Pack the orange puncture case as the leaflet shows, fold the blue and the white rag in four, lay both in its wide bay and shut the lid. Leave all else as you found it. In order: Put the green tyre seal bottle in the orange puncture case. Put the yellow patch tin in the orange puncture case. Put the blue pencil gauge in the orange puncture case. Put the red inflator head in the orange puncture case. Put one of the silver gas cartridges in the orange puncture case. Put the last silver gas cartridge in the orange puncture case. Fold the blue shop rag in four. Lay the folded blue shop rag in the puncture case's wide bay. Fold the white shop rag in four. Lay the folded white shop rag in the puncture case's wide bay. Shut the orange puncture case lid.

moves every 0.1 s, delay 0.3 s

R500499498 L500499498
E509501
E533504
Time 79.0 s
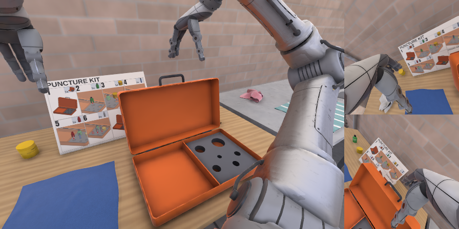C529 R511516381500600500427500568104t509490633i525612635m507613635r489613631e593522341 L426523331500600500573500432104t509510633i525388635m506387635r489387631e399489240 E453529

E566509
E599513
E622516
E632517
E628517
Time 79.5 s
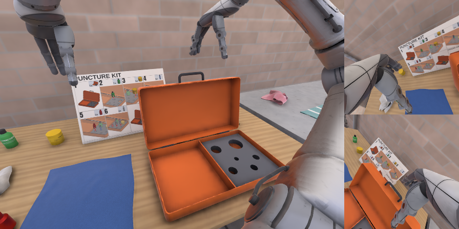C530 R537516377500600500439500580104t509490633i525612635m507613635r489613631e611521324 L444522342500600500561500420104t509510633i525388635m506387635r489387631e403489256 E463530

E609515
E577511
hold
hold
hold
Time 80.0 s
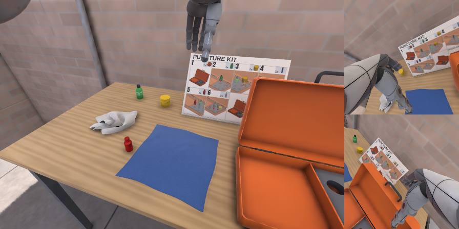C535 R621514324500600500501500600104t509490633i525612635m507613635r489613631e647519236 L526520352500600500499500400104t509510633i525388635m506387635r489387631e441487310 E500535

hold
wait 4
L499501498499500498500
L501503496496499495500
L502506495492499491500
L503508493488498487500e489513511
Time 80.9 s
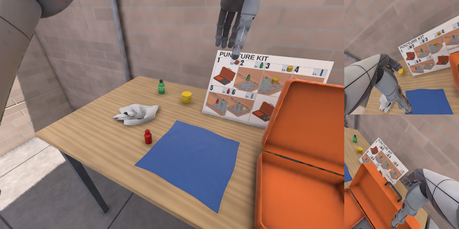C536 R630513311500600500511500599104t509490633i525612635m507613635r489613631e647519222 L538520349500600500490500401104t509510633i525388635m506387635r489387631e450486315 E506536

L503508491484496484500e486515512
L503506488480495481500e483520514
L503503487475493477500e478526517
L502498487471491475500e474530518
L499491489466488473500e471534518
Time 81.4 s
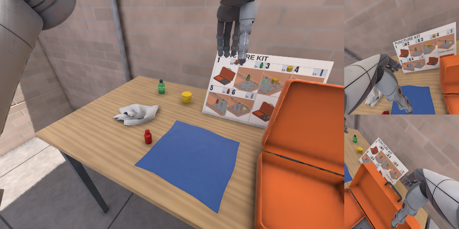C536 R630513311500600500511500599104t509490633i525612635m507613635r489613631e647519222 L541524345519597483492484402104t509510633i525388635m506387635r489387631e445491320 E506536

L495483492461485471500e467538516
L488475498456483470500e463543514
L480467508451481470500e460547511
L470462520446479471500e458549507
L459460532441478471500e455551502
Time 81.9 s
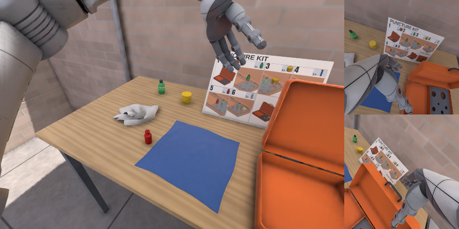C536 R630513311500600500511500599104t509490633i525612635m507613635r489613631e647519222 L544519338564556447491437423104t509510633i525388635m506387635r489387631e429507328 E506536

L446463546436479472500e454554497
L433470559432480472500e452553490
L421483569429481472500e452553484
L410498574427484472500e453551478
L401516576425486471500e452546471
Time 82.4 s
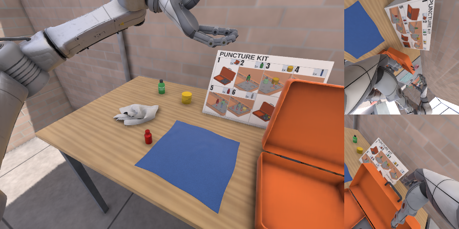C536 R630513311500600500511500599104t509490633i525612635m507613635r489613631e648519222 L528496352589463472463407504104t509510633i525388635m506387635r489387631e406531330 E506536

L398535572425488470500e455542466
L397553563426490469500e458538462
L397568552426490467500e460532458
L390579547428485466500e462521454
L368578551437472471500e468506459
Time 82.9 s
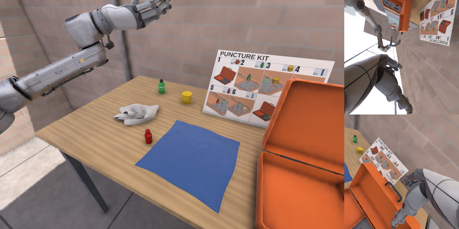C536 R630513311500600500510500599104t509490633i525612635m507613635r489613631e648519221 L479498396557455569423499563104t509510633i525388635m506387635r489387631e379554316 E506536

L355559548451462481500e479494471
L363535536463459490500e490491486
L383517520471463494500e498493498
L399510506475467495500e502496505
L408510494476469494500e503495505
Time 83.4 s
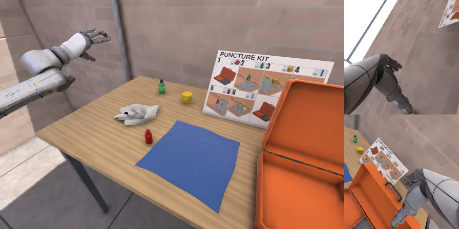C536 R630513311500600500511500599104t509490633i525612635m507613635r489613631e648520222 L412539425518538590440577479104t509510633i525388635m506387635r489387631e361559294 E506536

L418512484477472492500e503494505
L428514475477475491500e502492504
L440515469478479491500e502492503
L452513467480482490500e503492505
L462513466481484489500e503492504
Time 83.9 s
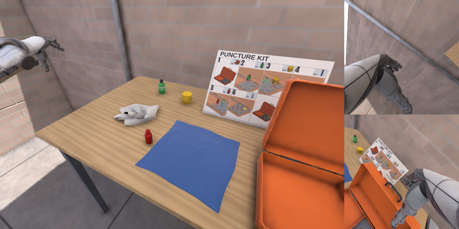C536 R630513311500600500511500599104t509490633i525612635m507613635r489613631e648519222 L356550426481578560480557420104t509510633i525388635m506387635r489387631e360554293 E506536

L470512466482487490500e503493503
L478510467484490491500e503495504
L484509470486491491500e503496504
L488507474489493492500e502496504
L492504479491495493500e503497504
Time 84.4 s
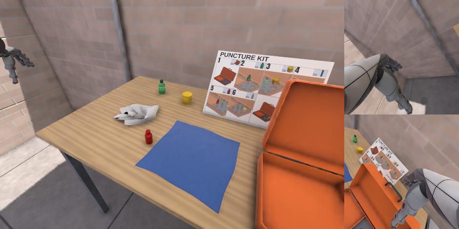C536 R630513311500600500511500599104t509490633i525612635m507613635r489613631e648520222 L332559408486596523516525404104t509510633i525388635m506387635r489387631e361550294 E506536

L495503483492496495500
L498501488495498497500
L499500493497499498500
hold
hold
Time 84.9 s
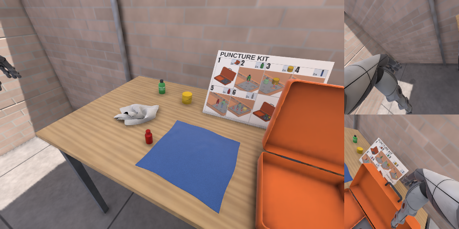C536 R630513311500600500511500599104t509490633i525612635m507613635r489613631e648519222 L326563395499600502529503404104t509510633i525388635m506387635r489387631e361548294 E506536

hold
hold
L501498498
hold
L501498498
hold
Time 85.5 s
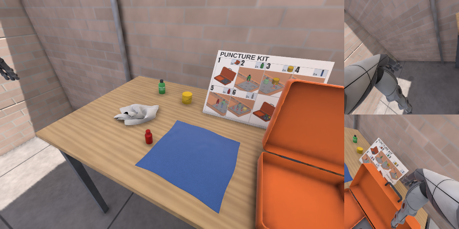C536 R630513311500600500511500599104t509490633i525612635m507613635r489613631e648519222 L325563393500600500530499405104t509510633i525388635m506387635r489387631e361547294 E506536

hold
hold
B499500496
B498500487
B497501476
B495502465
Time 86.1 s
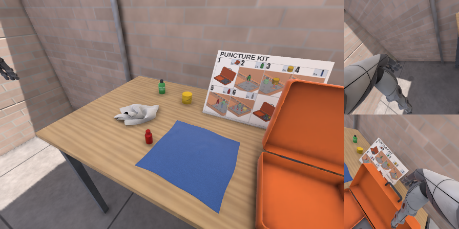C536 R630513311500600500511500599104t509490633i525612635m507613635r489613631e648519222 L326563393500600500530500405104t509510633i525388635m506387635r489387631e361547294 E506536

B493502454
B492502444
B491502437
B490503430
B489503426
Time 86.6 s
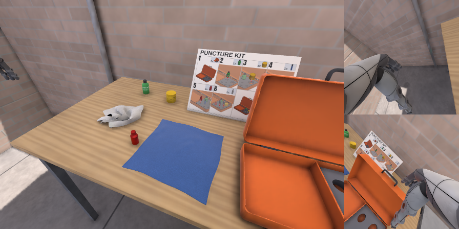C536 R630513311500600500511500599104t509490633i525612635m507613635r489613631e648519225 L326563393501600500530499405104t509510633i525388635m506387635r489387631e360547291 E506536

B489503422
B489503422
B489504423
B489504426
B490503430
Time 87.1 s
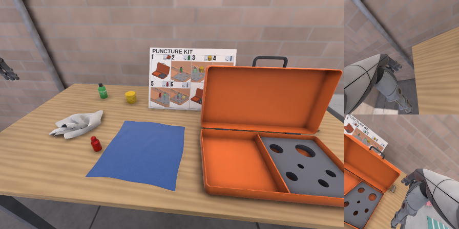C536 R630513311500600500511500599104t509490633i525612635m507613635r489613631e648519227 L326563393500600500530499405104t509510633i525388635m506387635r489387631e359547291 E506536

B491502437
B492502445
B493502454
B495501464
B497501476
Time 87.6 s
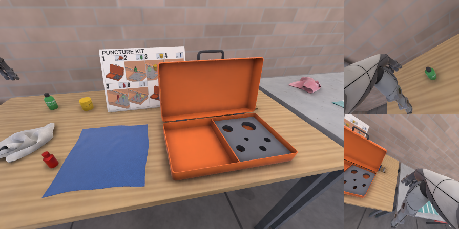C536 R630513311500600500511500599104t509490633i525612635m507613635r489613631e648519225 L326563393500600499530499405104t509510633i525388635m506387635r489387631e360547292 E506536

B498501488
hold
hold
hold
hold
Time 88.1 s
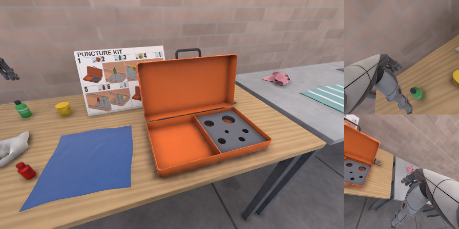C536 R630513312500600500511500599104t509490633i525612635m507613635r489613631e648519222 L326563393500600499530499405104t509510633i525388635m506387635r489387631e361547294 E506536

hold
Lr500503500
Lr499527500
Li501500500r499558481
Lr500563454
Lr501540446
Lr502514462
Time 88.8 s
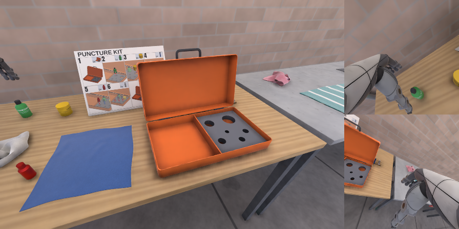C536 R630513311500600500511500599104t509490633i525612635m507613635r489613631e648519222 L326563393500600500530500405104t509510633i525388635m506387635r488394632e361547294 E506536

hold
Lr501501493
L500502499t501496501i500503501m500502500
L500515499t501493501i500506501m500506500
L500528499t502490500i500509500m500509500
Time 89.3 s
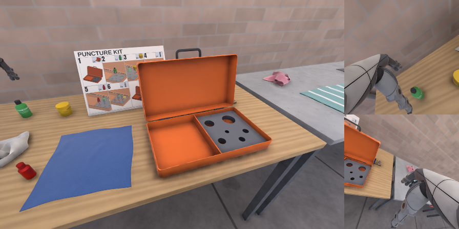C536 R630513311500600500511500599104t509490633i525612635m507613635r489613631e648519222 L326563393500600500530500405104t509510633i526388635m506387635r489457576e361547294 E506536

L499534499t502490500i500510500m500511500
L499530499501500500500t502490500i500509499m500511500
L500517498t502490500i500510500m500511500
L500504498t502490500i500510500m500511500
Lt500495500i500502500m500503500r500499499
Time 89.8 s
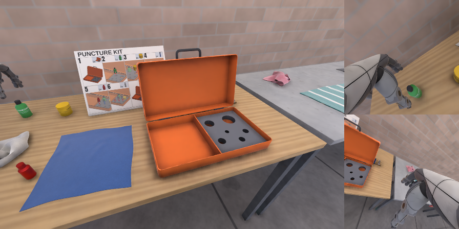C536 R630513311500600500511500599104t509490633i525612635m507613635r489613631e648519222 L325573393500600500530499405086t510500634i526398636m506396635r490457572e359553291 E506536

Lt501482499i499509500m500509499r500500497
Lt500499500i500502500m500502500r500500499
Lt500493500i500505500m500505500
L501499499t499507501i501499500m500499501r500500501
Lt499504500
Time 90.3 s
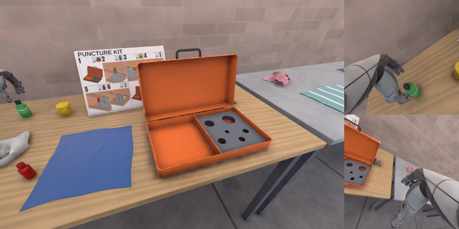C536 R630513311500600500511500599104t509490633i525612635m507613635r489613631e648519222 L325578393500600500530500405061t513486634i525408636m506409635r490456571e358555290 E506536

Li500499500
hold
hold
L500509497
L500518495
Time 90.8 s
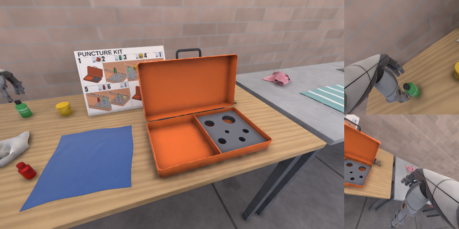C536 R630513311500600500511500599104t509490633i525612635m507613635r489613631e648519222 L325578393500600500530500405059t512487634i526412636m506412636r490457571e358555290 E506536

L499520495
L499517497
L500515498
L501513499
L501513499
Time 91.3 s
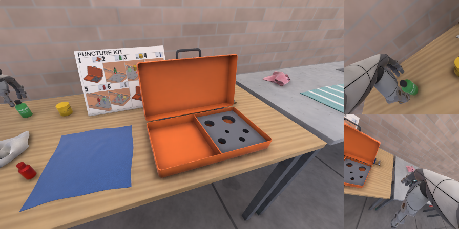C536 R630513311500600500511500599104t509490633i525612635m507613635r489613631e648519222 L325584392500600500530500405059t512487634i526411636m506412636r490457571e357558287 E506536

L501512499
hold
L500501498
hold
Lt501496500i500503500m500504500
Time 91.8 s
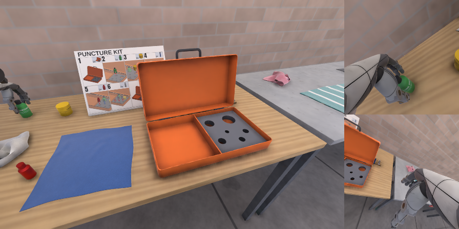C536 R630513311500600500511500599104t509490633i525612635m507613635r489613631e648519222 L325592392500600500530500405059t512487634i526411636m506412636r490457571e356562285 E506536

Lt501495500i500505500m500506500
Lt501495500i500505500
Lt501496500i500505500m500506500
L501499499t501496500i500505500m500506500
Li500505500m500506500
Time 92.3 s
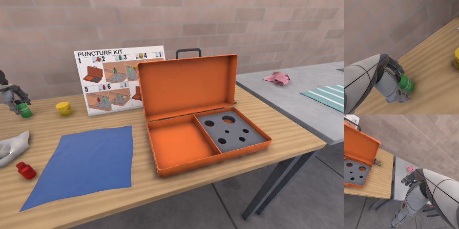C536 R630513311500600500511500599104t509490633i525612635m507613635r489613631e648519222 L325593392500600500530500405054t513484634i526414636m506415636r490457571e356562285 E506536

Lt501496500i500506500m500506500
Lt501496500i500506500m500506500
Li500506500m501506499
Lt500501500i500506500m501501499
Li500506500m500500499
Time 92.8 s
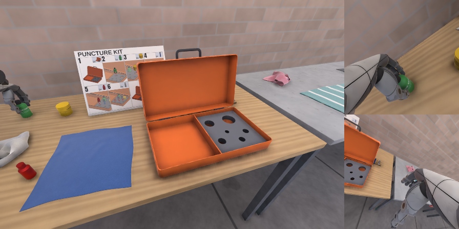C536 R630513311500600500511500599104t509490633i525612635m507613635r489613631e648519222 L325593392500600500530500405040t514479634i526422636m506423636r490457571e356562285 E506536

Li500506500
Lt501490499i499503499m500505499
Lt502483497i499505498m500508498r500500497
L500492499t501487498i499502499m500505499
L500481499t501487497i499505498m500505498r500500497
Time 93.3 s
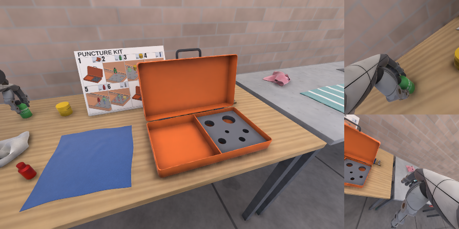C536 R630513311500600500511500599104t509490633i525612635m507613635r489613631e648519222 L325593392500600500530500405036t514480634i526429636m507426635r490457571e356562285 E506536

L501472499t501486497i499507498m500507498r500500497
L501469499t501485497i499508498m500508497r500500497
L501475499t501483497i499509498m499509497r500500497
L500487498t501481496m499510497r500500497
Lt502478495i499510497m499511496r500499497
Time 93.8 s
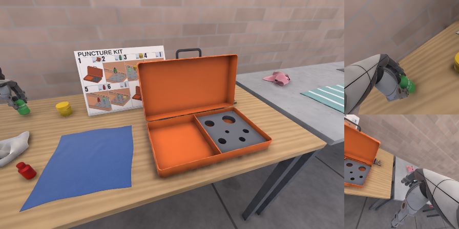C536 R630513311500600500511500599104t509490633i525612635m507613635r489613631e648519222 L325587392500600500530500405033t514477634i525428635m507427635r490457567e357559286 E506536

L500499499t502479495
Lt502479495r500499498
L514497494500502500500t502479495i498510497r499499498
L537494485500506500500t502479495e487496476
L553491478500510501500t501479495r499498499e484492467
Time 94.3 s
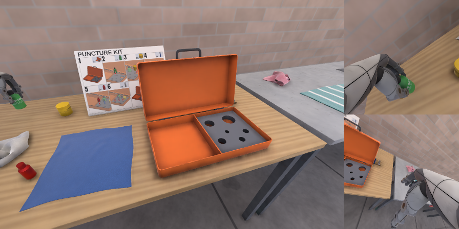C536 R630513311500600500511500599104t509490633i525612635m507613635r489613631e648519222 L325580392500600500530500405032t514476634i526429635m506427635r490456563e357556288 E506536

L559490477500512500500t501479495e488491472
L560491478500512499500t501479495e491490476
L560492479499511499500t501479495
L559492478499511499500t501479495
L559491478499512498500t501479495
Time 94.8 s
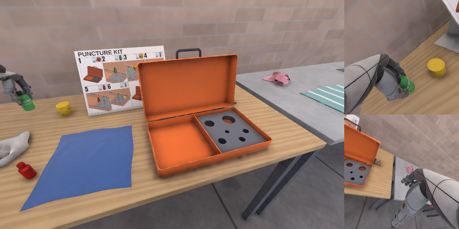C536 R630513311500600500511500599104t509490633i525612635m507613635r489613631e648519222 L344578385499600501518501402032t514476634i526429635m506428635r489454560e351554275 E506536

L559490479499512498500t501479495
L559491480500512499500t501479495
L560491481500512499500t501479495
L560491482499512499500t501479495
L560491482499512499500t501479495
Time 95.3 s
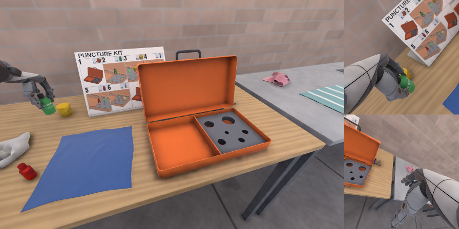C536 R630514312500600500511500599104t509490633i525612635m507613635r489613631e649520222 L376575374499600500497500400032t514476634i525429635m506428635r488453560e349550267 E506536

L561492483500512499500t501479495
L561493484500512499500t501479495
L561492485500512499500t501479495
L561492487499511499500t501479495
L562493489499511499500t501479495
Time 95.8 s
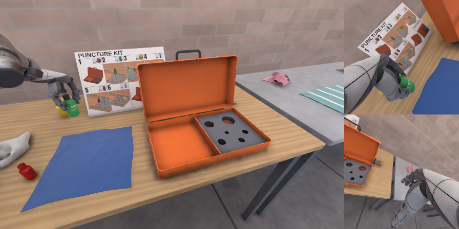C536 R630514312500600500511500599104t509490633i525612635m507613635r489613631e649520222 L408571365499600501476500403032t514476634i525429635m506428635r488453560e351551274 E506536

L562494490500512499500t501479495
L562494490500512499500t501479495
L562495492500512499500t500479495
L562495494500511499500t500479495
L561496497500511499500t500479495
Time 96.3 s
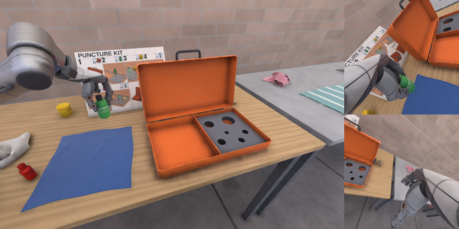C536 R630514312500600500511500599104t509490633i525612635m507613635r489613631e648520222 L441568358499600501456500410032t514476634i525429635m506428635r488453560e361556295 E506536

L561497498500511499500t500479495
L561497500501511499500t500479495
L561498503501511499500t500479495
L560499505500511499500t500479495
L560499507500511499500t500479495
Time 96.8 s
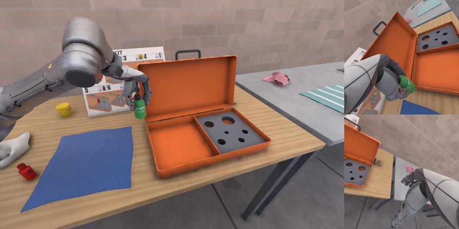C536 R630514311500600500511500599104t509490633i525612635m507613635r489613631e648521222 L475566356499600500438499422032t514476634i525429635m506428635r488453560e383558319 E506536

L559500510501511499500t500479495
L558501514501511499500t500479495
L558502517501511499500t500479495
L557503519501510499500t500479495
L551507519501509498500t500479495
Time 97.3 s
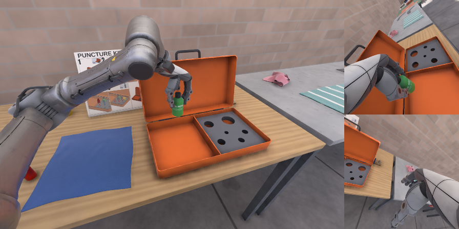C536 R630514311500600500511500599104t509490633i525612635m507613635r489613631e648521222 L509566359498600500423499436032t514476634i525429635m506428635r488453560e411557334 E506536

L541513516501508498500t500479495
L526523511501505498500t500479495
L511532505t500479495
L501535502t500479495
L497529501501500499500t499479495
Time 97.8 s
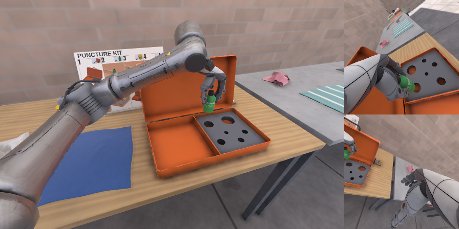C536 R630515311500600500511500599104t509490633i525612635m507613635r489613631e648520222 L538570368498600500412498452032t514476634i525429635m506428635r488453560e437556339 E506536

L498519500t499479495
Lt499479494
L499500499t499479494
Lt499479495
Lt499479495
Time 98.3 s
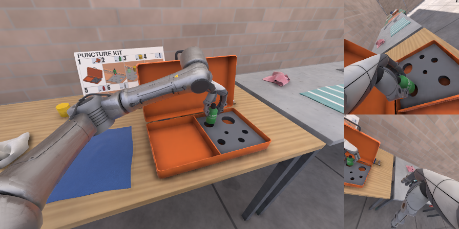C536 R630514311500600500511500599104t509490633i525612635m507613635r489613631e648521222 L541585370499600501412500453032t514477634i525429635m506428635r488453560e439566338 E506536

Lt499479495
L498499499t499479495
L497499499t499479495
Lt499479495
Lt499479495i499509497
Lt499479495
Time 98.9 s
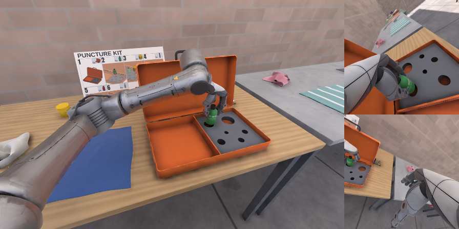C536 R630514311500600500511500599104t509490633i525612635m507613635r489613631e648521222 L541586370500600501412500453032t514476634i525429635m506428635r488453560e438566338 E506536

Lt499479495
L498499499t499479495
L497501497t499479495
L496504496t499479495
L497505497t499479495
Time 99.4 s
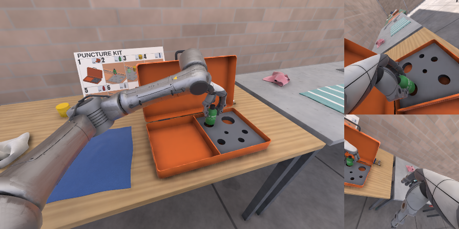C536 R630514311500600500511500599104t509490633i525612635m507613635r489613631e648521222 L541586370500600501412500453032t514476634i526429635m506428635r488453560e438567338 E506536

L498504499t499479495
L499504499t498479495
L499505499t498479495
L499507499t498479495
L499508499t498479495
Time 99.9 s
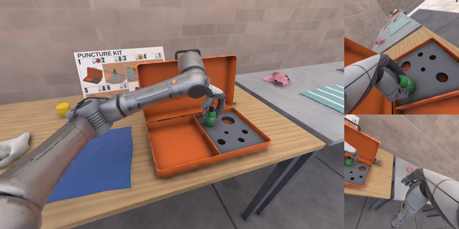C536 R630514311500600500511500599104t509490633i525612635m507613635r489613631e648521222 L540588369500600501412500453032t514476634i526429635m506428635r488453560e437568337 E506536

L499508499t498479495
L499507499t498479495
Lt498479495
L499500499t498479495
Lt498479495
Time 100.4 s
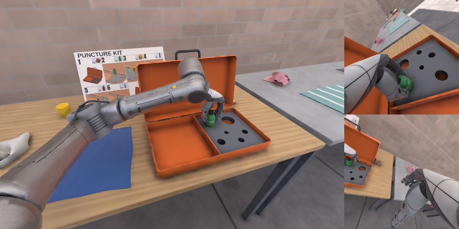C536 R630514311500600500511500599104t509490633i525612635m507613635r489613631e648521222 L540592369499600501412500453032t514476634i526429635m506428635r488453560e436571337 E506536

Lt498479495
Lt498484496i499507498m500508497
Lt499495499i500502499m500503499
Lt500501500i500499500m500499500
hold
Li500499500m500499500
Lt500501500i500499500m500499500
Lt500502500i500497500m500497500
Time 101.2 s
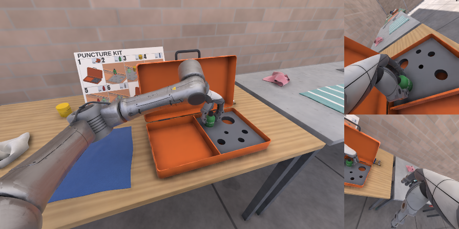C536 R630514311500600500511500599104t509490633i525612635m507613635r489613631e648521222 L540593369499600501412500453035t514478634i526428635m506427635r488453560e436572337 E506536

Lt499506500i500491500m500491500r500501503
Lt499507500i500489500m500490500r500501506
Lt499505500i500491500
Lt500501500r501501506
Lt500498500r501501505
L499497499r501502504
L499486499t500499500
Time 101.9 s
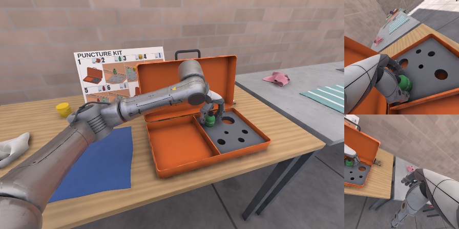C536 R630514311500600500511500599104t509490633i525612635m507613635r489613631e648520222 L540594369499600501412500453052t513485634i526417635m506416635r489455565e436572337 E506536

L498473499r500501501
L498467499
L498467498t500502500i500498500m500498500
L491469495t499505500i500494500m500494500
L482473491500499500500t499508500i500491500m500491500
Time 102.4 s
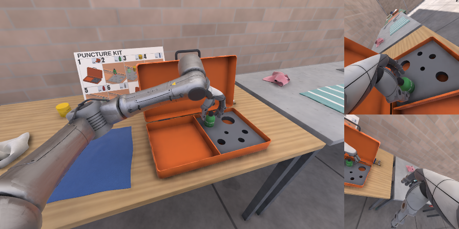C536 R630514311500600500511500599104t509490633i525612635m507613635r489613631e648521222 L540588369500600501412500453052t513484634i526415635m506415635r490457571e437568337 E506536

L466479483500498500500t499509500i499491500m500491500
L452484477499498500500
L444487477499498500500
L442489479499497501500i500499500
L442491482499497501500
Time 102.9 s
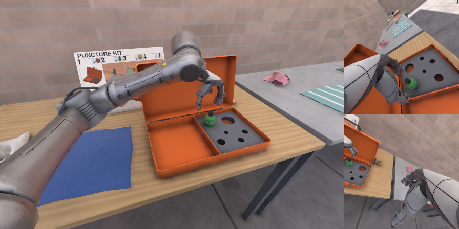C536 R630515311500600500511500599104t509490633i525612635m507613635r489613631e648520222 L532573365500600502412500452067t512491634i526407635m507407635r490457571e430560338 E506536

L441493486499497501500
L440494490499497501500
L439496492499498501500
L439498495499498500500
L438499498499497500500
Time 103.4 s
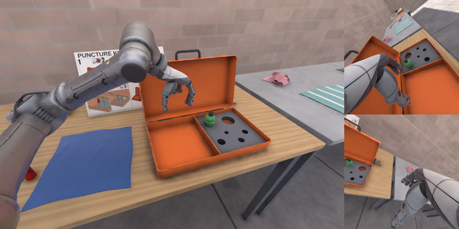C536 R630514311500600500511500599104t509490633i525612635m507613635r489613631e648521222 L501568355500600502415501447073t511494634i525404635m507404635r490457571e403560330 E506536

L438500500499497501500
L438501502499497501500
L438502505499497501500
L438504507499497500500
L439505510499496500500
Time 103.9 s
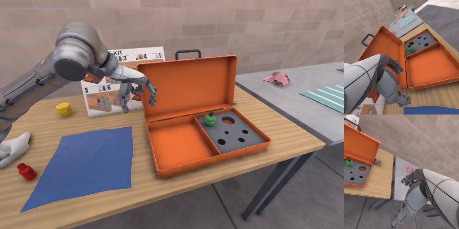C536 R630514311500600500511500599104t509490633i525612635m507613635r489613631e649521222 L469567353500600502418501443073t511494634i525404635m507404635r490457571e376560312 E506536

L440506512499496501500
L441508513500497501500
L442509515500497501500
L443510518500496501500
L444510521500496501500
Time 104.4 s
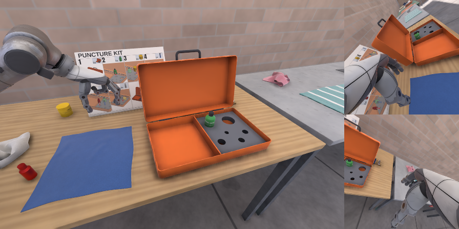C536 R630514311500600500511500599104t509490633i525612635m507613635r489613631e649521222 L436569358500600500422500438073t511494634i525404635m507404635r490457571e358558290 E506536

L446512524500496501500
L448513526500496501500
L450515529500496501500
L452515532501496501500
L454516535501496501500
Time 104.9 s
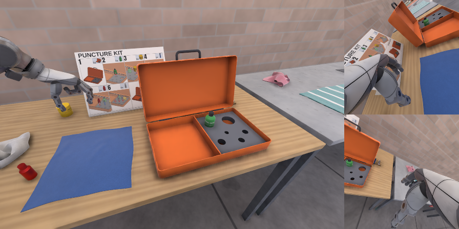C536 R630514312500600500511500599104t509490633i525612635m507613635r489613631e649521222 L406575369501600500426501433073t511494634i525404635m507404635r490457571e353557280 E506536

L456517537500496501500
L459517539500497501500
L463516538501497502500
L478509524501498502500
L493502508
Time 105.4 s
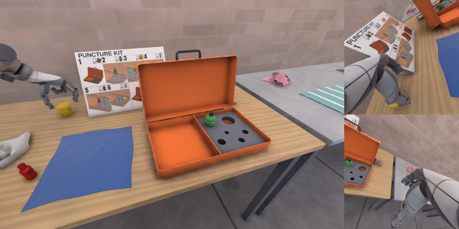C536 R630514312500600500511500599104t509490633i525612635m507613635r489613631e649521222 L380583387501600500431501428073t511494634i525404635m507404635r490457571e358562289 E506536

hold
hold
hold
hold
L502499500
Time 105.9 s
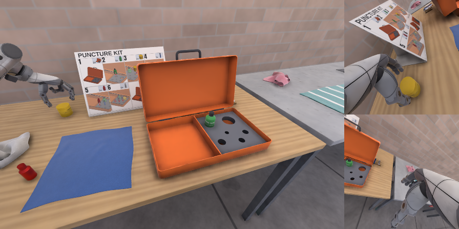C536 R630514311500600500511500599104t509490633i525612635m507613635r489613631e649521222 L369588398501600500432500426073t511494634i525404635m507404635r490457571e365562299 E506536

L503499500
hold
hold
L499507496
L497515493
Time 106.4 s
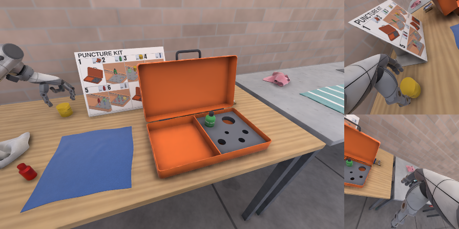C536 R630514311500600500511500599104t509490633i525612635m507613635r489613631e649521222 L370588398500600500432500426073t511494634i525404635m507404635r490457571e365562300 E506536

L497517495
L499514498
L500508499
hold
hold
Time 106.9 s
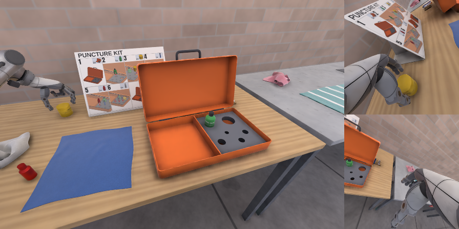C536 R630514311500600500511500599104t509490633i525612635m507613635r489613631e649521222 L369593397500600500432500426073t511494634i525404635m507404635r490457571e364565297 E506536

Lt500498500i500503500m500502500
Lt501495500i500506500m500505500
Lt501495500
Lt501495500i500506500m500505500
Lt501495500i500505500m500505500
Lt501495500i500505500m500505500
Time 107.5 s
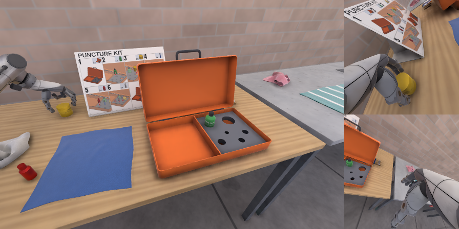C536 R630514311500600500511500599104t509490633i525612635m507613635r489613631e649521222 L369596397500600500432500426070t512493634i525407635m507406635r490457571e364566297 E506536

Lt501496500i500505500m500505500
Lt501496500i500505500m500505500
Lt501496500i500505500m500505500
Lt500501500i500499500m500505500
Lt500499500i501500500m501500500
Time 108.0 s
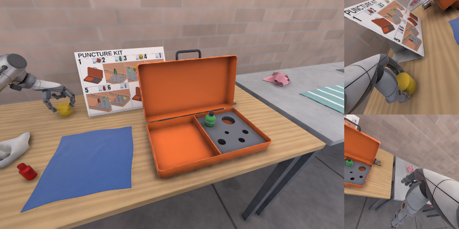C536 R630514311500600500511500599104t509490633i525612635m507613635r489613631e649521222 L369595397500600500432500426054t513485634i525415635m506414635r490457571e364566297 E506536

Lt501491499i500504499m500503499r500500499
Lt501481497i499509499m500506498r500500497
Lt502477496i499511498m499510497
L500497499t501479497i499510499r500500497
L500487499t501478496i499512498m500511497r500500497
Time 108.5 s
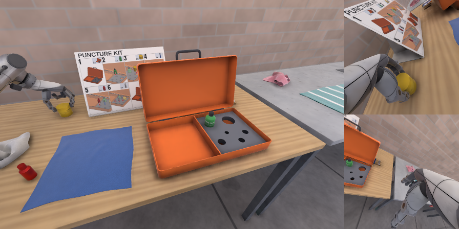C536 R630514311500600500511500599104t509490633i525612635m507613635r489613631e649521222 L369595397500600500432500426050t513483634i526418635m507417635r490457570e364566297 E506536

L501475499t501479496r500500497
L501470498t501479496m500511498r500500497
L500471498t501479496r500499497
L500482499t501478496r500499497
Lt501478496r500499497
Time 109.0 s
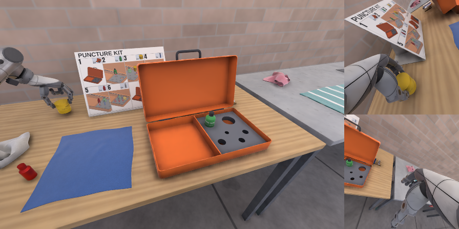C536 R630514311500600500511500599104t509490633i525612635m507613635r489613631e649521222 L369589397500600500432500426048t513482634i526418635m507418635r490457565e364564298 E506536

L500499499t501478496
Lt501478496r499499498
Lt501478496r499498499
Lt501478496
Lt501478496
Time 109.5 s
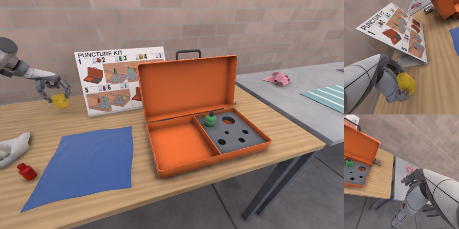C536 R630514311500600500511500599104t509490633i525612635m507613635r489613631e649521222 L369583396500600500432500426048t513482634i526418635m507418635r489455561e365560299 E506536

L500499498t501478496
Lt501478496
L500498498t501478496
Lt501478496
Lt501478496
L513495493t501478496
L534488482t501478496
L548482473t501478496
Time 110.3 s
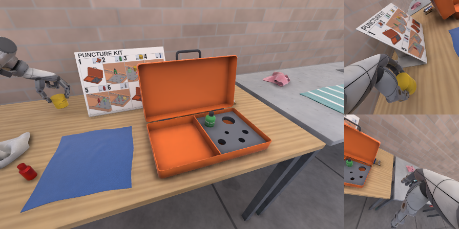C536 R630514311500600500511500599104t509490633i525612635m507613635r489613631e649521222 L369583396500600500432500426048t513482634i526418635m507418635r489454560e364560299 E506536

L554480470t501478496m500511497e488496482
L555481471499500499500t501478496e491493485
L555483473t501478496e495493492
L555484473t501478496e499498498
L556485473t501478496e501498502
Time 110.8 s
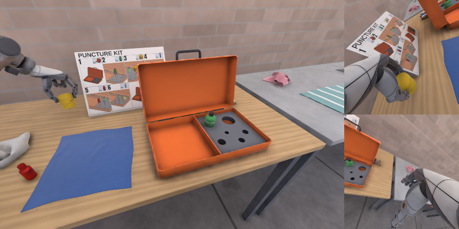C536 R630514311500600500511500599104t509490633i525612635m507613635r489613631e649521222 L387577387499600501433500426048t513482634i526418635m507418635r489454560e359560290 E506536

L557486474t501478496
L557486475t501478496
L557486477t501478496
L557488478t501478496
L558489479t501478496
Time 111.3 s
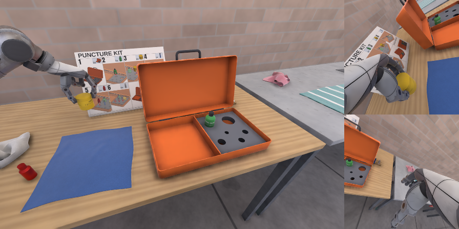C536 R630514311500600500511500599104t509490633i525612635m507613635r489613631e649520222 L420568372499600500433499426048t513482634i526418635m507418635r489454560e359557291 E506536

L559488480t501478496
L559489481t501478496
L559490483t501478496
L560491486t501478496
L560491488t501478496
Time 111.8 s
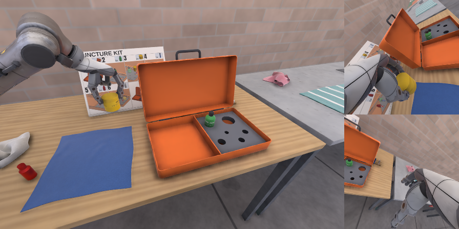C536 R630514311500600500511500599104t509490633i525612635m507613635r489613631e648520222 L448563361499600500433499426048t513482634i526418635m507418635r489454560e366556302 E506536

L561492490t501478496
L561493492500500499500t501478496
L561495496t500478496
L560496500t500478496
L560497503500500499500t500478496
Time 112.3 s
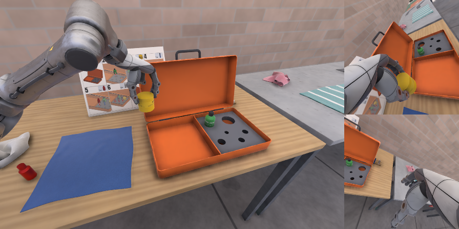C536 R630514311500600500511500599104t509490633i525612635m507613635r489613631e648520222 L484558354499600499433499426048t513482634i526418635m507418635r489454560e394551326 E506536

L559499507t500478496
L559502511t500478496
L558504515t500478496
L556507519t500478496
L554510523t500478496
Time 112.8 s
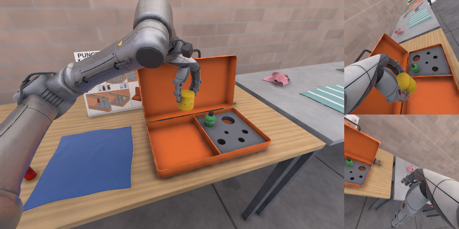C536 R630514311500600500511500599104t509490633i525612635m507613635r489613631e648520222 L514557355499600498433498426048t513482634i526418635m507418635r489454560e418547336 E506536

L552514527501500499500t500478496
L549517530t500478496
L543522528t500478496
L534527524t500478496
L521532517t500478496
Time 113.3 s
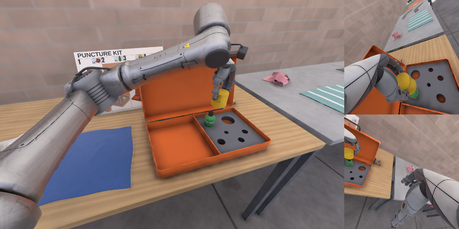C536 R630514311500600500511500599104t509490633i525612635m507613635r489613631e648520222 L546562366499600498433497426048t513482634i526418635m507418635r489454560e447546339 E506536

L508537509t500478496
L500537503t500478496
L497530501t500478496
L498519500t500478496
Lt500478496
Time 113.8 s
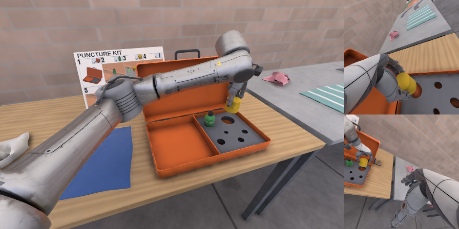C536 R630514311500600500511500599104t509490633i525612635m507613635r489613631e647520222 L562578377499600498433498426048t513482634i526418635m507418635r489454560e463553337 E506536

L498501499t500478496
L498499499t500478496
Lt500478496
Lt500478496
Lt500478496
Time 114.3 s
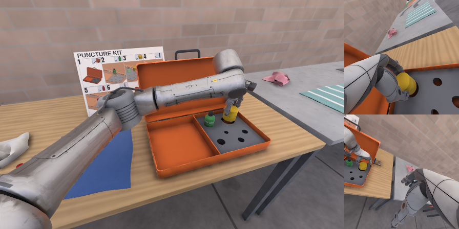C536 R630514311500600500511500599104t509490633i525612635m507613635r489613631e648520222 L562587377500600499433499426048t513482634i526418635m507418635r489454560e461559337 E506536

L498498499t500478496
L497498499t500478496
Lt500478496
Lt500478496
L499499499t500478496
Lt500478496
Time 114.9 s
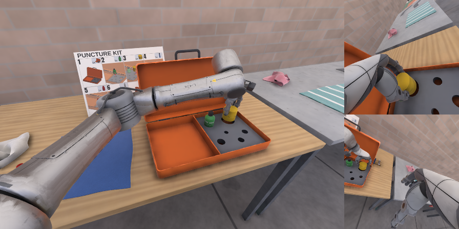C536 R630514311500600500511500599104t509490633i525612635m507613635r489613631e648520222 L562587377500600499433499426048t513482634i526418635m507418635r489454560e461560337 E506536

L499501497t500478496
L498503495t500478496
L498504496501500499500t500478496
L499504498t500478496
L499505499t500478496
L499506499t500478496
L499506499t500478496
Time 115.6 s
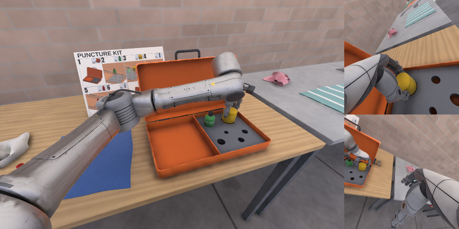C536 R630514311500600500511500599104t509490633i525612635m507613635r489613631e648520222 L561589376501600500433500426048t513482634i526418635m507418635r489454560e460561337 E506536

L499507499t500478496
L499507499t500478496
L499507499t500478496
Lt500478496
Lt500478496
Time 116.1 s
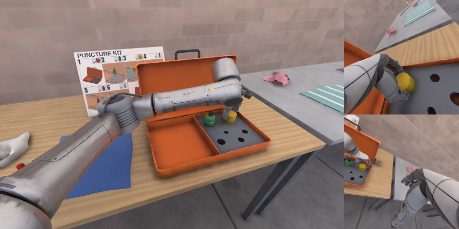C536 R630514311500600500511500599104t509490633i525612635m507613635r489613631e648520222 L562593376501600499433500426048t513482634i526418635m507418635r489454560e460564336 E506536

Lt500478496
Lt500478496
R499497498501500500500 L499500499t500484497i499508499m500508498
R499487497507500499500 Lt500494500i500503500m500503500
R498476496514500498500 Lt500501500i500499500m500499500
R498472496517500498500
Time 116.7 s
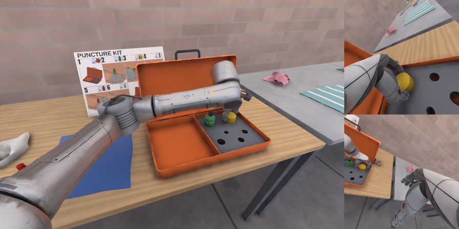C536 R630514311500600500511500599104t509490633i525612635m507613635r489613631e648520222 L562594376501600500433500426048t513482634i526418635m507418635r489454560e460565336 E506536

R498473496516500499500 Li500499500m500499500
R498483497510500499500 Lt500501500i500499500m500499500
L498499499t500502500i500497500m500497500
R499499499 Lt499506500i500493500m500493500r500501503
R499499499 Lt499507500i500492500m500492500r501502506
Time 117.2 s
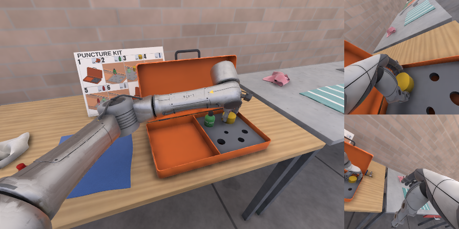C536 R630502311502597525510475596104t509490633i525612635m507613635r489613631e650527224 L562595376501600500433500426052t513484634i526417635m507416635r489454560e460565336 E506536

Lt499505500r501503507
Li499497500r500502507
hold
L499496499r500500503
L499485499e503489501
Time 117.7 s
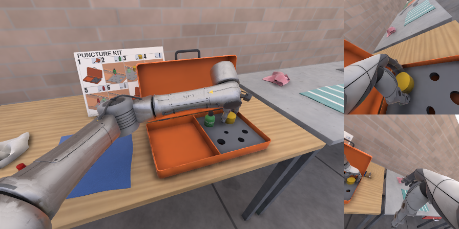C536 R630502311503597526510474596104t509490633i525612635m507613635r489613631e650528224 L561595376501600499433500426067t512491634i526408635m507408635r489456567e459565336 E506536

L498473499r500500501e502480502
L491467497500498500500
L481466495501497500500
L467467492502495499500
L455467489502493499500
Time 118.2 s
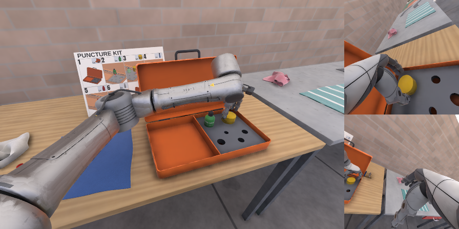C536 R630502311503597525510474596104t509490633i525612635m507613635r489613631e650528224 L561587376501600499433500426067t512491634i525408635m507407635r489457571e459561337 E506536

L448469488502491499500
L447469487502491499500
L447470487502492499500
L446471488502492500500
L445473489502491500500e459487495
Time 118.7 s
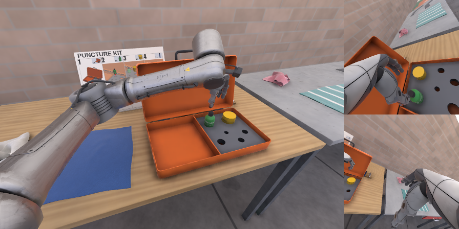C536 R630502311502597525510474596104t509490633i525612635m507613635r489613631e651528224 L540570371503600504443505418067t512491634i525408635m507407635r489457571e444555339 E506536

L446473489502491500500e459486493
L445473488502492500500e459485490
L445473489502492500500e456478486
L445474489502492499500e452474481
L444474489502492499500e453478478
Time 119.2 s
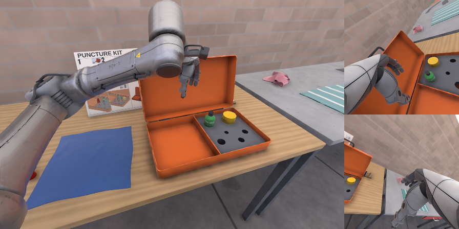C536 R630502311502597525510474596104t509490633i525612635m507613635r489613631e651528224 L512555366505599510457511410067t512491634i525408635m507407635r489457571e421549337 E506536

L443475489502491499500e457483476
L443475490502491499500e453475468
L443475490502492500500e453474463
L444475490502492499500e458482463
L444477490502492499500
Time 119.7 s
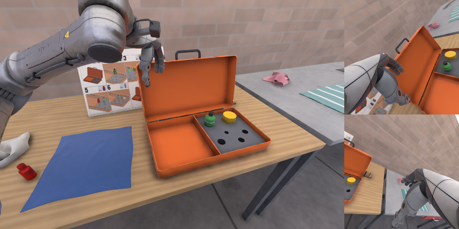C536 R630502311502597526510474596104t509490633i525612635m507613635r489613631e651528224 L483542360505599516472517406067t512491634i525408635m507407635r489457571e396539326 E506536

L443477490502492499500
L444477490502492499500
L444477490502491499500
R499499499 L444477489502491500500
L448479490502492500500
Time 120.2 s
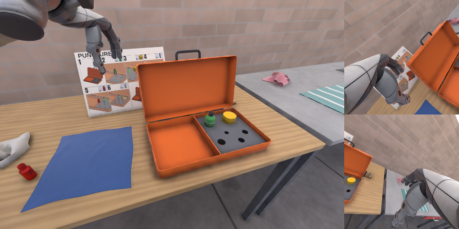C536 R630502311502597525510474596104t509490633i525612635m507613635r489613631e651528224 L452529356505598522486522403067t512491634i525408635m507407635r489457571e372530305 E506536

L468487493
L489495497
hold
hold
hold
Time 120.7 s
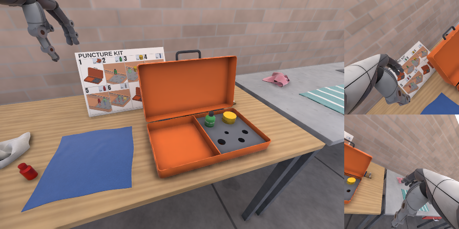C536 R630502311503597526510474596104t509490633i525612635m507613635r489613631e652528225 L429520352503597525498525403067t512491634i525408635m507407635r489457571e359526283 E506536

hold
R499498497
R499498497
R499498497
hold
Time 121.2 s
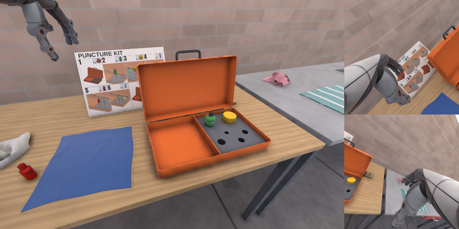C536 R630502311503597525510474596104t509490633i525612635m507613635r489613631e651528224 L429520352503597525498525403067t512491634i525408635m507407635r489457571e359526283 E506536

hold
hold
B500499501
B499493506
B499485514
B499478523
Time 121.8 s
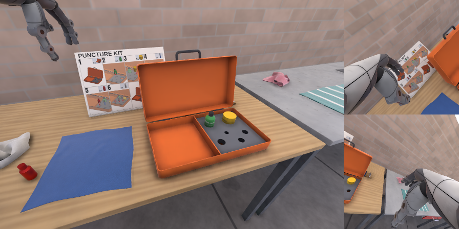C536 R630502311503597525510474596104t509490633i525612635m507613635r489613631e651528224 L429520352503597525498525403067t512491634i525408635m507407635r489457571e359526283 E506536

B498470531
B498462538
B498456544
B498450551
B499444557
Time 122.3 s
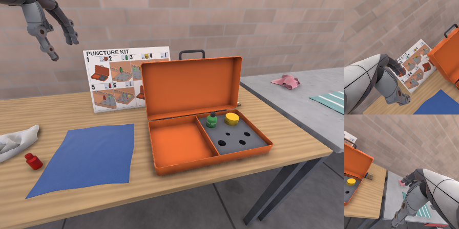C536 R630501311503597525510474596104t509490633i525612635m507613635r489613631e652528224 L429520352503597525498525403067t512491634i525408635m507407635r489457571e359526283 E506536

L501499499 B499439562
B498435565
B498432569
B499430571
B499429572
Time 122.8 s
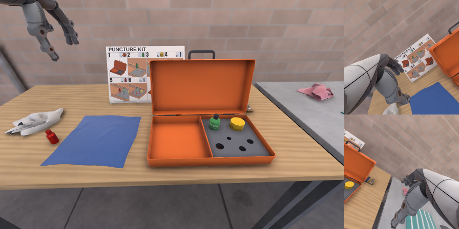C536 R630501311503597525510474596104t509490633i525612635m507613635r489613631e648528221 L429520352503597525498525403067t512491634i525408635m507407635r489457571e357526287 E506536

B499429572
B499430571
B499432570
B499434567
B499437563
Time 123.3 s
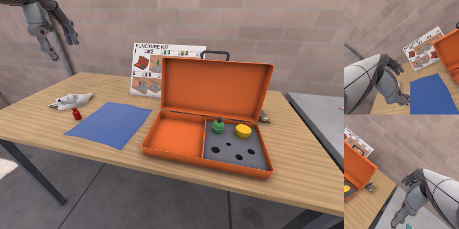C536 R630502311503597525510475596104t509490633i525612635m507613635r489613631e648528221 L429520352503597525498525403067t512491634i525408635m507407635r489457571e357526288 E506536

B499442559
B498447554
B498453548
B498459542
B499467534
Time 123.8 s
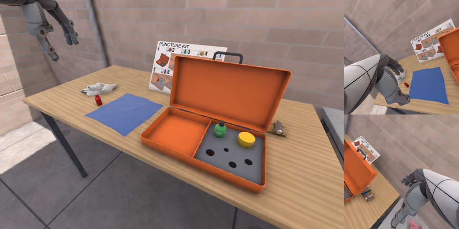C536 R630502311502597525510475596104t509490633i525612635m507613635r489613631e648528222 L429520352503597525498525403067t512491634i525408635m507407635r489457571e357526286 E506536

B499474526
B499482518
B499490510
hold
hold
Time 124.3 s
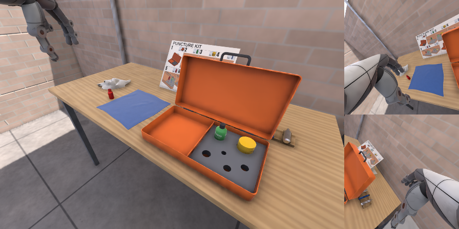C536 R630502311502597525510475596104t509490633i525612635m507613635r489613631e650528223 L429520352503597525498525403067t512491634i525408635m507407635r489457571e357526284 E506536

R498499499
hold
hold
hold
hold
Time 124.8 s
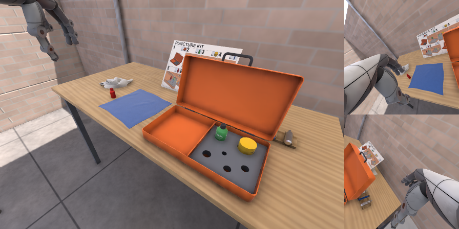C536 R630502311503597525510474596104t509490633i525612635m507613635r489613631e652528224 L429520352503597525498525403067t512491634i525408635m507407635r489457571e359526283 E506536

hold
Rm500499500
Ri498500500m499487501r500493501
Ri495500500m498454486r499465497
Ri493500499m499442464r500435471
Ri494500499m501451451r500441448
Rm502478462r503468445
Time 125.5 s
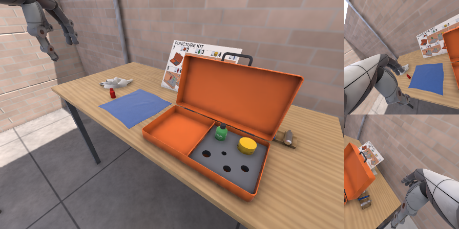C536 R630502311503597525510474596104t509490633i525612635m506610636r489612632e651528224 L429520352503597525498525403067t512491634i525408635m507407635r489457571e359526283 E506536

Rm501494482r501493467
Ri499500500m501498493r500501489
Rm500500495r500500497
hold
hold
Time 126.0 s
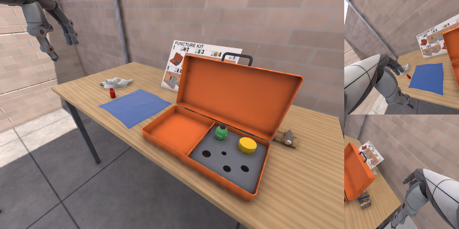C536 R630502311503597525510474596073t509490633i517612634m507547585r489544575e651528224 L429520352503597525498525403067t512491634i525408635m507407635r489457571e359526283 E506536

hold
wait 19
R497521512498493501500t500503501i500497501
R495543526495486503500t501506501i500491502
R495553534494483504500t501509500i500488501
R494552534494483504500t502510500i500487500
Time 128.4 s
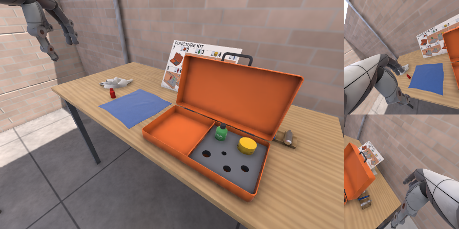C536 R630502311503597525510474596073t509490633i516612634m507547580r489544572e651528224 L429520352503597525498525403067t512491634i525408635m507407635r489457571e359526283 E506536

R493551532494483504500t502510500i500489500
R492551532494483504500t502510500i500490500
R493548530495485504500t502510500i500490500e500501517
R493545529496486504500t502511500i500489500
R491548531496484504500t502511500i500489500
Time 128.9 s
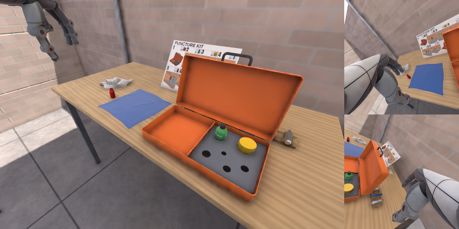C536 R626528327491599513483486597053t511502634i516596635m507547580r489544572e653534227 L429520352503597525498525403067t512491634i525408635m507407635r489457571e359526283 E506536

R491550532495483504500t502510500i500489500
R489551531494483504500t502509500i500489500
R486551530494483504500t501507500i500495500
R485551530494483503500t501507500i500495500
R484551530494483503500t500499500i500497499
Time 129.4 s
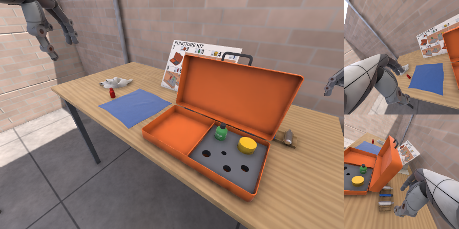C536 R622555343482598498455494589029t513518634i516580635m507547580r489544572e653546245 L429519352503597525498525403067t512491634i525408635m507407635r489457571e359525283 E506536

R482551530494483503500t500510498i501485497m500500498r500500498
R480550529494483503500t500500501i500499500m500499500r500500499
R485534520496487502500t500503501m500500501
R493513507t500499501i499508502m500500501r500500501
R499500499t500502500i499503501
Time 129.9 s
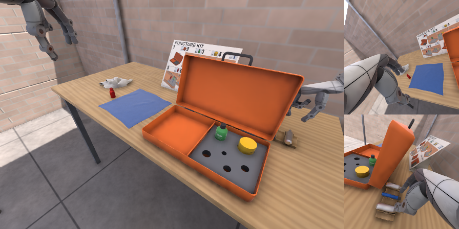C536 R614583359478595479429499570017t514525634i517570635m507547580r489544571e644565272 L429519352503597525498525403067t512491634i525408635m507407635r489457571e359525282 E506536

hold
hold
hold
R500499500
R501499501
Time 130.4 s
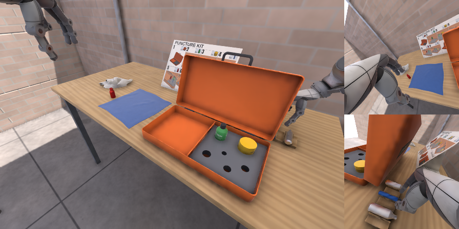C536 R610592365479594473421500561014t515529634i516572636m507547580r489544571e638569282 L429519352503597525498525403067t512491634i525408635m507407635r489457571e359525282 E506536

R501500501
hold
hold
hold
R499505501500499500500
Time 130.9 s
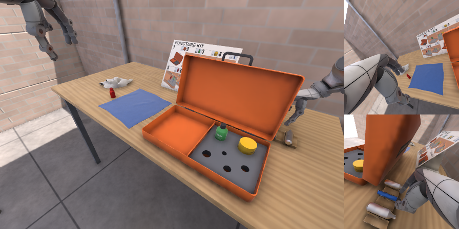C536 R611592365479594473421500562014t515529634i516572636m507547580r489544571e638569282 L429519352503597525498525403067t512491634i525408635m507407635r489457571e359525282 E506536

R498512504500498501500
R498514503500498501500
R499511501
R500510499
R500509498
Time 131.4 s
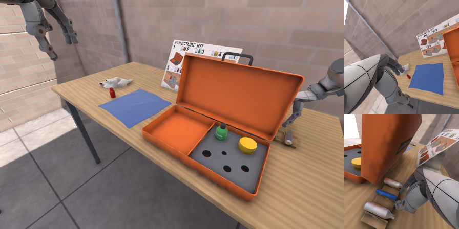C536 R610597367479594472420500560014t515529634i516572636m507547580r489544571e637571284 L429519352503597525498525403067t512491634i525408635m507407635r489457571e359525282 E506536

R500505499
hold
R499499499
Rt500502500i500496500
Rt501506500i501493500
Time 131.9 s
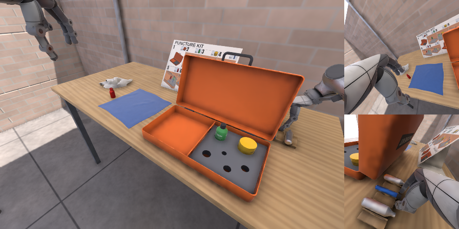C536 R610601367479594472420500560014t515529634i516572636m507547580r489544571e636573283 L429519352503597525498525403067t512491634i525408635m507407635r489457571e359525282 E506536

R500499499i501493500
Rt501505500i501492500
Rt501505500i501493500
Ri501493499
Rt500503499
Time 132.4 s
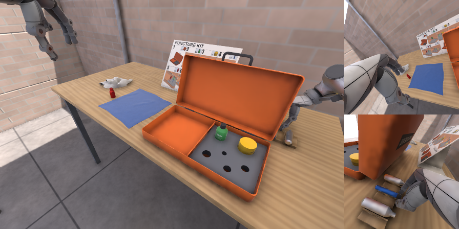C536 R610601367479594472420500560005t516535634i517565636m507547580r489544571e636573283 L429519352503597525498525403067t512491634i525408635m507407635r489457571e359525282 E506536

Rt501510496i502487495m500500498r500500498
Rt502517494i503482493m500500496r500500497
Rt501516494i502483493r500500497
R500497500t501510497i501490496m500500497r500500497
R503487504t500509497m500500497r500500497
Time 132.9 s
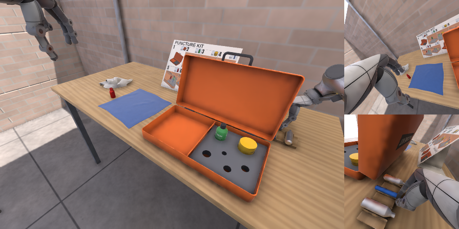C536 R610601367479594472420500560002t516536634i518561636m507547579r489544571e636573283 L429519352503597525498525403067t512491634i525408635m507407635r489457571e359525282 E506536

R507476508t501510498m500500497r500500497
R508470510t501510498m500500497r500500497
R507472510t501510497m500500497r500501497
R504482506
Rt501510497i502490497m500500497r500501497
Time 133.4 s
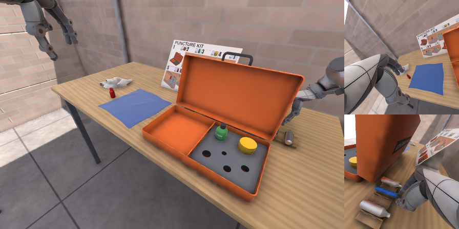C536 R612594369479594473420499560002t516536634i517561635m507547574r489544566e635570286 L429519352503597525498525403067t512491634i525408635m507407635r489457571e359525282 E506536

hold
R500499498t501510497m500500497r500501498
hold
hold
Rt501510497m500501499r500501499
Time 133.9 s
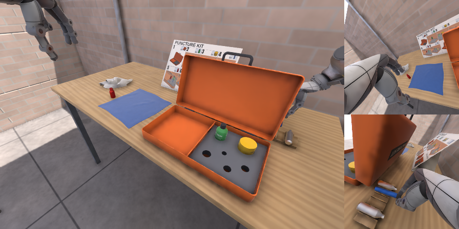C536 R614588372479594472420500560002t516536634i518561636m507547570r489545562e633564290 L429519352503597525498525403067t512491634i525408635m507407635r489457571e359525282 E506536

R499498498
hold
hold
hold
R499476504509502492500e506487495
R498454509517504483500
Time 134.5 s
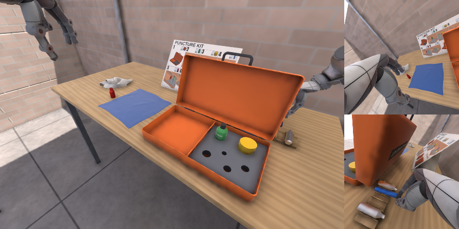C536 R614588371479594473420500560002t516536634i518561636m507548568r489547560e633564290 L429519352503597525498525403067t512491634i525408635m507407635r489457571e359525282 E506536

R497444508521504480500t501511497i501489496
R496447508521504480500t502513496i502487495
R495449508521504481500t502515495i502485494
R494451507521504481500t502518494i503483493
R495451506521505481500t502520493i503481492
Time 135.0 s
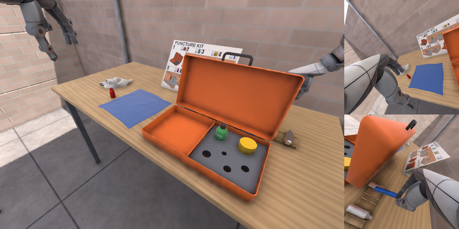C536 R614570376502600497423503564002t516536634i517561636m507548568r489547560e637557286 L429519351503597525498525403067t512491634i525408635m507407635r489457571e359525282 E506536

R494451505521505481500t503521492i504479491
R494451504521504480500t502521492
R494452503521504480500t502521492
R494452503521504480500t502520493
R494451503520504480500t502520493
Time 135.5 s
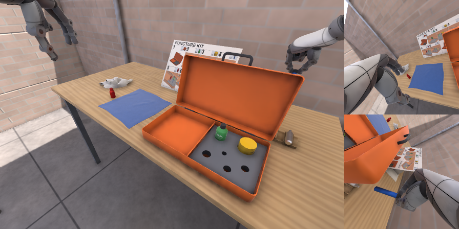C536 R613543382538587532431504572001t516537634i519561636m507548568r489547560e639548283 L429520352503597525498525403067t512491634i525408635m507407635r489457571e359525282 E506536

R494450504520504481500
R494454503520504482500
R497472502513503488500
R499490500
Rt503517494i499482492
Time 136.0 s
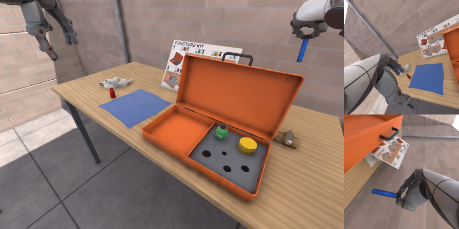C536 R611515385567550554437499578001t516537634i521561636m507548568r489547560e637541285 L429520352503597525498525403067t512491634i525408635m507407635r489457571e359525282 E506536

Rt503511497i498488496m500500499
R501500499t503509498i498490497
Rt503509498i501491497
R501500499t504509498
R502500499t504510497
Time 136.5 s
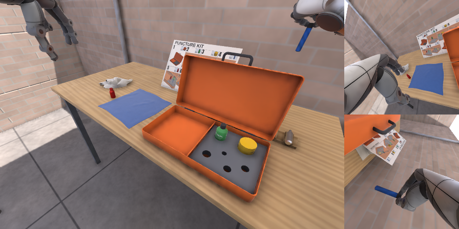C536 R610510386571541557439498579002t516537634i517562636m507548567r489547560e636540286 L429520352503597525498525403067t512491634i525408635m507407635r489457571e359525282 E506536

Rt504510497
Rt504509497
Rt503509498
Rt503509498
Rt503509498 B498501500
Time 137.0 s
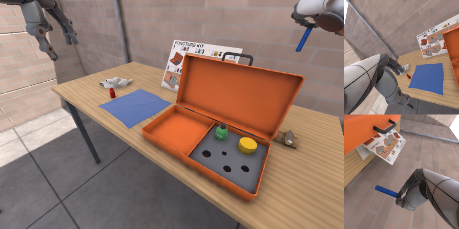C536 R611510386571541557439498579002t516537634i517562636m507548567r489547560e636540286 L429520352503597525498525403067t512491634i525408635m507407635r489457571e359525282 E506536

Rt503509497 B492506502
Rt503509497 B483512504
Rt503509497 B473518505
Rt503509498 B465523507
Rt503509498i502490497 B458528508
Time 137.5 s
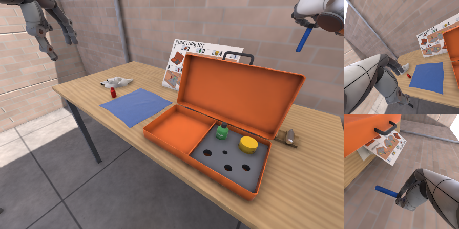C536 R611511386571542557439498579002t516537634i517562636m507548567r489547560e636540286 L429520351502597525498525403067t512491634i525408635m507407635r489457571e359525282 E506536

Rt503509498 B453532509
Rt503509497 B449535510
Rt503509497 B446537511
Rt503509497 B445537512
Rt503509498 B445537512
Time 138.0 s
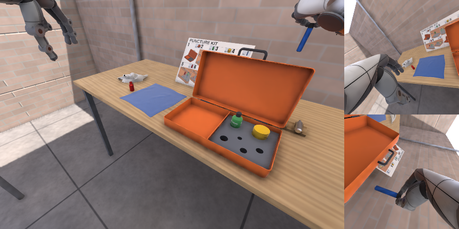C536 R611510386571541557439498579002t516537634i518562636m507548567r489547560e638540288 L429519351503597525498525403067t512491634i525408635m507407635r489457571e361525285 E506536

Rt503509498 B447535511
Rt503509498 B451533509
Rt503509497 B457529508
Rt503509497 B464524507
Rt503509497 B471519506
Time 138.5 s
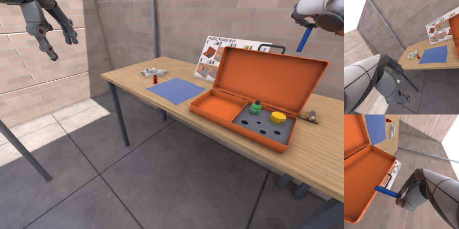C536 R611510386571541557439498579002t516537634i518562636m507548567r489547560e639540289 L429520352503597525498525403067t512491634i525408635m507407635r489457571e362525285 E506536

Rt503509498 B480514504
Rt503509498 B490508503
Rt503509498
Rt503509497
Rt503509497
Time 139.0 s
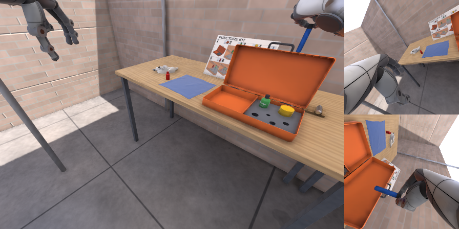C536 R611510386571541557439498579002t516537634i518562636m507548567r489547560e637541288 L429520352503597525498525403067t512491634i525408635m507407635r489457571e360526284 E506536

Rt503509497
Rt503509498
Rt503509498
Rt503509498
Rt503509497
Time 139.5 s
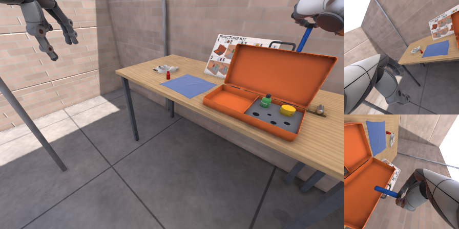C536 R611510386571541557439498579002t516537634i518562636m507548567r489547560e636540286 L429519352503597525498525403067t512491634i525408635m507407635r489457571e359525282 E506536

Rt503509497
Rt503509497
R500513498t503509498
R501538498t503509498
R502556498t503509498
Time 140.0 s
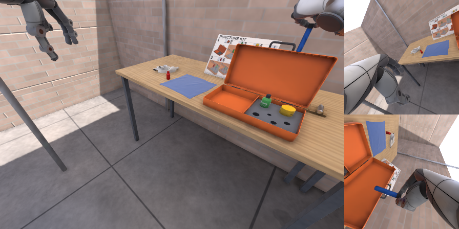C536 R611510386571541557439498579002t516537634i518562636m507548567r489547560e636540286 L429520352503597525498525403067t512491634i525408635m507407635r489457571e359525282 E506536

R502562498t504511497i502487496m500500501
R501562498t504514496i502485495
R501561497t504516495i502483494
R501559497t504518494i502481492
R501557498t504520493i503479491
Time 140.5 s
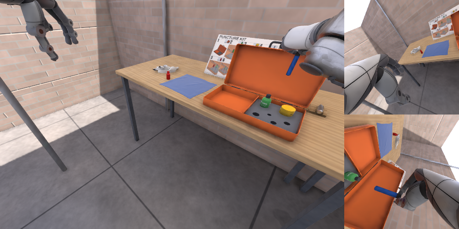C536 R611535385571541557439497579002t516537634i518562636m507548567r489547560e640552281 L429520352503597525498525403067t512491634i525408635m507407635r489457571e359525282 E506536

R500553499t505521492
R500546499t504518494i503482493
R500538499t505520493i504480492
R500530499t504513496i503486495
R500518499t503509498i501490497m500500499
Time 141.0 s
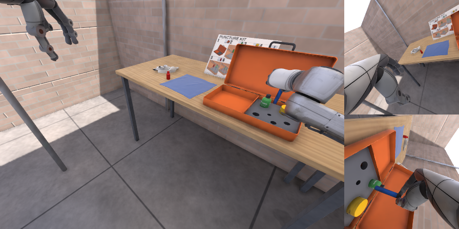C536 R612566385571541557439498579001t516537634i517561636m507548568r489547560e643571273 L429520352503597525498525403067t512491634i525408635m507407635r489457571e359525282 E506536

R500507499t504509497
Rt503509497
Rt504509497
Rt504509497
Rt504509497m500500501
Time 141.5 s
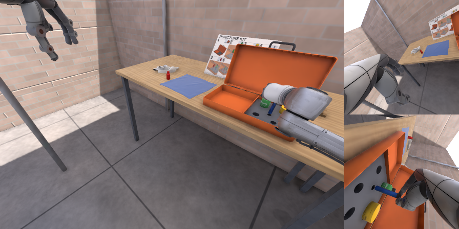C536 R612577385571541557439498579002t516537634i517562636m507548567r489547560e642579271 L429520352503597525498525403067t512491634i525408635m507407635r489457571e359525282 E506536

Rt504509497
R499498499t504509498
Rt503509498
Rt503509498
Rt503509497
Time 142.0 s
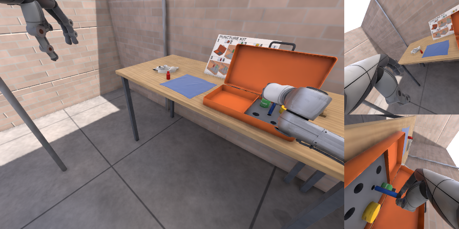C536 R612577385571541557439498579002t516537634i517562636m507548568r489547560e642579271 L429520352503597525498525403067t512491634i525408635m507407635r489457571e359525282 E506536

Rt503509497
Rt503509497
R501502499501500498500t503509498
R501506499503500497500t503509498
R501507499t503509498
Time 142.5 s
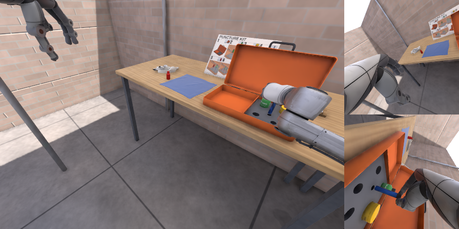C536 R612577385571541557439498579002t516537634i517562636m507548568r489547560e642579271 L429520352503597525498525403067t512491634i525408635m507407635r489457571e359525282 E506536

R501506499t503509497i502490496
R500504499t503509497
R500505499t503509497
R500507499t503509498
R500508499t503509498e500502499
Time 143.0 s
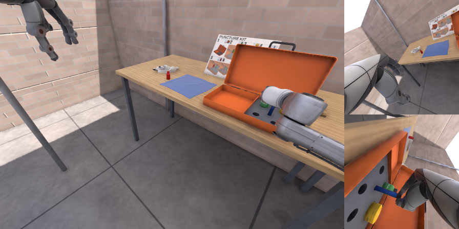C536 R612580385572538558439497579002t516536634i517561636m507548568r489547560e642582270 L429520352503597525498525403067t512491634i525408635m507407635r489457571e359525282 E506536

R500508499
R500507499t503510498
R500504499t503510498
R500501499t503510497
Rt503510497
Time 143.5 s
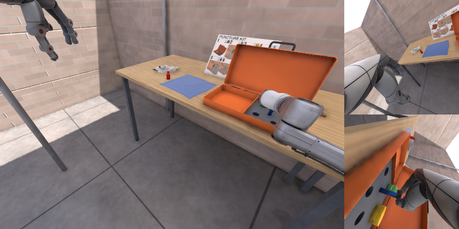C536 R612584385572538558439497579002t516536634i518561636m507549568r489547560e642583269 L429519352503597525498525403067t512491634i525408635m507407635r489457571e359525282 E506536

Rt503510497
Rt503509497
Rt503509498 Lt500502501i499497501m500505498
Rt503509498 Lt499507501i497490501m499523489
Rt503509498 Lt498514500i494486500m499538470
Rt503510497 Lt497516499i493486499m500538457
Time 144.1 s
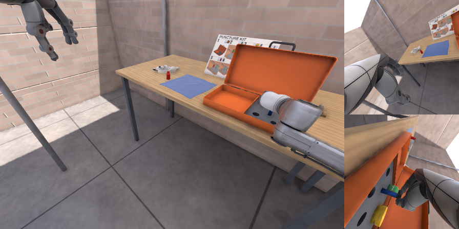C536 R612585385572538558439497579002t516537634i518562636m507549568r489547560e642584269 L429519352503597525498525403067t512491634i525407635m507407635r489457571e359525282 E506536

Rt503510497 Lt498512498i494490498m503522458
Rt503510497i501490497 Lm502506477
Rt503509497 Lm500503491
Rt503509497 Lm500501496
Rt503509498
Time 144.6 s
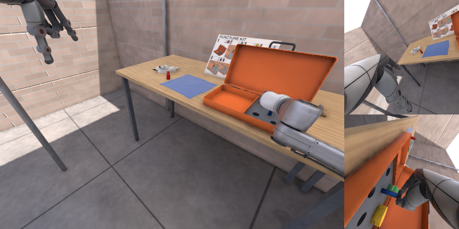C536 R612585385572538558439497579002t516537634i518562636m507549568r489547560e642584269 L429520352503597525498525403072t509509633i517389635m507452587r489457571e359525282 E506536

Rt503512497i502488496
Rt503514496i502486495
Rt504516495i503484494
Rt504518494i503482493
Rt504520493i504480492
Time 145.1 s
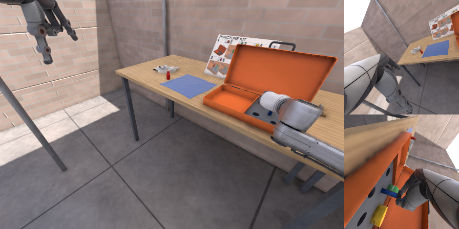C536 R612585385572538558439497579002t516537634i517561636m507548568r489547560e642584269 L429519352503597525498525403074t509510633i516388634m507453580r489457571e359525282 E506536

Rt504521492i504479491
Rt504518493i503481492
Rt504520493i501478491
Rt504519493i501477490
Rt504517495i503482493
R500499499t504515495i503484494
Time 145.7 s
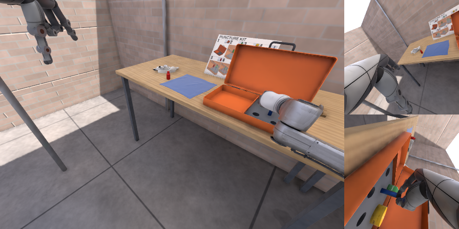C536 R612585385572538558439497579001t517538634i520562636m507548568r489547560e642584269 L429520352503597525498525403074t509510633i516388634m507453580r489457571e359525282 E506536

Rt503513496i502486495m500500499
Rt503511497i501488496
Rt503509498i501490497
Rt503509498
Rt503510497
Rt503510497
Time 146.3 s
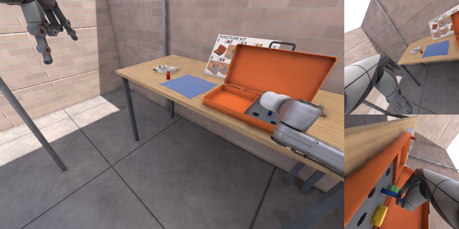C536 R612585385572538558439497579002t516537634i517561636m507548567r489547560e642584269 L429519352503597525498525403074t509510633i516388634m507453580r489457571e359525282 E506536

Rt503510497
Rt503510497
Rt503510497
Rt503510497
Rt503509497
Rt502506498i501494498 L500504506t501494501i500506501
Rt500501500i500499500 L500517526498500500500t502491501i500509501
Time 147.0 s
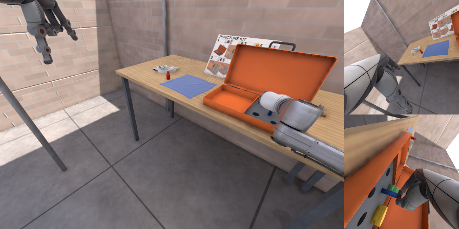C536 R612585385572538558439497579002t516537634i517562636m507548567r489547560e642584269 L429519352503597525498525403074t509510633i516388634m507453580r489457571e359525282 E506536

Rt500499500i500501500 L500528543496500500500t502489501i500511501
L500533549496499501500t502489500i500510500
Rt500499500i500501500 L500534548496499501500t502489500i500511500
Rt500499500i500501500 L500532547497500500500t502490500i500511500
Rt499496500i499504500 L500532547497500500500t502490500i500511500
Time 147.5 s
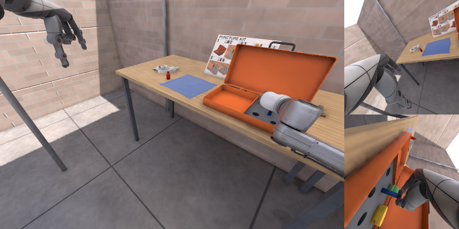C536 R612585385572538558439497579004t516535634i517563636m507548567r489547560e642584269 L429528365503598521498521402058t510500634i517399636m507453580r489457571e361530289 E506536

Rt499493500i499509499m500500502r500498504 L500533548497499501500t502489500i500511500
Rm500499507r500497507 L501533548497499501500t502490500i500511500
Rm500499506r500498508 L501533548497500501500t502491500i500505500
Rt500500501i500502500m500499508r500499506 L500533548497500501500t501493500i500505500e524515526
Rt500501500m499500505r500500504 L500532548498499500500t499501500i500504499e526514525
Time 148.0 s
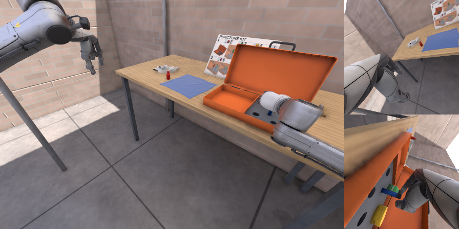C536 R612585385572538558439497579012t515530634i516569636m507548568r489545562e642584268 L429546391502599512499512401033t513484634i517416636m507453580r489457571e369540304 E506536

R500493499m499501504r500500503 L500531548498499500500i500501500e529514526
R500481499m500500502r500500502e500494502 L500532548498499501500t500501500i500502500e534513527
R502472495498500502500t500498500i500501500m500500502e504481504 L500533547498499501500i500499500e538510527
R507475487493499507500t500496500i500504500m500500502 L500534548497499501500t501491499i501508499m500500499r500500499
R514478479488498512500m500500502 L500525540498500501500t500499500i499500500m499500500r500500501
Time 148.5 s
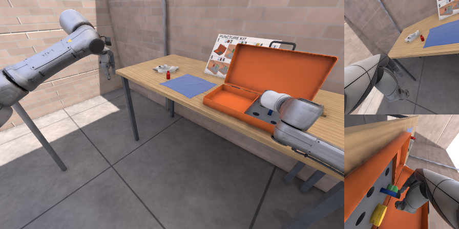C536 R612583385572538558439497579015t515529634i516573636m506547577r489544571e642584268 L429565417501600504499504400026t514480634i517422635m507453580r489457571e383549318 E506536

R520487470482497518500 L501513520t500498500i499500500
R523491465479497521500 L500502504m500500501r500500501
R523494464478497523500 Li500499500
R524498466478497523500
R526501468478497523500
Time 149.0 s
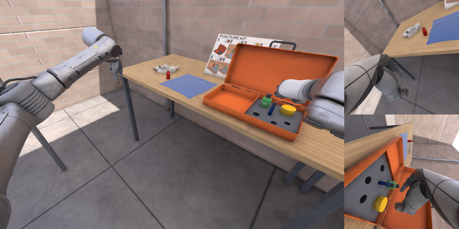C536 R618574374560563549436501577020t514525634i517577636m507547580r489544571e648566261 L429577435500600499499499400021t514476634i516424635m506453580r489457572e401551329 E506536

R526501468478497524500
R524501468478496524500
R523501468477496523500
R523501468477497523500
R522502468477497523500
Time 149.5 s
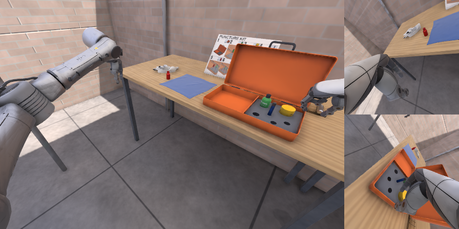C536 R630575356524595519431503572020t514525634i517577636m507547580r489544571e653547246 L429577436500600500499500400021t514476634i517423635m507453581r489457572e401551329 E506536

R522504467477496523500
R518504472481496519500
R510502484489498510500
hold
hold
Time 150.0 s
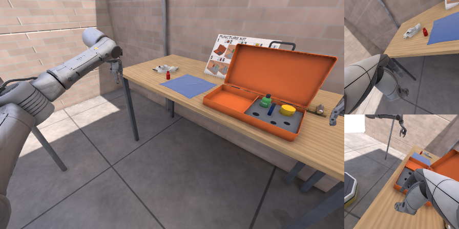C536 R640577337482596481425499566021t514525634i517577636m507547580r489544571e653548249 L429577436500600500499500400021t514476634i517423635m507453581r489457572e401551329 E506536

hold
hold
hold
R499501499
hold
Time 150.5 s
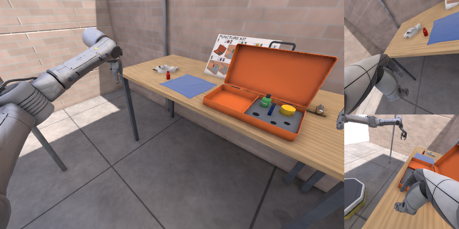C536 R642577334477594475424499565021t514525634i517577636m507547580r489544571e652549251 L429577436500600500499500400021t514476634i517423635m507453581r489457572e401551329 E506536

hold
hold
B501499500
B506496500
B514491499
R501501501499500500500 B522486498
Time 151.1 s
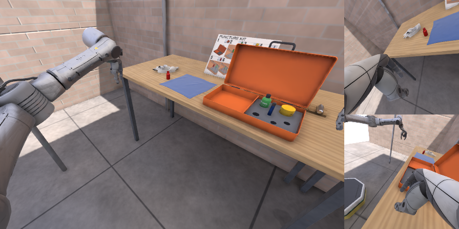C536 R642578335477594475424499565021t514525634i517577636m507547580r489544571e652549251 L429577436500600500499500400021t514476634i517423635m507453581r489457572e401551329 E506536

B529481498
B536476498
B542473497
B547470496
B550467496
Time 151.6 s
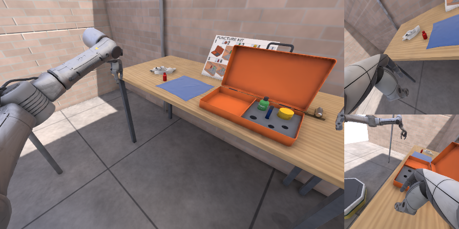C536 R642578335477594474424500565021t514525634i517577636m507547580r489544571e652550252 L429577436500600500499500400021t514476634i517423635m507453581r489457572e402552330 E506536

R499499499 B553465496
B554465496
B553466496
B551467497
B548468497
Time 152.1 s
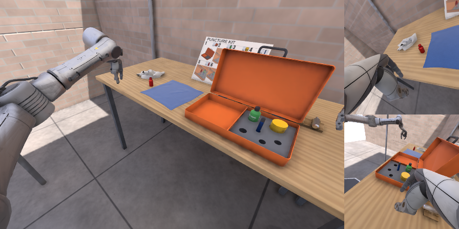C536 R642578335477594474424500565021t514525634i517577636m507547580r489544571e652549252 L429577436500600500499500400021t514476634i517423635m507453581r489457572e401551330 E506536

B545470497
B540474497
B533479497
B526483498
B518488499
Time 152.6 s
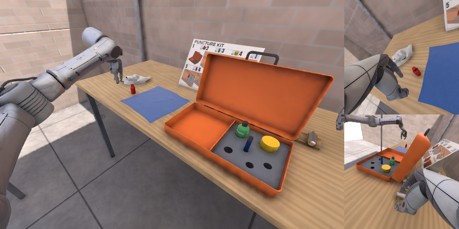C536 R642578334477594474424500565021t514525634i517577636m507547580r489544571e652549251 L429577435500600500499500400021t514476634i517423635m507453581r489457572e400551329 E506536

B510493499
hold
hold
hold
hold
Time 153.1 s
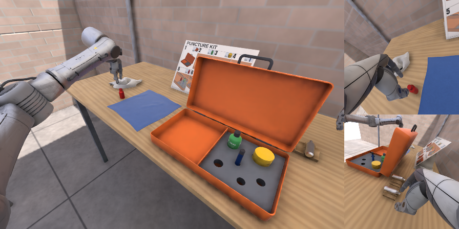C536 R641578334477594474424500565021t514525634i517577636m507547580r489544571e652549251 L429577435500600500499500400021t514476634i517423635m507453581r489457572e400551328 E506536

hold
hold
hold
hold
hold
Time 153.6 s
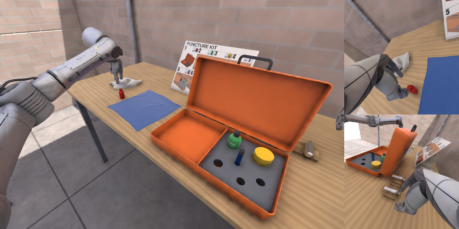C536 R642578334477594474424500565021t514525634i517577636m507547580r489544571e652549252 L429577436500600500499500400021t514476634i517423635m507453581r489457572e401551329 E506536

hold
L497515500
L495529500
L496523500
hold
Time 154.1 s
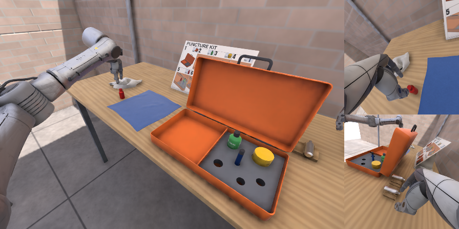C536 R642578334477594474424500565021t514525634i517577636m507547580r489544571e652549252 L429577436500600500499500400021t514476634i517423635m507453581r489457572e401551329 E506536

hold
L499499498
hold
hold
hold
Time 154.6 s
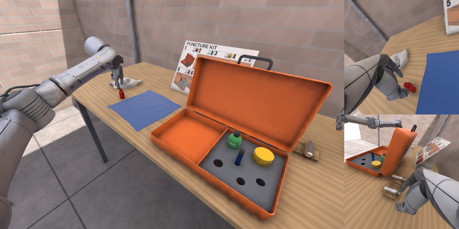C536 R642578334477594474424500565021t514525634i517577636m507547580r489544571e652549252 L428585436500600500499500400021t514476634i517423635m507453581r489457572e400556329 E506536

L499500499
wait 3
L497506498500499500500
L496513498
L497515499
L498512499
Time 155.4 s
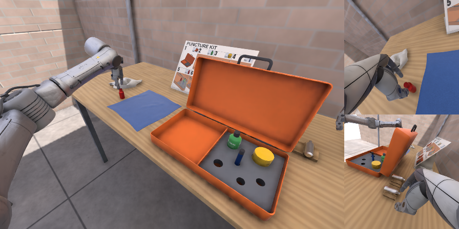C536 R642578334477594474424500565021t514525634i517577636m507547580r489544571e652549252 L428586436500600500499500400021t514476634i517423635m507453581r489457572e400556329 E506536

L499506499
hold
hold
Lt500499500i500501500
Lt501495500i500504500
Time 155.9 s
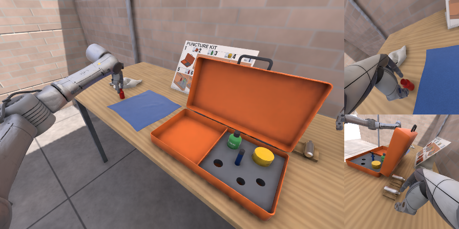C536 R642578334477594474424500565021t514525634i517577636m507547580r489544571e652549252 L427592436500600500500500400021t514476634i517423635m507453581r489457572e399560328 E506536

hold
Li500504500
L499500498t501497500i500504500
Lt501497500i500504500
Li500504500
L499499499t501497500i500504500
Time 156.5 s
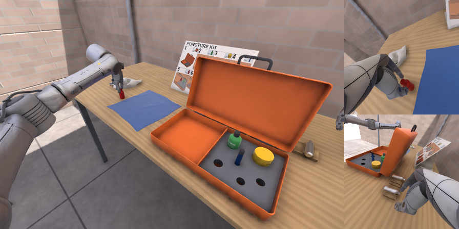C536 R642578334477594474424500565021t514525634i517577636m507547580r489544571e652549252 L427592436500600500500500400014t515471634i517427635m507453581r489457572e399560328 E506536

Lt500497500i500505500
Lt500497500i500505500
Lt500497500i500505500
Lt500499500i500501500
Lt500493498i501508497m500500499r500500499
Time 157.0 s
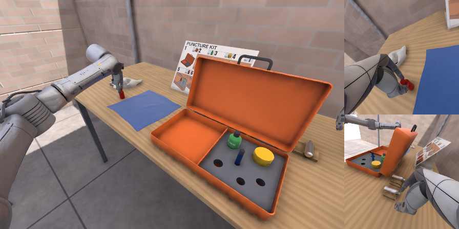C536 R642578334477594474424500565021t514525634i517577636m507547580r489544571e652549252 L427592436500600500500500400007t516467634i517434636m507453581r489457572e399560328 E506536

Lt501485495i502515494m500500496r500500497
L499498499t502479493i504521492
L499487499t502480493r500500497
L499475499t502480493m500500497r500500497
L499469498t502480493m500500497r500500497
L499472498t502480493m500500497r500500497
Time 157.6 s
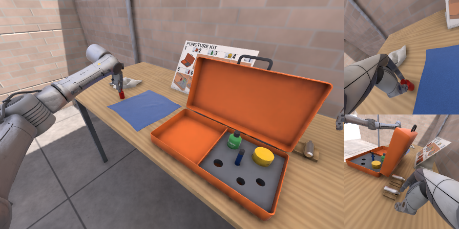C536 R642578334477594474424500565021t514525634i517577636m507547580r489544571e652549252 L427591436500600500500500400004t516465634i518437635m507453577r489457569e399559328 E506536

L499483499t502481493m500500497r500499497
L499494499t502481493m500500497r500499497
Lt502481494i502520492m500500497r500499497
Lt502481494m500500497r500499497
Lt502481494m500500497
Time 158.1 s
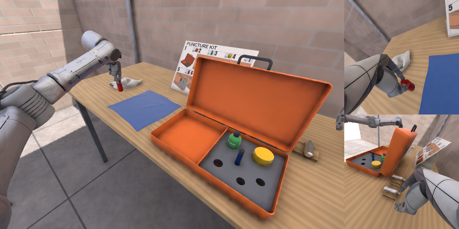C536 R642578334477594474424500565021t514525634i517577636m507547580r489544571e652549252 L427580436500600500500500400003t516464634i519437635m507453573r489457565e400553329 E506536

Lt502480493m500499498r500499498
Lt502480493m500499498r500498499
L499499498t502480493
Lt502480493m500499499
Lt502480493
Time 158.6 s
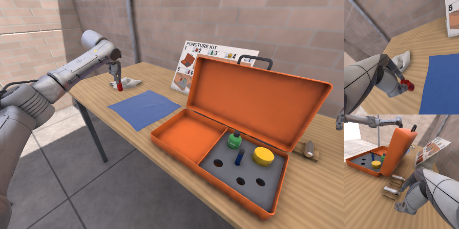C536 R642578334477594474424500565021t514525634i517577636m507547580r489544571e652549252 L427579436500600500500500400004t516465634i517437635m507452569r489455561e400553329 E506536

Lt502480493
Lt502480493
L509497489500504499500t502480493
L527495471500512499500t502480493e482502490
L539494457500518500500t502480493
L542494452500520500500t502480493
L543494453499520499500t502480493
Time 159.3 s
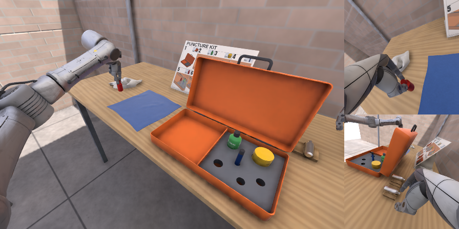C536 R642578334477594474424500565021t514525634i517577636m507547580r489544571e652549251 L429579434500600500498500400004t516465634i517437635m507451568r489453560e399554328 E506536

L543494454498520499500t502480493
L543494453498521500500t502480493
L543494453498521500500t502480493
L543494453498520499500t502480493
L543494453499520499500t502480493
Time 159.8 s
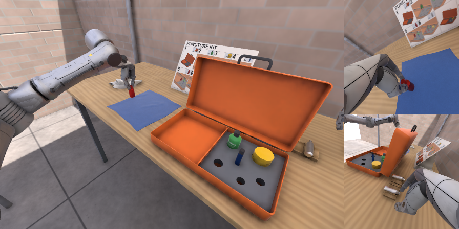C536 R642578335477594474424500565021t514525634i517577636m507547580r489544571e652549252 L451576411500600501464501407004t516464634i517437635m507451568r489453560e388555322 E506536

L543494453499521499500t502480493e506498504
L543494453498521499500t502480493
L544493453498521500500t502480493
L543494453499520500500t502480493
L543494453499520499500t502480493
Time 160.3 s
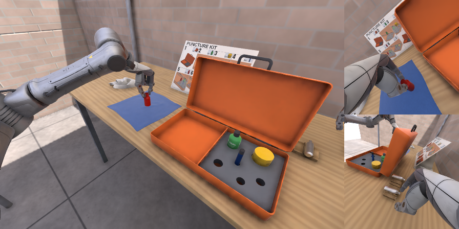C536 R642578335477594474424500565021t514525634i517577636m507547580r489544571e652549252 L475574386499600501432500427004t516464634i517437635m507451568r489453560e389556322 E506536

L543493453499520499500t502480493
L543493453499520500500t502480493
L543494453499521500500t502480493
L543494453499521500500t502480493
L543494453499520499500t502480493
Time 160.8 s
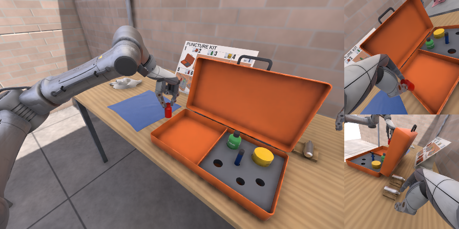C536 R642578335477594474424500565021t514525634i517577636m507547580r489544571e652549252 L498571362499600500410499457004t516464634i517437635m507451568r489453560e398555328 E506536

L543494453499520499500t502480493
L543494453499520500500t502480493
L540498457499519500500t502480493
L533505464499516499500t502480493
L521517475499510499500t502480493
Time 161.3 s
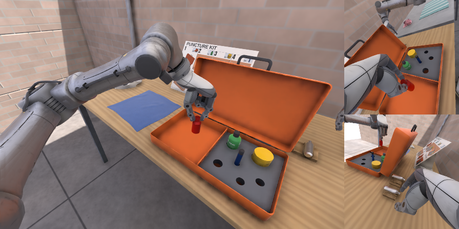C536 R642578335477594474424500565021t514525634i517577636m507547580r489544571e652549252 L522568337499600500400499493004t516464634i517437635m507451568r489453560e417553336 E506536

L509530488499505499500t502480493
L501534496t502480493
L499529498t502480493
L499519499t502480493
Lt502480493
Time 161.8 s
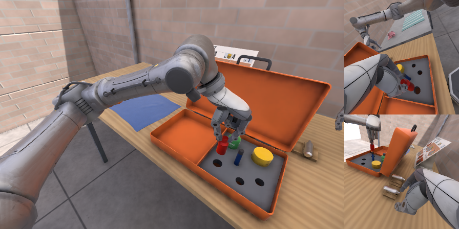C536 R641578335477594474424500565021t514525634i517577636m507547580r489544571e651549252 L537575321498600499402498517004t516464634i517437635m507451568r489453560e432557338 E506536

L499500499501500500500t502480493
L499499499t502480493
Lt502480493
L498500499t502480493
L497502498t502480493
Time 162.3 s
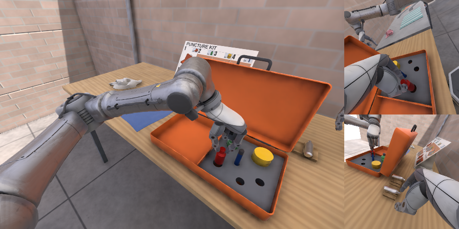C536 R641578335477594474424500565021t514525634i517577636m507547580r489544571e652549252 L537584321499600499402499518004t516464634i517437635m507451568r489453560e432564338 E506536

L497504498t502480493
L498505499t502480493
L499505500t502480493
L499505499t502480493
L499505499t502480493
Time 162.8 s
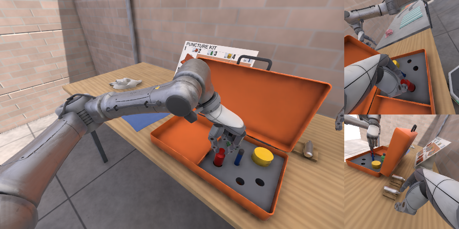C536 R641578335477594474424500565021t514525634i517577636m507547580r489544571e652549252 L537585321499600499402499518004t516464634i517437635m507451568r489453560e431564337 E506536

L499507499t502480493
L499508499t502480493
L499508499t502480493
L499506499t502480493
Lt502480493
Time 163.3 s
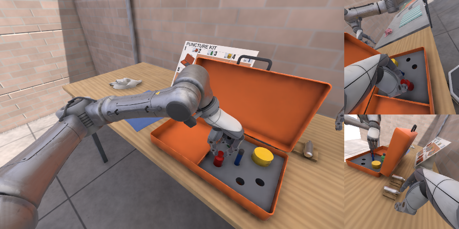C536 R641578335477594474424500565021t514525634i517577636m507547580r489544571e652549252 L537589321499600499402499518004t516464634i517437635m507451568r489453560e430567337 E506536

Lt502480493i503519492
Lt502480493
Lt502480493
R492505505t501504500i500496500 Lt501490497i502510497
R481518514t501506500i500492500 Lt500499500i500500501
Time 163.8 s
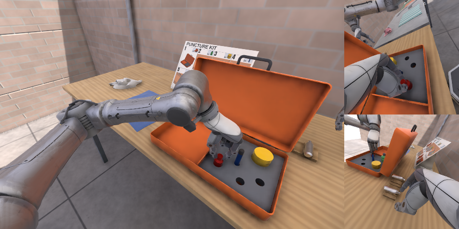C536 R641578335477594474424500565021t514525634i517577636m507547580r489544571e652549252 L537591321499600499402499518004t516465634i517437635m507451568r489453560e430569337 E506536

R473527521i500494500 Lt500501500i500499500
R471529523t501505500i500494500
R477522518t501504500i500495500 Lt500501500i500500499
R488509508 Li500499500
Rt500502499i500495499 Lt499504500i499495500m500500501
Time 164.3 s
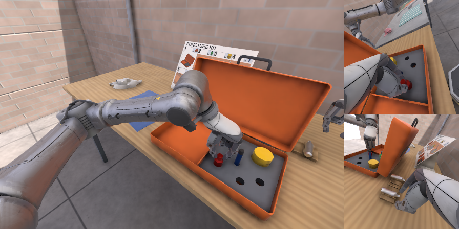C536 R635585340477594474424500565013t515530634i517571636m507547580r489544571e651554256 L537591321499600499402499518006t516466634i517435636m507451568r489453560e430569337 E506536

Rt501509498i502490497m500500498r500500498 Lt499507500i499491500m500500502r500502505
Rt500501500i500501500m500500501r500499500 Lt499506500i499493500m500502507
Rm500500501 Lt500502500m500503507r500501506
Rr500500501 L499492499m499501507r500501506
Ri499502500 L499479499m499499504r500501505
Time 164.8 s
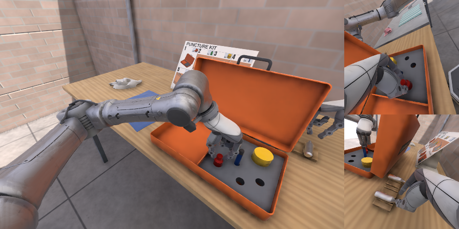C536 R629591345477594474424500565003t516535633i517563635m507547580r489544571e650558259 L537591321499600499402499517013t515470634i516430635m507451568r489454561e430569337 E506536

L492469501500497500500m500499504r500501504
L481467504500492500500i500501500r500501502
L468468507500486500500
L456469511500480500500m500500502
L449470513500477500500
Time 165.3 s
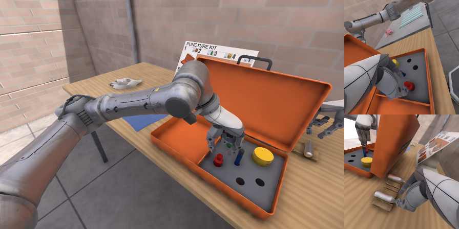C536 R629591345477594474424500565005t516535634i517566635m507547581r489544571e649558259 L535584321499600499401499516016t515472634i516426636m507453577r489456570e430564337 E506536

R499499499 L447470514500477500500
L447470514500476501500
L448469514500476501500
L448469513500476501500
L447469514500476501500
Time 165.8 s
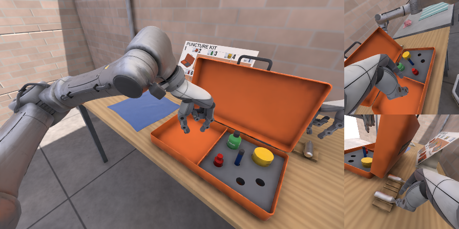C536 R629591345477594474424500565005t516535634i517566635m507547581r489544571e650558259 L513567328500600500402500480016t515472634i516427636m507453580r489457571e408552332 E506536

L447470514500476501500
L447470514500476500500
L447469514500476500500
L447469514500476501500
L447470514500476501500
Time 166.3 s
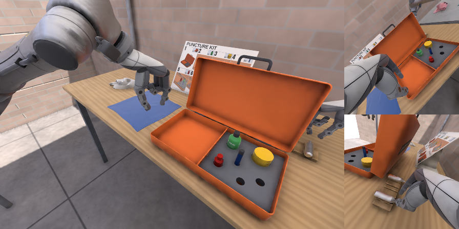C536 R630591345477594474424500565005t516535634i517566635m507547581r489544571e650558259 L485551336500600500421500439016t515472634i516427636m507453580r489457571e384539319 E506536

L447470514500476501500
L447469514500475501500
L447469514500475501500
L447469514501476501500
L447470514501476501500e494483481
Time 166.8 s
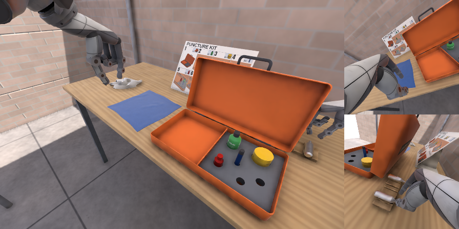C536 R630591345477594474424500565005t516535634i517566635m507547581r489544571e650558259 L457535344501600500455500411016t515472634i516427636m507453580r489457571e370528302 E506536

L459477511500481501500e497485486
L479488505e500492495
hold
L499500500501499501500
hold
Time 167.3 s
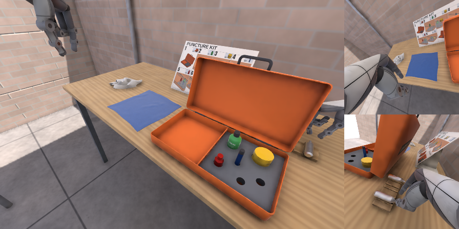C536 R630591345477594474424500565005t516535634i517566635m507547581r489544571e650558260 L431519351501600500496500400016t515472634i516427636m507453580r489457571e365520290 E506536

L499500498500500501500
hold
hold
hold
L499499499
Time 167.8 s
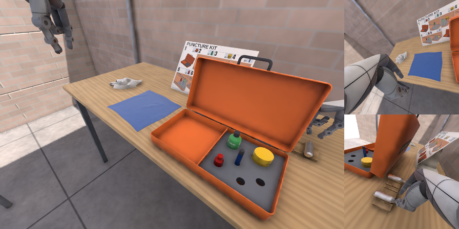C536 R630591345477594474424500565005t516535634i517566635m507547581r489544571e650558260 L430519352500600500498500400016t515472634i516427636m507453580r489457571e365519290 E506536

R499498499
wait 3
R503509501
R505519503
R503521501500501499500
R498517497
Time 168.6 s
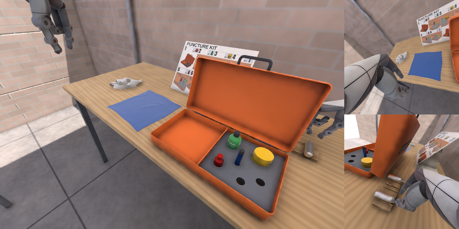C536 R630591345477594474424500565005t516535634i517566635m507547581r489544571e650558260 L430519352500600500498500400016t515472634i516427636m507453580r489457571e365519290 E506536

R495508493
R493502492
R495499494
hold
hold
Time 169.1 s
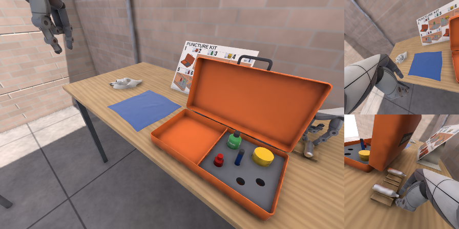C536 R630600345478594474425501566005t516535634i517566635m507547581r489544571e650562258 L430519351500600500498500400016t515472634i516427636m507453580r489457571e365519290 E506536

Rt500501500i500499500
Rt501504500i501496500
hold
Rt501504500i501496500
Rt500504500i500496500
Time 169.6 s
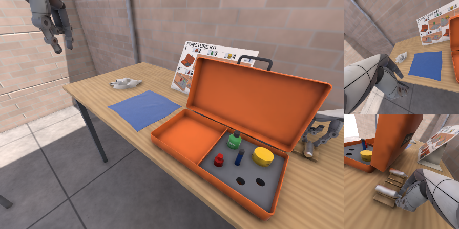C536 R629600344478594474425501566005t516535634i517566635m507547581r489544571e651562257 L430519352500600500498500400016t515472634i516427636m507453580r489457571e365519290 E506536

R499499499i500496500
Rt500502499i500497499m500500499
Rt500506497i501493497m500500497r500500498
R500499500t500507497m500500496r500500497
R503499504t500504499i500497499r500500497
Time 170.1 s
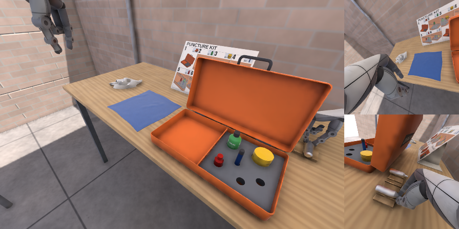C536 R629600344478594474425501566000t517539635i517562636m507547581r489544571e651561257 L430519352500600500498500400016t515472634i516427636m507453580r489457571e365519290 E506536

R507499509t500504499m500500497r500500497
R509499511t500504499m500500497r500500497
R509499510t500504499i501496499m500500497r500500497
R505499505
R501499501t500504499m500500498r500501498
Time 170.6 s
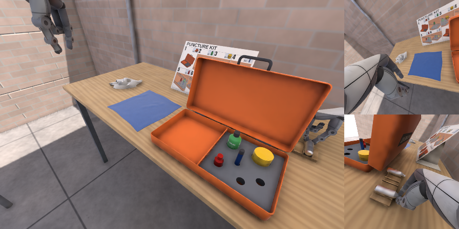C536 R631600347478594474425500566000t517539634i517561635m507547576r489544567e650562260 L430519352500600500498500400016t515472634i516427636m507453580r489457571e365519290 E506536

Rt500504499
Rt500505499
Rt500503499i500497499
Rt500501500i500499500
Rt500499500i500501500
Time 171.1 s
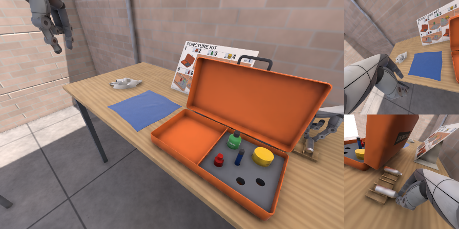C536 R633600349478594474425500566000t517539634i518561635m507548573r489545564e648563264 L430519351500600500498500400016t515472634i516427636m507453580r489457571e365519290 E506536

hold
Rt500499500i500501500
Rt500499500i500501500
Rt500497500i500503500
Rt499493500i499507500m500500502r500499503
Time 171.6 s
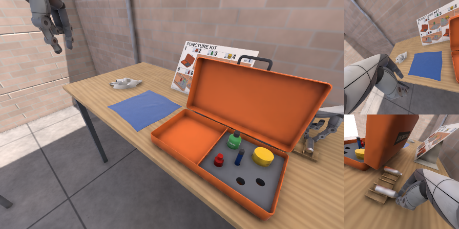C536 R634600349478594474425501566001t517538634i518563636m507547573r489545564e648563263 L430519351500600500498500400016t515472634i516427636m507453580r489457571e365519290 E506536

Rt498490500i499510500r500499505
Rt499490500i499511500m500501504r500499506
Rm500501503
Rm500500502
Rm499500502r500500501
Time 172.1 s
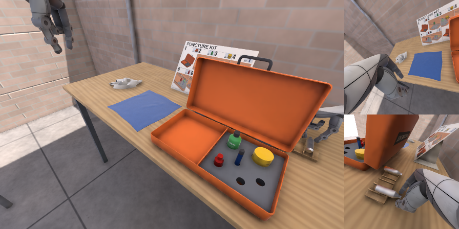C536 R634600349478594474425501566012t515530634i517571636m507547574r489544568e648563263 L430519351500600500498500400016t515472634i516427636m507453580r489457571e365519290 E506536

Rr500500501
R499498498m500500502
R496498495
R492499491
R490499488m500499501
R491499489
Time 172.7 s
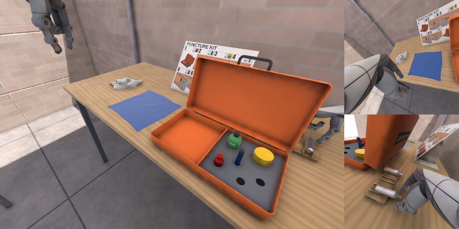C536 R633600349478594474425501566020t514526634i517577636m507548579r489543571e648563263 L430519351500600500498500400016t515472634i516427636m507453580r489457571e365519290 E506536

R494499493
hold
hold
Rt500501500i499498500
Rt501505500i500495500
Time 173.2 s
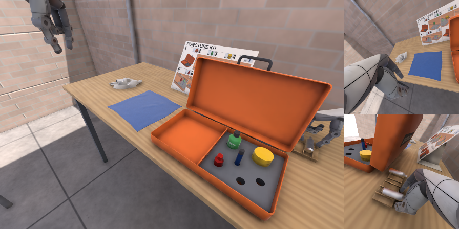C536 R630600345478594474425501566020t514525634i517577636m507547580r489543571e650562258 L430519352500600500498500400016t515472634i516427636m507453580r489457571e365519290 E506536

Ri500495500
Ri500494500
Rt501504500i500494500
Ri500494500
Rt501503500i501494500
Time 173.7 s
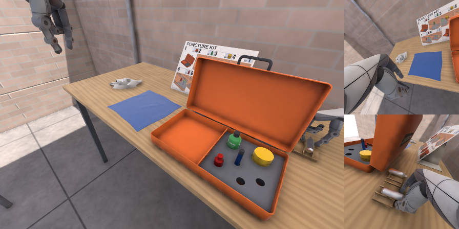C536 R630600345478594474425501566013t515530634i517572636m507547580r489543571e650562258 L430519352500600500498500400016t515472634i516427636m507453580r489457571e365519290 E506536

Rt500501500i500499499
Rt501510497i502489496m500500499r500500499
Rt502521493i503479492m500500497r500500497
R500497499t503529489i505471488
R499486499t503528489m500500496r500500497e500491502
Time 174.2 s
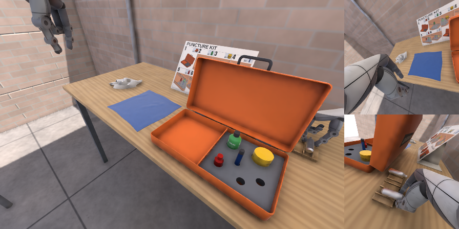C536 R630600345478594474425501566009t515532634i517567636m507547580r489543571e650562258 L430519352500600500498500400016t515472634i516427636m507453580r489457571e365519290 E506536

R499475499t503528489m500500497r500500497
R499470498t503528489m500500497r500500497
R499472499t503528489m500500497r500500497
R499482499t503528489m500500497r500501497
Rt503528489m500500497r500501497
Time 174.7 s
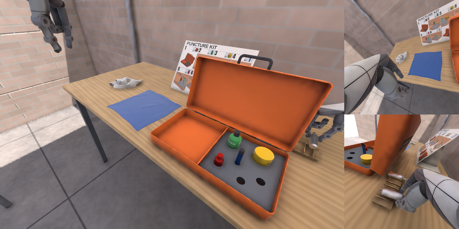C536 R630593345478594474425501566006t516534634i517565635m507547575r489543567e651558258 L430518351500600500498500400016t515472634i516427636m507453580r489457571e365519290 E506536

Rt503528489m500500497r500501497
R500499499t503528489m500500497r500501498
Rt503528489m500501497r500501498
Rt503528489r500501499 B496504498
Rt503528489r500502499 B489510495
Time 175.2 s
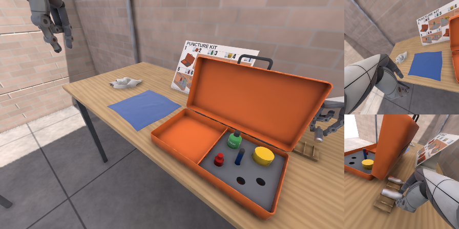C536 R630587345478594474425501566006t516534634i517565635m507547571r489545562e650555259 L430518352500600500498500400016t515472634i516427636m507453580r489457571e365519290 E506536

Rt503528489 B481517492
Rt503528489 B474524489
Rt503528489 B467530486
Rt503528489 B462535483
Rt503528489 B457540481
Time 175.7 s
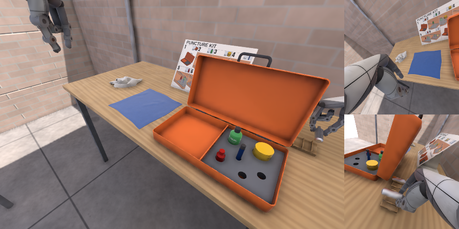C536 R629587344478594474425500566006t516534634i517565635m507548568r489547560e651555260 L429518351499600500498500400016t515472634i516427636m507453580r489457571e365519290 E506536

Rt503528489 B454543479
Rt503528489 B452545478
Rt503528489 B451545478
Rt503528489 B451545479
Rt503528489 B453544479
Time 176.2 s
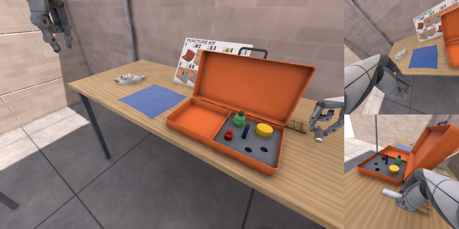C536 R629587345478594474425500566006t516534634i517565635m507548568r489547560e653555262 L430518351500600500498500400016t515472634i516427636m507453580r489457571e367519291 E506536

Rt503528489 B456541480
Rt503528489 B460537482
Rt503528489 B465532485
Rt503528489 B471526487
Rt503528489 B479519491
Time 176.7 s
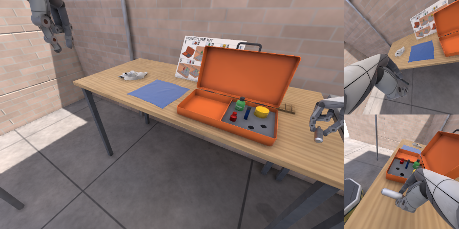C536 R630586345478594474425501566006t516534634i517565635m507548568r489547560e653555262 L430518352500600500498500400016t515472634i516427636m507453580r489457571e367519292 E506536

Rt503528489 B486512494
Rt503528489 B494506497
Rt504528489
Rt504528489
Rt504528489
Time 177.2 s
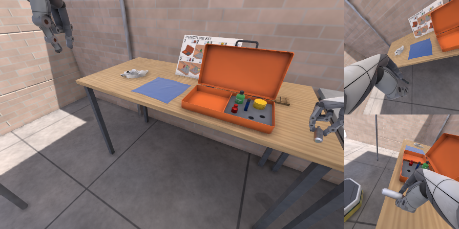C536 R630587345478594474425501566006t516534634i517565635m507548568r489547560e651556260 L430518352500600500498500400016t515472634i516427636m507453580r489457571e366519291 E506536

Rt504528489
Rt504528489
Rt504528489
Rt504528489
Rt504528489
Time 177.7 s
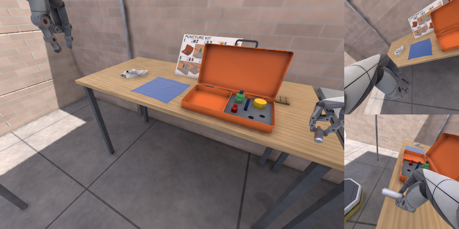C536 R630587345478594474425500566006t516534634i517565635m507548568r489547560e650555259 L430518351500600500498500400016t515472634i516427636m507453580r489457571e365519290 E506536

Rt504528489
R498498500501500499500t504528489
R491492507510498494500t504528489
R483486515521495489500t504528489
R478482519526494486500t504528489
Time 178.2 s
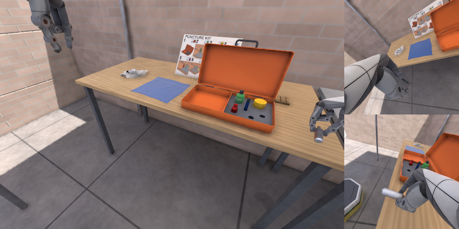C536 R630587345478594474425501566006t516534634i517565635m507548568r489547560e650555259 L430518352500600500498500400016t515472634i516427636m507453580r489457571e365519290 E506536

R477482520528494485500t504528489
R478483520528494486500t504528489
R479484520528494486500t504528489
R479485520528494486500t504528489
R478486520528494486500t504528489
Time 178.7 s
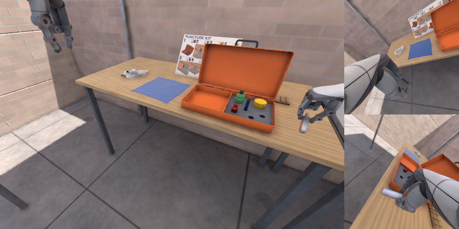C536 R621580356501599513418494557006t516534634i517565635m507548568r489547560e652554254 L430518352500600500498500400016t515472634i516427636m507453580r489457571e365519290 E506536

R478487520528494485500t504528489
R479486521529494485500t504528489
R479487521528494486500t504528489
R480489521528494486500t504528489
R483496519524494487500t504528489
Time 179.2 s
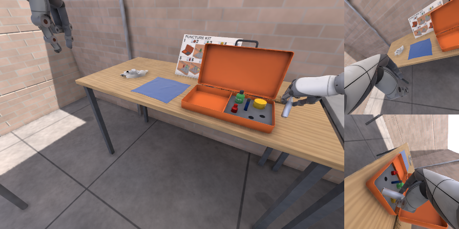C536 R611572369522577560410492544006t516534634i517565635m507548568r489547560e653557251 L430518352500600500498500400016t515472634i516427636m507453580r489457571e365519291 E506536

R486507514519495490500t504528489
R491521508512497494500t504528489
R497533502506499498500t504528489
R500532499t504528489
R500525499t504528489
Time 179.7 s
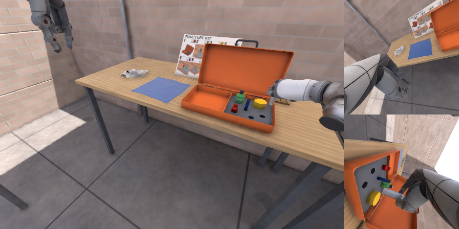C536 R603570380528541587405496532006t516534634i517565635m507548568r489547560e650572255 L430518352500600500498500400016t515472634i516427636m507453580r489457571e365519290 E506536

R499514499t504528489
Rt504528489
Rt504528489
Rt504528489
R500499499t504528489
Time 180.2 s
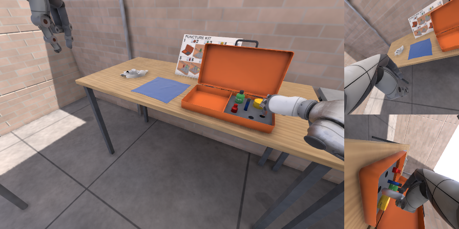C536 R602583381528538588405496531006t516534634i517565635m507548568r489547560e648584253 L430518352500600500498500400016t515472634i516427636m507453580r489457571e365519290 E506536

R500501500501500499500t504528489
R500504501t504528489
R499505500501500499500t504528489
R499504499t504528489
R500504499t504528489
R500505499t504528489
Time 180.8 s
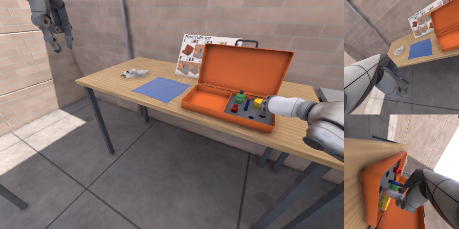C536 R602584381528537589405497531006t516534634i517565635m507548568r489547560e647585253 L430518352500600500498500400016t515472634i516427636m507453580r489457571e365519291 E506536

R500507499
R500508499
R499508499
R499507499
R500504499
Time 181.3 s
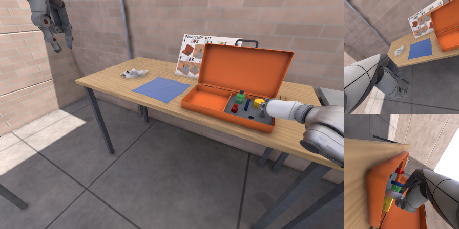C536 R602587381528536589405497531006t516534634i517565635m507548568r489547560e647587252 L430518352500600500498500400016t515472634i516427636m507453580r489457571e365519290 E506536

hold
hold
Rt504523492i504478491
Rt501509498i501491498
Rt500499500i499500500
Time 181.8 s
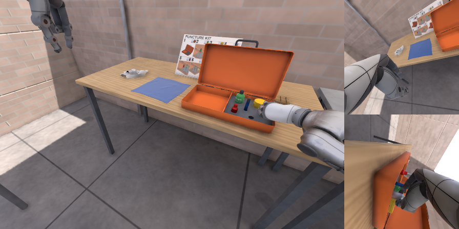C536 R602590381528536589405497531006t516534634i517565635m507548568r489547560e646590252 L430518352500600500498500400016t515472634i516427636m507453580r489457571e365519290 E506536

Ri499500500
Ri500500499
Rt500500499i500500499
Rt500498499i499502499
Rt499494500i499507500m500500502r500499503
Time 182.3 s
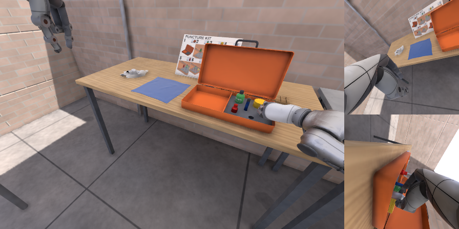C536 R602590381528536589405497531009t516532634i517567636m507548568r489547560e646590252 L430518352500600500498500400016t515472634i516427636m507453580r489457571e365519290 E506536

Rt499491500i499510500m500499505r500499505
Rt499495501i499507500m500499504r500499506
Rm500499508r500499506
Rm499500507r500499505
R499498499i500499500m499500506r500498504
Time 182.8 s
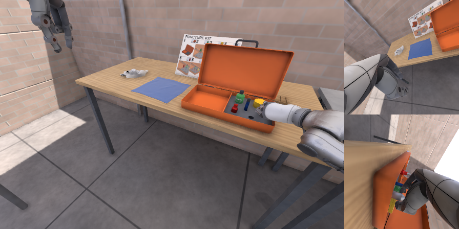C536 R602590381528536589405497531017t515527634i517574635m507548570r489546563e646590252 L430518352500600500498500400016t515472634i516427636m507453580r489457571e365519290 E506536

R499487499r500498503
R500474499m500500502
R500467498
R499466497498501501500t500502500
R498465493492502505500t501505500i500496500
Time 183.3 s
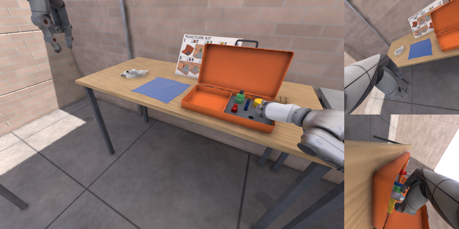C536 R602588381528536589405497531021t514525634i516577635m506547579r489544570e646588252 L430518352500600500498500400016t515472634i516427636m507453580r489457571e365519290 E506536

R498464487485503509500i500493500
R497463481479504512500t501505500i501490500e507448506
R497463478475504514500t501504500i500496500e503452508
R497463478473504515500t501504500i500496500
R498464479473505516500t501503500
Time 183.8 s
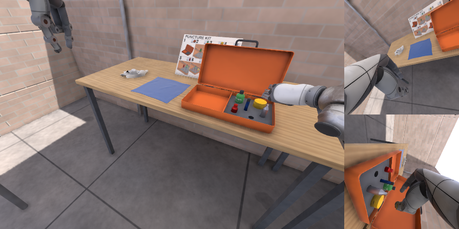C536 R602571378528548583406494535015t515529634i516574635m507547580r489543571e650571255 L430518352500600500498500400016t515472634i516427636m507453580r489457571e365519290 E506536

R498465479473505516500t500502499i500496499
R498464479473505515500t501511497i502488497m500500498r500501498
R498465479474505515500t500501500i500499500m500501500r500501500
R498466479474505515500t500507498i501494498m500500499r500500499
R498466479473505515500t499494502i499506502m500500501r500499501
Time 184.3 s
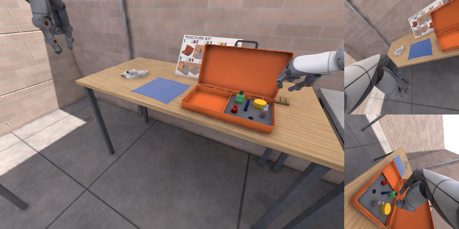C536 R600554366514586548413488547006t516534634i517567635m507547580r489543571e650550260 L430519352500600500498500400016t515472634i516427636m507453580r489457571e365519290 E506536

R498467480473505515500t499497501
R499468481473505515500r500500501
R499469481473505515500
R499470480473505515500
R499472480475505515500
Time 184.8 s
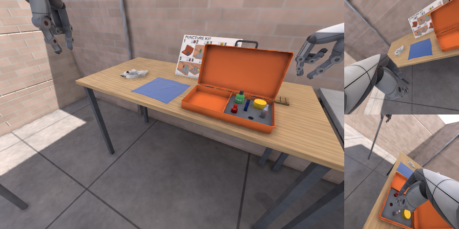C536 R598536352490599501421491560003t516536634i517564635m507547580r489543571e645538270 L430519352500600500498500400016t515472634i516427636m507453580r489457571e365519290 E506536

R499482487483503510500
hold
R499499500
hold
hold
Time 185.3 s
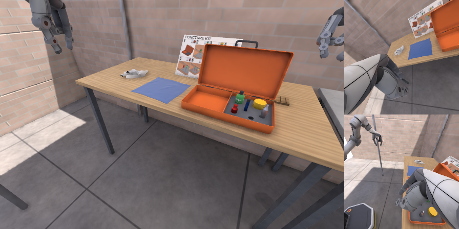C536 R597521341464586463427499568005t516535634i517565636m507547580r489543571e641532276 L430519351500600500498500400016t515472634i516427636m507453580r489457571e365519290 E506536

R500500499 B503497502
B509491505
B517483509
B524476512
B530470515
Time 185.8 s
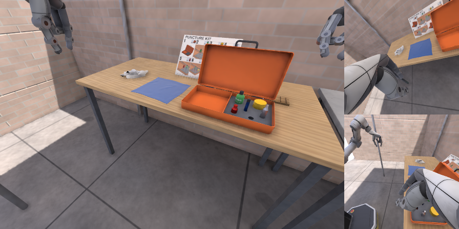C536 R597521341464585461427500568005t516535634i517565636m507547580r489543571e641532277 L430519352500600500498500400016t515472634i516427636m507453580r489457571e365519290 E506536

B535464518
B540460521
B544456523
B547454524
B548453524
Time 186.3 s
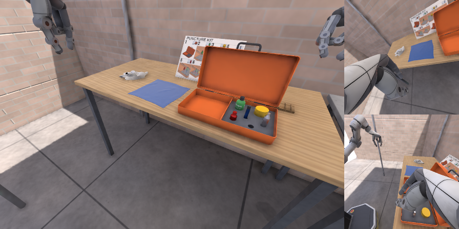C536 R597521342464585461427500568005t516535634i517565636m507547580r489543571e641532277 L430519352500600500498500400016t515472634i516427636m507453580r489457571e365519290 E506536

B548453524
B548453525
B545455524
B542458521
B537463519
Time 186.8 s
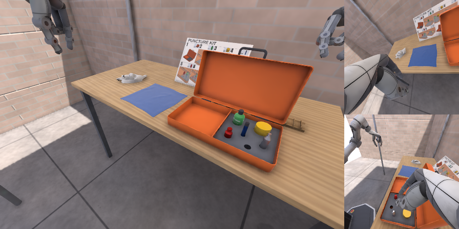C536 R597521341464585461427500568005t516535634i517565636m507547580r489543571e640532276 L430519352500600500498500400016t515472634i516427636m507453580r489457571e365519290 E506536

B532468517
B526474513
B519481510
B512488506
hold
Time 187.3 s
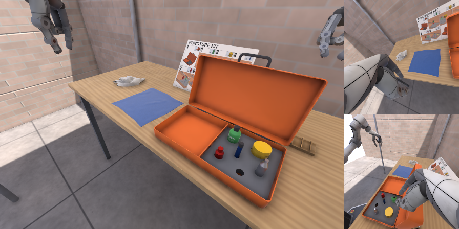C536 R596521341464585461427500568005t516535634i517565636m507547580r489543571e640532276 L430519351499600500498500400016t515472634i516427636m507453580r489457571e364519289 E506536

hold
hold
hold
hold
hold
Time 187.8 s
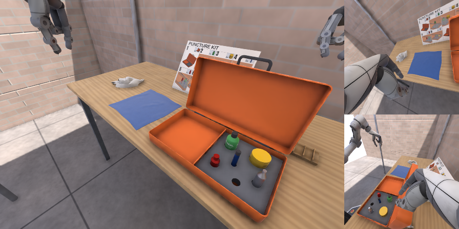C536 R596521341464585461427500568005t516535634i517565636m507547580r489543571e640532276 L430519351500600500498500400016t515472634i516427636m507453580r489457571e364519289 E506536

hold
hold
E499500
E483503
E454510
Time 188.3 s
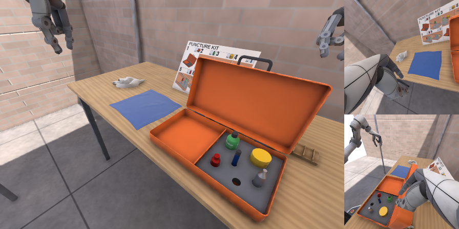C536 R597521341464585461427500568005t516535634i517565636m507547580r489543571e640532276 L430519351500600500498500400016t515472634i516427636m507453580r489457571e365519290 E506536

E419518
E391524
E377527
E380526
E399522
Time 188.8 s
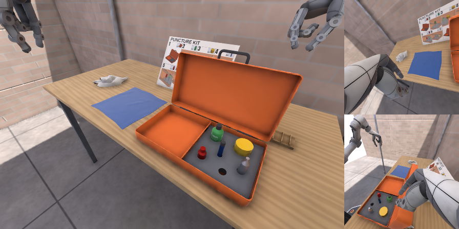C538 R578520355470585456417500556005t516535634i517565636m507547580r489543571e631531298 L411518339500600500514500401016t515472634i516427636m507453580r489457571e357519269 E497538

E433514
hold
hold
hold
hold
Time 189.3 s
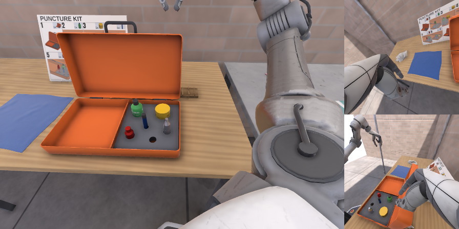C545 R494518379500585447400500501005t516535634i517565636m507547580r489543571e571529360 L364516274500600500566500425016t515472634i516427636m507453580r489457571e358516185 E463545

hold
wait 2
Re502494498
Re506485495
Re509480492
Re508479492
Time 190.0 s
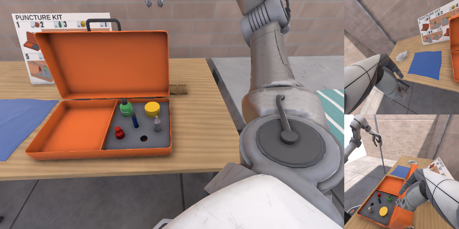C546 R487518378502585447400500496005t516535634i517565636m507547580r489543571e564528364 L362515267500600500570500428016t515472634i516427636m507453580r489457571e360516178 E461546

Re506480492
Re505482492
Re504482492
R500499499e502481492
Re501481492
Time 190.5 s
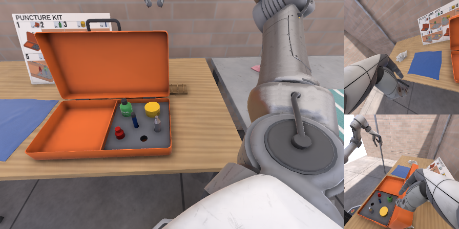C546 R487518378502585447400500496005t516535634i517565636m507547580r489543571e569518360 L362515267500600500570500428016t515472634i516427636m507453580r489457571e360516178 E461546

Re500485494
R501499499
hold
hold
R513506520
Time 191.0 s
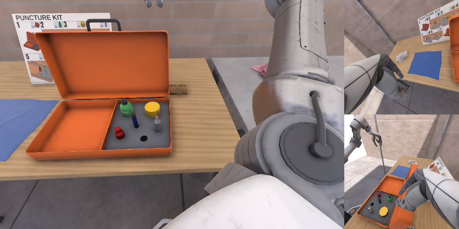C546 R487518378502585447400500496005t516535634i517565636m507547580r489543571e571509355 L362516267500600500570500428016t515472634i516427636m507453580r489457571e360516178 E461546

R526513541
R532522546
R532530539e491510508
R527540529e497513506
R518548520e501517506
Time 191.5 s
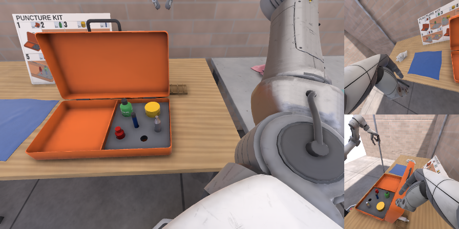C546 R494522390501585447400500497005t516535634i517565636m507547580r489543571e570510357 L362516267500600500570500428016t515472634i516427636m507453580r489457571e360516178 E461546

R505555513e501520507
R494558507e500521507
R485557502e497521508
R479555498e494520508 L500500499
R474554496e491521508
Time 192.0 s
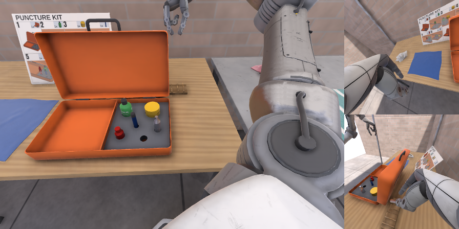C546 R503547403502585447400500496005t516535634i517565636m507547580r489543571e569518359 L362515267500600500570500428016t515472634i516427636m507453580r489457571e360516178 E461546

R472553495e487520509
R471551494e485521509
R472547493e484519508
R482529495
R494509497
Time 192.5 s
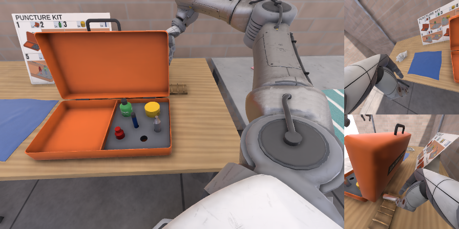C546 R490577402503585447400500496005t516535634i517565636m507547580r489543571e567529363 L362515267500600500570500428016t515472634i516427636m507453580r489457571e360516178 E461546

hold
hold
hold
hold
R499499499
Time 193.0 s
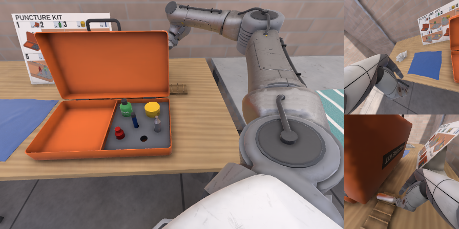C546 R484588401502585447400500496005t516535634i517565636m507547580r489543571e563534365 L362515267500600500570500428016t515472634i516427636m507453580r489457571e360516178 E461546

hold
hold
hold
R501509503
R501519505
R501520502
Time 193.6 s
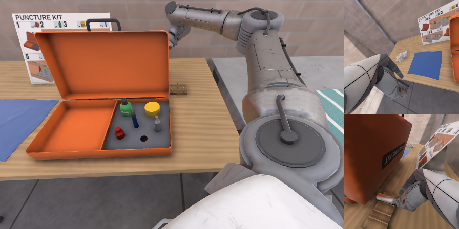C546 R484588401502585447400500496005t516535634i517565636m507547580r489543571e563534365 L362516267500600500570500428016t515472634i516427636m507453580r489457571e360516178 E461546

R501515497
R501507491500500500500
R501501489
R501499493
hold
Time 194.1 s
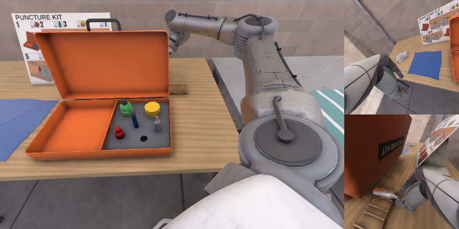C546 R484596402502585447400500496005t516535634i517565636m507547580r489543571e562538366 L362516267500600500570500428016t515472634i516427636m507453580r489457571e360516178 E461546

hold
R500499499t500503500i500496500
Rt500504500i500495500
Rt501504500i501494500
Rt501504500i501494500
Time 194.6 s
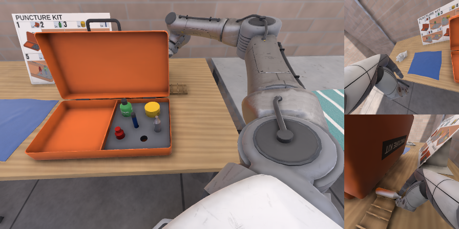C546 R484596399502585447400500496005t516535634i517565636m507547580r489543571e564538365 L362516267500600500570500428016t515472634i516427636m507453580r489457571e360516178 E461546

Rt500501500i500497500
Rt501505499i501494498m500500499r500500499
Rt501509497i502490496m500500497r500500497
Rt501512496i502488495m500500496
R501499502t501511496r500500497
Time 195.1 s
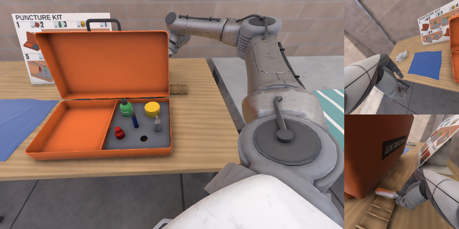C546 R484596399502585447400500496000t516538635i517561637m507547580r489543571e564538365 L362516267500600500570500428016t515472634i516427636m507453580r489457571e360516178 E461546

R500499509t501510497m500500497r500500497
R499499513t501510497m500500497r500500497
R499499514t500507498i501493498m500500497r500500497
R500499511t500506499i501494499m500500497r500501497
Rt500506499m500500497
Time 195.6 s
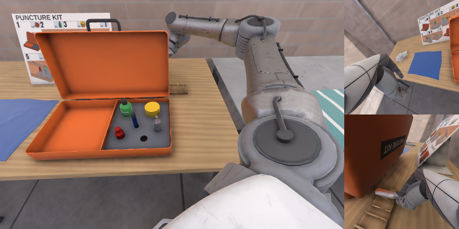C546 R484596401502585447400500496000t517539634i517559635m507547576r489544567e562539366 L362515267500600500570500428016t515472634i516427636m507453580r489457571e360516178 E461546

Rt500506499i501494498m500500498r500501499
hold
hold
hold
Rt501505499i501496499m500500501
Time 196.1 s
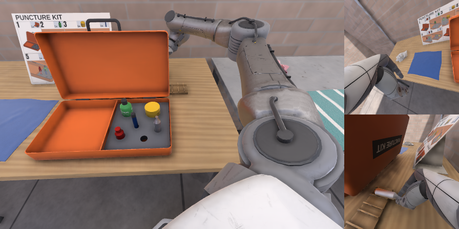C546 R484596406502585447400500496000t516538635i518559636m507547571r489545563e558540367 L362516267500600500570500428016t515472634i516427636m507453580r489457571e360516178 E461546

Rt500502500i500499500m500500501
Rt500499500i500501500m500500499
Rm500500499
Rt500499500
Rt500499500i500501500
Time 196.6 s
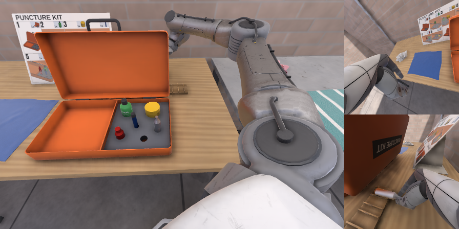C546 R484596406502585447400500496000t516538635i518560636m507547572r489545564e558540367 L362516267500600500570500428016t515472634i516427636m507453580r489457571e360516178 E461546

Rt499497500i499503500
Rt499494499i499508499m500500502r500499502
Rt499492499i499510499r500499505
Rt498491499i499512500m500500502r500499506
Rt499493500i499509501m500500502r500500505
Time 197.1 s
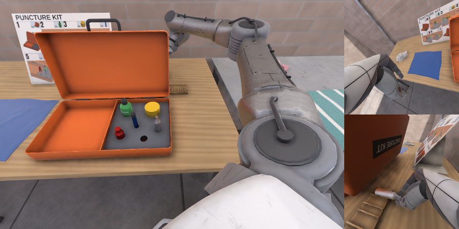C546 R484596406502585447400500496002t516536635i517561636m507547571r489545564e558540367 L362516267500600500570500428016t515472634i516427636m507453580r489457571e360516178 E461546

Rm500500502r500500503
Rt500499500i500502500m500500502
Rm500500502r500500501
Rm500500502
Rm500500502
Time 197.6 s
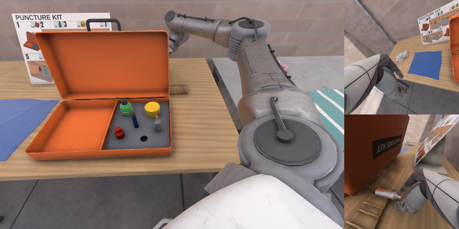C546 R484596406502585447400500496020t514525634i516576636m507547575r489544570e558540367 L362516267500600500570500428016t515472634i516427636m507453580r489457571e360516178 E461546

R500499498m500500502
R501499493m500500502
R501499488m500500502
R501498486m500500502e508496498
R501498486m500500502e507495498
R501499491e503497499
hold
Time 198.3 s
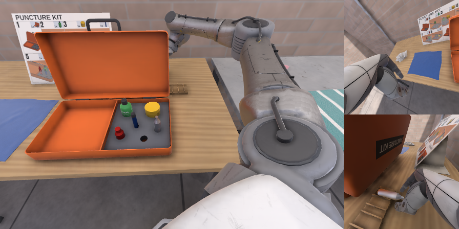C546 R484596402502585447400500496020t514525634i516576636m507547579r489544571e561539366 L362516267500600500570500428016t515472634i516427636m507453580r489457571e360516178 E461546

R500499499
Rt500502500i500498500
Rt501505500i500494500
hold
Rt501504500i500494500
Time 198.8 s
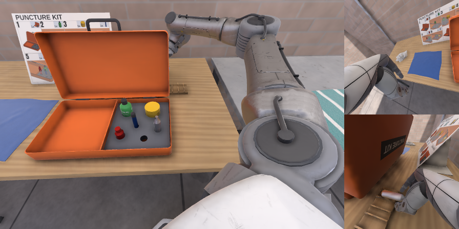C546 R484596400502585447400500496020t514525634i516576636m507547580r489544571e563538366 L362515267500600500570500428016t515472634i516427636m507453580r489457571e360516178 E461546

Rt500504500i500494500
Ri500494500
Rt500499500i501494500
Rt500501499i500497499
Rt501512497i502488496m500500498r500500499
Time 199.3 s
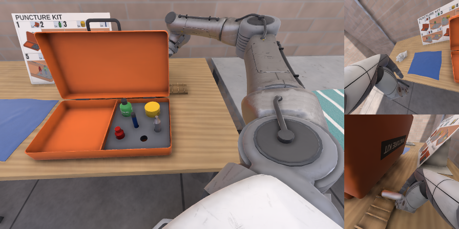C546 R484596400502585447400500496010t515531634i516568636m507547580r489544571e563538366 L362515267500600500570500428016t515472634i516427636m507453580r489457571e360516178 E461546

Rt503525492i504479491m500500496r500500497
R501497499t503531489i505473488
R501487502t503530489m500500497r500500497
R500475504t503529489i504472487m500500497r500500497
R500470505t503529489m500500497r500500497
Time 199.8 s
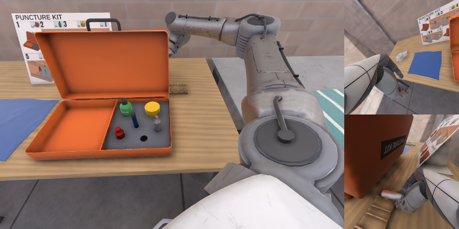C546 R484596400502585447400500496007t516533634i518565635m507547577r489544569e563538366 L362515267500600500570500428016t515472634i516427636m507453580r489457571e360516178 E461546

R500472505t503529489m500500497r500500497
R500483503t503529489m500500497r500501497
R500493501t503529489m500500497r500501497
Rt504529489m500500497r500501497
Rt504529489m500500497
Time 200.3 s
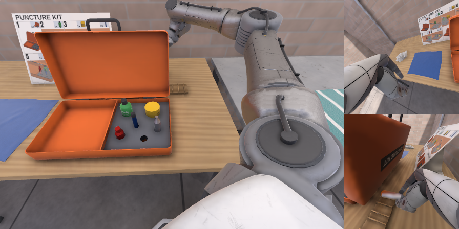C546 R484584403502585447400500496006t516533634i518564635m507547573r489544565e562534366 L362515267500600500570500428016t515472634i516427636m507453580r489457571e360516178 E461546

Rt504529489m500501497r500501498
Rt504529489
R501499498t504529489r500502499
Rt504529489
Rt504529489
Rt504529489
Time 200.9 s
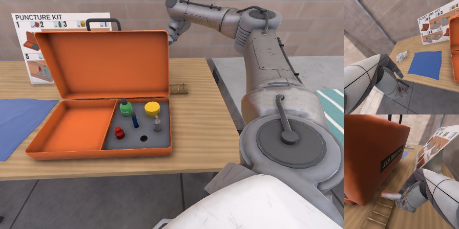C546 R484584403502585447400500496007t516533634i518564635m507548568r489546561e561534366 L362515267500600500570500428016t515472634i516427636m507453580r489457571e360516178 E461546

Rt504529489
Rt504529489
R501488500506500501500t504529489
R503468503518501501500t504529489e519474489
R504452504527502501500t504529489e528467484
R505447503530502501500t504529489e529471483
R504449504530502501500t504529489e526476483
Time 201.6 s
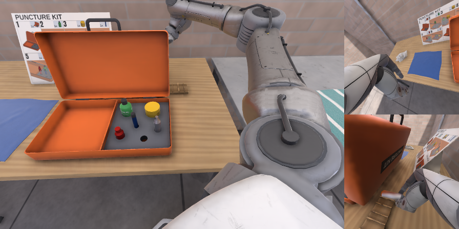C546 R484581404501588453400500497007t516533634i518564635m507548568r489547560e563533365 L362515267500600500570500428016t515472634i516427636m507453580r489457571e361516177 E461546

R503451506530502501500t504529489e523480483
R503453506530502501500t504529489
R504453505529502501500t504529489
R505453504529502502500t504529489
R504453505530502502500t504529489
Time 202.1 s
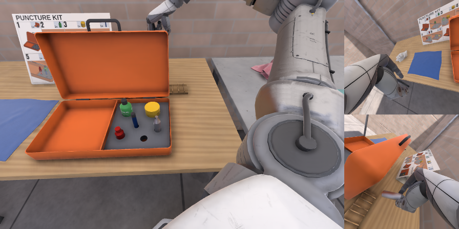C546 R486554410499600507400499500007t516533634i518564635m507548568r489547560e578518356 L362515267500600500570500428016t515472634i516427636m507453580r489457571e360516178 E461546

R504454505530502501500t504529489
R503455506529502501500t504529489
R503455507530502501500t505529489i505473488
R504456507530502501500t505529489
R504467504523502501500t504529489i505473488
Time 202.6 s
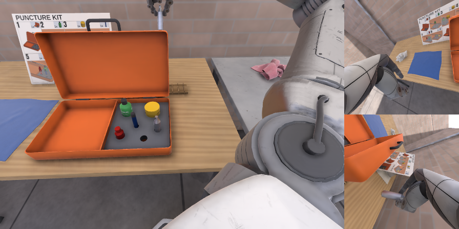C546 R488529415499581558400496503007t516533634i518564635m507548568r489547560e587513349 L362515267500600500570500428016t515472634i516427636m507453580r489457571e360516178 E461546

R502484502512501500500t504529489
Rt504529489
Rt505529489
hold
hold
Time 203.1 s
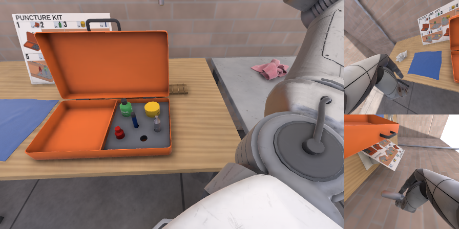C546 R489511419500554584400494504007t516533634i518564635m507548568r489547560e591514346 L362515267500600500570500428016t515472634i516427636m507453580r489457571e360516178 E461546

hold
B500503498
B499508496
B498513493
B498519490
B497525487
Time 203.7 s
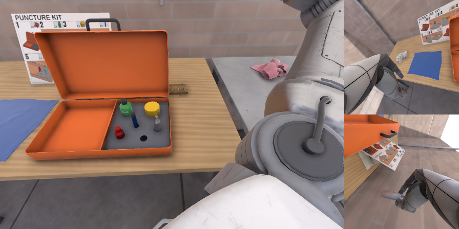C546 R489512419500554584400494504007t516533634i518565635m507548568r489547560e591514347 L362515267500600500570500428016t515472634i516427636m507453580r489457571e360516178 E461546

B496530484
B496535481
B496540478
B495545476
B495549474
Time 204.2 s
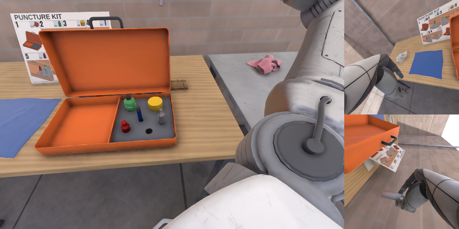C546 R489512419500554584400494504007t516533634i518565635m507548568r489547560e591514348 L362515267500600500570500428016t515472634i516427636m507453580r489457571e362516178 E461546

B495554471
B494557469
B494560468
B494564466
B494567464
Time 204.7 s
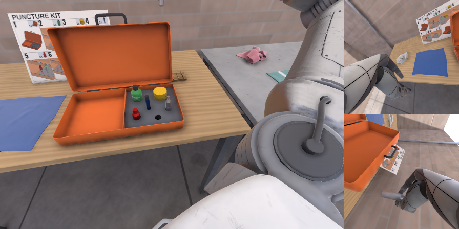C546 R489512419500554584400494504007t516533634i518565635m507548568r489547560e591514350 L362515267500600500570500428016t515472634i516427636m507453580r489457571e363516178 E461546

B493568463
B493570462
B493572461
Rt507529488 B493573461
B493574461
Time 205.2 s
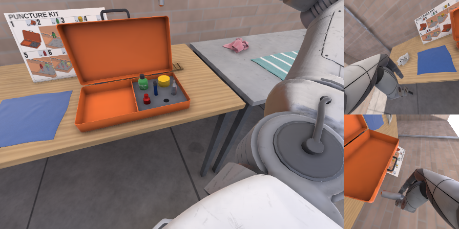C546 R489512419500554584400494504007t516533634i518565635m507548568r489547560e592514351 L362515267500600500570500428016t515472634i516427636m507453580r489457571e363516179 E461546

B494574460
B494573460
B493573461
R501499499t507528489 B493572462
Rt507528489 B493570462
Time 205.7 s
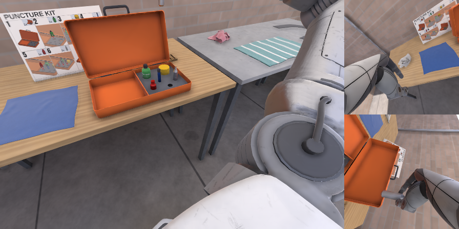C546 R489511419500554584400494504006t516534634i518565636m507548568r489547560e592514351 L362515267500600500570500428016t515472634i516427636m507453580r489457571e363516179 E461546

Rt507528489 B494567464
Rt507528489 B494565465
Rt507528489 B494562466
Rt507528489 B494559468
Rt507528489 B494555471
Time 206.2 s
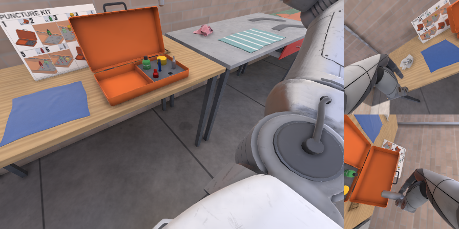C546 R489511419500554584400494504006t516534634i518565636m507548568r489547560e591514347 L362515267500600500570500428016t515472634i516427636m507453580r489457571e360516179 E461546

Rt508528489 B494551473
Rt508528489 B495547475
Rt508528489 B496543477
Rt508528489 B496538479
Rt508528489 B496533482
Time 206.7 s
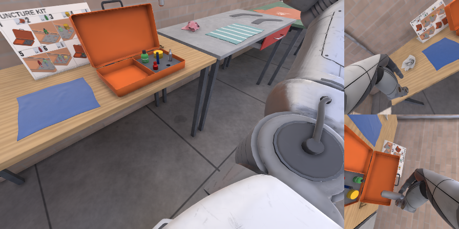C546 R489511419500554584400494504006t516534634i518565636m507548568r489547560e592514349 L362515267500600500570500428016t515472634i516427636m507453580r489457571e362516179 E461546

Rt508528489 B497527486
Rt508528489 B498522488
Rt508528489 B498516491
Rt508528489 B498511494
Rt508528489
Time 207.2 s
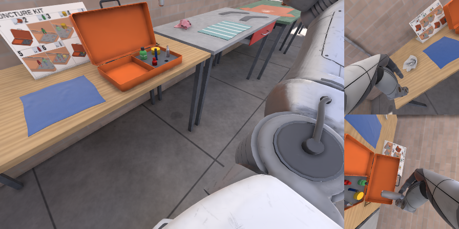C546 R489511419500553585400494504006t516534634i518565636m507548568r489547560e592514348 L362516267500600500570500428016t515472634i516427636m507453580r489457571e361516179 E461546

Rt508528489
Rt508528489
Rt509528489
Rt509528489
Rt509528489
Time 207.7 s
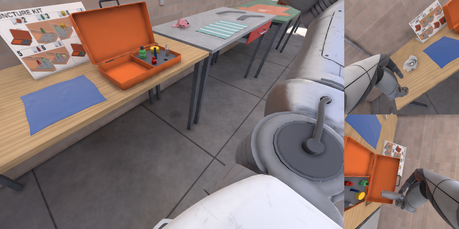C546 R489511419500554584400494504006t516534634i518565636m507548568r489547560e591514347 L362515267500600500570500428016t515472634i516427636m507453580r489457571e360516178 E461546

Rt509528489
Rt509528489
Rt509528489
Rt509528489
Rt509528489
R501514509t509528489
R501535524t509528489
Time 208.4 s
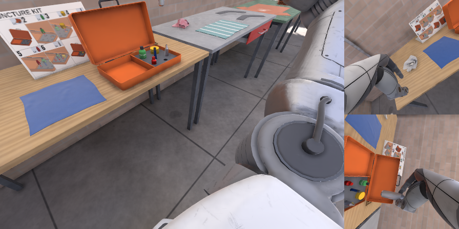C546 R489512419500554584400494504006t516534634i518565636m507548568r489547560e591514346 L362515267500600500570500428016t515472634i516427636m507453580r489457571e360516178 E461546

R501547534t509528489
R501550535t509528489
R501549534t510528489
R502549533t510528489
R501549533t510528489
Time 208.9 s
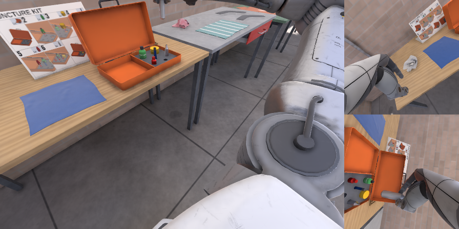C546 R489527430500554584400494504006t516534634i518565636m507548568r489547560e591517348 L362515267500600500570500428016t515472634i516427636m507453580r489457571e360516178 E461546

R501549534t510528489
R501548529t510528489e487521513
R501548523t510528489e489522511
R501544513t510528489e492524509
R501541505t510528489e495525507
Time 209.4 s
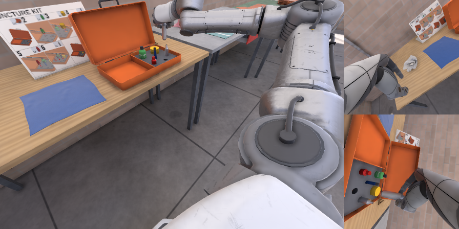C546 R490554449500554584400494504006t516534634i518565636m507548568r489547560e586527354 L362515267500600500570500428016t515472634i516427636m507453580r489457571e360516178 E461546

R501534500t510528489
R500526499t510528489
R500515499t510528489
R500505498t510528489
Rt511529489
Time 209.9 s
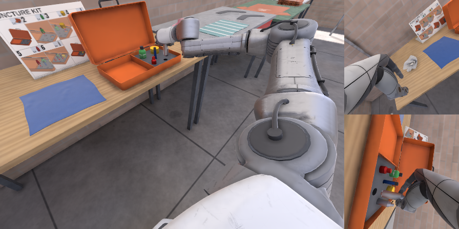C546 R490576454500554584400494504006t516534634i518565636m507548568r489547560e584539358 L362515267500600500570500428016t515472634i516427636m507453580r489457571e360516178 E461546

Rt511529489
Rt511528489
Rt511528489
R500499500t511529489
R501500500499501500500t511529489
R501502500t511529489
R500503499t511529489
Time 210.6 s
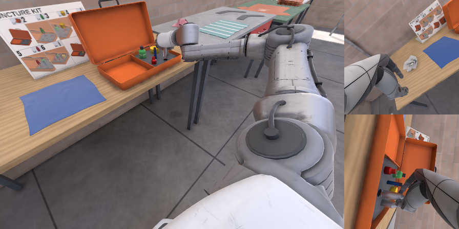C546 R490579454500554584400494504006t516534634i518565636m507548568r489547560e584542358 L362515267500600500570500428016t515472634i516427636m507453580r489457571e360516178 E461546

R500504499t511529489
R500505499t511529488
R500505499t511529488
R501506498t512529488
R501508498t512529489
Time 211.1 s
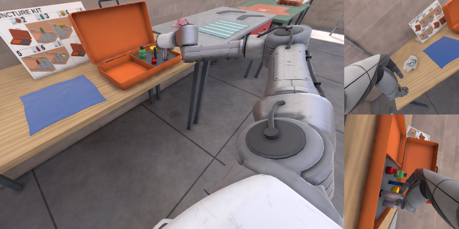C546 R490581455501555584400494505006t516534634i518565636m507548568r489547560e583543358 L362515267500600500570500428016t515472634i516427636m507453580r489457571e360516178 E461546

R500508499t512528489
R500507499t512528489
Rt512528488
Rt512529488
Rt512529488
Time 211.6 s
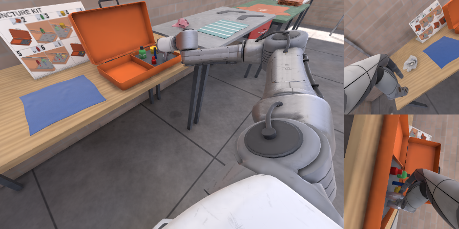C546 R490585455501555584400494505006t516534634i518565636m507548568r489547560e583546359 L362515267500600500570500428016t515472634i516427636m507453580r489457571e360516178 E461546

Rt512528489
Rt508519494i502481493
Rt502504499i500495499
Rt500499500i500501500
hold
hold
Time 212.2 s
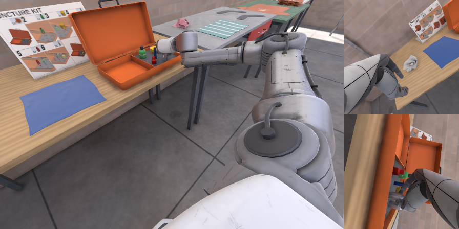C546 R490587454501554584400494505006t516534634i518565636m507548568r489547560e583547359 L362515267500600500570500428016t515472634i516427636m507453580r489457571e360516178 E461546

Rt500499500i500500499
Rt500497500i500503500
R500499499t499493500i499508500m500499505r500498504
Rt499492500i499509500m500498508r500497507
Rt499496500m499499509r500497507
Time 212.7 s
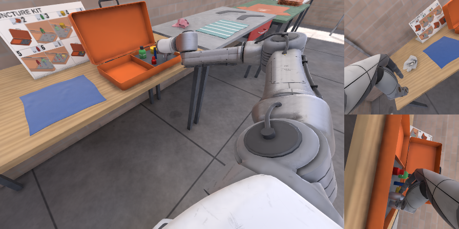C546 R490586454501554584400494505010t515531634i518568636m507548568r489547560e583547359 L362515267500600500570500428016t515472634i516427636m507453580r489457571e360516178 E461546

Ri499502499m499500507r500499506
Ri499500500r500499504
R500496499r500500503
R500487499m500500502
R501478499r500500501
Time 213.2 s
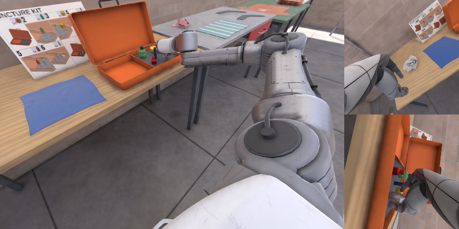C546 R490587455501554584400494505021t514525634i517577635m507547577r489544568e583547359 L362515267500600500570500428016t515472634i516427636m507453580r489457571e360516178 E461546

R501474498
R500474498
R500475499
R500478499
R500487498
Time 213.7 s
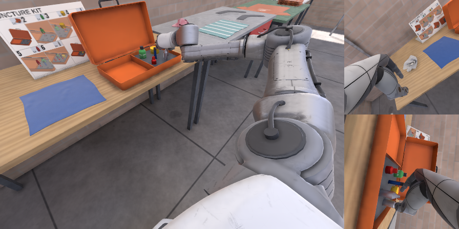C546 R490579455501554584400494505020t514525634i516577636m507547580r489543571e583542358 L362515267500600500570500428016t515472634i516427636m507453580r489457571e360516178 E461546

hold
R500498499
hold
E504498
E524488
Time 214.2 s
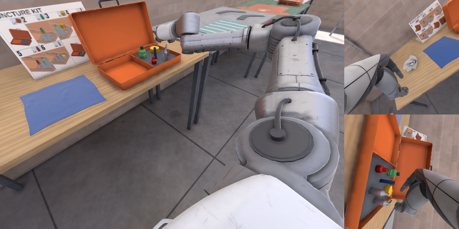C546 R490571454501555584400494505020t514525634i516577636m507547580r489543571e583536358 L362515267500600500570500428016t515472634i516427636m507453580r489457571e360516178 E461546

E555472
E585457
E602448
E597450
R500499499 E572463
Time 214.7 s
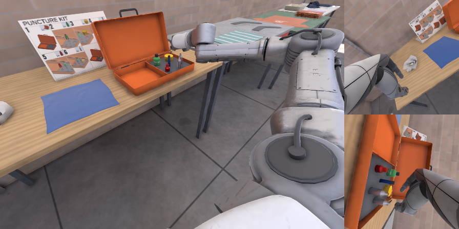C542 R520572453512554583402494518020t514525634i516577636m507547580r489543571e600538345 L369517284500600500560500420016t515472634i516427636m507453580r489457571e355517196 E468542

hold
hold
hold
hold
hold
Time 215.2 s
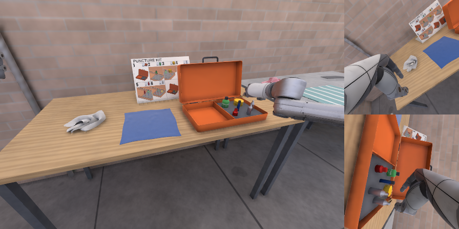C530 R608577424544554571417494556020t514525634i516577636m507547580r489543571e638542293 L402521330500600500523500403016t515472634i516427636m507453580r489457571e354522255 E492530

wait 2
Lt500501500i500498500m499500501
Lt498509502i500489502m499499512r500501505
Lt496522502i503476502m498490533r499498528
Lt495530500i506469500m498460550r499477552
Lt495529497i506474498m499438542r499438553
Lt497519497i506484497m501445522r501438533
Lm502471504r501453508
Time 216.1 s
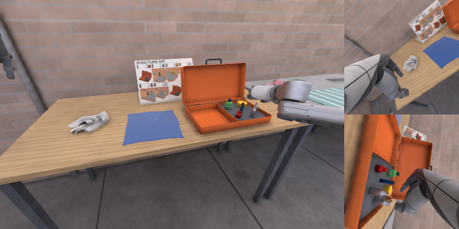C530 R610577423545554571418494557020t514525634i516577636m507547580r489543571e638542292 L403522331500600500522500402030t513481636i517415638m506453594r489459579e354522256 E492530

Lm502490499r501481499
Lr500491499
Rt500499500i500501500m500500501
Rt499492502i501510502m500501512r500499505 Lm500499500
Rt496479502i504523502m499510534r499502528
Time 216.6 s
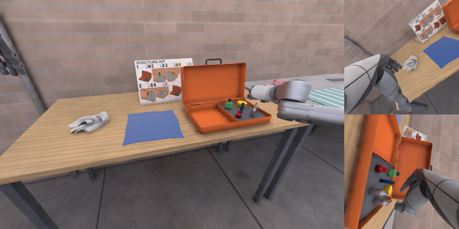C530 R610577423545554571418494557020t514525634i516577636m507547580r489543571e638542292 L403522331500600500522500402104t509510633i525388635m506390636r489391632e354522256 E492530

Rt495472500i504526500m498541550r498523552
Rt496473497i504524497m498561542r497562554
Ri505515497m501554521r499562533
Rr501547508
Rm502511500r502520498
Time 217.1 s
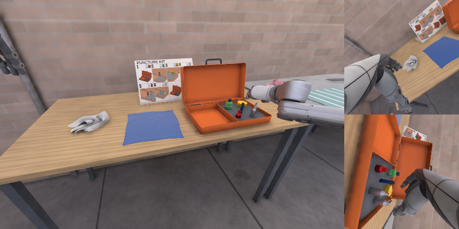C530 R610577423545554571418494557054t511507636i519598638m505556614r488544599e638542292 L403522331500600500522500402104t509510633i525388635m507388635r489387632e354522256 E492530

Ri501500500
L505508507t501495501i500506501m500504500r500504500
L514524523500501500500t501491501i500509501m500507500r500507500
R487499498498501502500t501507501i500496501m500497500r500496500 L520536536t502489500i500511500m500510500r500510500
R464499497495504506500t502510501i500493501m500494500r500493500 L522539539501502500500t502489500i500511500m500511500r500510500
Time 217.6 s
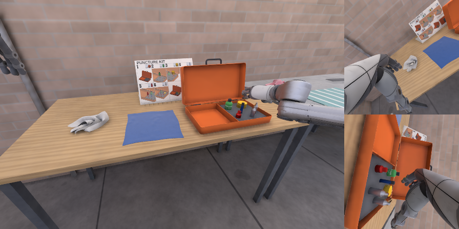C530 R610577423545554571418494557104t509490633i524613635m507612636r488612631e638542292 L403522331500600500522500402104t509510633i525388635m507388635r489387632e354522256 E492530

R447498495493507509500t502512501i500490501m500491500r500490500 L521539538t502490500i500510500m500511500r500511500
R441497494492507510500t502511500i500490499m500489499r500489500e482499526 L521538537501502500500t502490500i500510500m500511500r500511500
R441497495492507510500t502511500i500490499m500489499r500489500e479498528 L522538537t502490500i500510500m500511500r500511500
R443500496492507510500t502511500i500491500m500489500r500489500e476501530 L522539537501501500500t500497500i500501500m500501500r500506500
R443502496492508510500t501506500i501491500m500489500r500489500 L522539538t500490500i500505500m500503500r500505500
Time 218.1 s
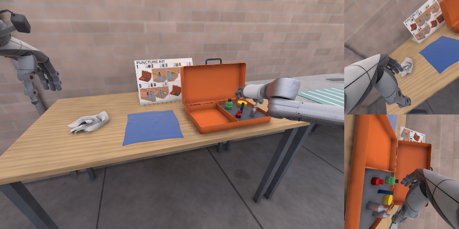C530 R594577421543564563423491563087t510501634i524603636m507605636r489604631e633542299 L414541351499600500519500402073t511494634i525405636m507403635r489402632e359532275 E492530

R443502497492508510500t501505500i500494500m500495500r500495500 L523539538502502499500t500499500i500502500m500502500r500501500
R444503497491507510500i500496500m500495500r500495500 L522538537t500498500i500501500m500501500r500502500
R443503498491507511500m500499500r500498500 L522538538502502500500t500491499i500506499m500505500
R444505498491508511500t500511499i500494500m500496500e462504530 L522538538t500501500i501500500m500502500
R444506498492509511500t500501500i500497500m500498500e462504527 L523538538501501500500
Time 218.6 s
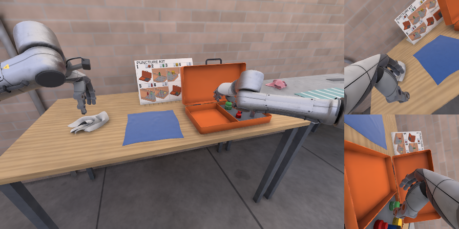C530 R566579420538579548434488574061t512512634i525590635m507590635r489589631e623543311 L425560370500600500517500401056t513484634i525413636m507410635r489411632e367542288 E492530

R446508498491509512500t500508500i500495500m500496500e461506525 L522538537501501500500t499505500i500497500
R446510498490509513500t499495500i500501500m500499500e460508523 L522538537502502500500
R447513499490509513500m500501500 L522538538
R448516500490509513500t499495500m500501500 L522538538502501500500
R451522501490510513500m500501500 L512520520
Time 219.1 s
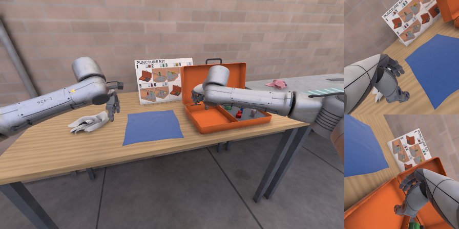C530 R535583418526593528449489585051t513518634i525585635m506586635r489588631e604545326 L438581391500600500514500401055t513485634i525414636m507413635r489412632e380554303 E492530

R453526501490511514500 L494489489e490495494
R464520499492508511500 L480465466502499499500e471484483
R482508497497504505500 L477458459501498499500e469480480
R497501499500501502500 L478458459
L479459461499499500500
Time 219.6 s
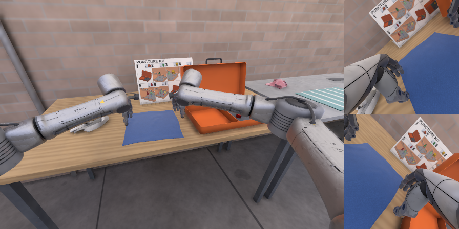C530 R506595418504600505468497595055t513515634i525586635m506587635r489588631e582553334 L444593402499600501512501401055t513485634i525413635m507413635r489412632e389560308 E492530

L478460461498499500500
L477460461498499500500
L477459460498498500500
L478458460
L478458460499499500500
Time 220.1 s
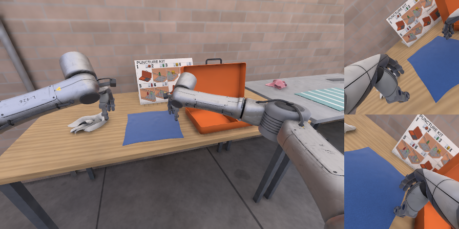C530 R502598418499600501471499596055t513515634i525586635m506587635r489588631e579555336 L432572381500600502515502401055t513485634i525413635m507413635r489412632e373549296 E492530

L478459460499499500500e484475471
L478459460498498500500
L478458460
L479459461499499500500
L478459460499499500500
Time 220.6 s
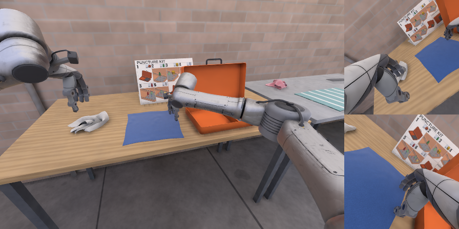C530 R502598418499600501471498596055t513515634i525586635m506587635r489588631e579555336 L420551360500600502517502401055t513485634i525413635m507413635r489412632e362537280 E492530

L478459459498498500500
L479458460
L484467469
L493483484
hold
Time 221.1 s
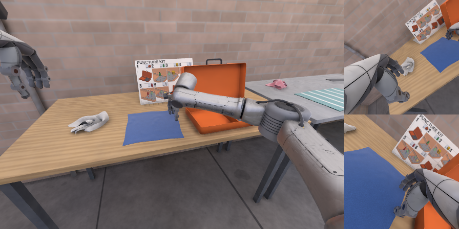C530 R502598418500600501471498596055t513515634i525586635m506587635r489588631e579555336 L408530339500600501520501402055t513485634i525413635m507413635r489412632e356526263 E492530

L501499500
hold
hold
R501498498
R502498498 L502498498
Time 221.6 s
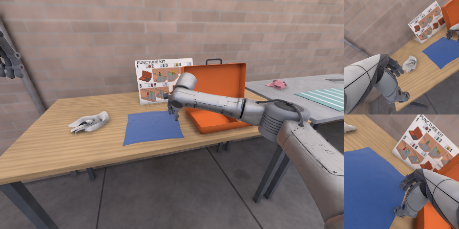C530 R502598419500600501471499596055t513515634i525586635m506587635r489588631e579556336 L404522332500600500520500402055t513485634i525413635m507413635r489412632e355522257 E492530

hold
hold
hold
L506506506
R501500499 L510514513
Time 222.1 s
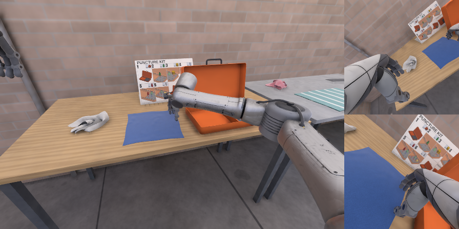C530 R502597418500600502471498596055t513515634i525586635m506587635r489588631e580555336 L404521331500600500520500402055t513485634i525413635m507413635r489412632e355522258 E492530

L511518516
R501501500 L510517516
R501500499 L511516515501501500500
R501500498 L511517515
R501500498 L510518515
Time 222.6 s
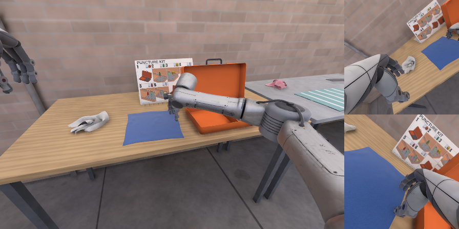C530 R502598418500600501471498596055t513515634i525586635m506587635r489588631e580556336 L407528337500600499520499402055t513485634i525413635m507413635r489412632e356524261 E492530

R501501499 L510517516
L511517516501501501500
R501500499 L511517516
R501500499 L511517515
R501500499 L510517515e505508513
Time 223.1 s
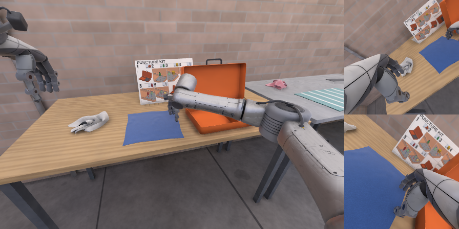C530 R502599418500600501471498596055t513515634i525586635m506587635r489588631e580556336 L412537346500600500519500402055t513485634i525413635m507413635r489412632e357529269 E492530

R501500499 L510517515500501500500
R501500499 L510516515
R501501499 L510517516
L510517516
R500500499 L511517515501501500500
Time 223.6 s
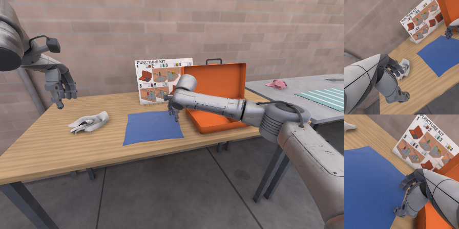C530 R502599418500600502471498596055t513515634i525586635m506587635r489588631e580556336 L418547355500600500518500402055t513485634i525413635m507413635r489412632e360533276 E492530

R500500499 L511517515
R501501499 L510517515
L510517516
R501500499 L510517516501501500500
R500500499 L510517515
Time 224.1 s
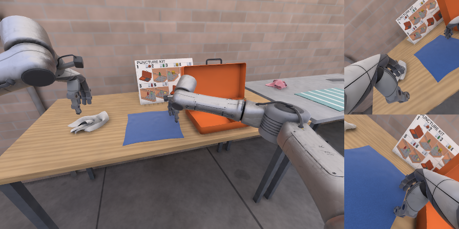C530 R502600418500600502471498596055t513515634i525586635m506587635r489588631e580557336 L423557365500600500517500401055t513485634i525413635m507413635r489412632e364539284 E492530

R500501498 L510517515
L510517516
R501500499 L510517516501501500500
R501500499 L510517515
R501501499 L510517515
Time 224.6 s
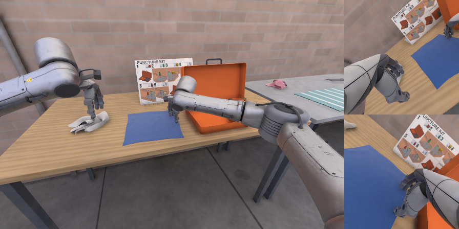C530 R502601418500600502471498596055t513515634i525586635m506587635r489588631e580557336 L428567374500600501516501401055t513485634i525413635m507413635r489412632e368545291 E492530

L510517515
R500501499 L510517516
L510516516501501500500
L510517515
R501500499 L510517515
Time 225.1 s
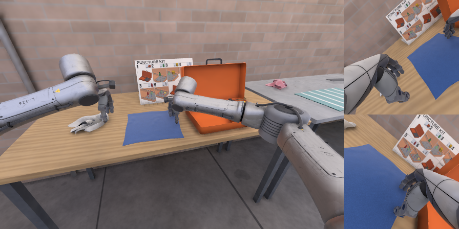C530 R502602418500600502471498596055t513515634i525586635m506587635r489588631e580558336 L433577383500600501515501401055t513485634i525413635m507413635r489412632e374551297 E492530

R501501499 L509517515e513508511
L510517515501501500500
R500500498 L510516515
R500500498 L510517515
R501501499 L510517516
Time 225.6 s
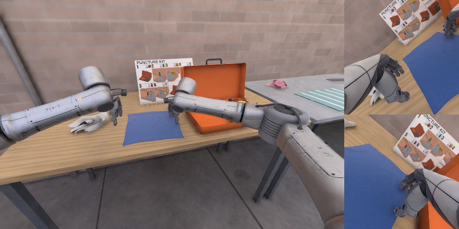C530 R502603418500600502471498596055t513515634i525586635m506587635r489588631e580558336 L438587392500600501514501401055t513485634i525413635m507413635r489412632e380557303 E492530

L510517516501501500500
R500500499 L509517515
R500500499 L509516515
R500501499 L508516514
R500503499 L508516512
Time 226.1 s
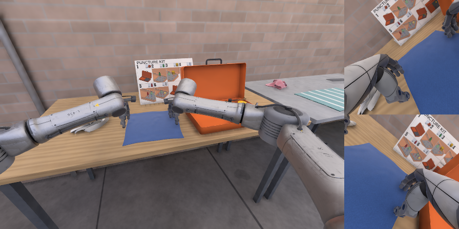C530 R502603418500600501471498596055t513515634i525586635m506587635r489588631e580559336 L444598402500600501512501401055t513485634i525413635m507413635r489412632e389563309 E492530

R500507499 L505514506
R500509499 L501512501
R500506498 L500507499501501500500
hold
hold
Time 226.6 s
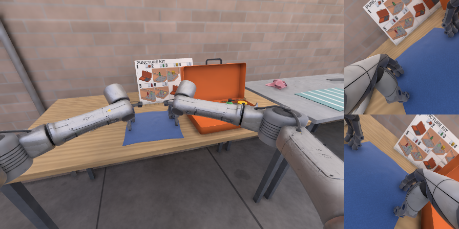C530 R502606418499600502471498596056t513515634i525586635m506587635r489588631e579561336 L447606407500600502512502401055t513485634i525413635m507413635r489412632e394567311 E492530

Rt500501500i500498500m500498500r500498500 Lt500498500i500502500m500502500r500502500
Rt501505500i500495500m500495500r500495500 Lt501495500i500505500m500505500r500505500
hold
Ri500495500m500495500r500495500 Li500505500m500505500r500505500
Ri500495500m500495500r500495500 Li500505500m500505500r500506500
Ri500495500r500495500 Lt501496500m500505500r500506500
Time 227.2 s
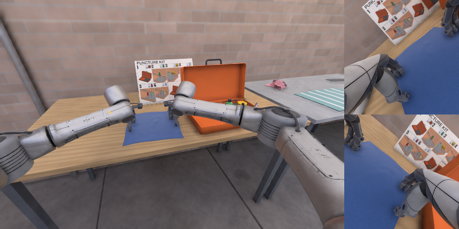C530 R502606418500600501471499596051t513516634i525584635m506584635r489585631e579561336 L447606408500600502512502401051t513484634i525416635m507416635r489415632e395568312 E492530

Rt501504500i500495500m500495500r500495500 Li500504500m500505500r500506500
Ri500495500m500496500r500495500 Li500504500m500505500r500506500
Rt501505500i500495500m500496500r500495500 Lt501496500i500504500m500505500r500506500
Ri500495500m500496500r500495500 Lt501495500i500504500m500505500r500506500
Rt501505500i500494500m500496500r500495500 Li500504500m500505500r500506500
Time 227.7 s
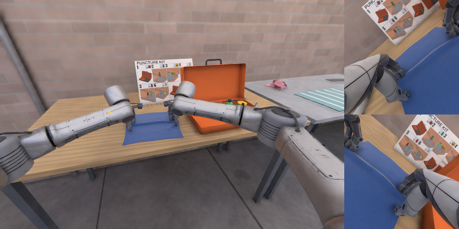C530 R502606419500600501471499596043t513518634i525577636m506577635r489577631e579561336 L447606408500600502511502401043t513482634i525423635m507423635r489424632e395568312 E492530

Rt501505500i500494500m500496500r500495500 Lt501495500i500504500m500505500r500506500
Rt501505500i500494499m500496500r500495500 Lt501495500i500504500m500505500r500506499
Rt501505500i500494499m500496500r500495500 Lt501495500i500504500m500505500r500506499
Rt501506500i500495500m500496500r500495500 Lt501495500i500504500m500505500r500506500
Rm500496500r500495500 Lt501495500i500504500m500505500
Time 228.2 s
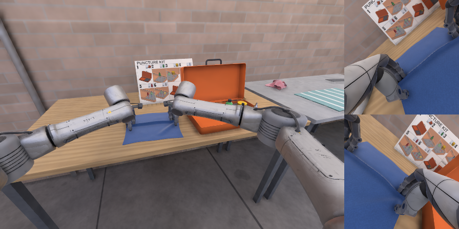C530 R502606419499600501471498596032t514521634i525568636m506571635r489569631e579561336 L447606408500600502511502401032t514479634i525430635m507431635r489434632e395568312 E492530

Rt501506500i500496500m500496500r500495500 Lt501494500i500504500m500505500r500505500
Rt501506500i500495500m500495500r500495500 Lt501494500i500505500m500505500r500506500
Rt501507500i500495500m500495500r500495500 Lt501494500i500505500m500505500
Rt501507500i500495500m500495500r500495500 Lt501494500i500505500m500505500r500505500
Rt501507500i500494500m500495500r500495500 Lt501493500i500505500m500506500r500505500
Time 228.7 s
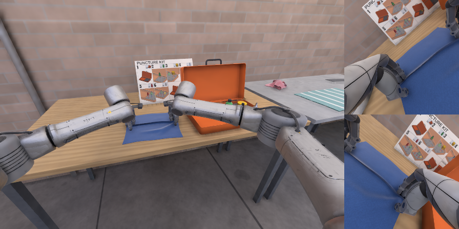C530 R502606418500600501471499596024t514524634i525563635m506565635r489562631e579561337 L447606408500600502511502401022t514474634i525435635m507438635r489441631e395568312 E492530

Rt501507500i500494500m500495500r500494500 Lt501493500i500505500m500506500
Rt501507500i500494499m500495500r500495500 Lt501493500i500505500m500506500
Rt501508500m500495500 Lt501493500i500505500
Rt501508500i500497499m500495500 Lt501493500i500505499
Rt501505500m500499500 Lt501492500i500505499
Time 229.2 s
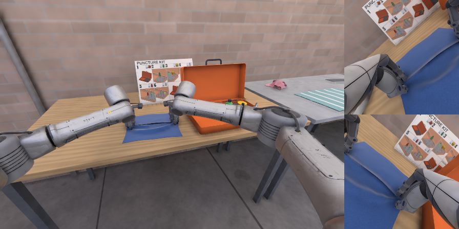C530 R502606419499600501471499596010t515530635i525555636m507558635r489554632e579561337 L447606408500600502511502401007t516468634i525443636m507446636r489449632e395568312 E492530

Rt501513497i498495498m500497499 Lt501493498i499503499m500503499
Rt502521493i497491496m499495497 Lt502484495i498507497m499505497
Rt503526491i496488495m499493497 Lt503477491i497512495m499507496
Rt503525491 Lt503475491i497513495m499507496
Rt503524491 Lt503476491
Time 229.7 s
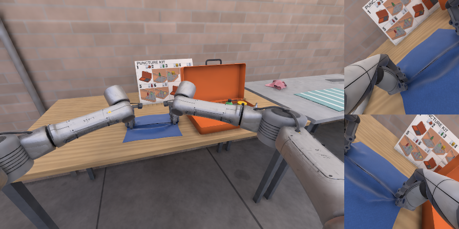C530 R502606419499600501471499596002t516534635i525551635m507554636r489552632e579561337 L447606408500600502511502401000t516464635i525447635m507448636r489449632e395568312 E492530

Rt503524492m500494497 Lt503476491i495510495
Rt503524492 Lt503476491
Rt503524492 Lt503476491
R502504500t503524492 L498501499t503476491
R502498500t503524491 L498496499t503477491i496512495
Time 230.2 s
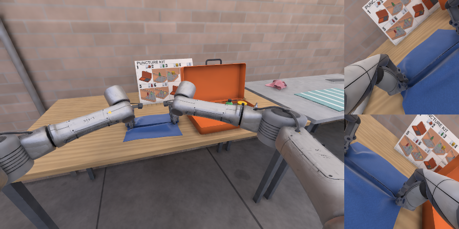C530 R502606418499600502471498596000t516536635i523551635m506552635r489552632e579561336 L447606408500600502512502401000t516462635i526450634m507448635r489449632e395568312 E492530

R502492500t503524491 L499489499t502477492
R502486499t503524491e499490501 L499483499t502477491
R501482498t503524491 L499482498t502477491e500488501
R501488498t503524491 L500488497t502477491
Rt503524491 Lt502477491
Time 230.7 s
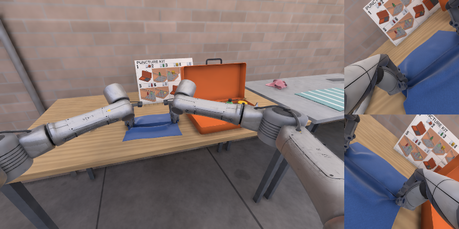C530 R502604418499600501471499596000t516536635i523552635m506552635r489552632e579560335 L447603407500600502512502401000t517461634i524448635m507448636r489449632e395567311 E492530

Rt503524491 Lt502477491
Rt503524491 Lt502477491
Rt503524491 L499499499t502477491
Rt503524491 Lt502477491
Rt503524491 Lt502477491
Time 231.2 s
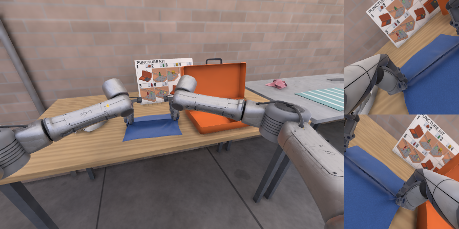C530 R502600418499600501471498596000t516536635i523552635m506552635r489552632e580556336 L447600407500600502512502401000t517461634i524448635m507448636r489449632e394563311 E492530

Rt503524491 Lt502477491
Rt503524491 Lt502477491
Rt503524491 Lt502477491
Rt503524491 Lt502477491
Rt503524491 Lt502477491
Rt503524491 Lt502477491
R500489499500500499500t503524491 L500490499t502477491
R500474500499500499500t503524491 L499474500499500500500t502477491
R500463503t503524491 L498463503t502477491
R499460507499499500500t503524491 L498460506499501500500t502477491
R498460510499498500500t503524491 L498460509499502500500t502477491
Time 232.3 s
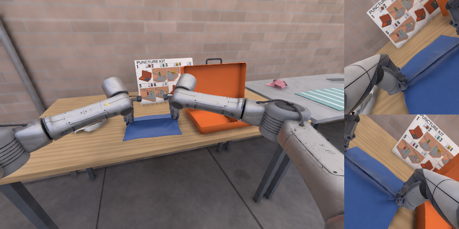C530 R502597418500600501471499596000t516536635i523552635m506552635r489552632e579555336 L447597407500600502512502401000t517461634i524448635m507448636r489449632e394562311 E492530

R498460511500497500500t503524491 L497460511500503500500t502477491
R499464509t503524491 L498463510t502477491
R499470506501498499500t503524491 L498469506500502501500t502477491
R500485499t503524491e494491499 L499485498500502501500t502477491
R503504489t503524491 L502504489t502477491e493502497
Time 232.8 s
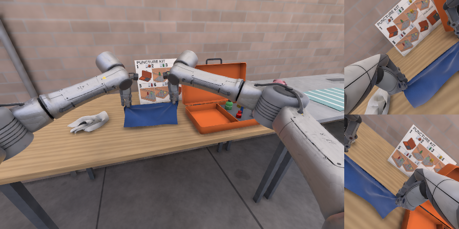C530 R501575423500600500468500595000t516536635i523552635m506552635r489552632e571543337 L446574413500600500509500400000t517461634i524448635m507448636r489449632e401548315 E492530

R504518482t503524491 L503519483501500500500t502477491
R505524480501499501500t503524491 L503523480t502477491
R506525478502499501500t503524491 L504525478502500500500t502477491
R506524477503500501500t503524491 L504524477504500501500t502477491
R506524475504500501500t503524491 L504524475504500501500t502477491
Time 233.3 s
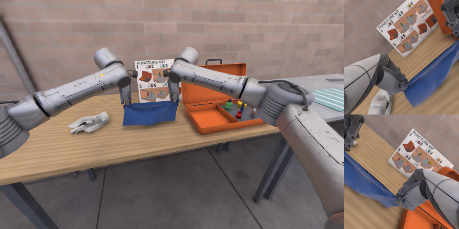C530 R502577419501600501467500594000t516536635i523552635m506552635r489552632e575542336 L447576409500600501507501400000t517461634i524448635m507448636r489449632e398549314 E492530

R505523475505500501500t503524491 L504523475504500501500t502477491
R506523475505500501500t503524491 L505523475505500501500t502477491
R506523476505500501500t503524491 L505523475505500501500t502477491
R505522476505500501500t503524491 L505522475505500501500t502477491e488516490
R505521475505500501500t503524491e517517492 L504521476505500501500t502477491
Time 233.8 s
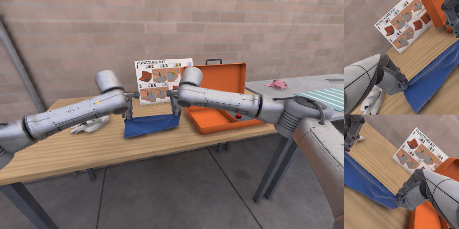C530 R504589408499600509467491594000t516536635i523552635m506552635r489552632e589551333 L449589397498600509507509401000t517461634i524448635m507448636r489449632e388559308 E492530

R506520475505500502500t503524491e516516492 L504519476505501501500t502477491
R506518475506500502500t503524491 L504518475506501502500t502477491
R506518475506499501500t503523491 L505518475506500502500t502477491
R506517475506499501500t503523491 L505517475506500501500t502477491
R504513481504500501500t502520493i499490496m500497498r500502500 L503512482504500501500t502480493i498509496m499505497r499498500
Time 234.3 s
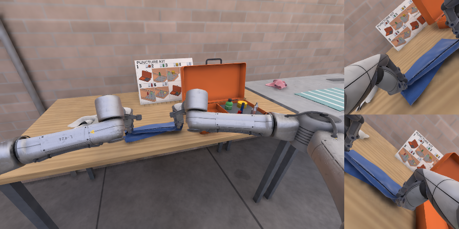C530 R507599396496598519467480593000t516537635i523552635m506552635r489552632e599560329 L452599385496598520506520402000t517461634i524448635m507448636r489449632e381567303 E492530

Rt501510497i502505501m500506499r500509500 L501506491502500501500t500492497i500498500m500495499r499492500
R501502497500500500500t500499499i502514501m500513500r500515500 Lt499504499i500492499m500485499r500488500
Rt499495500i502517501m500513500 Lt499508500i500483502m500484500r500484500
Rt498491501i500511498m500513501r500509500 Lt498510500i500481500m500485500
Ri500509499m500507500r500506500 Lt498509501i501486500m500494501r500492500
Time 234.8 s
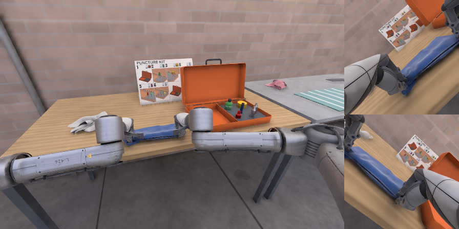C530 R508605388495596527467473591001t516538634i524554635m506556635r489556631e605568325 L453604378494596528506528404000t517461634i524447635m507446635r488445631e378575299 E492530

Rt499492501i500503500 L501500498t499508501i500496499
Rt499492501 Lt499507501i500502499
R500498495 L501498495m500501500
R502493489t499493501 L502493489t499506501
R502486489498500500500t499495501 L503485488498500499500t500501500m500501499r500501500
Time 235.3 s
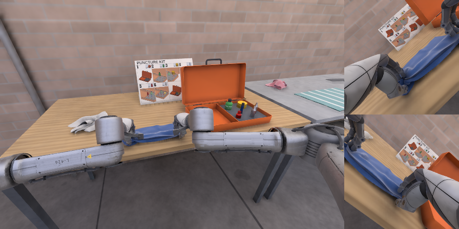C530 R509605388495596527467473591019t516534634i525570635m506570635r489570631e605568325 L453605378494596528506528404022t516467634i525428635m507430636r489430632e379575299 E492530

R501478493496500499500t500501500 L502478493495500499500t501491498i500502499m500503499r500505500
R500473498493500498500t501504500e495472506 L501473498492500498500t502483496i499506498m500504498e501476506
R499470502490500498500 L499469502490500498500t500499500i500500501m500499500r500499500
R499475502492500498500 L499475502492500498500t499501501i500499501m500500501r500498500
R499487500496500499500 L500488500t499508502i501496501m500497501r500496500
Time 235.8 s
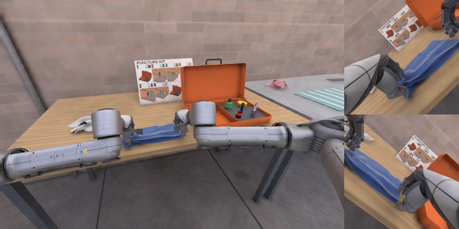C530 R509598385496597523467477592026t515528635i525570636m506570635r489570631e606564325 L454598374495597523506523403019t516468633i525431634m507432635r489432632e378572299 E492530

hold
hold
hold
hold
L500499500
R499500499 L499500501
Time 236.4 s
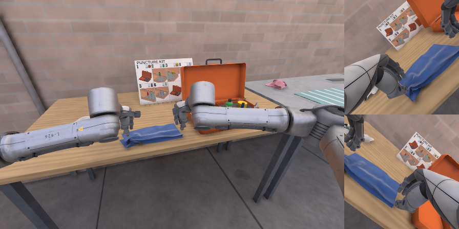C530 R509591385498599514467486593022t515531635i525569636m506570635r489570631e604554326 L454590374497599514507514401022t515468634i525430635m507430635r489430632e379563301 E492530

hold
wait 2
R492504517498501500500t500499500i500502500m500501501r500502500 L495504510498495500500t500503500i500497500m500497500r500497500
R484508535495502499500t499495500i500505500m500505501r500505500 L490509521495491499500t499506500i500494500m500494500r500494500
R480511542494502499500t499493500i500508500m500507501r500508500 L487512527494489498500t499507500i500493500m500492500r500493500
R480511540494502499500m500506500 L488512525495489498500r500495500
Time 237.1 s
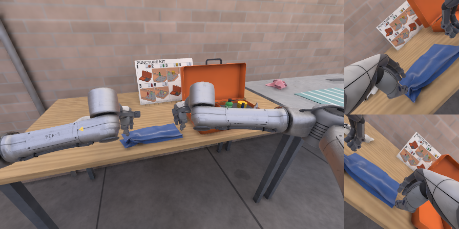C530 R509591385498599514467486593022t515531635i525569636m506570635r489570631e604554327 L454590375497599514507514401022t515468634i525430635m507430635r489430632e379563301 E492530

R484512532496502500500e466502513 L491513518496491499500
R489514523498501500500 L493515513497494499500e509505506
R495517512 L496517507499496499500
R498519503 L499518502
R500517499 L501517499
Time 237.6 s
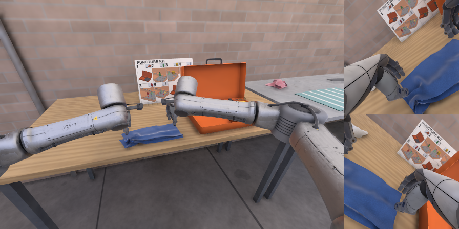C530 R500597404499600502470497595036t514525635i525577636m506577636r489578632e586555334 L448597386498600503524504403037t514475634i525423635m507422635r489422632e385565306 E492530

R500513499 L501513499
R500506499 L500507498
R500505499t501504500i500498500m500498500r500498500 Lt500499500m500501500r500502500
Rt501506500i500494500m500494500r500495500 Lt500497501i500504500m500505500r500506500
Rr500495500 Lt500498501
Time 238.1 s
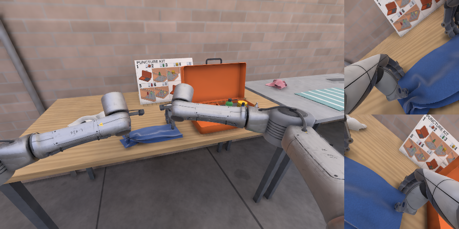C530 R498605408499600502470498595037t514524634i525578636m506577636r489579632e583560335 L447605389499600502528502404037t514476634i525423635m507422635r489422632e386569306 E492530

Ri500494500m500494500r500495500 Lm500505500r500506500
Rt501506500i500494500m500494500r500494500 Lt501496500i500504500m500505500r500506500
Ri500494500m500494500 Lm500505500r500506500
Rt500501500i500494500m500494500r500494500 Lt501495500i500503500m500505500r500506500
R500505500500500500500i500494500m500494500r500494500 Li500504500m500505500r500506500
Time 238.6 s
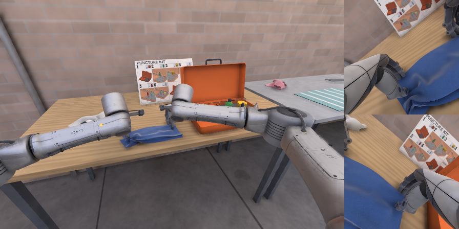C529 R498605409499600502470498595028t515528635i525572636m506572636r489573632e582560336 L447605389499600502528502404030t515473634i525426635m507427635r489428632e386569307 E492530

Ri500494499m500494499r500494500 Lt500499500m500505500r500506500
R500505499i500493499m500494499r500494500 Li500504500m500505500r500506500
Ri500494500m500494500r500494500 Li500504500m500505500r500506500
Ri500495500m500495500r500494500 Li500504500m500505500r500506500
Ri500495500m500495500r500494500 Li500504500m500505500r500506499
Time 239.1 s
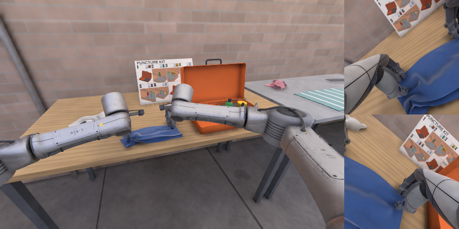C529 R498605409500600502470498595019t515528635i525563636m506563636r489564632e582560336 L447605389499600502528502404022t515472634i525432635m507435635r489437632e386569307 E492530

Ri500494499m500494499r500494500 Li500504500m500505500r500506499
Ri500494499m500494500r500494500 Li500504500m500505500
Rt501505499i499497499m500499499 Li500504500m500505500r500502500
Rt501513498i498496499m500499499 Li500504500m500505500
Rt502522495i497491497m499496498 Li500504500m500504500
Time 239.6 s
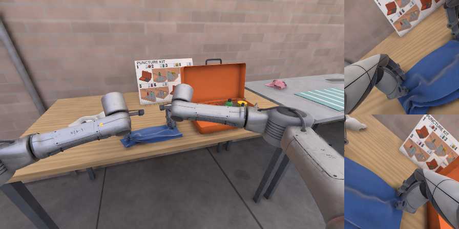C530 R498605409500600502470498595011t515528635i525556636m507556636r489555632e582560336 L447605389499600502528502404016t515472634i525437635m507442635r489447631e386569307 E492530

Rt503526492i498490495m499494497 Li500505500
Rt502521493 Li500505500
Rt502521493i497491496m500493498 Li500505500
Rt502521493 Lt501493499i499502499m500501499
Rt502520493i496491496m500493497 Lt502484497i498505497m499503498
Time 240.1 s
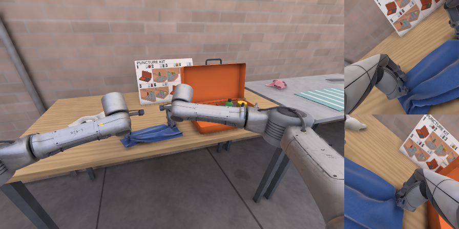C530 R498605408500600502470498595000t516536634i524549634m506553635r489551632e582560336 L447605389499600502528502404009t515472634i525443635m507449636r489449631e386569307 E492530

Rt502521493i499489495m500494497 Lt503476494i498508496m499506497
Rt502522492 Lt502477493i498507496
Rt502522492 Lt502481494
Rt502522492i496494497m499493497 Lt501482494
Rt502522492 Lt501482494i499507497
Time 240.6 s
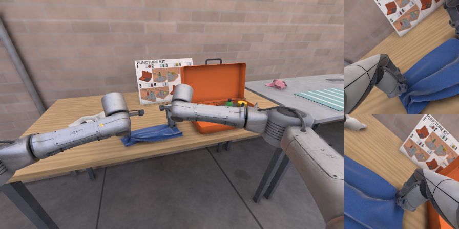C530 R498605408500600502470498595000t516536634i523549634m507551635r489551632e582560336 L447606389499600502528502404000t516463633i523453633m506452634r489449631e386569307 E492530

R500503499t502522492 L499502500t501484495
R500498499t502523492i498492496 L499496500t501484495
R500491499t502523492 L500490500t501484494
R500485499t502523492 L500485499t501484494i496509496
R501483498t502522493 L500483498t501484494m500503498
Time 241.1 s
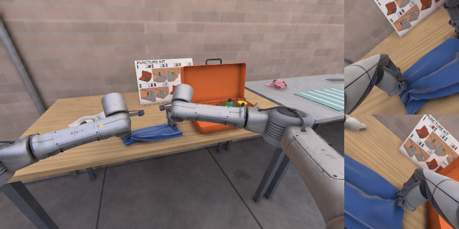C530 R498605408500600502470498595000t516536634i523548633m507551635r489551632e583560336 L447606389499600502528502404000t517459632i525451634m506453634r489449631e386569306 E492530

R501488498t502521492i496492496 L500488498t501484494
Rt502521492 Lt501484494i498511495
R500500499t502521492 Lt501483494i499508496m500499499r500496500
Rt502521493 Lt501483494i499507496
Rt502521493 Lt501484494m500500498
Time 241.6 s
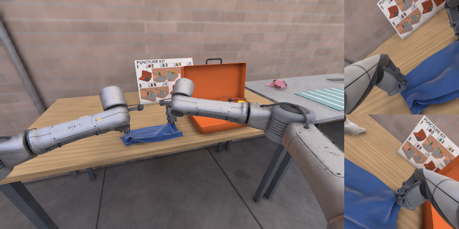C530 R498599408499600502470498595000t517539634i526549634m507551635r489551632e583557335 L447600389499600502528502404000t517459633i523450634m506452634r489449631e386566307 E492530

Rt502520493 Lt501495498i499504498m500499500
Rt502521492 Lt499505500i500499500m500497501
Rt502521492
Rt502521492
Rt502521492 Lt500499500i500501500
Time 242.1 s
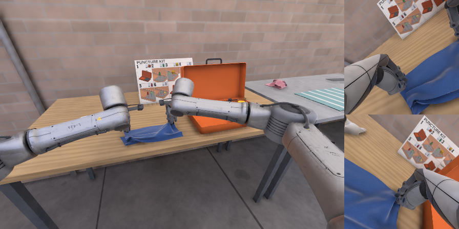C530 R498600408500600502470498595000t517540634i525550634m508552636r489551632e583557335 L447600389499600502528502404000t518456632i525447635m507449634r489445631e386566306 E492530

Rt502521492 L501496499t500501500i501498500m500497500r500497501
Rt502521492 L501492499t499504501i501492501m500492501r500493501
Rt502521492 L500493499t499503502i500490501m500491501r500492500
Rt502521492 L500496498t499506502i500487501m500488501r500492499
Rt502521492 Lt499507501i500488500m500488500r500491499
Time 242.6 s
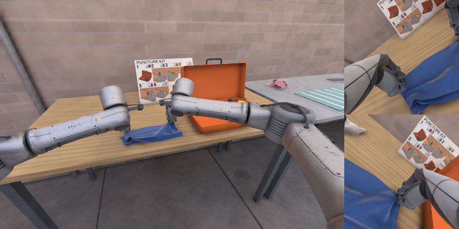C530 R498600408500600502470498595000t517540634i525550634m508552636r489551632e583557335 L447599389499600502528502404000t517460633i525447635m506446635r489444631e386566306 E492530

Rt502521492 Lt498509500i500488500m500488500r500490500
Rt502521492 Lt498511500i500488500m500488500r500489500
Rt502521492 Lt498510500i500490500m500490500r500488500
Rt502521492
Rt502521492
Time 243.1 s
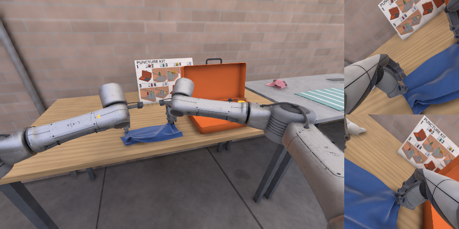C530 R498600408500600502470498595000t517540634i525550634m508552636r489551632e583557335 L447598389499600502528502404024t515469634i525429635m506429635r489431631e386565307 E492530

Rt502521492
Rt502521492
Rt502521492
Rt502521492
Rt502521492
Rt502521492
Rt502521492
Rt502521492
Rt502521492
Rt502521492
Rt502521492 L500504499
Rt502521492 L500512500499500500500e501504500
Rt502521492 L500516500
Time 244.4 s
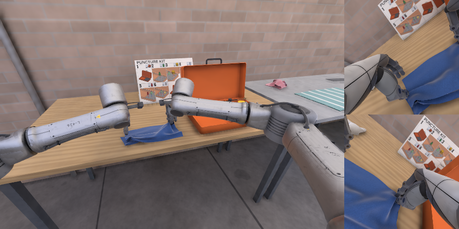C530 R498600408500600502470498595000t517540634i525550634m508552636r489551632e583557335 L447598389499600502528502404044t514479635i525419636m506419635r489419631e386565307 E492530

Rt502521492 L500514499
Rt502521492 L501511499
Rt502521492 L501509499
Rt502521492 L500506499
Rt502521492 Lt500498500i500501500
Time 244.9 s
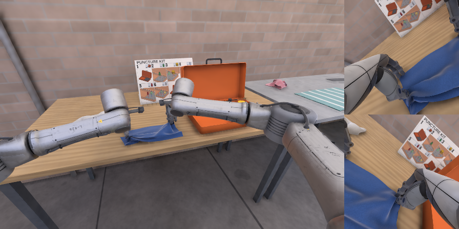C530 R498600408500600502470498595000t517540634i525550634m508552636r489551632e583557335 L447604389499600501528501404044t514479635i525419636m506419635r489419631e386567306 E492530

R500500500t502521492 Lt501495500i500504500m500504500r500503500
Rt502521492 Lt501494500i500505500m500505500r500504500
Rt502521492 Li500505500m500505500r500505500
Rt502521492 Li500505500m500505500r500504500
Rt502521492 Lt500499500i500505500m500505500r500504500
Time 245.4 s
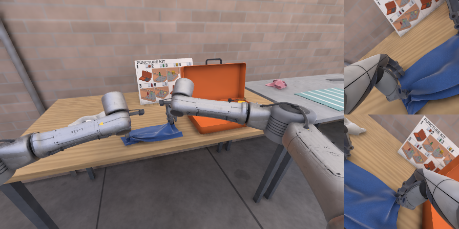C530 R498600408500600502470498595000t517540634i525550634m508552636r489551632e583557336 L447605389499600501528501404042t514479634i525421636m506420635r489419631e387569307 E492530

Rt502521492 Li500505500m500505500r500504500
Rt502521492 Li500506500m500505500r500504500
Rt502521492 Li500506500m500505500r500504500
Rt502521492 Lt500499500i500506500m500505500r500504500
Rt502521492 Li500506500m500505500r500504500
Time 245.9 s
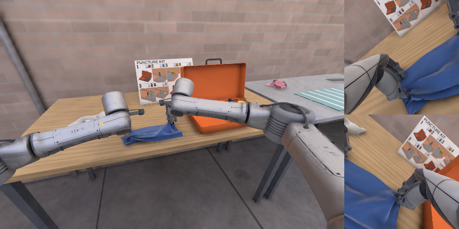C530 R498600408499600502470498595000t517540634i525550634m508552636r489551632e583557336 L447605389499600501528501404032t514477634i525429636m506428635r489426631e387569307 E492530

Rt502521492 Li500506500m500505500r500504500
Rt502521492 Li500506500m500505500r500504500
Rt502521492 Li500506500m500505500r500504500
Rt502521492 Li500506500m500505500r500504500
Rt502521492 Li500507499m500506500r500504500
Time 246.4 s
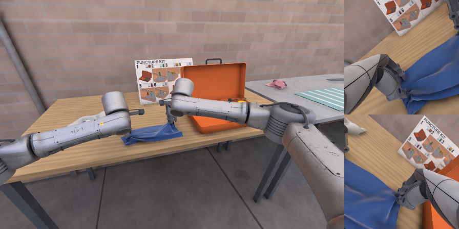C530 R498600408499600502470498595000t517540634i525550634m508552636r489551632e583557336 L447605389499600501528501404024t514478634i525438636m506436636r489432631e387569307 E492530

Rt502521492 Li499506499m500506500r500504500
Rt502521492 Lm500506500r500504500
Rt502521492 Lt501494500i499501500m500501500r500505500
Rt502521492 Lt502485498i499504498m500502498r500507500
Rt502521492 Lt502477495i498508496m500504497r500508500
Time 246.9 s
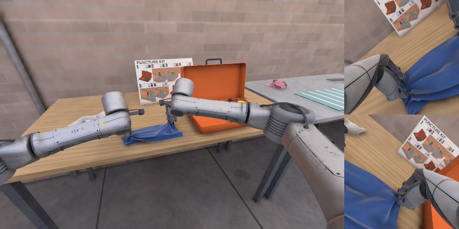C530 R498600408499600502470498595000t517540634i525550634m508552636r489551632e583557336 L447605389499600501528501404016t514477634i525447635m506444636r489438631e387569307 E492530

Rt502521492 Lt503474493i497511495m499507497
Rt502521492 Lt502481495
Rt502521492 Lt501483495
Rt502521492 Lt501482495m500505498
Rt502521492 Lt501482494m500506498
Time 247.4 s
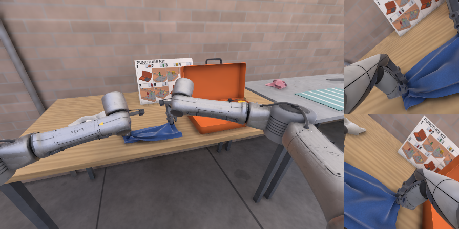C530 R498600408499600502470498595000t517540634i525550634m508552636r489551632e583557335 L447606389499600501528501404000t516466633i523453633m506449634r489448631e387569306 E492530

Rt502521492 Lt501482494
Rt502521492 L499500499500500500500t501482494i499509496
Rt502521492 L499493499t501482494
Rt502521492 L499487499t501482494
Rt502521492 L500483498t501483494
Rt502521492 L501487498t501485495
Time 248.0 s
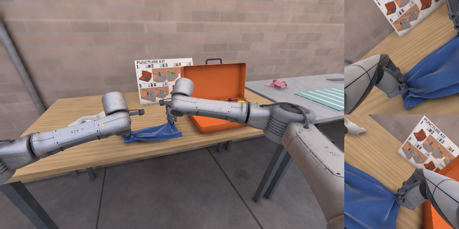C530 R498600408499600502470498595000t517540634i525550634m508552636r489551632e583557335 L447605389499600501527501404000t516464633i523452634m506451635r489449631e386569306 E492530

Rt502521492 L500493499t501485495
Rt502521492 L500498499t501485495
Rt502521492 Lt501485494
Rt502521492 Lt501485494
Rt502521492 Lt501485494
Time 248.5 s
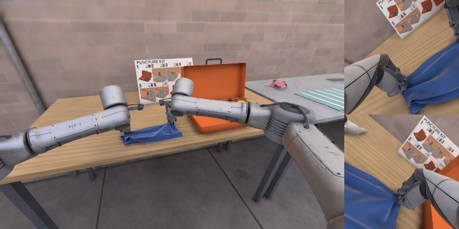C530 R498600408499600502470498595000t517540634i525550634m508552636r489551632e583557335 L447600389499600501527502404000t517460632i524452633m506451635r489449631e386566307 E492530

Rt502521492 Lt501485495
Rt502521492 Lt501485495
Rt502521492 Lt501485495
Rt502521492 Lt501485494
Rt502521492 L500498499t501486495i498507497m500503498r500499500
Rt502521492 L500494499t500495498i500496501m501493500r500491501
Rt502521492 L500492499t500496500i501494501r500493500
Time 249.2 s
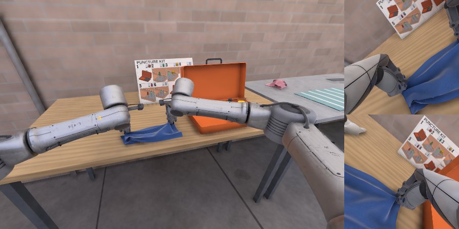C530 R498600408500600502470498595000t517540634i525550634m508552636r489551632e583557335 L447600389499600501528501404000t517460633i524452634m506451635r489449631e387566307 E492530

Rt502521492 L500494499t499503502i501487502m500487501r500489500
Rt502521492 Lt499506502i501485502m500486501r500491499
Rt502521492 Lt498510501i500483500m500486500r500488500
Rt502521492 L501499499t498511500i500483500m500487500r500489500
Rt502521492 Lt498511500i500486500m500489500r500488501
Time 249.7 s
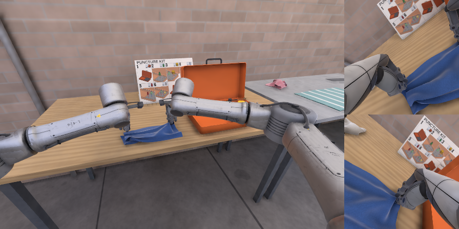C530 R498600408500600502470498595000t517540634i525550634m508552636r489551632e583557335 L447598389499600501528501404001t517460634i525444636m506441635r489439631e387565307 E492530

Rt502521492 Lt498511500i500488500m500489501r500488500
Rt502521492 Lm500493500r500492500
Rt502521492 Lm500496500
Rt502521492
Rt502521492
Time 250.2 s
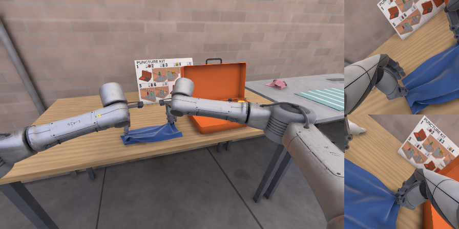C530 R498600408500600502470498595000t517540634i525550634m508552636r489551632e583557335 L447598389499600501528501404035t514475634i525423636m506423635r489423631e387565307 E492530

Rt502521492
Rt502521492
Rt502521492
Rt502521492
Rt502521492
Rt502521492
Rt502521492 L500501499
Rt502521492 L500509499
Rt502521492 L500515499
Rt502521492 L500515499
Rt502521492 L500512499501500500500
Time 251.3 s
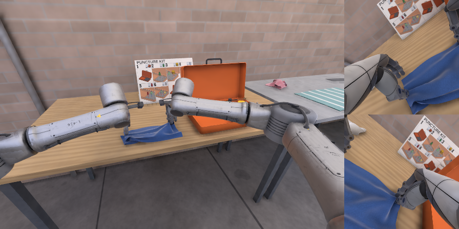C530 R498600408500600502470498595000t517540634i525550634m508552636r489551632e583557335 L447598389499600501528502404043t514479634i525419636m506420635r489419631e387565307 E492530

Rt502521492 L500510499e500504499
Rt502521492 L500508498
Rt502521492
Rt502521492 L500505499t500498500i500501500m500501500
Rt502521492 Lt501496500i500505500m500504500r500504500
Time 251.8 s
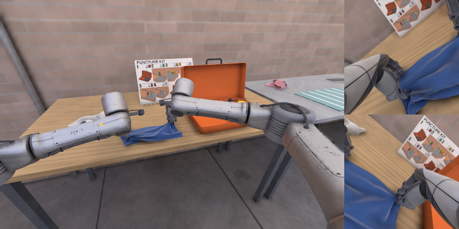C530 R498600408500600502470498595000t517540634i525550634m508552636r489551632e583557335 L447606389499600502527502404043t514479634i525419636m506420635r489419631e386569306 E492530

Rt502521492 Lt501495500i500506500m500505500r500505500
Rt502521492 Li500506500m500505500r500505500
Rt502521492 Li500506500m500505500r500505500
Rt502521492 Li500506500m500505500r500505500
Rt502521492 Lt501495500i500506500m500505500r500505500
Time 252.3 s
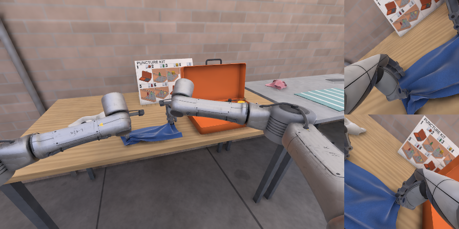C530 R498600408500600502470498595000t517540634i525550634m508552636r489551632e583557336 L447606389500600501527502404037t514477634i525424636m506424635r489423631e386569306 E492530

Rt502521492 Li500506500m500505500r500505500
Rt502521492 Li500506500m500505500r500505500
Rt502521492 Lt500499500i500506500m500505500r500505500
Rt502521492 Li500506500m500505500r500505500
Rt502521492 Li500507500m500505500r500505500
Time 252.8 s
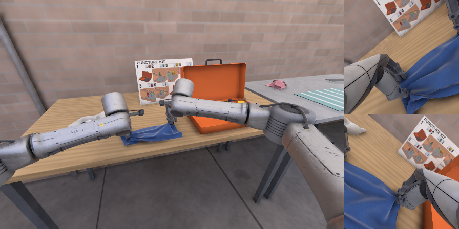C530 R498600408499600502470498595000t517540634i525550634m508552636r489551632e583557336 L447606389500600501527501404028t514476634i525433636m506431635r489430631e386569307 E492530

Rt502521492 Li500507500m500505500r500505500
Rt502521492 Lt500499500i500507499m500505500r500505500
Rt502521492 Li499507499m500505500r500505500
Rt502521492 Li499506499m500505500r500505500
Rt502521492 Lm500506500r500505500
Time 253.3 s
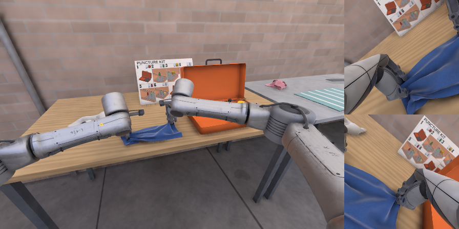C530 R498600408499600502470498595000t517540634i525550634m508552636r489551632e583557336 L447606389500600501527502404020t514477634i525442636m506439636r489438631e386569306 E492530

Rt502521492 Lm500506499r500505500
Rt502521492 Lt501495500m500501499r500505500
Rt502521492 Lt502486498i499503499m500502498r500504500
Rt502521492 Lt502477495i498507497m500504498
Rt502521492 Lt503474493i498509495m499506497
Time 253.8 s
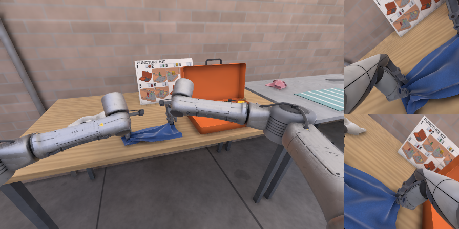C530 R498600408499600502470498595000t517540634i525550634m508552636r489551632e583557336 L447606389500600502527502404012t514477634i524451634m506447635r489446632e386569306 E492530

Rt502521492 Lt502479494i498508496m499506498
Rt502521492 Lt502480494
Rt502521492 Lt502481494i496506497m500505498
Rt502521492 Lt502481494i497508496m500506498
Rt502521492 Lt502481494
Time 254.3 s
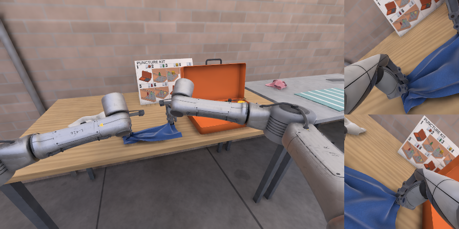C530 R498600408499600502470498595000t517540634i525550634m508552636r489551632e583557336 L447606389499600502527502404000t516466633i525452633m506449634r489449631e386569306 E492530

Rt502521492 L499499499t502481494
Rt502521492 L499492499t502480494i496507497
Rt502521492 L500487499t502481494
Rt502521492 L500483499t501482494
Rt502521492 L500487498t501482494
Rt502521492 Lt501482494
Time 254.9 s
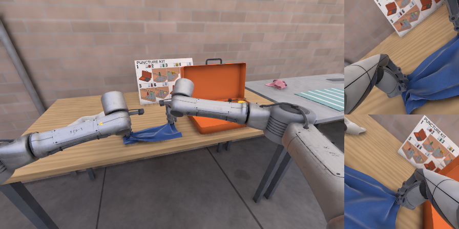C530 R498600408500600502470498595000t517540634i525550634m508552636r489551632e583557335 L447603389499600502528502404000t516463633i526452634m506451634r489449631e386568306 E492530

Rt502521492 L500498499t501482494
Rt502521492 Lt501482494
Rt502521492 Lt501482494i496509496
Rt502521492 Lt501482494
Rt502521492 L501499499t501482494
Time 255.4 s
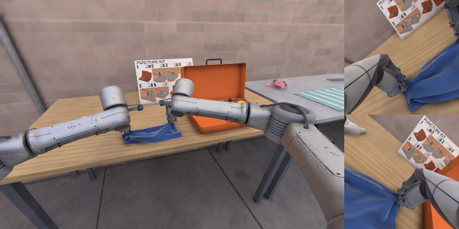C530 R498600408500600502470498595000t517540634i525550634m508552636r489551632e583557335 L447600389499600502528502404000t516462633i525451634m506450635r489449631e386566306 E492530

Rt502521492 Lt501482493m500505497
Rt502521492 Lt501482493
Rt502521492 Lt501482493
Rt502521492 Lt501482493
Rt502521492 Lt501482493
R500494499t502521492 L500494498t501482494
R500481499t502521492 L500480498t501482494
R501467497t502521492 L501467498t501482493
R504459492t502521492 L503460495500502500500t501482493
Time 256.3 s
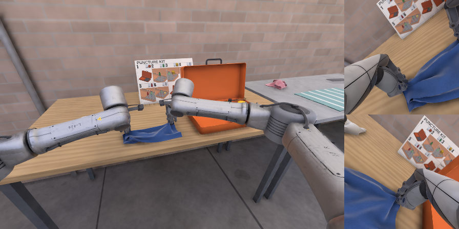C530 R498600408500600502470498595000t517540634i525550634m508552636r489551632e583557335 L447600389499600502528502404000t517462633i525451634m507450635r489449631e386566306 E492530

R506457488t502521492 L504457493499503500500t501482493
R507454484499499500500t502521492 L505455491499504500500t501482493
R509454481499498499500t502521492 L505454489499505500500t501482493
R510454479499498499500t502521492 L506454488499506500500t501482493
R510454479499498500500t502520492 L507454486499505500500t501482493
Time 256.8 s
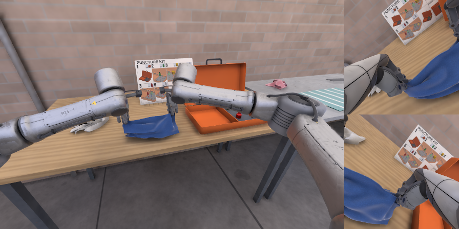C530 R500584405499600502470498595000t517540634i525550634m508552636r489551632e584549334 L448584387499600502525502403000t517462633i525451634m507450635r489449631e387558308 E492530

R510455479499498500500t502520492e507475492 L508456484499504500500t501482493e504474499
R510457478499498500500t502521492e507475491 L509458482500504500500t501482493
R511459476499498499500t502520492 L509459478500503500500t501482493
R511460475499497499500t502520492 L509460476500503500500t501482493e501469494
R511462475499497500500t502520492 L510462475499503500500t501482493e499462489
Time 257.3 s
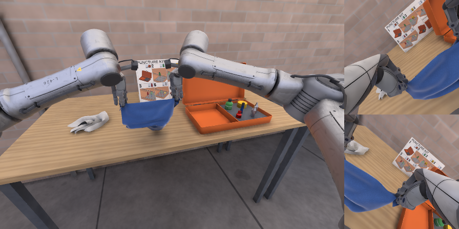C530 R505559395499600501467499594000t517540634i525550634m508552636r489551632e590534331 L452559381500600500516500401000t517462633i525451634m507450635r489449631e388543308 E492530

R510466478t502520492 L509466478499503500500t501482493e500463488
R506481487499499500500t502520492 L505481487t501482494e500478492
R501494496t502520492 L501494496t501482494
Rt502520492 Lt501482493
Rt502520492 L499500501500500499500t501482493
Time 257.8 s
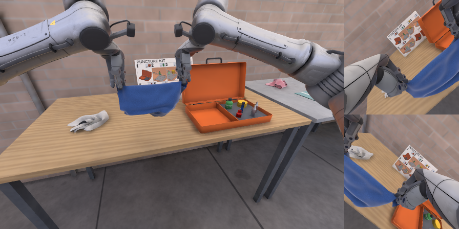C530 R510538383500600501463499593000t517540634i525550634m508552636r489551632e595523325 L457538369499600500510500401000t517462633i525451634m507450635r489449631e388524303 E492530

Rt502520492 Lt501482493
Rt502520492 Lt501482493
Rt502520492 Lt501482493
Rt502520492 Lt501482493
Rt502520492 L500500499t501482493
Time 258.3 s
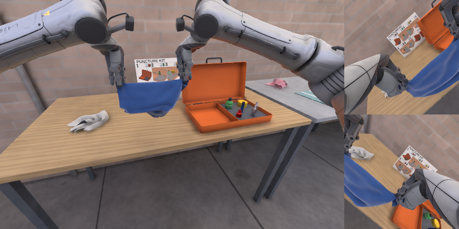C530 R511537382500600500463500593000t517540634i525550634m508552636r489551632e596522325 L457536368500600500510500401000t517462633i525451634m507450635r489449631e388522302 E492530

Rt502520492 Lt501482493
Rt502520492 Lt501482493
Rt502520492 Lt501482493
Rt502520492 Lt501482493
Rt502520492 Lt501482493
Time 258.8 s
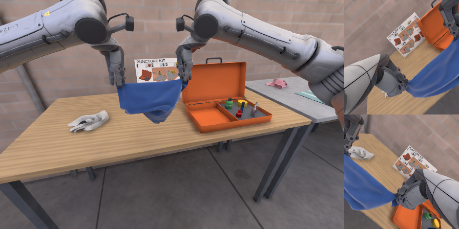C530 R511537382500600500463500593000t517540634i525550634m508552636r489551632e595522325 L457536368500600500510500401000t517462633i525451634m507450635r489449631e388523302 E492530

Rt502520492 Lt501482493
Rt502520492 Lt501482494
Rt502520492 Lt501482494
Rt502520492 Lt501482493
Rt502520492 Lt501482493
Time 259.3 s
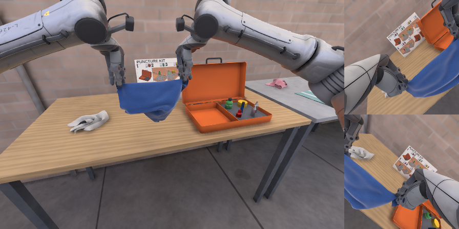C530 R511537382500600500463500593000t517540634i525550634m508552636r489551632e595522325 L457536368500600500510500401000t517462633i525451634m507450635r489449631e388523302 E492530

Rt502520492 Lt501482493
Rt502520492 Lt501482493
Rt502520492 Lt501482493
Rt502520492 Lt501482493
Rt502520492 Lt501482493
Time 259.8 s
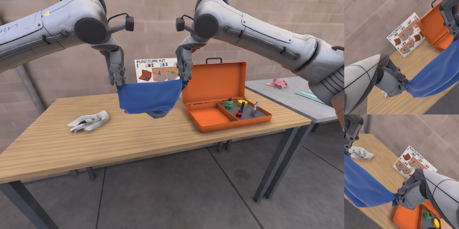C530 R511537382500600500463500593000t517540634i525550634m508552636r489551632e595522325 L457536368500600500510500401000t517462633i525451634m507450635r489449631e388523302 E492530

Rt502520492 Lt501482493
Rt502520492 Lt501482493
Rt502520492 Lt501482493
R498501506502500500500t502520492 L498501506501500501500t501482493
R494506524504500501500t502520492 L494506524504499501500t501482493
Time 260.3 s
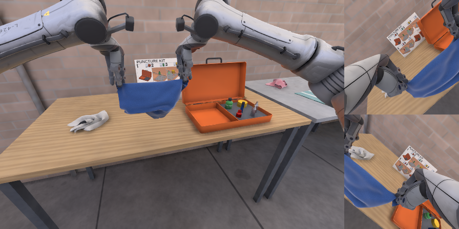C530 R511537382500600500463500593000t517540634i525550634m508552636r489551632e595522325 L457536368500600500510500401000t517462633i525451634m507450635r489449631e388523302 E492530

R490511540506500502500t502520492 L490511539506499501500t501482493
R488514546507501502500t502520492 L487514546507499501500t501482494
R488513546508501502500t502520492 L487514546508500502500t501482494
R489512544508501502500t502520492e479513511 L487512544508500502500t501482493e508513509
R489512543508501502500t502520492e478512510 L488512543509499502500t501482493e509513509
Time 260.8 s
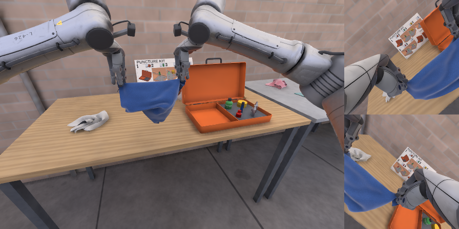C530 R508540394498600506463494593000t517540634i525549634m508552636r489551632e589527329 L454540381499600505511506401000t517462633i525451634m507450635r489449631e390527306 E492530

R489513542509500502500t502520492 L489513542509499502500t501482493e510515510
R489515541509500502500t502521492 L489515541508500502500t501482493
R490516538508500503500t502521492 L489517538508500501500t501482493
R491518536508501502500t502521492 L490518536509500501500t501482493
R491518534509501502500t502521492 L491518534509500502500t501482493
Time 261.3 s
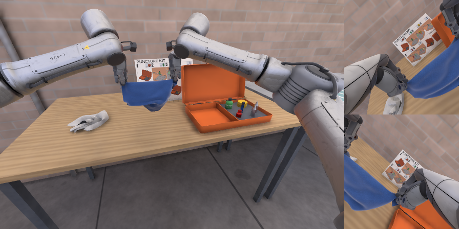C530 R502547417496599517464483592000t517540634i525549634m508552636r489551632e580532333 L448546403495598517511517402000t517462633i525451634m507450635r489449631e394532309 E492530

R492519529508500502500t502521492 L492519529508500502500t501482493
R495522521506500502500t502521492 L494522521t501482493
R497525512t502521492 L497526512503500500500t501482493e504517504
R500529501501500500500t502521492 L499528501t501482494e498518501
R502528491500500500500t502521492e509516500 L501529491500500500500t501482494e493518498
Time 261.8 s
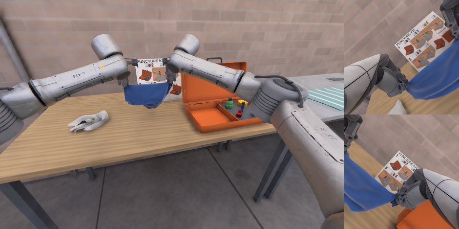C530 R497557437493596529465471589000t517540634i525549634m508552636r489551632e569541337 L443556423493595529511530405000t517462633i525451634m507450635r489449631e399541313 E492530

R505527484499500500500t502521492 L503527484499500499500t501482493e490516496
R506524479498500500500t502521492 L505524479498500499500t501482493
R507523476t502521492 L506523476t501482493
R506521475497500500500t502521492 L506521475498500500500t501482493
R507521474497500499500t502521492 L507521474497500500500t501482493
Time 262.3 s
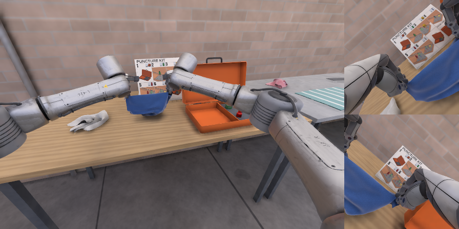C530 R497571437492595530465469588000t517540634i525549634m508552636r489551632e573549337 L443571423493595530511531406000t517462633i525451634m507450635r489449631e396549313 E492530

R507521473497500499500t502521492 L507521474497500499500t501482493
R507521473t502520492 L506521474497500499500t501482493
R506520474497499500500t502520492e515509495 L506520473497500499500t501482493
R506518473t502520492e516506494 L507519473t501482493
R507516473498500499500t502520492e516508493 L507517473498500500500t501482494
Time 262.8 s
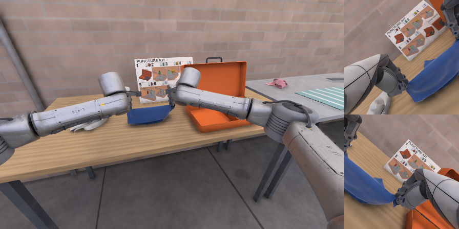C530 R500584423493596527465472590000t517540634i525550634m508552636r489551632e584557335 L446583410494596527511528405000t517462633i525451634m507450635r489449631e389556309 E492530

R508516472t502520492 L507516472t501482494
R507514472t502520492 L507513472t501482493
R507513471t502520492 L507513471t501482493e493507494
R507512472t502520492 L507512472t501482493
R507510474500500500500t502520492 L506511474500500500500t501482493
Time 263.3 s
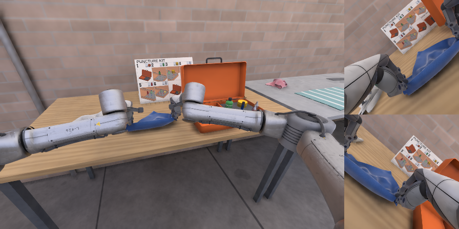C530 R504595408494597524465475590000t517540634i525550634m508552636r489551632e596563330 L450595394494597524511525404000t517462633i525451634m507450635r489449631e383564304 E492530

R506510475501500500500t502520492 L506510475501500501500t501482493
R505509477502500501500t502520492 L506509477502500501500t501482493
R505507481t502520492 L505507481t501482493
Rt502520492 L502503490t501482494
Rt502520492 L500501497500500500500t502482494
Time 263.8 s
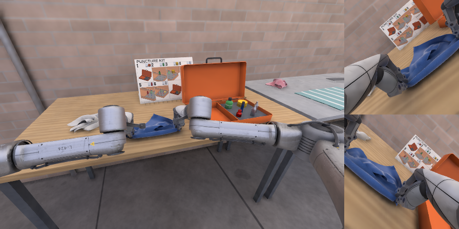C530 R508601395494596526465474590000t517540634i525550634m508552636r489551632e603568326 L453601381494596526511526404000t517462633i525451634m507450635r489449631e380567302 E492530

R500500499t502520492 Lt502482494
R500500499t502520492 Lt502482493
Rt502520492e499497501 Lt502482493
Rt502520492 Lt502482493
Rt502520492 L500500499t502482493
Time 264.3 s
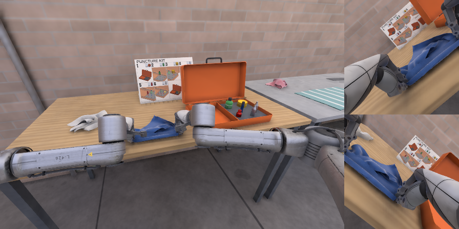C530 R509603390493596527465473590000t517540634i525550634m508552636r489551632e606570324 L454603377494596527511528405000t516462634i525451634m507450635r489449631e379570301 E492530

Rt502520492m498493496 Lt502482494
Rt501515494i497495497m499497497r500504500 Lt501486495i498504498m499501499r500496500
R500499499t500503498i500507501m499508499r500507499 Lt500496498i501489502m500490500r500492500
Rt499493500i501518501m500516500r500518500 Lt499505500i502482502m500479502r500483500
Rt498490501i501519501r500514500 Lt499507501i502479501m500482501r500487500
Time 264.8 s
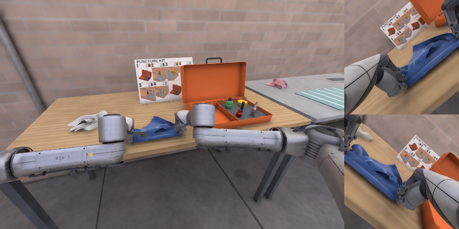C530 R509603390493596526465473590000t517540634i525550634m507552636r489551632e606569324 L454603377494596527511528405000t516462633i525451634m507450635r489449631e379570301 E492530

Rt498489501i499516500m500513500 Lt498509502i499483499m500487501r500491500
Ri499507500m500506500r500505500 Lt499505501i499492499m500496500r500494500
Ri499501500 Lt500502500
R500498499r500503500 L500498499i500501500
R500490499t499495500i500503500m500504500r500505500 L500489499t499504500i500498500m500497500r500496500
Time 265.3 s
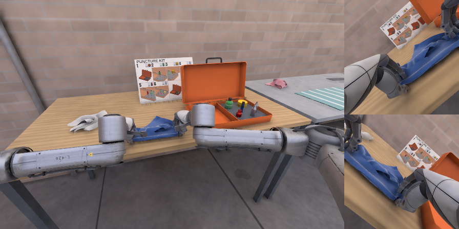C530 R509603390493596526465473590019t516533634i526570635m507568635r489568631e606569324 L454603376494596527511528405020t516468634i526431635m506431635r489433631e379570301 E492530

R500478499t499494500i500506500m500506500r500507500 L500478499t499506500i500495500m500494500r500494500e501485503
R499471499 L500471499
R498471500t500499500i500502500m500502500r500502500 L499469499500500499500t500501500i500499500m500499500r500499500
R491478508498502499500t500498500i500503500m500503500r500503500 L495467499499498494500t500502500i500498500m500498500r500498500
R482487517496504499500i500502500r500502500 L491463499499497488500t499505500i500495500m500495500r500495500
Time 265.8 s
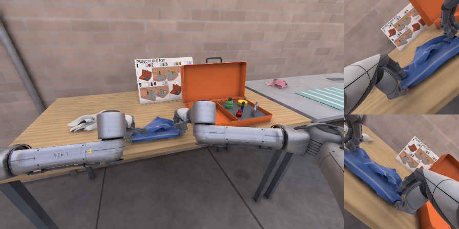C530 R509599390493596526465473590030t515527634i525574635m507574635r489574631e606567324 L455599376494596527511527405029t515472634i525427635m506427636r489426631e379567301 E492530

R474493523495506499500 L487461499499496483500t499506500i500493500m500494500r500494500e485486488
R471496526494507499500e455492519 L485459498498495480500i500495500e481488484
R470497527493507499500 L485458498498495479500
R469497528494507500500 L485458498499495479500
R470499528494508499500 L485460498499495479500
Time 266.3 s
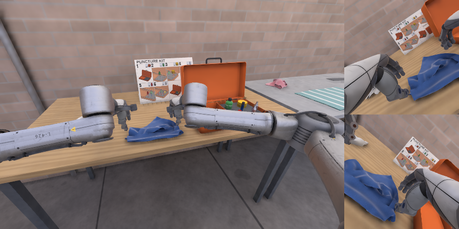C530 R502589397495598521470478593038t514524634i525578635m507579635r489579632e595560331 L452580377508596526519524405042t514478634i525420635m506420636r489419631e375558298 E492530

R470499529494508499500e467497508 L486460499499495478500e487492485
R470499529494507499500 L486460499498495479500
R470498529494507499500 L487461499498495480500
R479498519497505499500 L491473499499497486500
R493499506500502500500 L497489498
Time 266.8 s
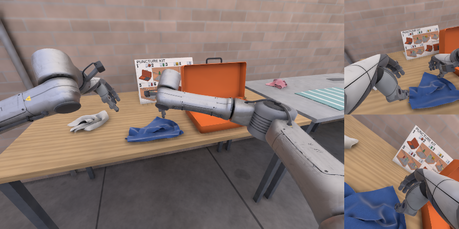C530 R485589413498600507484493598039t514523634i525578635m507579635r489579631e562554339 L445556376547585525537508407045t514480634i525418635m506419636r489418631e366552288 E492530

hold
hold
hold
hold
hold
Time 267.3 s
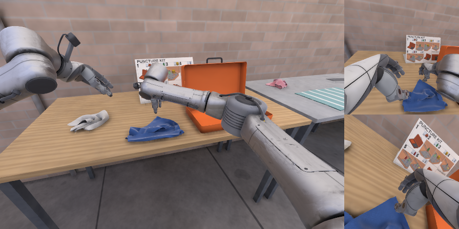C530 R478588420500600501489499599039t514523634i525578635m507579635r489579631e551552339 L442546376559577526540500408045t514480634i525418635m506419636r489418631e364551286 E492530

L501500500
hold
hold
hold
R502510502500499500500
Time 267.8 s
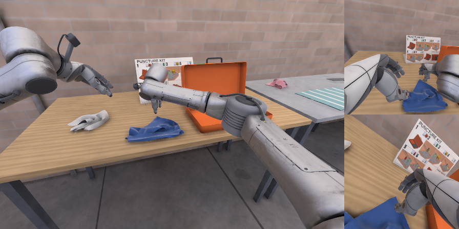C530 R478589420500600502489498599039t514523634i525578635m507579635r489579631e551552339 L442546376559577526540500408045t514480634i525418635m506419636r489418631e364551286 E492530

R504521506500498500500
R505525507500497500500
R504523506500497500500
R502518503501498500500
R501514500
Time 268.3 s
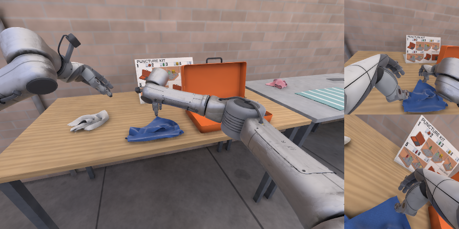C530 R478595422500600501487499599039t514523634i525578635m507579635r489579631e551555339 L442547376559577526540500408045t514480634i525418635m506419636r489418631e364551286 E492530

R502512499
R502510499
R501506499 L501499499
hold
Rt500499501
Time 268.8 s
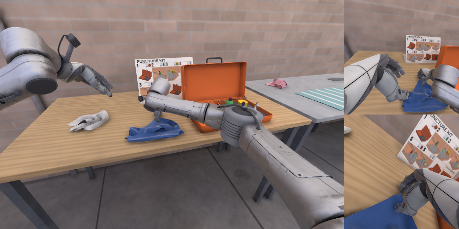C530 R479604424500600502485498599039t514523634i525578635m507579635r489579631e551561339 L442547376559577526540500408045t514480634i525418635m506419636r489418631e364551286 E492530

Rt500500501i500499500m500498500r500498500
Rt501503501i500495500m500495500r500495500
Rt501504500r500495500
Rt501505500i500495500m500495500r500495500
Rt501505500i500495500m500495500r500495500
Rm500495500r500495500
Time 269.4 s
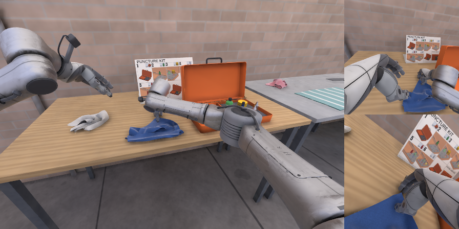C530 R479604424500600502484498599037t514524634i525577635m507577635r489577631e551561339 L442547376559577526540500408045t514480634i525418635m506419636r489418631e364552286 E492530

Rt501505500i500495500m500495500r500495500
Rt501506500i500495500m500495500r500495500
Rt501506500i500495500m500495500r500495500
Rt501506500i500495500m500495500r500494500
Rt501507500i500495500m500495500r500494500
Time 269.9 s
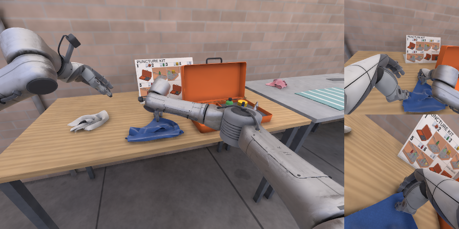C530 R479604424500600502484498599025t515527635i525569635m507568635r489569632e551561339 L442547376559577526540500408045t514480634i525418635m506419636r489418631e364552286 E492530

Rt501507500i500495500m500495500r500494500
Rt501508499i500495500m500495500r500494500
Rt501508499i500495500m500495500r500494500
Rt501508499i500495500m500495500r500494500
Ri500494500m500495500r500494500
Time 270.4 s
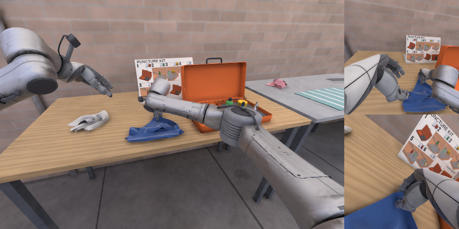C530 R479604424500600502484498599012t516533635i525561636m507561635r489560632e551561339 L442547376559577526540500408045t514480634i525418635m506419636r489418631e364552286 E492530

Rt501505500i500494499m500495500
Rt501505500i500495499m500495500
Rt500505499i499497499m500498499
Rt501514495i498492497m499495497
Rt503522492i496487495m499492496
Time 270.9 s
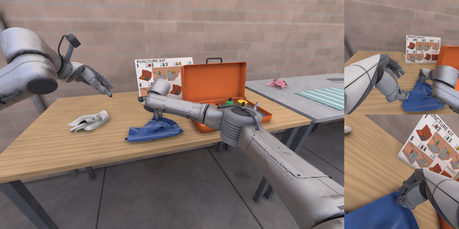C530 R479604424500600502484498599000t517539635i525555636m507554636r489552632e551561339 L442547376559577526540500408045t514480634i525418635m506419636r489418631e364551286 E492530

Rt503525490i497487494m499491495
Rt503524491
Rt503523491m500492496
Rt502522491i494490495
Rt502522491i494490496
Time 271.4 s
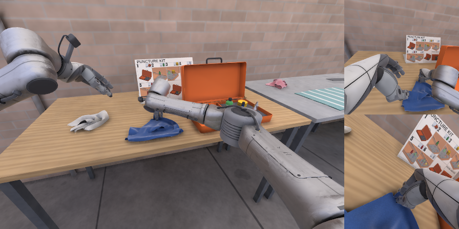C530 R479604424500600502484498599000t517541635i525552635m506553636r489551632e551561339 L442547376559577526540500408045t514480634i525418635m506419636r489418631e364551286 E492530

R502502499t502522491e499498500
R502495499t502521492i496488495
R502488499t502522491
R501481499t502522491
R500481498t502522491
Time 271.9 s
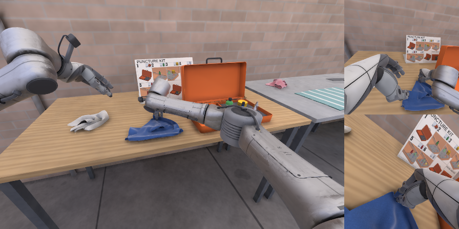C530 R479604424500600502484498599000t517543634i527552635m507553636r489551632e551561339 L442547376559577526540500408045t514480634i525418635m506419636r489418631e364551286 E492530

R501488498t502522491
Rt502522491
Rt502522491
Rt502522491
Rt502522491
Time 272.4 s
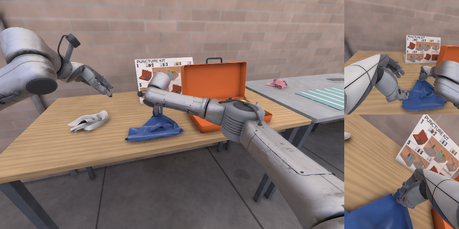C530 R479597424500600502485498599000t517542634i527551635m507552636r489551632e551557339 L442547376559577526540500408045t514480634i525418635m506419636r489418631e364551286 E492530

Rt502522491
Rt502522491
R502498499t502522491
Rt502522491
Rt502522491
R501499498t502522491
Rt502522491
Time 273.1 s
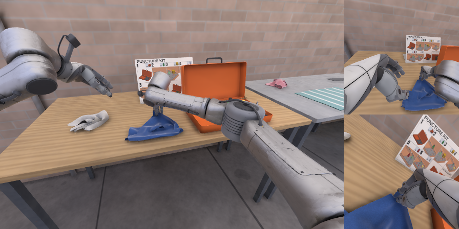C530 R479597424500600502485498599000t517542634i527551635m507552636r489551632e552557339 L442547376559577526540500408045t514480634i525418635m506419636r489418631e364551286 E492530

R501492499t502522491
R501478499499500500500t502522491
R501467498t502522491
R502463497499501500500t502522491
R503459497499501500500t502522491
R504455496499501500500t502522491e491473498
R505450494t502522491e493470497
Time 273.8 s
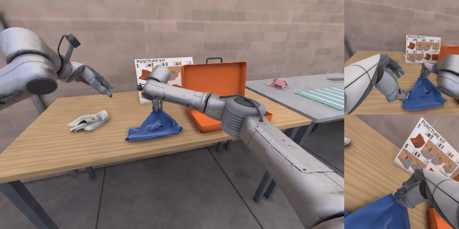C530 R479589423500600501485499599000t517542634i527551635m507552636r489551632e551552339 L442547376559577526540500408045t514480634i525418635m506419636r489418631e364551286 E492530

R506446492500501500500t502522491e493470496
R506445492500502500500t502522491e491470494
R505446492t502522491e487470493
R505447491500501500500t502522491e487471492
R507448489500501500500t502522491e489471491
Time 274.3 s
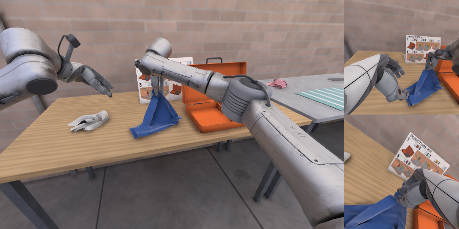C530 R481565421500600500486500599000t517542634i527551635m507552636r489551632e549538337 L442547376559577526540500408045t514480634i525418635m506419636r489418631e364551286 E492530

R509450487500502500500t502522491
R511453484t502522491
R513457481500501500500t502522491
R515460479500502499500t502522491
R516462476t502522491
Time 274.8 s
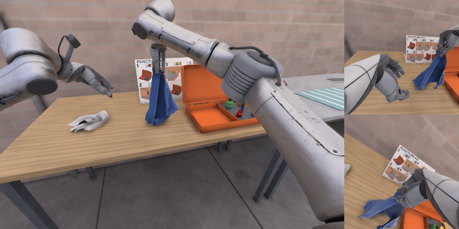C530 R484536417500600500489500599000t517542634i527551635m507552636r489551632e546522333 L442547376559577526540500408045t514480634i525418635m506419636r489418631e364552286 E492530

R518464474500501500500t502522491
R519466473500501500500t502522491e515481492
R519467473499502500500t502522491
R515473478t502522491 L509499501
R507487489t502522491 L522499504
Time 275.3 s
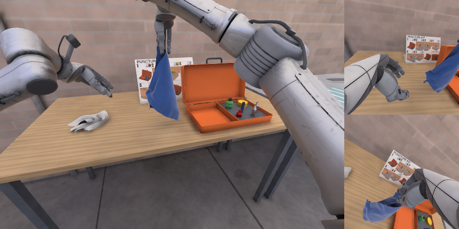C530 R491515405500600501492499600000t517542634i527551635m507552636r489551632e552511329 L442547376559577526540500408045t514480634i525418635m506419636r489418631e364552286 E492530

Rt502522491 L532499508
Rt502522491 L535500509
R502500499t502522491 L527499505
Rt502522491 L513498501
Rt502522491 L503498498
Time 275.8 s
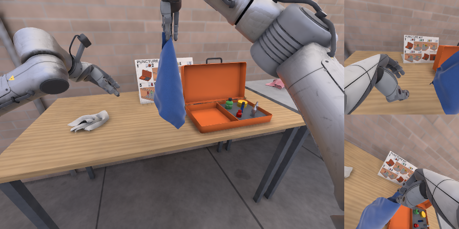C530 R496505397500600500493500600000t517542634i527551635m507552636r489551632e557505327 L449547378559577526540500408045t514480634i525418635m506419636r489418631e369552292 E492530

Rt502522491
Rt502522491
Rt502522491
Rt502522491
R502500499t502522491 L503498499
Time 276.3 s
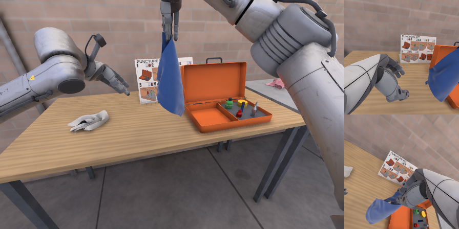C530 R496505397500600500493500600000t517542634i527551635m507552636r489551632e557505326 L456547380559577526540500408045t514480634i525418635m506419636r489418631e373552297 E492530

Rt502522491
Rt502522491
R501499499t502522491
Rt502522491
Rt502522491
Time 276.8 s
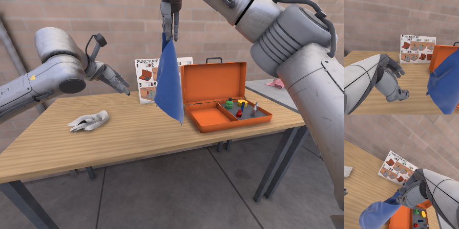C530 R497505397500600500493500600000t517542634i527551635m507552636r489551632e557505326 L457547380559577526540500408045t514480634i525418635m506419636r489418631e374552297 E492530

Rt502522491
Rt502522491
Rt502522491
Rt502522491
Rt502522491
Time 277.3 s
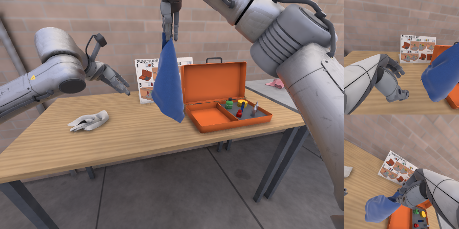C530 R497505397500600500493500600000t517542634i527551635m507552636r489551632e557505326 L457547380559577526540500408045t514480634i525418635m506419636r489418631e374552297 E492530

Rt502522491
Rt502522491
Rt502522491
Rt502522491
Rt502522491
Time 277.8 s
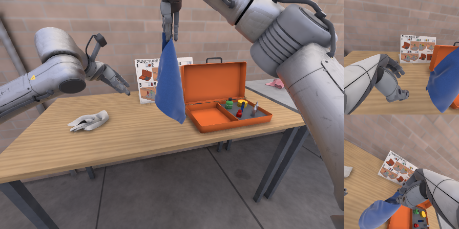C530 R497505397500600500493500600000t517542634i527551635m507552636r489551632e557505326 L457547380559577526540500408045t514480634i525418635m506419636r489418631e374552297 E492530

Rt502522491
Rt502522491
Rt502522491
Rt502522491
Rt502522491
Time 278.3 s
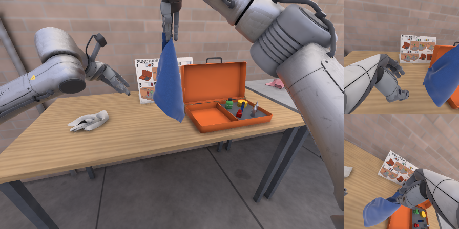C530 R497505397500600500493500600000t517542634i527551635m507552636r489551632e557505326 L457547380559577526540500408045t514480634i525418635m506419636r489418631e374552297 E492530

Rt502522491
Rt502522491
Rt502522491
Rt502522491
Rt502522491
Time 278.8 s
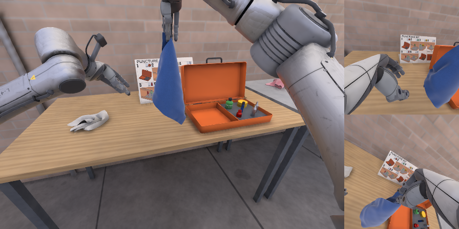C530 R497505397500600500493500600000t517542634i527551635m507552636r489551632e557505326 L457547380559577526540500408045t514480634i525418635m506419636r489418631e374552297 E492530

Rt502522491
Rt502522491
Rt502522491
Rt502522491
Rt502522491
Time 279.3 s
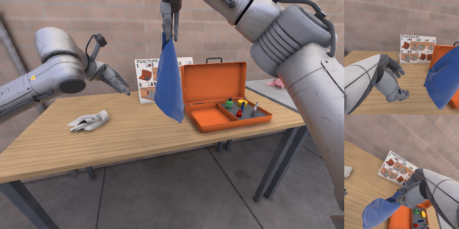C530 R497505397500600500493500600000t517542634i527551635m507552636r489551632e557505326 L457547380559577526540500408045t514480634i525418635m506419636r489418631e374552297 E492530

Rt502522491
Rt502522491
Rt502522491
Rt502522491
Rt502522491
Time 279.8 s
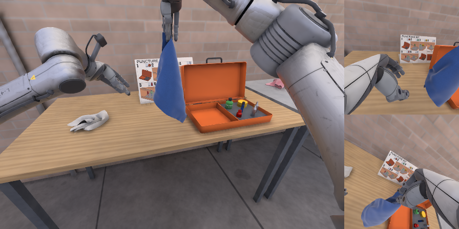C530 R497505397500600500493500600000t517542634i527551635m507552636r489551632e557505326 L457547380559577526540500408045t514480634i525418635m506419636r489418631e374552297 E492530

Rt502522491
Rt502522491
Rt502522491
Rt502522491
Rt502522491
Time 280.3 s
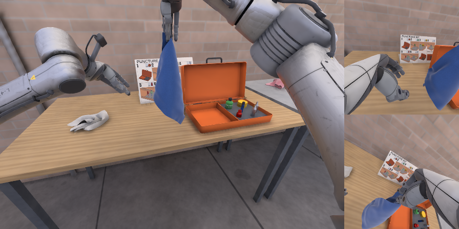C530 R497505397500600500493500600000t517542634i527551635m507552636r489551632e557505326 L457547380559577526540500408045t514480634i525418635m506419636r489418631e374552297 E492530

Rt502522491
Rt502522491
Rt502522491
Rt502522491
Rt502522491
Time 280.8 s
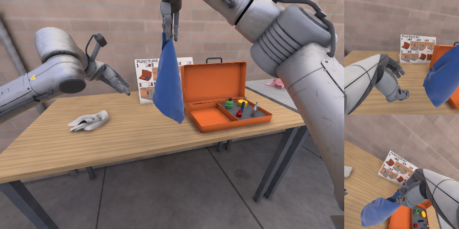C530 R497505397500600500493500600000t517542634i527551635m507552636r489551632e557505326 L457547380559577526540500408045t514480634i525418635m506419636r489418631e374552297 E492530

Rt502522491
Rt502522491
Rt502522491
Rt502522491
Rt502522491
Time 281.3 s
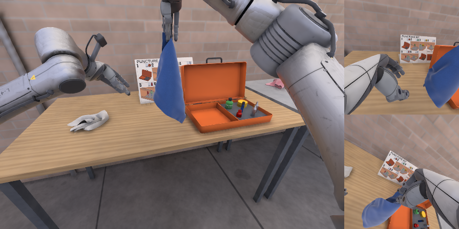C530 R497505397500600500493500600000t517542634i527551635m507552636r489551632e557505326 L457547380559577526540500408045t514480634i525418635m506419636r489418631e374552297 E492530

Rt502522491
Rt502522491
Rt502522491
Rt502522491
Rt502522491
Rt502522491
Rt502522491
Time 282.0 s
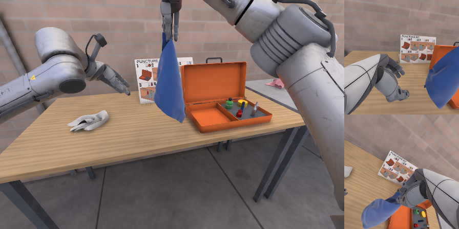C530 R497505397500600500493500600000t517542634i527551635m507552636r489551632e557505326 L457547380559577526540500408045t514480634i525418635m506419636r489418631e374552297 E492530

Rt502522491
Rt502522491
Rt502522491
Rt502522491
Rt502522491
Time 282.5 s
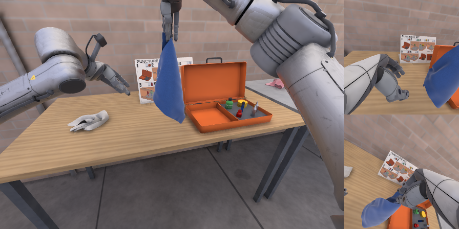C530 R497505397500600500493500600000t517542634i527551635m507552636r489551632e557505326 L457547380559577526540500408045t514480634i525418635m506419636r489418631e374552297 E492530

R501499498501499500500t502522491
R501500494503489499500t502522491
R502500490505477498500t502522491
R504499488506471498500t502522491
R504499487506471498500t502522491
R502500487506471498500t502522491
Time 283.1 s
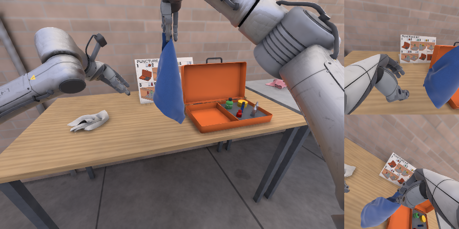C530 R497505396502600503482497598000t517542634i527551635m507553636r489551632e559506327 L457547380559577526540500408045t514480634i525418635m506419636r489418631e374552297 E492530

R501500487506470498500t502522491
R502500488506470498500t502522491e517511502
R503500488506470498500t502522491e514510502
R503500488505470498500t502522491e510510502
R503500488505470498500t502522492
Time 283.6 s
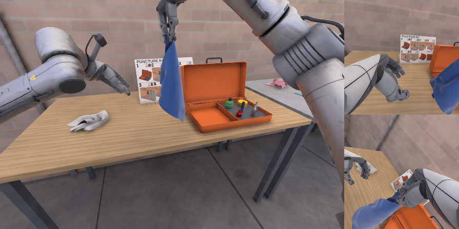C530 R497505391501599516433489573000t517542634i527551635m507553636r489551632e572512329 L457547380559577526540500408045t514480634i525418635m506419636r489418631e374552297 E492530

R502499488506470498500t502522492
R502500487506470498500t502522492
R502500488506470498500t502522491
R502500488506470498500t502522491
R503500488505470497500t502522491
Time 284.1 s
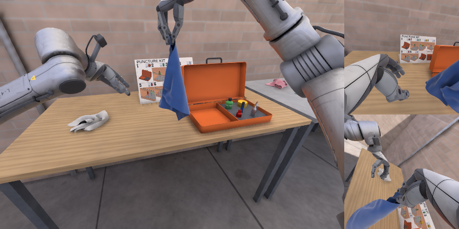C530 R498506385494596526404487525000t517543634i528551635m508553636r489551632e578517329 L457547380559577526540500408045t514480634i525418635m506419636r489418631e373552297 E492530

R503500489505472497500t502522491
R501499492504481499500t502522491
Rt502522491
Rt502522491
Rt502522491
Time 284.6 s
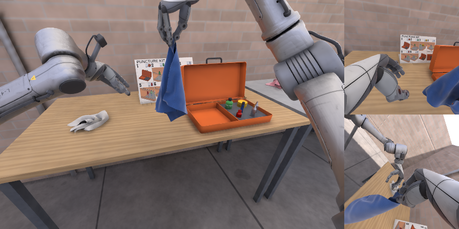C530 R498507380483594531404492472000t517543634i528551635m508553636r489551632e576520331 L457547380559577526540500408045t514480634i525418635m506419636r489418631e373552297 E492530

Rt502522491
Rt502522491
R500499498t502522491
Rt502522491
R500499498t502522491
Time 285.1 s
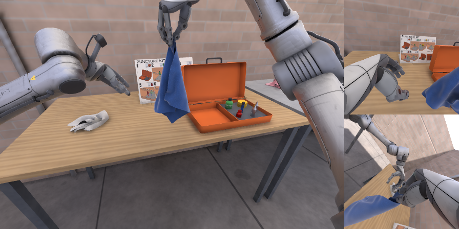C530 R498506380482593531405492470000t517543634i528551635m508553636r489551632e575520331 L457547380559577526540500408045t514480634i525418635m506419636r489418631e373552297 E492530

Rt502522491
Rt502522491
Rt502522491
Rt502522491
Rt502522491
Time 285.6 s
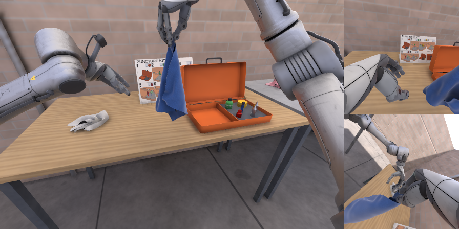C530 R498506380482593531405492470000t517543634i528551635m508553636r489551632e575520331 L457547380559577526540500408045t514480634i525418635m506419636r489418631e373552297 E492530

Rt502522491
Rt502522491
Rt502522491
Rt502522491
Rt502522491
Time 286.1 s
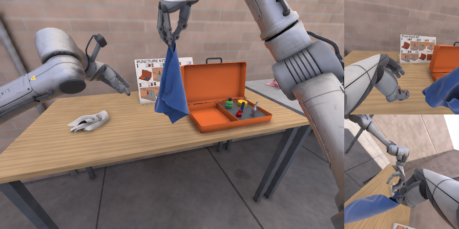C530 R498506380482593531405492470000t517543634i528551635m508553636r489551632e575520331 L457547380559577526540500408045t514480634i525418635m506419636r489418631e373552297 E492530

Rt502522491
Rt502522491
Rt502522491
Rt502522491
Rt502522491
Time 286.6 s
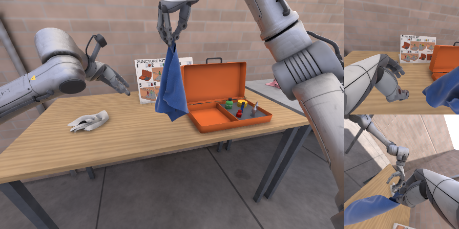C530 R498506380482593531405492470000t517543634i528551635m508553636r489551632e575520331 L457547380559577526540500408045t514480634i525418635m506419636r489418631e373552297 E492530

Rt502522491
Rt502522491
Rt502522491
Rt502522491 L504499494501500499500t500499500i500501500m500501500r500501500
Rt502522491 L514498483501501498500
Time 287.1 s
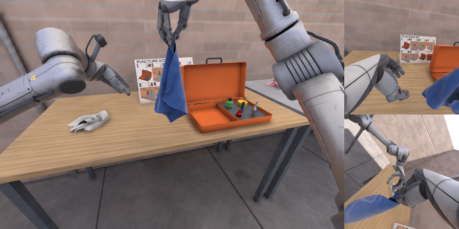C530 R498506380482593531405492470000t517543634i528551635m508553636r489551632e575520331 L457547380559577526540500408045t514480634i525418635m506419636r489418631e373552297 E492530

Rt502522491 L522498474501502497500
Rt502522491 L526498470502502496500
Rt502522491 L526499472502502496500
Rt502522491 L525500475501502497500e505502505
Rt502522491 L525500482500502498500
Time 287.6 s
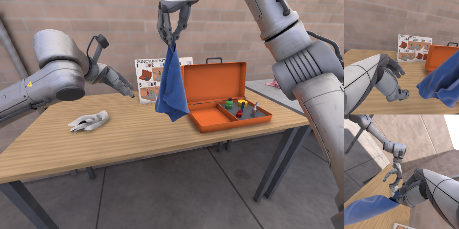C530 R498506379482593531405492470000t517543634i528551635m508553636r489551632e575520331 L463546372562574526539500408044t514479634i525419635m506420636r489419631e374553297 E492530

Rt502522491 L526501492500502498500
Rt502522491 L526502501
Rt502522491 L525503506
Rt502522491 L521502506
Rt502522491 L512501503
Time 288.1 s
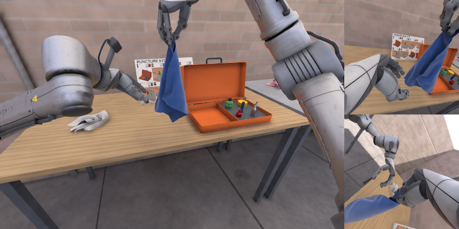C530 R498506380482593531405492470000t517543634i528551635m508553636r489551632e575520331 L477547363566570526536500407044t514479634i525419635m506420636r489419631e378554301 E492530

Rt502522491
Rt502522491
Rt502522491
Rt502522491
Rt502522491 L500499499
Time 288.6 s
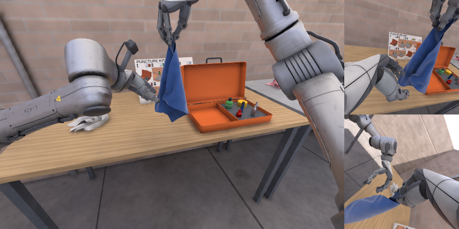C530 R498506379482593531405492470000t517543634i528551635m508553636r489551632e575520331 L484548366566571526536500407044t514479634i525419635m506420636r489419631e385555306 E492530

Rt502522491 L499499499
Rt502522491
Rt502522491
Rt502522491
Rt502522491
Rt502522491
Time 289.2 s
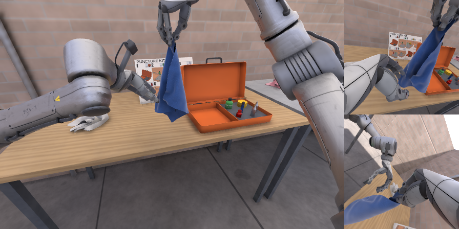C530 R498506380482593531405492470000t517543634i528551635m508553636r489551632e575520331 L484548366566570526536500407044t514479634i525419635m506420636r489419631e384555306 E492530

Rt502522491
Rt502522491
Rt502522491
Rt502522491
Rt502522491
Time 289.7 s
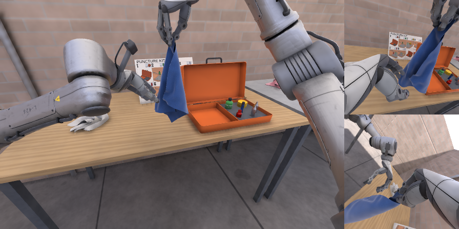C530 R498506380482593531405492470000t517543634i528551635m508553636r489551632e575520331 L484548366566570526536500407044t514479634i525419635m506420636r489419631e384555306 E492530

Rt502522491
Rt502522491
Rt502522491
Rt502522491
Rt502522491 L505499503
Rt502522491 L510500507
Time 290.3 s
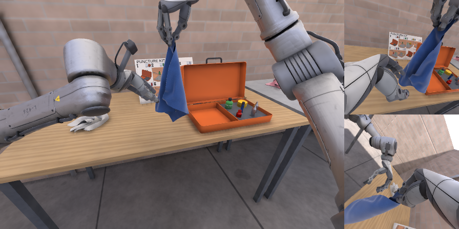C530 R498506380482593531405492470000t517543634i528551635m508553636r489551632e575520331 L484548366566570526536500407044t514479634i525419635m506420636r489419631e384555306 E492530

Rt502522491 L513501509
Rt502522491 L514501508
Rt502522491 L514500506
Rt502522491 L513499504
Rt502522491 L514500503
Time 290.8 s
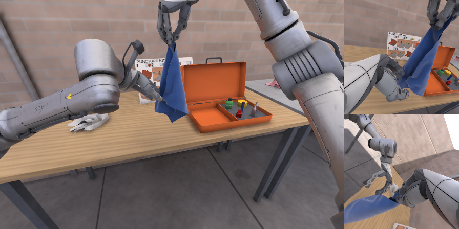C530 R498506380482593531405492470000t517543634i528551635m508553636r489551632e575520331 L488548369566571525536500407044t514479634i525419635m506420636r489419631e388555308 E492530

Rt502522491 L514500503
Rt502522491 L514500504e511497506
Rt502522491 L513500503e511498507
Rt502522491 L508500501e508502505
Rt502522491 L503500500e503502502
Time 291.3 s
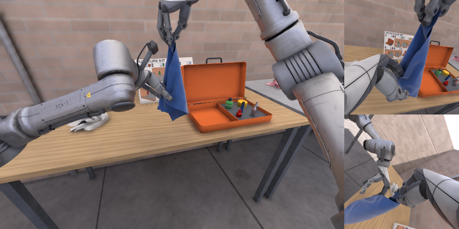C530 R498506379482593531405492470000t517543634i528551635m508553636r489551632e575520331 L495549372566571525536500407044t514479634i525419635m506420636r489419631e395555312 E492530

Rt502522491 L500499499
Rt502522491
Rt502522491
Rt502522491
Rt502522491
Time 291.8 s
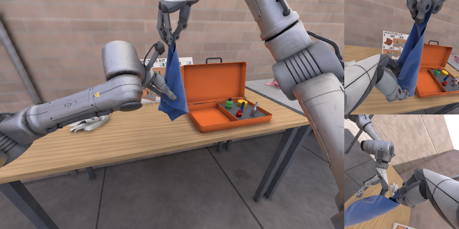C530 R498506379482593531405492470000t517543634i528551635m508553636r489551632e575520331 L499549373566570526536500407044t514479634i525419635m506420636r489419631e398554314 E492530

Rt502522491
Rt502522491
Rt502522491
Rt502522491
Rt502522491
Rt502522491
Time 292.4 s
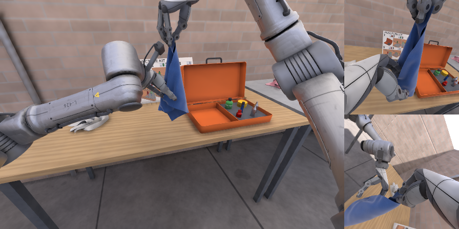C530 R498506379482593531405492470000t517543634i528551635m508553636r489551632e575520331 L498549373566570526536500407044t514479634i525419635m506420636r489419631e398554314 E492530

Rt502522491
Rt502522491
Rt502522491
Rt502522491
Rt502522491
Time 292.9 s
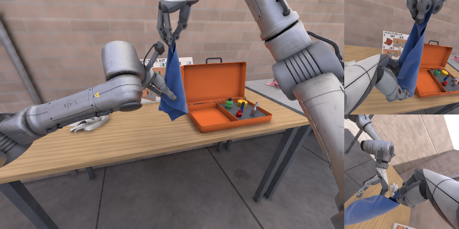C530 R498506379482593531405492470000t517543634i528551635m508553636r489551632e575520331 L498549373566570526536500407044t514479634i525419635m506420636r489419631e398554314 E492530

Rt502522491
Rt502522491
Rt502522491
Rt502522491
Rt502522491
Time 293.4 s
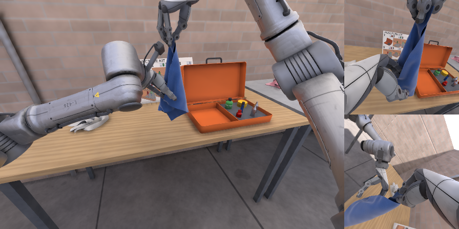C530 R498506379482593531405492470000t517543634i528551635m508553636r489551632e575520331 L498549373566570526536500407044t514479634i525419635m506420636r489419631e398554314 E492530

Rt502522491
Rt502522491
Rt502522491
Rt502522491
Rt502522491
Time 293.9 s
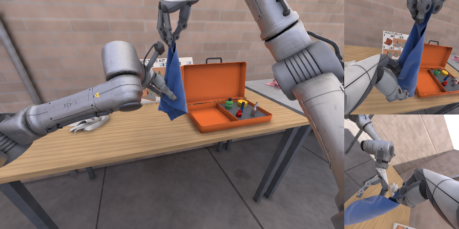C530 R498506379482593531405492470000t517543634i528551635m508553636r489551632e575520331 L498549373566570526536500407044t514479634i525419635m506420636r489419631e398554314 E492530

Rt502522491 Lt500499500i500501500m500502500r500501500
Rt502522491 Lt501496500i500504500m500505500r500505500
Rt502522491 Lt501495500i500505500m500506500
Rt502522491 Li500505500m500506500r500505500
Rt502522491 Lt501496500i500505500m500506500r500505500
Rt502522491 Lt501497500i500505500m500506500r500505500
Rt502522491 Lt501497500i500505500m500506500r500505500
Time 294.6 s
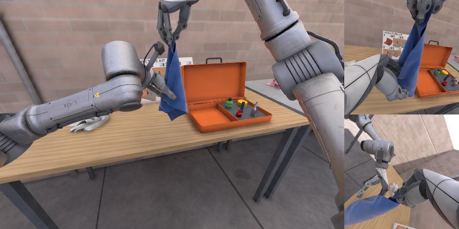C530 R498506379482593531405492470000t517543634i528551635m508553636r489551632e575520331 L498549373566570526536500407037t514476634i525422635m506424636r489423631e398554314 E492530

Rt502522491 Lt501496500i500505500m500506500r500505500
Rt502522491 Li500505500m500506500r500505500
Rt502522491 Lt501496500i500505500m500506499r500505500
Rt502522491 Lt501496500i500505500m500506499r500505500
Rt502522491 Lt501496500i500505500m500505500r500505500
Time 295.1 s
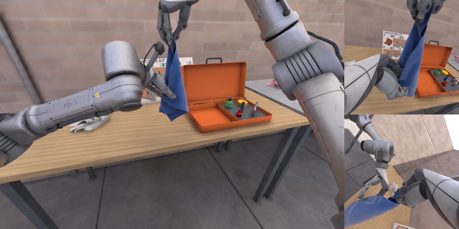C530 R498506379482593531405492470000t517543634i528551635m508553636r489551632e575520331 L498549373566570526536500407024t515471634i525430635m506433636r489430631e398554314 E492530

Rt502522491 Lt501496500i500505500m500504500r500505500
Rt502522491 Lt501496500i500505500m500504500r500505500
Rt502522491 Lt501496500i500505500m500505500r500505500
Rt502522491 Lt501496500i500505500m500505500r500505500
Rt502522491 Lt501496500i500506500m500505500r500506500
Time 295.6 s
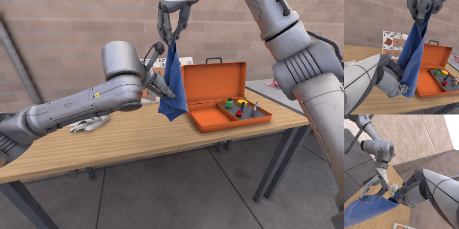C530 R498506379482593531405492470000t517543634i528551635m508553636r489551632e575520331 L498549373566570526536500407010t516466634i525437635m506441635r489438631e398554314 E492530

Rt502522491 Lt501496501i500506500r500506500
Rt502522491 Lt501496501i500506499
Rt502522491 Lt501495500
Rt502522491 Lt501492499m500502499
Rt502522491 Lt501493498i499504499m500503499r500501500
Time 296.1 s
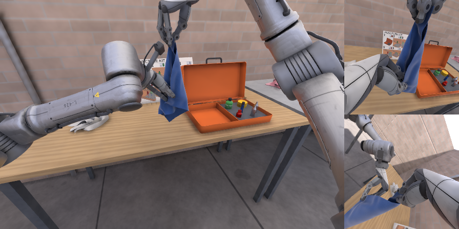C530 R498506379482593531405492470000t517543634i528551635m508553636r489551632e575520331 L498549373566570526536500407000t517461634i525445636m507447636r489446632e398554314 E492530

Rt502522491 Lt502485495i497508497m499506497
Rt502522491 Lt503477492i496513495m499508496
Rt502522491 Lt503474490i496514494m499509495
Rt502522491 Lt503475490
Rt502522491 Lt503476490i494512495
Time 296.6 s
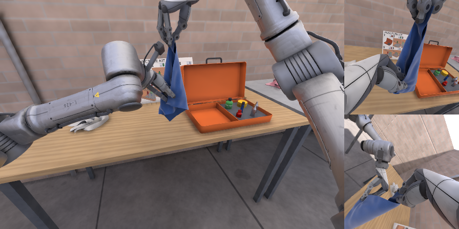C530 R498506379482593531405492470000t517543634i528551635m508553636r489551632e575520331 L498549373566570526536500407000t517460635i526447635m507447636r489449632e398554314 E492530

Rt502522491 Lt503476490
Rt502522491 Lt503476490
Rt502522491 Lt503476490
Rt502522491 Lt503477491i496515494
Rt502522491 Lt503477491
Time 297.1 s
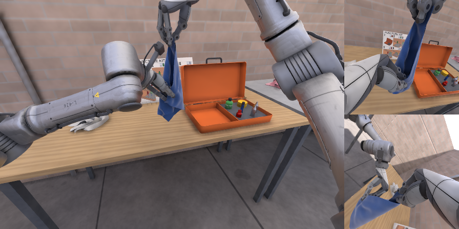C530 R498506379482593531405492470000t517543634i528551635m508553636r489551632e575520331 L498549373566570526536500407000t517457635i526447635m506447636r489449632e398554314 E492530

Rt502522491 Lt503477491
Rt502522491 Lt503477491
Rt502522491 Lt503477491
Rt502522491 Lt503477491
Rt502522491 Lt503477491
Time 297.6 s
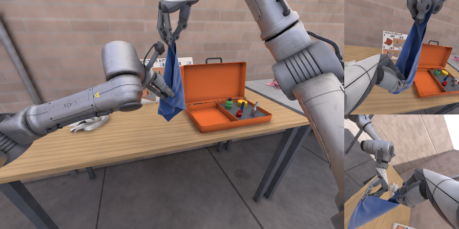C530 R498506379482593531405492470000t517543634i528551635m508553636r489551632e575520331 L498549373566570526536500407000t517457635i520446636m506448636r489449632e398554314 E492530

Rt502522491 Lt503477491
Rt502522491 Lt503477491
Rt502522491 Lt503477491
Rt502522491 Lt503477491
Rt502522491 Lt503477491
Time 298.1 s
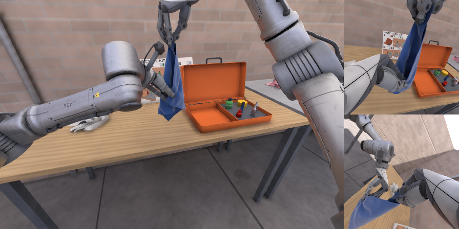C530 R498506379482593531405492470000t517543634i528551635m508553636r489551632e575520331 L498549373566570526536500407000t517457635i520446635m506448636r489449632e398554314 E492530

Rt502522491 Lt503477491
Rt502522491 Lt503477491
Rt502522491 Lt503477491
Rt502522491 Lt503477491
Rt502522491 Lt503477491
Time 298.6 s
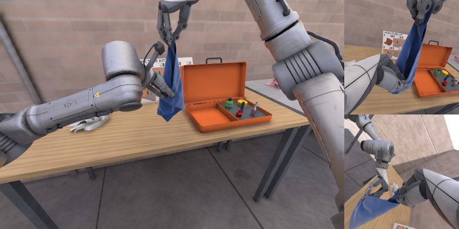C530 R498506379482593531405492470000t517543634i528551635m508553636r489551632e575520331 L498549373566570526536500407000t517457635i520446635m506448636r489449632e398554314 E492530

Rt502522491 Lt503477491
Rt502522491 Lt503477491
Rt502522491 Lt503477491
Rt502522491 Lt503477491
Rt502522491 Lt503477491
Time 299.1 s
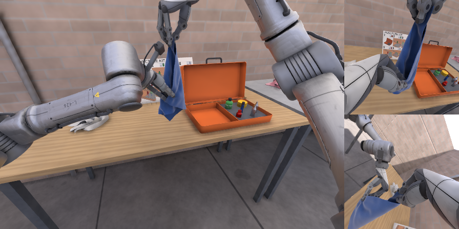C530 R498506379482593531405492470000t517543634i528551635m508553636r489551632e575520331 L498549373566570526536500407000t517457635i520446635m506448636r489449632e398554314 E492530

Rt502522491 Lt503477491
Rt502522491 Lt503477491
Rt502522491 Lt503477491
Rt502522491 Lt503477491
Rt502522491 Lt503477491
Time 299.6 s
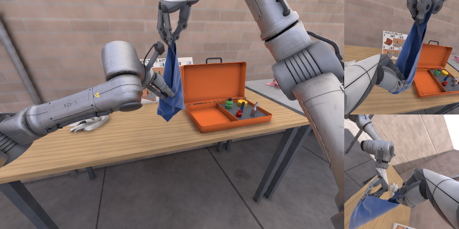C530 R498506379482593531405492470000t517543634i528551635m508553636r489551632e575520331 L498549373566570526536500407000t517457635i520446635m506448636r489449632e398554314 E492530

Rt502522491 Lt503477491
Rt502522491 Lt503477491
Rt502522491 Lt503477491
Rt502522491 Lt503477491
Rt502522491 Lt503477491
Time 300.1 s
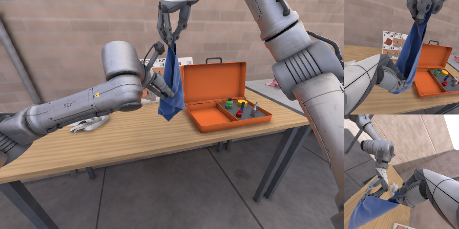C530 R498506379482593531405492470000t517543634i528551635m508553636r489551632e575520331 L498549373566570526536500407000t517457635i520446635m506448636r489449632e398554314 E492530

R500500498499501500500t502522491 L498499499500500501500t503477491
R501507499497510500500t502522491 L491496498499502505500t503477491
R503515500495519501500t502522491 L483494497498503510500t503477491
R505518499494523501500t502522491 L480493497497504513500t503477491
R505519499494524501500t502522491e521509497 L480493497497504513500t503476491
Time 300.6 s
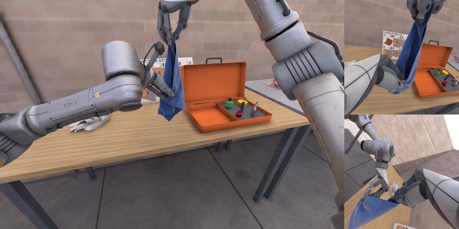C530 R498507379482594530405491470000t517543634i528551635m508553636r489551632e575520331 L498549373566571526536500407000t517457635i520446635m506448636r489449632e398554314 E492530

R505519500494525502500t502522491 L480493497497504513500t503476491
R505519500494524502500t502522491 L479493497497504513500t503476491
R504519500494524501500t502522491 L480493497497505513500t503477491
R504519500494524501500t502522491 L479494498497504513500t503477490
R504518500494524502500t502522491 L479493498497504513500t503477490
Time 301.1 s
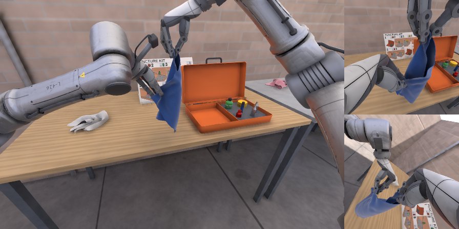C530 R501516380492596525401489513000t517543634i528551635m507553636r489551632e586525330 L487547372550584518530503404000t517457635i520445636m506448636r489449632e393544311 E492530

R505519500494524502500t502522491 L480493497497504513500t503477490
R505519500494524501500t502522491 L481493497497504513500t503476491
R505519500494524501500t502522491 L480494497497504513500t503476491
R504519500494524501500t502522491 L479494497497504513500t503476491
R504519500494523501500t502522491 L480495497497504513500t503476490
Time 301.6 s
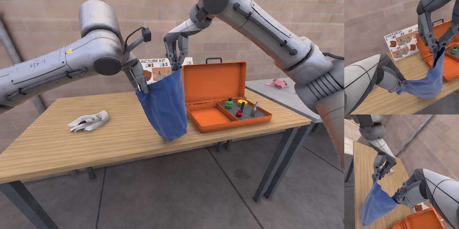C530 R503528380499599515418490556000t517543634i528551635m507553636r489551632e592528328 L475544371530595510521503402000t517457635i520446635m506448636r489449632e391534308 E492530

R505518501493523501500t502522491 L481495497497504513500t503476490
R505517501494522501500t502522491 L482495497497503512500t503476490e500487496
R504511500497514500500t502522491 L488496498498502507500t503476490
R504503499499505499500t502521491 L494498498499501503500t503476490
R504500499500501499500t502521491 Lt503476490
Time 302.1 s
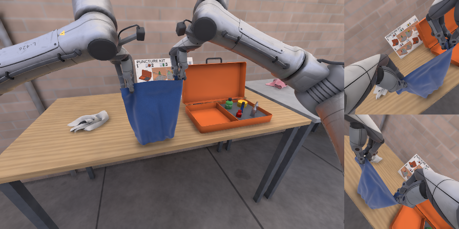C530 R506538381500600503451497587000t517543634i528551635m507552636r489551632e593530329 L464542370506600503513502401000t517457635i520445636m506448636r489449632e390528306 E492530

R504499500t502521491 L496499499t503477490
Rt502521491 Lt503477490
Rt502521492 Lt503476490
Rt502521492 Lt503476490
Rt502521491 Lt503476490
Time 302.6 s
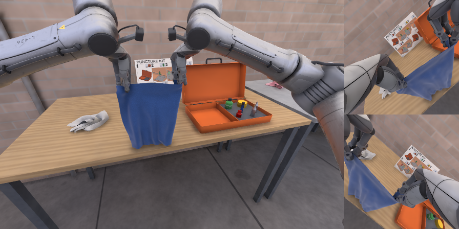C530 R506542380500600500463500593000t517544634i528552635m507553636r489551632e591530329 L461541369500600500510500400000t517457635i520445636m506448636r489449632e390525305 E492530

Rt502521491 Lt503476490
Rt502521491 Lt503476490
Rt502521492 Lt503476490
Rt502521492 Lt503476490
Rt502521492 Lt503476490
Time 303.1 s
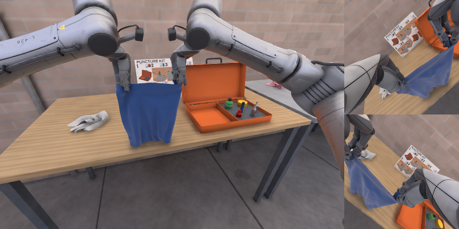C530 R506542380500600500463500593000t517544634i528552635m507553636r489551632e591530329 L461541369500600500510500400000t517457635i520445636m506448636r489449632e390525305 E492530

Rt502521491 Lt503476490
Rt502521491 Lt503476490
Rt502521491 Lt503476490
Rt502521491 Lt503476490
Rt502521492 Lt503476490
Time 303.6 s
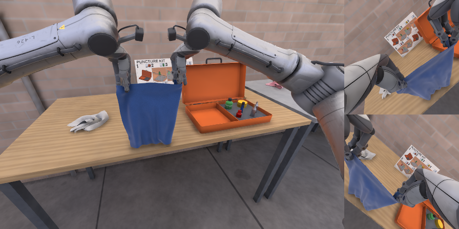C530 R506542380500600500463500593000t517544634i528552635m507553636r489551632e591530329 L461541369500600500510500400000t517457635i520445636m506448636r489449632e390525305 E492530

Rt502521492 Lt503476490
Rt502521491 Lt503476490
Rt502521491 Lt503476490
Rt502521491 Lt503476490
Rt502521491 Lt503476490
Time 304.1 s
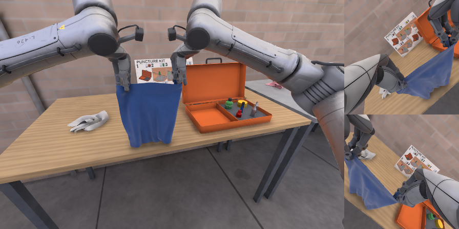C530 R506542380500600500463500593000t518544634i528552635m507553636r489551632e591530329 L461541369500600500510500400000t517457635i520445636m506448636r489449632e390525305 E492530

Rt502521491 Lt503476490
Rt502521491 Lt503476490
Rt502521491 Lt503476490
Rt502521491 Lt503476490
Rt502521491 Lt503476490
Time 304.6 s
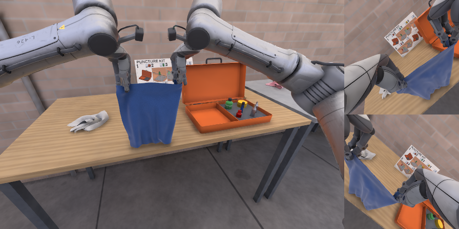C530 R506542380500600500463500593000t518545634i528552635m507553636r489551632e591530329 L461541369500600500510500400000t517457635i520445636m506448636r489449632e390525305 E492530

Rt502521491 Lt503476490
R502498509502499500500t502521491 L494498508502499500500t503476490
R497496525505499501500t502521491 L491496524505499501500t503476490
R494496537507499501500t502521491 L488496536508499502500t503476490
R493496541509499501500t502521491e485504506 L486496540509500502500t503476490
R493495541510499501500t502521491e486504505 L487495540509500502500t503476490
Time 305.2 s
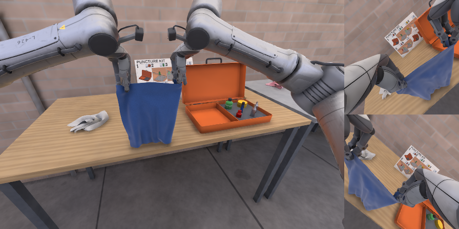C530 R506541382500600501463499593000t518544634i528552635m507553636r489551632e591530330 L461541371500600501510501401000t517457635i520445636m506448636r489449632e390525305 E492530

R493494539510499502500t502521491e484505506 L487495539509499502500t503476490
R493495539509499502500t502521491 L487494539510499502500t503476490
R493495540510500502500t502521491 L488495539510500502500t503476490
R493496541510500502500t502521491 L487495539510500502500t503476490
R493496540510499502500t502521491 L488496539510500502500t503476490e511505507
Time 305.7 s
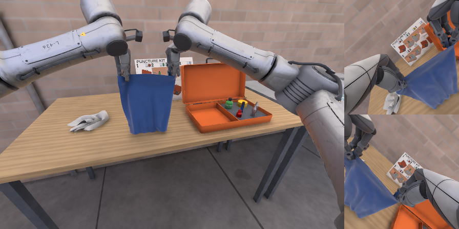C530 R500539403496599515463485592000t517544634i528552635m507553636r489551632e582531333 L456538392496599515510515402000t517457635i520445636m506448636r489449632e395527308 E492530

R493497538509499502500t502521491 L488497537510499502500t503476490
R494498535509500501500t502521491 L489497534509499502500t503476490
R495499532509500501500t502521491 L489499531508500501500t503476490
R496500529508500501500t502521491 L491501528508500501500t503476490
R496502527507500501500t502521491 L491502527507500501500t503476490
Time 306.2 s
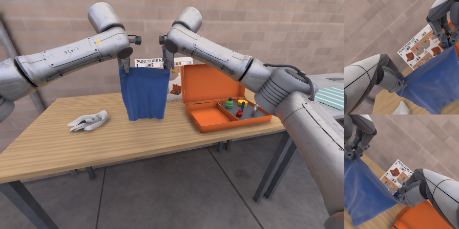C530 R494537425492596528463471588000t517544634i528552635m507553636r489551632e570533336 L450536414492595530509530405000t517457635i520446635m506448636r489449632e401529312 E492530

R497502526507500501500t502522491 L491502526507500501500t503476490
R497502526507500501500t502522491 L491503525507499501500t503476490
R496503526507500501500t502522491 L491503524507499502500t503476490
R499505516506500501500t502522491 L494506515t503476490
R504510498t502522491e511510502 L498511497503500500500t503476490e493509500
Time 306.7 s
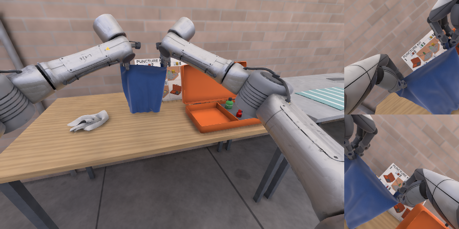C530 R490538442490591539465460585000t517544634i528552635m507553636r489551632e558536337 L446537431490591540508541409000t517457635i520446635m506448635r489449632e408533316 E492530

R509513485t502522491 L502514485t503476490
R509514481t502522491 L503514481t503476490
R509515481t502522491 L503515481t503476490
R508516482t502522491 L502516481t503476490
R508517481499499499500t502522491 L503517480t503476490
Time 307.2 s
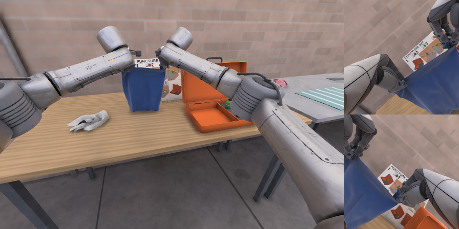C530 R489542446489588546466454582000t517544634i528552635m507553636r489551632e558539338 L445542435488588546507547412000t517458635i520446635m506449635r489449632e408537316 E492530

R509518480t502522491 L503518478499500500500t503476490
R510519478498500499500t502522491 L504520476498500500500t503476490
R510520477t502522491 L504520476498500499500t503476490e486511494
R510520476498499499500t502522491 L504521476498500499500t503476490e487510494
R509521476497499499500t502522491 L503522475497499499500t503476490e488510494
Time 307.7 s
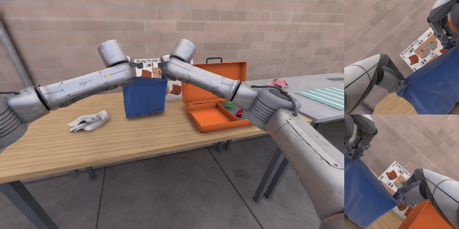C530 R492551436489588546465454581000t517544634i528552635m507553636r489551632e571548337 L448551425488588546507547412000t517458635i520446635m506449635r489449632e399543314 E492530

R509522477497500498500t502522491 L504523475497499499500t503476490
R509523477497500498500t502522491 L504523476497500499500t503476490
R510523477497499498500t502522491e517510495 L504524476497500499500t503476490
R509524477497499498500t502522491 L504524476496500499500t503476490
R510525477496500498500t502522491 L504524476496500499500t503476490
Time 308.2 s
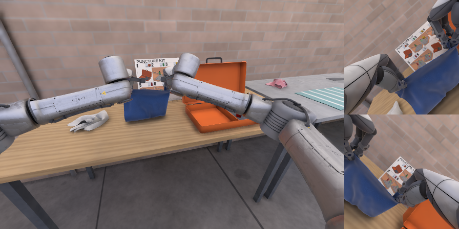C530 R495563423489590542465457583000t517544634i528552635m507553636r489551632e582556335 L451562412489590543508544411000t517458635i520446635m506449635r489449632e392548310 E492530

R509524477496500499500t502522491 L504524476497499499500t503476490
R509524477497500499500t502522491 L504524476497499500500t503476490
R509524477497499498500t502522491 L504525475496500500500t503476490e494512495
R509524477497499498500t502522491 L504524476497500499500t503476490e494511495
R509524476497500498500t502522491 L503524476497500499500t503476490e494512495
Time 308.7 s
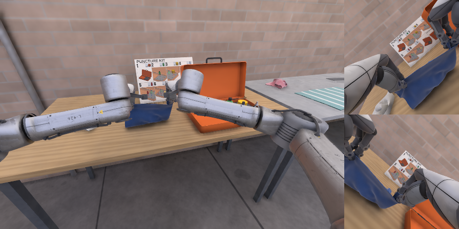C530 R498576410490592537465462585000t517544634i528552635m507553636r489551632e590562332 L454576400491592538509539408000t517458635i520446635m506449635r489449632e387555308 E492530

R509525477496500498500t502522491 L503526476496499499500t503476490e494514495
R509523478t502522491 L504523476496499499500t503476490
R509521477497499498500t502522491 L504521476497500499500t503476490
R510518477497499498500t502522491 L504518476497500499500t503476490
R509514478497500498500t502521491e512504493 L504515476t503476490
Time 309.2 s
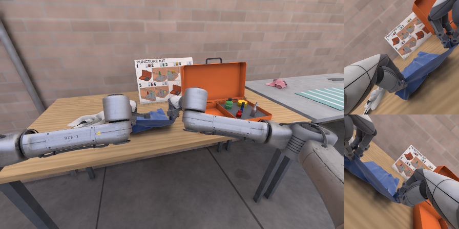C530 R501590398492594532464467587000t517544634i528552635m507553636r489551632e597570329 L457589387492594533509534406000t517457635i520446635m506448635r489449632e384562306 E492530

R509513479497500498500t502521491e510502494 L504514477497500500500t503476490
R508512479497500498500t502522491 L504512477497500499500t503476490
R509512478t502521491 L504512477497499499500t503476490
R508509483498499498500t502521491 L502509482t503476490
R505504492t502521491 L500504490499500500500t503476490
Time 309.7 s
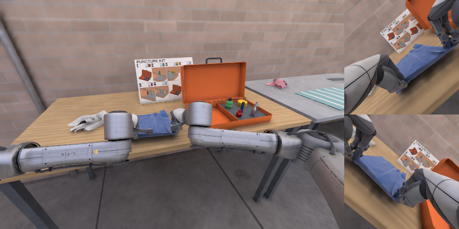C530 R505599385493596528464471589000t517544634i528552635m507553636r489551632e602574325 L460599375493595529509529405000t517457635i520446635m506448636r489449632e383568304 E492530

Rt502521491 Lt503476490
Rt502521491 Lt503476490
Rt502521491 Lt503476490
Rt502521491 L498499499t503476490
Rt502521491 Lt503476490
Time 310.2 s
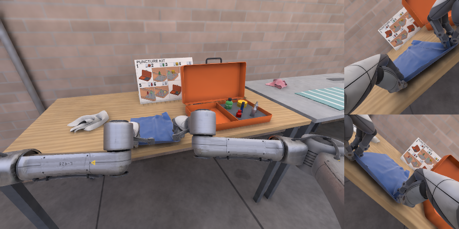C530 R506603378494597525463474589000t517544634i528552635m507553636r489551632e605576323 L462603368493596526509527404000t517457635i520446636m506448636r489449632e383571303 E492530

R503499500500500500500t502519492i494490495m498493496r500502500 Lt503476490
Rt500507497i496499499m499502498r500508500 Lt503476490
Rt499494500i498510501m499512500r500513500 Lt503476490
Rt498488501i499511500m500513500r500515500 Lt503476490
Rt498486501i499513499m500512499r500509499 Lt503476490
Rt498487501i499509499m500505500r500505500 Lt503476490
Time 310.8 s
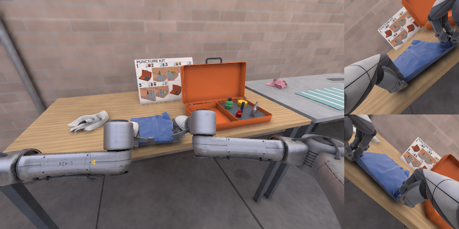C530 R506603378493597525464474590000t518546633i526556636m506556636r489555632e605576323 L462603368493596526509526404000t517457635i520446636m506448636r489449632e383571303 E492530

Rt499491500i499504500r500502500 Lt503476490
Rt499495500i500499500 Lt503476490
R503499501 Lt503476490
R510499504t500505499m500498499r500498500 Lt503476490
R515499506t501513497i499496498m500496498r500495500 Lt503476490
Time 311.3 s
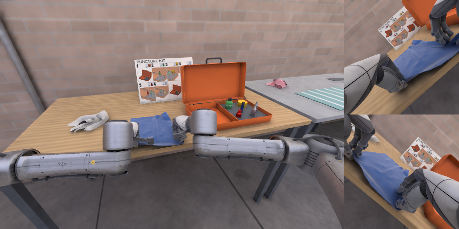C530 R507603379494597525463474590021t515531634i524569635m506568636r489568631e605576323 L461603368493596526509527404000t517457635i520446635m506448635r489449632e382571303 E492530

R517499506t502520495i499492497m500495498 Lt503476490
R518499505t502519494i499491497m500495498 Lt503476490
R519498504t500511496i499495498 Lt503476490
R517496504t499504499i500498500m500499500r500501500 Lt503476490
R513493504t498495502i500502501m500504501r500504500e510489495 Lt503476490
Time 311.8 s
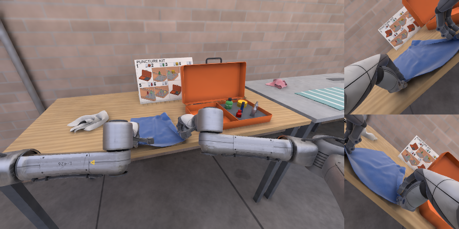C530 R514603381494597525463475589002t518545631i524563633m506564634r489564631e610575320 L461603368493596526510527404000t517457635i520446635m506448635r489449632e382571303 E492530

R507487505t497486504i501506502m500508502r500507500e504486500 Lt503476490
R499480505t497482505i501508502m500508502r500507500e497487505 Lt503476490
R494477505e492489508 Lt503476490
R493476505 Lt503476490
R495481503t500498500i500501500 Lt503476490
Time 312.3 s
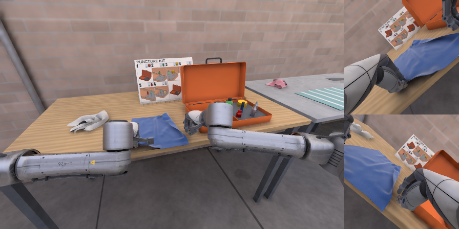C530 R520599384494597525463474589010t517540632i524566635m506567635r489568631e616570317 L461603368493596526510526404000t517457635i520446635m506448635r489449632e382571303 E492530

R497490501 Lt503476490
Lt503476490
Lt503476490
Lt503476490
Lt503476490
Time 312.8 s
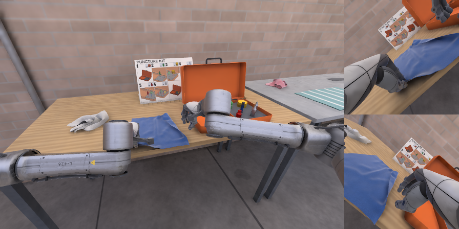C530 R518591387494597525463475590023t515531634i525570635m506570635r489571631e613566320 L461603368493596526510527404000t517457635i520446635m506448635r489449632e382571303 E492530

Lt503476490
R499498499 Lt503476490
Lt503476490
Lt503476490
Lt503476490
Lt503476490
R497500499499501499500t500502500i500498500m500498500r500498500 Lt503476490
R484501499496505499500t500505499 Lt503476490
R470502498492510499500t500502500i500499500 Lt503476490
R463503498490512499500 Lt503476490
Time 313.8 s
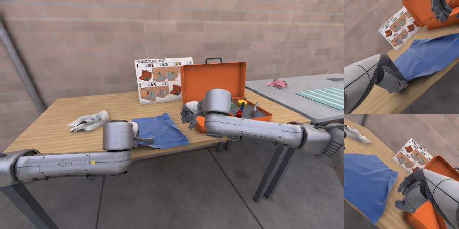C530 R518591387494597525463475589023t515531634i525570635m506570635r489571631e613565320 L461603368493596526510527404000t517457635i520446635m506448635r489449632e382571303 E492530

R463504498490512499500 Lt503476490
R470508499493509499500 Lt503476490
R477513501495506499500 Lt503476490
R484518503e480507506 Lt503476490
R488521505e487509503 Lt503476490
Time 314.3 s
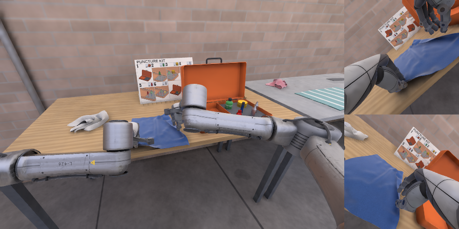C530 R504593386498599511479488597019t516533634i525569635m506568635r489569631e594565330 L461603368493596526510526404000t517457635i520446636m506448635r489449632e383571303 E492530

R493517510 Lt503476490
R498511515 Lt503476490
R500504520 Lt503476490
R502500522 Lt503476490
R503499523 Lt503476490
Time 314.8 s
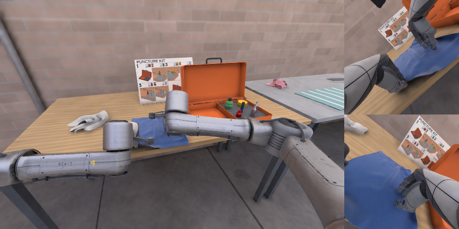C530 R495602389500600507484494598019t516533634i525569635m506568635r489569631e584569334 L461603368493596526510526404000t517457635i520446636m506448635r489449632e383571303 E492530

R503499524 Lt503476490
R502499524 Lt503476490
R502498524 Lt503476490
R502498524 Lt503476490
R502498524e489495503 Lt503476490
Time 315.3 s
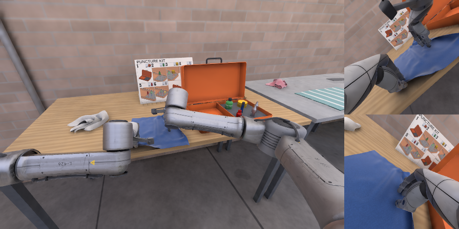C530 R496604401500600506484494598019t516533634i525569635m506568635r489569631e581569335 L461603368493596526510527404000t517457635i520446636m506448635r489449632e383571303 E492530

R502498523 Lt503476490
R502498523 Lt503476490
R504498523 Lt503476490
R506499523 Lt503476490
R508499522 Lt503476490
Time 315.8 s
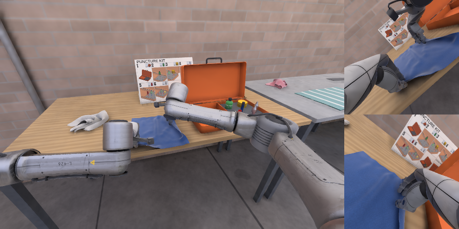C530 R497604415500600506484494598019t516533634i525569635m506568635r489569631e575567336 L461603368493596526510527404000t517457635i520446635m506448635r489449632e383571303 E492530

R509497522t500498500i500501500m500502500r500502500 Lt503476490
R507493519t499494500i500505500m500505500r500505500 Lt503476490
R505488514m500505500 Lt503476490
R504479506t499497500 Lt503476490
R502473497i500501500m500501500r500501500 Lt503476490
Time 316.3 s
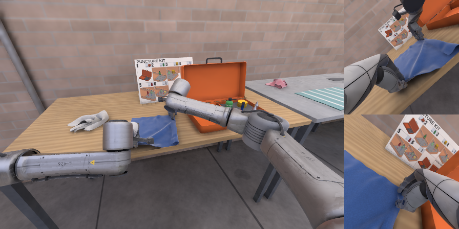C530 R500603428500600506484494598020t516532634i525569635m506569635r489570631e569565337 L461603368493596526510527404000t517457635i520446636m506448635r489449632e383571303 E492530

R503478485500500500500t500497500i500503500m500503500r500503500e508489501 Lt503476490
R504488475498500500500t499494500i500506500m500507500r500506500e516493499 Lt503476490
R505495469t499493500i500507500m500508500r500507500 Lt503476490
R505498465497500500500 Lt503476490
R505499463497500499500i500503500r500503500 Lt503476490
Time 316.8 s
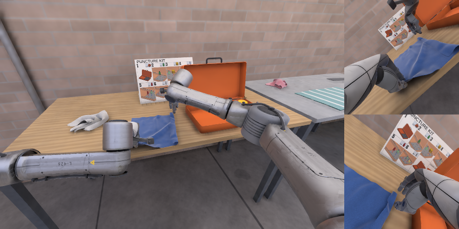C530 R502594429499600507484493598030t515527634i525574635m506574635r489575631e569560338 L462603368494596526510527404000t517457635i520446636m506448635r489449632e383571303 E492530

R504500465497500499500 Lt503476490
R503500478t500499500 Lt503476490
R501500492498500500500 Lt503476490
Lt503476490
Lt503476490
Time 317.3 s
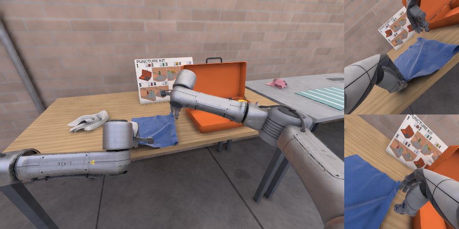C530 R504592412500600504484496599045t514521634i525582635m506582635r489582631e582560335 L461603368494596526510526404000t517457635i520446636m506448635r489449632e382571303 E492530

Lt503476490
Lt503476490
R500499497500498500500t500503500i500498500m500498500r500498500 Lt503476490
R497499491499487499500t501506500i500495500m500494500r500495500 Lt503476490
R494499485497476497500t501509500i500491500m500491500r500491500 Lt503476490
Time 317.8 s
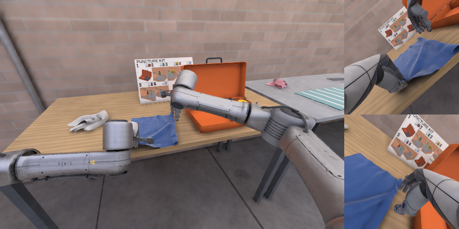C530 R504593410500600502484498599045t514520634i525582635m506582635r489582631e582560335 L461603368493596526510526404000t517457635i520446636m506448635r489449632e383571303 E492530

R492498482497471497500t502510500i500489500m500489500r500489500 Lt503476490
R491497481497470497500t501504500i500495500m500495500r500495500e504494499 Lt503476490
R492498480497470497500t501504500i500495500m500496500r500495500e501492501 Lt503476490
R492498480496469497500t500503499m500499499 Lt503476490
R492499480496469497500t501510498i499494499m500497499 Lt503476490
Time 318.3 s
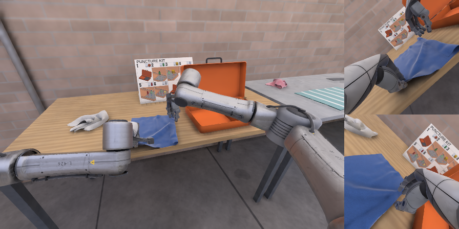C530 R502593404504600499451503587025t515530634i525572636m506571636r489572632e585559334 L461603368493596526510527404000t517457635i520446636m506448635r489449632e382571303 E492530

R492498481496470497500t500501500i500499500m500499500 Lt503476490
R491498480496470497500t500504499i499497499m500498500 Lt503476490
R491498480497470497500t499496501i500502500m500500501 Lt503476490
R492499481497471497500 Lt503476490
R494501482497474497500m500501500 Lt503476490
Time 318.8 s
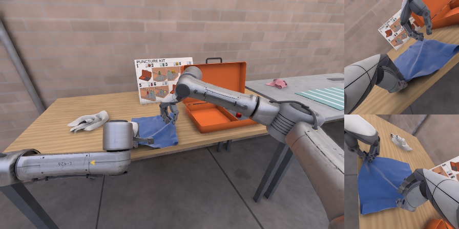C530 R498592394512599497412512547016t516536633i525567635m506569635r489569631e585556334 L461603368493596526510526404000t517457635i520446636m506448635r489449632e382571303 E492530

R496507484497482498500 Lt503476490
R499512487498490499500 Lt503476490
R501516489499495500500 Lt503476490
R502518491 Lt503476490
R505515493 Lt503476490
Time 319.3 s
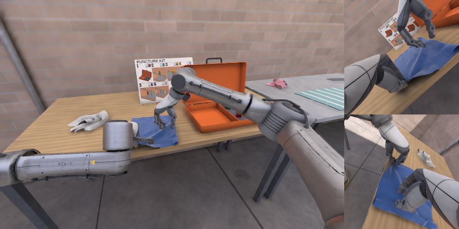C530 R495595385517599499402517504019t516533634i525569635m506569635r489569631e580556336 L461603368493596526510527404000t517457635i520446636m506448635r489449632e383571303 E492530

R510511497 Lt503476490
R515505500 Lt503476490
R518501503e510499497 Lt503476490
R518499505e508495498 Lt503476490
R519498505e509498497 Lt503476490
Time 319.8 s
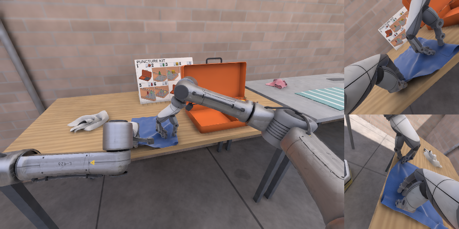C530 R498603382517599499401517501020t516533634i525569635m506569635r489569631e584561335 L461603368494596526510527404000t517457635i520446636m506448635r489449632e383571303 E492530

R519499504 Lt503476490
R519499505 Lt503476490
R518499505 Lt503476490
R518499504 Lt503476490
R518498504 Lt503476490
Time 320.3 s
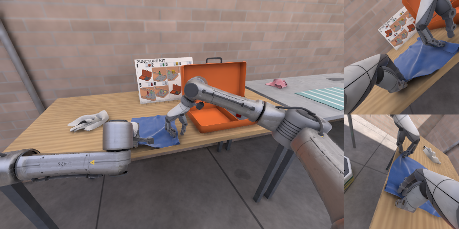C530 R508602385517599499401517501020t516533634i525569635m506569635r489569631e590560333 L461603368493596526510526404000t517457635i520446636m506448635r489449632e382571303 E492530

R516495505 Lt503476490
R511486506 Lt503476490
R504476507 Lt503476490
R500471507500500499500 Lt503476490
R500472506 Lt503476490
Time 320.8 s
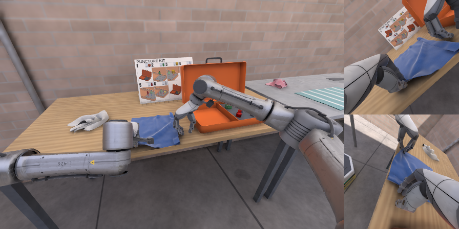C530 R517601388517599499401517501020t516533634i525569635m506569635r489569631e595560331 L461603368493596526509527404000t517457635i520446636m506448635r489449632e382571303 E492530

R500482503 Lt503476490
Lt503476490
R500499500 Lt503476490
Lt503476490
R498499497 Lt503476490
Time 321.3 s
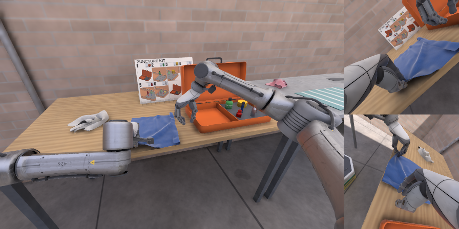C530 R518589391518598499402518501020t516533634i525569635m506569635r489569631e592554332 L461603368493596526510527404000t517457635i520446636m506448635r489449632e383571303 E492530

R488500489500499498500 Lt503476490
R478502480500498496500 Lt503476490
R472503476501498495500e487496505 Lt503476490
R473502477501498495500 Lt503476490
R475503478500498496500 Lt503476490
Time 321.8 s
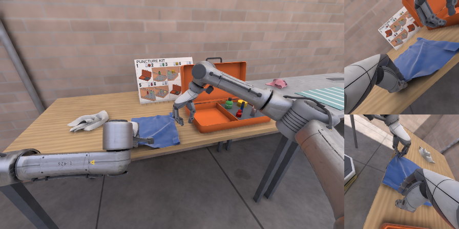C530 R514590389520598499402520500020t516533634i525569635m506569635r489569631e591553332 L461603368493596526510527404000t517457635i520446636m506448635r489449632e382571303 E492530

R478507480500498497500 Lt503476490
R487512487 Lt503476490
R494517491 Lt503476490
R499520494500500500500 Lt503476490
R501520496 Lt503476490
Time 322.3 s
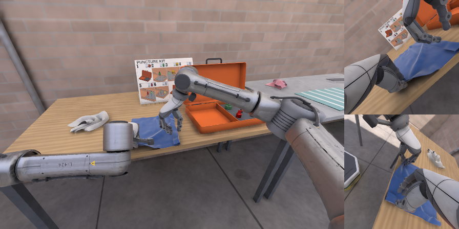C530 R502594378527596501404527497020t516533634i525569635m506569635r489569631e585553335 L461604368493596526510527404000t517457635i520446636m506448635r489449632e383571303 E492530

R505514498 Lt503476490
R509508500 Lt503476490
R512502502 Lt503476490
R514500503 Lt503476490
R515499503 Lt503476490
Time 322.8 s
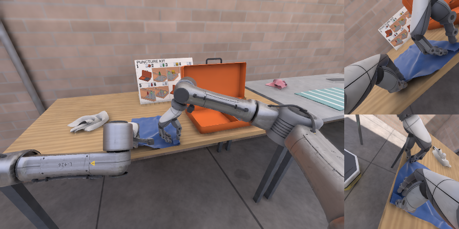C530 R502603376528596501404528497020t516533634i525569635m506569635r489569631e586559334 L461604368493596526510526404000t517457635i520446636m506448635r489449632e383571303 E492530

R515499503 Lt503476490
R515499503 Lt503476490
R515499503 Lt503476490
R515499503 Lt503476490
R514499503 Lt503476490
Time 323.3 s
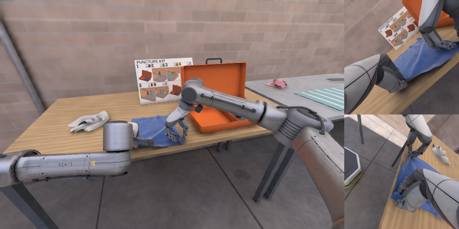C530 R510604378527596501404527497020t516533634i525569635m506569635r489569631e591559332 L461604368493596526510527404000t517457635i520446636m506448635r489449632e382571303 E492530

R515497504 Lt503476490
R515494504 Lt503476490
R510485503 Lt503476490
R504475502 Lt503476490
R501469501e494482503 Lt503476490e501501501
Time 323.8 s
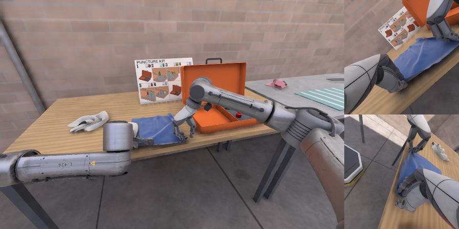C530 R518603380527596501404527497020t516533634i525569635m506569635r489569631e596559330 L461604368493596526510527404000t517457635i520446636m506448635r489449632e382571303 E492530

R500470501e492482504 Lt503476490
R500482500 Lt503476490e501498501
R499493500 Lt503476490
Lt503476490
Lt503476490
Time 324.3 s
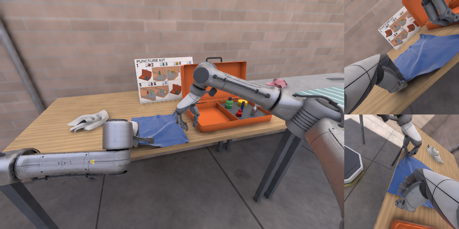C530 R520589382527596501404527497020t516533634i525569635m506569635r489569631e596550330 L461602368493596526510526404000t517457635i520446636m506448635r489449632e382570303 E492530

R500499499 Lt503476490
Lt503476491
Lt501484494i503510496m500501498r500495500
Lt500499498i504498500m500490500r500492500
Lt498510499i503487501m500484500r500479502
Lt498513500i501485500m500483500r500484501
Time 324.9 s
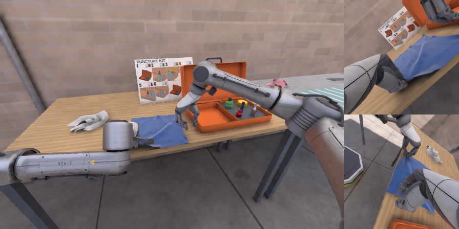C530 R520589382527596501404527497020t516533634i525569635m506569635r489569631e596550330 L461603368493596526510526404000t517457635i520445636m506448636r489449632e382570303 E492530

Lt498512500i501485499m500489500r500491499
Lt499505500i501494499m500496500r500498498
hold
Li500501500r500499500
Li500501500
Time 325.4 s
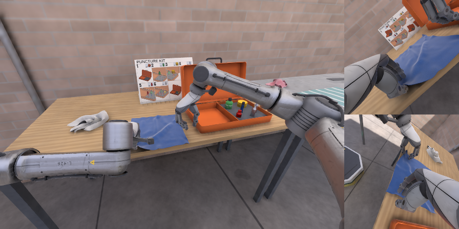C530 R520589382527596501404527497020t516533634i525569635m506569635r489569631e596550330 L461603368493596526510526404023t515469634i525430635m506430635r489430632e382570303 E492530

Lt500499500
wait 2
R497501505501510502500t499496500i500504500m500504500r500504500 L502493492
R493502511503520504500t499493500i500507500m500507500r500508500 L503486486t500503500i500498500m500498500r500497500
R492503513504523505500t498490500i500510500m500510500r500511500 L502477490t499506500i500494500m500494500r500494500
R492503514504524505500t498489500i500511500m500511500r500511500 L500472498499500500500t498509500i500491500m500491500r500491500
R492503514504524505500t499491500i500508500m500508500r500508500 L498475508497499499500t498511500i500489500m500489500r500490500
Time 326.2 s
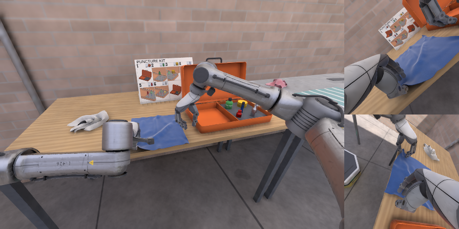C530 R519590384526597499404526507023t515531634i525570635m506571635r489571631e596550330 L462601366494596526510527404022t515468634i525430635m506430635r489430631e382570303 E492530

R492503513504524505500m500505500 L495483516496499499500i500491500m500492500r500492500
R492503513504524505500i500502500 L492494525494499498500i500495500m500495500r500495500e501490502
R491503513504524505500 L489502532493498498500e503493503
R491503513504524505500 L488505534492498498500t500501500
R491503513505524505500 L488506534492498497500
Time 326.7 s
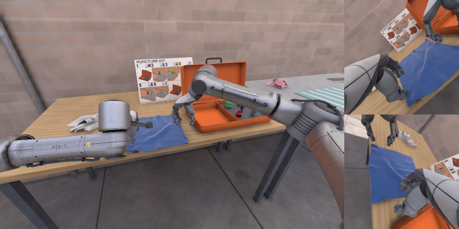C530 R513592392515599496417515554049t513518634i525583635m506584635r489584632e597554330 L460591371495598520511520403048t513481634i525417635m506417635r489417631e383562305 E492530

R492503513505524505500 L489506535492498497500
R492503512504524505500 L490506532493498497500
R492504512504524505500 L493503519496499498500
R492503512504522505500 L497500506
R494501506503514503500
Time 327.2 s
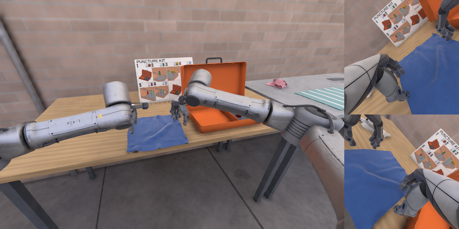C530 R509594399505600498444505583050t513518634i525584635m506584635r489584632e595557331 L455594388499600504515505401049t513482634i525417635m506416635r489416631e387560308 E492530

R499499501
hold
hold
R499508499500501500500 L499509500
R499516498 L499518501500501501500
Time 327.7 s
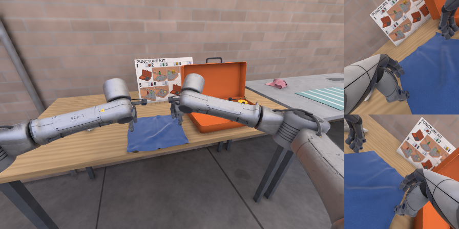C530 R506595404500600501467499595050t513518634i525584635m506584635r489584632e590561332 L454594391500600502515502401049t513482634i525417635m506416635r489416631e389560309 E492530

R499519498500501500500 L499520501499502501500
R500516498501501500500 L499517500e500507499
R500512499501501500500 L499513499
R500510498 L499510499
R500506499 L500506499
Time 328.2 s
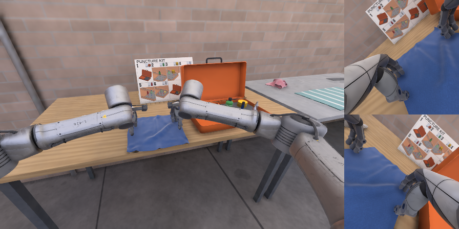C530 R506602403500600501469499595050t513518634i525584635m506584635r489584632e590565332 L454602392499600501514501401049t513482634i525417635m506416635r489416631e389563308 E492530

Rt500502500i500499500m500498500r500498500 Lt500498500i500501500m500502500r500502500
Rt501505500i500496500m500495500r500495500 Lt501496500i500505500m500505500r500505500
Rr500495500
Ri500496500m500495500r500495500 Li500505500m500505500r500505500
Ri500496500m500495500r500495500 Lt501496500i500504500m500505500r500505500
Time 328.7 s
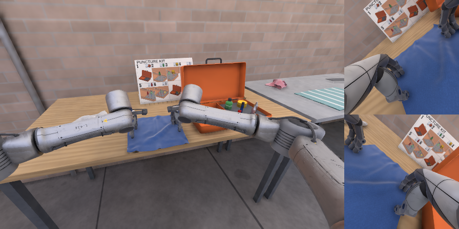C530 R506605404500600502469498595048t513519634i525583635m506583635r489583632e590567333 L453605392499600501514501401048t513481634i525417635m506417635r489417631e389565309 E492530

Ri500496500m500495500r500495500 Li500504500m500505500r500505500
Rt501505500i500496500m500495500r500494500 Lt501495500i500504500m500505500r500505500
Ri500496500m500495500r500494500 Li500505500m500505500r500505500
Rt501506500i500496500m500495500r500494500 Lm500505500r500505500
Ri500496500m500495500r500494500 Lt501495500i500505500m500505500r500505500
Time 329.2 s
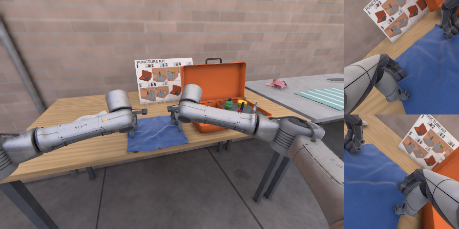C530 R506605404500600501469499595040t513519634i525576635m506575635r489575632e590567333 L453605392499600501514501401040t513481634i525424635m506425635r489425631e389565309 E492530

Rt501506500i500496500m500495500r500494500 Lt501494500i500505500m500505500r500505500
Rt500502500i500496500m500495500r500494500 Lm500505500r500505500
Ri500496500m500495500r500494500 Lt501493500i500505500m500505500r500505500
Ri500496500m500495500r500494500 Lt501493500i500505500m500505500r500505500
Ri500496500m500495500r500494500 Lt501493500i500505500m500505500r500505500
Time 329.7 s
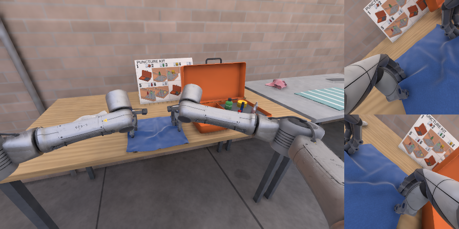C529 R506604404500600501469499595032t514520634i525570635m506568635r489566632e590567333 L453605392499600501514501401031t514479634i525431635m506432635r489433631e389565309 E492530

Ri500496500m500495500r500494500 Lt501492500i500505500m500505500r500505500
Ri500496500m500495500r500494500 Lt501491500i500505500m500505500r500505500
Ri500496500m500495500r500494499 Lt502490500i500505500m500505500r500505500
Ri500496500m500495500 Lt502490499i500505500m500505500r500505500
Ri500496500m500495500 Lt502489499i500506500m500506500r500506500
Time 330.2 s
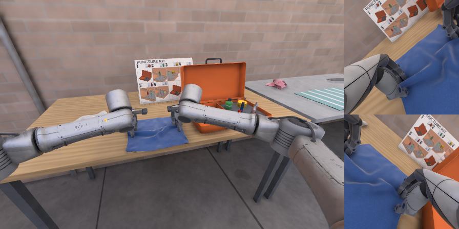C529 R506604404500600501469499595026t514520634i525564635m506560635r489557632e590567333 L453604392499600501514501401020t514475635i525438636m506440636r489440631e389565309 E492530

Ri500496500m500495500r500499500 Lt502490499i500506500m500506500
Ri500495500m500496500 Li500506499
Ri500495500 Lt501492500
Ri500495500 Lt501492498i499503499m500503499
Ri500495499 Lt502484495i498507497m500505497
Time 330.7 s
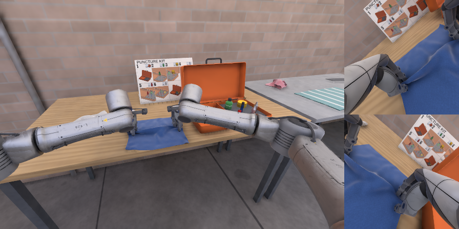C530 R506604404500600501469499595019t514520634i525558635m506552635r489552631e590567333 L453604392499600501514501401003t516465635i525445636m507447636r489448632e389565309 E492530

Rt502515498m500498499 Lt503476491i496511495m499507496
Rt503524496i498493497m500496498 Lt503474491i496512495m499507496
Rt503530493i497491496m499494497 Lt503475491i497512495
Rt502522494i498491496 Lt503475491
Rt502519494 Lt503476491
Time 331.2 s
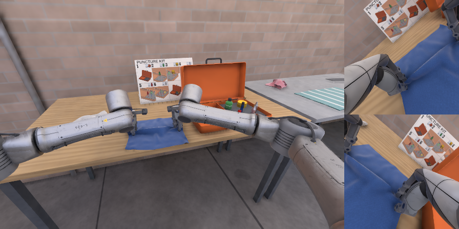C530 R506605404500600501469499595009t514525634i525551635m506550635r489551631e590567333 L453604392499600502514502401000t516463635i524448635m507448636r489448632e389565309 E492530

Rt502519494 Lt503476491
Rt502519494 Lt503476491
R500502499t502519494 L500503499t503476491
R500497499t502520494i496492496 L500498499t503476491
R500490499t502520494e500491501 L500491500t503476491
R500484499t502520494e500489501 L500485499t503476491
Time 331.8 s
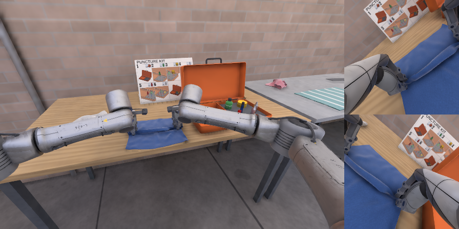C530 R506605404500600502469498595000t516534633i525549634m505549635r489551631e590567333 L453604392499600502514502401000t516462635i526450634m507448636r489448632e389565309 E492530

R500483498t502519494i497490496 L500483498t503476491
R500489498t502519494 L500489498t503476491
Rt502519494 L500495499t503476491
Rt502519494i500488495 Lt503476491
Rt502519494 Lt503476491
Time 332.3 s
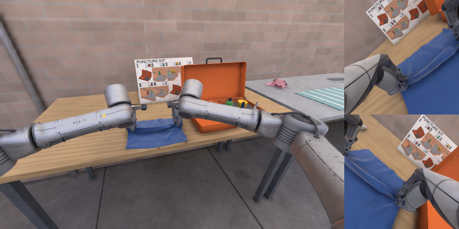C530 R506599403500600502469498595000t516535633i522551634m505550635r489551631e590563332 L454599392499600502514502401000t516462635i526450634m507447636r489449632e389562309 E492530

Rt502519494 Lt503476491
Rt502519494 Lt503476491
Rt502519494 Lt503476491
Rt502519494i496491496 Lt503476491
Rt502519494 Lt503476491
Rt502519493 Lt503476491
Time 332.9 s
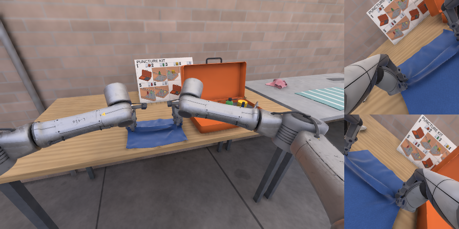C530 R506599403500600502469498595000t516536634i525549634m505550635r489551631e590563332 L454599392499600501514502401000t516462635i526450634m507447636r489449632e389562309 E492530

Rt502519493i498489495 Lt503476491
R500495499t502519493 L500496499t503476492
R500482499499500500500t502519494 L500483499t503476492
R500469498498500500500t502519494 L500469498499500499500t503476491
R502462492498499499500t502519494 L502462492497501499500t503476491
R503461487497498499500t502519494 L503461487497502499500t503476491
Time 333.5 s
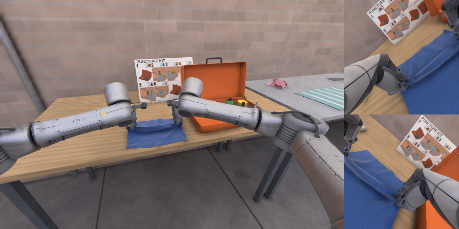C530 R506597403500600502469498595000t516537633i523551635m505550635r489551631e590563332 L454598392499600501514501401000t516462635i526450634m507447636r489449632e389561308 E492530

R504461481496498499500t502518493 L504461481496502499500t503476491
R505463477496498499500t502518493 L505462477495502499500t503476491e500475499
R506467473495498499500t502518493 L507466473495502499500t503476491e498476497
R507473470495498499500t502518493e509482495 L507474470496502500500t503476491
R508485466495498499500t502519494e511486494 L508485466496502500500t503476491
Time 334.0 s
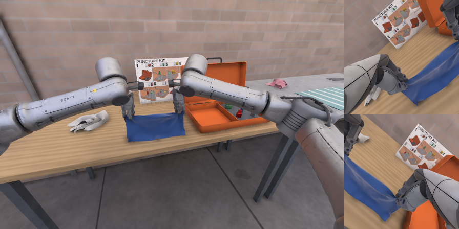C530 R507578397501600496467504594000t516537634i523551635m505550635r489551631e590552332 L455578385501600496511496401000t517461635i526450634m507447636r489449632e389551309 E492530

R509495462496499498500t502519494 L509495462495501499500t503476491
R509504459496500499500t502519494 L510504459495500499500t503476491
R509508458495500499500t502518493 L509508458495500499500t503476491
R509512460495500499500t502518493 L508512460495500499500t503476491
R508516466496500499500t502518493 L507516466496500499500t503476491
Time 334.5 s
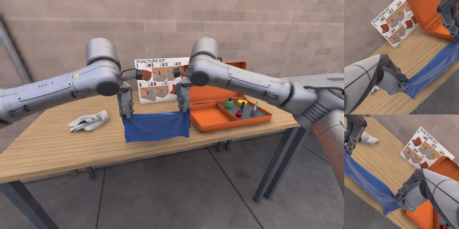C530 R511569379503599490465511593000t516537634i523551635m505550635r489551631e597543329 L459569368502599489508489401000t517461635i526450634m507447636r489449632e386543306 E492530

R505524477497500499500t502518494 L506524477t503476491
R502531488t502518494 L503532488498500500500t503476491
R500536496t502519494 L501536496t503476491
R499536501498500500500t502519494 L499536501498500500500t503476491
R497530510497500500500t502518494 L497529509498500499500t503476491
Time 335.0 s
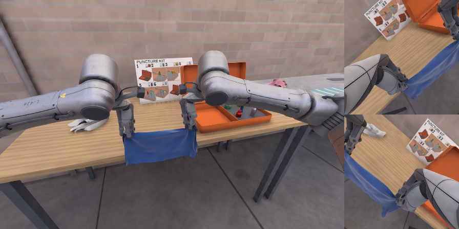C530 R515578363504599484465516592000t516537634i523551635m505550635r489551631e606547325 L463578351503599484508484402000t517461635i526450634m507447636r489449632e382547304 E492530

R495522520497500499500t502518493 L495522519497500499500t503476491
R493515528496500499500t502518493 L493515529496500499500t503476491
R492510534495500499500t502518493 L491511535495500499500t503476491
R492508537496500499500t502518494 L491508536496500499500t503476491e511501508
R492506536498500499500t502518494 L491506536497500499500t503476491
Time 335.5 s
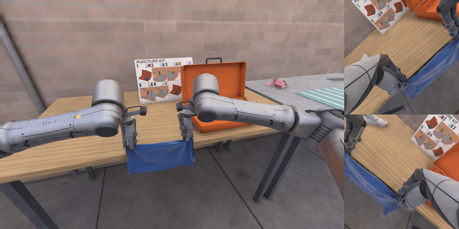C530 R514594368505598479465521591000t516537634i523551635m505550635r489551631e605556326 L462594357504598479508479403000t517461635i526450634m507447636r489449632e381557304 E492530

R491504536499500500500t502518494 L491504536499500499500t503476491
R491502536t502518494 L491502536t503476491
R491502536t502518494 L491501537t503476491
R492502536t502518494 L491501537t503476491
R492502536t502518494 L492502536t503476491
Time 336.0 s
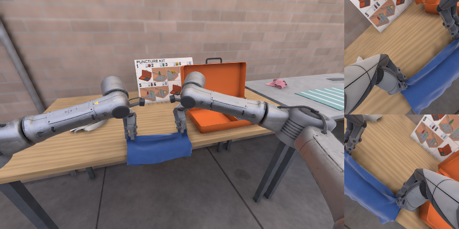C530 R509599388506596472465529589000t516537634i523551635m505550635r489551631e592558332 L457599376506596472508471404000t517461635i526450634m507447636r489449632e387559308 E492530

R492502535t502518494e467497508 L492503534t503476491
R492503532t502518494e466497507 L492504532t503476491
R493504528t502518494e466500506 L493504529t503476491
R493506526t502518493e465501504 L494505526t503476491
R494507522502500500500t501518494i498489495m501495497e467501503 L495506522t502477492i495509496
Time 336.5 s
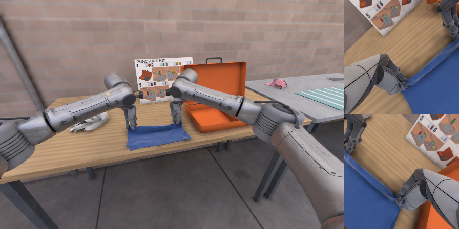C530 R505601408506596471465529589000t516537634i523551635m505550635r489551631e576557337 L453601396506596472507471404000t517461635i526450634m507447636r489449632e397558313 E492530

R497503512t501512496i500496498m501501498r500505501e480500501 L497503512t501485494i497503498m499502497r500495500
Rt500502499i502512502m501513500r500512501 L499499503t500498498i500490501m500490499r500487500
Rt499495501i502517501m500517500r500516501 Lt499507499i501482501m500483500r500483500
Rt499492501i501518501m500515500r500510499 Lt499509500i501482500m500485500
Ri500511499m500510500r500509499 Li499486500r500492500
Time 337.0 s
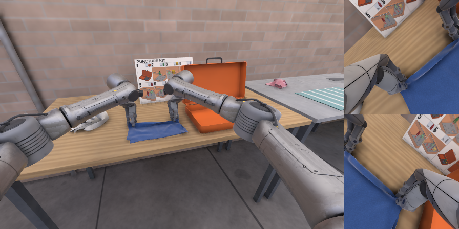C530 R502604419506596472465528589000t516538633i524552635m506552635r489554632e562557338 L450604407506596472508472404000t517461635i525449635m507446636r489446631e407558317 E492530

Rt499497500m500504500 Lt499503501i499495500
Ri500504500
R500499501 L500499500
R499495506m500500501 L499495505m500499500
R497489509501500500500 L498489509501500500500i500498500
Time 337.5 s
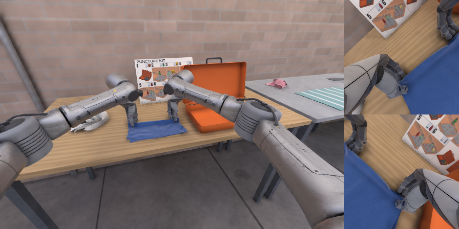C530 R502604419506596473465527590022t515531634i525569635m506570635r489570631e562557339 L450604407506596473508473404022t515469634i525431635m507430635r489430631e407558318 E492530

R498480506504500501500i500500501 L498481507503500501500i500499500
R500474500507500501500i500499500 L500474501506500502500i500501500m500501500
R501470496509500502500i500498500 L501469496509500502500e488489496
R501471494509500502500 L502471494510500502500
R501482495506500501500 L500482496506500501500
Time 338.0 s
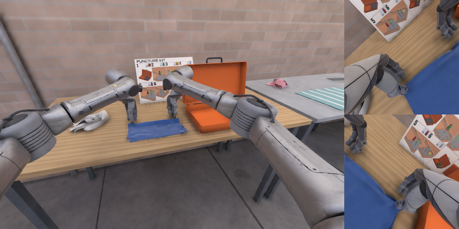C530 R502598422505597476465524591023t515531634i525571636m506570636r489571631e558554338 L449598410505597476508475403023t515468635i525429635m507430635r489430631e409556318 E492530

hold
hold
L501500499500500500500
hold
hold
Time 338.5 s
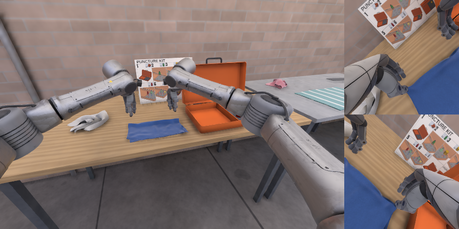C530 R502589422504599487465513593022t515531634i525570635m506570636r489571631e567552338 L449589410503599486508486401022t515468635i525431635m507431635r489430631e403552316 E492530

L500499499
hold
R509490490500501501500 L492498485501507500500t500503499i500497500m500497500r500497500
R523475475501503501500 L478496462502517499500t499506499i500493500m500493500r500493500
R532464464502504500500e549487489 L468493446503523498500t498510500i500490500m500490500r500490500
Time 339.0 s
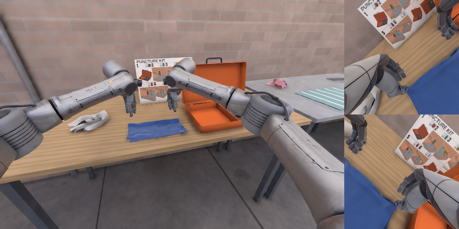C530 R502589422503599487465514593022t515531634i525570635m506570636r489571631e567552338 L449589410503599486508486401022t515468635i525431635m507431635r489430631e403552316 E492530

R534461461502505500500 L465492441503525498500t498511500i500489500m500489500r500489500
R535463463501505500500 L465494443503525498500t498511500i500489500m500489500r500489500
R535465464501505500500 L466496445502526498500r500493500e451499451
R535464464501504500500 L466495445501526499500
R535463463500504500500 L466494443501525499500
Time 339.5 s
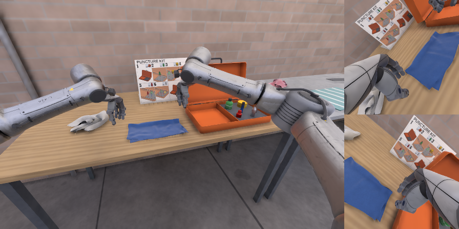C530 R515575407502600490471510595022t515531634i525570635m506570636r489571631e586547334 L436587388500600492474492404043t514479634i525419635m507419635r489418632e379555302 E492530

R535463463500505500500 L466494443502525498500t500501500
R534463463501505500500 L466494444502526498500
R534463463501505500500e528479475 L466494444501526498500
R535463463501505500500e527478473 L466494444501525498500
R536463463501504500500e525480472 L475495458501519499500
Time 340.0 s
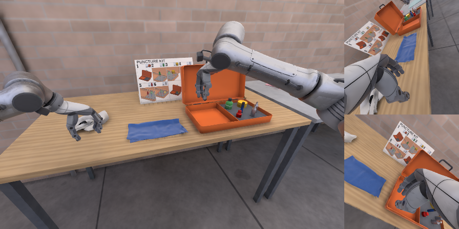C530 R534556388501600494480506598022t515531634i525570635m506570636r489571631e607539323 L418585359499600499432499426055t513485634i525414635m507413635r489413631e355552273 E492530

R535463463501504499500e523482472 L489497480
R535464464501505500500e521482471 L498499496
R536464465500505500500e520482469
R536463463501505500500
R534463462501504500500
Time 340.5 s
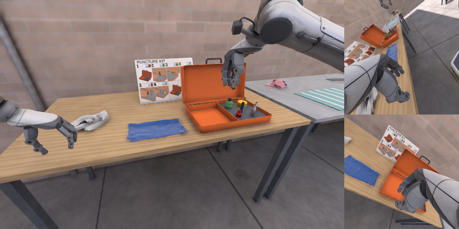C530 R552537369500600498488502599022t515531634i525570635m506570636r489571631e623528308 L406583340501600502413502451055t513485634i525414635m507413635r489413631e347546250 E492530

R525472471501503500500
R512487487
hold
R500499500
hold
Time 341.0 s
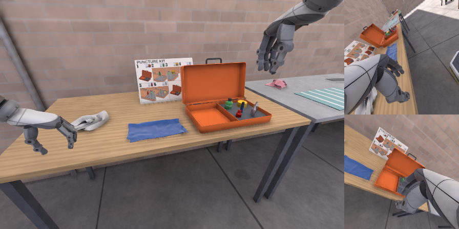C529 R567520353499600501496499600022t515531634i525570635m506570636r489571631e633520291 L406582340501600501413501451055t513485634i525414635m507413635r489413631e347546251 E492530

B503497497
B510490489
B520480478
B529471469
B536464461
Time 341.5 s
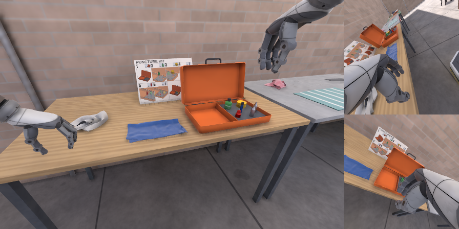C529 R568520353500600500496500600022t515531634i525570635m506570636r489571631e633520291 L406582340501600501413502451055t513485634i525414635m507413635r489413631e347546250 E492530

B540459456
B541457454
B540457454
B538461457
B532467464
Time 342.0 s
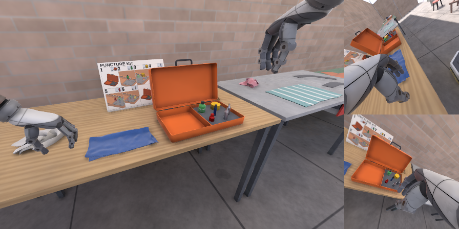C530 R568521353500600500496500600022t515531634i525570635m506570636r489571631e630520289 L406583340501600501413501451055t513485634i525414635m507413635r489413631e345546246 E492530

B524475473
B515485484
hold
hold
hold
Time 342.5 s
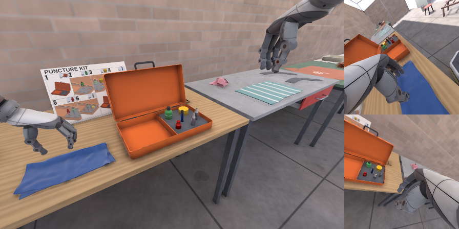C530 R567521352499600500496500600022t515531634i525570635m506570636r489571631e631520288 L405582339500600500413500451055t513485634i525414635m507413635r489413631e345546247 E492530

hold
hold
hold
hold
hold
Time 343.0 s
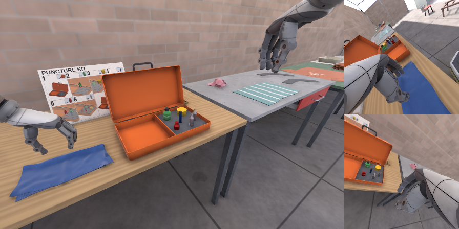C530 R568520353500600500496500600022t515531634i525570635m506570636r489571631e633520290 L406583340501600501413501451055t513485634i525414635m507413635r489413631e347546251 E492530

hold
hold
L501524500
L501544501500501499500
L500534500
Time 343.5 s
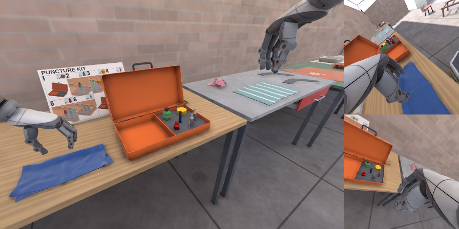C530 R568520353500600500496500600022t515531634i525570635m506570636r489571631e633520290 L406583340501600501413501451055t513485634i525414635m507413635r489413631e347546251 E492530

L499511499
hold
hold
hold
hold
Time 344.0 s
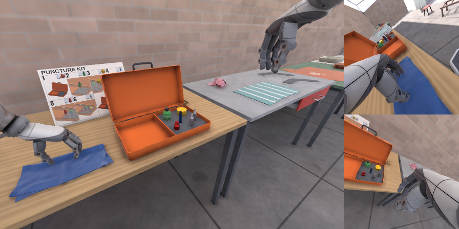C530 R568520353500600500496500600022t515531634i525570635m506570636r489571631e633520290 L406595340502600501413502451055t513485634i525414635m507413635r489413631e347551250 E492530

L500508500
L500516500
L501518499
L501516499
L500512499
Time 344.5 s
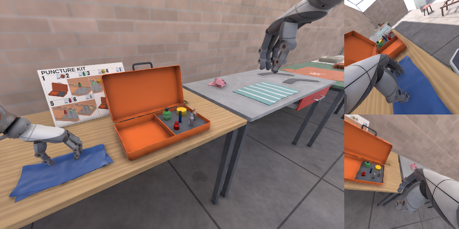C530 R568520353500600500496500600022t515531634i525570635m506570636r489571631e633520290 L406598340502600501413502451055t513485634i525414635m507413635r489413631e347552250 E492530

L500509499
L500505499
hold
L500503499500500500500
Lt500498500i500502500m500502500r500502500
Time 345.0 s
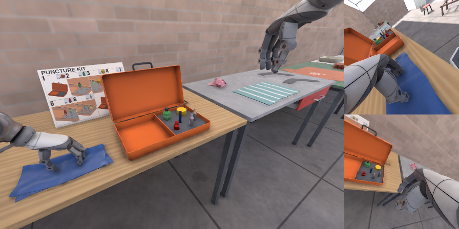C530 R568520353500600500496500600022t515531634i525570635m506570636r489571631e633520290 L406604341502600501413502451055t513485634i525414635m507413635r489413631e346555251 E492530

Lt501495500i500505500m500505500r500505500
hold
Li500505500m500505500r500505500
Li500505500m500505500r500505500
Lt501495500i500505500r500505500
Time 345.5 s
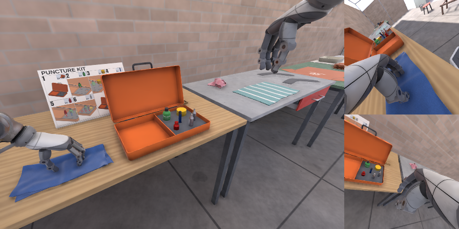C530 R567520353500600500496500600022t515531634i525570635m506570636r489571631e633520291 L406604341501600501413501451051t513484634i525416635m507417635r489417632e346555251 E492530

Li500505500m500505500r500505500
Lt501495500i500505500m500505500r500505500
Lt501495500i500505500r500505500
Lt501495500i500505500m500505500r500505500
Lt501495500i500505500m500505500r500505500
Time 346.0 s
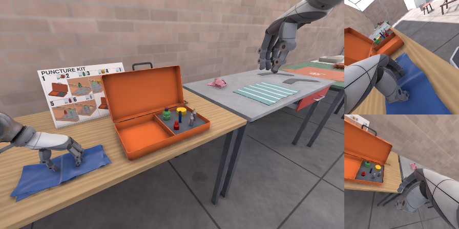C530 R567520353500600500496500600022t515531634i525570635m506570636r489571631e633520291 L406604341501600501413501451044t513482634i525421635m507423635r489423632e346555251 E492530

Lt501495500i500505500m500505500r500505500
Lt501494500i500505500m500505500r500506500
Lt501494500i500506500m500505500r500506500
Lt501494500i500506500m500505500r500506500
Lt501494500i500506500m500505500r500506500
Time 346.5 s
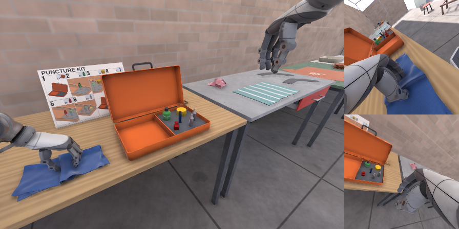C530 R567520353500600500496500600022t515531634i525570635m506570636r489571631e633520291 L406604341501600501413501451034t514479634i525427636m507430635r489431632e346555251 E492530

Lt501494500i500506500m500505500r500506500
Lt501493500i500506500m500505500r500506500
Lt501493500i500506500m500505500r500506500
Lt501493500i500507500m500505500r500506500
Lt501493500i500507500m500505500r500506499
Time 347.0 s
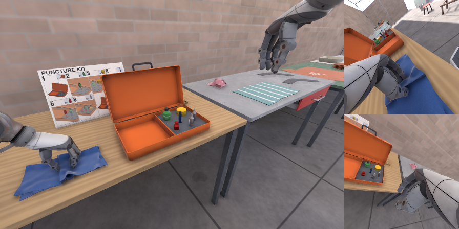C530 R567520353500600500496500600022t515531634i525570635m506570636r489571631e633520291 L406604341501600501413501451020t515473635i525436636m507438635r489441632e346555251 E492530

Lt501492500i500507500m500506500
Lt501496499i500507498m500506499
Lm500506499r500501500
Lt502486497i499506498m500503498
Lt503478494i498507497m499504497
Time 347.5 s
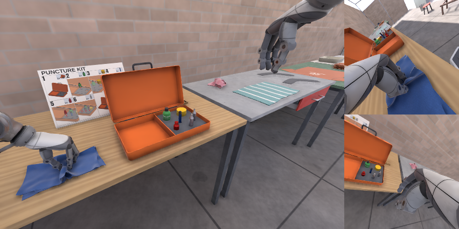C529 R567520353500600500496500600022t515531634i525570635m506570636r489571631e633520291 L406604341501600501413501451009t515469635i525444636m507444636r489448631e346555251 E492530

Lt503472492i497509496m499505497
Lt503474491i496511495
Lt503475491
Lt503475492
L501502499t503476492
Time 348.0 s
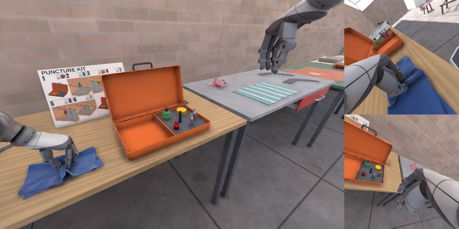C529 R567520353500600500496500600022t515531634i525570635m506570636r489571631e633520291 L405604341501600501413501451002t516465635i525448635m506446635r489449631e346555251 E492530

L501497499t503476492
L501490499t503476491
L500485499t503476491m500508496
L500484498t503476491
L500489498t503476491
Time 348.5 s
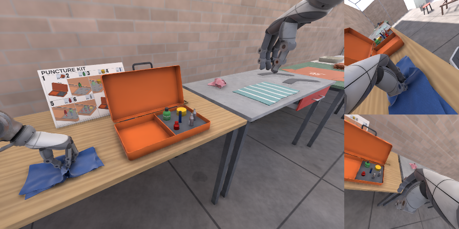C530 R568520353500600500496500600022t515531634i525570635m506570636r489571631e633520290 L406603341501600501413501451001t516464635i523448635m506445636r489449631e347555251 E492530

Lt503476491i498513494
Lt503476491
Lt503476491
Lt503476491
L501497499t503476491
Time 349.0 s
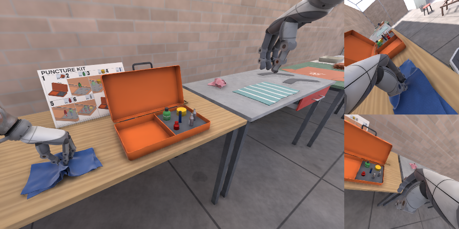C530 R568520353500600500496500600022t515531634i525570635m506570636r489571631e633520290 L406598340501600501413502451001t516464635i522447635m507445636r489449631e347553250 E492530

L501484499t503476491
L500470499t503476491e501488502
L500461499t503476491e502484504
L500458499t503476491
L501457499t503476491
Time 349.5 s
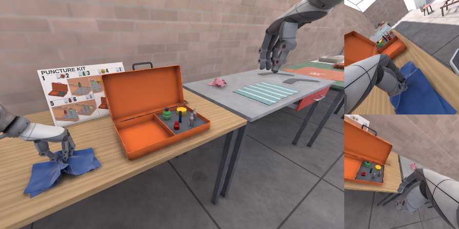C530 R568520353500600500496500600022t515531634i525570635m506570636r489571631e633520290 L406594340501600501413502451001t516464635i521447635m507446636r489449631e347552250 E492530

L502457500t503476491
L506461504t503476491
L512469509500499500500t503476491
L521481518t503476491
L529492525500499501500t503476491
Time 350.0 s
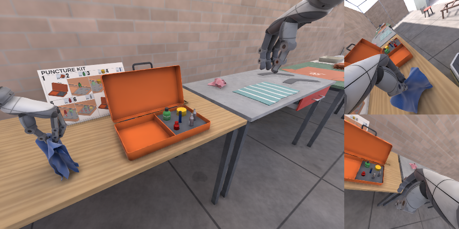C530 R568520353500600500496500600022t515531634i525570635m506570636r489571631e633520290 L406572341501600501413502451001t516464635i521447635m507446636r489449631e348544253 E492530

L534499529t503476491
L537501531500499501500t503476491
L538503530500498501500t503476491e522504540
L537504529t503476491e524502538
L534507526t503476491
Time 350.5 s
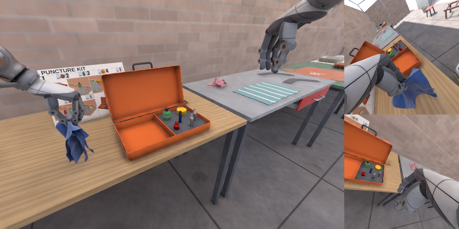C530 R567520353500600500496500600022t515531634i525570635m506570636r489571631e633520290 L420565353500600500413500450001t516464635i521447635m507446636r489449631e354545270 E492530

L532510524501499501500t503476491
L530512520500499501500t503476491
L529515517500500501500t503476491
L528516516500500502500t503476491
L527516516t503476491
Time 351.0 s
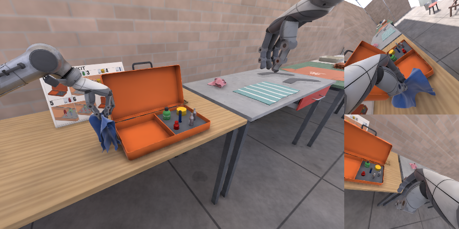C530 R568520353500600500496500600022t515531634i525570635m506570636r489571631e633520290 L439568368499600499414498448001t516464635i521447635m507446636r489449631e367547290 E492530

L527517515500500501500t503476491
L526518515500500502500t503476491
L525520515500500503500t503476491
L523522513499500503500t503476491
L522523513499500502500t503476491
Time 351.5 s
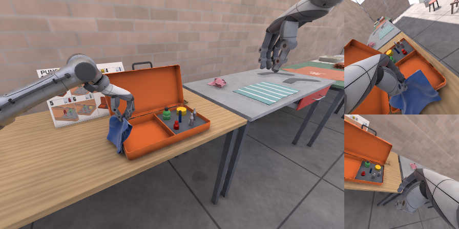C530 R568520352500600500496500600022t515531634i525570635m506570636r489571631e633520290 L455578378495600496415494448001t516464635i521447635m507446636r489449631e381551304 E492530

L522524513499500502500t503476491
L523524513499500503500t503476491e526505515
L523523513499500504500t503476491e529505515
L523521513499500504500t503476491e531505515
L521519512499500503500t503476491e530506513
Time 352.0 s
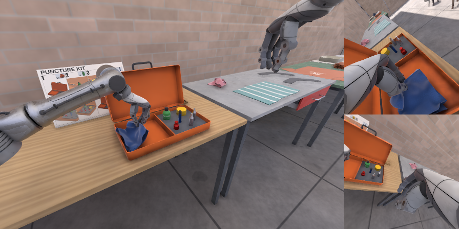C530 R568520352500600500496500600022t515531634i525570635m506570636r489571631e633520290 L467590385490599493415488449001t516464635i521447635m507446636r489449631e392555311 E492530

L519516511t503476491
L516511509t503476491
L509506505t503476491
Lt503476491
Lt503476492
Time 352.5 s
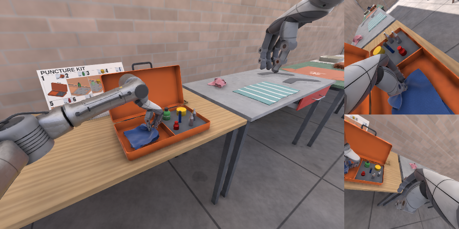C530 R567520352500600500496500600022t515531634i525570635m506570636r489571631e632520290 L478601392485598490416482449001t516464635i521447635m507446636r489449631e407557318 E492530

Lt503476492
Lt503476491 E502500
Lt503475491 E517500
Lt503475491 E544500
Lt503475491 E578501
L499500499500500501500t503475491 E609501
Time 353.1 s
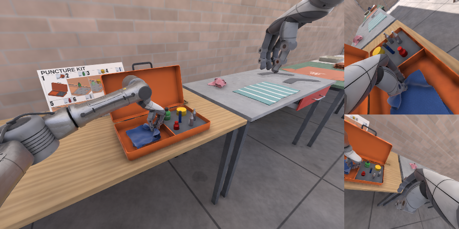C530 R568520352500600500496500600022t515531634i525570635m506570636r489571631e633520290 L480602393485599491416483449001t516464635i521447635m507446635r489449631e410558319 E493530

Lt503475491 E631502
Lt503475491 E641502
L499500499t503475491 E637502
Lt503475491 E620501
Lt503475491 E591501
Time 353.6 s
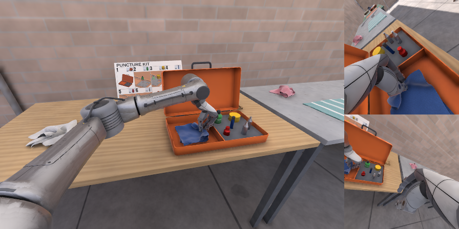C530 R613520313500600500537500593022t515531634i525570635m506570636r489571631e647520230 L550602386483598498402483488001t516464635i521447635m507446636r489449631e456558348 E517530

Lt503475491 E554500
Lt503475491
Lt503475491
Lt503475491
Lt503475491
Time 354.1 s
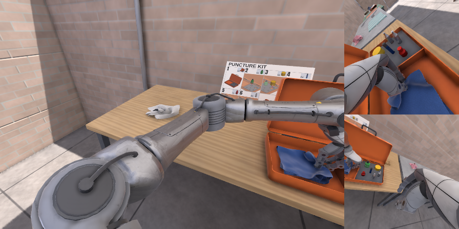C530 R642520234500600500583500556022t515531634i525570635m506570636r489571631e623520146 L631601330485598509413483545001t516464635i521447635m507446636r489449631e532558352 E551530

Lt503475491
Lt503475491
Lt503475491
Lt503476492
Lt502482494i501508497m499501498r500495500
Lt500495498i503494500m500490501r500488501
Lt499503499i503486501m500487500r500484501
Lt499505500i502482501m500487500r500490500
Lt499507500i501485499m500487500r500491499
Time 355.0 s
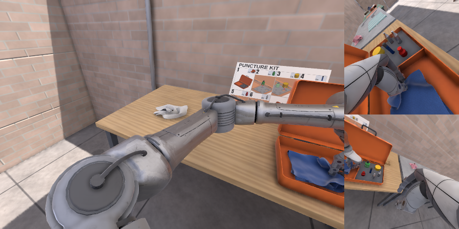C530 R642520230500600500585500553022t515531634i525570635m506570636r489571631e620520142 L634601326485598509414483548001t516464635i522447635m507446635r489447631e536558351 E553530

Lt499504500i501494499m500482502
Lt500501500m499479504
L502500498i500502500m499477505
L503489498i500501501m499476506
L502477498t500501500i500499501m499474505r500498500
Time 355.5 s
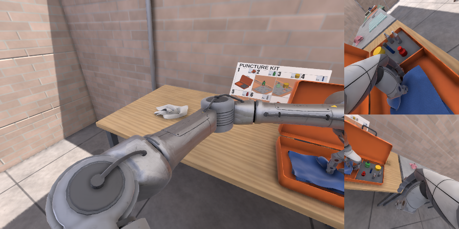C530 R643520230500600500585500553022t515531634i525570635m506570636r489571631e621520142 L634601326486599509414484548017t515469634i525429635m506442630r489431631e536558351 E553530

L499470499t499505500i500495500m500474503r500495500
L493470504500499501500t499508500i500492500m500476500r500491500
L477477518500496500500t498510500i500490500m501496499r500490500
L462486532500494499500m501508499
L454493540499493498500m501512500e454498532
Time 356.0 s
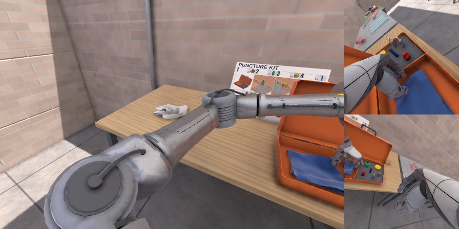C530 R642520230500600500585500553022t515531634i525570635m506570636r489571631e620520142 L633591327485599509414483548036t515471634i525427635m505412636r489426631e535554351 E553530

L453495541499492498500e450499530
L453495540500492499500
L453496540500493500500m500501500
L453498541499493499500
L453498542499492499500
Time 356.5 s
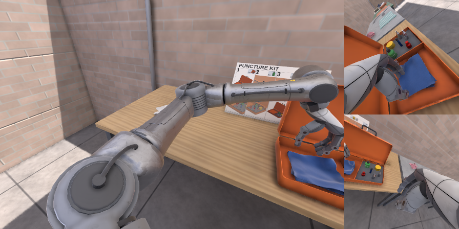C530 R642521230500600500585500553022t515531634i525570635m506570636r489571631e620520141 L611586346488599507408486536045t514480634i525419636m507418635r489418631e510552367 E553530

L452498542499492499500
L452498540500493499500
L453499540500493499500e451494504
Re502503505 L453500539500493499500
L454500539499492499500
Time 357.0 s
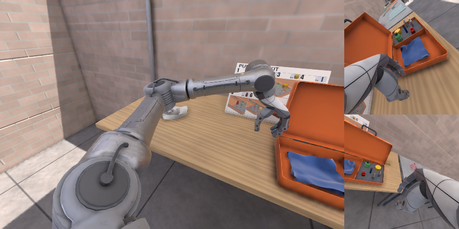C530 R642521230500600500585500553022t515531634i525570635m506570636r489571631e620520141 L589585366490599505403489524045t514480634i525418636m507418635r489418631e488553374 E553530

L453500539500492499500
L452502539500493499500
L453502539500493499500
L453503538500493499500
L454503538500493498500
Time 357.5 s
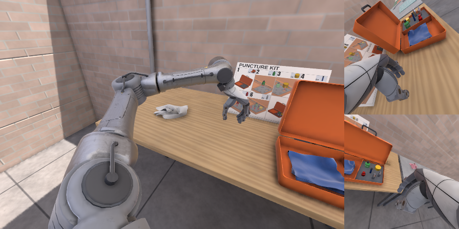C530 R643520230500600500585500553022t515531634i525570635m506570636r489571631e620520142 L562585390493600503401492509045t514480634i525418636m507418635r489418631e456547374 E553530

L453503538500492498500
L453504538500492499500
L453504538500493499500
L454505538500493499500
L454505538500493499500
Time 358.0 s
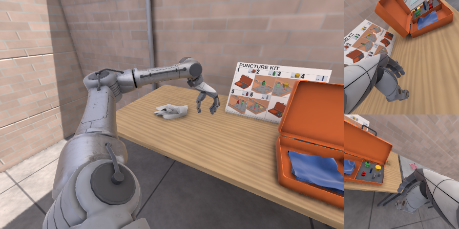C530 R643520230500600500585500553022t515531634i525570635m506570636r489571631e621520142 L539587409496600502400496496045t514480634i525418636m507418635r489418631e441543369 E553530

L453506538500493499500
L454506537500492499500e493495495
L454505537501492499500e496499498
L455505538501493499500e501505501
L454506538500493499500
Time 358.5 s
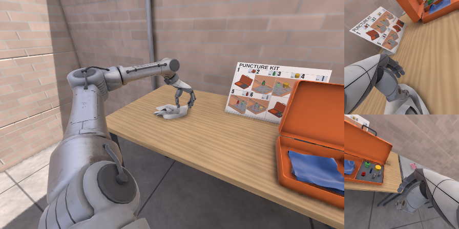C530 R643520230500600500585500553022t515531634i525570635m506570636r489571631e621520142 L514591431498600500401499483045t514480634i525418636m507418635r489418631e431540365 E553530

L455506538500493499500
L458506535500493499500
L474503521501495500500
L492500506
hold
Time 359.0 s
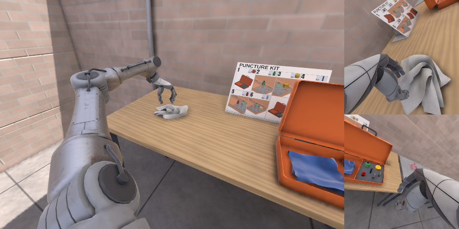C530 R643520230500600500585500553022t515531634i525570635m506570636r489571631e621520142 L490594452502600500405502470045t514480634i525418636m507418635r489418631e432543365 E553530

hold
L500499498500500500500
hold
L499502499t500497500i500503500m500503500r500503500
L497508499t500495500m500501500
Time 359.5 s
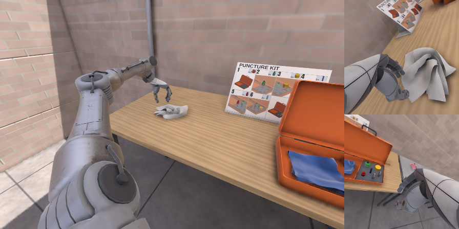C530 R643520230500600500585500553022t515531634i525570635m506570636r489571631e621520142 L485595456502600501406502467045t514480634i525418636m507418635r489418631e434545367 E553530

L497514499t500499500i500502500r500501500
L498517499t500498500i500502500m500501500r500501500
L499517499t500501500i499500500m500502500
L500513499
L500508498
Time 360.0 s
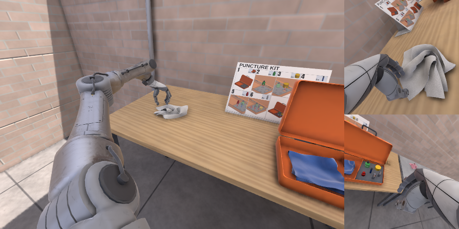C530 R643520230500600500585500553022t515531634i525570635m506570636r489571631e621520142 L484600456502600500406502467041t514477634i525421636m506419635r489420631e434546367 E553530

L500504498
Li501500500
Lt500498500i501504500m500503500r500503500
Lt501496500i501506500m500505500r500505500
hold
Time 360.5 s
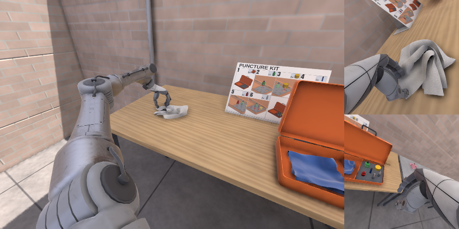C530 R643520230500600500585500553022t515531634i525570635m506570636r489571631e621520142 L484604456501600501406502467039t514477634i524421636m506421635r489421631e434549368 E553530

Li500506500m500505500r500505500
Lt501496500i499506500m500505500r500505500
Li499506500
Lt501495500i500506500m500505500r500505500
Li500506500m500505500r500505500
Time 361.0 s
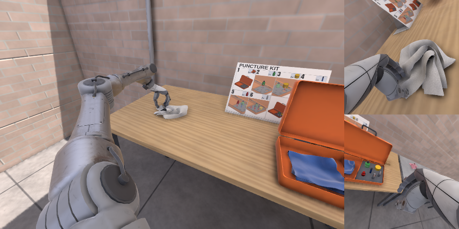C530 R643520230500600500585500553022t515531634i525570635m506570636r489571631e621520142 L484604456501600501406501467032t514476634i525428636m506427635r489427631e434549368 E553530

Lt501495500i500506499m500505500
Lt501494500i500507499m500505500r500505500
Li500506500m500505500r500505500
Lt501494500m500505500
L501504499t501493500i500505500m500505500r500505500
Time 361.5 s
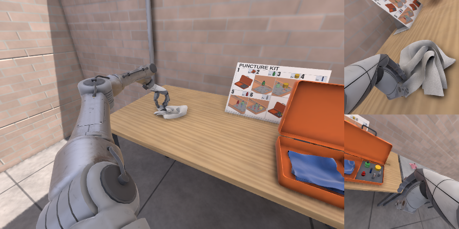C530 R643520230500600500585500553022t515531634i525570635m506570636r489571631e621520142 L484604456501600501406502467021t515473634i525436635m506435635r489434631e434549368 E553530

Lt501493500i500506500m500505500r500505500
Lt501492499i500506499m500505500r500505500
Lt501492500i500506499m500505500r500505500
Lt501492500m500505500r500505500
Lt500497500i500501500m500503500r500505500
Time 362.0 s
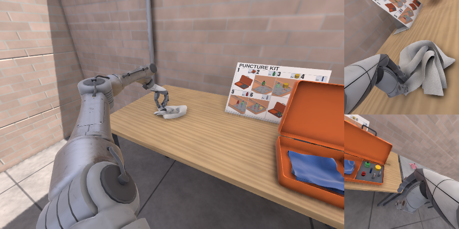C530 R643520230500600500585500553022t515531634i525570635m506570636r489571631e621520142 L484604456501600501406501467008t515468635i525444636m506442635r489442631e434549368 E553530

Lt501488496i498505498m500504498
Lt503478493i497509496m499507497
Lt503473490i496512494m499508496
Lt503474491
Lt503475491i497512495
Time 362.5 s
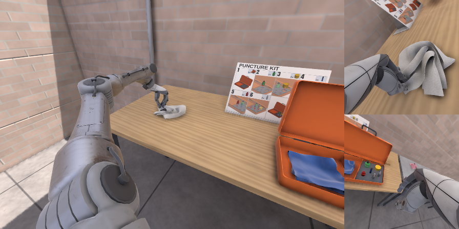C530 R643520230500600500585500553022t515531634i525570635m506570636r489571631e621520142 L484604456501600501406501467000t516464635i525449635m507446636r489448631e434549368 E553530

Lt503476491
Lt503476491
Lt503476491
L500501499t503476491
L500494499t503476491
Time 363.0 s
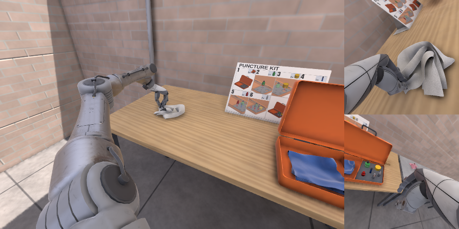C530 R643520230500600500585500553022t515531634i525570635m506570636r489571631e621520142 L484604456502600501406502467000t516462635i523449635m506446635r489448631e434549368 E553530

L500488499t503476491
L499483499t503476491
L499485498t503476491
Lt503476491
Lt503476491
L500499499t503476491
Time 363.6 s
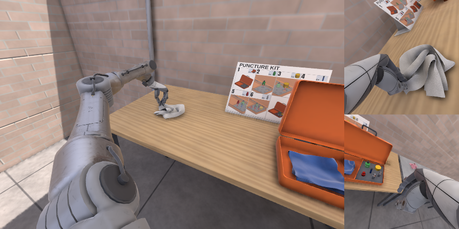C530 R643520230500600500585500553022t515531634i525570635m506570636r489571631e621520142 L484599456502600501406502467000t516462635i523449635m506447635r489448631e434547367 E553530

Lt503476491
Lt503476491
L500498498t503476491
L500498497t503476491
L501498497t503476491
L500498498t503476491
Lt503476491
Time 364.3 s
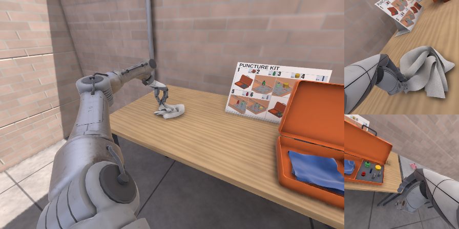C530 R643520230500600500585500553022t515531634i525570635m506570636r489571631e621520142 L484599456502600501406502467000t516462635i523449635m506447635r489448631e434547367 E553530

Lt503476491
L500496499t503476491
L500483499t503476491
L500470498500499501500t503476491
L501462496t503476491
L504460494499498501500t503476491
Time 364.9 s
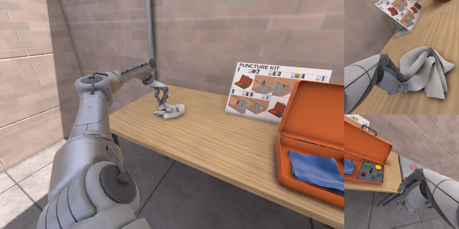C530 R643520230500600500585500553022t515531634i525570635m506570636r489571631e621520142 L485598456502600501406502467000t516462635i523449635m506447635r489448631e434546367 E553530

L511458491499497501500t503476491e504485499
L517456486500497500500t503476491e500483498
L521452482500497500500t503476491e499484496
L524451479500497500500t503476491
L525451479500496500500t503476491
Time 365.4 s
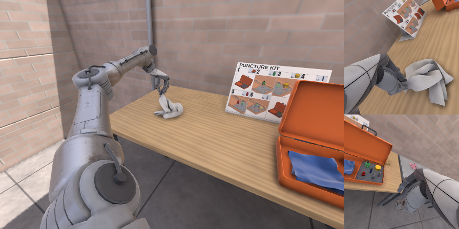C530 R643520230500600500585500553022t515531634i525570635m506570636r489571631e621520142 L487579454500600500407500464000t516462635i523449635m506447635r489448631e435540366 E553530

L525451479500496500500t503476491
L526451479500497500500t503476491
L527452479500497499500t503476491
L529456477500497499500t503476491
L531460474500497500500t503476491
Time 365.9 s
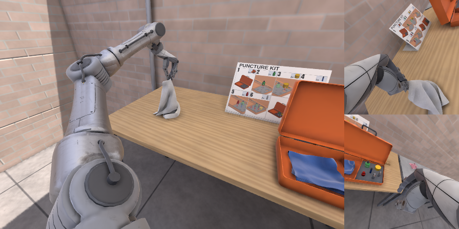C530 R643520230500600500585500553022t515531634i525570635m506570636r489571631e621520142 L500554444500600500409500458000t516462635i523449635m506447635r489449631e435532365 E553530

L535465471500497500500t503476491
L539471469500497500500t503476491
L542477466500498500500t503476491e522493504
L545482464500498500500t503476491
L547483462t503476491
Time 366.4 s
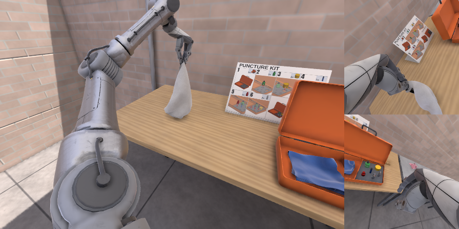C530 R643520230500600500585500553022t515531634i525570635m506570636r489571631e621520142 L516531431500600500412500452000t516462635i523449635m506447635r489449631e444528367 E553530

L547484462500499500500t503476491
L547485462500498499500t503476491
L548485462t503476491
L547485462499499500500t503476491e540489499
L548485462499499500500t503476491
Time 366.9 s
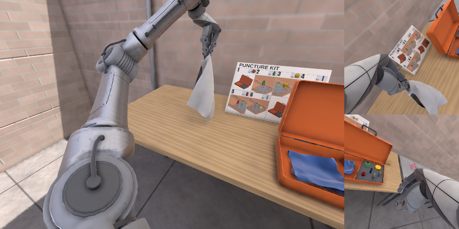C530 R643520230500600500585500553022t515531634i525570635m506570636r489571631e621520142 L541521412500600500414500449000t516462635i523449635m506447635r489449631e458525369 E553530

L547484462500498500500t503476491
L547484462500498499500t503476491
L547485462500498499500t503476491
L546485463t503476491
L546485463501499500500t503476491
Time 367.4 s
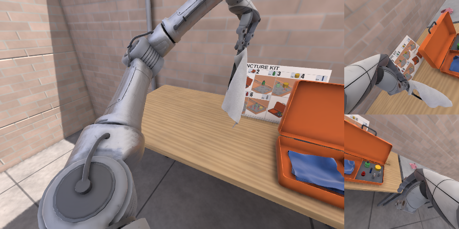C530 R643520230500600500585500553022t515531634i525570635m506570636r489571631e620520142 L567513392500600500416499446000t516462635i523449635m506447635r489449631e479519368 E553530

L543486465501498500500t503476491e543483478
L527490477t503476491
Lt503476491
Lt503476491
Lt503476491
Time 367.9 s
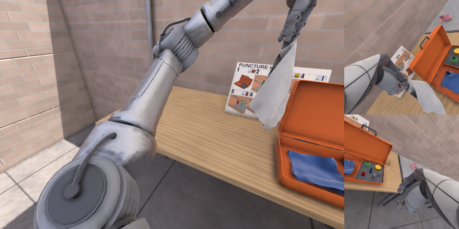C530 R642520230500600500585500553022t515531634i525570635m506570636r489571631e620520142 L592505373499600500418499443000t516462635i523449635m506447635r489449631e503511360 E553530

Lt503476491
Lt503476491
L499500499t503476491
L498500501t503476491
Lt503476491
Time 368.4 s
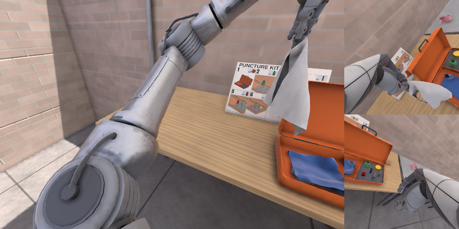C530 R642520230500600500585500553022t515531634i525570635m506570636r489571631e620520142 L595504371500600500418500443000t516462635i523449635m506447635r489449631e505510358 E553530

Lt503476491
Lt503476491
Lt503476491
Lt503476491
Lt503476491
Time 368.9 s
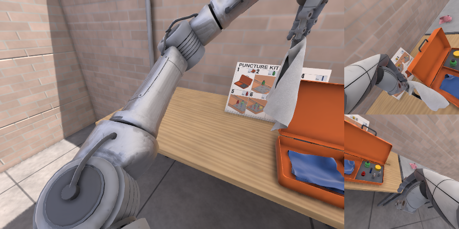C530 R642520230500600500585500553022t515531634i525570635m506570636r489571631e620520142 L595504371500600500418500443000t516462635i523449635m506447635r489449631e505510358 E553530

Lt503476491
Lt503476491 B500497504
Lt503476491 B501489515
Lt503476491 B503480528
Lt503476491 B505471540
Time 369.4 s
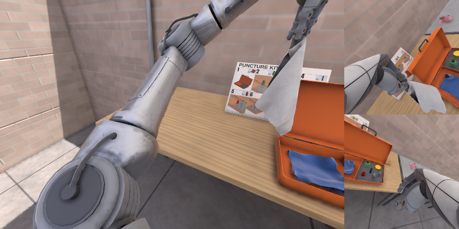C530 R642520230500600500585500553022t515531634i525570635m506570636r489571631e620520142 L595504371500600500418500443000t516462635i523449635m506447635r489449631e505510358 E553530

Lt503476491 B507463552
Lt503476491 B508456561
Lt503476491 B509452568
L499499498t503476491 B509449573
Lt503476491 B510447575
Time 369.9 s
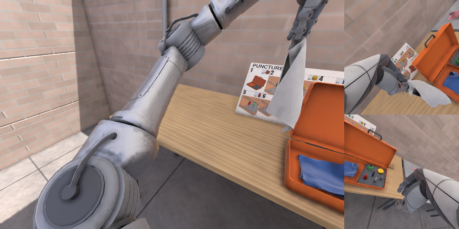C530 R643520230500600500585500553022t515531634i525570635m506570636r489571631e621520142 L595504371500600500418500443000t516462635i523449635m506447635r489449631e506511358 E553530

Lt503476491 B510447574
Lt503476491 B510450571
Lt503476491 B509454566
Lt503476491 B507459558
Lt503476491 B505467547
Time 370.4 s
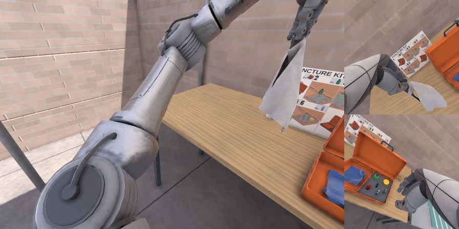C530 R643520230500600500585500553022t515531634i525570635m506570636r489571631e624520144 L595504371500600500418500443000t516462635i523448635m506447635r489449631e503511357 E553530

Lt503476491 B504475536
Lt503476491 B502484522
Lt503476491 B501493509
Lt503476491
Lt503476491
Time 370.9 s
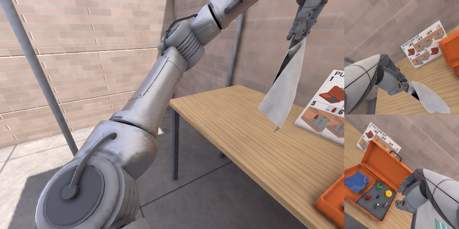C530 R642520230500600500585500553022t515531634i525570635m506570636r489571631e620520143 L594504371500600500418500443000t516462635i523448635m506447635r489449631e505511359 E553530

Lt503476491
Lt503476491
Lt503476491
Lt503476491
Lt503476491
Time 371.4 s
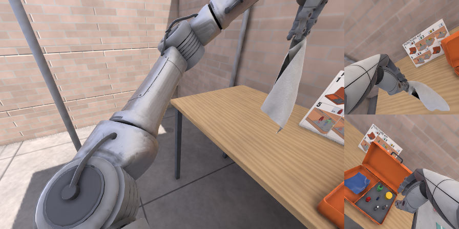C530 R642520230500600500585500553022t515531634i525570635m506570636r489571631e620520142 L595504371500600500418500443000t516462635i523448635m506447635r489449631e505510358 E553530

Lt503476491
Lt503476491
Lt503476491
Lt503476491
Lt503476491
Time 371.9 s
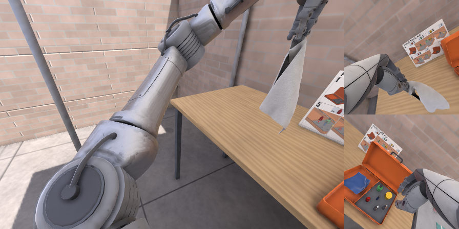C530 R642520230500600500585500553022t515531634i525570635m506570636r489571631e620520142 L595504371500600500418500443000t516462635i523448635m506447635r489449631e505510358 E553530

Lt503476491
Lt503476491
Lt503476491
Lt503476491
Lt503476491 E497500
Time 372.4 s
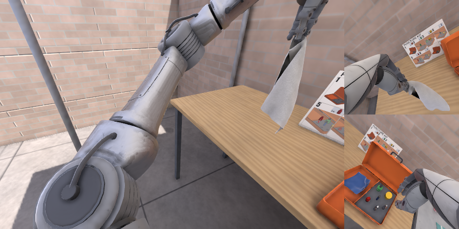C530 R642520230500600500585500553022t515531634i525570635m506570636r489571631e620520142 L595504371500600500418500443000t517462635i523448635m506447635r489449631e505511358 E553530

Lt503476491 E480499
Lt503476491 E450497
Lt503476491 E416495
Lt503476491 E389493
Lt503476491 E377492
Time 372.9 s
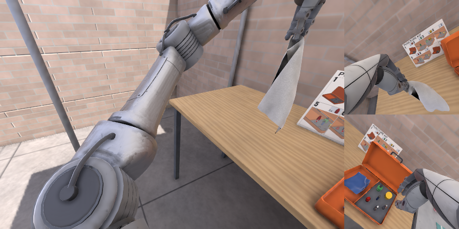C530 R642520236500600500582500557022t515531634i525570635m506570636r489571631e624520147 L588504375500600500420500440000t517462635i523448635m506447635r489449631e500511359 E550530

Lt503476491 E384492
Lt503476491 E408494
Lt503476491 E443496
Lt503476491
Lt503476491
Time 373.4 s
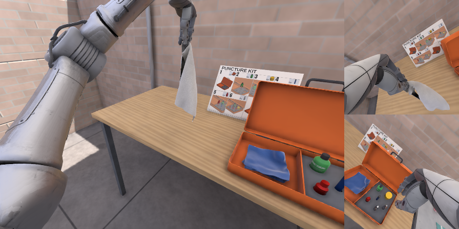C528 R619521306500600500543500590022t515531634i525570635m506570636r489571631e647520219 L503505399500600500461500408000t517462635i523448635m506447635r489449631e434511341 E520528

Lt503476491
Lt503476491
Lt503476491
Lt503476491
Lt503476491
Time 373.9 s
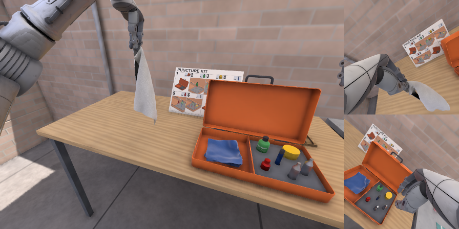C527 R601521327500600500524500597022t515531634i525570635m506570636r489571631e645521249 L468506396500600500480500402000t517462635i523448635m506447635r489449631e412512325 E509527

Lt503476491
Lt503476491
Lt503476491
Lt503476491
Lt503476491
Lt503476491
R489502504501501502500t499497500i500504500m500504500r500503500 L499499500t503476491
R468508514503503506500t499493500i500507500m500507500r500507500 L499500501t503476491
R452513523504504509500t498490500i500510500m500510500r500510500 L499501502t503476491
R445515526504504511500t499491500i500509500m500509500r500509500 L499501502t503476491
R445515525504505511500 Lt503476491
R446514524505505511500 Lt503476491
R447514524505505511500 Lt503476491
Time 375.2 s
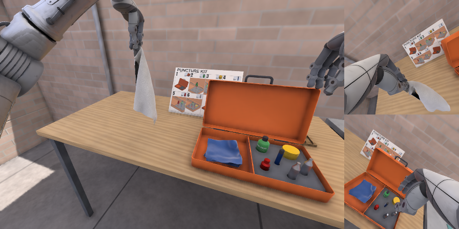C527 R586525335490599505529499596038t514524634i525578635m506578636r489579631e643522257 L469506397500600500480500402000t517462635i523448635m506447635r489449631e413512326 E509527

R447515524505504511500 Lt503476491
R446516525505504511500e477510538 Lt503476491
R446515525505505511500 Lt503476491
R447515525505505511500 Lt503476491
R447515525506505511500 Lt503476491
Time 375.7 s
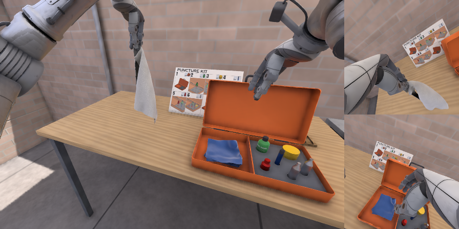C527 R556533350471595514538498593046t514520634i525582635m506582636r489582631e633526279 L469506397500600500480500402000t517462635i523448635m506447635r489449631e413512326 E509527

R447516525506505511500 Lt503476491
R447516524505505511500 Lt503476491
R446516525505505512500 Lt503476491
R447515525506505511500e461520528 Lt503476491
R458512520505504509500e467517521 Lt503476491
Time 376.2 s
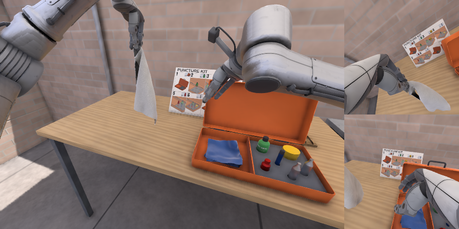C527 R526542364455586525547499588046t514520634i525582635m506582636r489582631e617532299 L469506397500600500480500402000t517462635i523448635m506447635r489449631e413512326 E509527

R479505509e484510510 Lt503476491
R496501501 Lt503476491
Lt503476491
Lt503476491
Lt503476491
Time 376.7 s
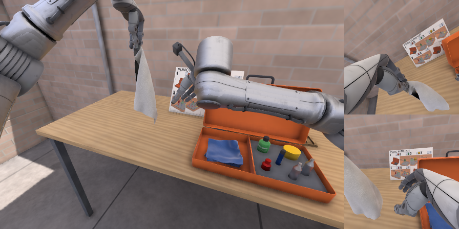C527 R506547374446577533552500585046t514520634i525582635m506582636r489582631e600540311 L469506397500600500480500402000t517462635i523448635m506447635r489449631e414511325 E509527

Lt503476491
R502499499 Lt503476491
Lt503476491
Lt503476491
Lt503476491
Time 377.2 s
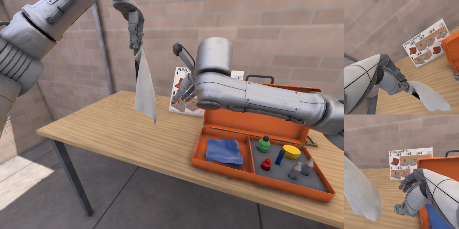C527 R506548374445577533552500585046t514520634i525582635m506582636r489582631e600540311 L469506397500600500480500402000t517462635i523448635m506447635r489449631e413512325 E509527

Lt503476491
Lt503476491
Lt503476491
Lt503476491
Lt503476491
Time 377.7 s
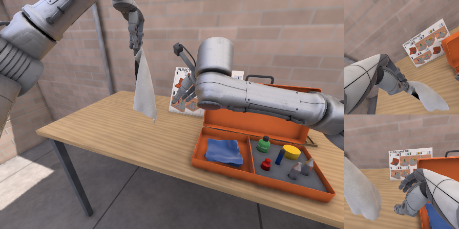C527 R506547375445577533552500585046t514520634i525582635m506582636r489582631e600540311 L469506397500600500480500402000t517462635i523448635m506447635r489449631e413512325 E509527

Lt503476491
Lt503476491
Lt503476491
Lt503476491
Lt503476491
Lt503476491
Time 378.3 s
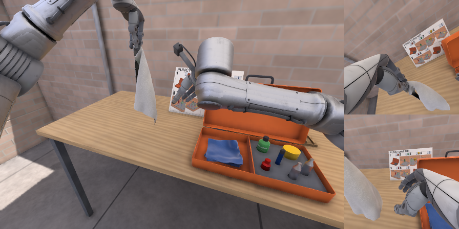C527 R506547375445577533552500585046t514520634i525582635m506582636r489582631e600540311 L469506397500600500480500402000t517462635i523448635m506447635r489449631e413512325 E509527

Lt503476491
Lt503476491
Lt503476491
Lt503476491
Lt503476491
Lt503476491
Lt503476491
Lt503476491
Lt503476491
Lt503476491
Lt503476491
Lt503476491
Lt503476491
Lt503476491
Lt503476491
Lt503476491
Lt503476491
Lt503476491
Lt503476491
Lt503476491
Lt503476491
Lt503476491
Lt503476491
Lt503476491
Lt503476491
Lt503476491
Lt503476491
Lt503476491
Lt503476491
Lt503476491
L500499498500496499500t503476491
L500499497502485498500t503476491
L500499497503476497500t503476491
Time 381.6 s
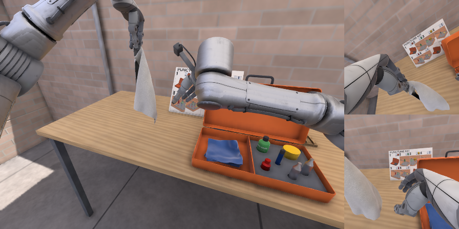C527 R506547375445577533552500585046t514520634i525582635m506582636r489582631e600540311 L469506397500600500480500402000t517462635i523448635m506447635r489449631e413512325 E509527

L500498496503472496500t503476491e503491497
L501499496503472496500t503476491e503480491
L500498496503472497500t503476491e505475487
L500498496503471497500t503476491e510473487
L500499496503471496500t503476491e513473487
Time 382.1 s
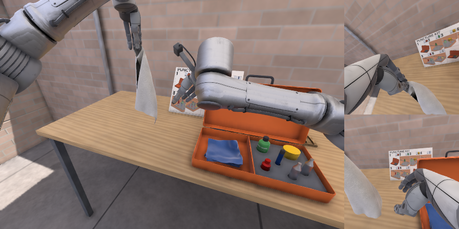C527 R506548374445577533552500585046t514520634i525582635m506582636r489582631e600540311 L468506397505600505517504401000t517462635i523448635m506447635r489449631e413510324 E509527

L500499497503472496500t503476491e517473487
L500499497503472497500t503476491e523474488
L501498496503471497500t503476491e527475488
L501498496503471497500t503476491e531477489
L501498496503472497500t503476491e534479489
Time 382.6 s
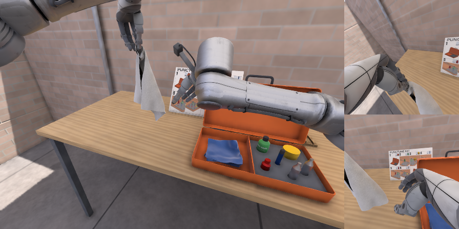C527 R506548375445577533552500585046t514520634i525582635m506582636r489582631e600540311 L468506396507599513565505424000t517461635i523448635m506447635r489449631e417495317 E509527

R500499499 L500499496503472497500t503476491e538482490
L500499496503471497500t503476491e542485491
L501499496503471497500t503476491e546490494
L501498497503475497500t503476491e540498499
L501498498502486498500t503476491
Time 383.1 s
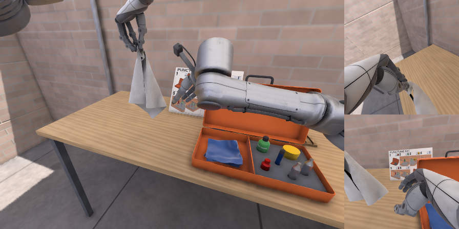C527 R506548375445577533552500585046t514520634i525582635m506582636r489582631e600540311 L468506395504597522595503469000t517461635i523448635m506448635r489449631e433482310 E509527

Lt503476491
L498500498500500501500t503476491
Lt503476491
Lt503476491
Lt503476491
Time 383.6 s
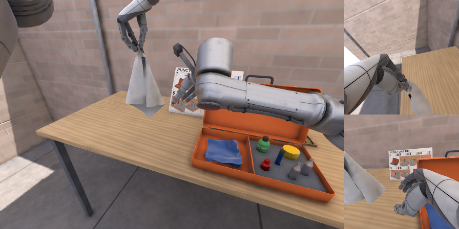C527 R506548375445577533552500585046t514520634i525582635m506582636r489582631e600540311 L468506395501597526600499498000t517461635i523448635m506448635r489449631e447480307 E509527

Lt503476491
Lt503476491
Lt503476491
Lt503476491
Lt503476491
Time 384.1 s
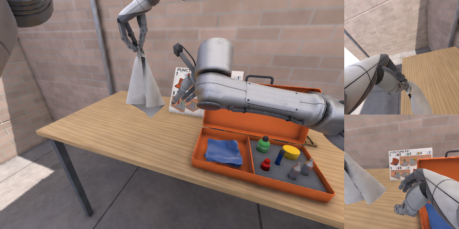C527 R506548375445577533552500585046t514520634i525582635m506582636r489582631e600540311 L468506395500597526600500498000t517461635i523448635m506448635r489449631e447480307 E509527

Lt503476491
Lt503476491
Lt503476491
Lt503476491
Lt503476491
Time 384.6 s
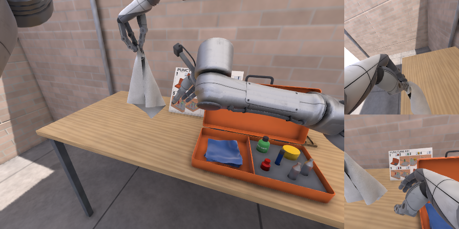C527 R506548375445577533552500585046t514520634i525582635m506582636r489582631e600540311 L468506395500597526600500498000t517461635i523448635m506448635r489449631e447480307 E509527

Lt503476491
R497497498502501502500t500503500i500498500m500497500r500498500 Lt503476491
R487488497507505508500t501505500i500495500m500494500r500495500 Lt503476491
R477480495512509514500t501505500 Lt503476491
R472477494514510517500t501504500i500495500m500495500r500495500 Lt503476491
R470477494515511517500i500499500m500499500 Lt503476491
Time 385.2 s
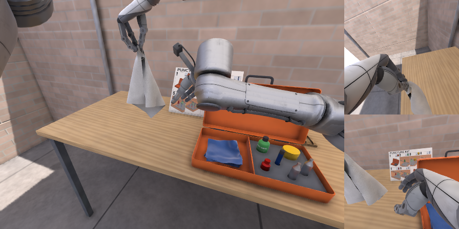C527 R505547375444574536554499584043t514521634i525581635m506581636r489582631e600541311 L468506395500597526600500498000t517461635i523448635m506448635r489449631e447480307 E509527

R471477495516511517500t501509498i500495499m500497499 L500499499t503476491
R470477496516511517500t500501500i500499500m500499500 Lt503476491
R471478496515511517500t500504499i500496499m500498499e458518512 Lt503476491
R472479498513509515500t500509498i499494499m500497499e453526510 Lt503476491
R477485504510507511500t500498501i500501500m500501500e459526507 Lt503476491
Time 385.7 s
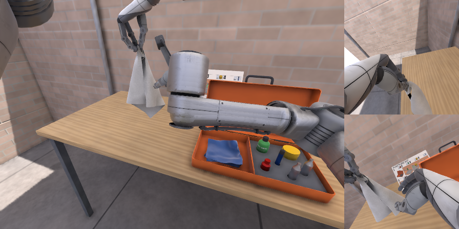C527 R490533374436542564569497572029t515529633i525574635m506574635r489576631e587546317 L468506395500597526600500498000t517461635i523448635m506448635r489449631e447480307 E509527

R482492510506504507500i500503501e468521504 Lt503476491
R486495514503502503500e477517501 Lt503476491
R490497514e483509501 Lt503476491
R495498508 Lt503476491
Lt503476491
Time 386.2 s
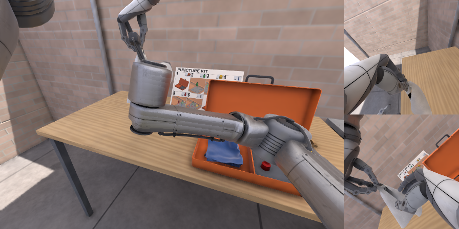C527 R477524377438518577578500563029t515529634i525574635m506574635r489576631e565555322 L468506395500597526600500498000t517461635i523448635m506448635r489449631e447480307 E509527

Lt503476491
Lt503476491
Lt503476491
Lt503476491
Lt503476491
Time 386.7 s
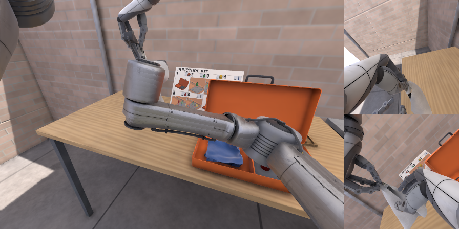C527 R475524380439517577578500562031t515527634i525575635m506575635r489576631e561557322 L468505395500597526600500498000t517461635i523448635m506448635r489449631e447480307 E509527

Lt503476491
R499499502 Lt503476491
R495499507 Lt503476491
R493499510 Lt503476491
R493500511 Lt503476491
R493500511 Lt503476491
R493499511 Lt503476491
R493499509 Lt503476491
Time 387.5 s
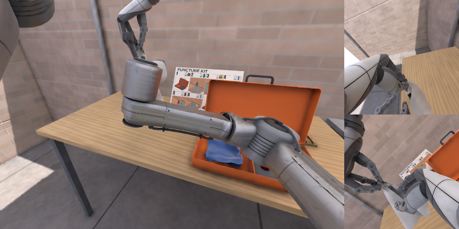C527 R473524384439518577578500562031t515527634i525575635m506575635r489576631e558557322 L468505395500597526600500498000t517461635i523448635m506448635r489449631e447480307 E509527

R494499508 Lt503476491
R494500506e496496500 Lt503476491
R494501505500499500500 Lt503476491
R493501503500498500500 Lt503476491
R493501503500497501500 Lt503476491
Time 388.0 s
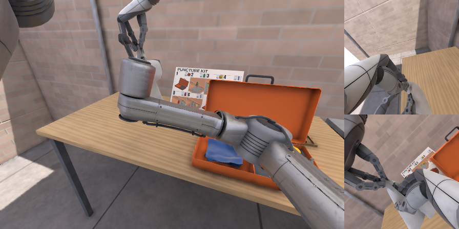C527 R469524390439517577578500562031t515527634i525575635m506575635r489576631e555556322 L468505395500597526600500498000t517461635i523448635m506448635r489449631e447480307 E509527

R495501501 Lt503476491
R498500499 Lt503476491
Lt503476491
Lt503476491
Lt503476491
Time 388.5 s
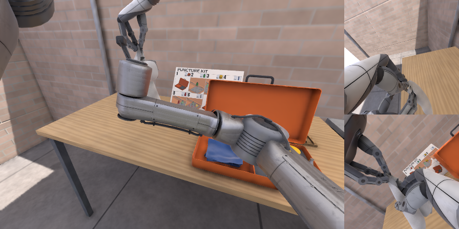C527 R465525392436517575576501565031t515527634i525575635m506575635r489576631e553556322 L468506395500597526600500498000t517461635i523448635m506448635r489449631e447480307 E509527

Lt503476491
Lt503476491
Lt503476491
R501498498 Lt503476491
Lt503476491
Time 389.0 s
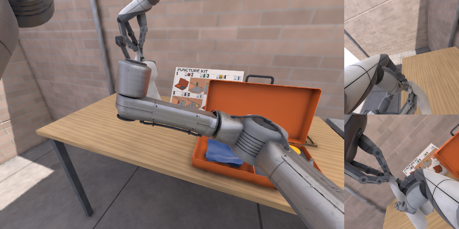C527 R465525392436517575576501565031t515527634i525575635m506575635r489576631e553556322 L468506395501597526600500498000t517461635i523448635m506448635r489449631e447480307 E509527

Lt503476491
Lt503476491
Lt503476491
Lt503476491
Lt503476491
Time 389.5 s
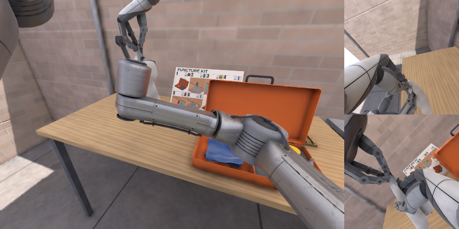C527 R465525392436517575576501565031t515527634i525575635m506575635r489576631e553556322 L468506395501597526600500498000t517461635i523448635m506448635r489449631e447480307 E509527

Lt503476491
Lt503476491
Lt503476491
Lt503476491
Lt503476491
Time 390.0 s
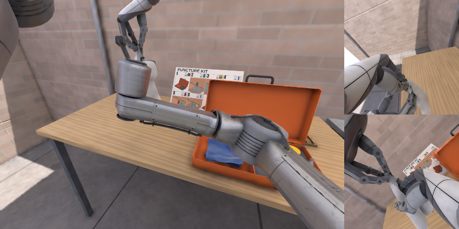C527 R465525392436517575576501565031t515527634i525575635m506575635r489576631e553556322 L468506395501597526600500498000t517461635i523448635m506448635r489449631e447480307 E509527

Lt503476491
Lt503476491
Lt503476491
Lt503476491
Lt503476491
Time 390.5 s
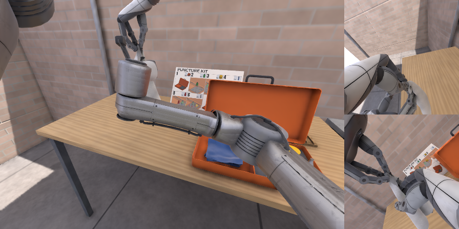C527 R465525392436517575576501565031t515527634i525575635m506575635r489576631e553556322 L468506395501597526600500498000t517461635i523448635m506448635r489449631e447480307 E509527

Lt503476491
Lt503476491
Lt503476491
Lt503476491
R501500499 Lt503476491
R503506499498499497500 Lt503476491
R504514499494499494500 Lt503476491
R505518500492500493500 Lt503476491
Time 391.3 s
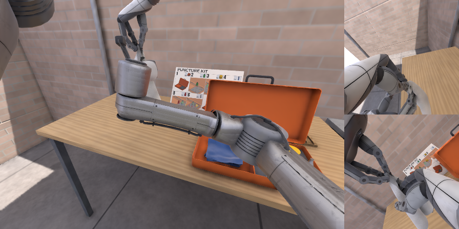C527 R465525392436517575576501565031t515527634i525575635m506575635r489576631e553556322 L468506395501597526600500498000t517461635i523448635m506448635r489449631e447480307 E509527

R505519500492500493500e502500501 Lt503476491
R505519500492499493500e504499501 Lt503476491
R505519500491499492500e504499500 Lt503476491
R504519500491499492500e503500499 Lt503476491
R504518500491498492500 Lt503476491
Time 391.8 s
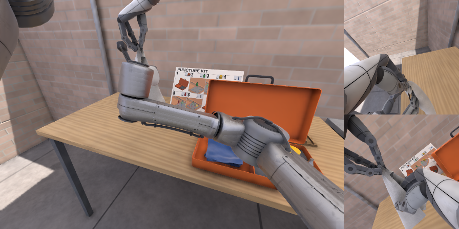C527 R466534393438531572576500565031t515527634i525575635m506575635r489576631e554557322 L468506395500597526600500498000t517461635i523448635m506448635r489449631e447480307 E509527

R504519500491498492500 Lt503476491
R504519500491498492500t500499500 Lt503476491
R505517499492498492500t499496500i500504500m500504500r500504500 Lt503476491
R506514499493499493500 Lt503476491
R508510498495499496500 Lt503476491
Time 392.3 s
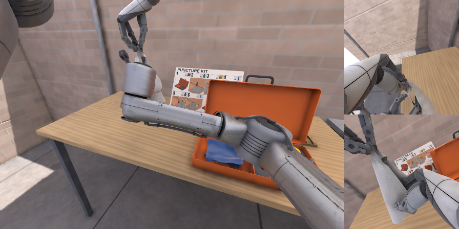C527 R468546393442551564574500567031t515527634i525575635m506575635r489576631e555556322 L468506395500597526600500498000t517461635i523448635m506448635r489449631e447480307 E509527

R509505497497500497500 Lt503476491
R507502497498500498500 Lt503476491
Lt503476491
Lt503476491
Lt503476491
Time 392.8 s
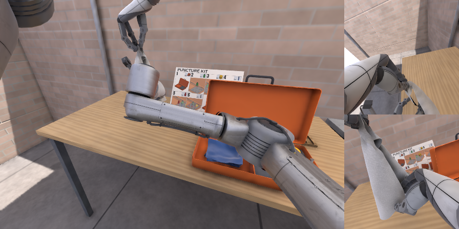C527 R472554393447563556573500569039t514523634i525578635m506579635r489579631e557557322 L468506395501597526600500498000t517461635i523448635m506448635r489449631e447480307 E509527

Lt503476491
Lt503476491
Lt503476491
Lt503476491
Lt503476491
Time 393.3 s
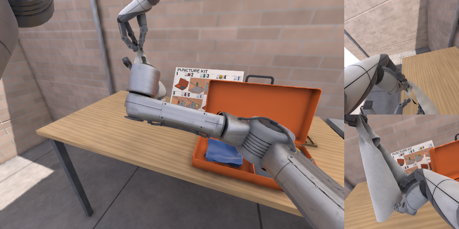C527 R472554392447564555572500569039t514523634i525578635m506579635r489579631e557557322 L468506395501597526600500498000t517461635i523448635m506448635r489449631e447480307 E509527

Lt503476491
Lt503476491
Lt503476491
Lt503476491
Lt503476491
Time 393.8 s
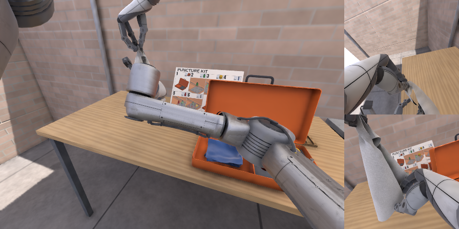C527 R472554392447564555572500569039t514523634i525578635m506579635r489579631e557557322 L468506395500597526600500498000t517461635i523448635m506448635r489449631e447480307 E509527

Lt503476491
Lt503476491
Lt503476491
Lt503476491
Lt503476491
Lt503476491
R500499499500497500500e505498500 Lt503476491
R498499500500491500500 Lt503476491
R497498500500487500500 Lt503476491
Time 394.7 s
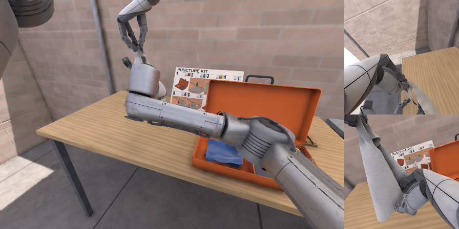C527 R472554392447564555572500569039t514523634i525578635m506579635r489579631e557557322 L468506395500597526600500498000t517461635i523448635m506448635r489449631e447480307 E509527

R496499499500486500500 Lt503476491
R495499498501486501500 Lt503476491
R495499498500486501500 Lt503476491
R496499498500489500500 Lt503476491
Lt503476491
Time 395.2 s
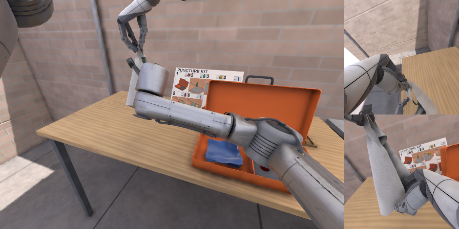C527 R470554392438564545558500581039t514523634i525579635m506579635r489580631e562558322 L468506395500597526600500498000t517461635i523448635m506448635r489449631e447480307 E509527

Lt503476491
Rt500502500 Lt503476491
Rt501505500i500496500m500496500r500496500 Lt503476491
Rt501506500i500495500m500495500r500495500 Lt503476491
Rt501505500i500495500m500495500 Lt503476491
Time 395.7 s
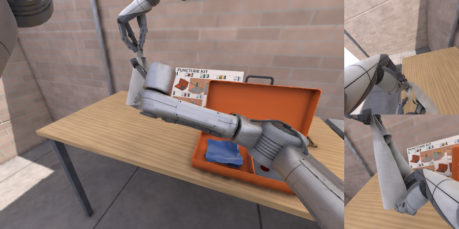C527 R468554392433564537548500588039t514523634i525579635m506579635r489580631e565559322 L468506395500597526600500498000t517461635i523448635m506448635r489449631e447480307 E509527

Rt501505500i500495500m500495500r500495500 Lt503476491
Rt501504500i500495500m500495500r500495500 Lt503476491
Rt501504500i500495500m500495500 Lt503476491
Rt501504500i500495500m500495500r500495500 Lt503476491
Rt501504500i500495500m500495500r500495500 Lt503476491
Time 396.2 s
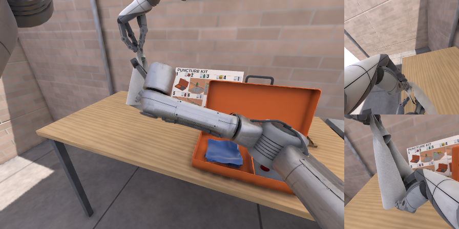C527 R468554392433564537548500588025t515531634i525572635m506572635r489573631e565559322 L468506395500597526600500498000t517461635i523448635m506448635r489449631e447480307 E509527

Rt501504500i500495500m500495500 Lt503476491
Rt501504500i500495500m500495500r500495500 Lt503476491
Rt501504500i500494500m500495500r500495500 Lt503476491
Rt501504500i500494500m500495500r500495500 Lt503476491
Rt501504500i500494500m500495500r500495500 Lt503476491
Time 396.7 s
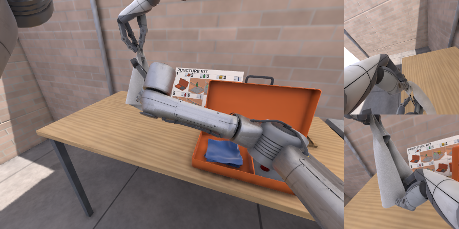C527 R468554392433564537548500588011t516537634i525564636m506564635r489566631e565559322 L468506395500597526600500498000t517461635i523448635m506448635r489449631e447480307 E509527

Rt501504500i500494500m500495500r500495500 Lt503476491
Rt501504500i500494499m500495500r500495500 Lt503476491
Rt501504500i500494499m500495500r500495500 Lt503476491
Rt501506500m500494500r500495500 Lt503476491
Rt501507498i499495498m500497498r500495500 Lt503476491
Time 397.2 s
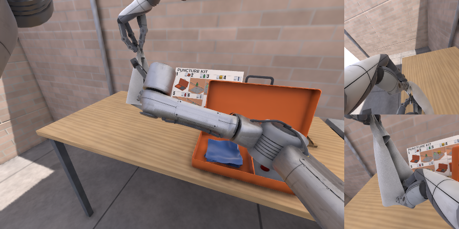C527 R468554392433564537548500588000t517542635i525557636m506557636r489558631e565559322 L468506395500597526600500498000t517461635i523448635m506448635r489449631e447480307 E509527

Rt502517494i497491496m500494496 Lt503476491
Rt503526490i496487495m499491495 Lt503476491
Rt503528489i496487494m499490495 Lt503476491
Rt503527490m499490496 Lt503476491
Rt503526490 Lt503476491
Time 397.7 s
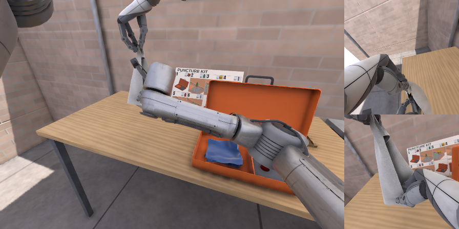C527 R468554392433564537548500588000t517541635i525552635m507555636r489551631e565559322 L468506395500597526600500498000t517461635i523448635m506448635r489449631e447480307 E509527

Rt503525490 Lt503476491
Rt503525490 Lt503476491
Rt503525490 Lt503476491
Rt503525490 Lt503476491
Rt503525490 Lt503476491
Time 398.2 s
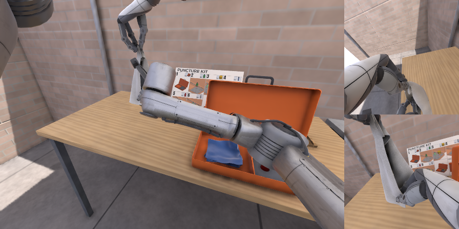C527 R468554392433564537548500588000t517543635i520555636m507553636r489551631e565559322 L468506395500597526600500498000t517461635i523448635m506448635r489449631e447480307 E509527

Rt503525490 Lt503476491
Rt503525490 Lt503476491
Rt503525490 Lt503476491
Rt503525490 Lt503476491
Rt503525490 Lt503476491
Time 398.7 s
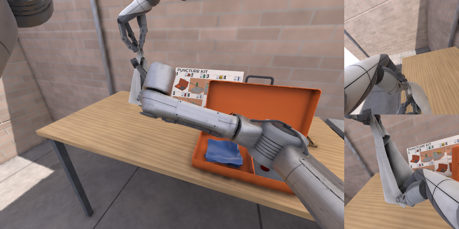C527 R468554392433564537548500588000t517543635i520555636m507553636r489551631e565559321 L468506395500597526600500498000t517461635i523448635m506448635r489449631e447480307 E509527

Rt503525490 Lt503476491
Rt503525490 Lt503476491
Rt503525490 Lt503476491
Rt503525490 Lt503476491
Rt503525490 Lt503476491
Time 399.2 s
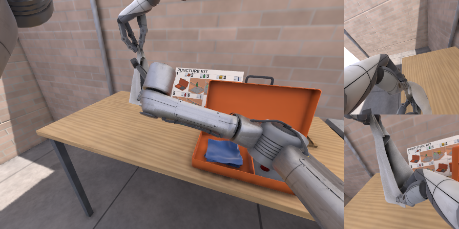C527 R468554392433564537548500588000t517543635i520555636m507553636r489551631e565559321 L468506395500597526600500498000t517461635i523448635m506448635r489449631e447480307 E509527

R509494499499500495500t503525490e504490500 L500505502500503497500t503476491
R522488500498501487500t503525490e508475500 L498515507499507492500t503476491
R529484500498501481500t503525490e508467499 L496521510498510490500t503476491
R530482501498501480500t503525490e506465498 L496522511498512489500t503476491
R530484501497501480500t503525490e504468497 L497522511499512489500t503476491
R531484501497502480500t503525490e502468496 L497522512499512489500t503476491
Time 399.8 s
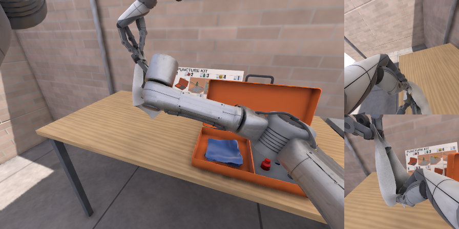C527 R474551392442573536549495587000t517543635i520555636m507553636r489551631e567554321 L468510397509597524599493491000t517461635i523448635m506448635r489449631e443480308 E509527

R531483500497502479500t503525490 L498521512498511488500t503477491
R531483500497502479500t503525490 L498522512498511488500t503477491
R531484501497502480500t503525490 L497522512499512489500t503477491
R531485501497501480500t503525490 L497523512499512489500t503477491
R530485500497501480500t503525490 L497523512499511489500t503477491
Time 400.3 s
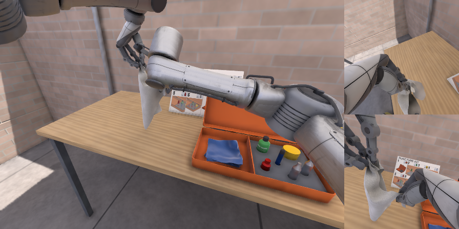C527 R492544393474591533546482587000t517543635i520555636m507553636r489551631e570536319 L467523404533593516591472471000t517461635i523448635m506448635r489449631e430485311 E509527

R531485500498502480500t503525490 L498523513499511489500t503477491
R523488500499501485500t503525490i501484494 L499516509499509491500t503477491e493515509
Rt503525490 L500507503t503477491
R503498498t503525490 Lt503477491
R502499497500501500500t503525490i493488495 Lt503477491
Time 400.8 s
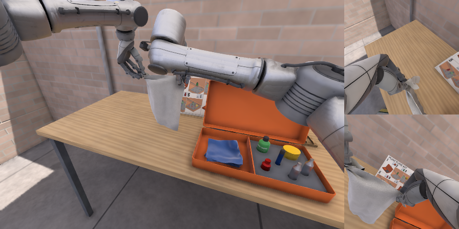C527 R510536394509595529540470587000t517543635i521554636m507553636r489551631e570524316 L466535411553585504576454454000t517461634i523448635m506448635r489448631e419495316 E509527

R501499498t503525490 Lt503477491
Rt503525490 Lt503477491
Rt503525490i497486494 Lt503477491
Rt503525490i499485494 Lt503477491
Rt503525490 Lt503477491
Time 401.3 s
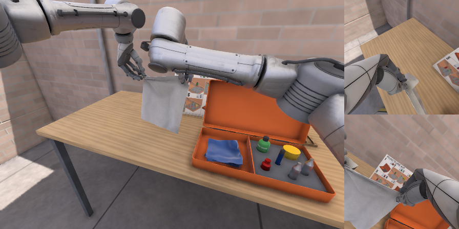C527 R511536394513595528540469587000t517544635i523554635m507553636r489551631e570522316 L466536411555583503574453453000t517461635i523448635m506448635r489449631e418495317 E509527

Rt503525490 Lt503477491
Rt503525490i494487495 Lt503477491
Rt503525490i493489495 Lt503477491
Rt503525490 Lt503477491
Rt503525490i496486494 Lt503477491
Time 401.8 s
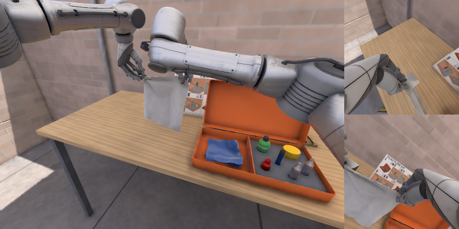C527 R511536394513595528540469587000t517543635i529551635m507553636r489551631e570522316 L466536411555583503574453453000t517461634i523448635m506448635r489449631e418496317 E509527

Rt503525490 Lt503477491
Rt503524490 Lt503477491
Rt503525490 Lt503477491
Rt503525490 Lt503477491
Rt503525490 Lt503477491
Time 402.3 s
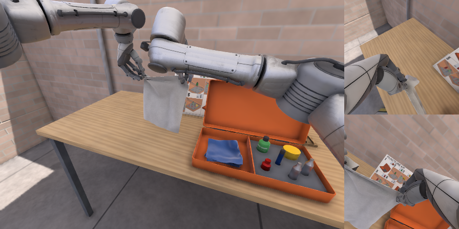C527 R511536394513595528540469587000t517544635i526553635m507553636r489551631e570522316 L466536411555583503574453453000t517461634i523448635m506448635r489449631e418496317 E509527

Rt503525490 Lt503477491
Rt503525490 Lt503477491
Rt503525490 Lt503477491
Rt503525490 Lt503477491
Rt503525490 Lt503477491
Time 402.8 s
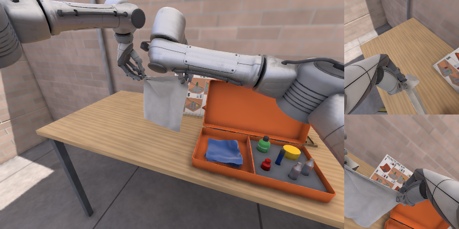C527 R511536394513595528540469587000t517544635i526553635m507553636r489551631e570522316 L466536411555583503574453453000t517461634i523448635m506448635r489449631e418496317 E509527

Rt503525490 Lt503477491
Rt503525490 Lt503477491
Rt503525490 Lt503477491
Rt503525490 Lt503477491
Rt503525490 Lt503477491
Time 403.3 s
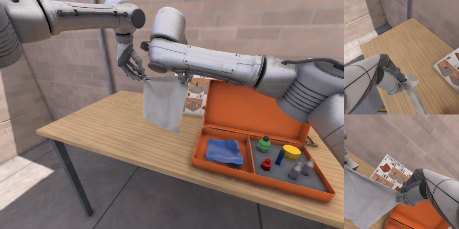C527 R511536394513595528540469587000t517544635i526553635m507553636r489551631e570522316 L466536411555583503574453453000t517461634i523448635m506448635r489449631e418496317 E509527

Rt503525490 Lt503477491
Rt503525490 Lt503477491
Rt503525490 Lt503477491
Rt503525490 Lt503477491
Rt503525490 Lt503477491
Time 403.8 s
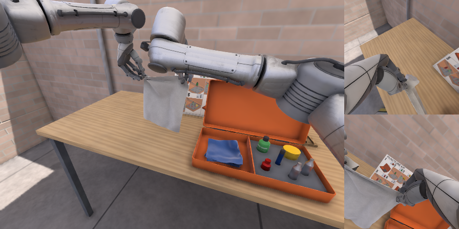C527 R511536394513595528540469587000t517544635i526553635m507553636r489551631e570522316 L466536411555583503574453453000t517461634i523448635m506448635r489449631e418496317 E509527

Rt503525490 Lt503477491
Rt503525490 Lt503477491
Rt503525490 Lt503477491
Rt503525490 Lt503477491
Rt503525490 Lt503477491
Rt503525490 Lt503477491
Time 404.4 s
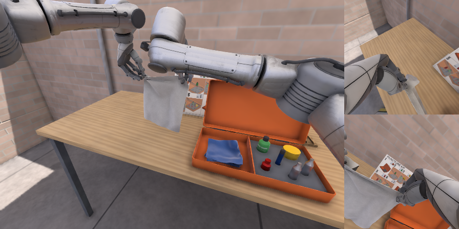C527 R511536394513595528540469587000t517544635i526553635m507553636r489551631e570522316 L466536411555583503574453453000t517461634i523448635m506448635r489449631e418496317 E509527

Rt503525490 Lt503477491
Rt503525490 Lt503477491
R501499500t503525490 L500499500t503477491
R500500511502500499500t503525490 L499500510502500499500t503477491
R498502523504500498500t503525490e487502502 L498501523504500499500t503477491
R497503529506500498500t503525490 L497503530504500498500t503477491
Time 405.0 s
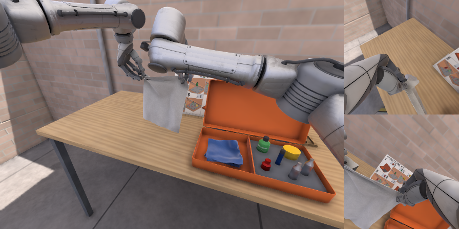C527 R511536394513595528540469587000t517544635i526553635m507553636r489551631e570522316 L466536411555583503574453453000t517461634i523448635m506448635r489449631e418496317 E509527

R497503531506500498500t503525490 L497503530505500498500t503477491
R497502530506499498500t503525490 L497503529506500498500t503477491
R497501528507499498500t503525490 L497501529506500498500t503477491
R498501529507500497500t503525490 L498501529506499499500t503477491
R499503528507500498500t503525490 L499502528506499499500t503477491
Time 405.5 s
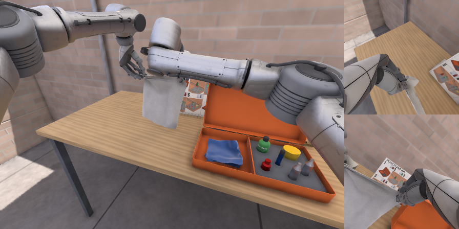C527 R510537406516593533539463585000t517544635i526553635m507553636r489551631e563524317 L465537424557582507573453450000t517461634i523448635m506448635r489449631e424501323 E509527

R502507514t503525490 L502508514t503477491
R507513497t503525490e513508502 L507514496t503477491
R510514487t503525490 L508514485t503477491
R510515485501500500500t503525490 L509514482t503477491
R509515485t503525490 L508514483t503477491
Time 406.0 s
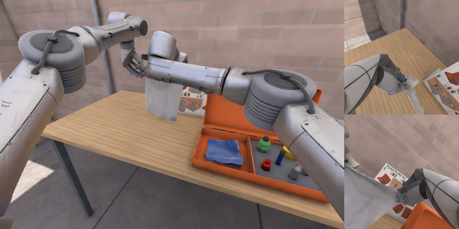C528 R509540420519589541537454581000t517543635i526553635m507553636r489551631e553528318 L464540439560579514572455446000t517461634i523448635m506448635r489449631e438511330 E509527

R508514484t503525490 L507514483t503477491
R506511482t503525490 L506512480t503477491
R506510479t503525490 L505510478t503477491
R504511478t503525490 L503510476t503477491
R502513478499500500500t503525490e512504499 L501512475t503477491
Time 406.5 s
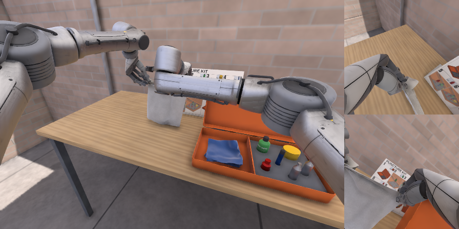C527 R513549413519588543536453580000t517543635i526553635m507553636r489551631e568532319 L468549431559579515572456446000t517461635i523448635m506448635r489449631e420507325 E509527

R498515476498500500500t503525490 L498516474498500500500t503477491
R495517474t503525490 L495518473t503477491
R493520474497500501500t503525490 L493520473498501500500t503477491
R493521475t503525490 L493521473497501501500t503477491
R493522476497500501500t503525490 L493523474497500501500t503477491
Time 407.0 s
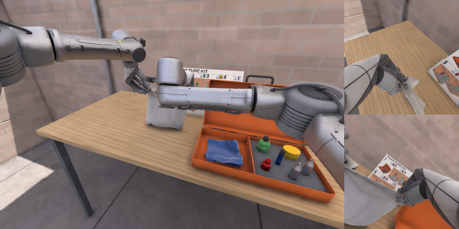C527 R513555403519588543536453581000t517543635i526553635m507553636r489551631e574534319 L469555420559579515572456447000t517461635i523448635m506448635r489449631e411505321 E509527

R494525476496501501500t503525490 L493524475497500501500t503477491
R493525477496501501500t503525490e498513502 L492526476497500501500t503477491
R492526478497500501500t503525490e498514502 L492527477497500501500t503477491
R493526478497500502500t503525490e500511501 L492527477496500501500t503477491
R493527478496500502500t503525490e500501500 L493527478496501501500t503477491
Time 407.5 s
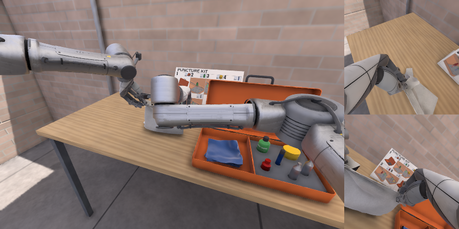C527 R509568389517591539537458583000t517543635i526553635m507553636r489551631e575542320 L465568407558580512573455448000t517461634i523448635m506448635r489449631e400506316 E509527

R493527479496500501500t503525490e496493500 L493527478497501501500t503477491
R493526479496500501500t503525490e494488500 L493526478497500501500t503477491
R493526478496500502500t503525490e494485499 L492527477497500502500t503477491
R493526478496500502500t503525490e492486499 L493526478497500502500t503477491
R493522478497500501500t503525490e491491500 L493523478497500501500t503477491
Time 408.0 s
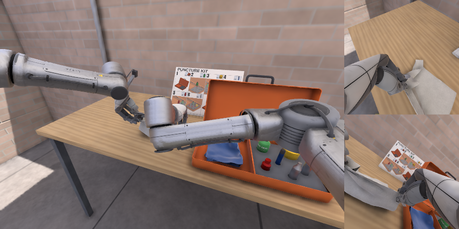C527 R505583378515593533538463585000t517543635i526553635m507553636r489551631e575544320 L460583396557582507573453450000t517461634i523448635m506448635r489449631e392509313 E509527

R493518478497500501500t503525490e489490500 L492519478497500501500t503477491
R492516477496500501500t503525490e488486499 L492516477497500501500t503477491
R492513477497500501500t503525490e488487499 L493513477497500501500t503477491
R493511477497500501500t503525490e490494500 L492512477t503477491
R493510478497500501500t503525490e492502501 L492511478498501501500t503477491
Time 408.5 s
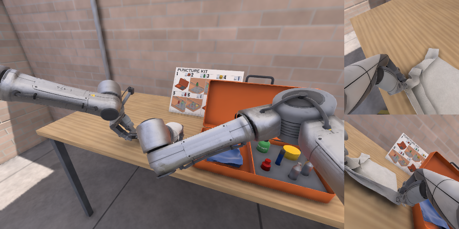C527 R500597366513595528539469587000t517544635i526553635m507553636r489551631e571537320 L456597384555584503575453453000t517461634i523448635m506448635r489449631e387513310 E509527

R495507485498500501500t503525490e494504501 L496507485t503477491
Rt503525490e500504501 Lt503477491
Rt503525490 L501499499t503477491
Rt503525490 Lt503477491
Rt503525490 Lt503477491
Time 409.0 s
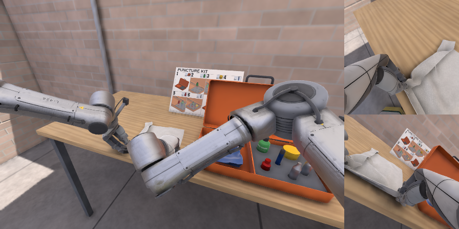C527 R496603356511596524539474588000t517544635i526553635m507553636r489551631e566534320 L452603373554584500575452454000t517461634i523448635m506448635r489449631e382515306 E509527

Rt503525490 Lt502477491
Rt503525490 Lt502483494i500507497m500502498r500496500
Rt503525490 Lt500495498i502495501m501492500r500489501
Rt503525490 Lt499505499i501485500m501487500r500483501
Rt503525490 Lt499507500i500483501m501485501r500488500
Rt503525490 Lt499509500i500487498r500492499
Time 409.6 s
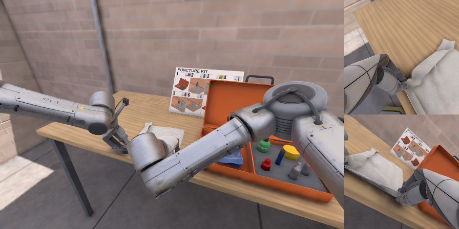C527 R496603356511597524540474588000t517544635i526553635m507553636r489551631e566535320 L452603373554584499575452454000t517461634i523448635m506448635r489448631e382515306 E509527

Rt503525490 Lt499504500i500493499m500495500r500494500
Rt503525490 Lt500501500r500494500
Rt503525490 L500500499i500500501m500497501r500495501
Rt503525490 L494500500r500495501
Rt503525490 L487500502m499497501
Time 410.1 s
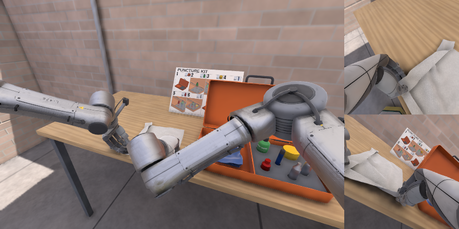C527 R496603356511597524540474588000t517544635i526553635m507553636r489551631e566535320 L452603373554584499575452454019t516468634i524432635m507433635r489433630e382515307 E509527

Rt503525490 L484500502r500495502
Rt503525490 L484499502t500501500i500498500m499495501r500494502
Rt503525490 L485494504t500502500m500495501r500493502e496499495
Rt503525490 L486487506m500495501e498495494
Rt503525490 L489482506501501501500m501499500r500498500
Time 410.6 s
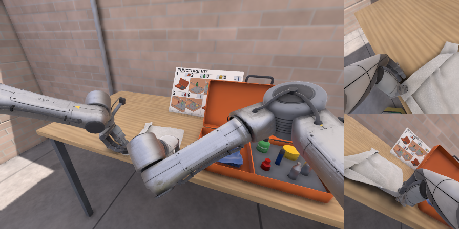C527 R496603356511597524540474588000t517544635i526553635m507553636r489551631e566535320 L447603374554584499575452454020t516468634i524432636m506432635r489431630e379515305 E509527

Rt503525490 L491481506502504502500t500502500i500498500r500501499
Rt503525490 L494484505505510504500t499503500i500497500m501499499r500501499
Rt503525490 L498489504508515507500
Rt503525490 L502492503511519509500m500499500
Rt503525490 L504494503512523510500
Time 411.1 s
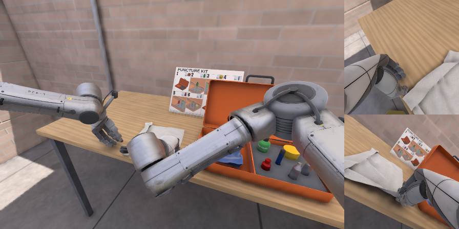C527 R496603356511597524540474588000t517544635i526553635m507553636r489551631e566535320 L440597378553585499574453452025t515470634i524429636m506427636r489426632e377513300 E509527

Rt503525490 L504495503512524511500
Rt503525490 L504495502513524511500e496503497
Rt503525490 L504495501513524510500e495503496
Rt503525490 L504495501513524510500
Rt503525490 L504496501513524510500
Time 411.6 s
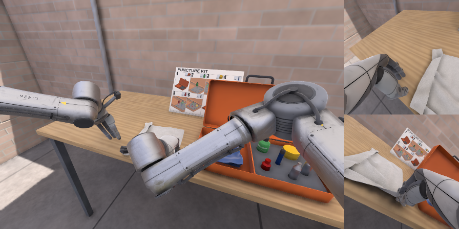C527 R496603356511597524540474588000t517544635i526553635m507553636r489551631e566535320 L440593380537593499556477420030t515472634i525427636m507426635r489426631e375515298 E509527

Rt503525490 L503496501513524510500
Rt503525490 L503496502513523510500
Rt503525490 L503496501512524510500
Rt503525490 L504496501512524510500
Rt503525490 L503496501512523510500
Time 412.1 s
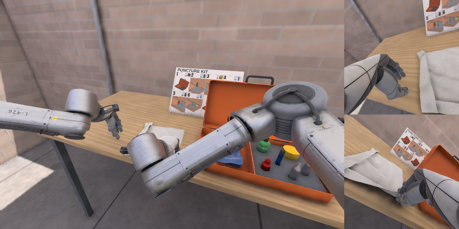C527 R496603356511597524540474588000t517544635i526553635m507553636r489551631e566535320 L441591382518598509515507401030t515472634i525427636m507426635r489426631e371518295 E509527

Rt503525490 L502497500508515506500
Rt503525490
Rt503525490
Rt503525490
Rt503525490 L501499499500501500500t500499500i500502500m500502500r500501500e503497502
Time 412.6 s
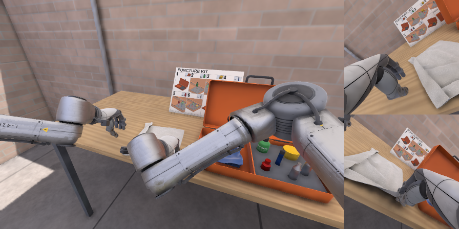C527 R496603356511597524540474588000t517544635i526553635m507553636r489551631e566535320 L442590384507597524473526407030t515472634i524427636m507426635r489426631e367522291 E509527

Rt503525490 L505499496498511504500t501495500i500505500m500505500r500505500
Rt503525490 L510499494495522508500t500495499i500503499m500502499e508490505
Rt503525490 L514499492493528510500t500499500i500502500m500501500r500501500e511489509
Rt503525490 L515499492493529511500t500499500i500501500m500502500r500501500e515485512
Rt503525490 L514499492493529511500t500495499i500504499m500502500e521480515
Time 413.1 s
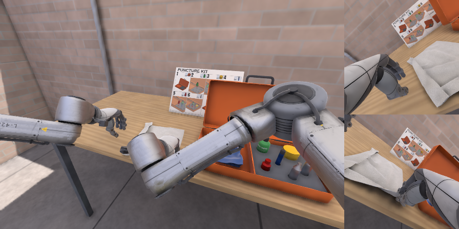C527 R496603356511597524540474588000t517544635i526553635m507553636r489551631e566535320 L442590383507597523466524409027t515471634i525428636m507428636r489427631e367520291 E509527

Rt503525490 L514499491493529511500t500501500i500501500m500501500e524480518
Rt503525490 L515499490493530511500t500501500i500501500m500501500
Rt503525490 L516499490493530511500t500494498i500503499m500502499
Rt503525490 L516500490492530511500t500501501i500499500m500501500
Rt503525490 L515500490492529511500t500499500i500501500
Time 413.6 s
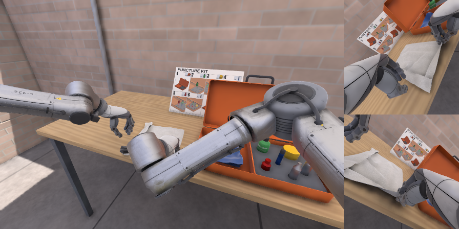C527 R496603356511597524540474588000t517544635i526553635m507553636r489551631e566535320 L449591379495599509418501443019t516467633i525432635m507431635r489431631e378510299 E509527

Rt503525490 L515501490493528511500t500495499i500503500m500502500
Rt503525490 L514502490493527511500t500501500i500499500m500499500e528502526
Rt503525490 L510508491494519508500t500502501
Rt503525490 L506513493497511505500i500496501
Rt503525490 L502518494499505503500
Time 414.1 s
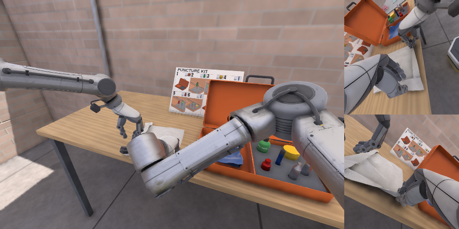C527 R496603356511597524540474588000t517544635i526553635m507553636r489551631e566535320 L456591374480598504402481489016t516466633i525434635m507432635r489431631e386512309 E509527

Rt503525490 L501520494
Rt503525490 L500519495
Rt503525490 L498517496500500500500e502507505
Rt503525490 L494510500
Rt503525490 L489502503
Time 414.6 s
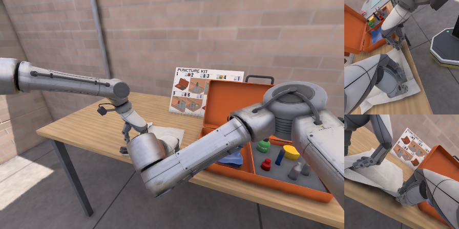C527 R496603356511597524540474588000t517544635i526553635m507553636r489551631e566535320 L459599371473596503404472510020t516468634i525431636m507431635r489431631e392514315 E509527

Rt503525490 L485499504
Rt503525490 L485499504
Rt503525490 L486499504
Rt503525490 L487498505
Rt503525490 L486499505
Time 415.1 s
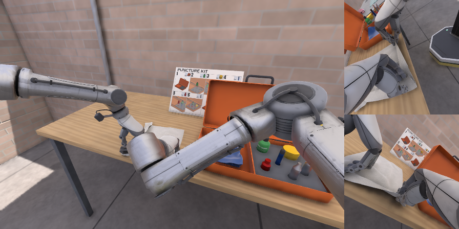C527 R496603356511597524540474588000t517544635i526553635m507553636r489551631e566535320 L454604372473596503404473510020t516467634i525431636m507431635r489431631e390517315 E509527

Rt503525490 L486499504e499502500
Rt503525490 L486499504
Rt503525490 L486499504
Rt503525490 L486499504
Rt503525490 L486498505
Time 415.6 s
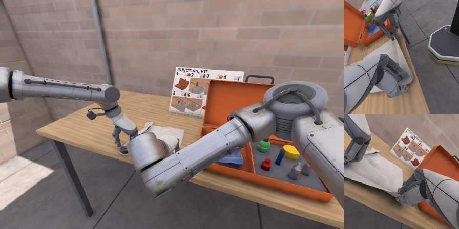C527 R496603356511597524540474588000t517544635i526553635m507553636r489551631e566535320 L446604375473596503404473511020t516467634i525431636m507431635r489431631e387518313 E509527

Rt503525490 L485497505
Rt503525490 L485496505
Rt503525490 L491487505
Rt503525490 L497476505e505493501
Rt503525490 L501469504e507489501
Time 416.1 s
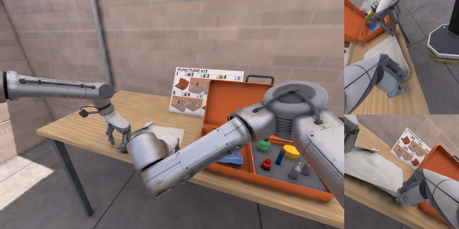C527 R496603356511597524540474588000t517544635i526553635m507553636r489551631e566535320 L438603378473596503404473511020t516467634i525431636m507431635r489431631e385520312 E509527

Rt503525490 L502468504e506491501
Rt503525490 L502479502e505496502
Rt503525490 Le504499503
Rt503525490
Rt503525490
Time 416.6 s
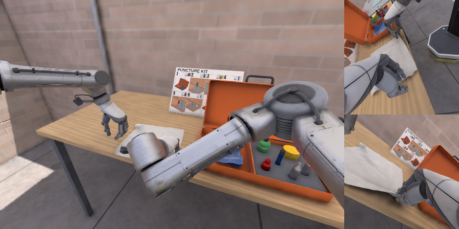C527 R496603356511597524540474588000t517544635i526553635m507553636r489551631e566535320 L435592381473596504404473510020t516467634i525431636m507431635r489431631e385516311 E509527

Rt503525490
Rt503525490
Rt503525490
Rt503525490 L501498498
Rt503525490
Rt503525490
Rt503525490
Rt503525490
Rt502522491i496488495m499494496r500502500
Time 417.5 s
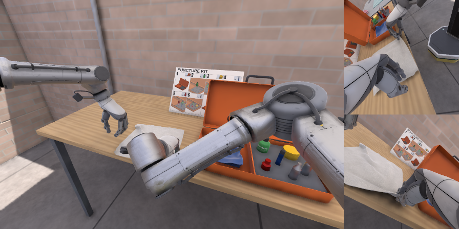C527 R496603356511597524540474588000t517544635i526553635m507553636r489551631e566535320 L436590381473596503404472510020t516467634i525431636m507431635r489431631e386516311 E509527

Rt501510495i498498498m499502498r500508501
Rt499495498i500512501m500512499r500518502
Rt498488499i500515500m500512499r500513500
Rt498486500i499516499m500515500r500508499
Rt498490501i499509500m500508501r500505499
Rt499497501i499503500
Ri500499500r500503500
Rt500501500
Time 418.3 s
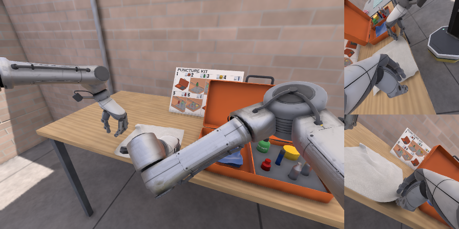C527 R496603356511597524540474588020t516533634i525569635m507568635r489566631e566535320 L436590381473596503404472510020t516467634i525431636m507431635r489431631e386516311 E509527

hold
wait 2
R498494492e495488498 L505500503501490498500t500501500i500499500m500499500r500499500
R496488487t500498500i500502500m500501500r500502500e491476495 L510502508502480496500t499504500i500496500m500496501r500496500
R497481489t499495500i500505500m500505500r500505500e494476494 L511502509503476495500t499508500i500492500m500492501r500492500
R500477496t499491500i500509500m500508500r500509500e501482495 L511502509504476494500t498510500i500490500m500490500r500490500
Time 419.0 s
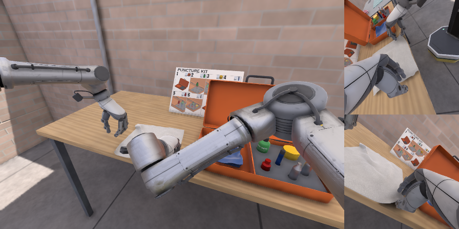C527 R496603356511597524540474588022t515532634i525570635m507570636r489570631e566535320 L436590381473596503404472510020t516467634i525431636m507431635r489431631e386516311 E509527

R502476503499500500500t498490500i500510500m500511500r500511500 L511503509504476494500t498511500i500489500m500489500r500489500
R504479508498499501500t499491500i500509500m500509500r500509500 L511503509504476495500
R506488516496497501500 L511502509504476495500
R509497524494495502500 L512502509504476494500e505491499
R510503528493494503500r500501500 L512503509504476494500e509488500
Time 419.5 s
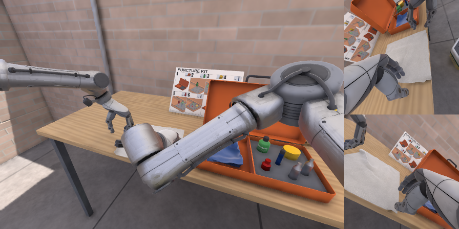C527 R495594353511597524540474588038t514524634i525578635m507578636r489579632e564524317 L441592386481598498407481469041t514477634i525420636m507421635r489420631e385514309 E509527

R510505529493494503500t500499500 L511503509504476495500e508491502
R510506530494494503500 L510503509504476495500e503500503
R510507530494494503500 L510503508504477495500e499509505
R510507530493494503500 L511504507504477495500e495517506
R510505528493494503500 L512503507504478495500e496518508
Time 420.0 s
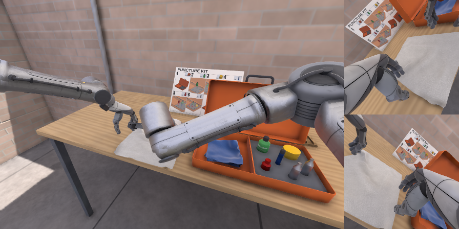C527 R499592365506599513533486594049t513518634i525583635m507583636r489584631e573525316 L447594392492600497429492430049t513482634i525416636m507417636r489416631e387509308 E509527

R507503517497496502500 L508501504503486496500
L503499501502495498500
hold
hold
hold
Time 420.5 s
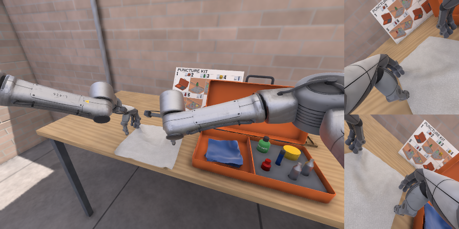C527 R503596379501600501523499597049t513518634i525583635m507583636r489584631e578529316 L452596396500600501460501409049t513482634i525416636m507417636r489416631e385515310 E509527

hold
hold
R500500499 L501499499
hold
hold
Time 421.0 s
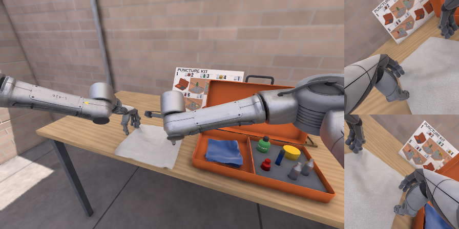C527 R503596380501600502523498597049t513518634i525583635m507583636r489584631e578530317 L452596396501600502460502408049t513482634i525416636m507417636r489416631e385515310 E509527

hold
R500508499 L500508499
R500516500 L500517499500500501500
R499518501499500500500 L500519500
R500515501 L501515500
R501512499 L501512499500499500500
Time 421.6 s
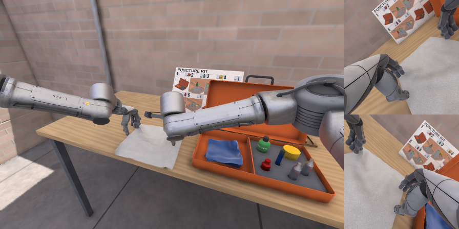C527 R503598380501600502523498597049t513518634i525583635m507583636r489584631e578531317 L452597397501600502460502408049t513482634i525416636m507417636r489416631e385516310 E509527

R501509498e498504501 L501509498
R500505498e497503501 L501505498
hold
Lt500501500
Rt501503500i500497500m500496500r500496500 Lt501495500i500504500m500504500r500504500
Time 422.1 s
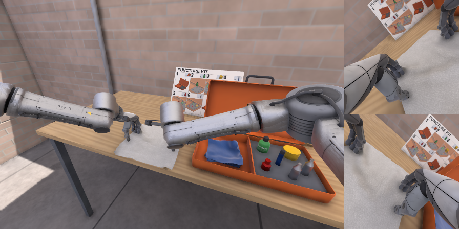C527 R502605380501600501523499597049t513518634i525583635m507583635r489584631e577535318 L452605397500600501461501408049t513482634i525416636m507417636r489416631e385521313 E509527

Rt501505500i500496500m500495500r500495500 Lt501494500i500506500m500505500r500505500
Ri500496500r500495500 Lt501495500m500505500r500505500
Ri500496500m500495500r500495500 Lt501495500i500506500m500506500r500505500
Rt501505500i500496500m500495500r500495500 Lt501495500i500506500m500505500r500505500
Ri500496500m500495500r500495500 Li500506500m500505500r500505500
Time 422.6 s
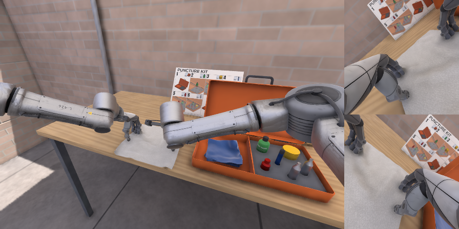C527 R502605381501600501523499597045t513519634i525581635m507581635r489581632e577535319 L452605397500600501461501408045t513481634i525419636m507419636r489419631e385521314 E509527

Ri500496500m500495500r500495500 Lt501494500i500507500m500505500r500505500
R501503500501500500500t501506500i500496500m500495500r500495500 Lt501494500i500507500m500505500r500505500
Ri500496500m500495500r500495500 Lt501494500i500507500m500505500r500505500
Rt501506500i500496500m500495500r500495500 Lt501493500i500507500m500506500r500505500
Rt501507500i500496500m500495500r500495500 Lt501493500i500507500m500505500r500505500
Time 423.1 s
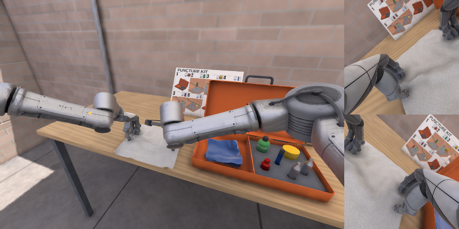C527 R502605381500600501523499597037t514521634i525575635m507574635r489574631e577535319 L452605397500600501461501408035t514479634i525427636m507427636r489426631e385521314 E509527

Rt501507500i500496500m500495500r500494500 Lt501492500i500507500m500506500r500505500
Rt501508499i500496500m500495500r500494500 Lt501492499i500508499m500506499r500505500
Rt501508499i500496500m500495500r500494500 Lt501492499i500508499m500506500r500505500
Rt501508499i500496500m500495500r500494500 Lt501496499i500507499m500505500r500505500
Rt501506500i500496500m500495500r500494500 Li500506499m500505500r500505500
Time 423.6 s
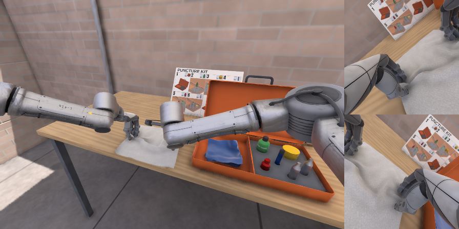C527 R502605381500600501523499597026t514525635i525569635m507566635r489566632e577535319 L452605397500600501461501408021t515473635i525437636m507435636r489434631e385521314 E509527

Rt501505500i500496500m500495500r500494500 Lt500499500i500505499m500505500r500505500
Rt501505500i500496500m500495500r500494500 Lm500505500r500505500
Rt501506500i500495500m500495500r500495500 Lm500506500r500506500
Rt501506500i500495500m500495500 Lt501493499i499501500m500502499r500505500
Rt501506500i500495500m500495500 Lt502484496i498505498m499503498
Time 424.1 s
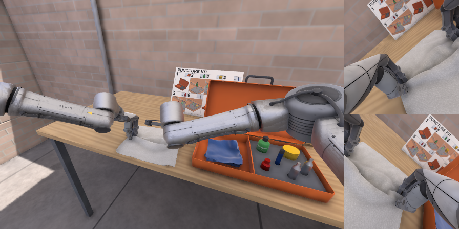C527 R502605381500600501523499597012t515532634i525563635m507559635r489556632e577535319 L452605397500600501461501408008t515470634i525447635m507443636r489442632e385521314 E509527

R501504500t501507500i500495500 Lt503476493i497510496m499505497
Rt501503500i500495500 Lt502477493i497511495m499506497
Rt501504499i500496499 Lt502479493
Rt502513496i499495498m499496498 Lt502479493m500506497
Rt503522493i498492497m499494497 Lt502480493
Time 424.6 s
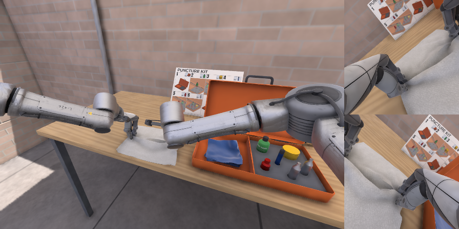C527 R502605381500600501523499597001t516536635i525555636m507553636r489552632e577535319 L452605397500600501461501408000t516465633i524450634m506448635r489448632e385521314 E509527

Rt503528490i497491496m499492496 Lt502480493
Rt503528490 Lt502479493
Rt503527490 Lt502479493
Rt503526491 Lt502479493
Rt503526491 Lt502479493
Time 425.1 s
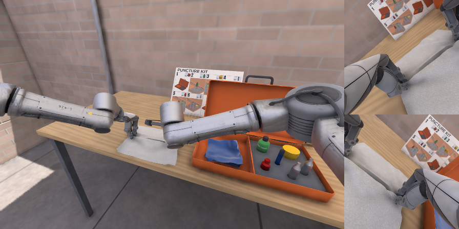C527 R502605381500600501523499597000t516537635i524552635m506552636r489552632e577535319 L452605397500600501461501408000t516463633i524449635m507448635r489448632e385521314 E509527

Rt503525491 Lt502479493
R501501499t503525491i498487495 L500499500t502479493
R501494500t503525491 L500493500t502479493
R501488500t503525490 L500487500t502479493m499507497e503491498
R501483498t503526490 L501482498t502479493i497513494
R501485497t503526490 L501485497t502479493
Rt503526490 L501492498t502480492
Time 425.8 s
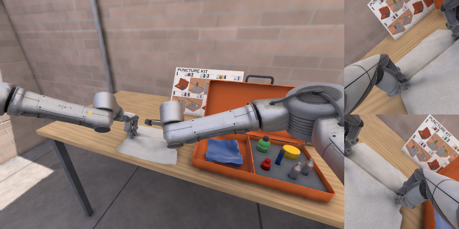C527 R502603380501600501523499597000t516538635i523554636m507552636r489552632e577534318 L452604397500600501461501408000t516462634i524448635m507448635r489448632e385519312 E509527

R501498499t503526490 Lt502480493
Rt503526490 Lt502480493
R501499499t503526490 Lt502480493
Rt503526490 Lt502480493
Rt503526490 Lt502480493
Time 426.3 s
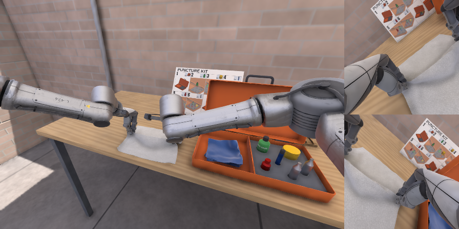C527 R502599380501600501523499597000t516539635i523554636m507552636r489552632e577532318 L452599397500600501461501408000t517462634i521446635m506449635r489448632e385517311 E509527

Rt503526490 L501499498t502480493
R501499499t503526490 Lt502480493
Rt503526490 Lt502480493
Rt503526490 Lt502480493
Rt503526490 Lt502480493
R501496498t503526490 L500496499t502480493
R501483499499500500500t503526490 L501483499t502480493
R500469498t503526490e498482496 L501469498499501501500t502480493
R498462493498499501500t503526490e499478494 L499462492497501501500t502480493
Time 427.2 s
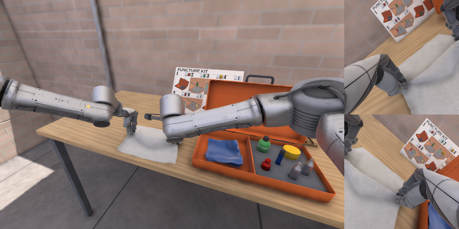C527 R502599380501600501523499597000t516539635i523554636m507552636r489552632e577532317 L452599397500600501461501408000t517462634i521446635m506449635r489448632e385517311 E509527

R497461487497498501500t503526490e500478493 L497461487497501501500t502480493
R496462482496498501500t503526490 L495461482496502501500t502480493
R494462478496498502500t503526490 L494461477496503502500t502480493
R492467474496498502500t503526490 L493467473495502502500t502480493
R492473470495498501500t503526490 L492473470495502502500t502480493e492490483
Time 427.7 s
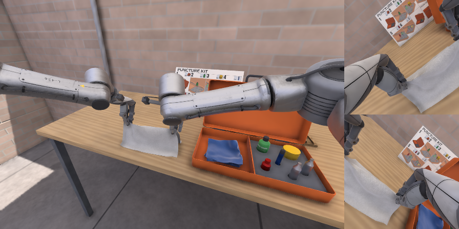C527 R501582377499600498521502598000t516539635i523554636m507552636r489551632e578523315 L451582393499600498459498409000t517462634i521447635m506449635r489448632e385509306 E509527

R490484467495498501500t503526490 L491484467495502502500t502480493e489494481
R488494463496499501500t503526490 L489494463495501502500t502480493e485500480
R488503460496500501500t503526490 L487503459495500502500t502480493e481506479
R487507458496500501500t503526490 L487507458496500501500t502480493e480508478
R488511460496500501500t503526490 L488511460496500501500t502480493
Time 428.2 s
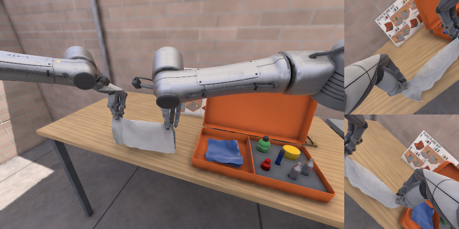C527 R496569361496599490518510598000t516539635i523554636m507552636r489551632e579513311 L446569378497599491456490411000t517462634i521447635m506449635r489448632e379504295 E509527

R490515465496500501500t503526490 L490514464496500501500t502480493
R493523476t503526490e494507504 L494523475497500501500t502480493
R497530487t503526490 L497530487498500501500t502480493
R500534495t503526490 L499535495t502480493
R501536500498500501500t503526490 L501536499499500500500t502480493
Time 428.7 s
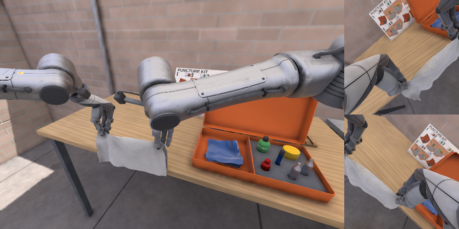C527 R489575341495599485517516597000t516539635i523554636m507552636r489551632e577512311 L439575358495599485456484411000t517462634i521447635m506449635r489448632e368509282 E509527

R504531508498500501500t503526490 L504530508498500501500t502480493e510499519
R507523517497500501500t503526490 L507523517497500501500t502480492e518494527
R511516526496500502500t503526490 L510515527496500501500t502480492e525492534
R512511533495500502500t503526490 L512511533495500502500t502480493
R513508536496500502500t503526490 L513508535496500502500t502480493
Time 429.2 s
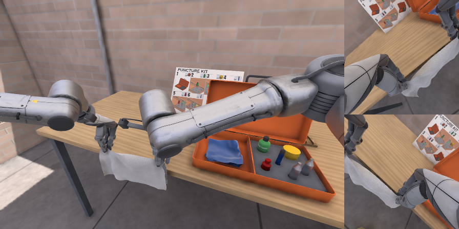C527 R490592342494598481517519597000t516539635i523554636m507552636r489551632e577521315 L440592358493598481456480412000t517462634i521446635m506448635r489448632e368513286 E509527

R513507535497500502500t503526490 L512506535498500501500t502480493
R513504535t503526490 L512504535499500500500t502480493
R513503535500500500500t503526490e497508503 L512503535t502480493e529503529
R513503536t503526490e495508503 L513502535t502480493
R513502535t503526490e495509503 L513502535t502480493
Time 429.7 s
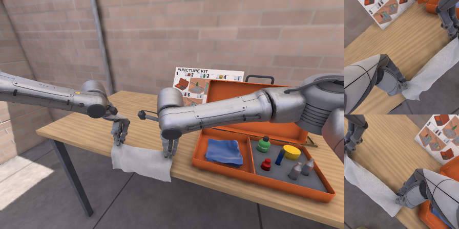C527 R496598360491596473516528595000t516539635i523554636m507552636r489551632e580529316 L445598376491596473457472414000t517462634i521447635m506449635r489448632e382510304 E509527

R512502534t503526490e492510504 L512502535t502480493
R511503534t503526490e492511503 L511503534t502480493
R511504531t503526490e490511504 L511504531t502480493
R510505528t503526490 L510505528t502480493
R509506525t503526490 L509506525t502480492
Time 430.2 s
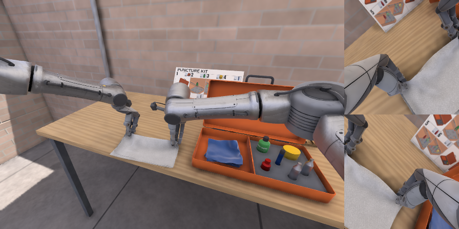C527 R502600379492596472516529594000t516539635i523554636m507552636r489551632e577533318 L452600396491596473457472414000t517462634i521447635m506448635r489448632e397513318 E509527

R508507522t503525490m499493496 L508506522t502480493
R505504513t502518493i500494497m500499497r500504500 L505504513t501486495i502509496m500501498r500496500
Rt500504497i502506499m500510499r500512501 Lt500498499i503496500m500490500r500492500
Rt499494499i502515501m500516500r500516501 Lt499506500i503490499m500484500r500480502
Rt499491499i501517500m500515500r500511500 Lt499508501i501485500m500485500r500485501
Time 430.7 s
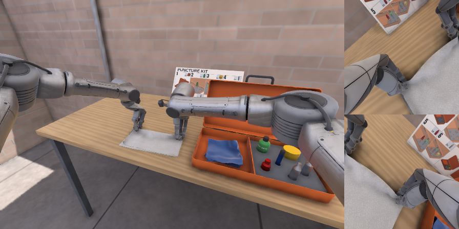C527 R507604394492596473516528594000t516539635i523554636m506552636r489552632e572539319 L457604410491596473457472414000t517461634i521447635m506448635r489448632e408522327 E509527

Rt498490501i500514500m500510501r500509499 Lt498509501i501485500m500489500r500491499
Rt499496500i500505499m500504500 Lt499504501i501491501m500496501r500498498
Ri500501500 Lt500501500i500497500m500499500
R501499500 L501498500i500499501m500499501
R503494505 L503494504i500499501
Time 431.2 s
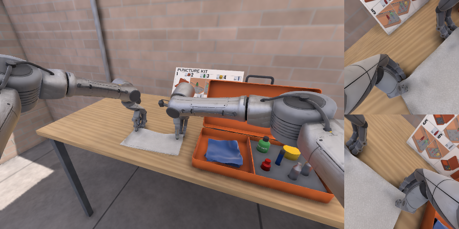C527 R507604394492596473516528595022t515531634i525570635m507570635r489569632e572540320 L457604411491596473457472414022t515469634i525431635m506431635r489431631e409522328 E509527

R504489509 L504489508
R504482507503500499500 L504482507503500500500
R502475502506500498500 L502476502506500499500
R500470496509500498500e504482496 L500470497509500497500e490484489
R499470494510500497500 L500469494510500497500
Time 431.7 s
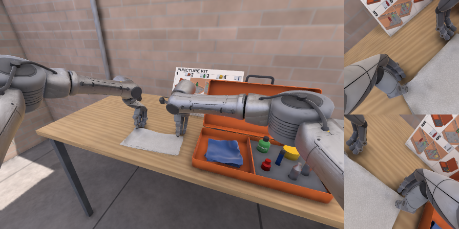C527 R508601397492596474517527595022t515531634i525570636m507570635r489571631e570539320 L458602414492596474457473414022t515468634i525430636m506430636r489430631e411523329 E509527

R500481495506500498500 L501480495506500498500
R501493498 L501493498
hold
R501501500
hold
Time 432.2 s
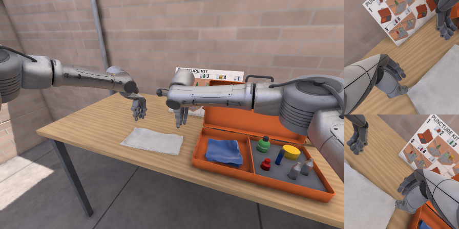C527 R508589397496599487517514597022t515531634i525570636m507570635r489571631e573530318 L458589414495599487456486411022t515468634i525430636m506430636r489430631e406515324 E509527

R500498497501500500500
R501498498 L500498498
L500498498
hold
hold
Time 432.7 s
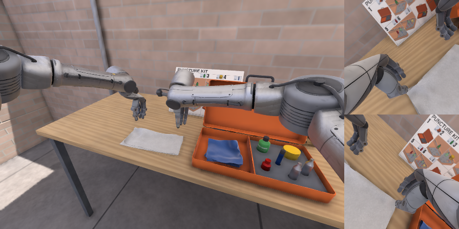C527 R508589397496599487517514598022t515531634i525570636m507570635r489571631e573530318 L458589414495599486456485411022t515468634i525430636m506430636r489430631e405515323 E509527

hold
R519486485 L508500490501512499500t499503500i500497500m500497500r500497500
R537472472501501500500 L515503481502525497500t499507500i500494500m500494500r500493500
R545465466502501500500e549475479 L518503476503531497500t498509500i500491500m500491500r500490500
R544466466502501499500 L517503477502531497500t498511500i500489500m500489500r500489500
R543467467 L516504478501531496500t498511500i500489500m500489500r500489500e495520505
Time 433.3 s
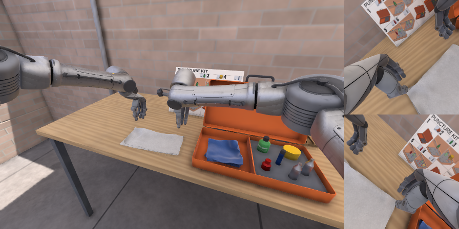C527 R511587395496599487517514598022t515531634i525570636m507570635r489571631e577529316 L459590412495599487450486415023t515469634i525429636m506429636r489429631e404515322 E509527

R543468467500501499500 L516505479501531496500e498521507
R544467467500501499500 L517504479502531496500e501520508
R545467466500501499500 L517504478502531496500e504520509
R544466466501501499500 L517504478501531496500e507520510
R544466466 L517504478501531497500
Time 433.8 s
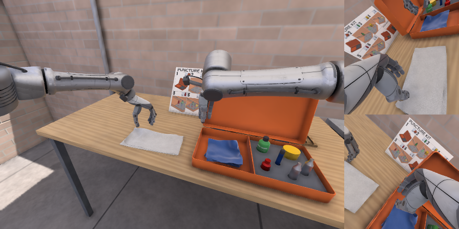C527 R534570378496600491519509598022t515531634i525570636m507570635r489571631e603517302 L467592401495600494411493456053t513484634i525415636m506414636r489414631e398524323 E509527

R543467467500501499500 L516505479501530497500
R543467467501501499500 L515505480501529497500
R544467467 L510503486500518498500
R544467466501500499500e524494456
R543466466501501499500e521494456 L501499498499501500500
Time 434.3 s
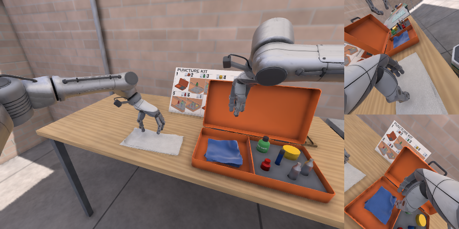C527 R557553361497600494521506598022t515531634i525570636m507570635r489571631e623509282 L476595390500600500401500512055t513485634i525414636m506413636r489413631e400533327 E509527

R543466466501501499500
R543467466501501499500
R543467466
R543467467501501498500
R539469469
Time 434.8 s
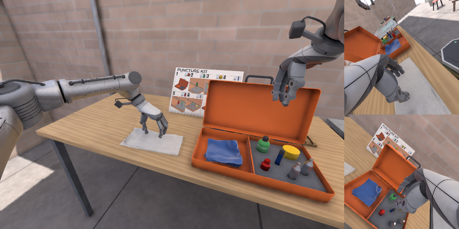C527 R580536343498600498523502597022t515531634i525570636m507570635r489571631e636507257 L478596387501600500404501528055t513485634i525414636m506413636r489413631e402536329 E509527

R524480480
R509492492
hold
hold
hold
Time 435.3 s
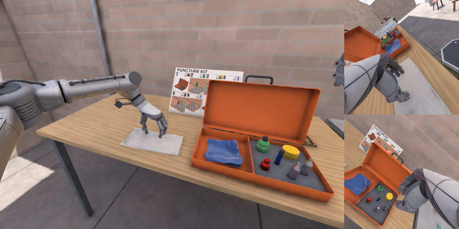C527 R600521328499600500524500597022t515531634i525570636m507570635r489571631e642509239 L478596388501600500404501527055t513485634i525414636m506413636r489413631e402536330 E509527

hold
R499499498 L499499499
R498499498 L498500500
hold
hold
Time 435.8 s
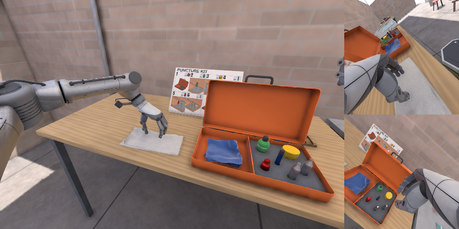C527 R600521328500600499524501597022t515531634i525570636m507570635r489571631e642509239 L478596387501600500404501527055t513485634i525414636m506413636r489413631e402536330 E509527

hold
L499508497
L499516496500499499500e499507501
L498518496e499507501
L499515497e500507501
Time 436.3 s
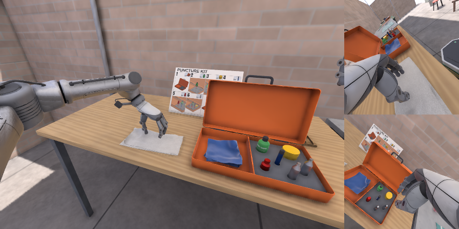C527 R600521328500600499524501597022t515531634i525570636m507570635r489571631e642509239 L478596388501600500404501527055t513485634i525414636m506413636r489413631e402536330 E509527

L499513498
L499510498
hold
L499503499
Lt501495500i500504500m500504500r500503500
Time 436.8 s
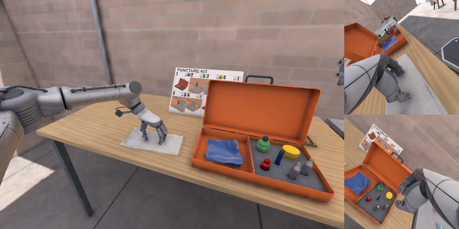C527 R600521328500600499524501597022t515531634i525570636m507570635r489571631e642509239 L478605387502600500404502527055t513485634i525414636m506413636r489413631e401539330 E509527

R499499500 Lt501494500i500505500m500505500r500505500
Li500505500m500505500
Li500506500m500505500r500505500
Lt501495500i500506500m500505500r500505500
Lt501495500i500507500m500505500
Lt501495500i500507500m500505500r500505500
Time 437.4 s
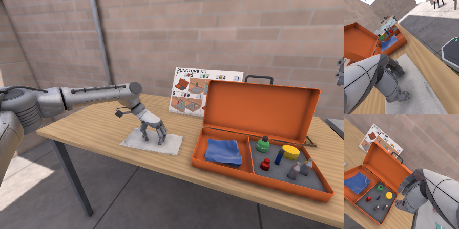C527 R600521328500600499524501597022t515531634i525570636m507570635r489571631e642509239 L478605387502600500404502526050t513483634i525417636m506418636r489417631e401540330 E509527

Lt501495500i500507500m500506500r500505500
Lt501494500i500508500m500506500
Lt501494500i500508500m500506500r500504500
Lt501494500i500508499m500506500r500504500
Lt501494500i500508499m500506500r500504500
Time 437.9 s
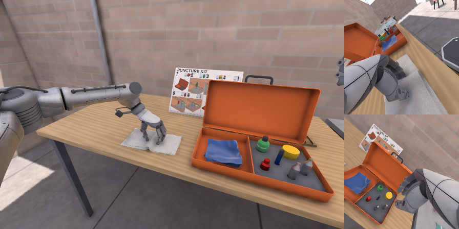C527 R600521328500600499524501597022t515531634i525570636m507570635r489571631e642509239 L478605387502600500404502526039t513480634i525425636m506425636r489424631e400540330 E509527

Lt501493500i500508500m500506500r500504500
Lt501493500i500506500m500506500r500504500
Lt501492500i500506500m500506500r500504500
Lt501492499i500508499m500506499r500504500
Lt501492499m500506499r500504500
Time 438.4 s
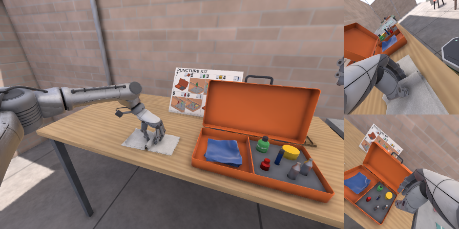C527 R600521328500600499524501597022t515531634i525570636m507570635r489571631e642509239 L478605387502600500404502526024t514475635i525436636m506434636r489430631e401540330 E509527

Lt501496499i500507499m500506499r500504500
Li499506499m500505500r500504500
Lm500505500r500504500
Lm500505500r500505500
Lt501493499i499502499m500501499r500506500
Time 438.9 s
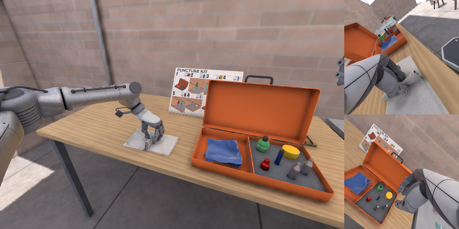C527 R600521328500600499524501597022t515531634i525570636m507570635r489571631e642509239 L478605387502600500404502526008t515468635i525444636m506443635r489436631e401540330 E509527

Lt502485496i498506497m500503498r500508500
Lt502477493i497510496m499504497
Lt502477492i497511495m499506497
Lt502479493
Lt502479493
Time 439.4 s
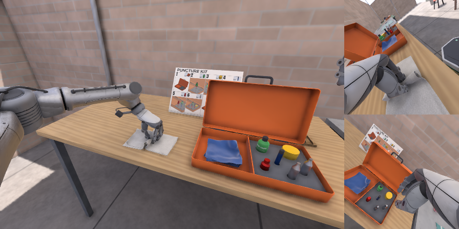C527 R600521328500600499524501597022t515531634i525570636m507570635r489571631e642509239 L478605387502600500404502527003t516467634i524449635m507446635r489444631e400540330 E509527

Lt502479493i499512495
L499499499t502479493
L499493499t502479493
L499487499t502479493m500507497
L500483498t502479493
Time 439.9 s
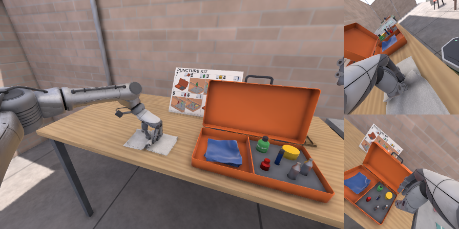C527 R600521328500600499524501597022t515531634i525570636m507570635r489571631e642509239 L478605387502600500404502527000t516464634i523448635m506447635r489448631e401540330 E509527

L500486498t502479493
L500493499t502479493
Lt502478493
Lt502478493
Lt502478493
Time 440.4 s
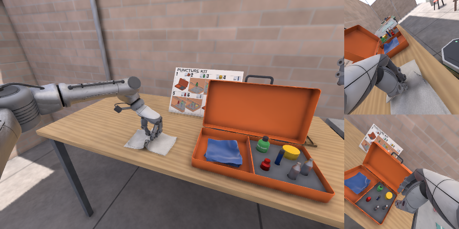C527 R600520328500600499524501597022t515531634i525570636m507570635r489571631e642509239 L478600386502600500404502527000t516463634i526450634m506447635r489448631e400537329 E509527

L499499498t502478492
L499496498t502478492m500508496
L499484499t502478492e503493500
L500470499t502478492e504485498
L500461499t502478492e504483497
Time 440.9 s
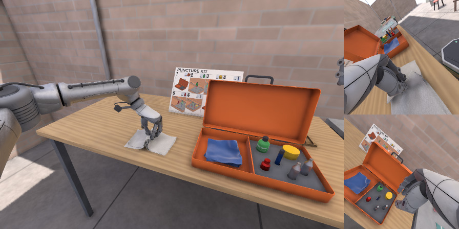C527 R600520328500600499524501597022t515531634i525570636m507570635r489571631e642509239 L478599386502600500404502527000t516463634i526450634m506447635r489448631e400537329 E509527

L499458499t502478492m498508496e505484498
L499457499t502478492e506484498
L500457499t502478492e508484499
L506461498t502478492e511485500
L515469496500501500500t502478492
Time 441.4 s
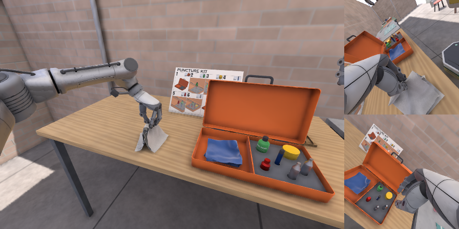C527 R600520328500600499524501597022t515531634i525570636m507570635r489571631e642509239 L478581386502600500404502527000t516463634i527450634m507447636r489448631e401530327 E509527

L527481495500502501500t502478492
L537490494500503501500t502478492
L543497493500503501500t502478492e531497511
L547500491501503500500t502478492e533496510
L547501491501503500500t502478492e534499510
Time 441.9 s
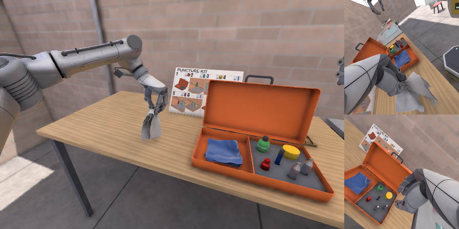C527 R600520328500600499524501597022t515531634i525570636m507570635r489571631e642509239 L486566385501600500404502528000t516463634i527450634m506447636r489448631e407522328 E509527

L546502491501503500500t502478492e535501510
L543505490501502500500t502478492e534501509
L540508490501502501500t502478492
L535510489t502478492
L531512488501500501500t502478492
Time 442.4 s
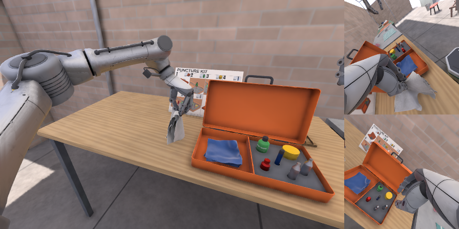C527 R600521328500600499524501597022t515531634i525570636m507570635r489571631e642509239 L511566381500600500406500534000t516463634i527450634m506447636r489448631e424521333 E509527

L529514487501500501500t502478492e522503503
L529514488501500501500t502478492e523502502
L529515488501500501500t502478492e524504502
L528516488501500501500t502478492
L527518488501500502500t502478492
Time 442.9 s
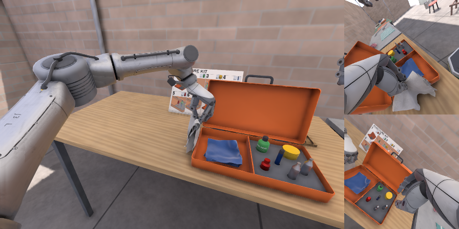C527 R600520328500600499524501597022t515531634i525570636m507570635r489571631e642509239 L530573375497600501407497535000t516463634i527450634m506447636r489448631e438522335 E509527

L526520489502500503500t502478492
L526521489502500503500t502478492
L525521489502500503500t502478492e528507499
L525521489502500503500t502478492e529506497
L525520489502500503500t502478492e531508497
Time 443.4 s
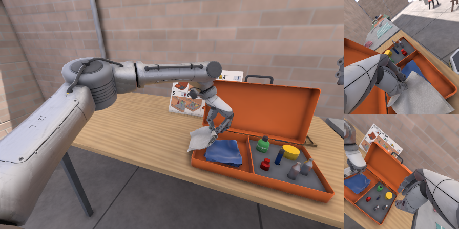C527 R600520328500600499524501597022t515531634i525570636m507570635r489571631e642509239 L546583370492600503407492535000t516463634i527450634m506447636r489448631e451524336 E509527

L525518489502500503500t502478492e532509496
L524515489502500503500t502478492
L522513491t502478492
L517510492501500501500t502478492
L509505495t502478492
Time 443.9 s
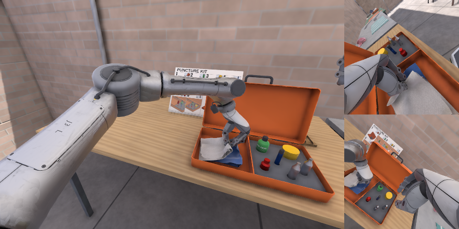C527 R600520328500600499524501597022t515531634i525570636m507570635r489571631e642509239 L560595364485599505408484535000t516463634i526450634m506447636r489448631e466527334 E509527

L502501498t502478492
Lt502478492
Lt502478492
Lt502478492
Lt502478492
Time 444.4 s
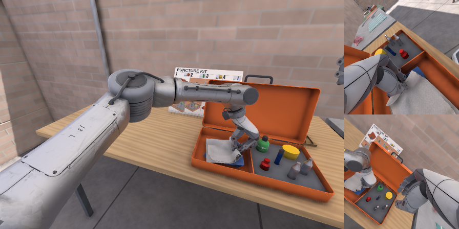C527 R600520328500600499524501597022t515531634i525570636m507570635r489571631e642509239 L566599362484598506408482535000t516463634i526450634m506447636r489448631e474530333 E509527

Lt502478492
L498499500t502478492
Lt502478492
Lt502478492
Lt502478492
Lt502478492
Lt502480493i496508496m500506497r500499500
Lt501490497i498499500m500497499r499492501
Lt499502499i499486501m500487500r500489500
Lt499506500i500483502m500484500r500485500
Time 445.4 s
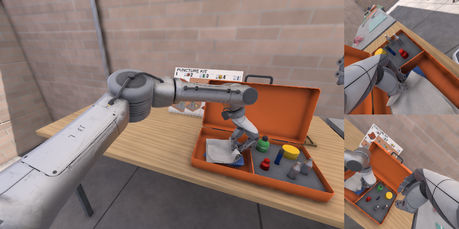C527 R600520328500600499524501597022t515531634i525570636m507570635r489571631e642509239 L566599362484598506408483535000t516463634i526450634m506447636r489448631e474531333 E509527

Li499481499m500485500r500488500
Li499489499m500493500
Li499496499
hold
L500492498m500496501
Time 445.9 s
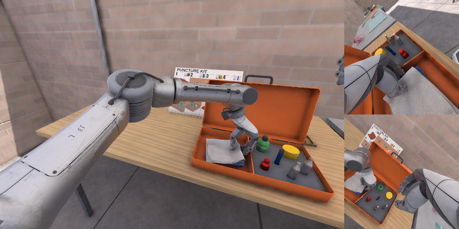C527 R600520328500600499524501597022t515531634i525570636m507570635r489571631e642509239 L566599362484598506408483535019t516468634i525432635m507433634r489432631e474530333 E509527

L500478498
L498468500501498499500t499503500i500497501m500494501r500496500e501484496
L496465502501496498500t499507500i500493501m500493500r500492500e499481496
L493463507502490497500t499508500i500492500m500493500r500492500
L489463515504481494500
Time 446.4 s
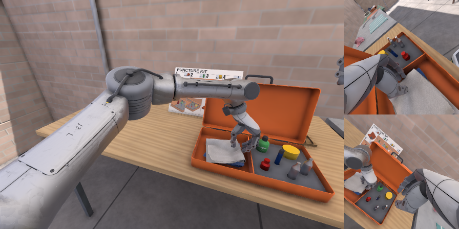C527 R600521328500600499524501597022t515531634i525570636m507570635r489571631e642509239 L566593362484599507408483535023t515469634i524430635m507429635r489430632e474529332 E509527

L485464521506474492500
L484464523507472491500e475461488
L484464523507471490500e481458482
L484465524507471490500e487458478
L484465525507471491500
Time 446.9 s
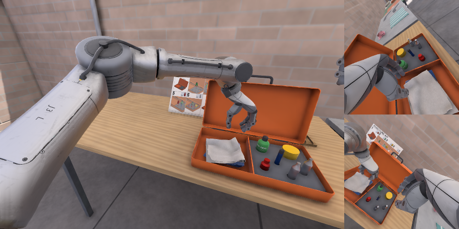C527 R600520328500600499524501597022t515531634i525570636m507570635r489571631e642509239 L562574370491599510400491502039t514477634i524422635m507421635r489421632e464514330 E509527

L483465525508471491500
L483466525508471491500
L484465526508470491500
L484464527508470491500e525477468
L485464527508471491500e515490483
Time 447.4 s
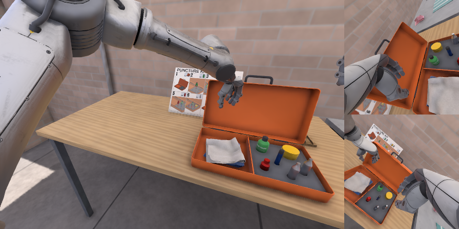C527 R600521328500600499524501597022t515531634i525570636m507570635r489571631e642509239 L554555384501598520414511450040t514477634i524422635m507421635r489421632e459490316 E509527

L485465529508470491500e507502499
L485468531508470492500e506510510
L486470533508470492500e510517515
L488471533508470491500e521520514
L491479525507477493500e522519511
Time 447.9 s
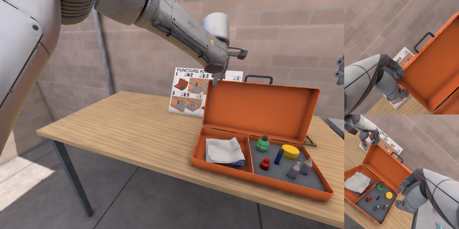C527 R600520328500600499524501597022t515531634i525570636m507570635r489571631e642509239 L546536400502594533456531415040t514477634i524422635m507421635r489421632e465480304 E509527

L496490511504489497500e514513507
Le507507504
L497499499501499501500
L498499499
hold
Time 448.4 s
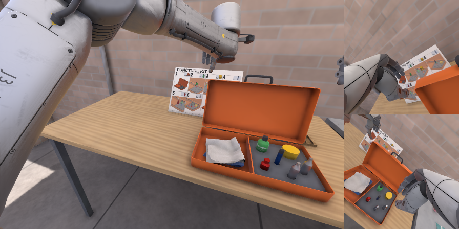C527 R600520328500600499524501597022t515531634i525570636m507570635r489571631e641509239 L542526413499591542494542409040t514477634i524421635m507421635r489421632e471486309 E509527

hold
hold
hold
L497499498
hold
hold
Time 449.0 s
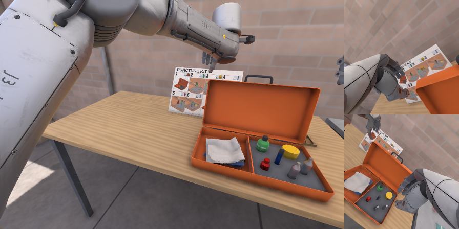C527 R600520328500600499524501597022t515531634i525570636m507570635r489571631e642509239 L542526413498590543494542410040t514477634i524421635m507421635r489421632e472487309 E509527

L499499499
hold
B500500499
B502504491
B506512477
B510520461
B514526449
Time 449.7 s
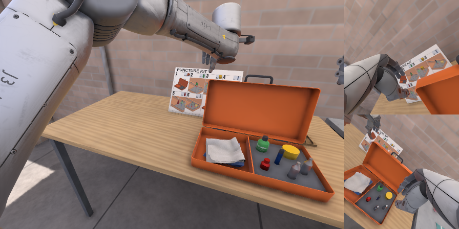C527 R600520328500600499524501597022t515531634i525570636m507570635r489571631e642509239 L542526413498590543494542410040t514477634i524421635m507421635r489421632e472487309 E509527

B516531439
B518534433
B518534431
B518532435
B515528443
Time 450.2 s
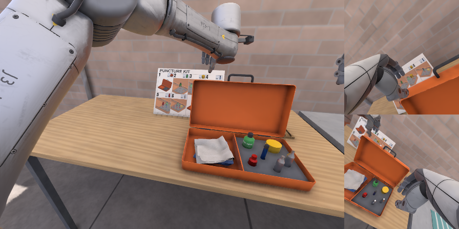C527 R599520328500600499524501597022t515531634i525570636m507570635r489571631e642509239 L541526413498591542494542410040t514477634i524421635m507421635r489421632e472487309 E509527

B512523454
B508516469
B504508485
hold
hold
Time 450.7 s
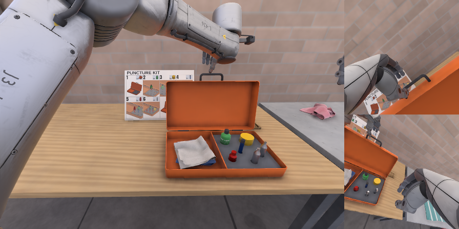C527 R600520328500600499524501597022t515531634i525570636m507570635r489571631e642509239 L542526413498591542494542410040t514477634i524421635m507421635r489421632e472487309 E509527

hold
hold
L497500501t500498500m500501500r500502500
L498500502t500497500i500503500m500503500
Lt500494499i500502500m500502499
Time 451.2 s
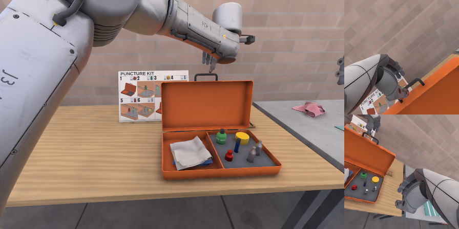C527 R600520328500600500524501597022t515531634i525570636m507570635r489571631e642509239 L542525413498590543494542410040t514477634i524421635m507421635r489421632e472487309 E509527

Lt500499500i501500500m500501500
hold
Lt500494499i500503500m500502500
L498500499t500499500i500501500m500501500r500502500
L498506502t500499500i500504500m500503500
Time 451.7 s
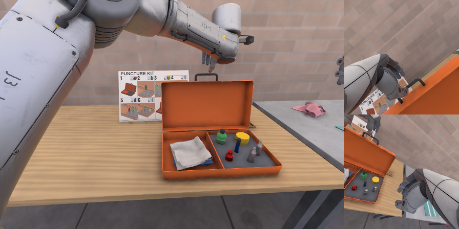C527 R600520328500600499524501597022t515531634i525570636m507570635r489571631e642509239 L542526414498591542494542410034t515473634i525423635m507423635r489423632e472487310 E509527

L498512505t500498500i500501500r500502500
L498515506t500501500i500500501m500501500
L498515506t500499500i499500500
L498514506t500502500i500501500m500501500e498516514
L498513505m500501500e498516514
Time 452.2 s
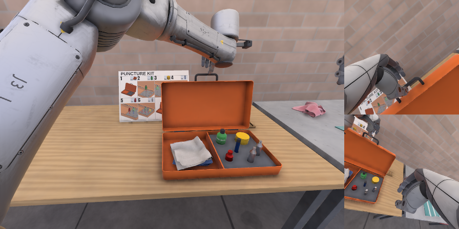C527 R600520328500600499524501597022t515531634i525570636m507570635r489571631e642509239 L541530416498591542494542410029t515471634i525426635m507426635r489425632e472489311 E509527

L498508503
L499502500
hold
Li500501500m500502500r500502500
Lt501497500i500504500m500505500r500506500
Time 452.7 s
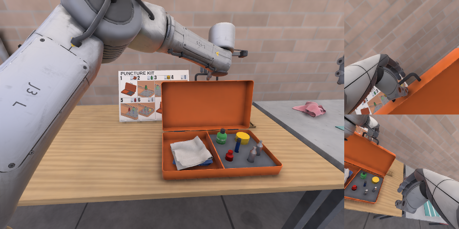C527 R600520328500600499524501597022t515531634i525570636m507570635r489571631e642509239 L541536418498591542494542410029t515472634i525426635m507427635r489425632e471493315 E509527

Li500504500
Li500505500m500505500r500506500
Lt500497501i500505500m500505500r500506500
Li500505500m500505500r500506500
Lt500497500i500505500m500505500r500506500
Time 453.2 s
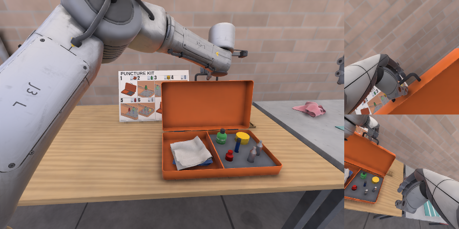C527 R600520328500600499524501597022t515531634i525570636m507570635r489571631e642509239 L541536418498590543494542410023t515470634i525430635m507431635r489431632e471493315 E509527

Lt501495500i500505500m500505500r500506500
Lt501494500i500505500m500505500r500506500
Li500505500m500505500r500506500
Lt501495500i500501500m500503500r500501499
Lt501495500i500499500m500500499r500500499
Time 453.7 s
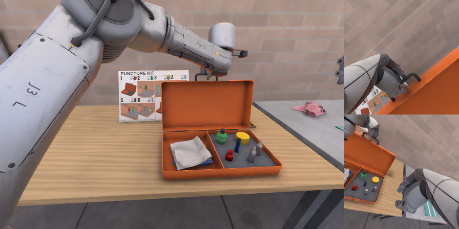C527 R600520328500600499524501597022t515531634i525570636m507570635r489571631e642509239 L541536418498590543494542410011t516465634i525437636m507438635r489440632e471493315 E509527

Lt500497499i499503499m500501499r500502499
Lt501493497i499507498m500503498r500502499
Lt501489496i498510497m500506498r500503499
Lt501488496r500503499
Lt501488496i499507498r500502499
Lt501488496
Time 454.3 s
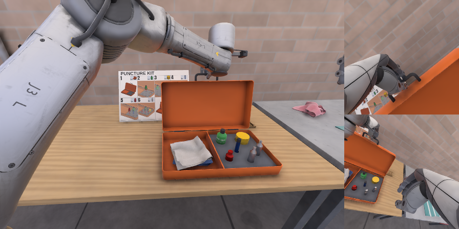C527 R600520328500600499524501597022t515531634i525570636m507570635r489571631e642509239 L541536418498590543494542410004t517461634i525440636m507441635r489442632e471493315 E509527

Lt501488496
Lt500488496
Lt500488496
Lt500488496
Lt500488496
Lt500488496r500501500
L499498498t500488496
Lt500488496
Lt500488496r500502499
Lt500488496
Lt500488496
Lt500488496e499507506
Lt500488496r500501500e493514514
Lt500488496e490519518
Lt500488496e490522519
L499498499t500488496m499503499e491524519
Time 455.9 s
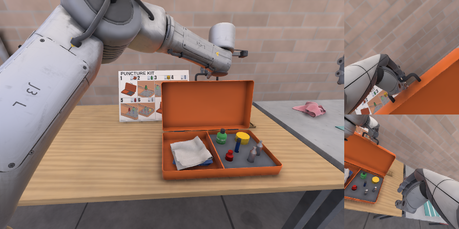C527 R600520328500600499524501597022t515531634i525570636m507570635r489571631e642509239 L542536418498590543494542410002t517460634i525442635m507443635r488443631e471494316 E509527

L499497495t500487496r500502499e492521516
L500493479t500487496e489504505
L501490463t500487496e487488495
L501490454501500500500t500488496e488482491
L502492454t499489496i499506497e491482490
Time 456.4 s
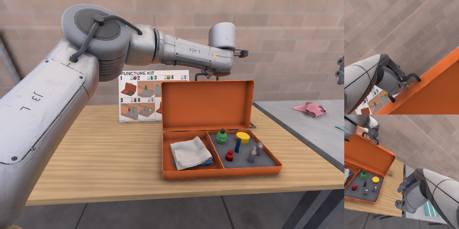C527 R600520328500600499524501597022t515531634i525570636m507570635r489571631e642509239 L542536418498590543494542410002t517461634i525442635m506443635r488443631e464503324 E509527

L502495455t499489496e493484490
L502498455500500500500t499488496r500501500e495486490
L501500455t499488496i499505498e496487490
L502503455t499488496m500501499e499488491
L502506454500500501500t499488496e501490492
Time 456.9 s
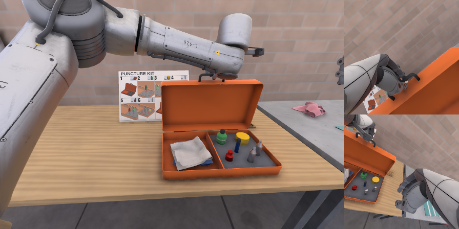C527 R600520328500600499524501597022t515531634i525570636m507570635r489571631e642509239 L543532394498590545494544411001t517460634i525442635m506444635r488443631e455493319 E509527

L501509455t499488496e503492493
L502512456t499487495r500502499e505493493
L502514457500500500500t499487496e508494494
L501516458t499488496e510496495
L501519460500500501500t498488496e513498496
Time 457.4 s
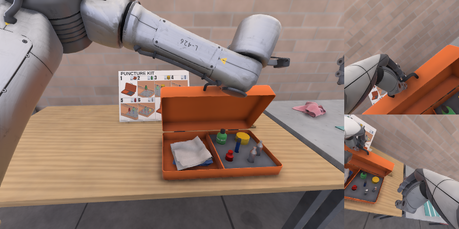C527 R600520328500600499524501597022t515531634i525570636m507570635r489571631e642509239 L544536373498589546494546411001t517460634i525442635m506444635r488443631e454488315 E509527

L501522462t498488495e516501497
L501525463500500500500t498488495e519500495
L501528465501500500500t498488495e522498493
L501530467t498488496e525502495
L501533470t498488496e526508498
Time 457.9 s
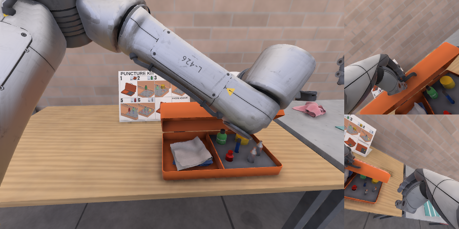C527 R600520328500600499524501597022t515531634i525570636m507570635r489571631e642509239 L545549351498588547494547412001t517460634i525442635m506443635r488444631e460486312 E509527

L501534473500499500500t498488496
L500533476t498488496
L500531480500500501500t498488496
L500527484t498488496m500503499
L500523487500500500500t497488496e518513502
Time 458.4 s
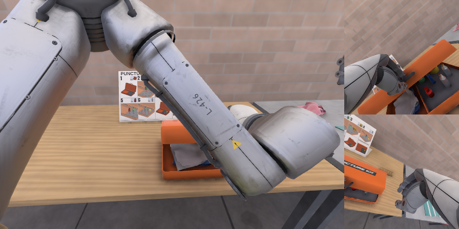C527 R600520328500600499524501597022t515531634i525570636m507570635r489571631e642509239 L546565338498587549494549413002t517460634i525441635m506443635r488443631e471489311 E509527

L500520489t497488496e517512501
L499519490500500500500t497489496e515512501
L499518491t497489496
L499516492t497489496
L499514493500500500500t497489496
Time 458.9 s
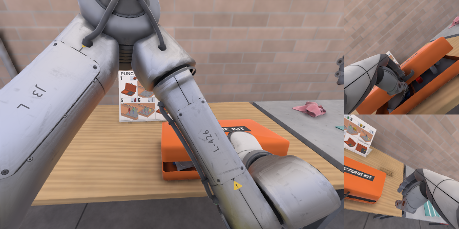C527 R600520328500600499524501597022t515531634i525570636m507570635r489571631e642509239 L546580331498587550494549413002t517460634i525441635m506442635r488443631e481496313 E509527

L499512494t497489496r501503499
L499507495t497489496i498508497
L499502496t497489496
Lt497489496
Lt497489496
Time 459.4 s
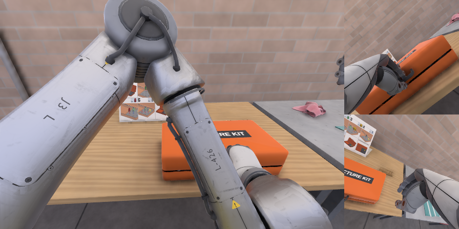C527 R600520328500600499524501597022t515531634i525570636m507570635r489571631e642509239 L546589329498587550494550413002t517460634i525440635m506442635r489442631e486502314 E509527

L499500497t497493498i499505498m500502499r500502499
Lt499498500i500502500m500501500r500501500
Lt500501500i500499500m500499500r500499500
hold
Lt500501499i500499499m500499499r500499500
Lm500499499r500499500
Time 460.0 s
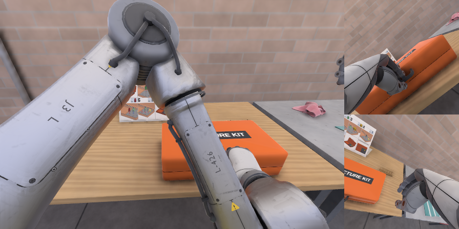C527 R600520328500600499524501597022t515531634i525570636m507570635r489571631e642509239 L546590329498587550494550413004t517461634i525439636m506441636r489442632e486502314 E509527

Lt500503500i500497500m500497500r500497499
Lt499507500i500493500m500491500r500491499
Lt499509500i500490499m500487499r500491499
Lt499506500i500494499m500486499r500491500
Lt500502500i500498500m500487500
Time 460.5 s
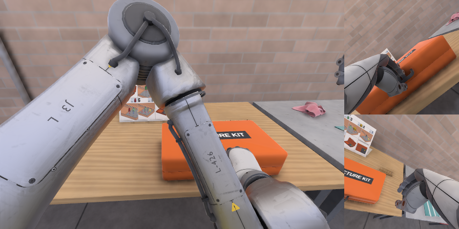C527 R600520328500600499524501597022t515531634i525570636m507570635r489571631e642509239 L546590329498587550494549413009t516463634i525436635m506439635r489439631e486502315 E509527

L499500501500500500500m500488502
L499498501m500488503
L499489496
L498479491m501489504
L495474489498500500500m501493503e489481492
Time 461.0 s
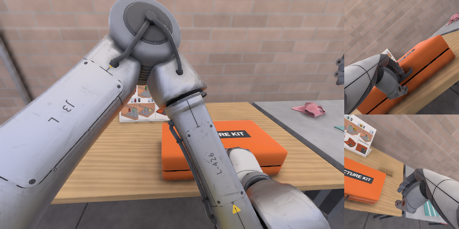C527 R600520328500600499524501597022t515531634i525570636m507570635r489571631e642509240 L546590328498586550494550414023t515470634i525429635m506431632r489429631e487502315 E509527

L490471490496501500500m501502501e479478494
L481467496492502500500m500507499
L472464503489503500500m500508499
L466463507487503500500
L465464507486503500500
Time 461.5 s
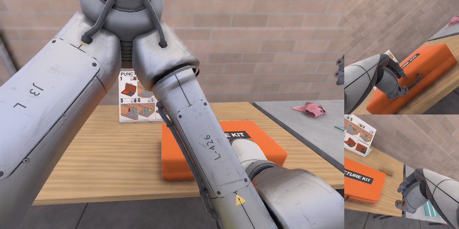C527 R600520328500600499524501597022t515531634i525570636m507570635r489571631e641509240 L544578324498589546493546412027t515469634i525429635m507422636r489428631e481494312 E509527

L466463506486503500500
L467462506486503500500e433492492
L467463506486503500500m500501500e437495489
L470466506487503500500e447499489
L481480504492502500500e471501494
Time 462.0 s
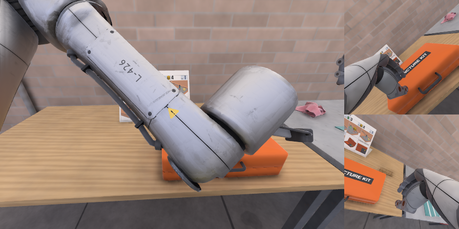C527 R600520328500600499524501597022t515531634i525570636m507570635r489571631e642509239 L527558327501597523488523403024t515469634i525429635m507429636r489428631e445485314 E509527

hold
L500499499
hold
hold
hold
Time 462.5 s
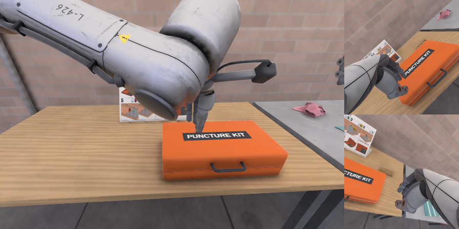C527 R600520328500600499524501597022t515531634i525570636m507570635r489571631e642509239 L517548328502600508484508402024t515469634i525429635m507429636r489428631e424484309 E509527

hold
R499499499
hold
hold
hold
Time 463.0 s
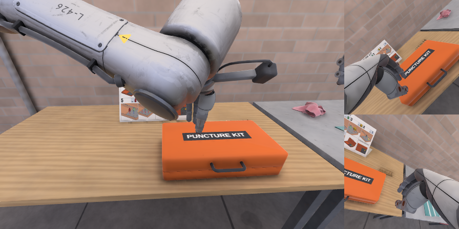C527 R600520328500600499524501597022t515531634i525570636m507570635r489571631e642509239 L517547328501600508484508402024t515469634i525429635m507429636r489428631e424484309 E509527

hold
hold
hold
hold
hold
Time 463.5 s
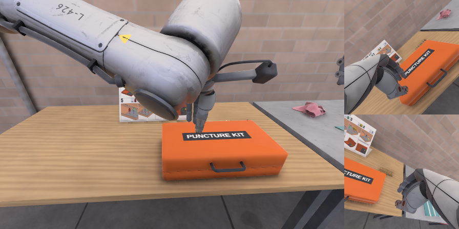C527 R600520328500600499524501597022t515531634i525570636m507570635r489571631e642509239 L517547328501600508484508402024t515469634i525429635m507429636r489428631e424484309 E509527

hold
hold
hold
hold
hold
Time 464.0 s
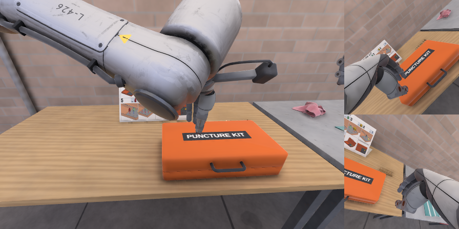C527 R600520328500600499524501597022t515531634i525570636m507570635r489571631e642509239 L517547328501600508484508402024t515469634i525429635m507429636r489428631e424484309 E509527

done
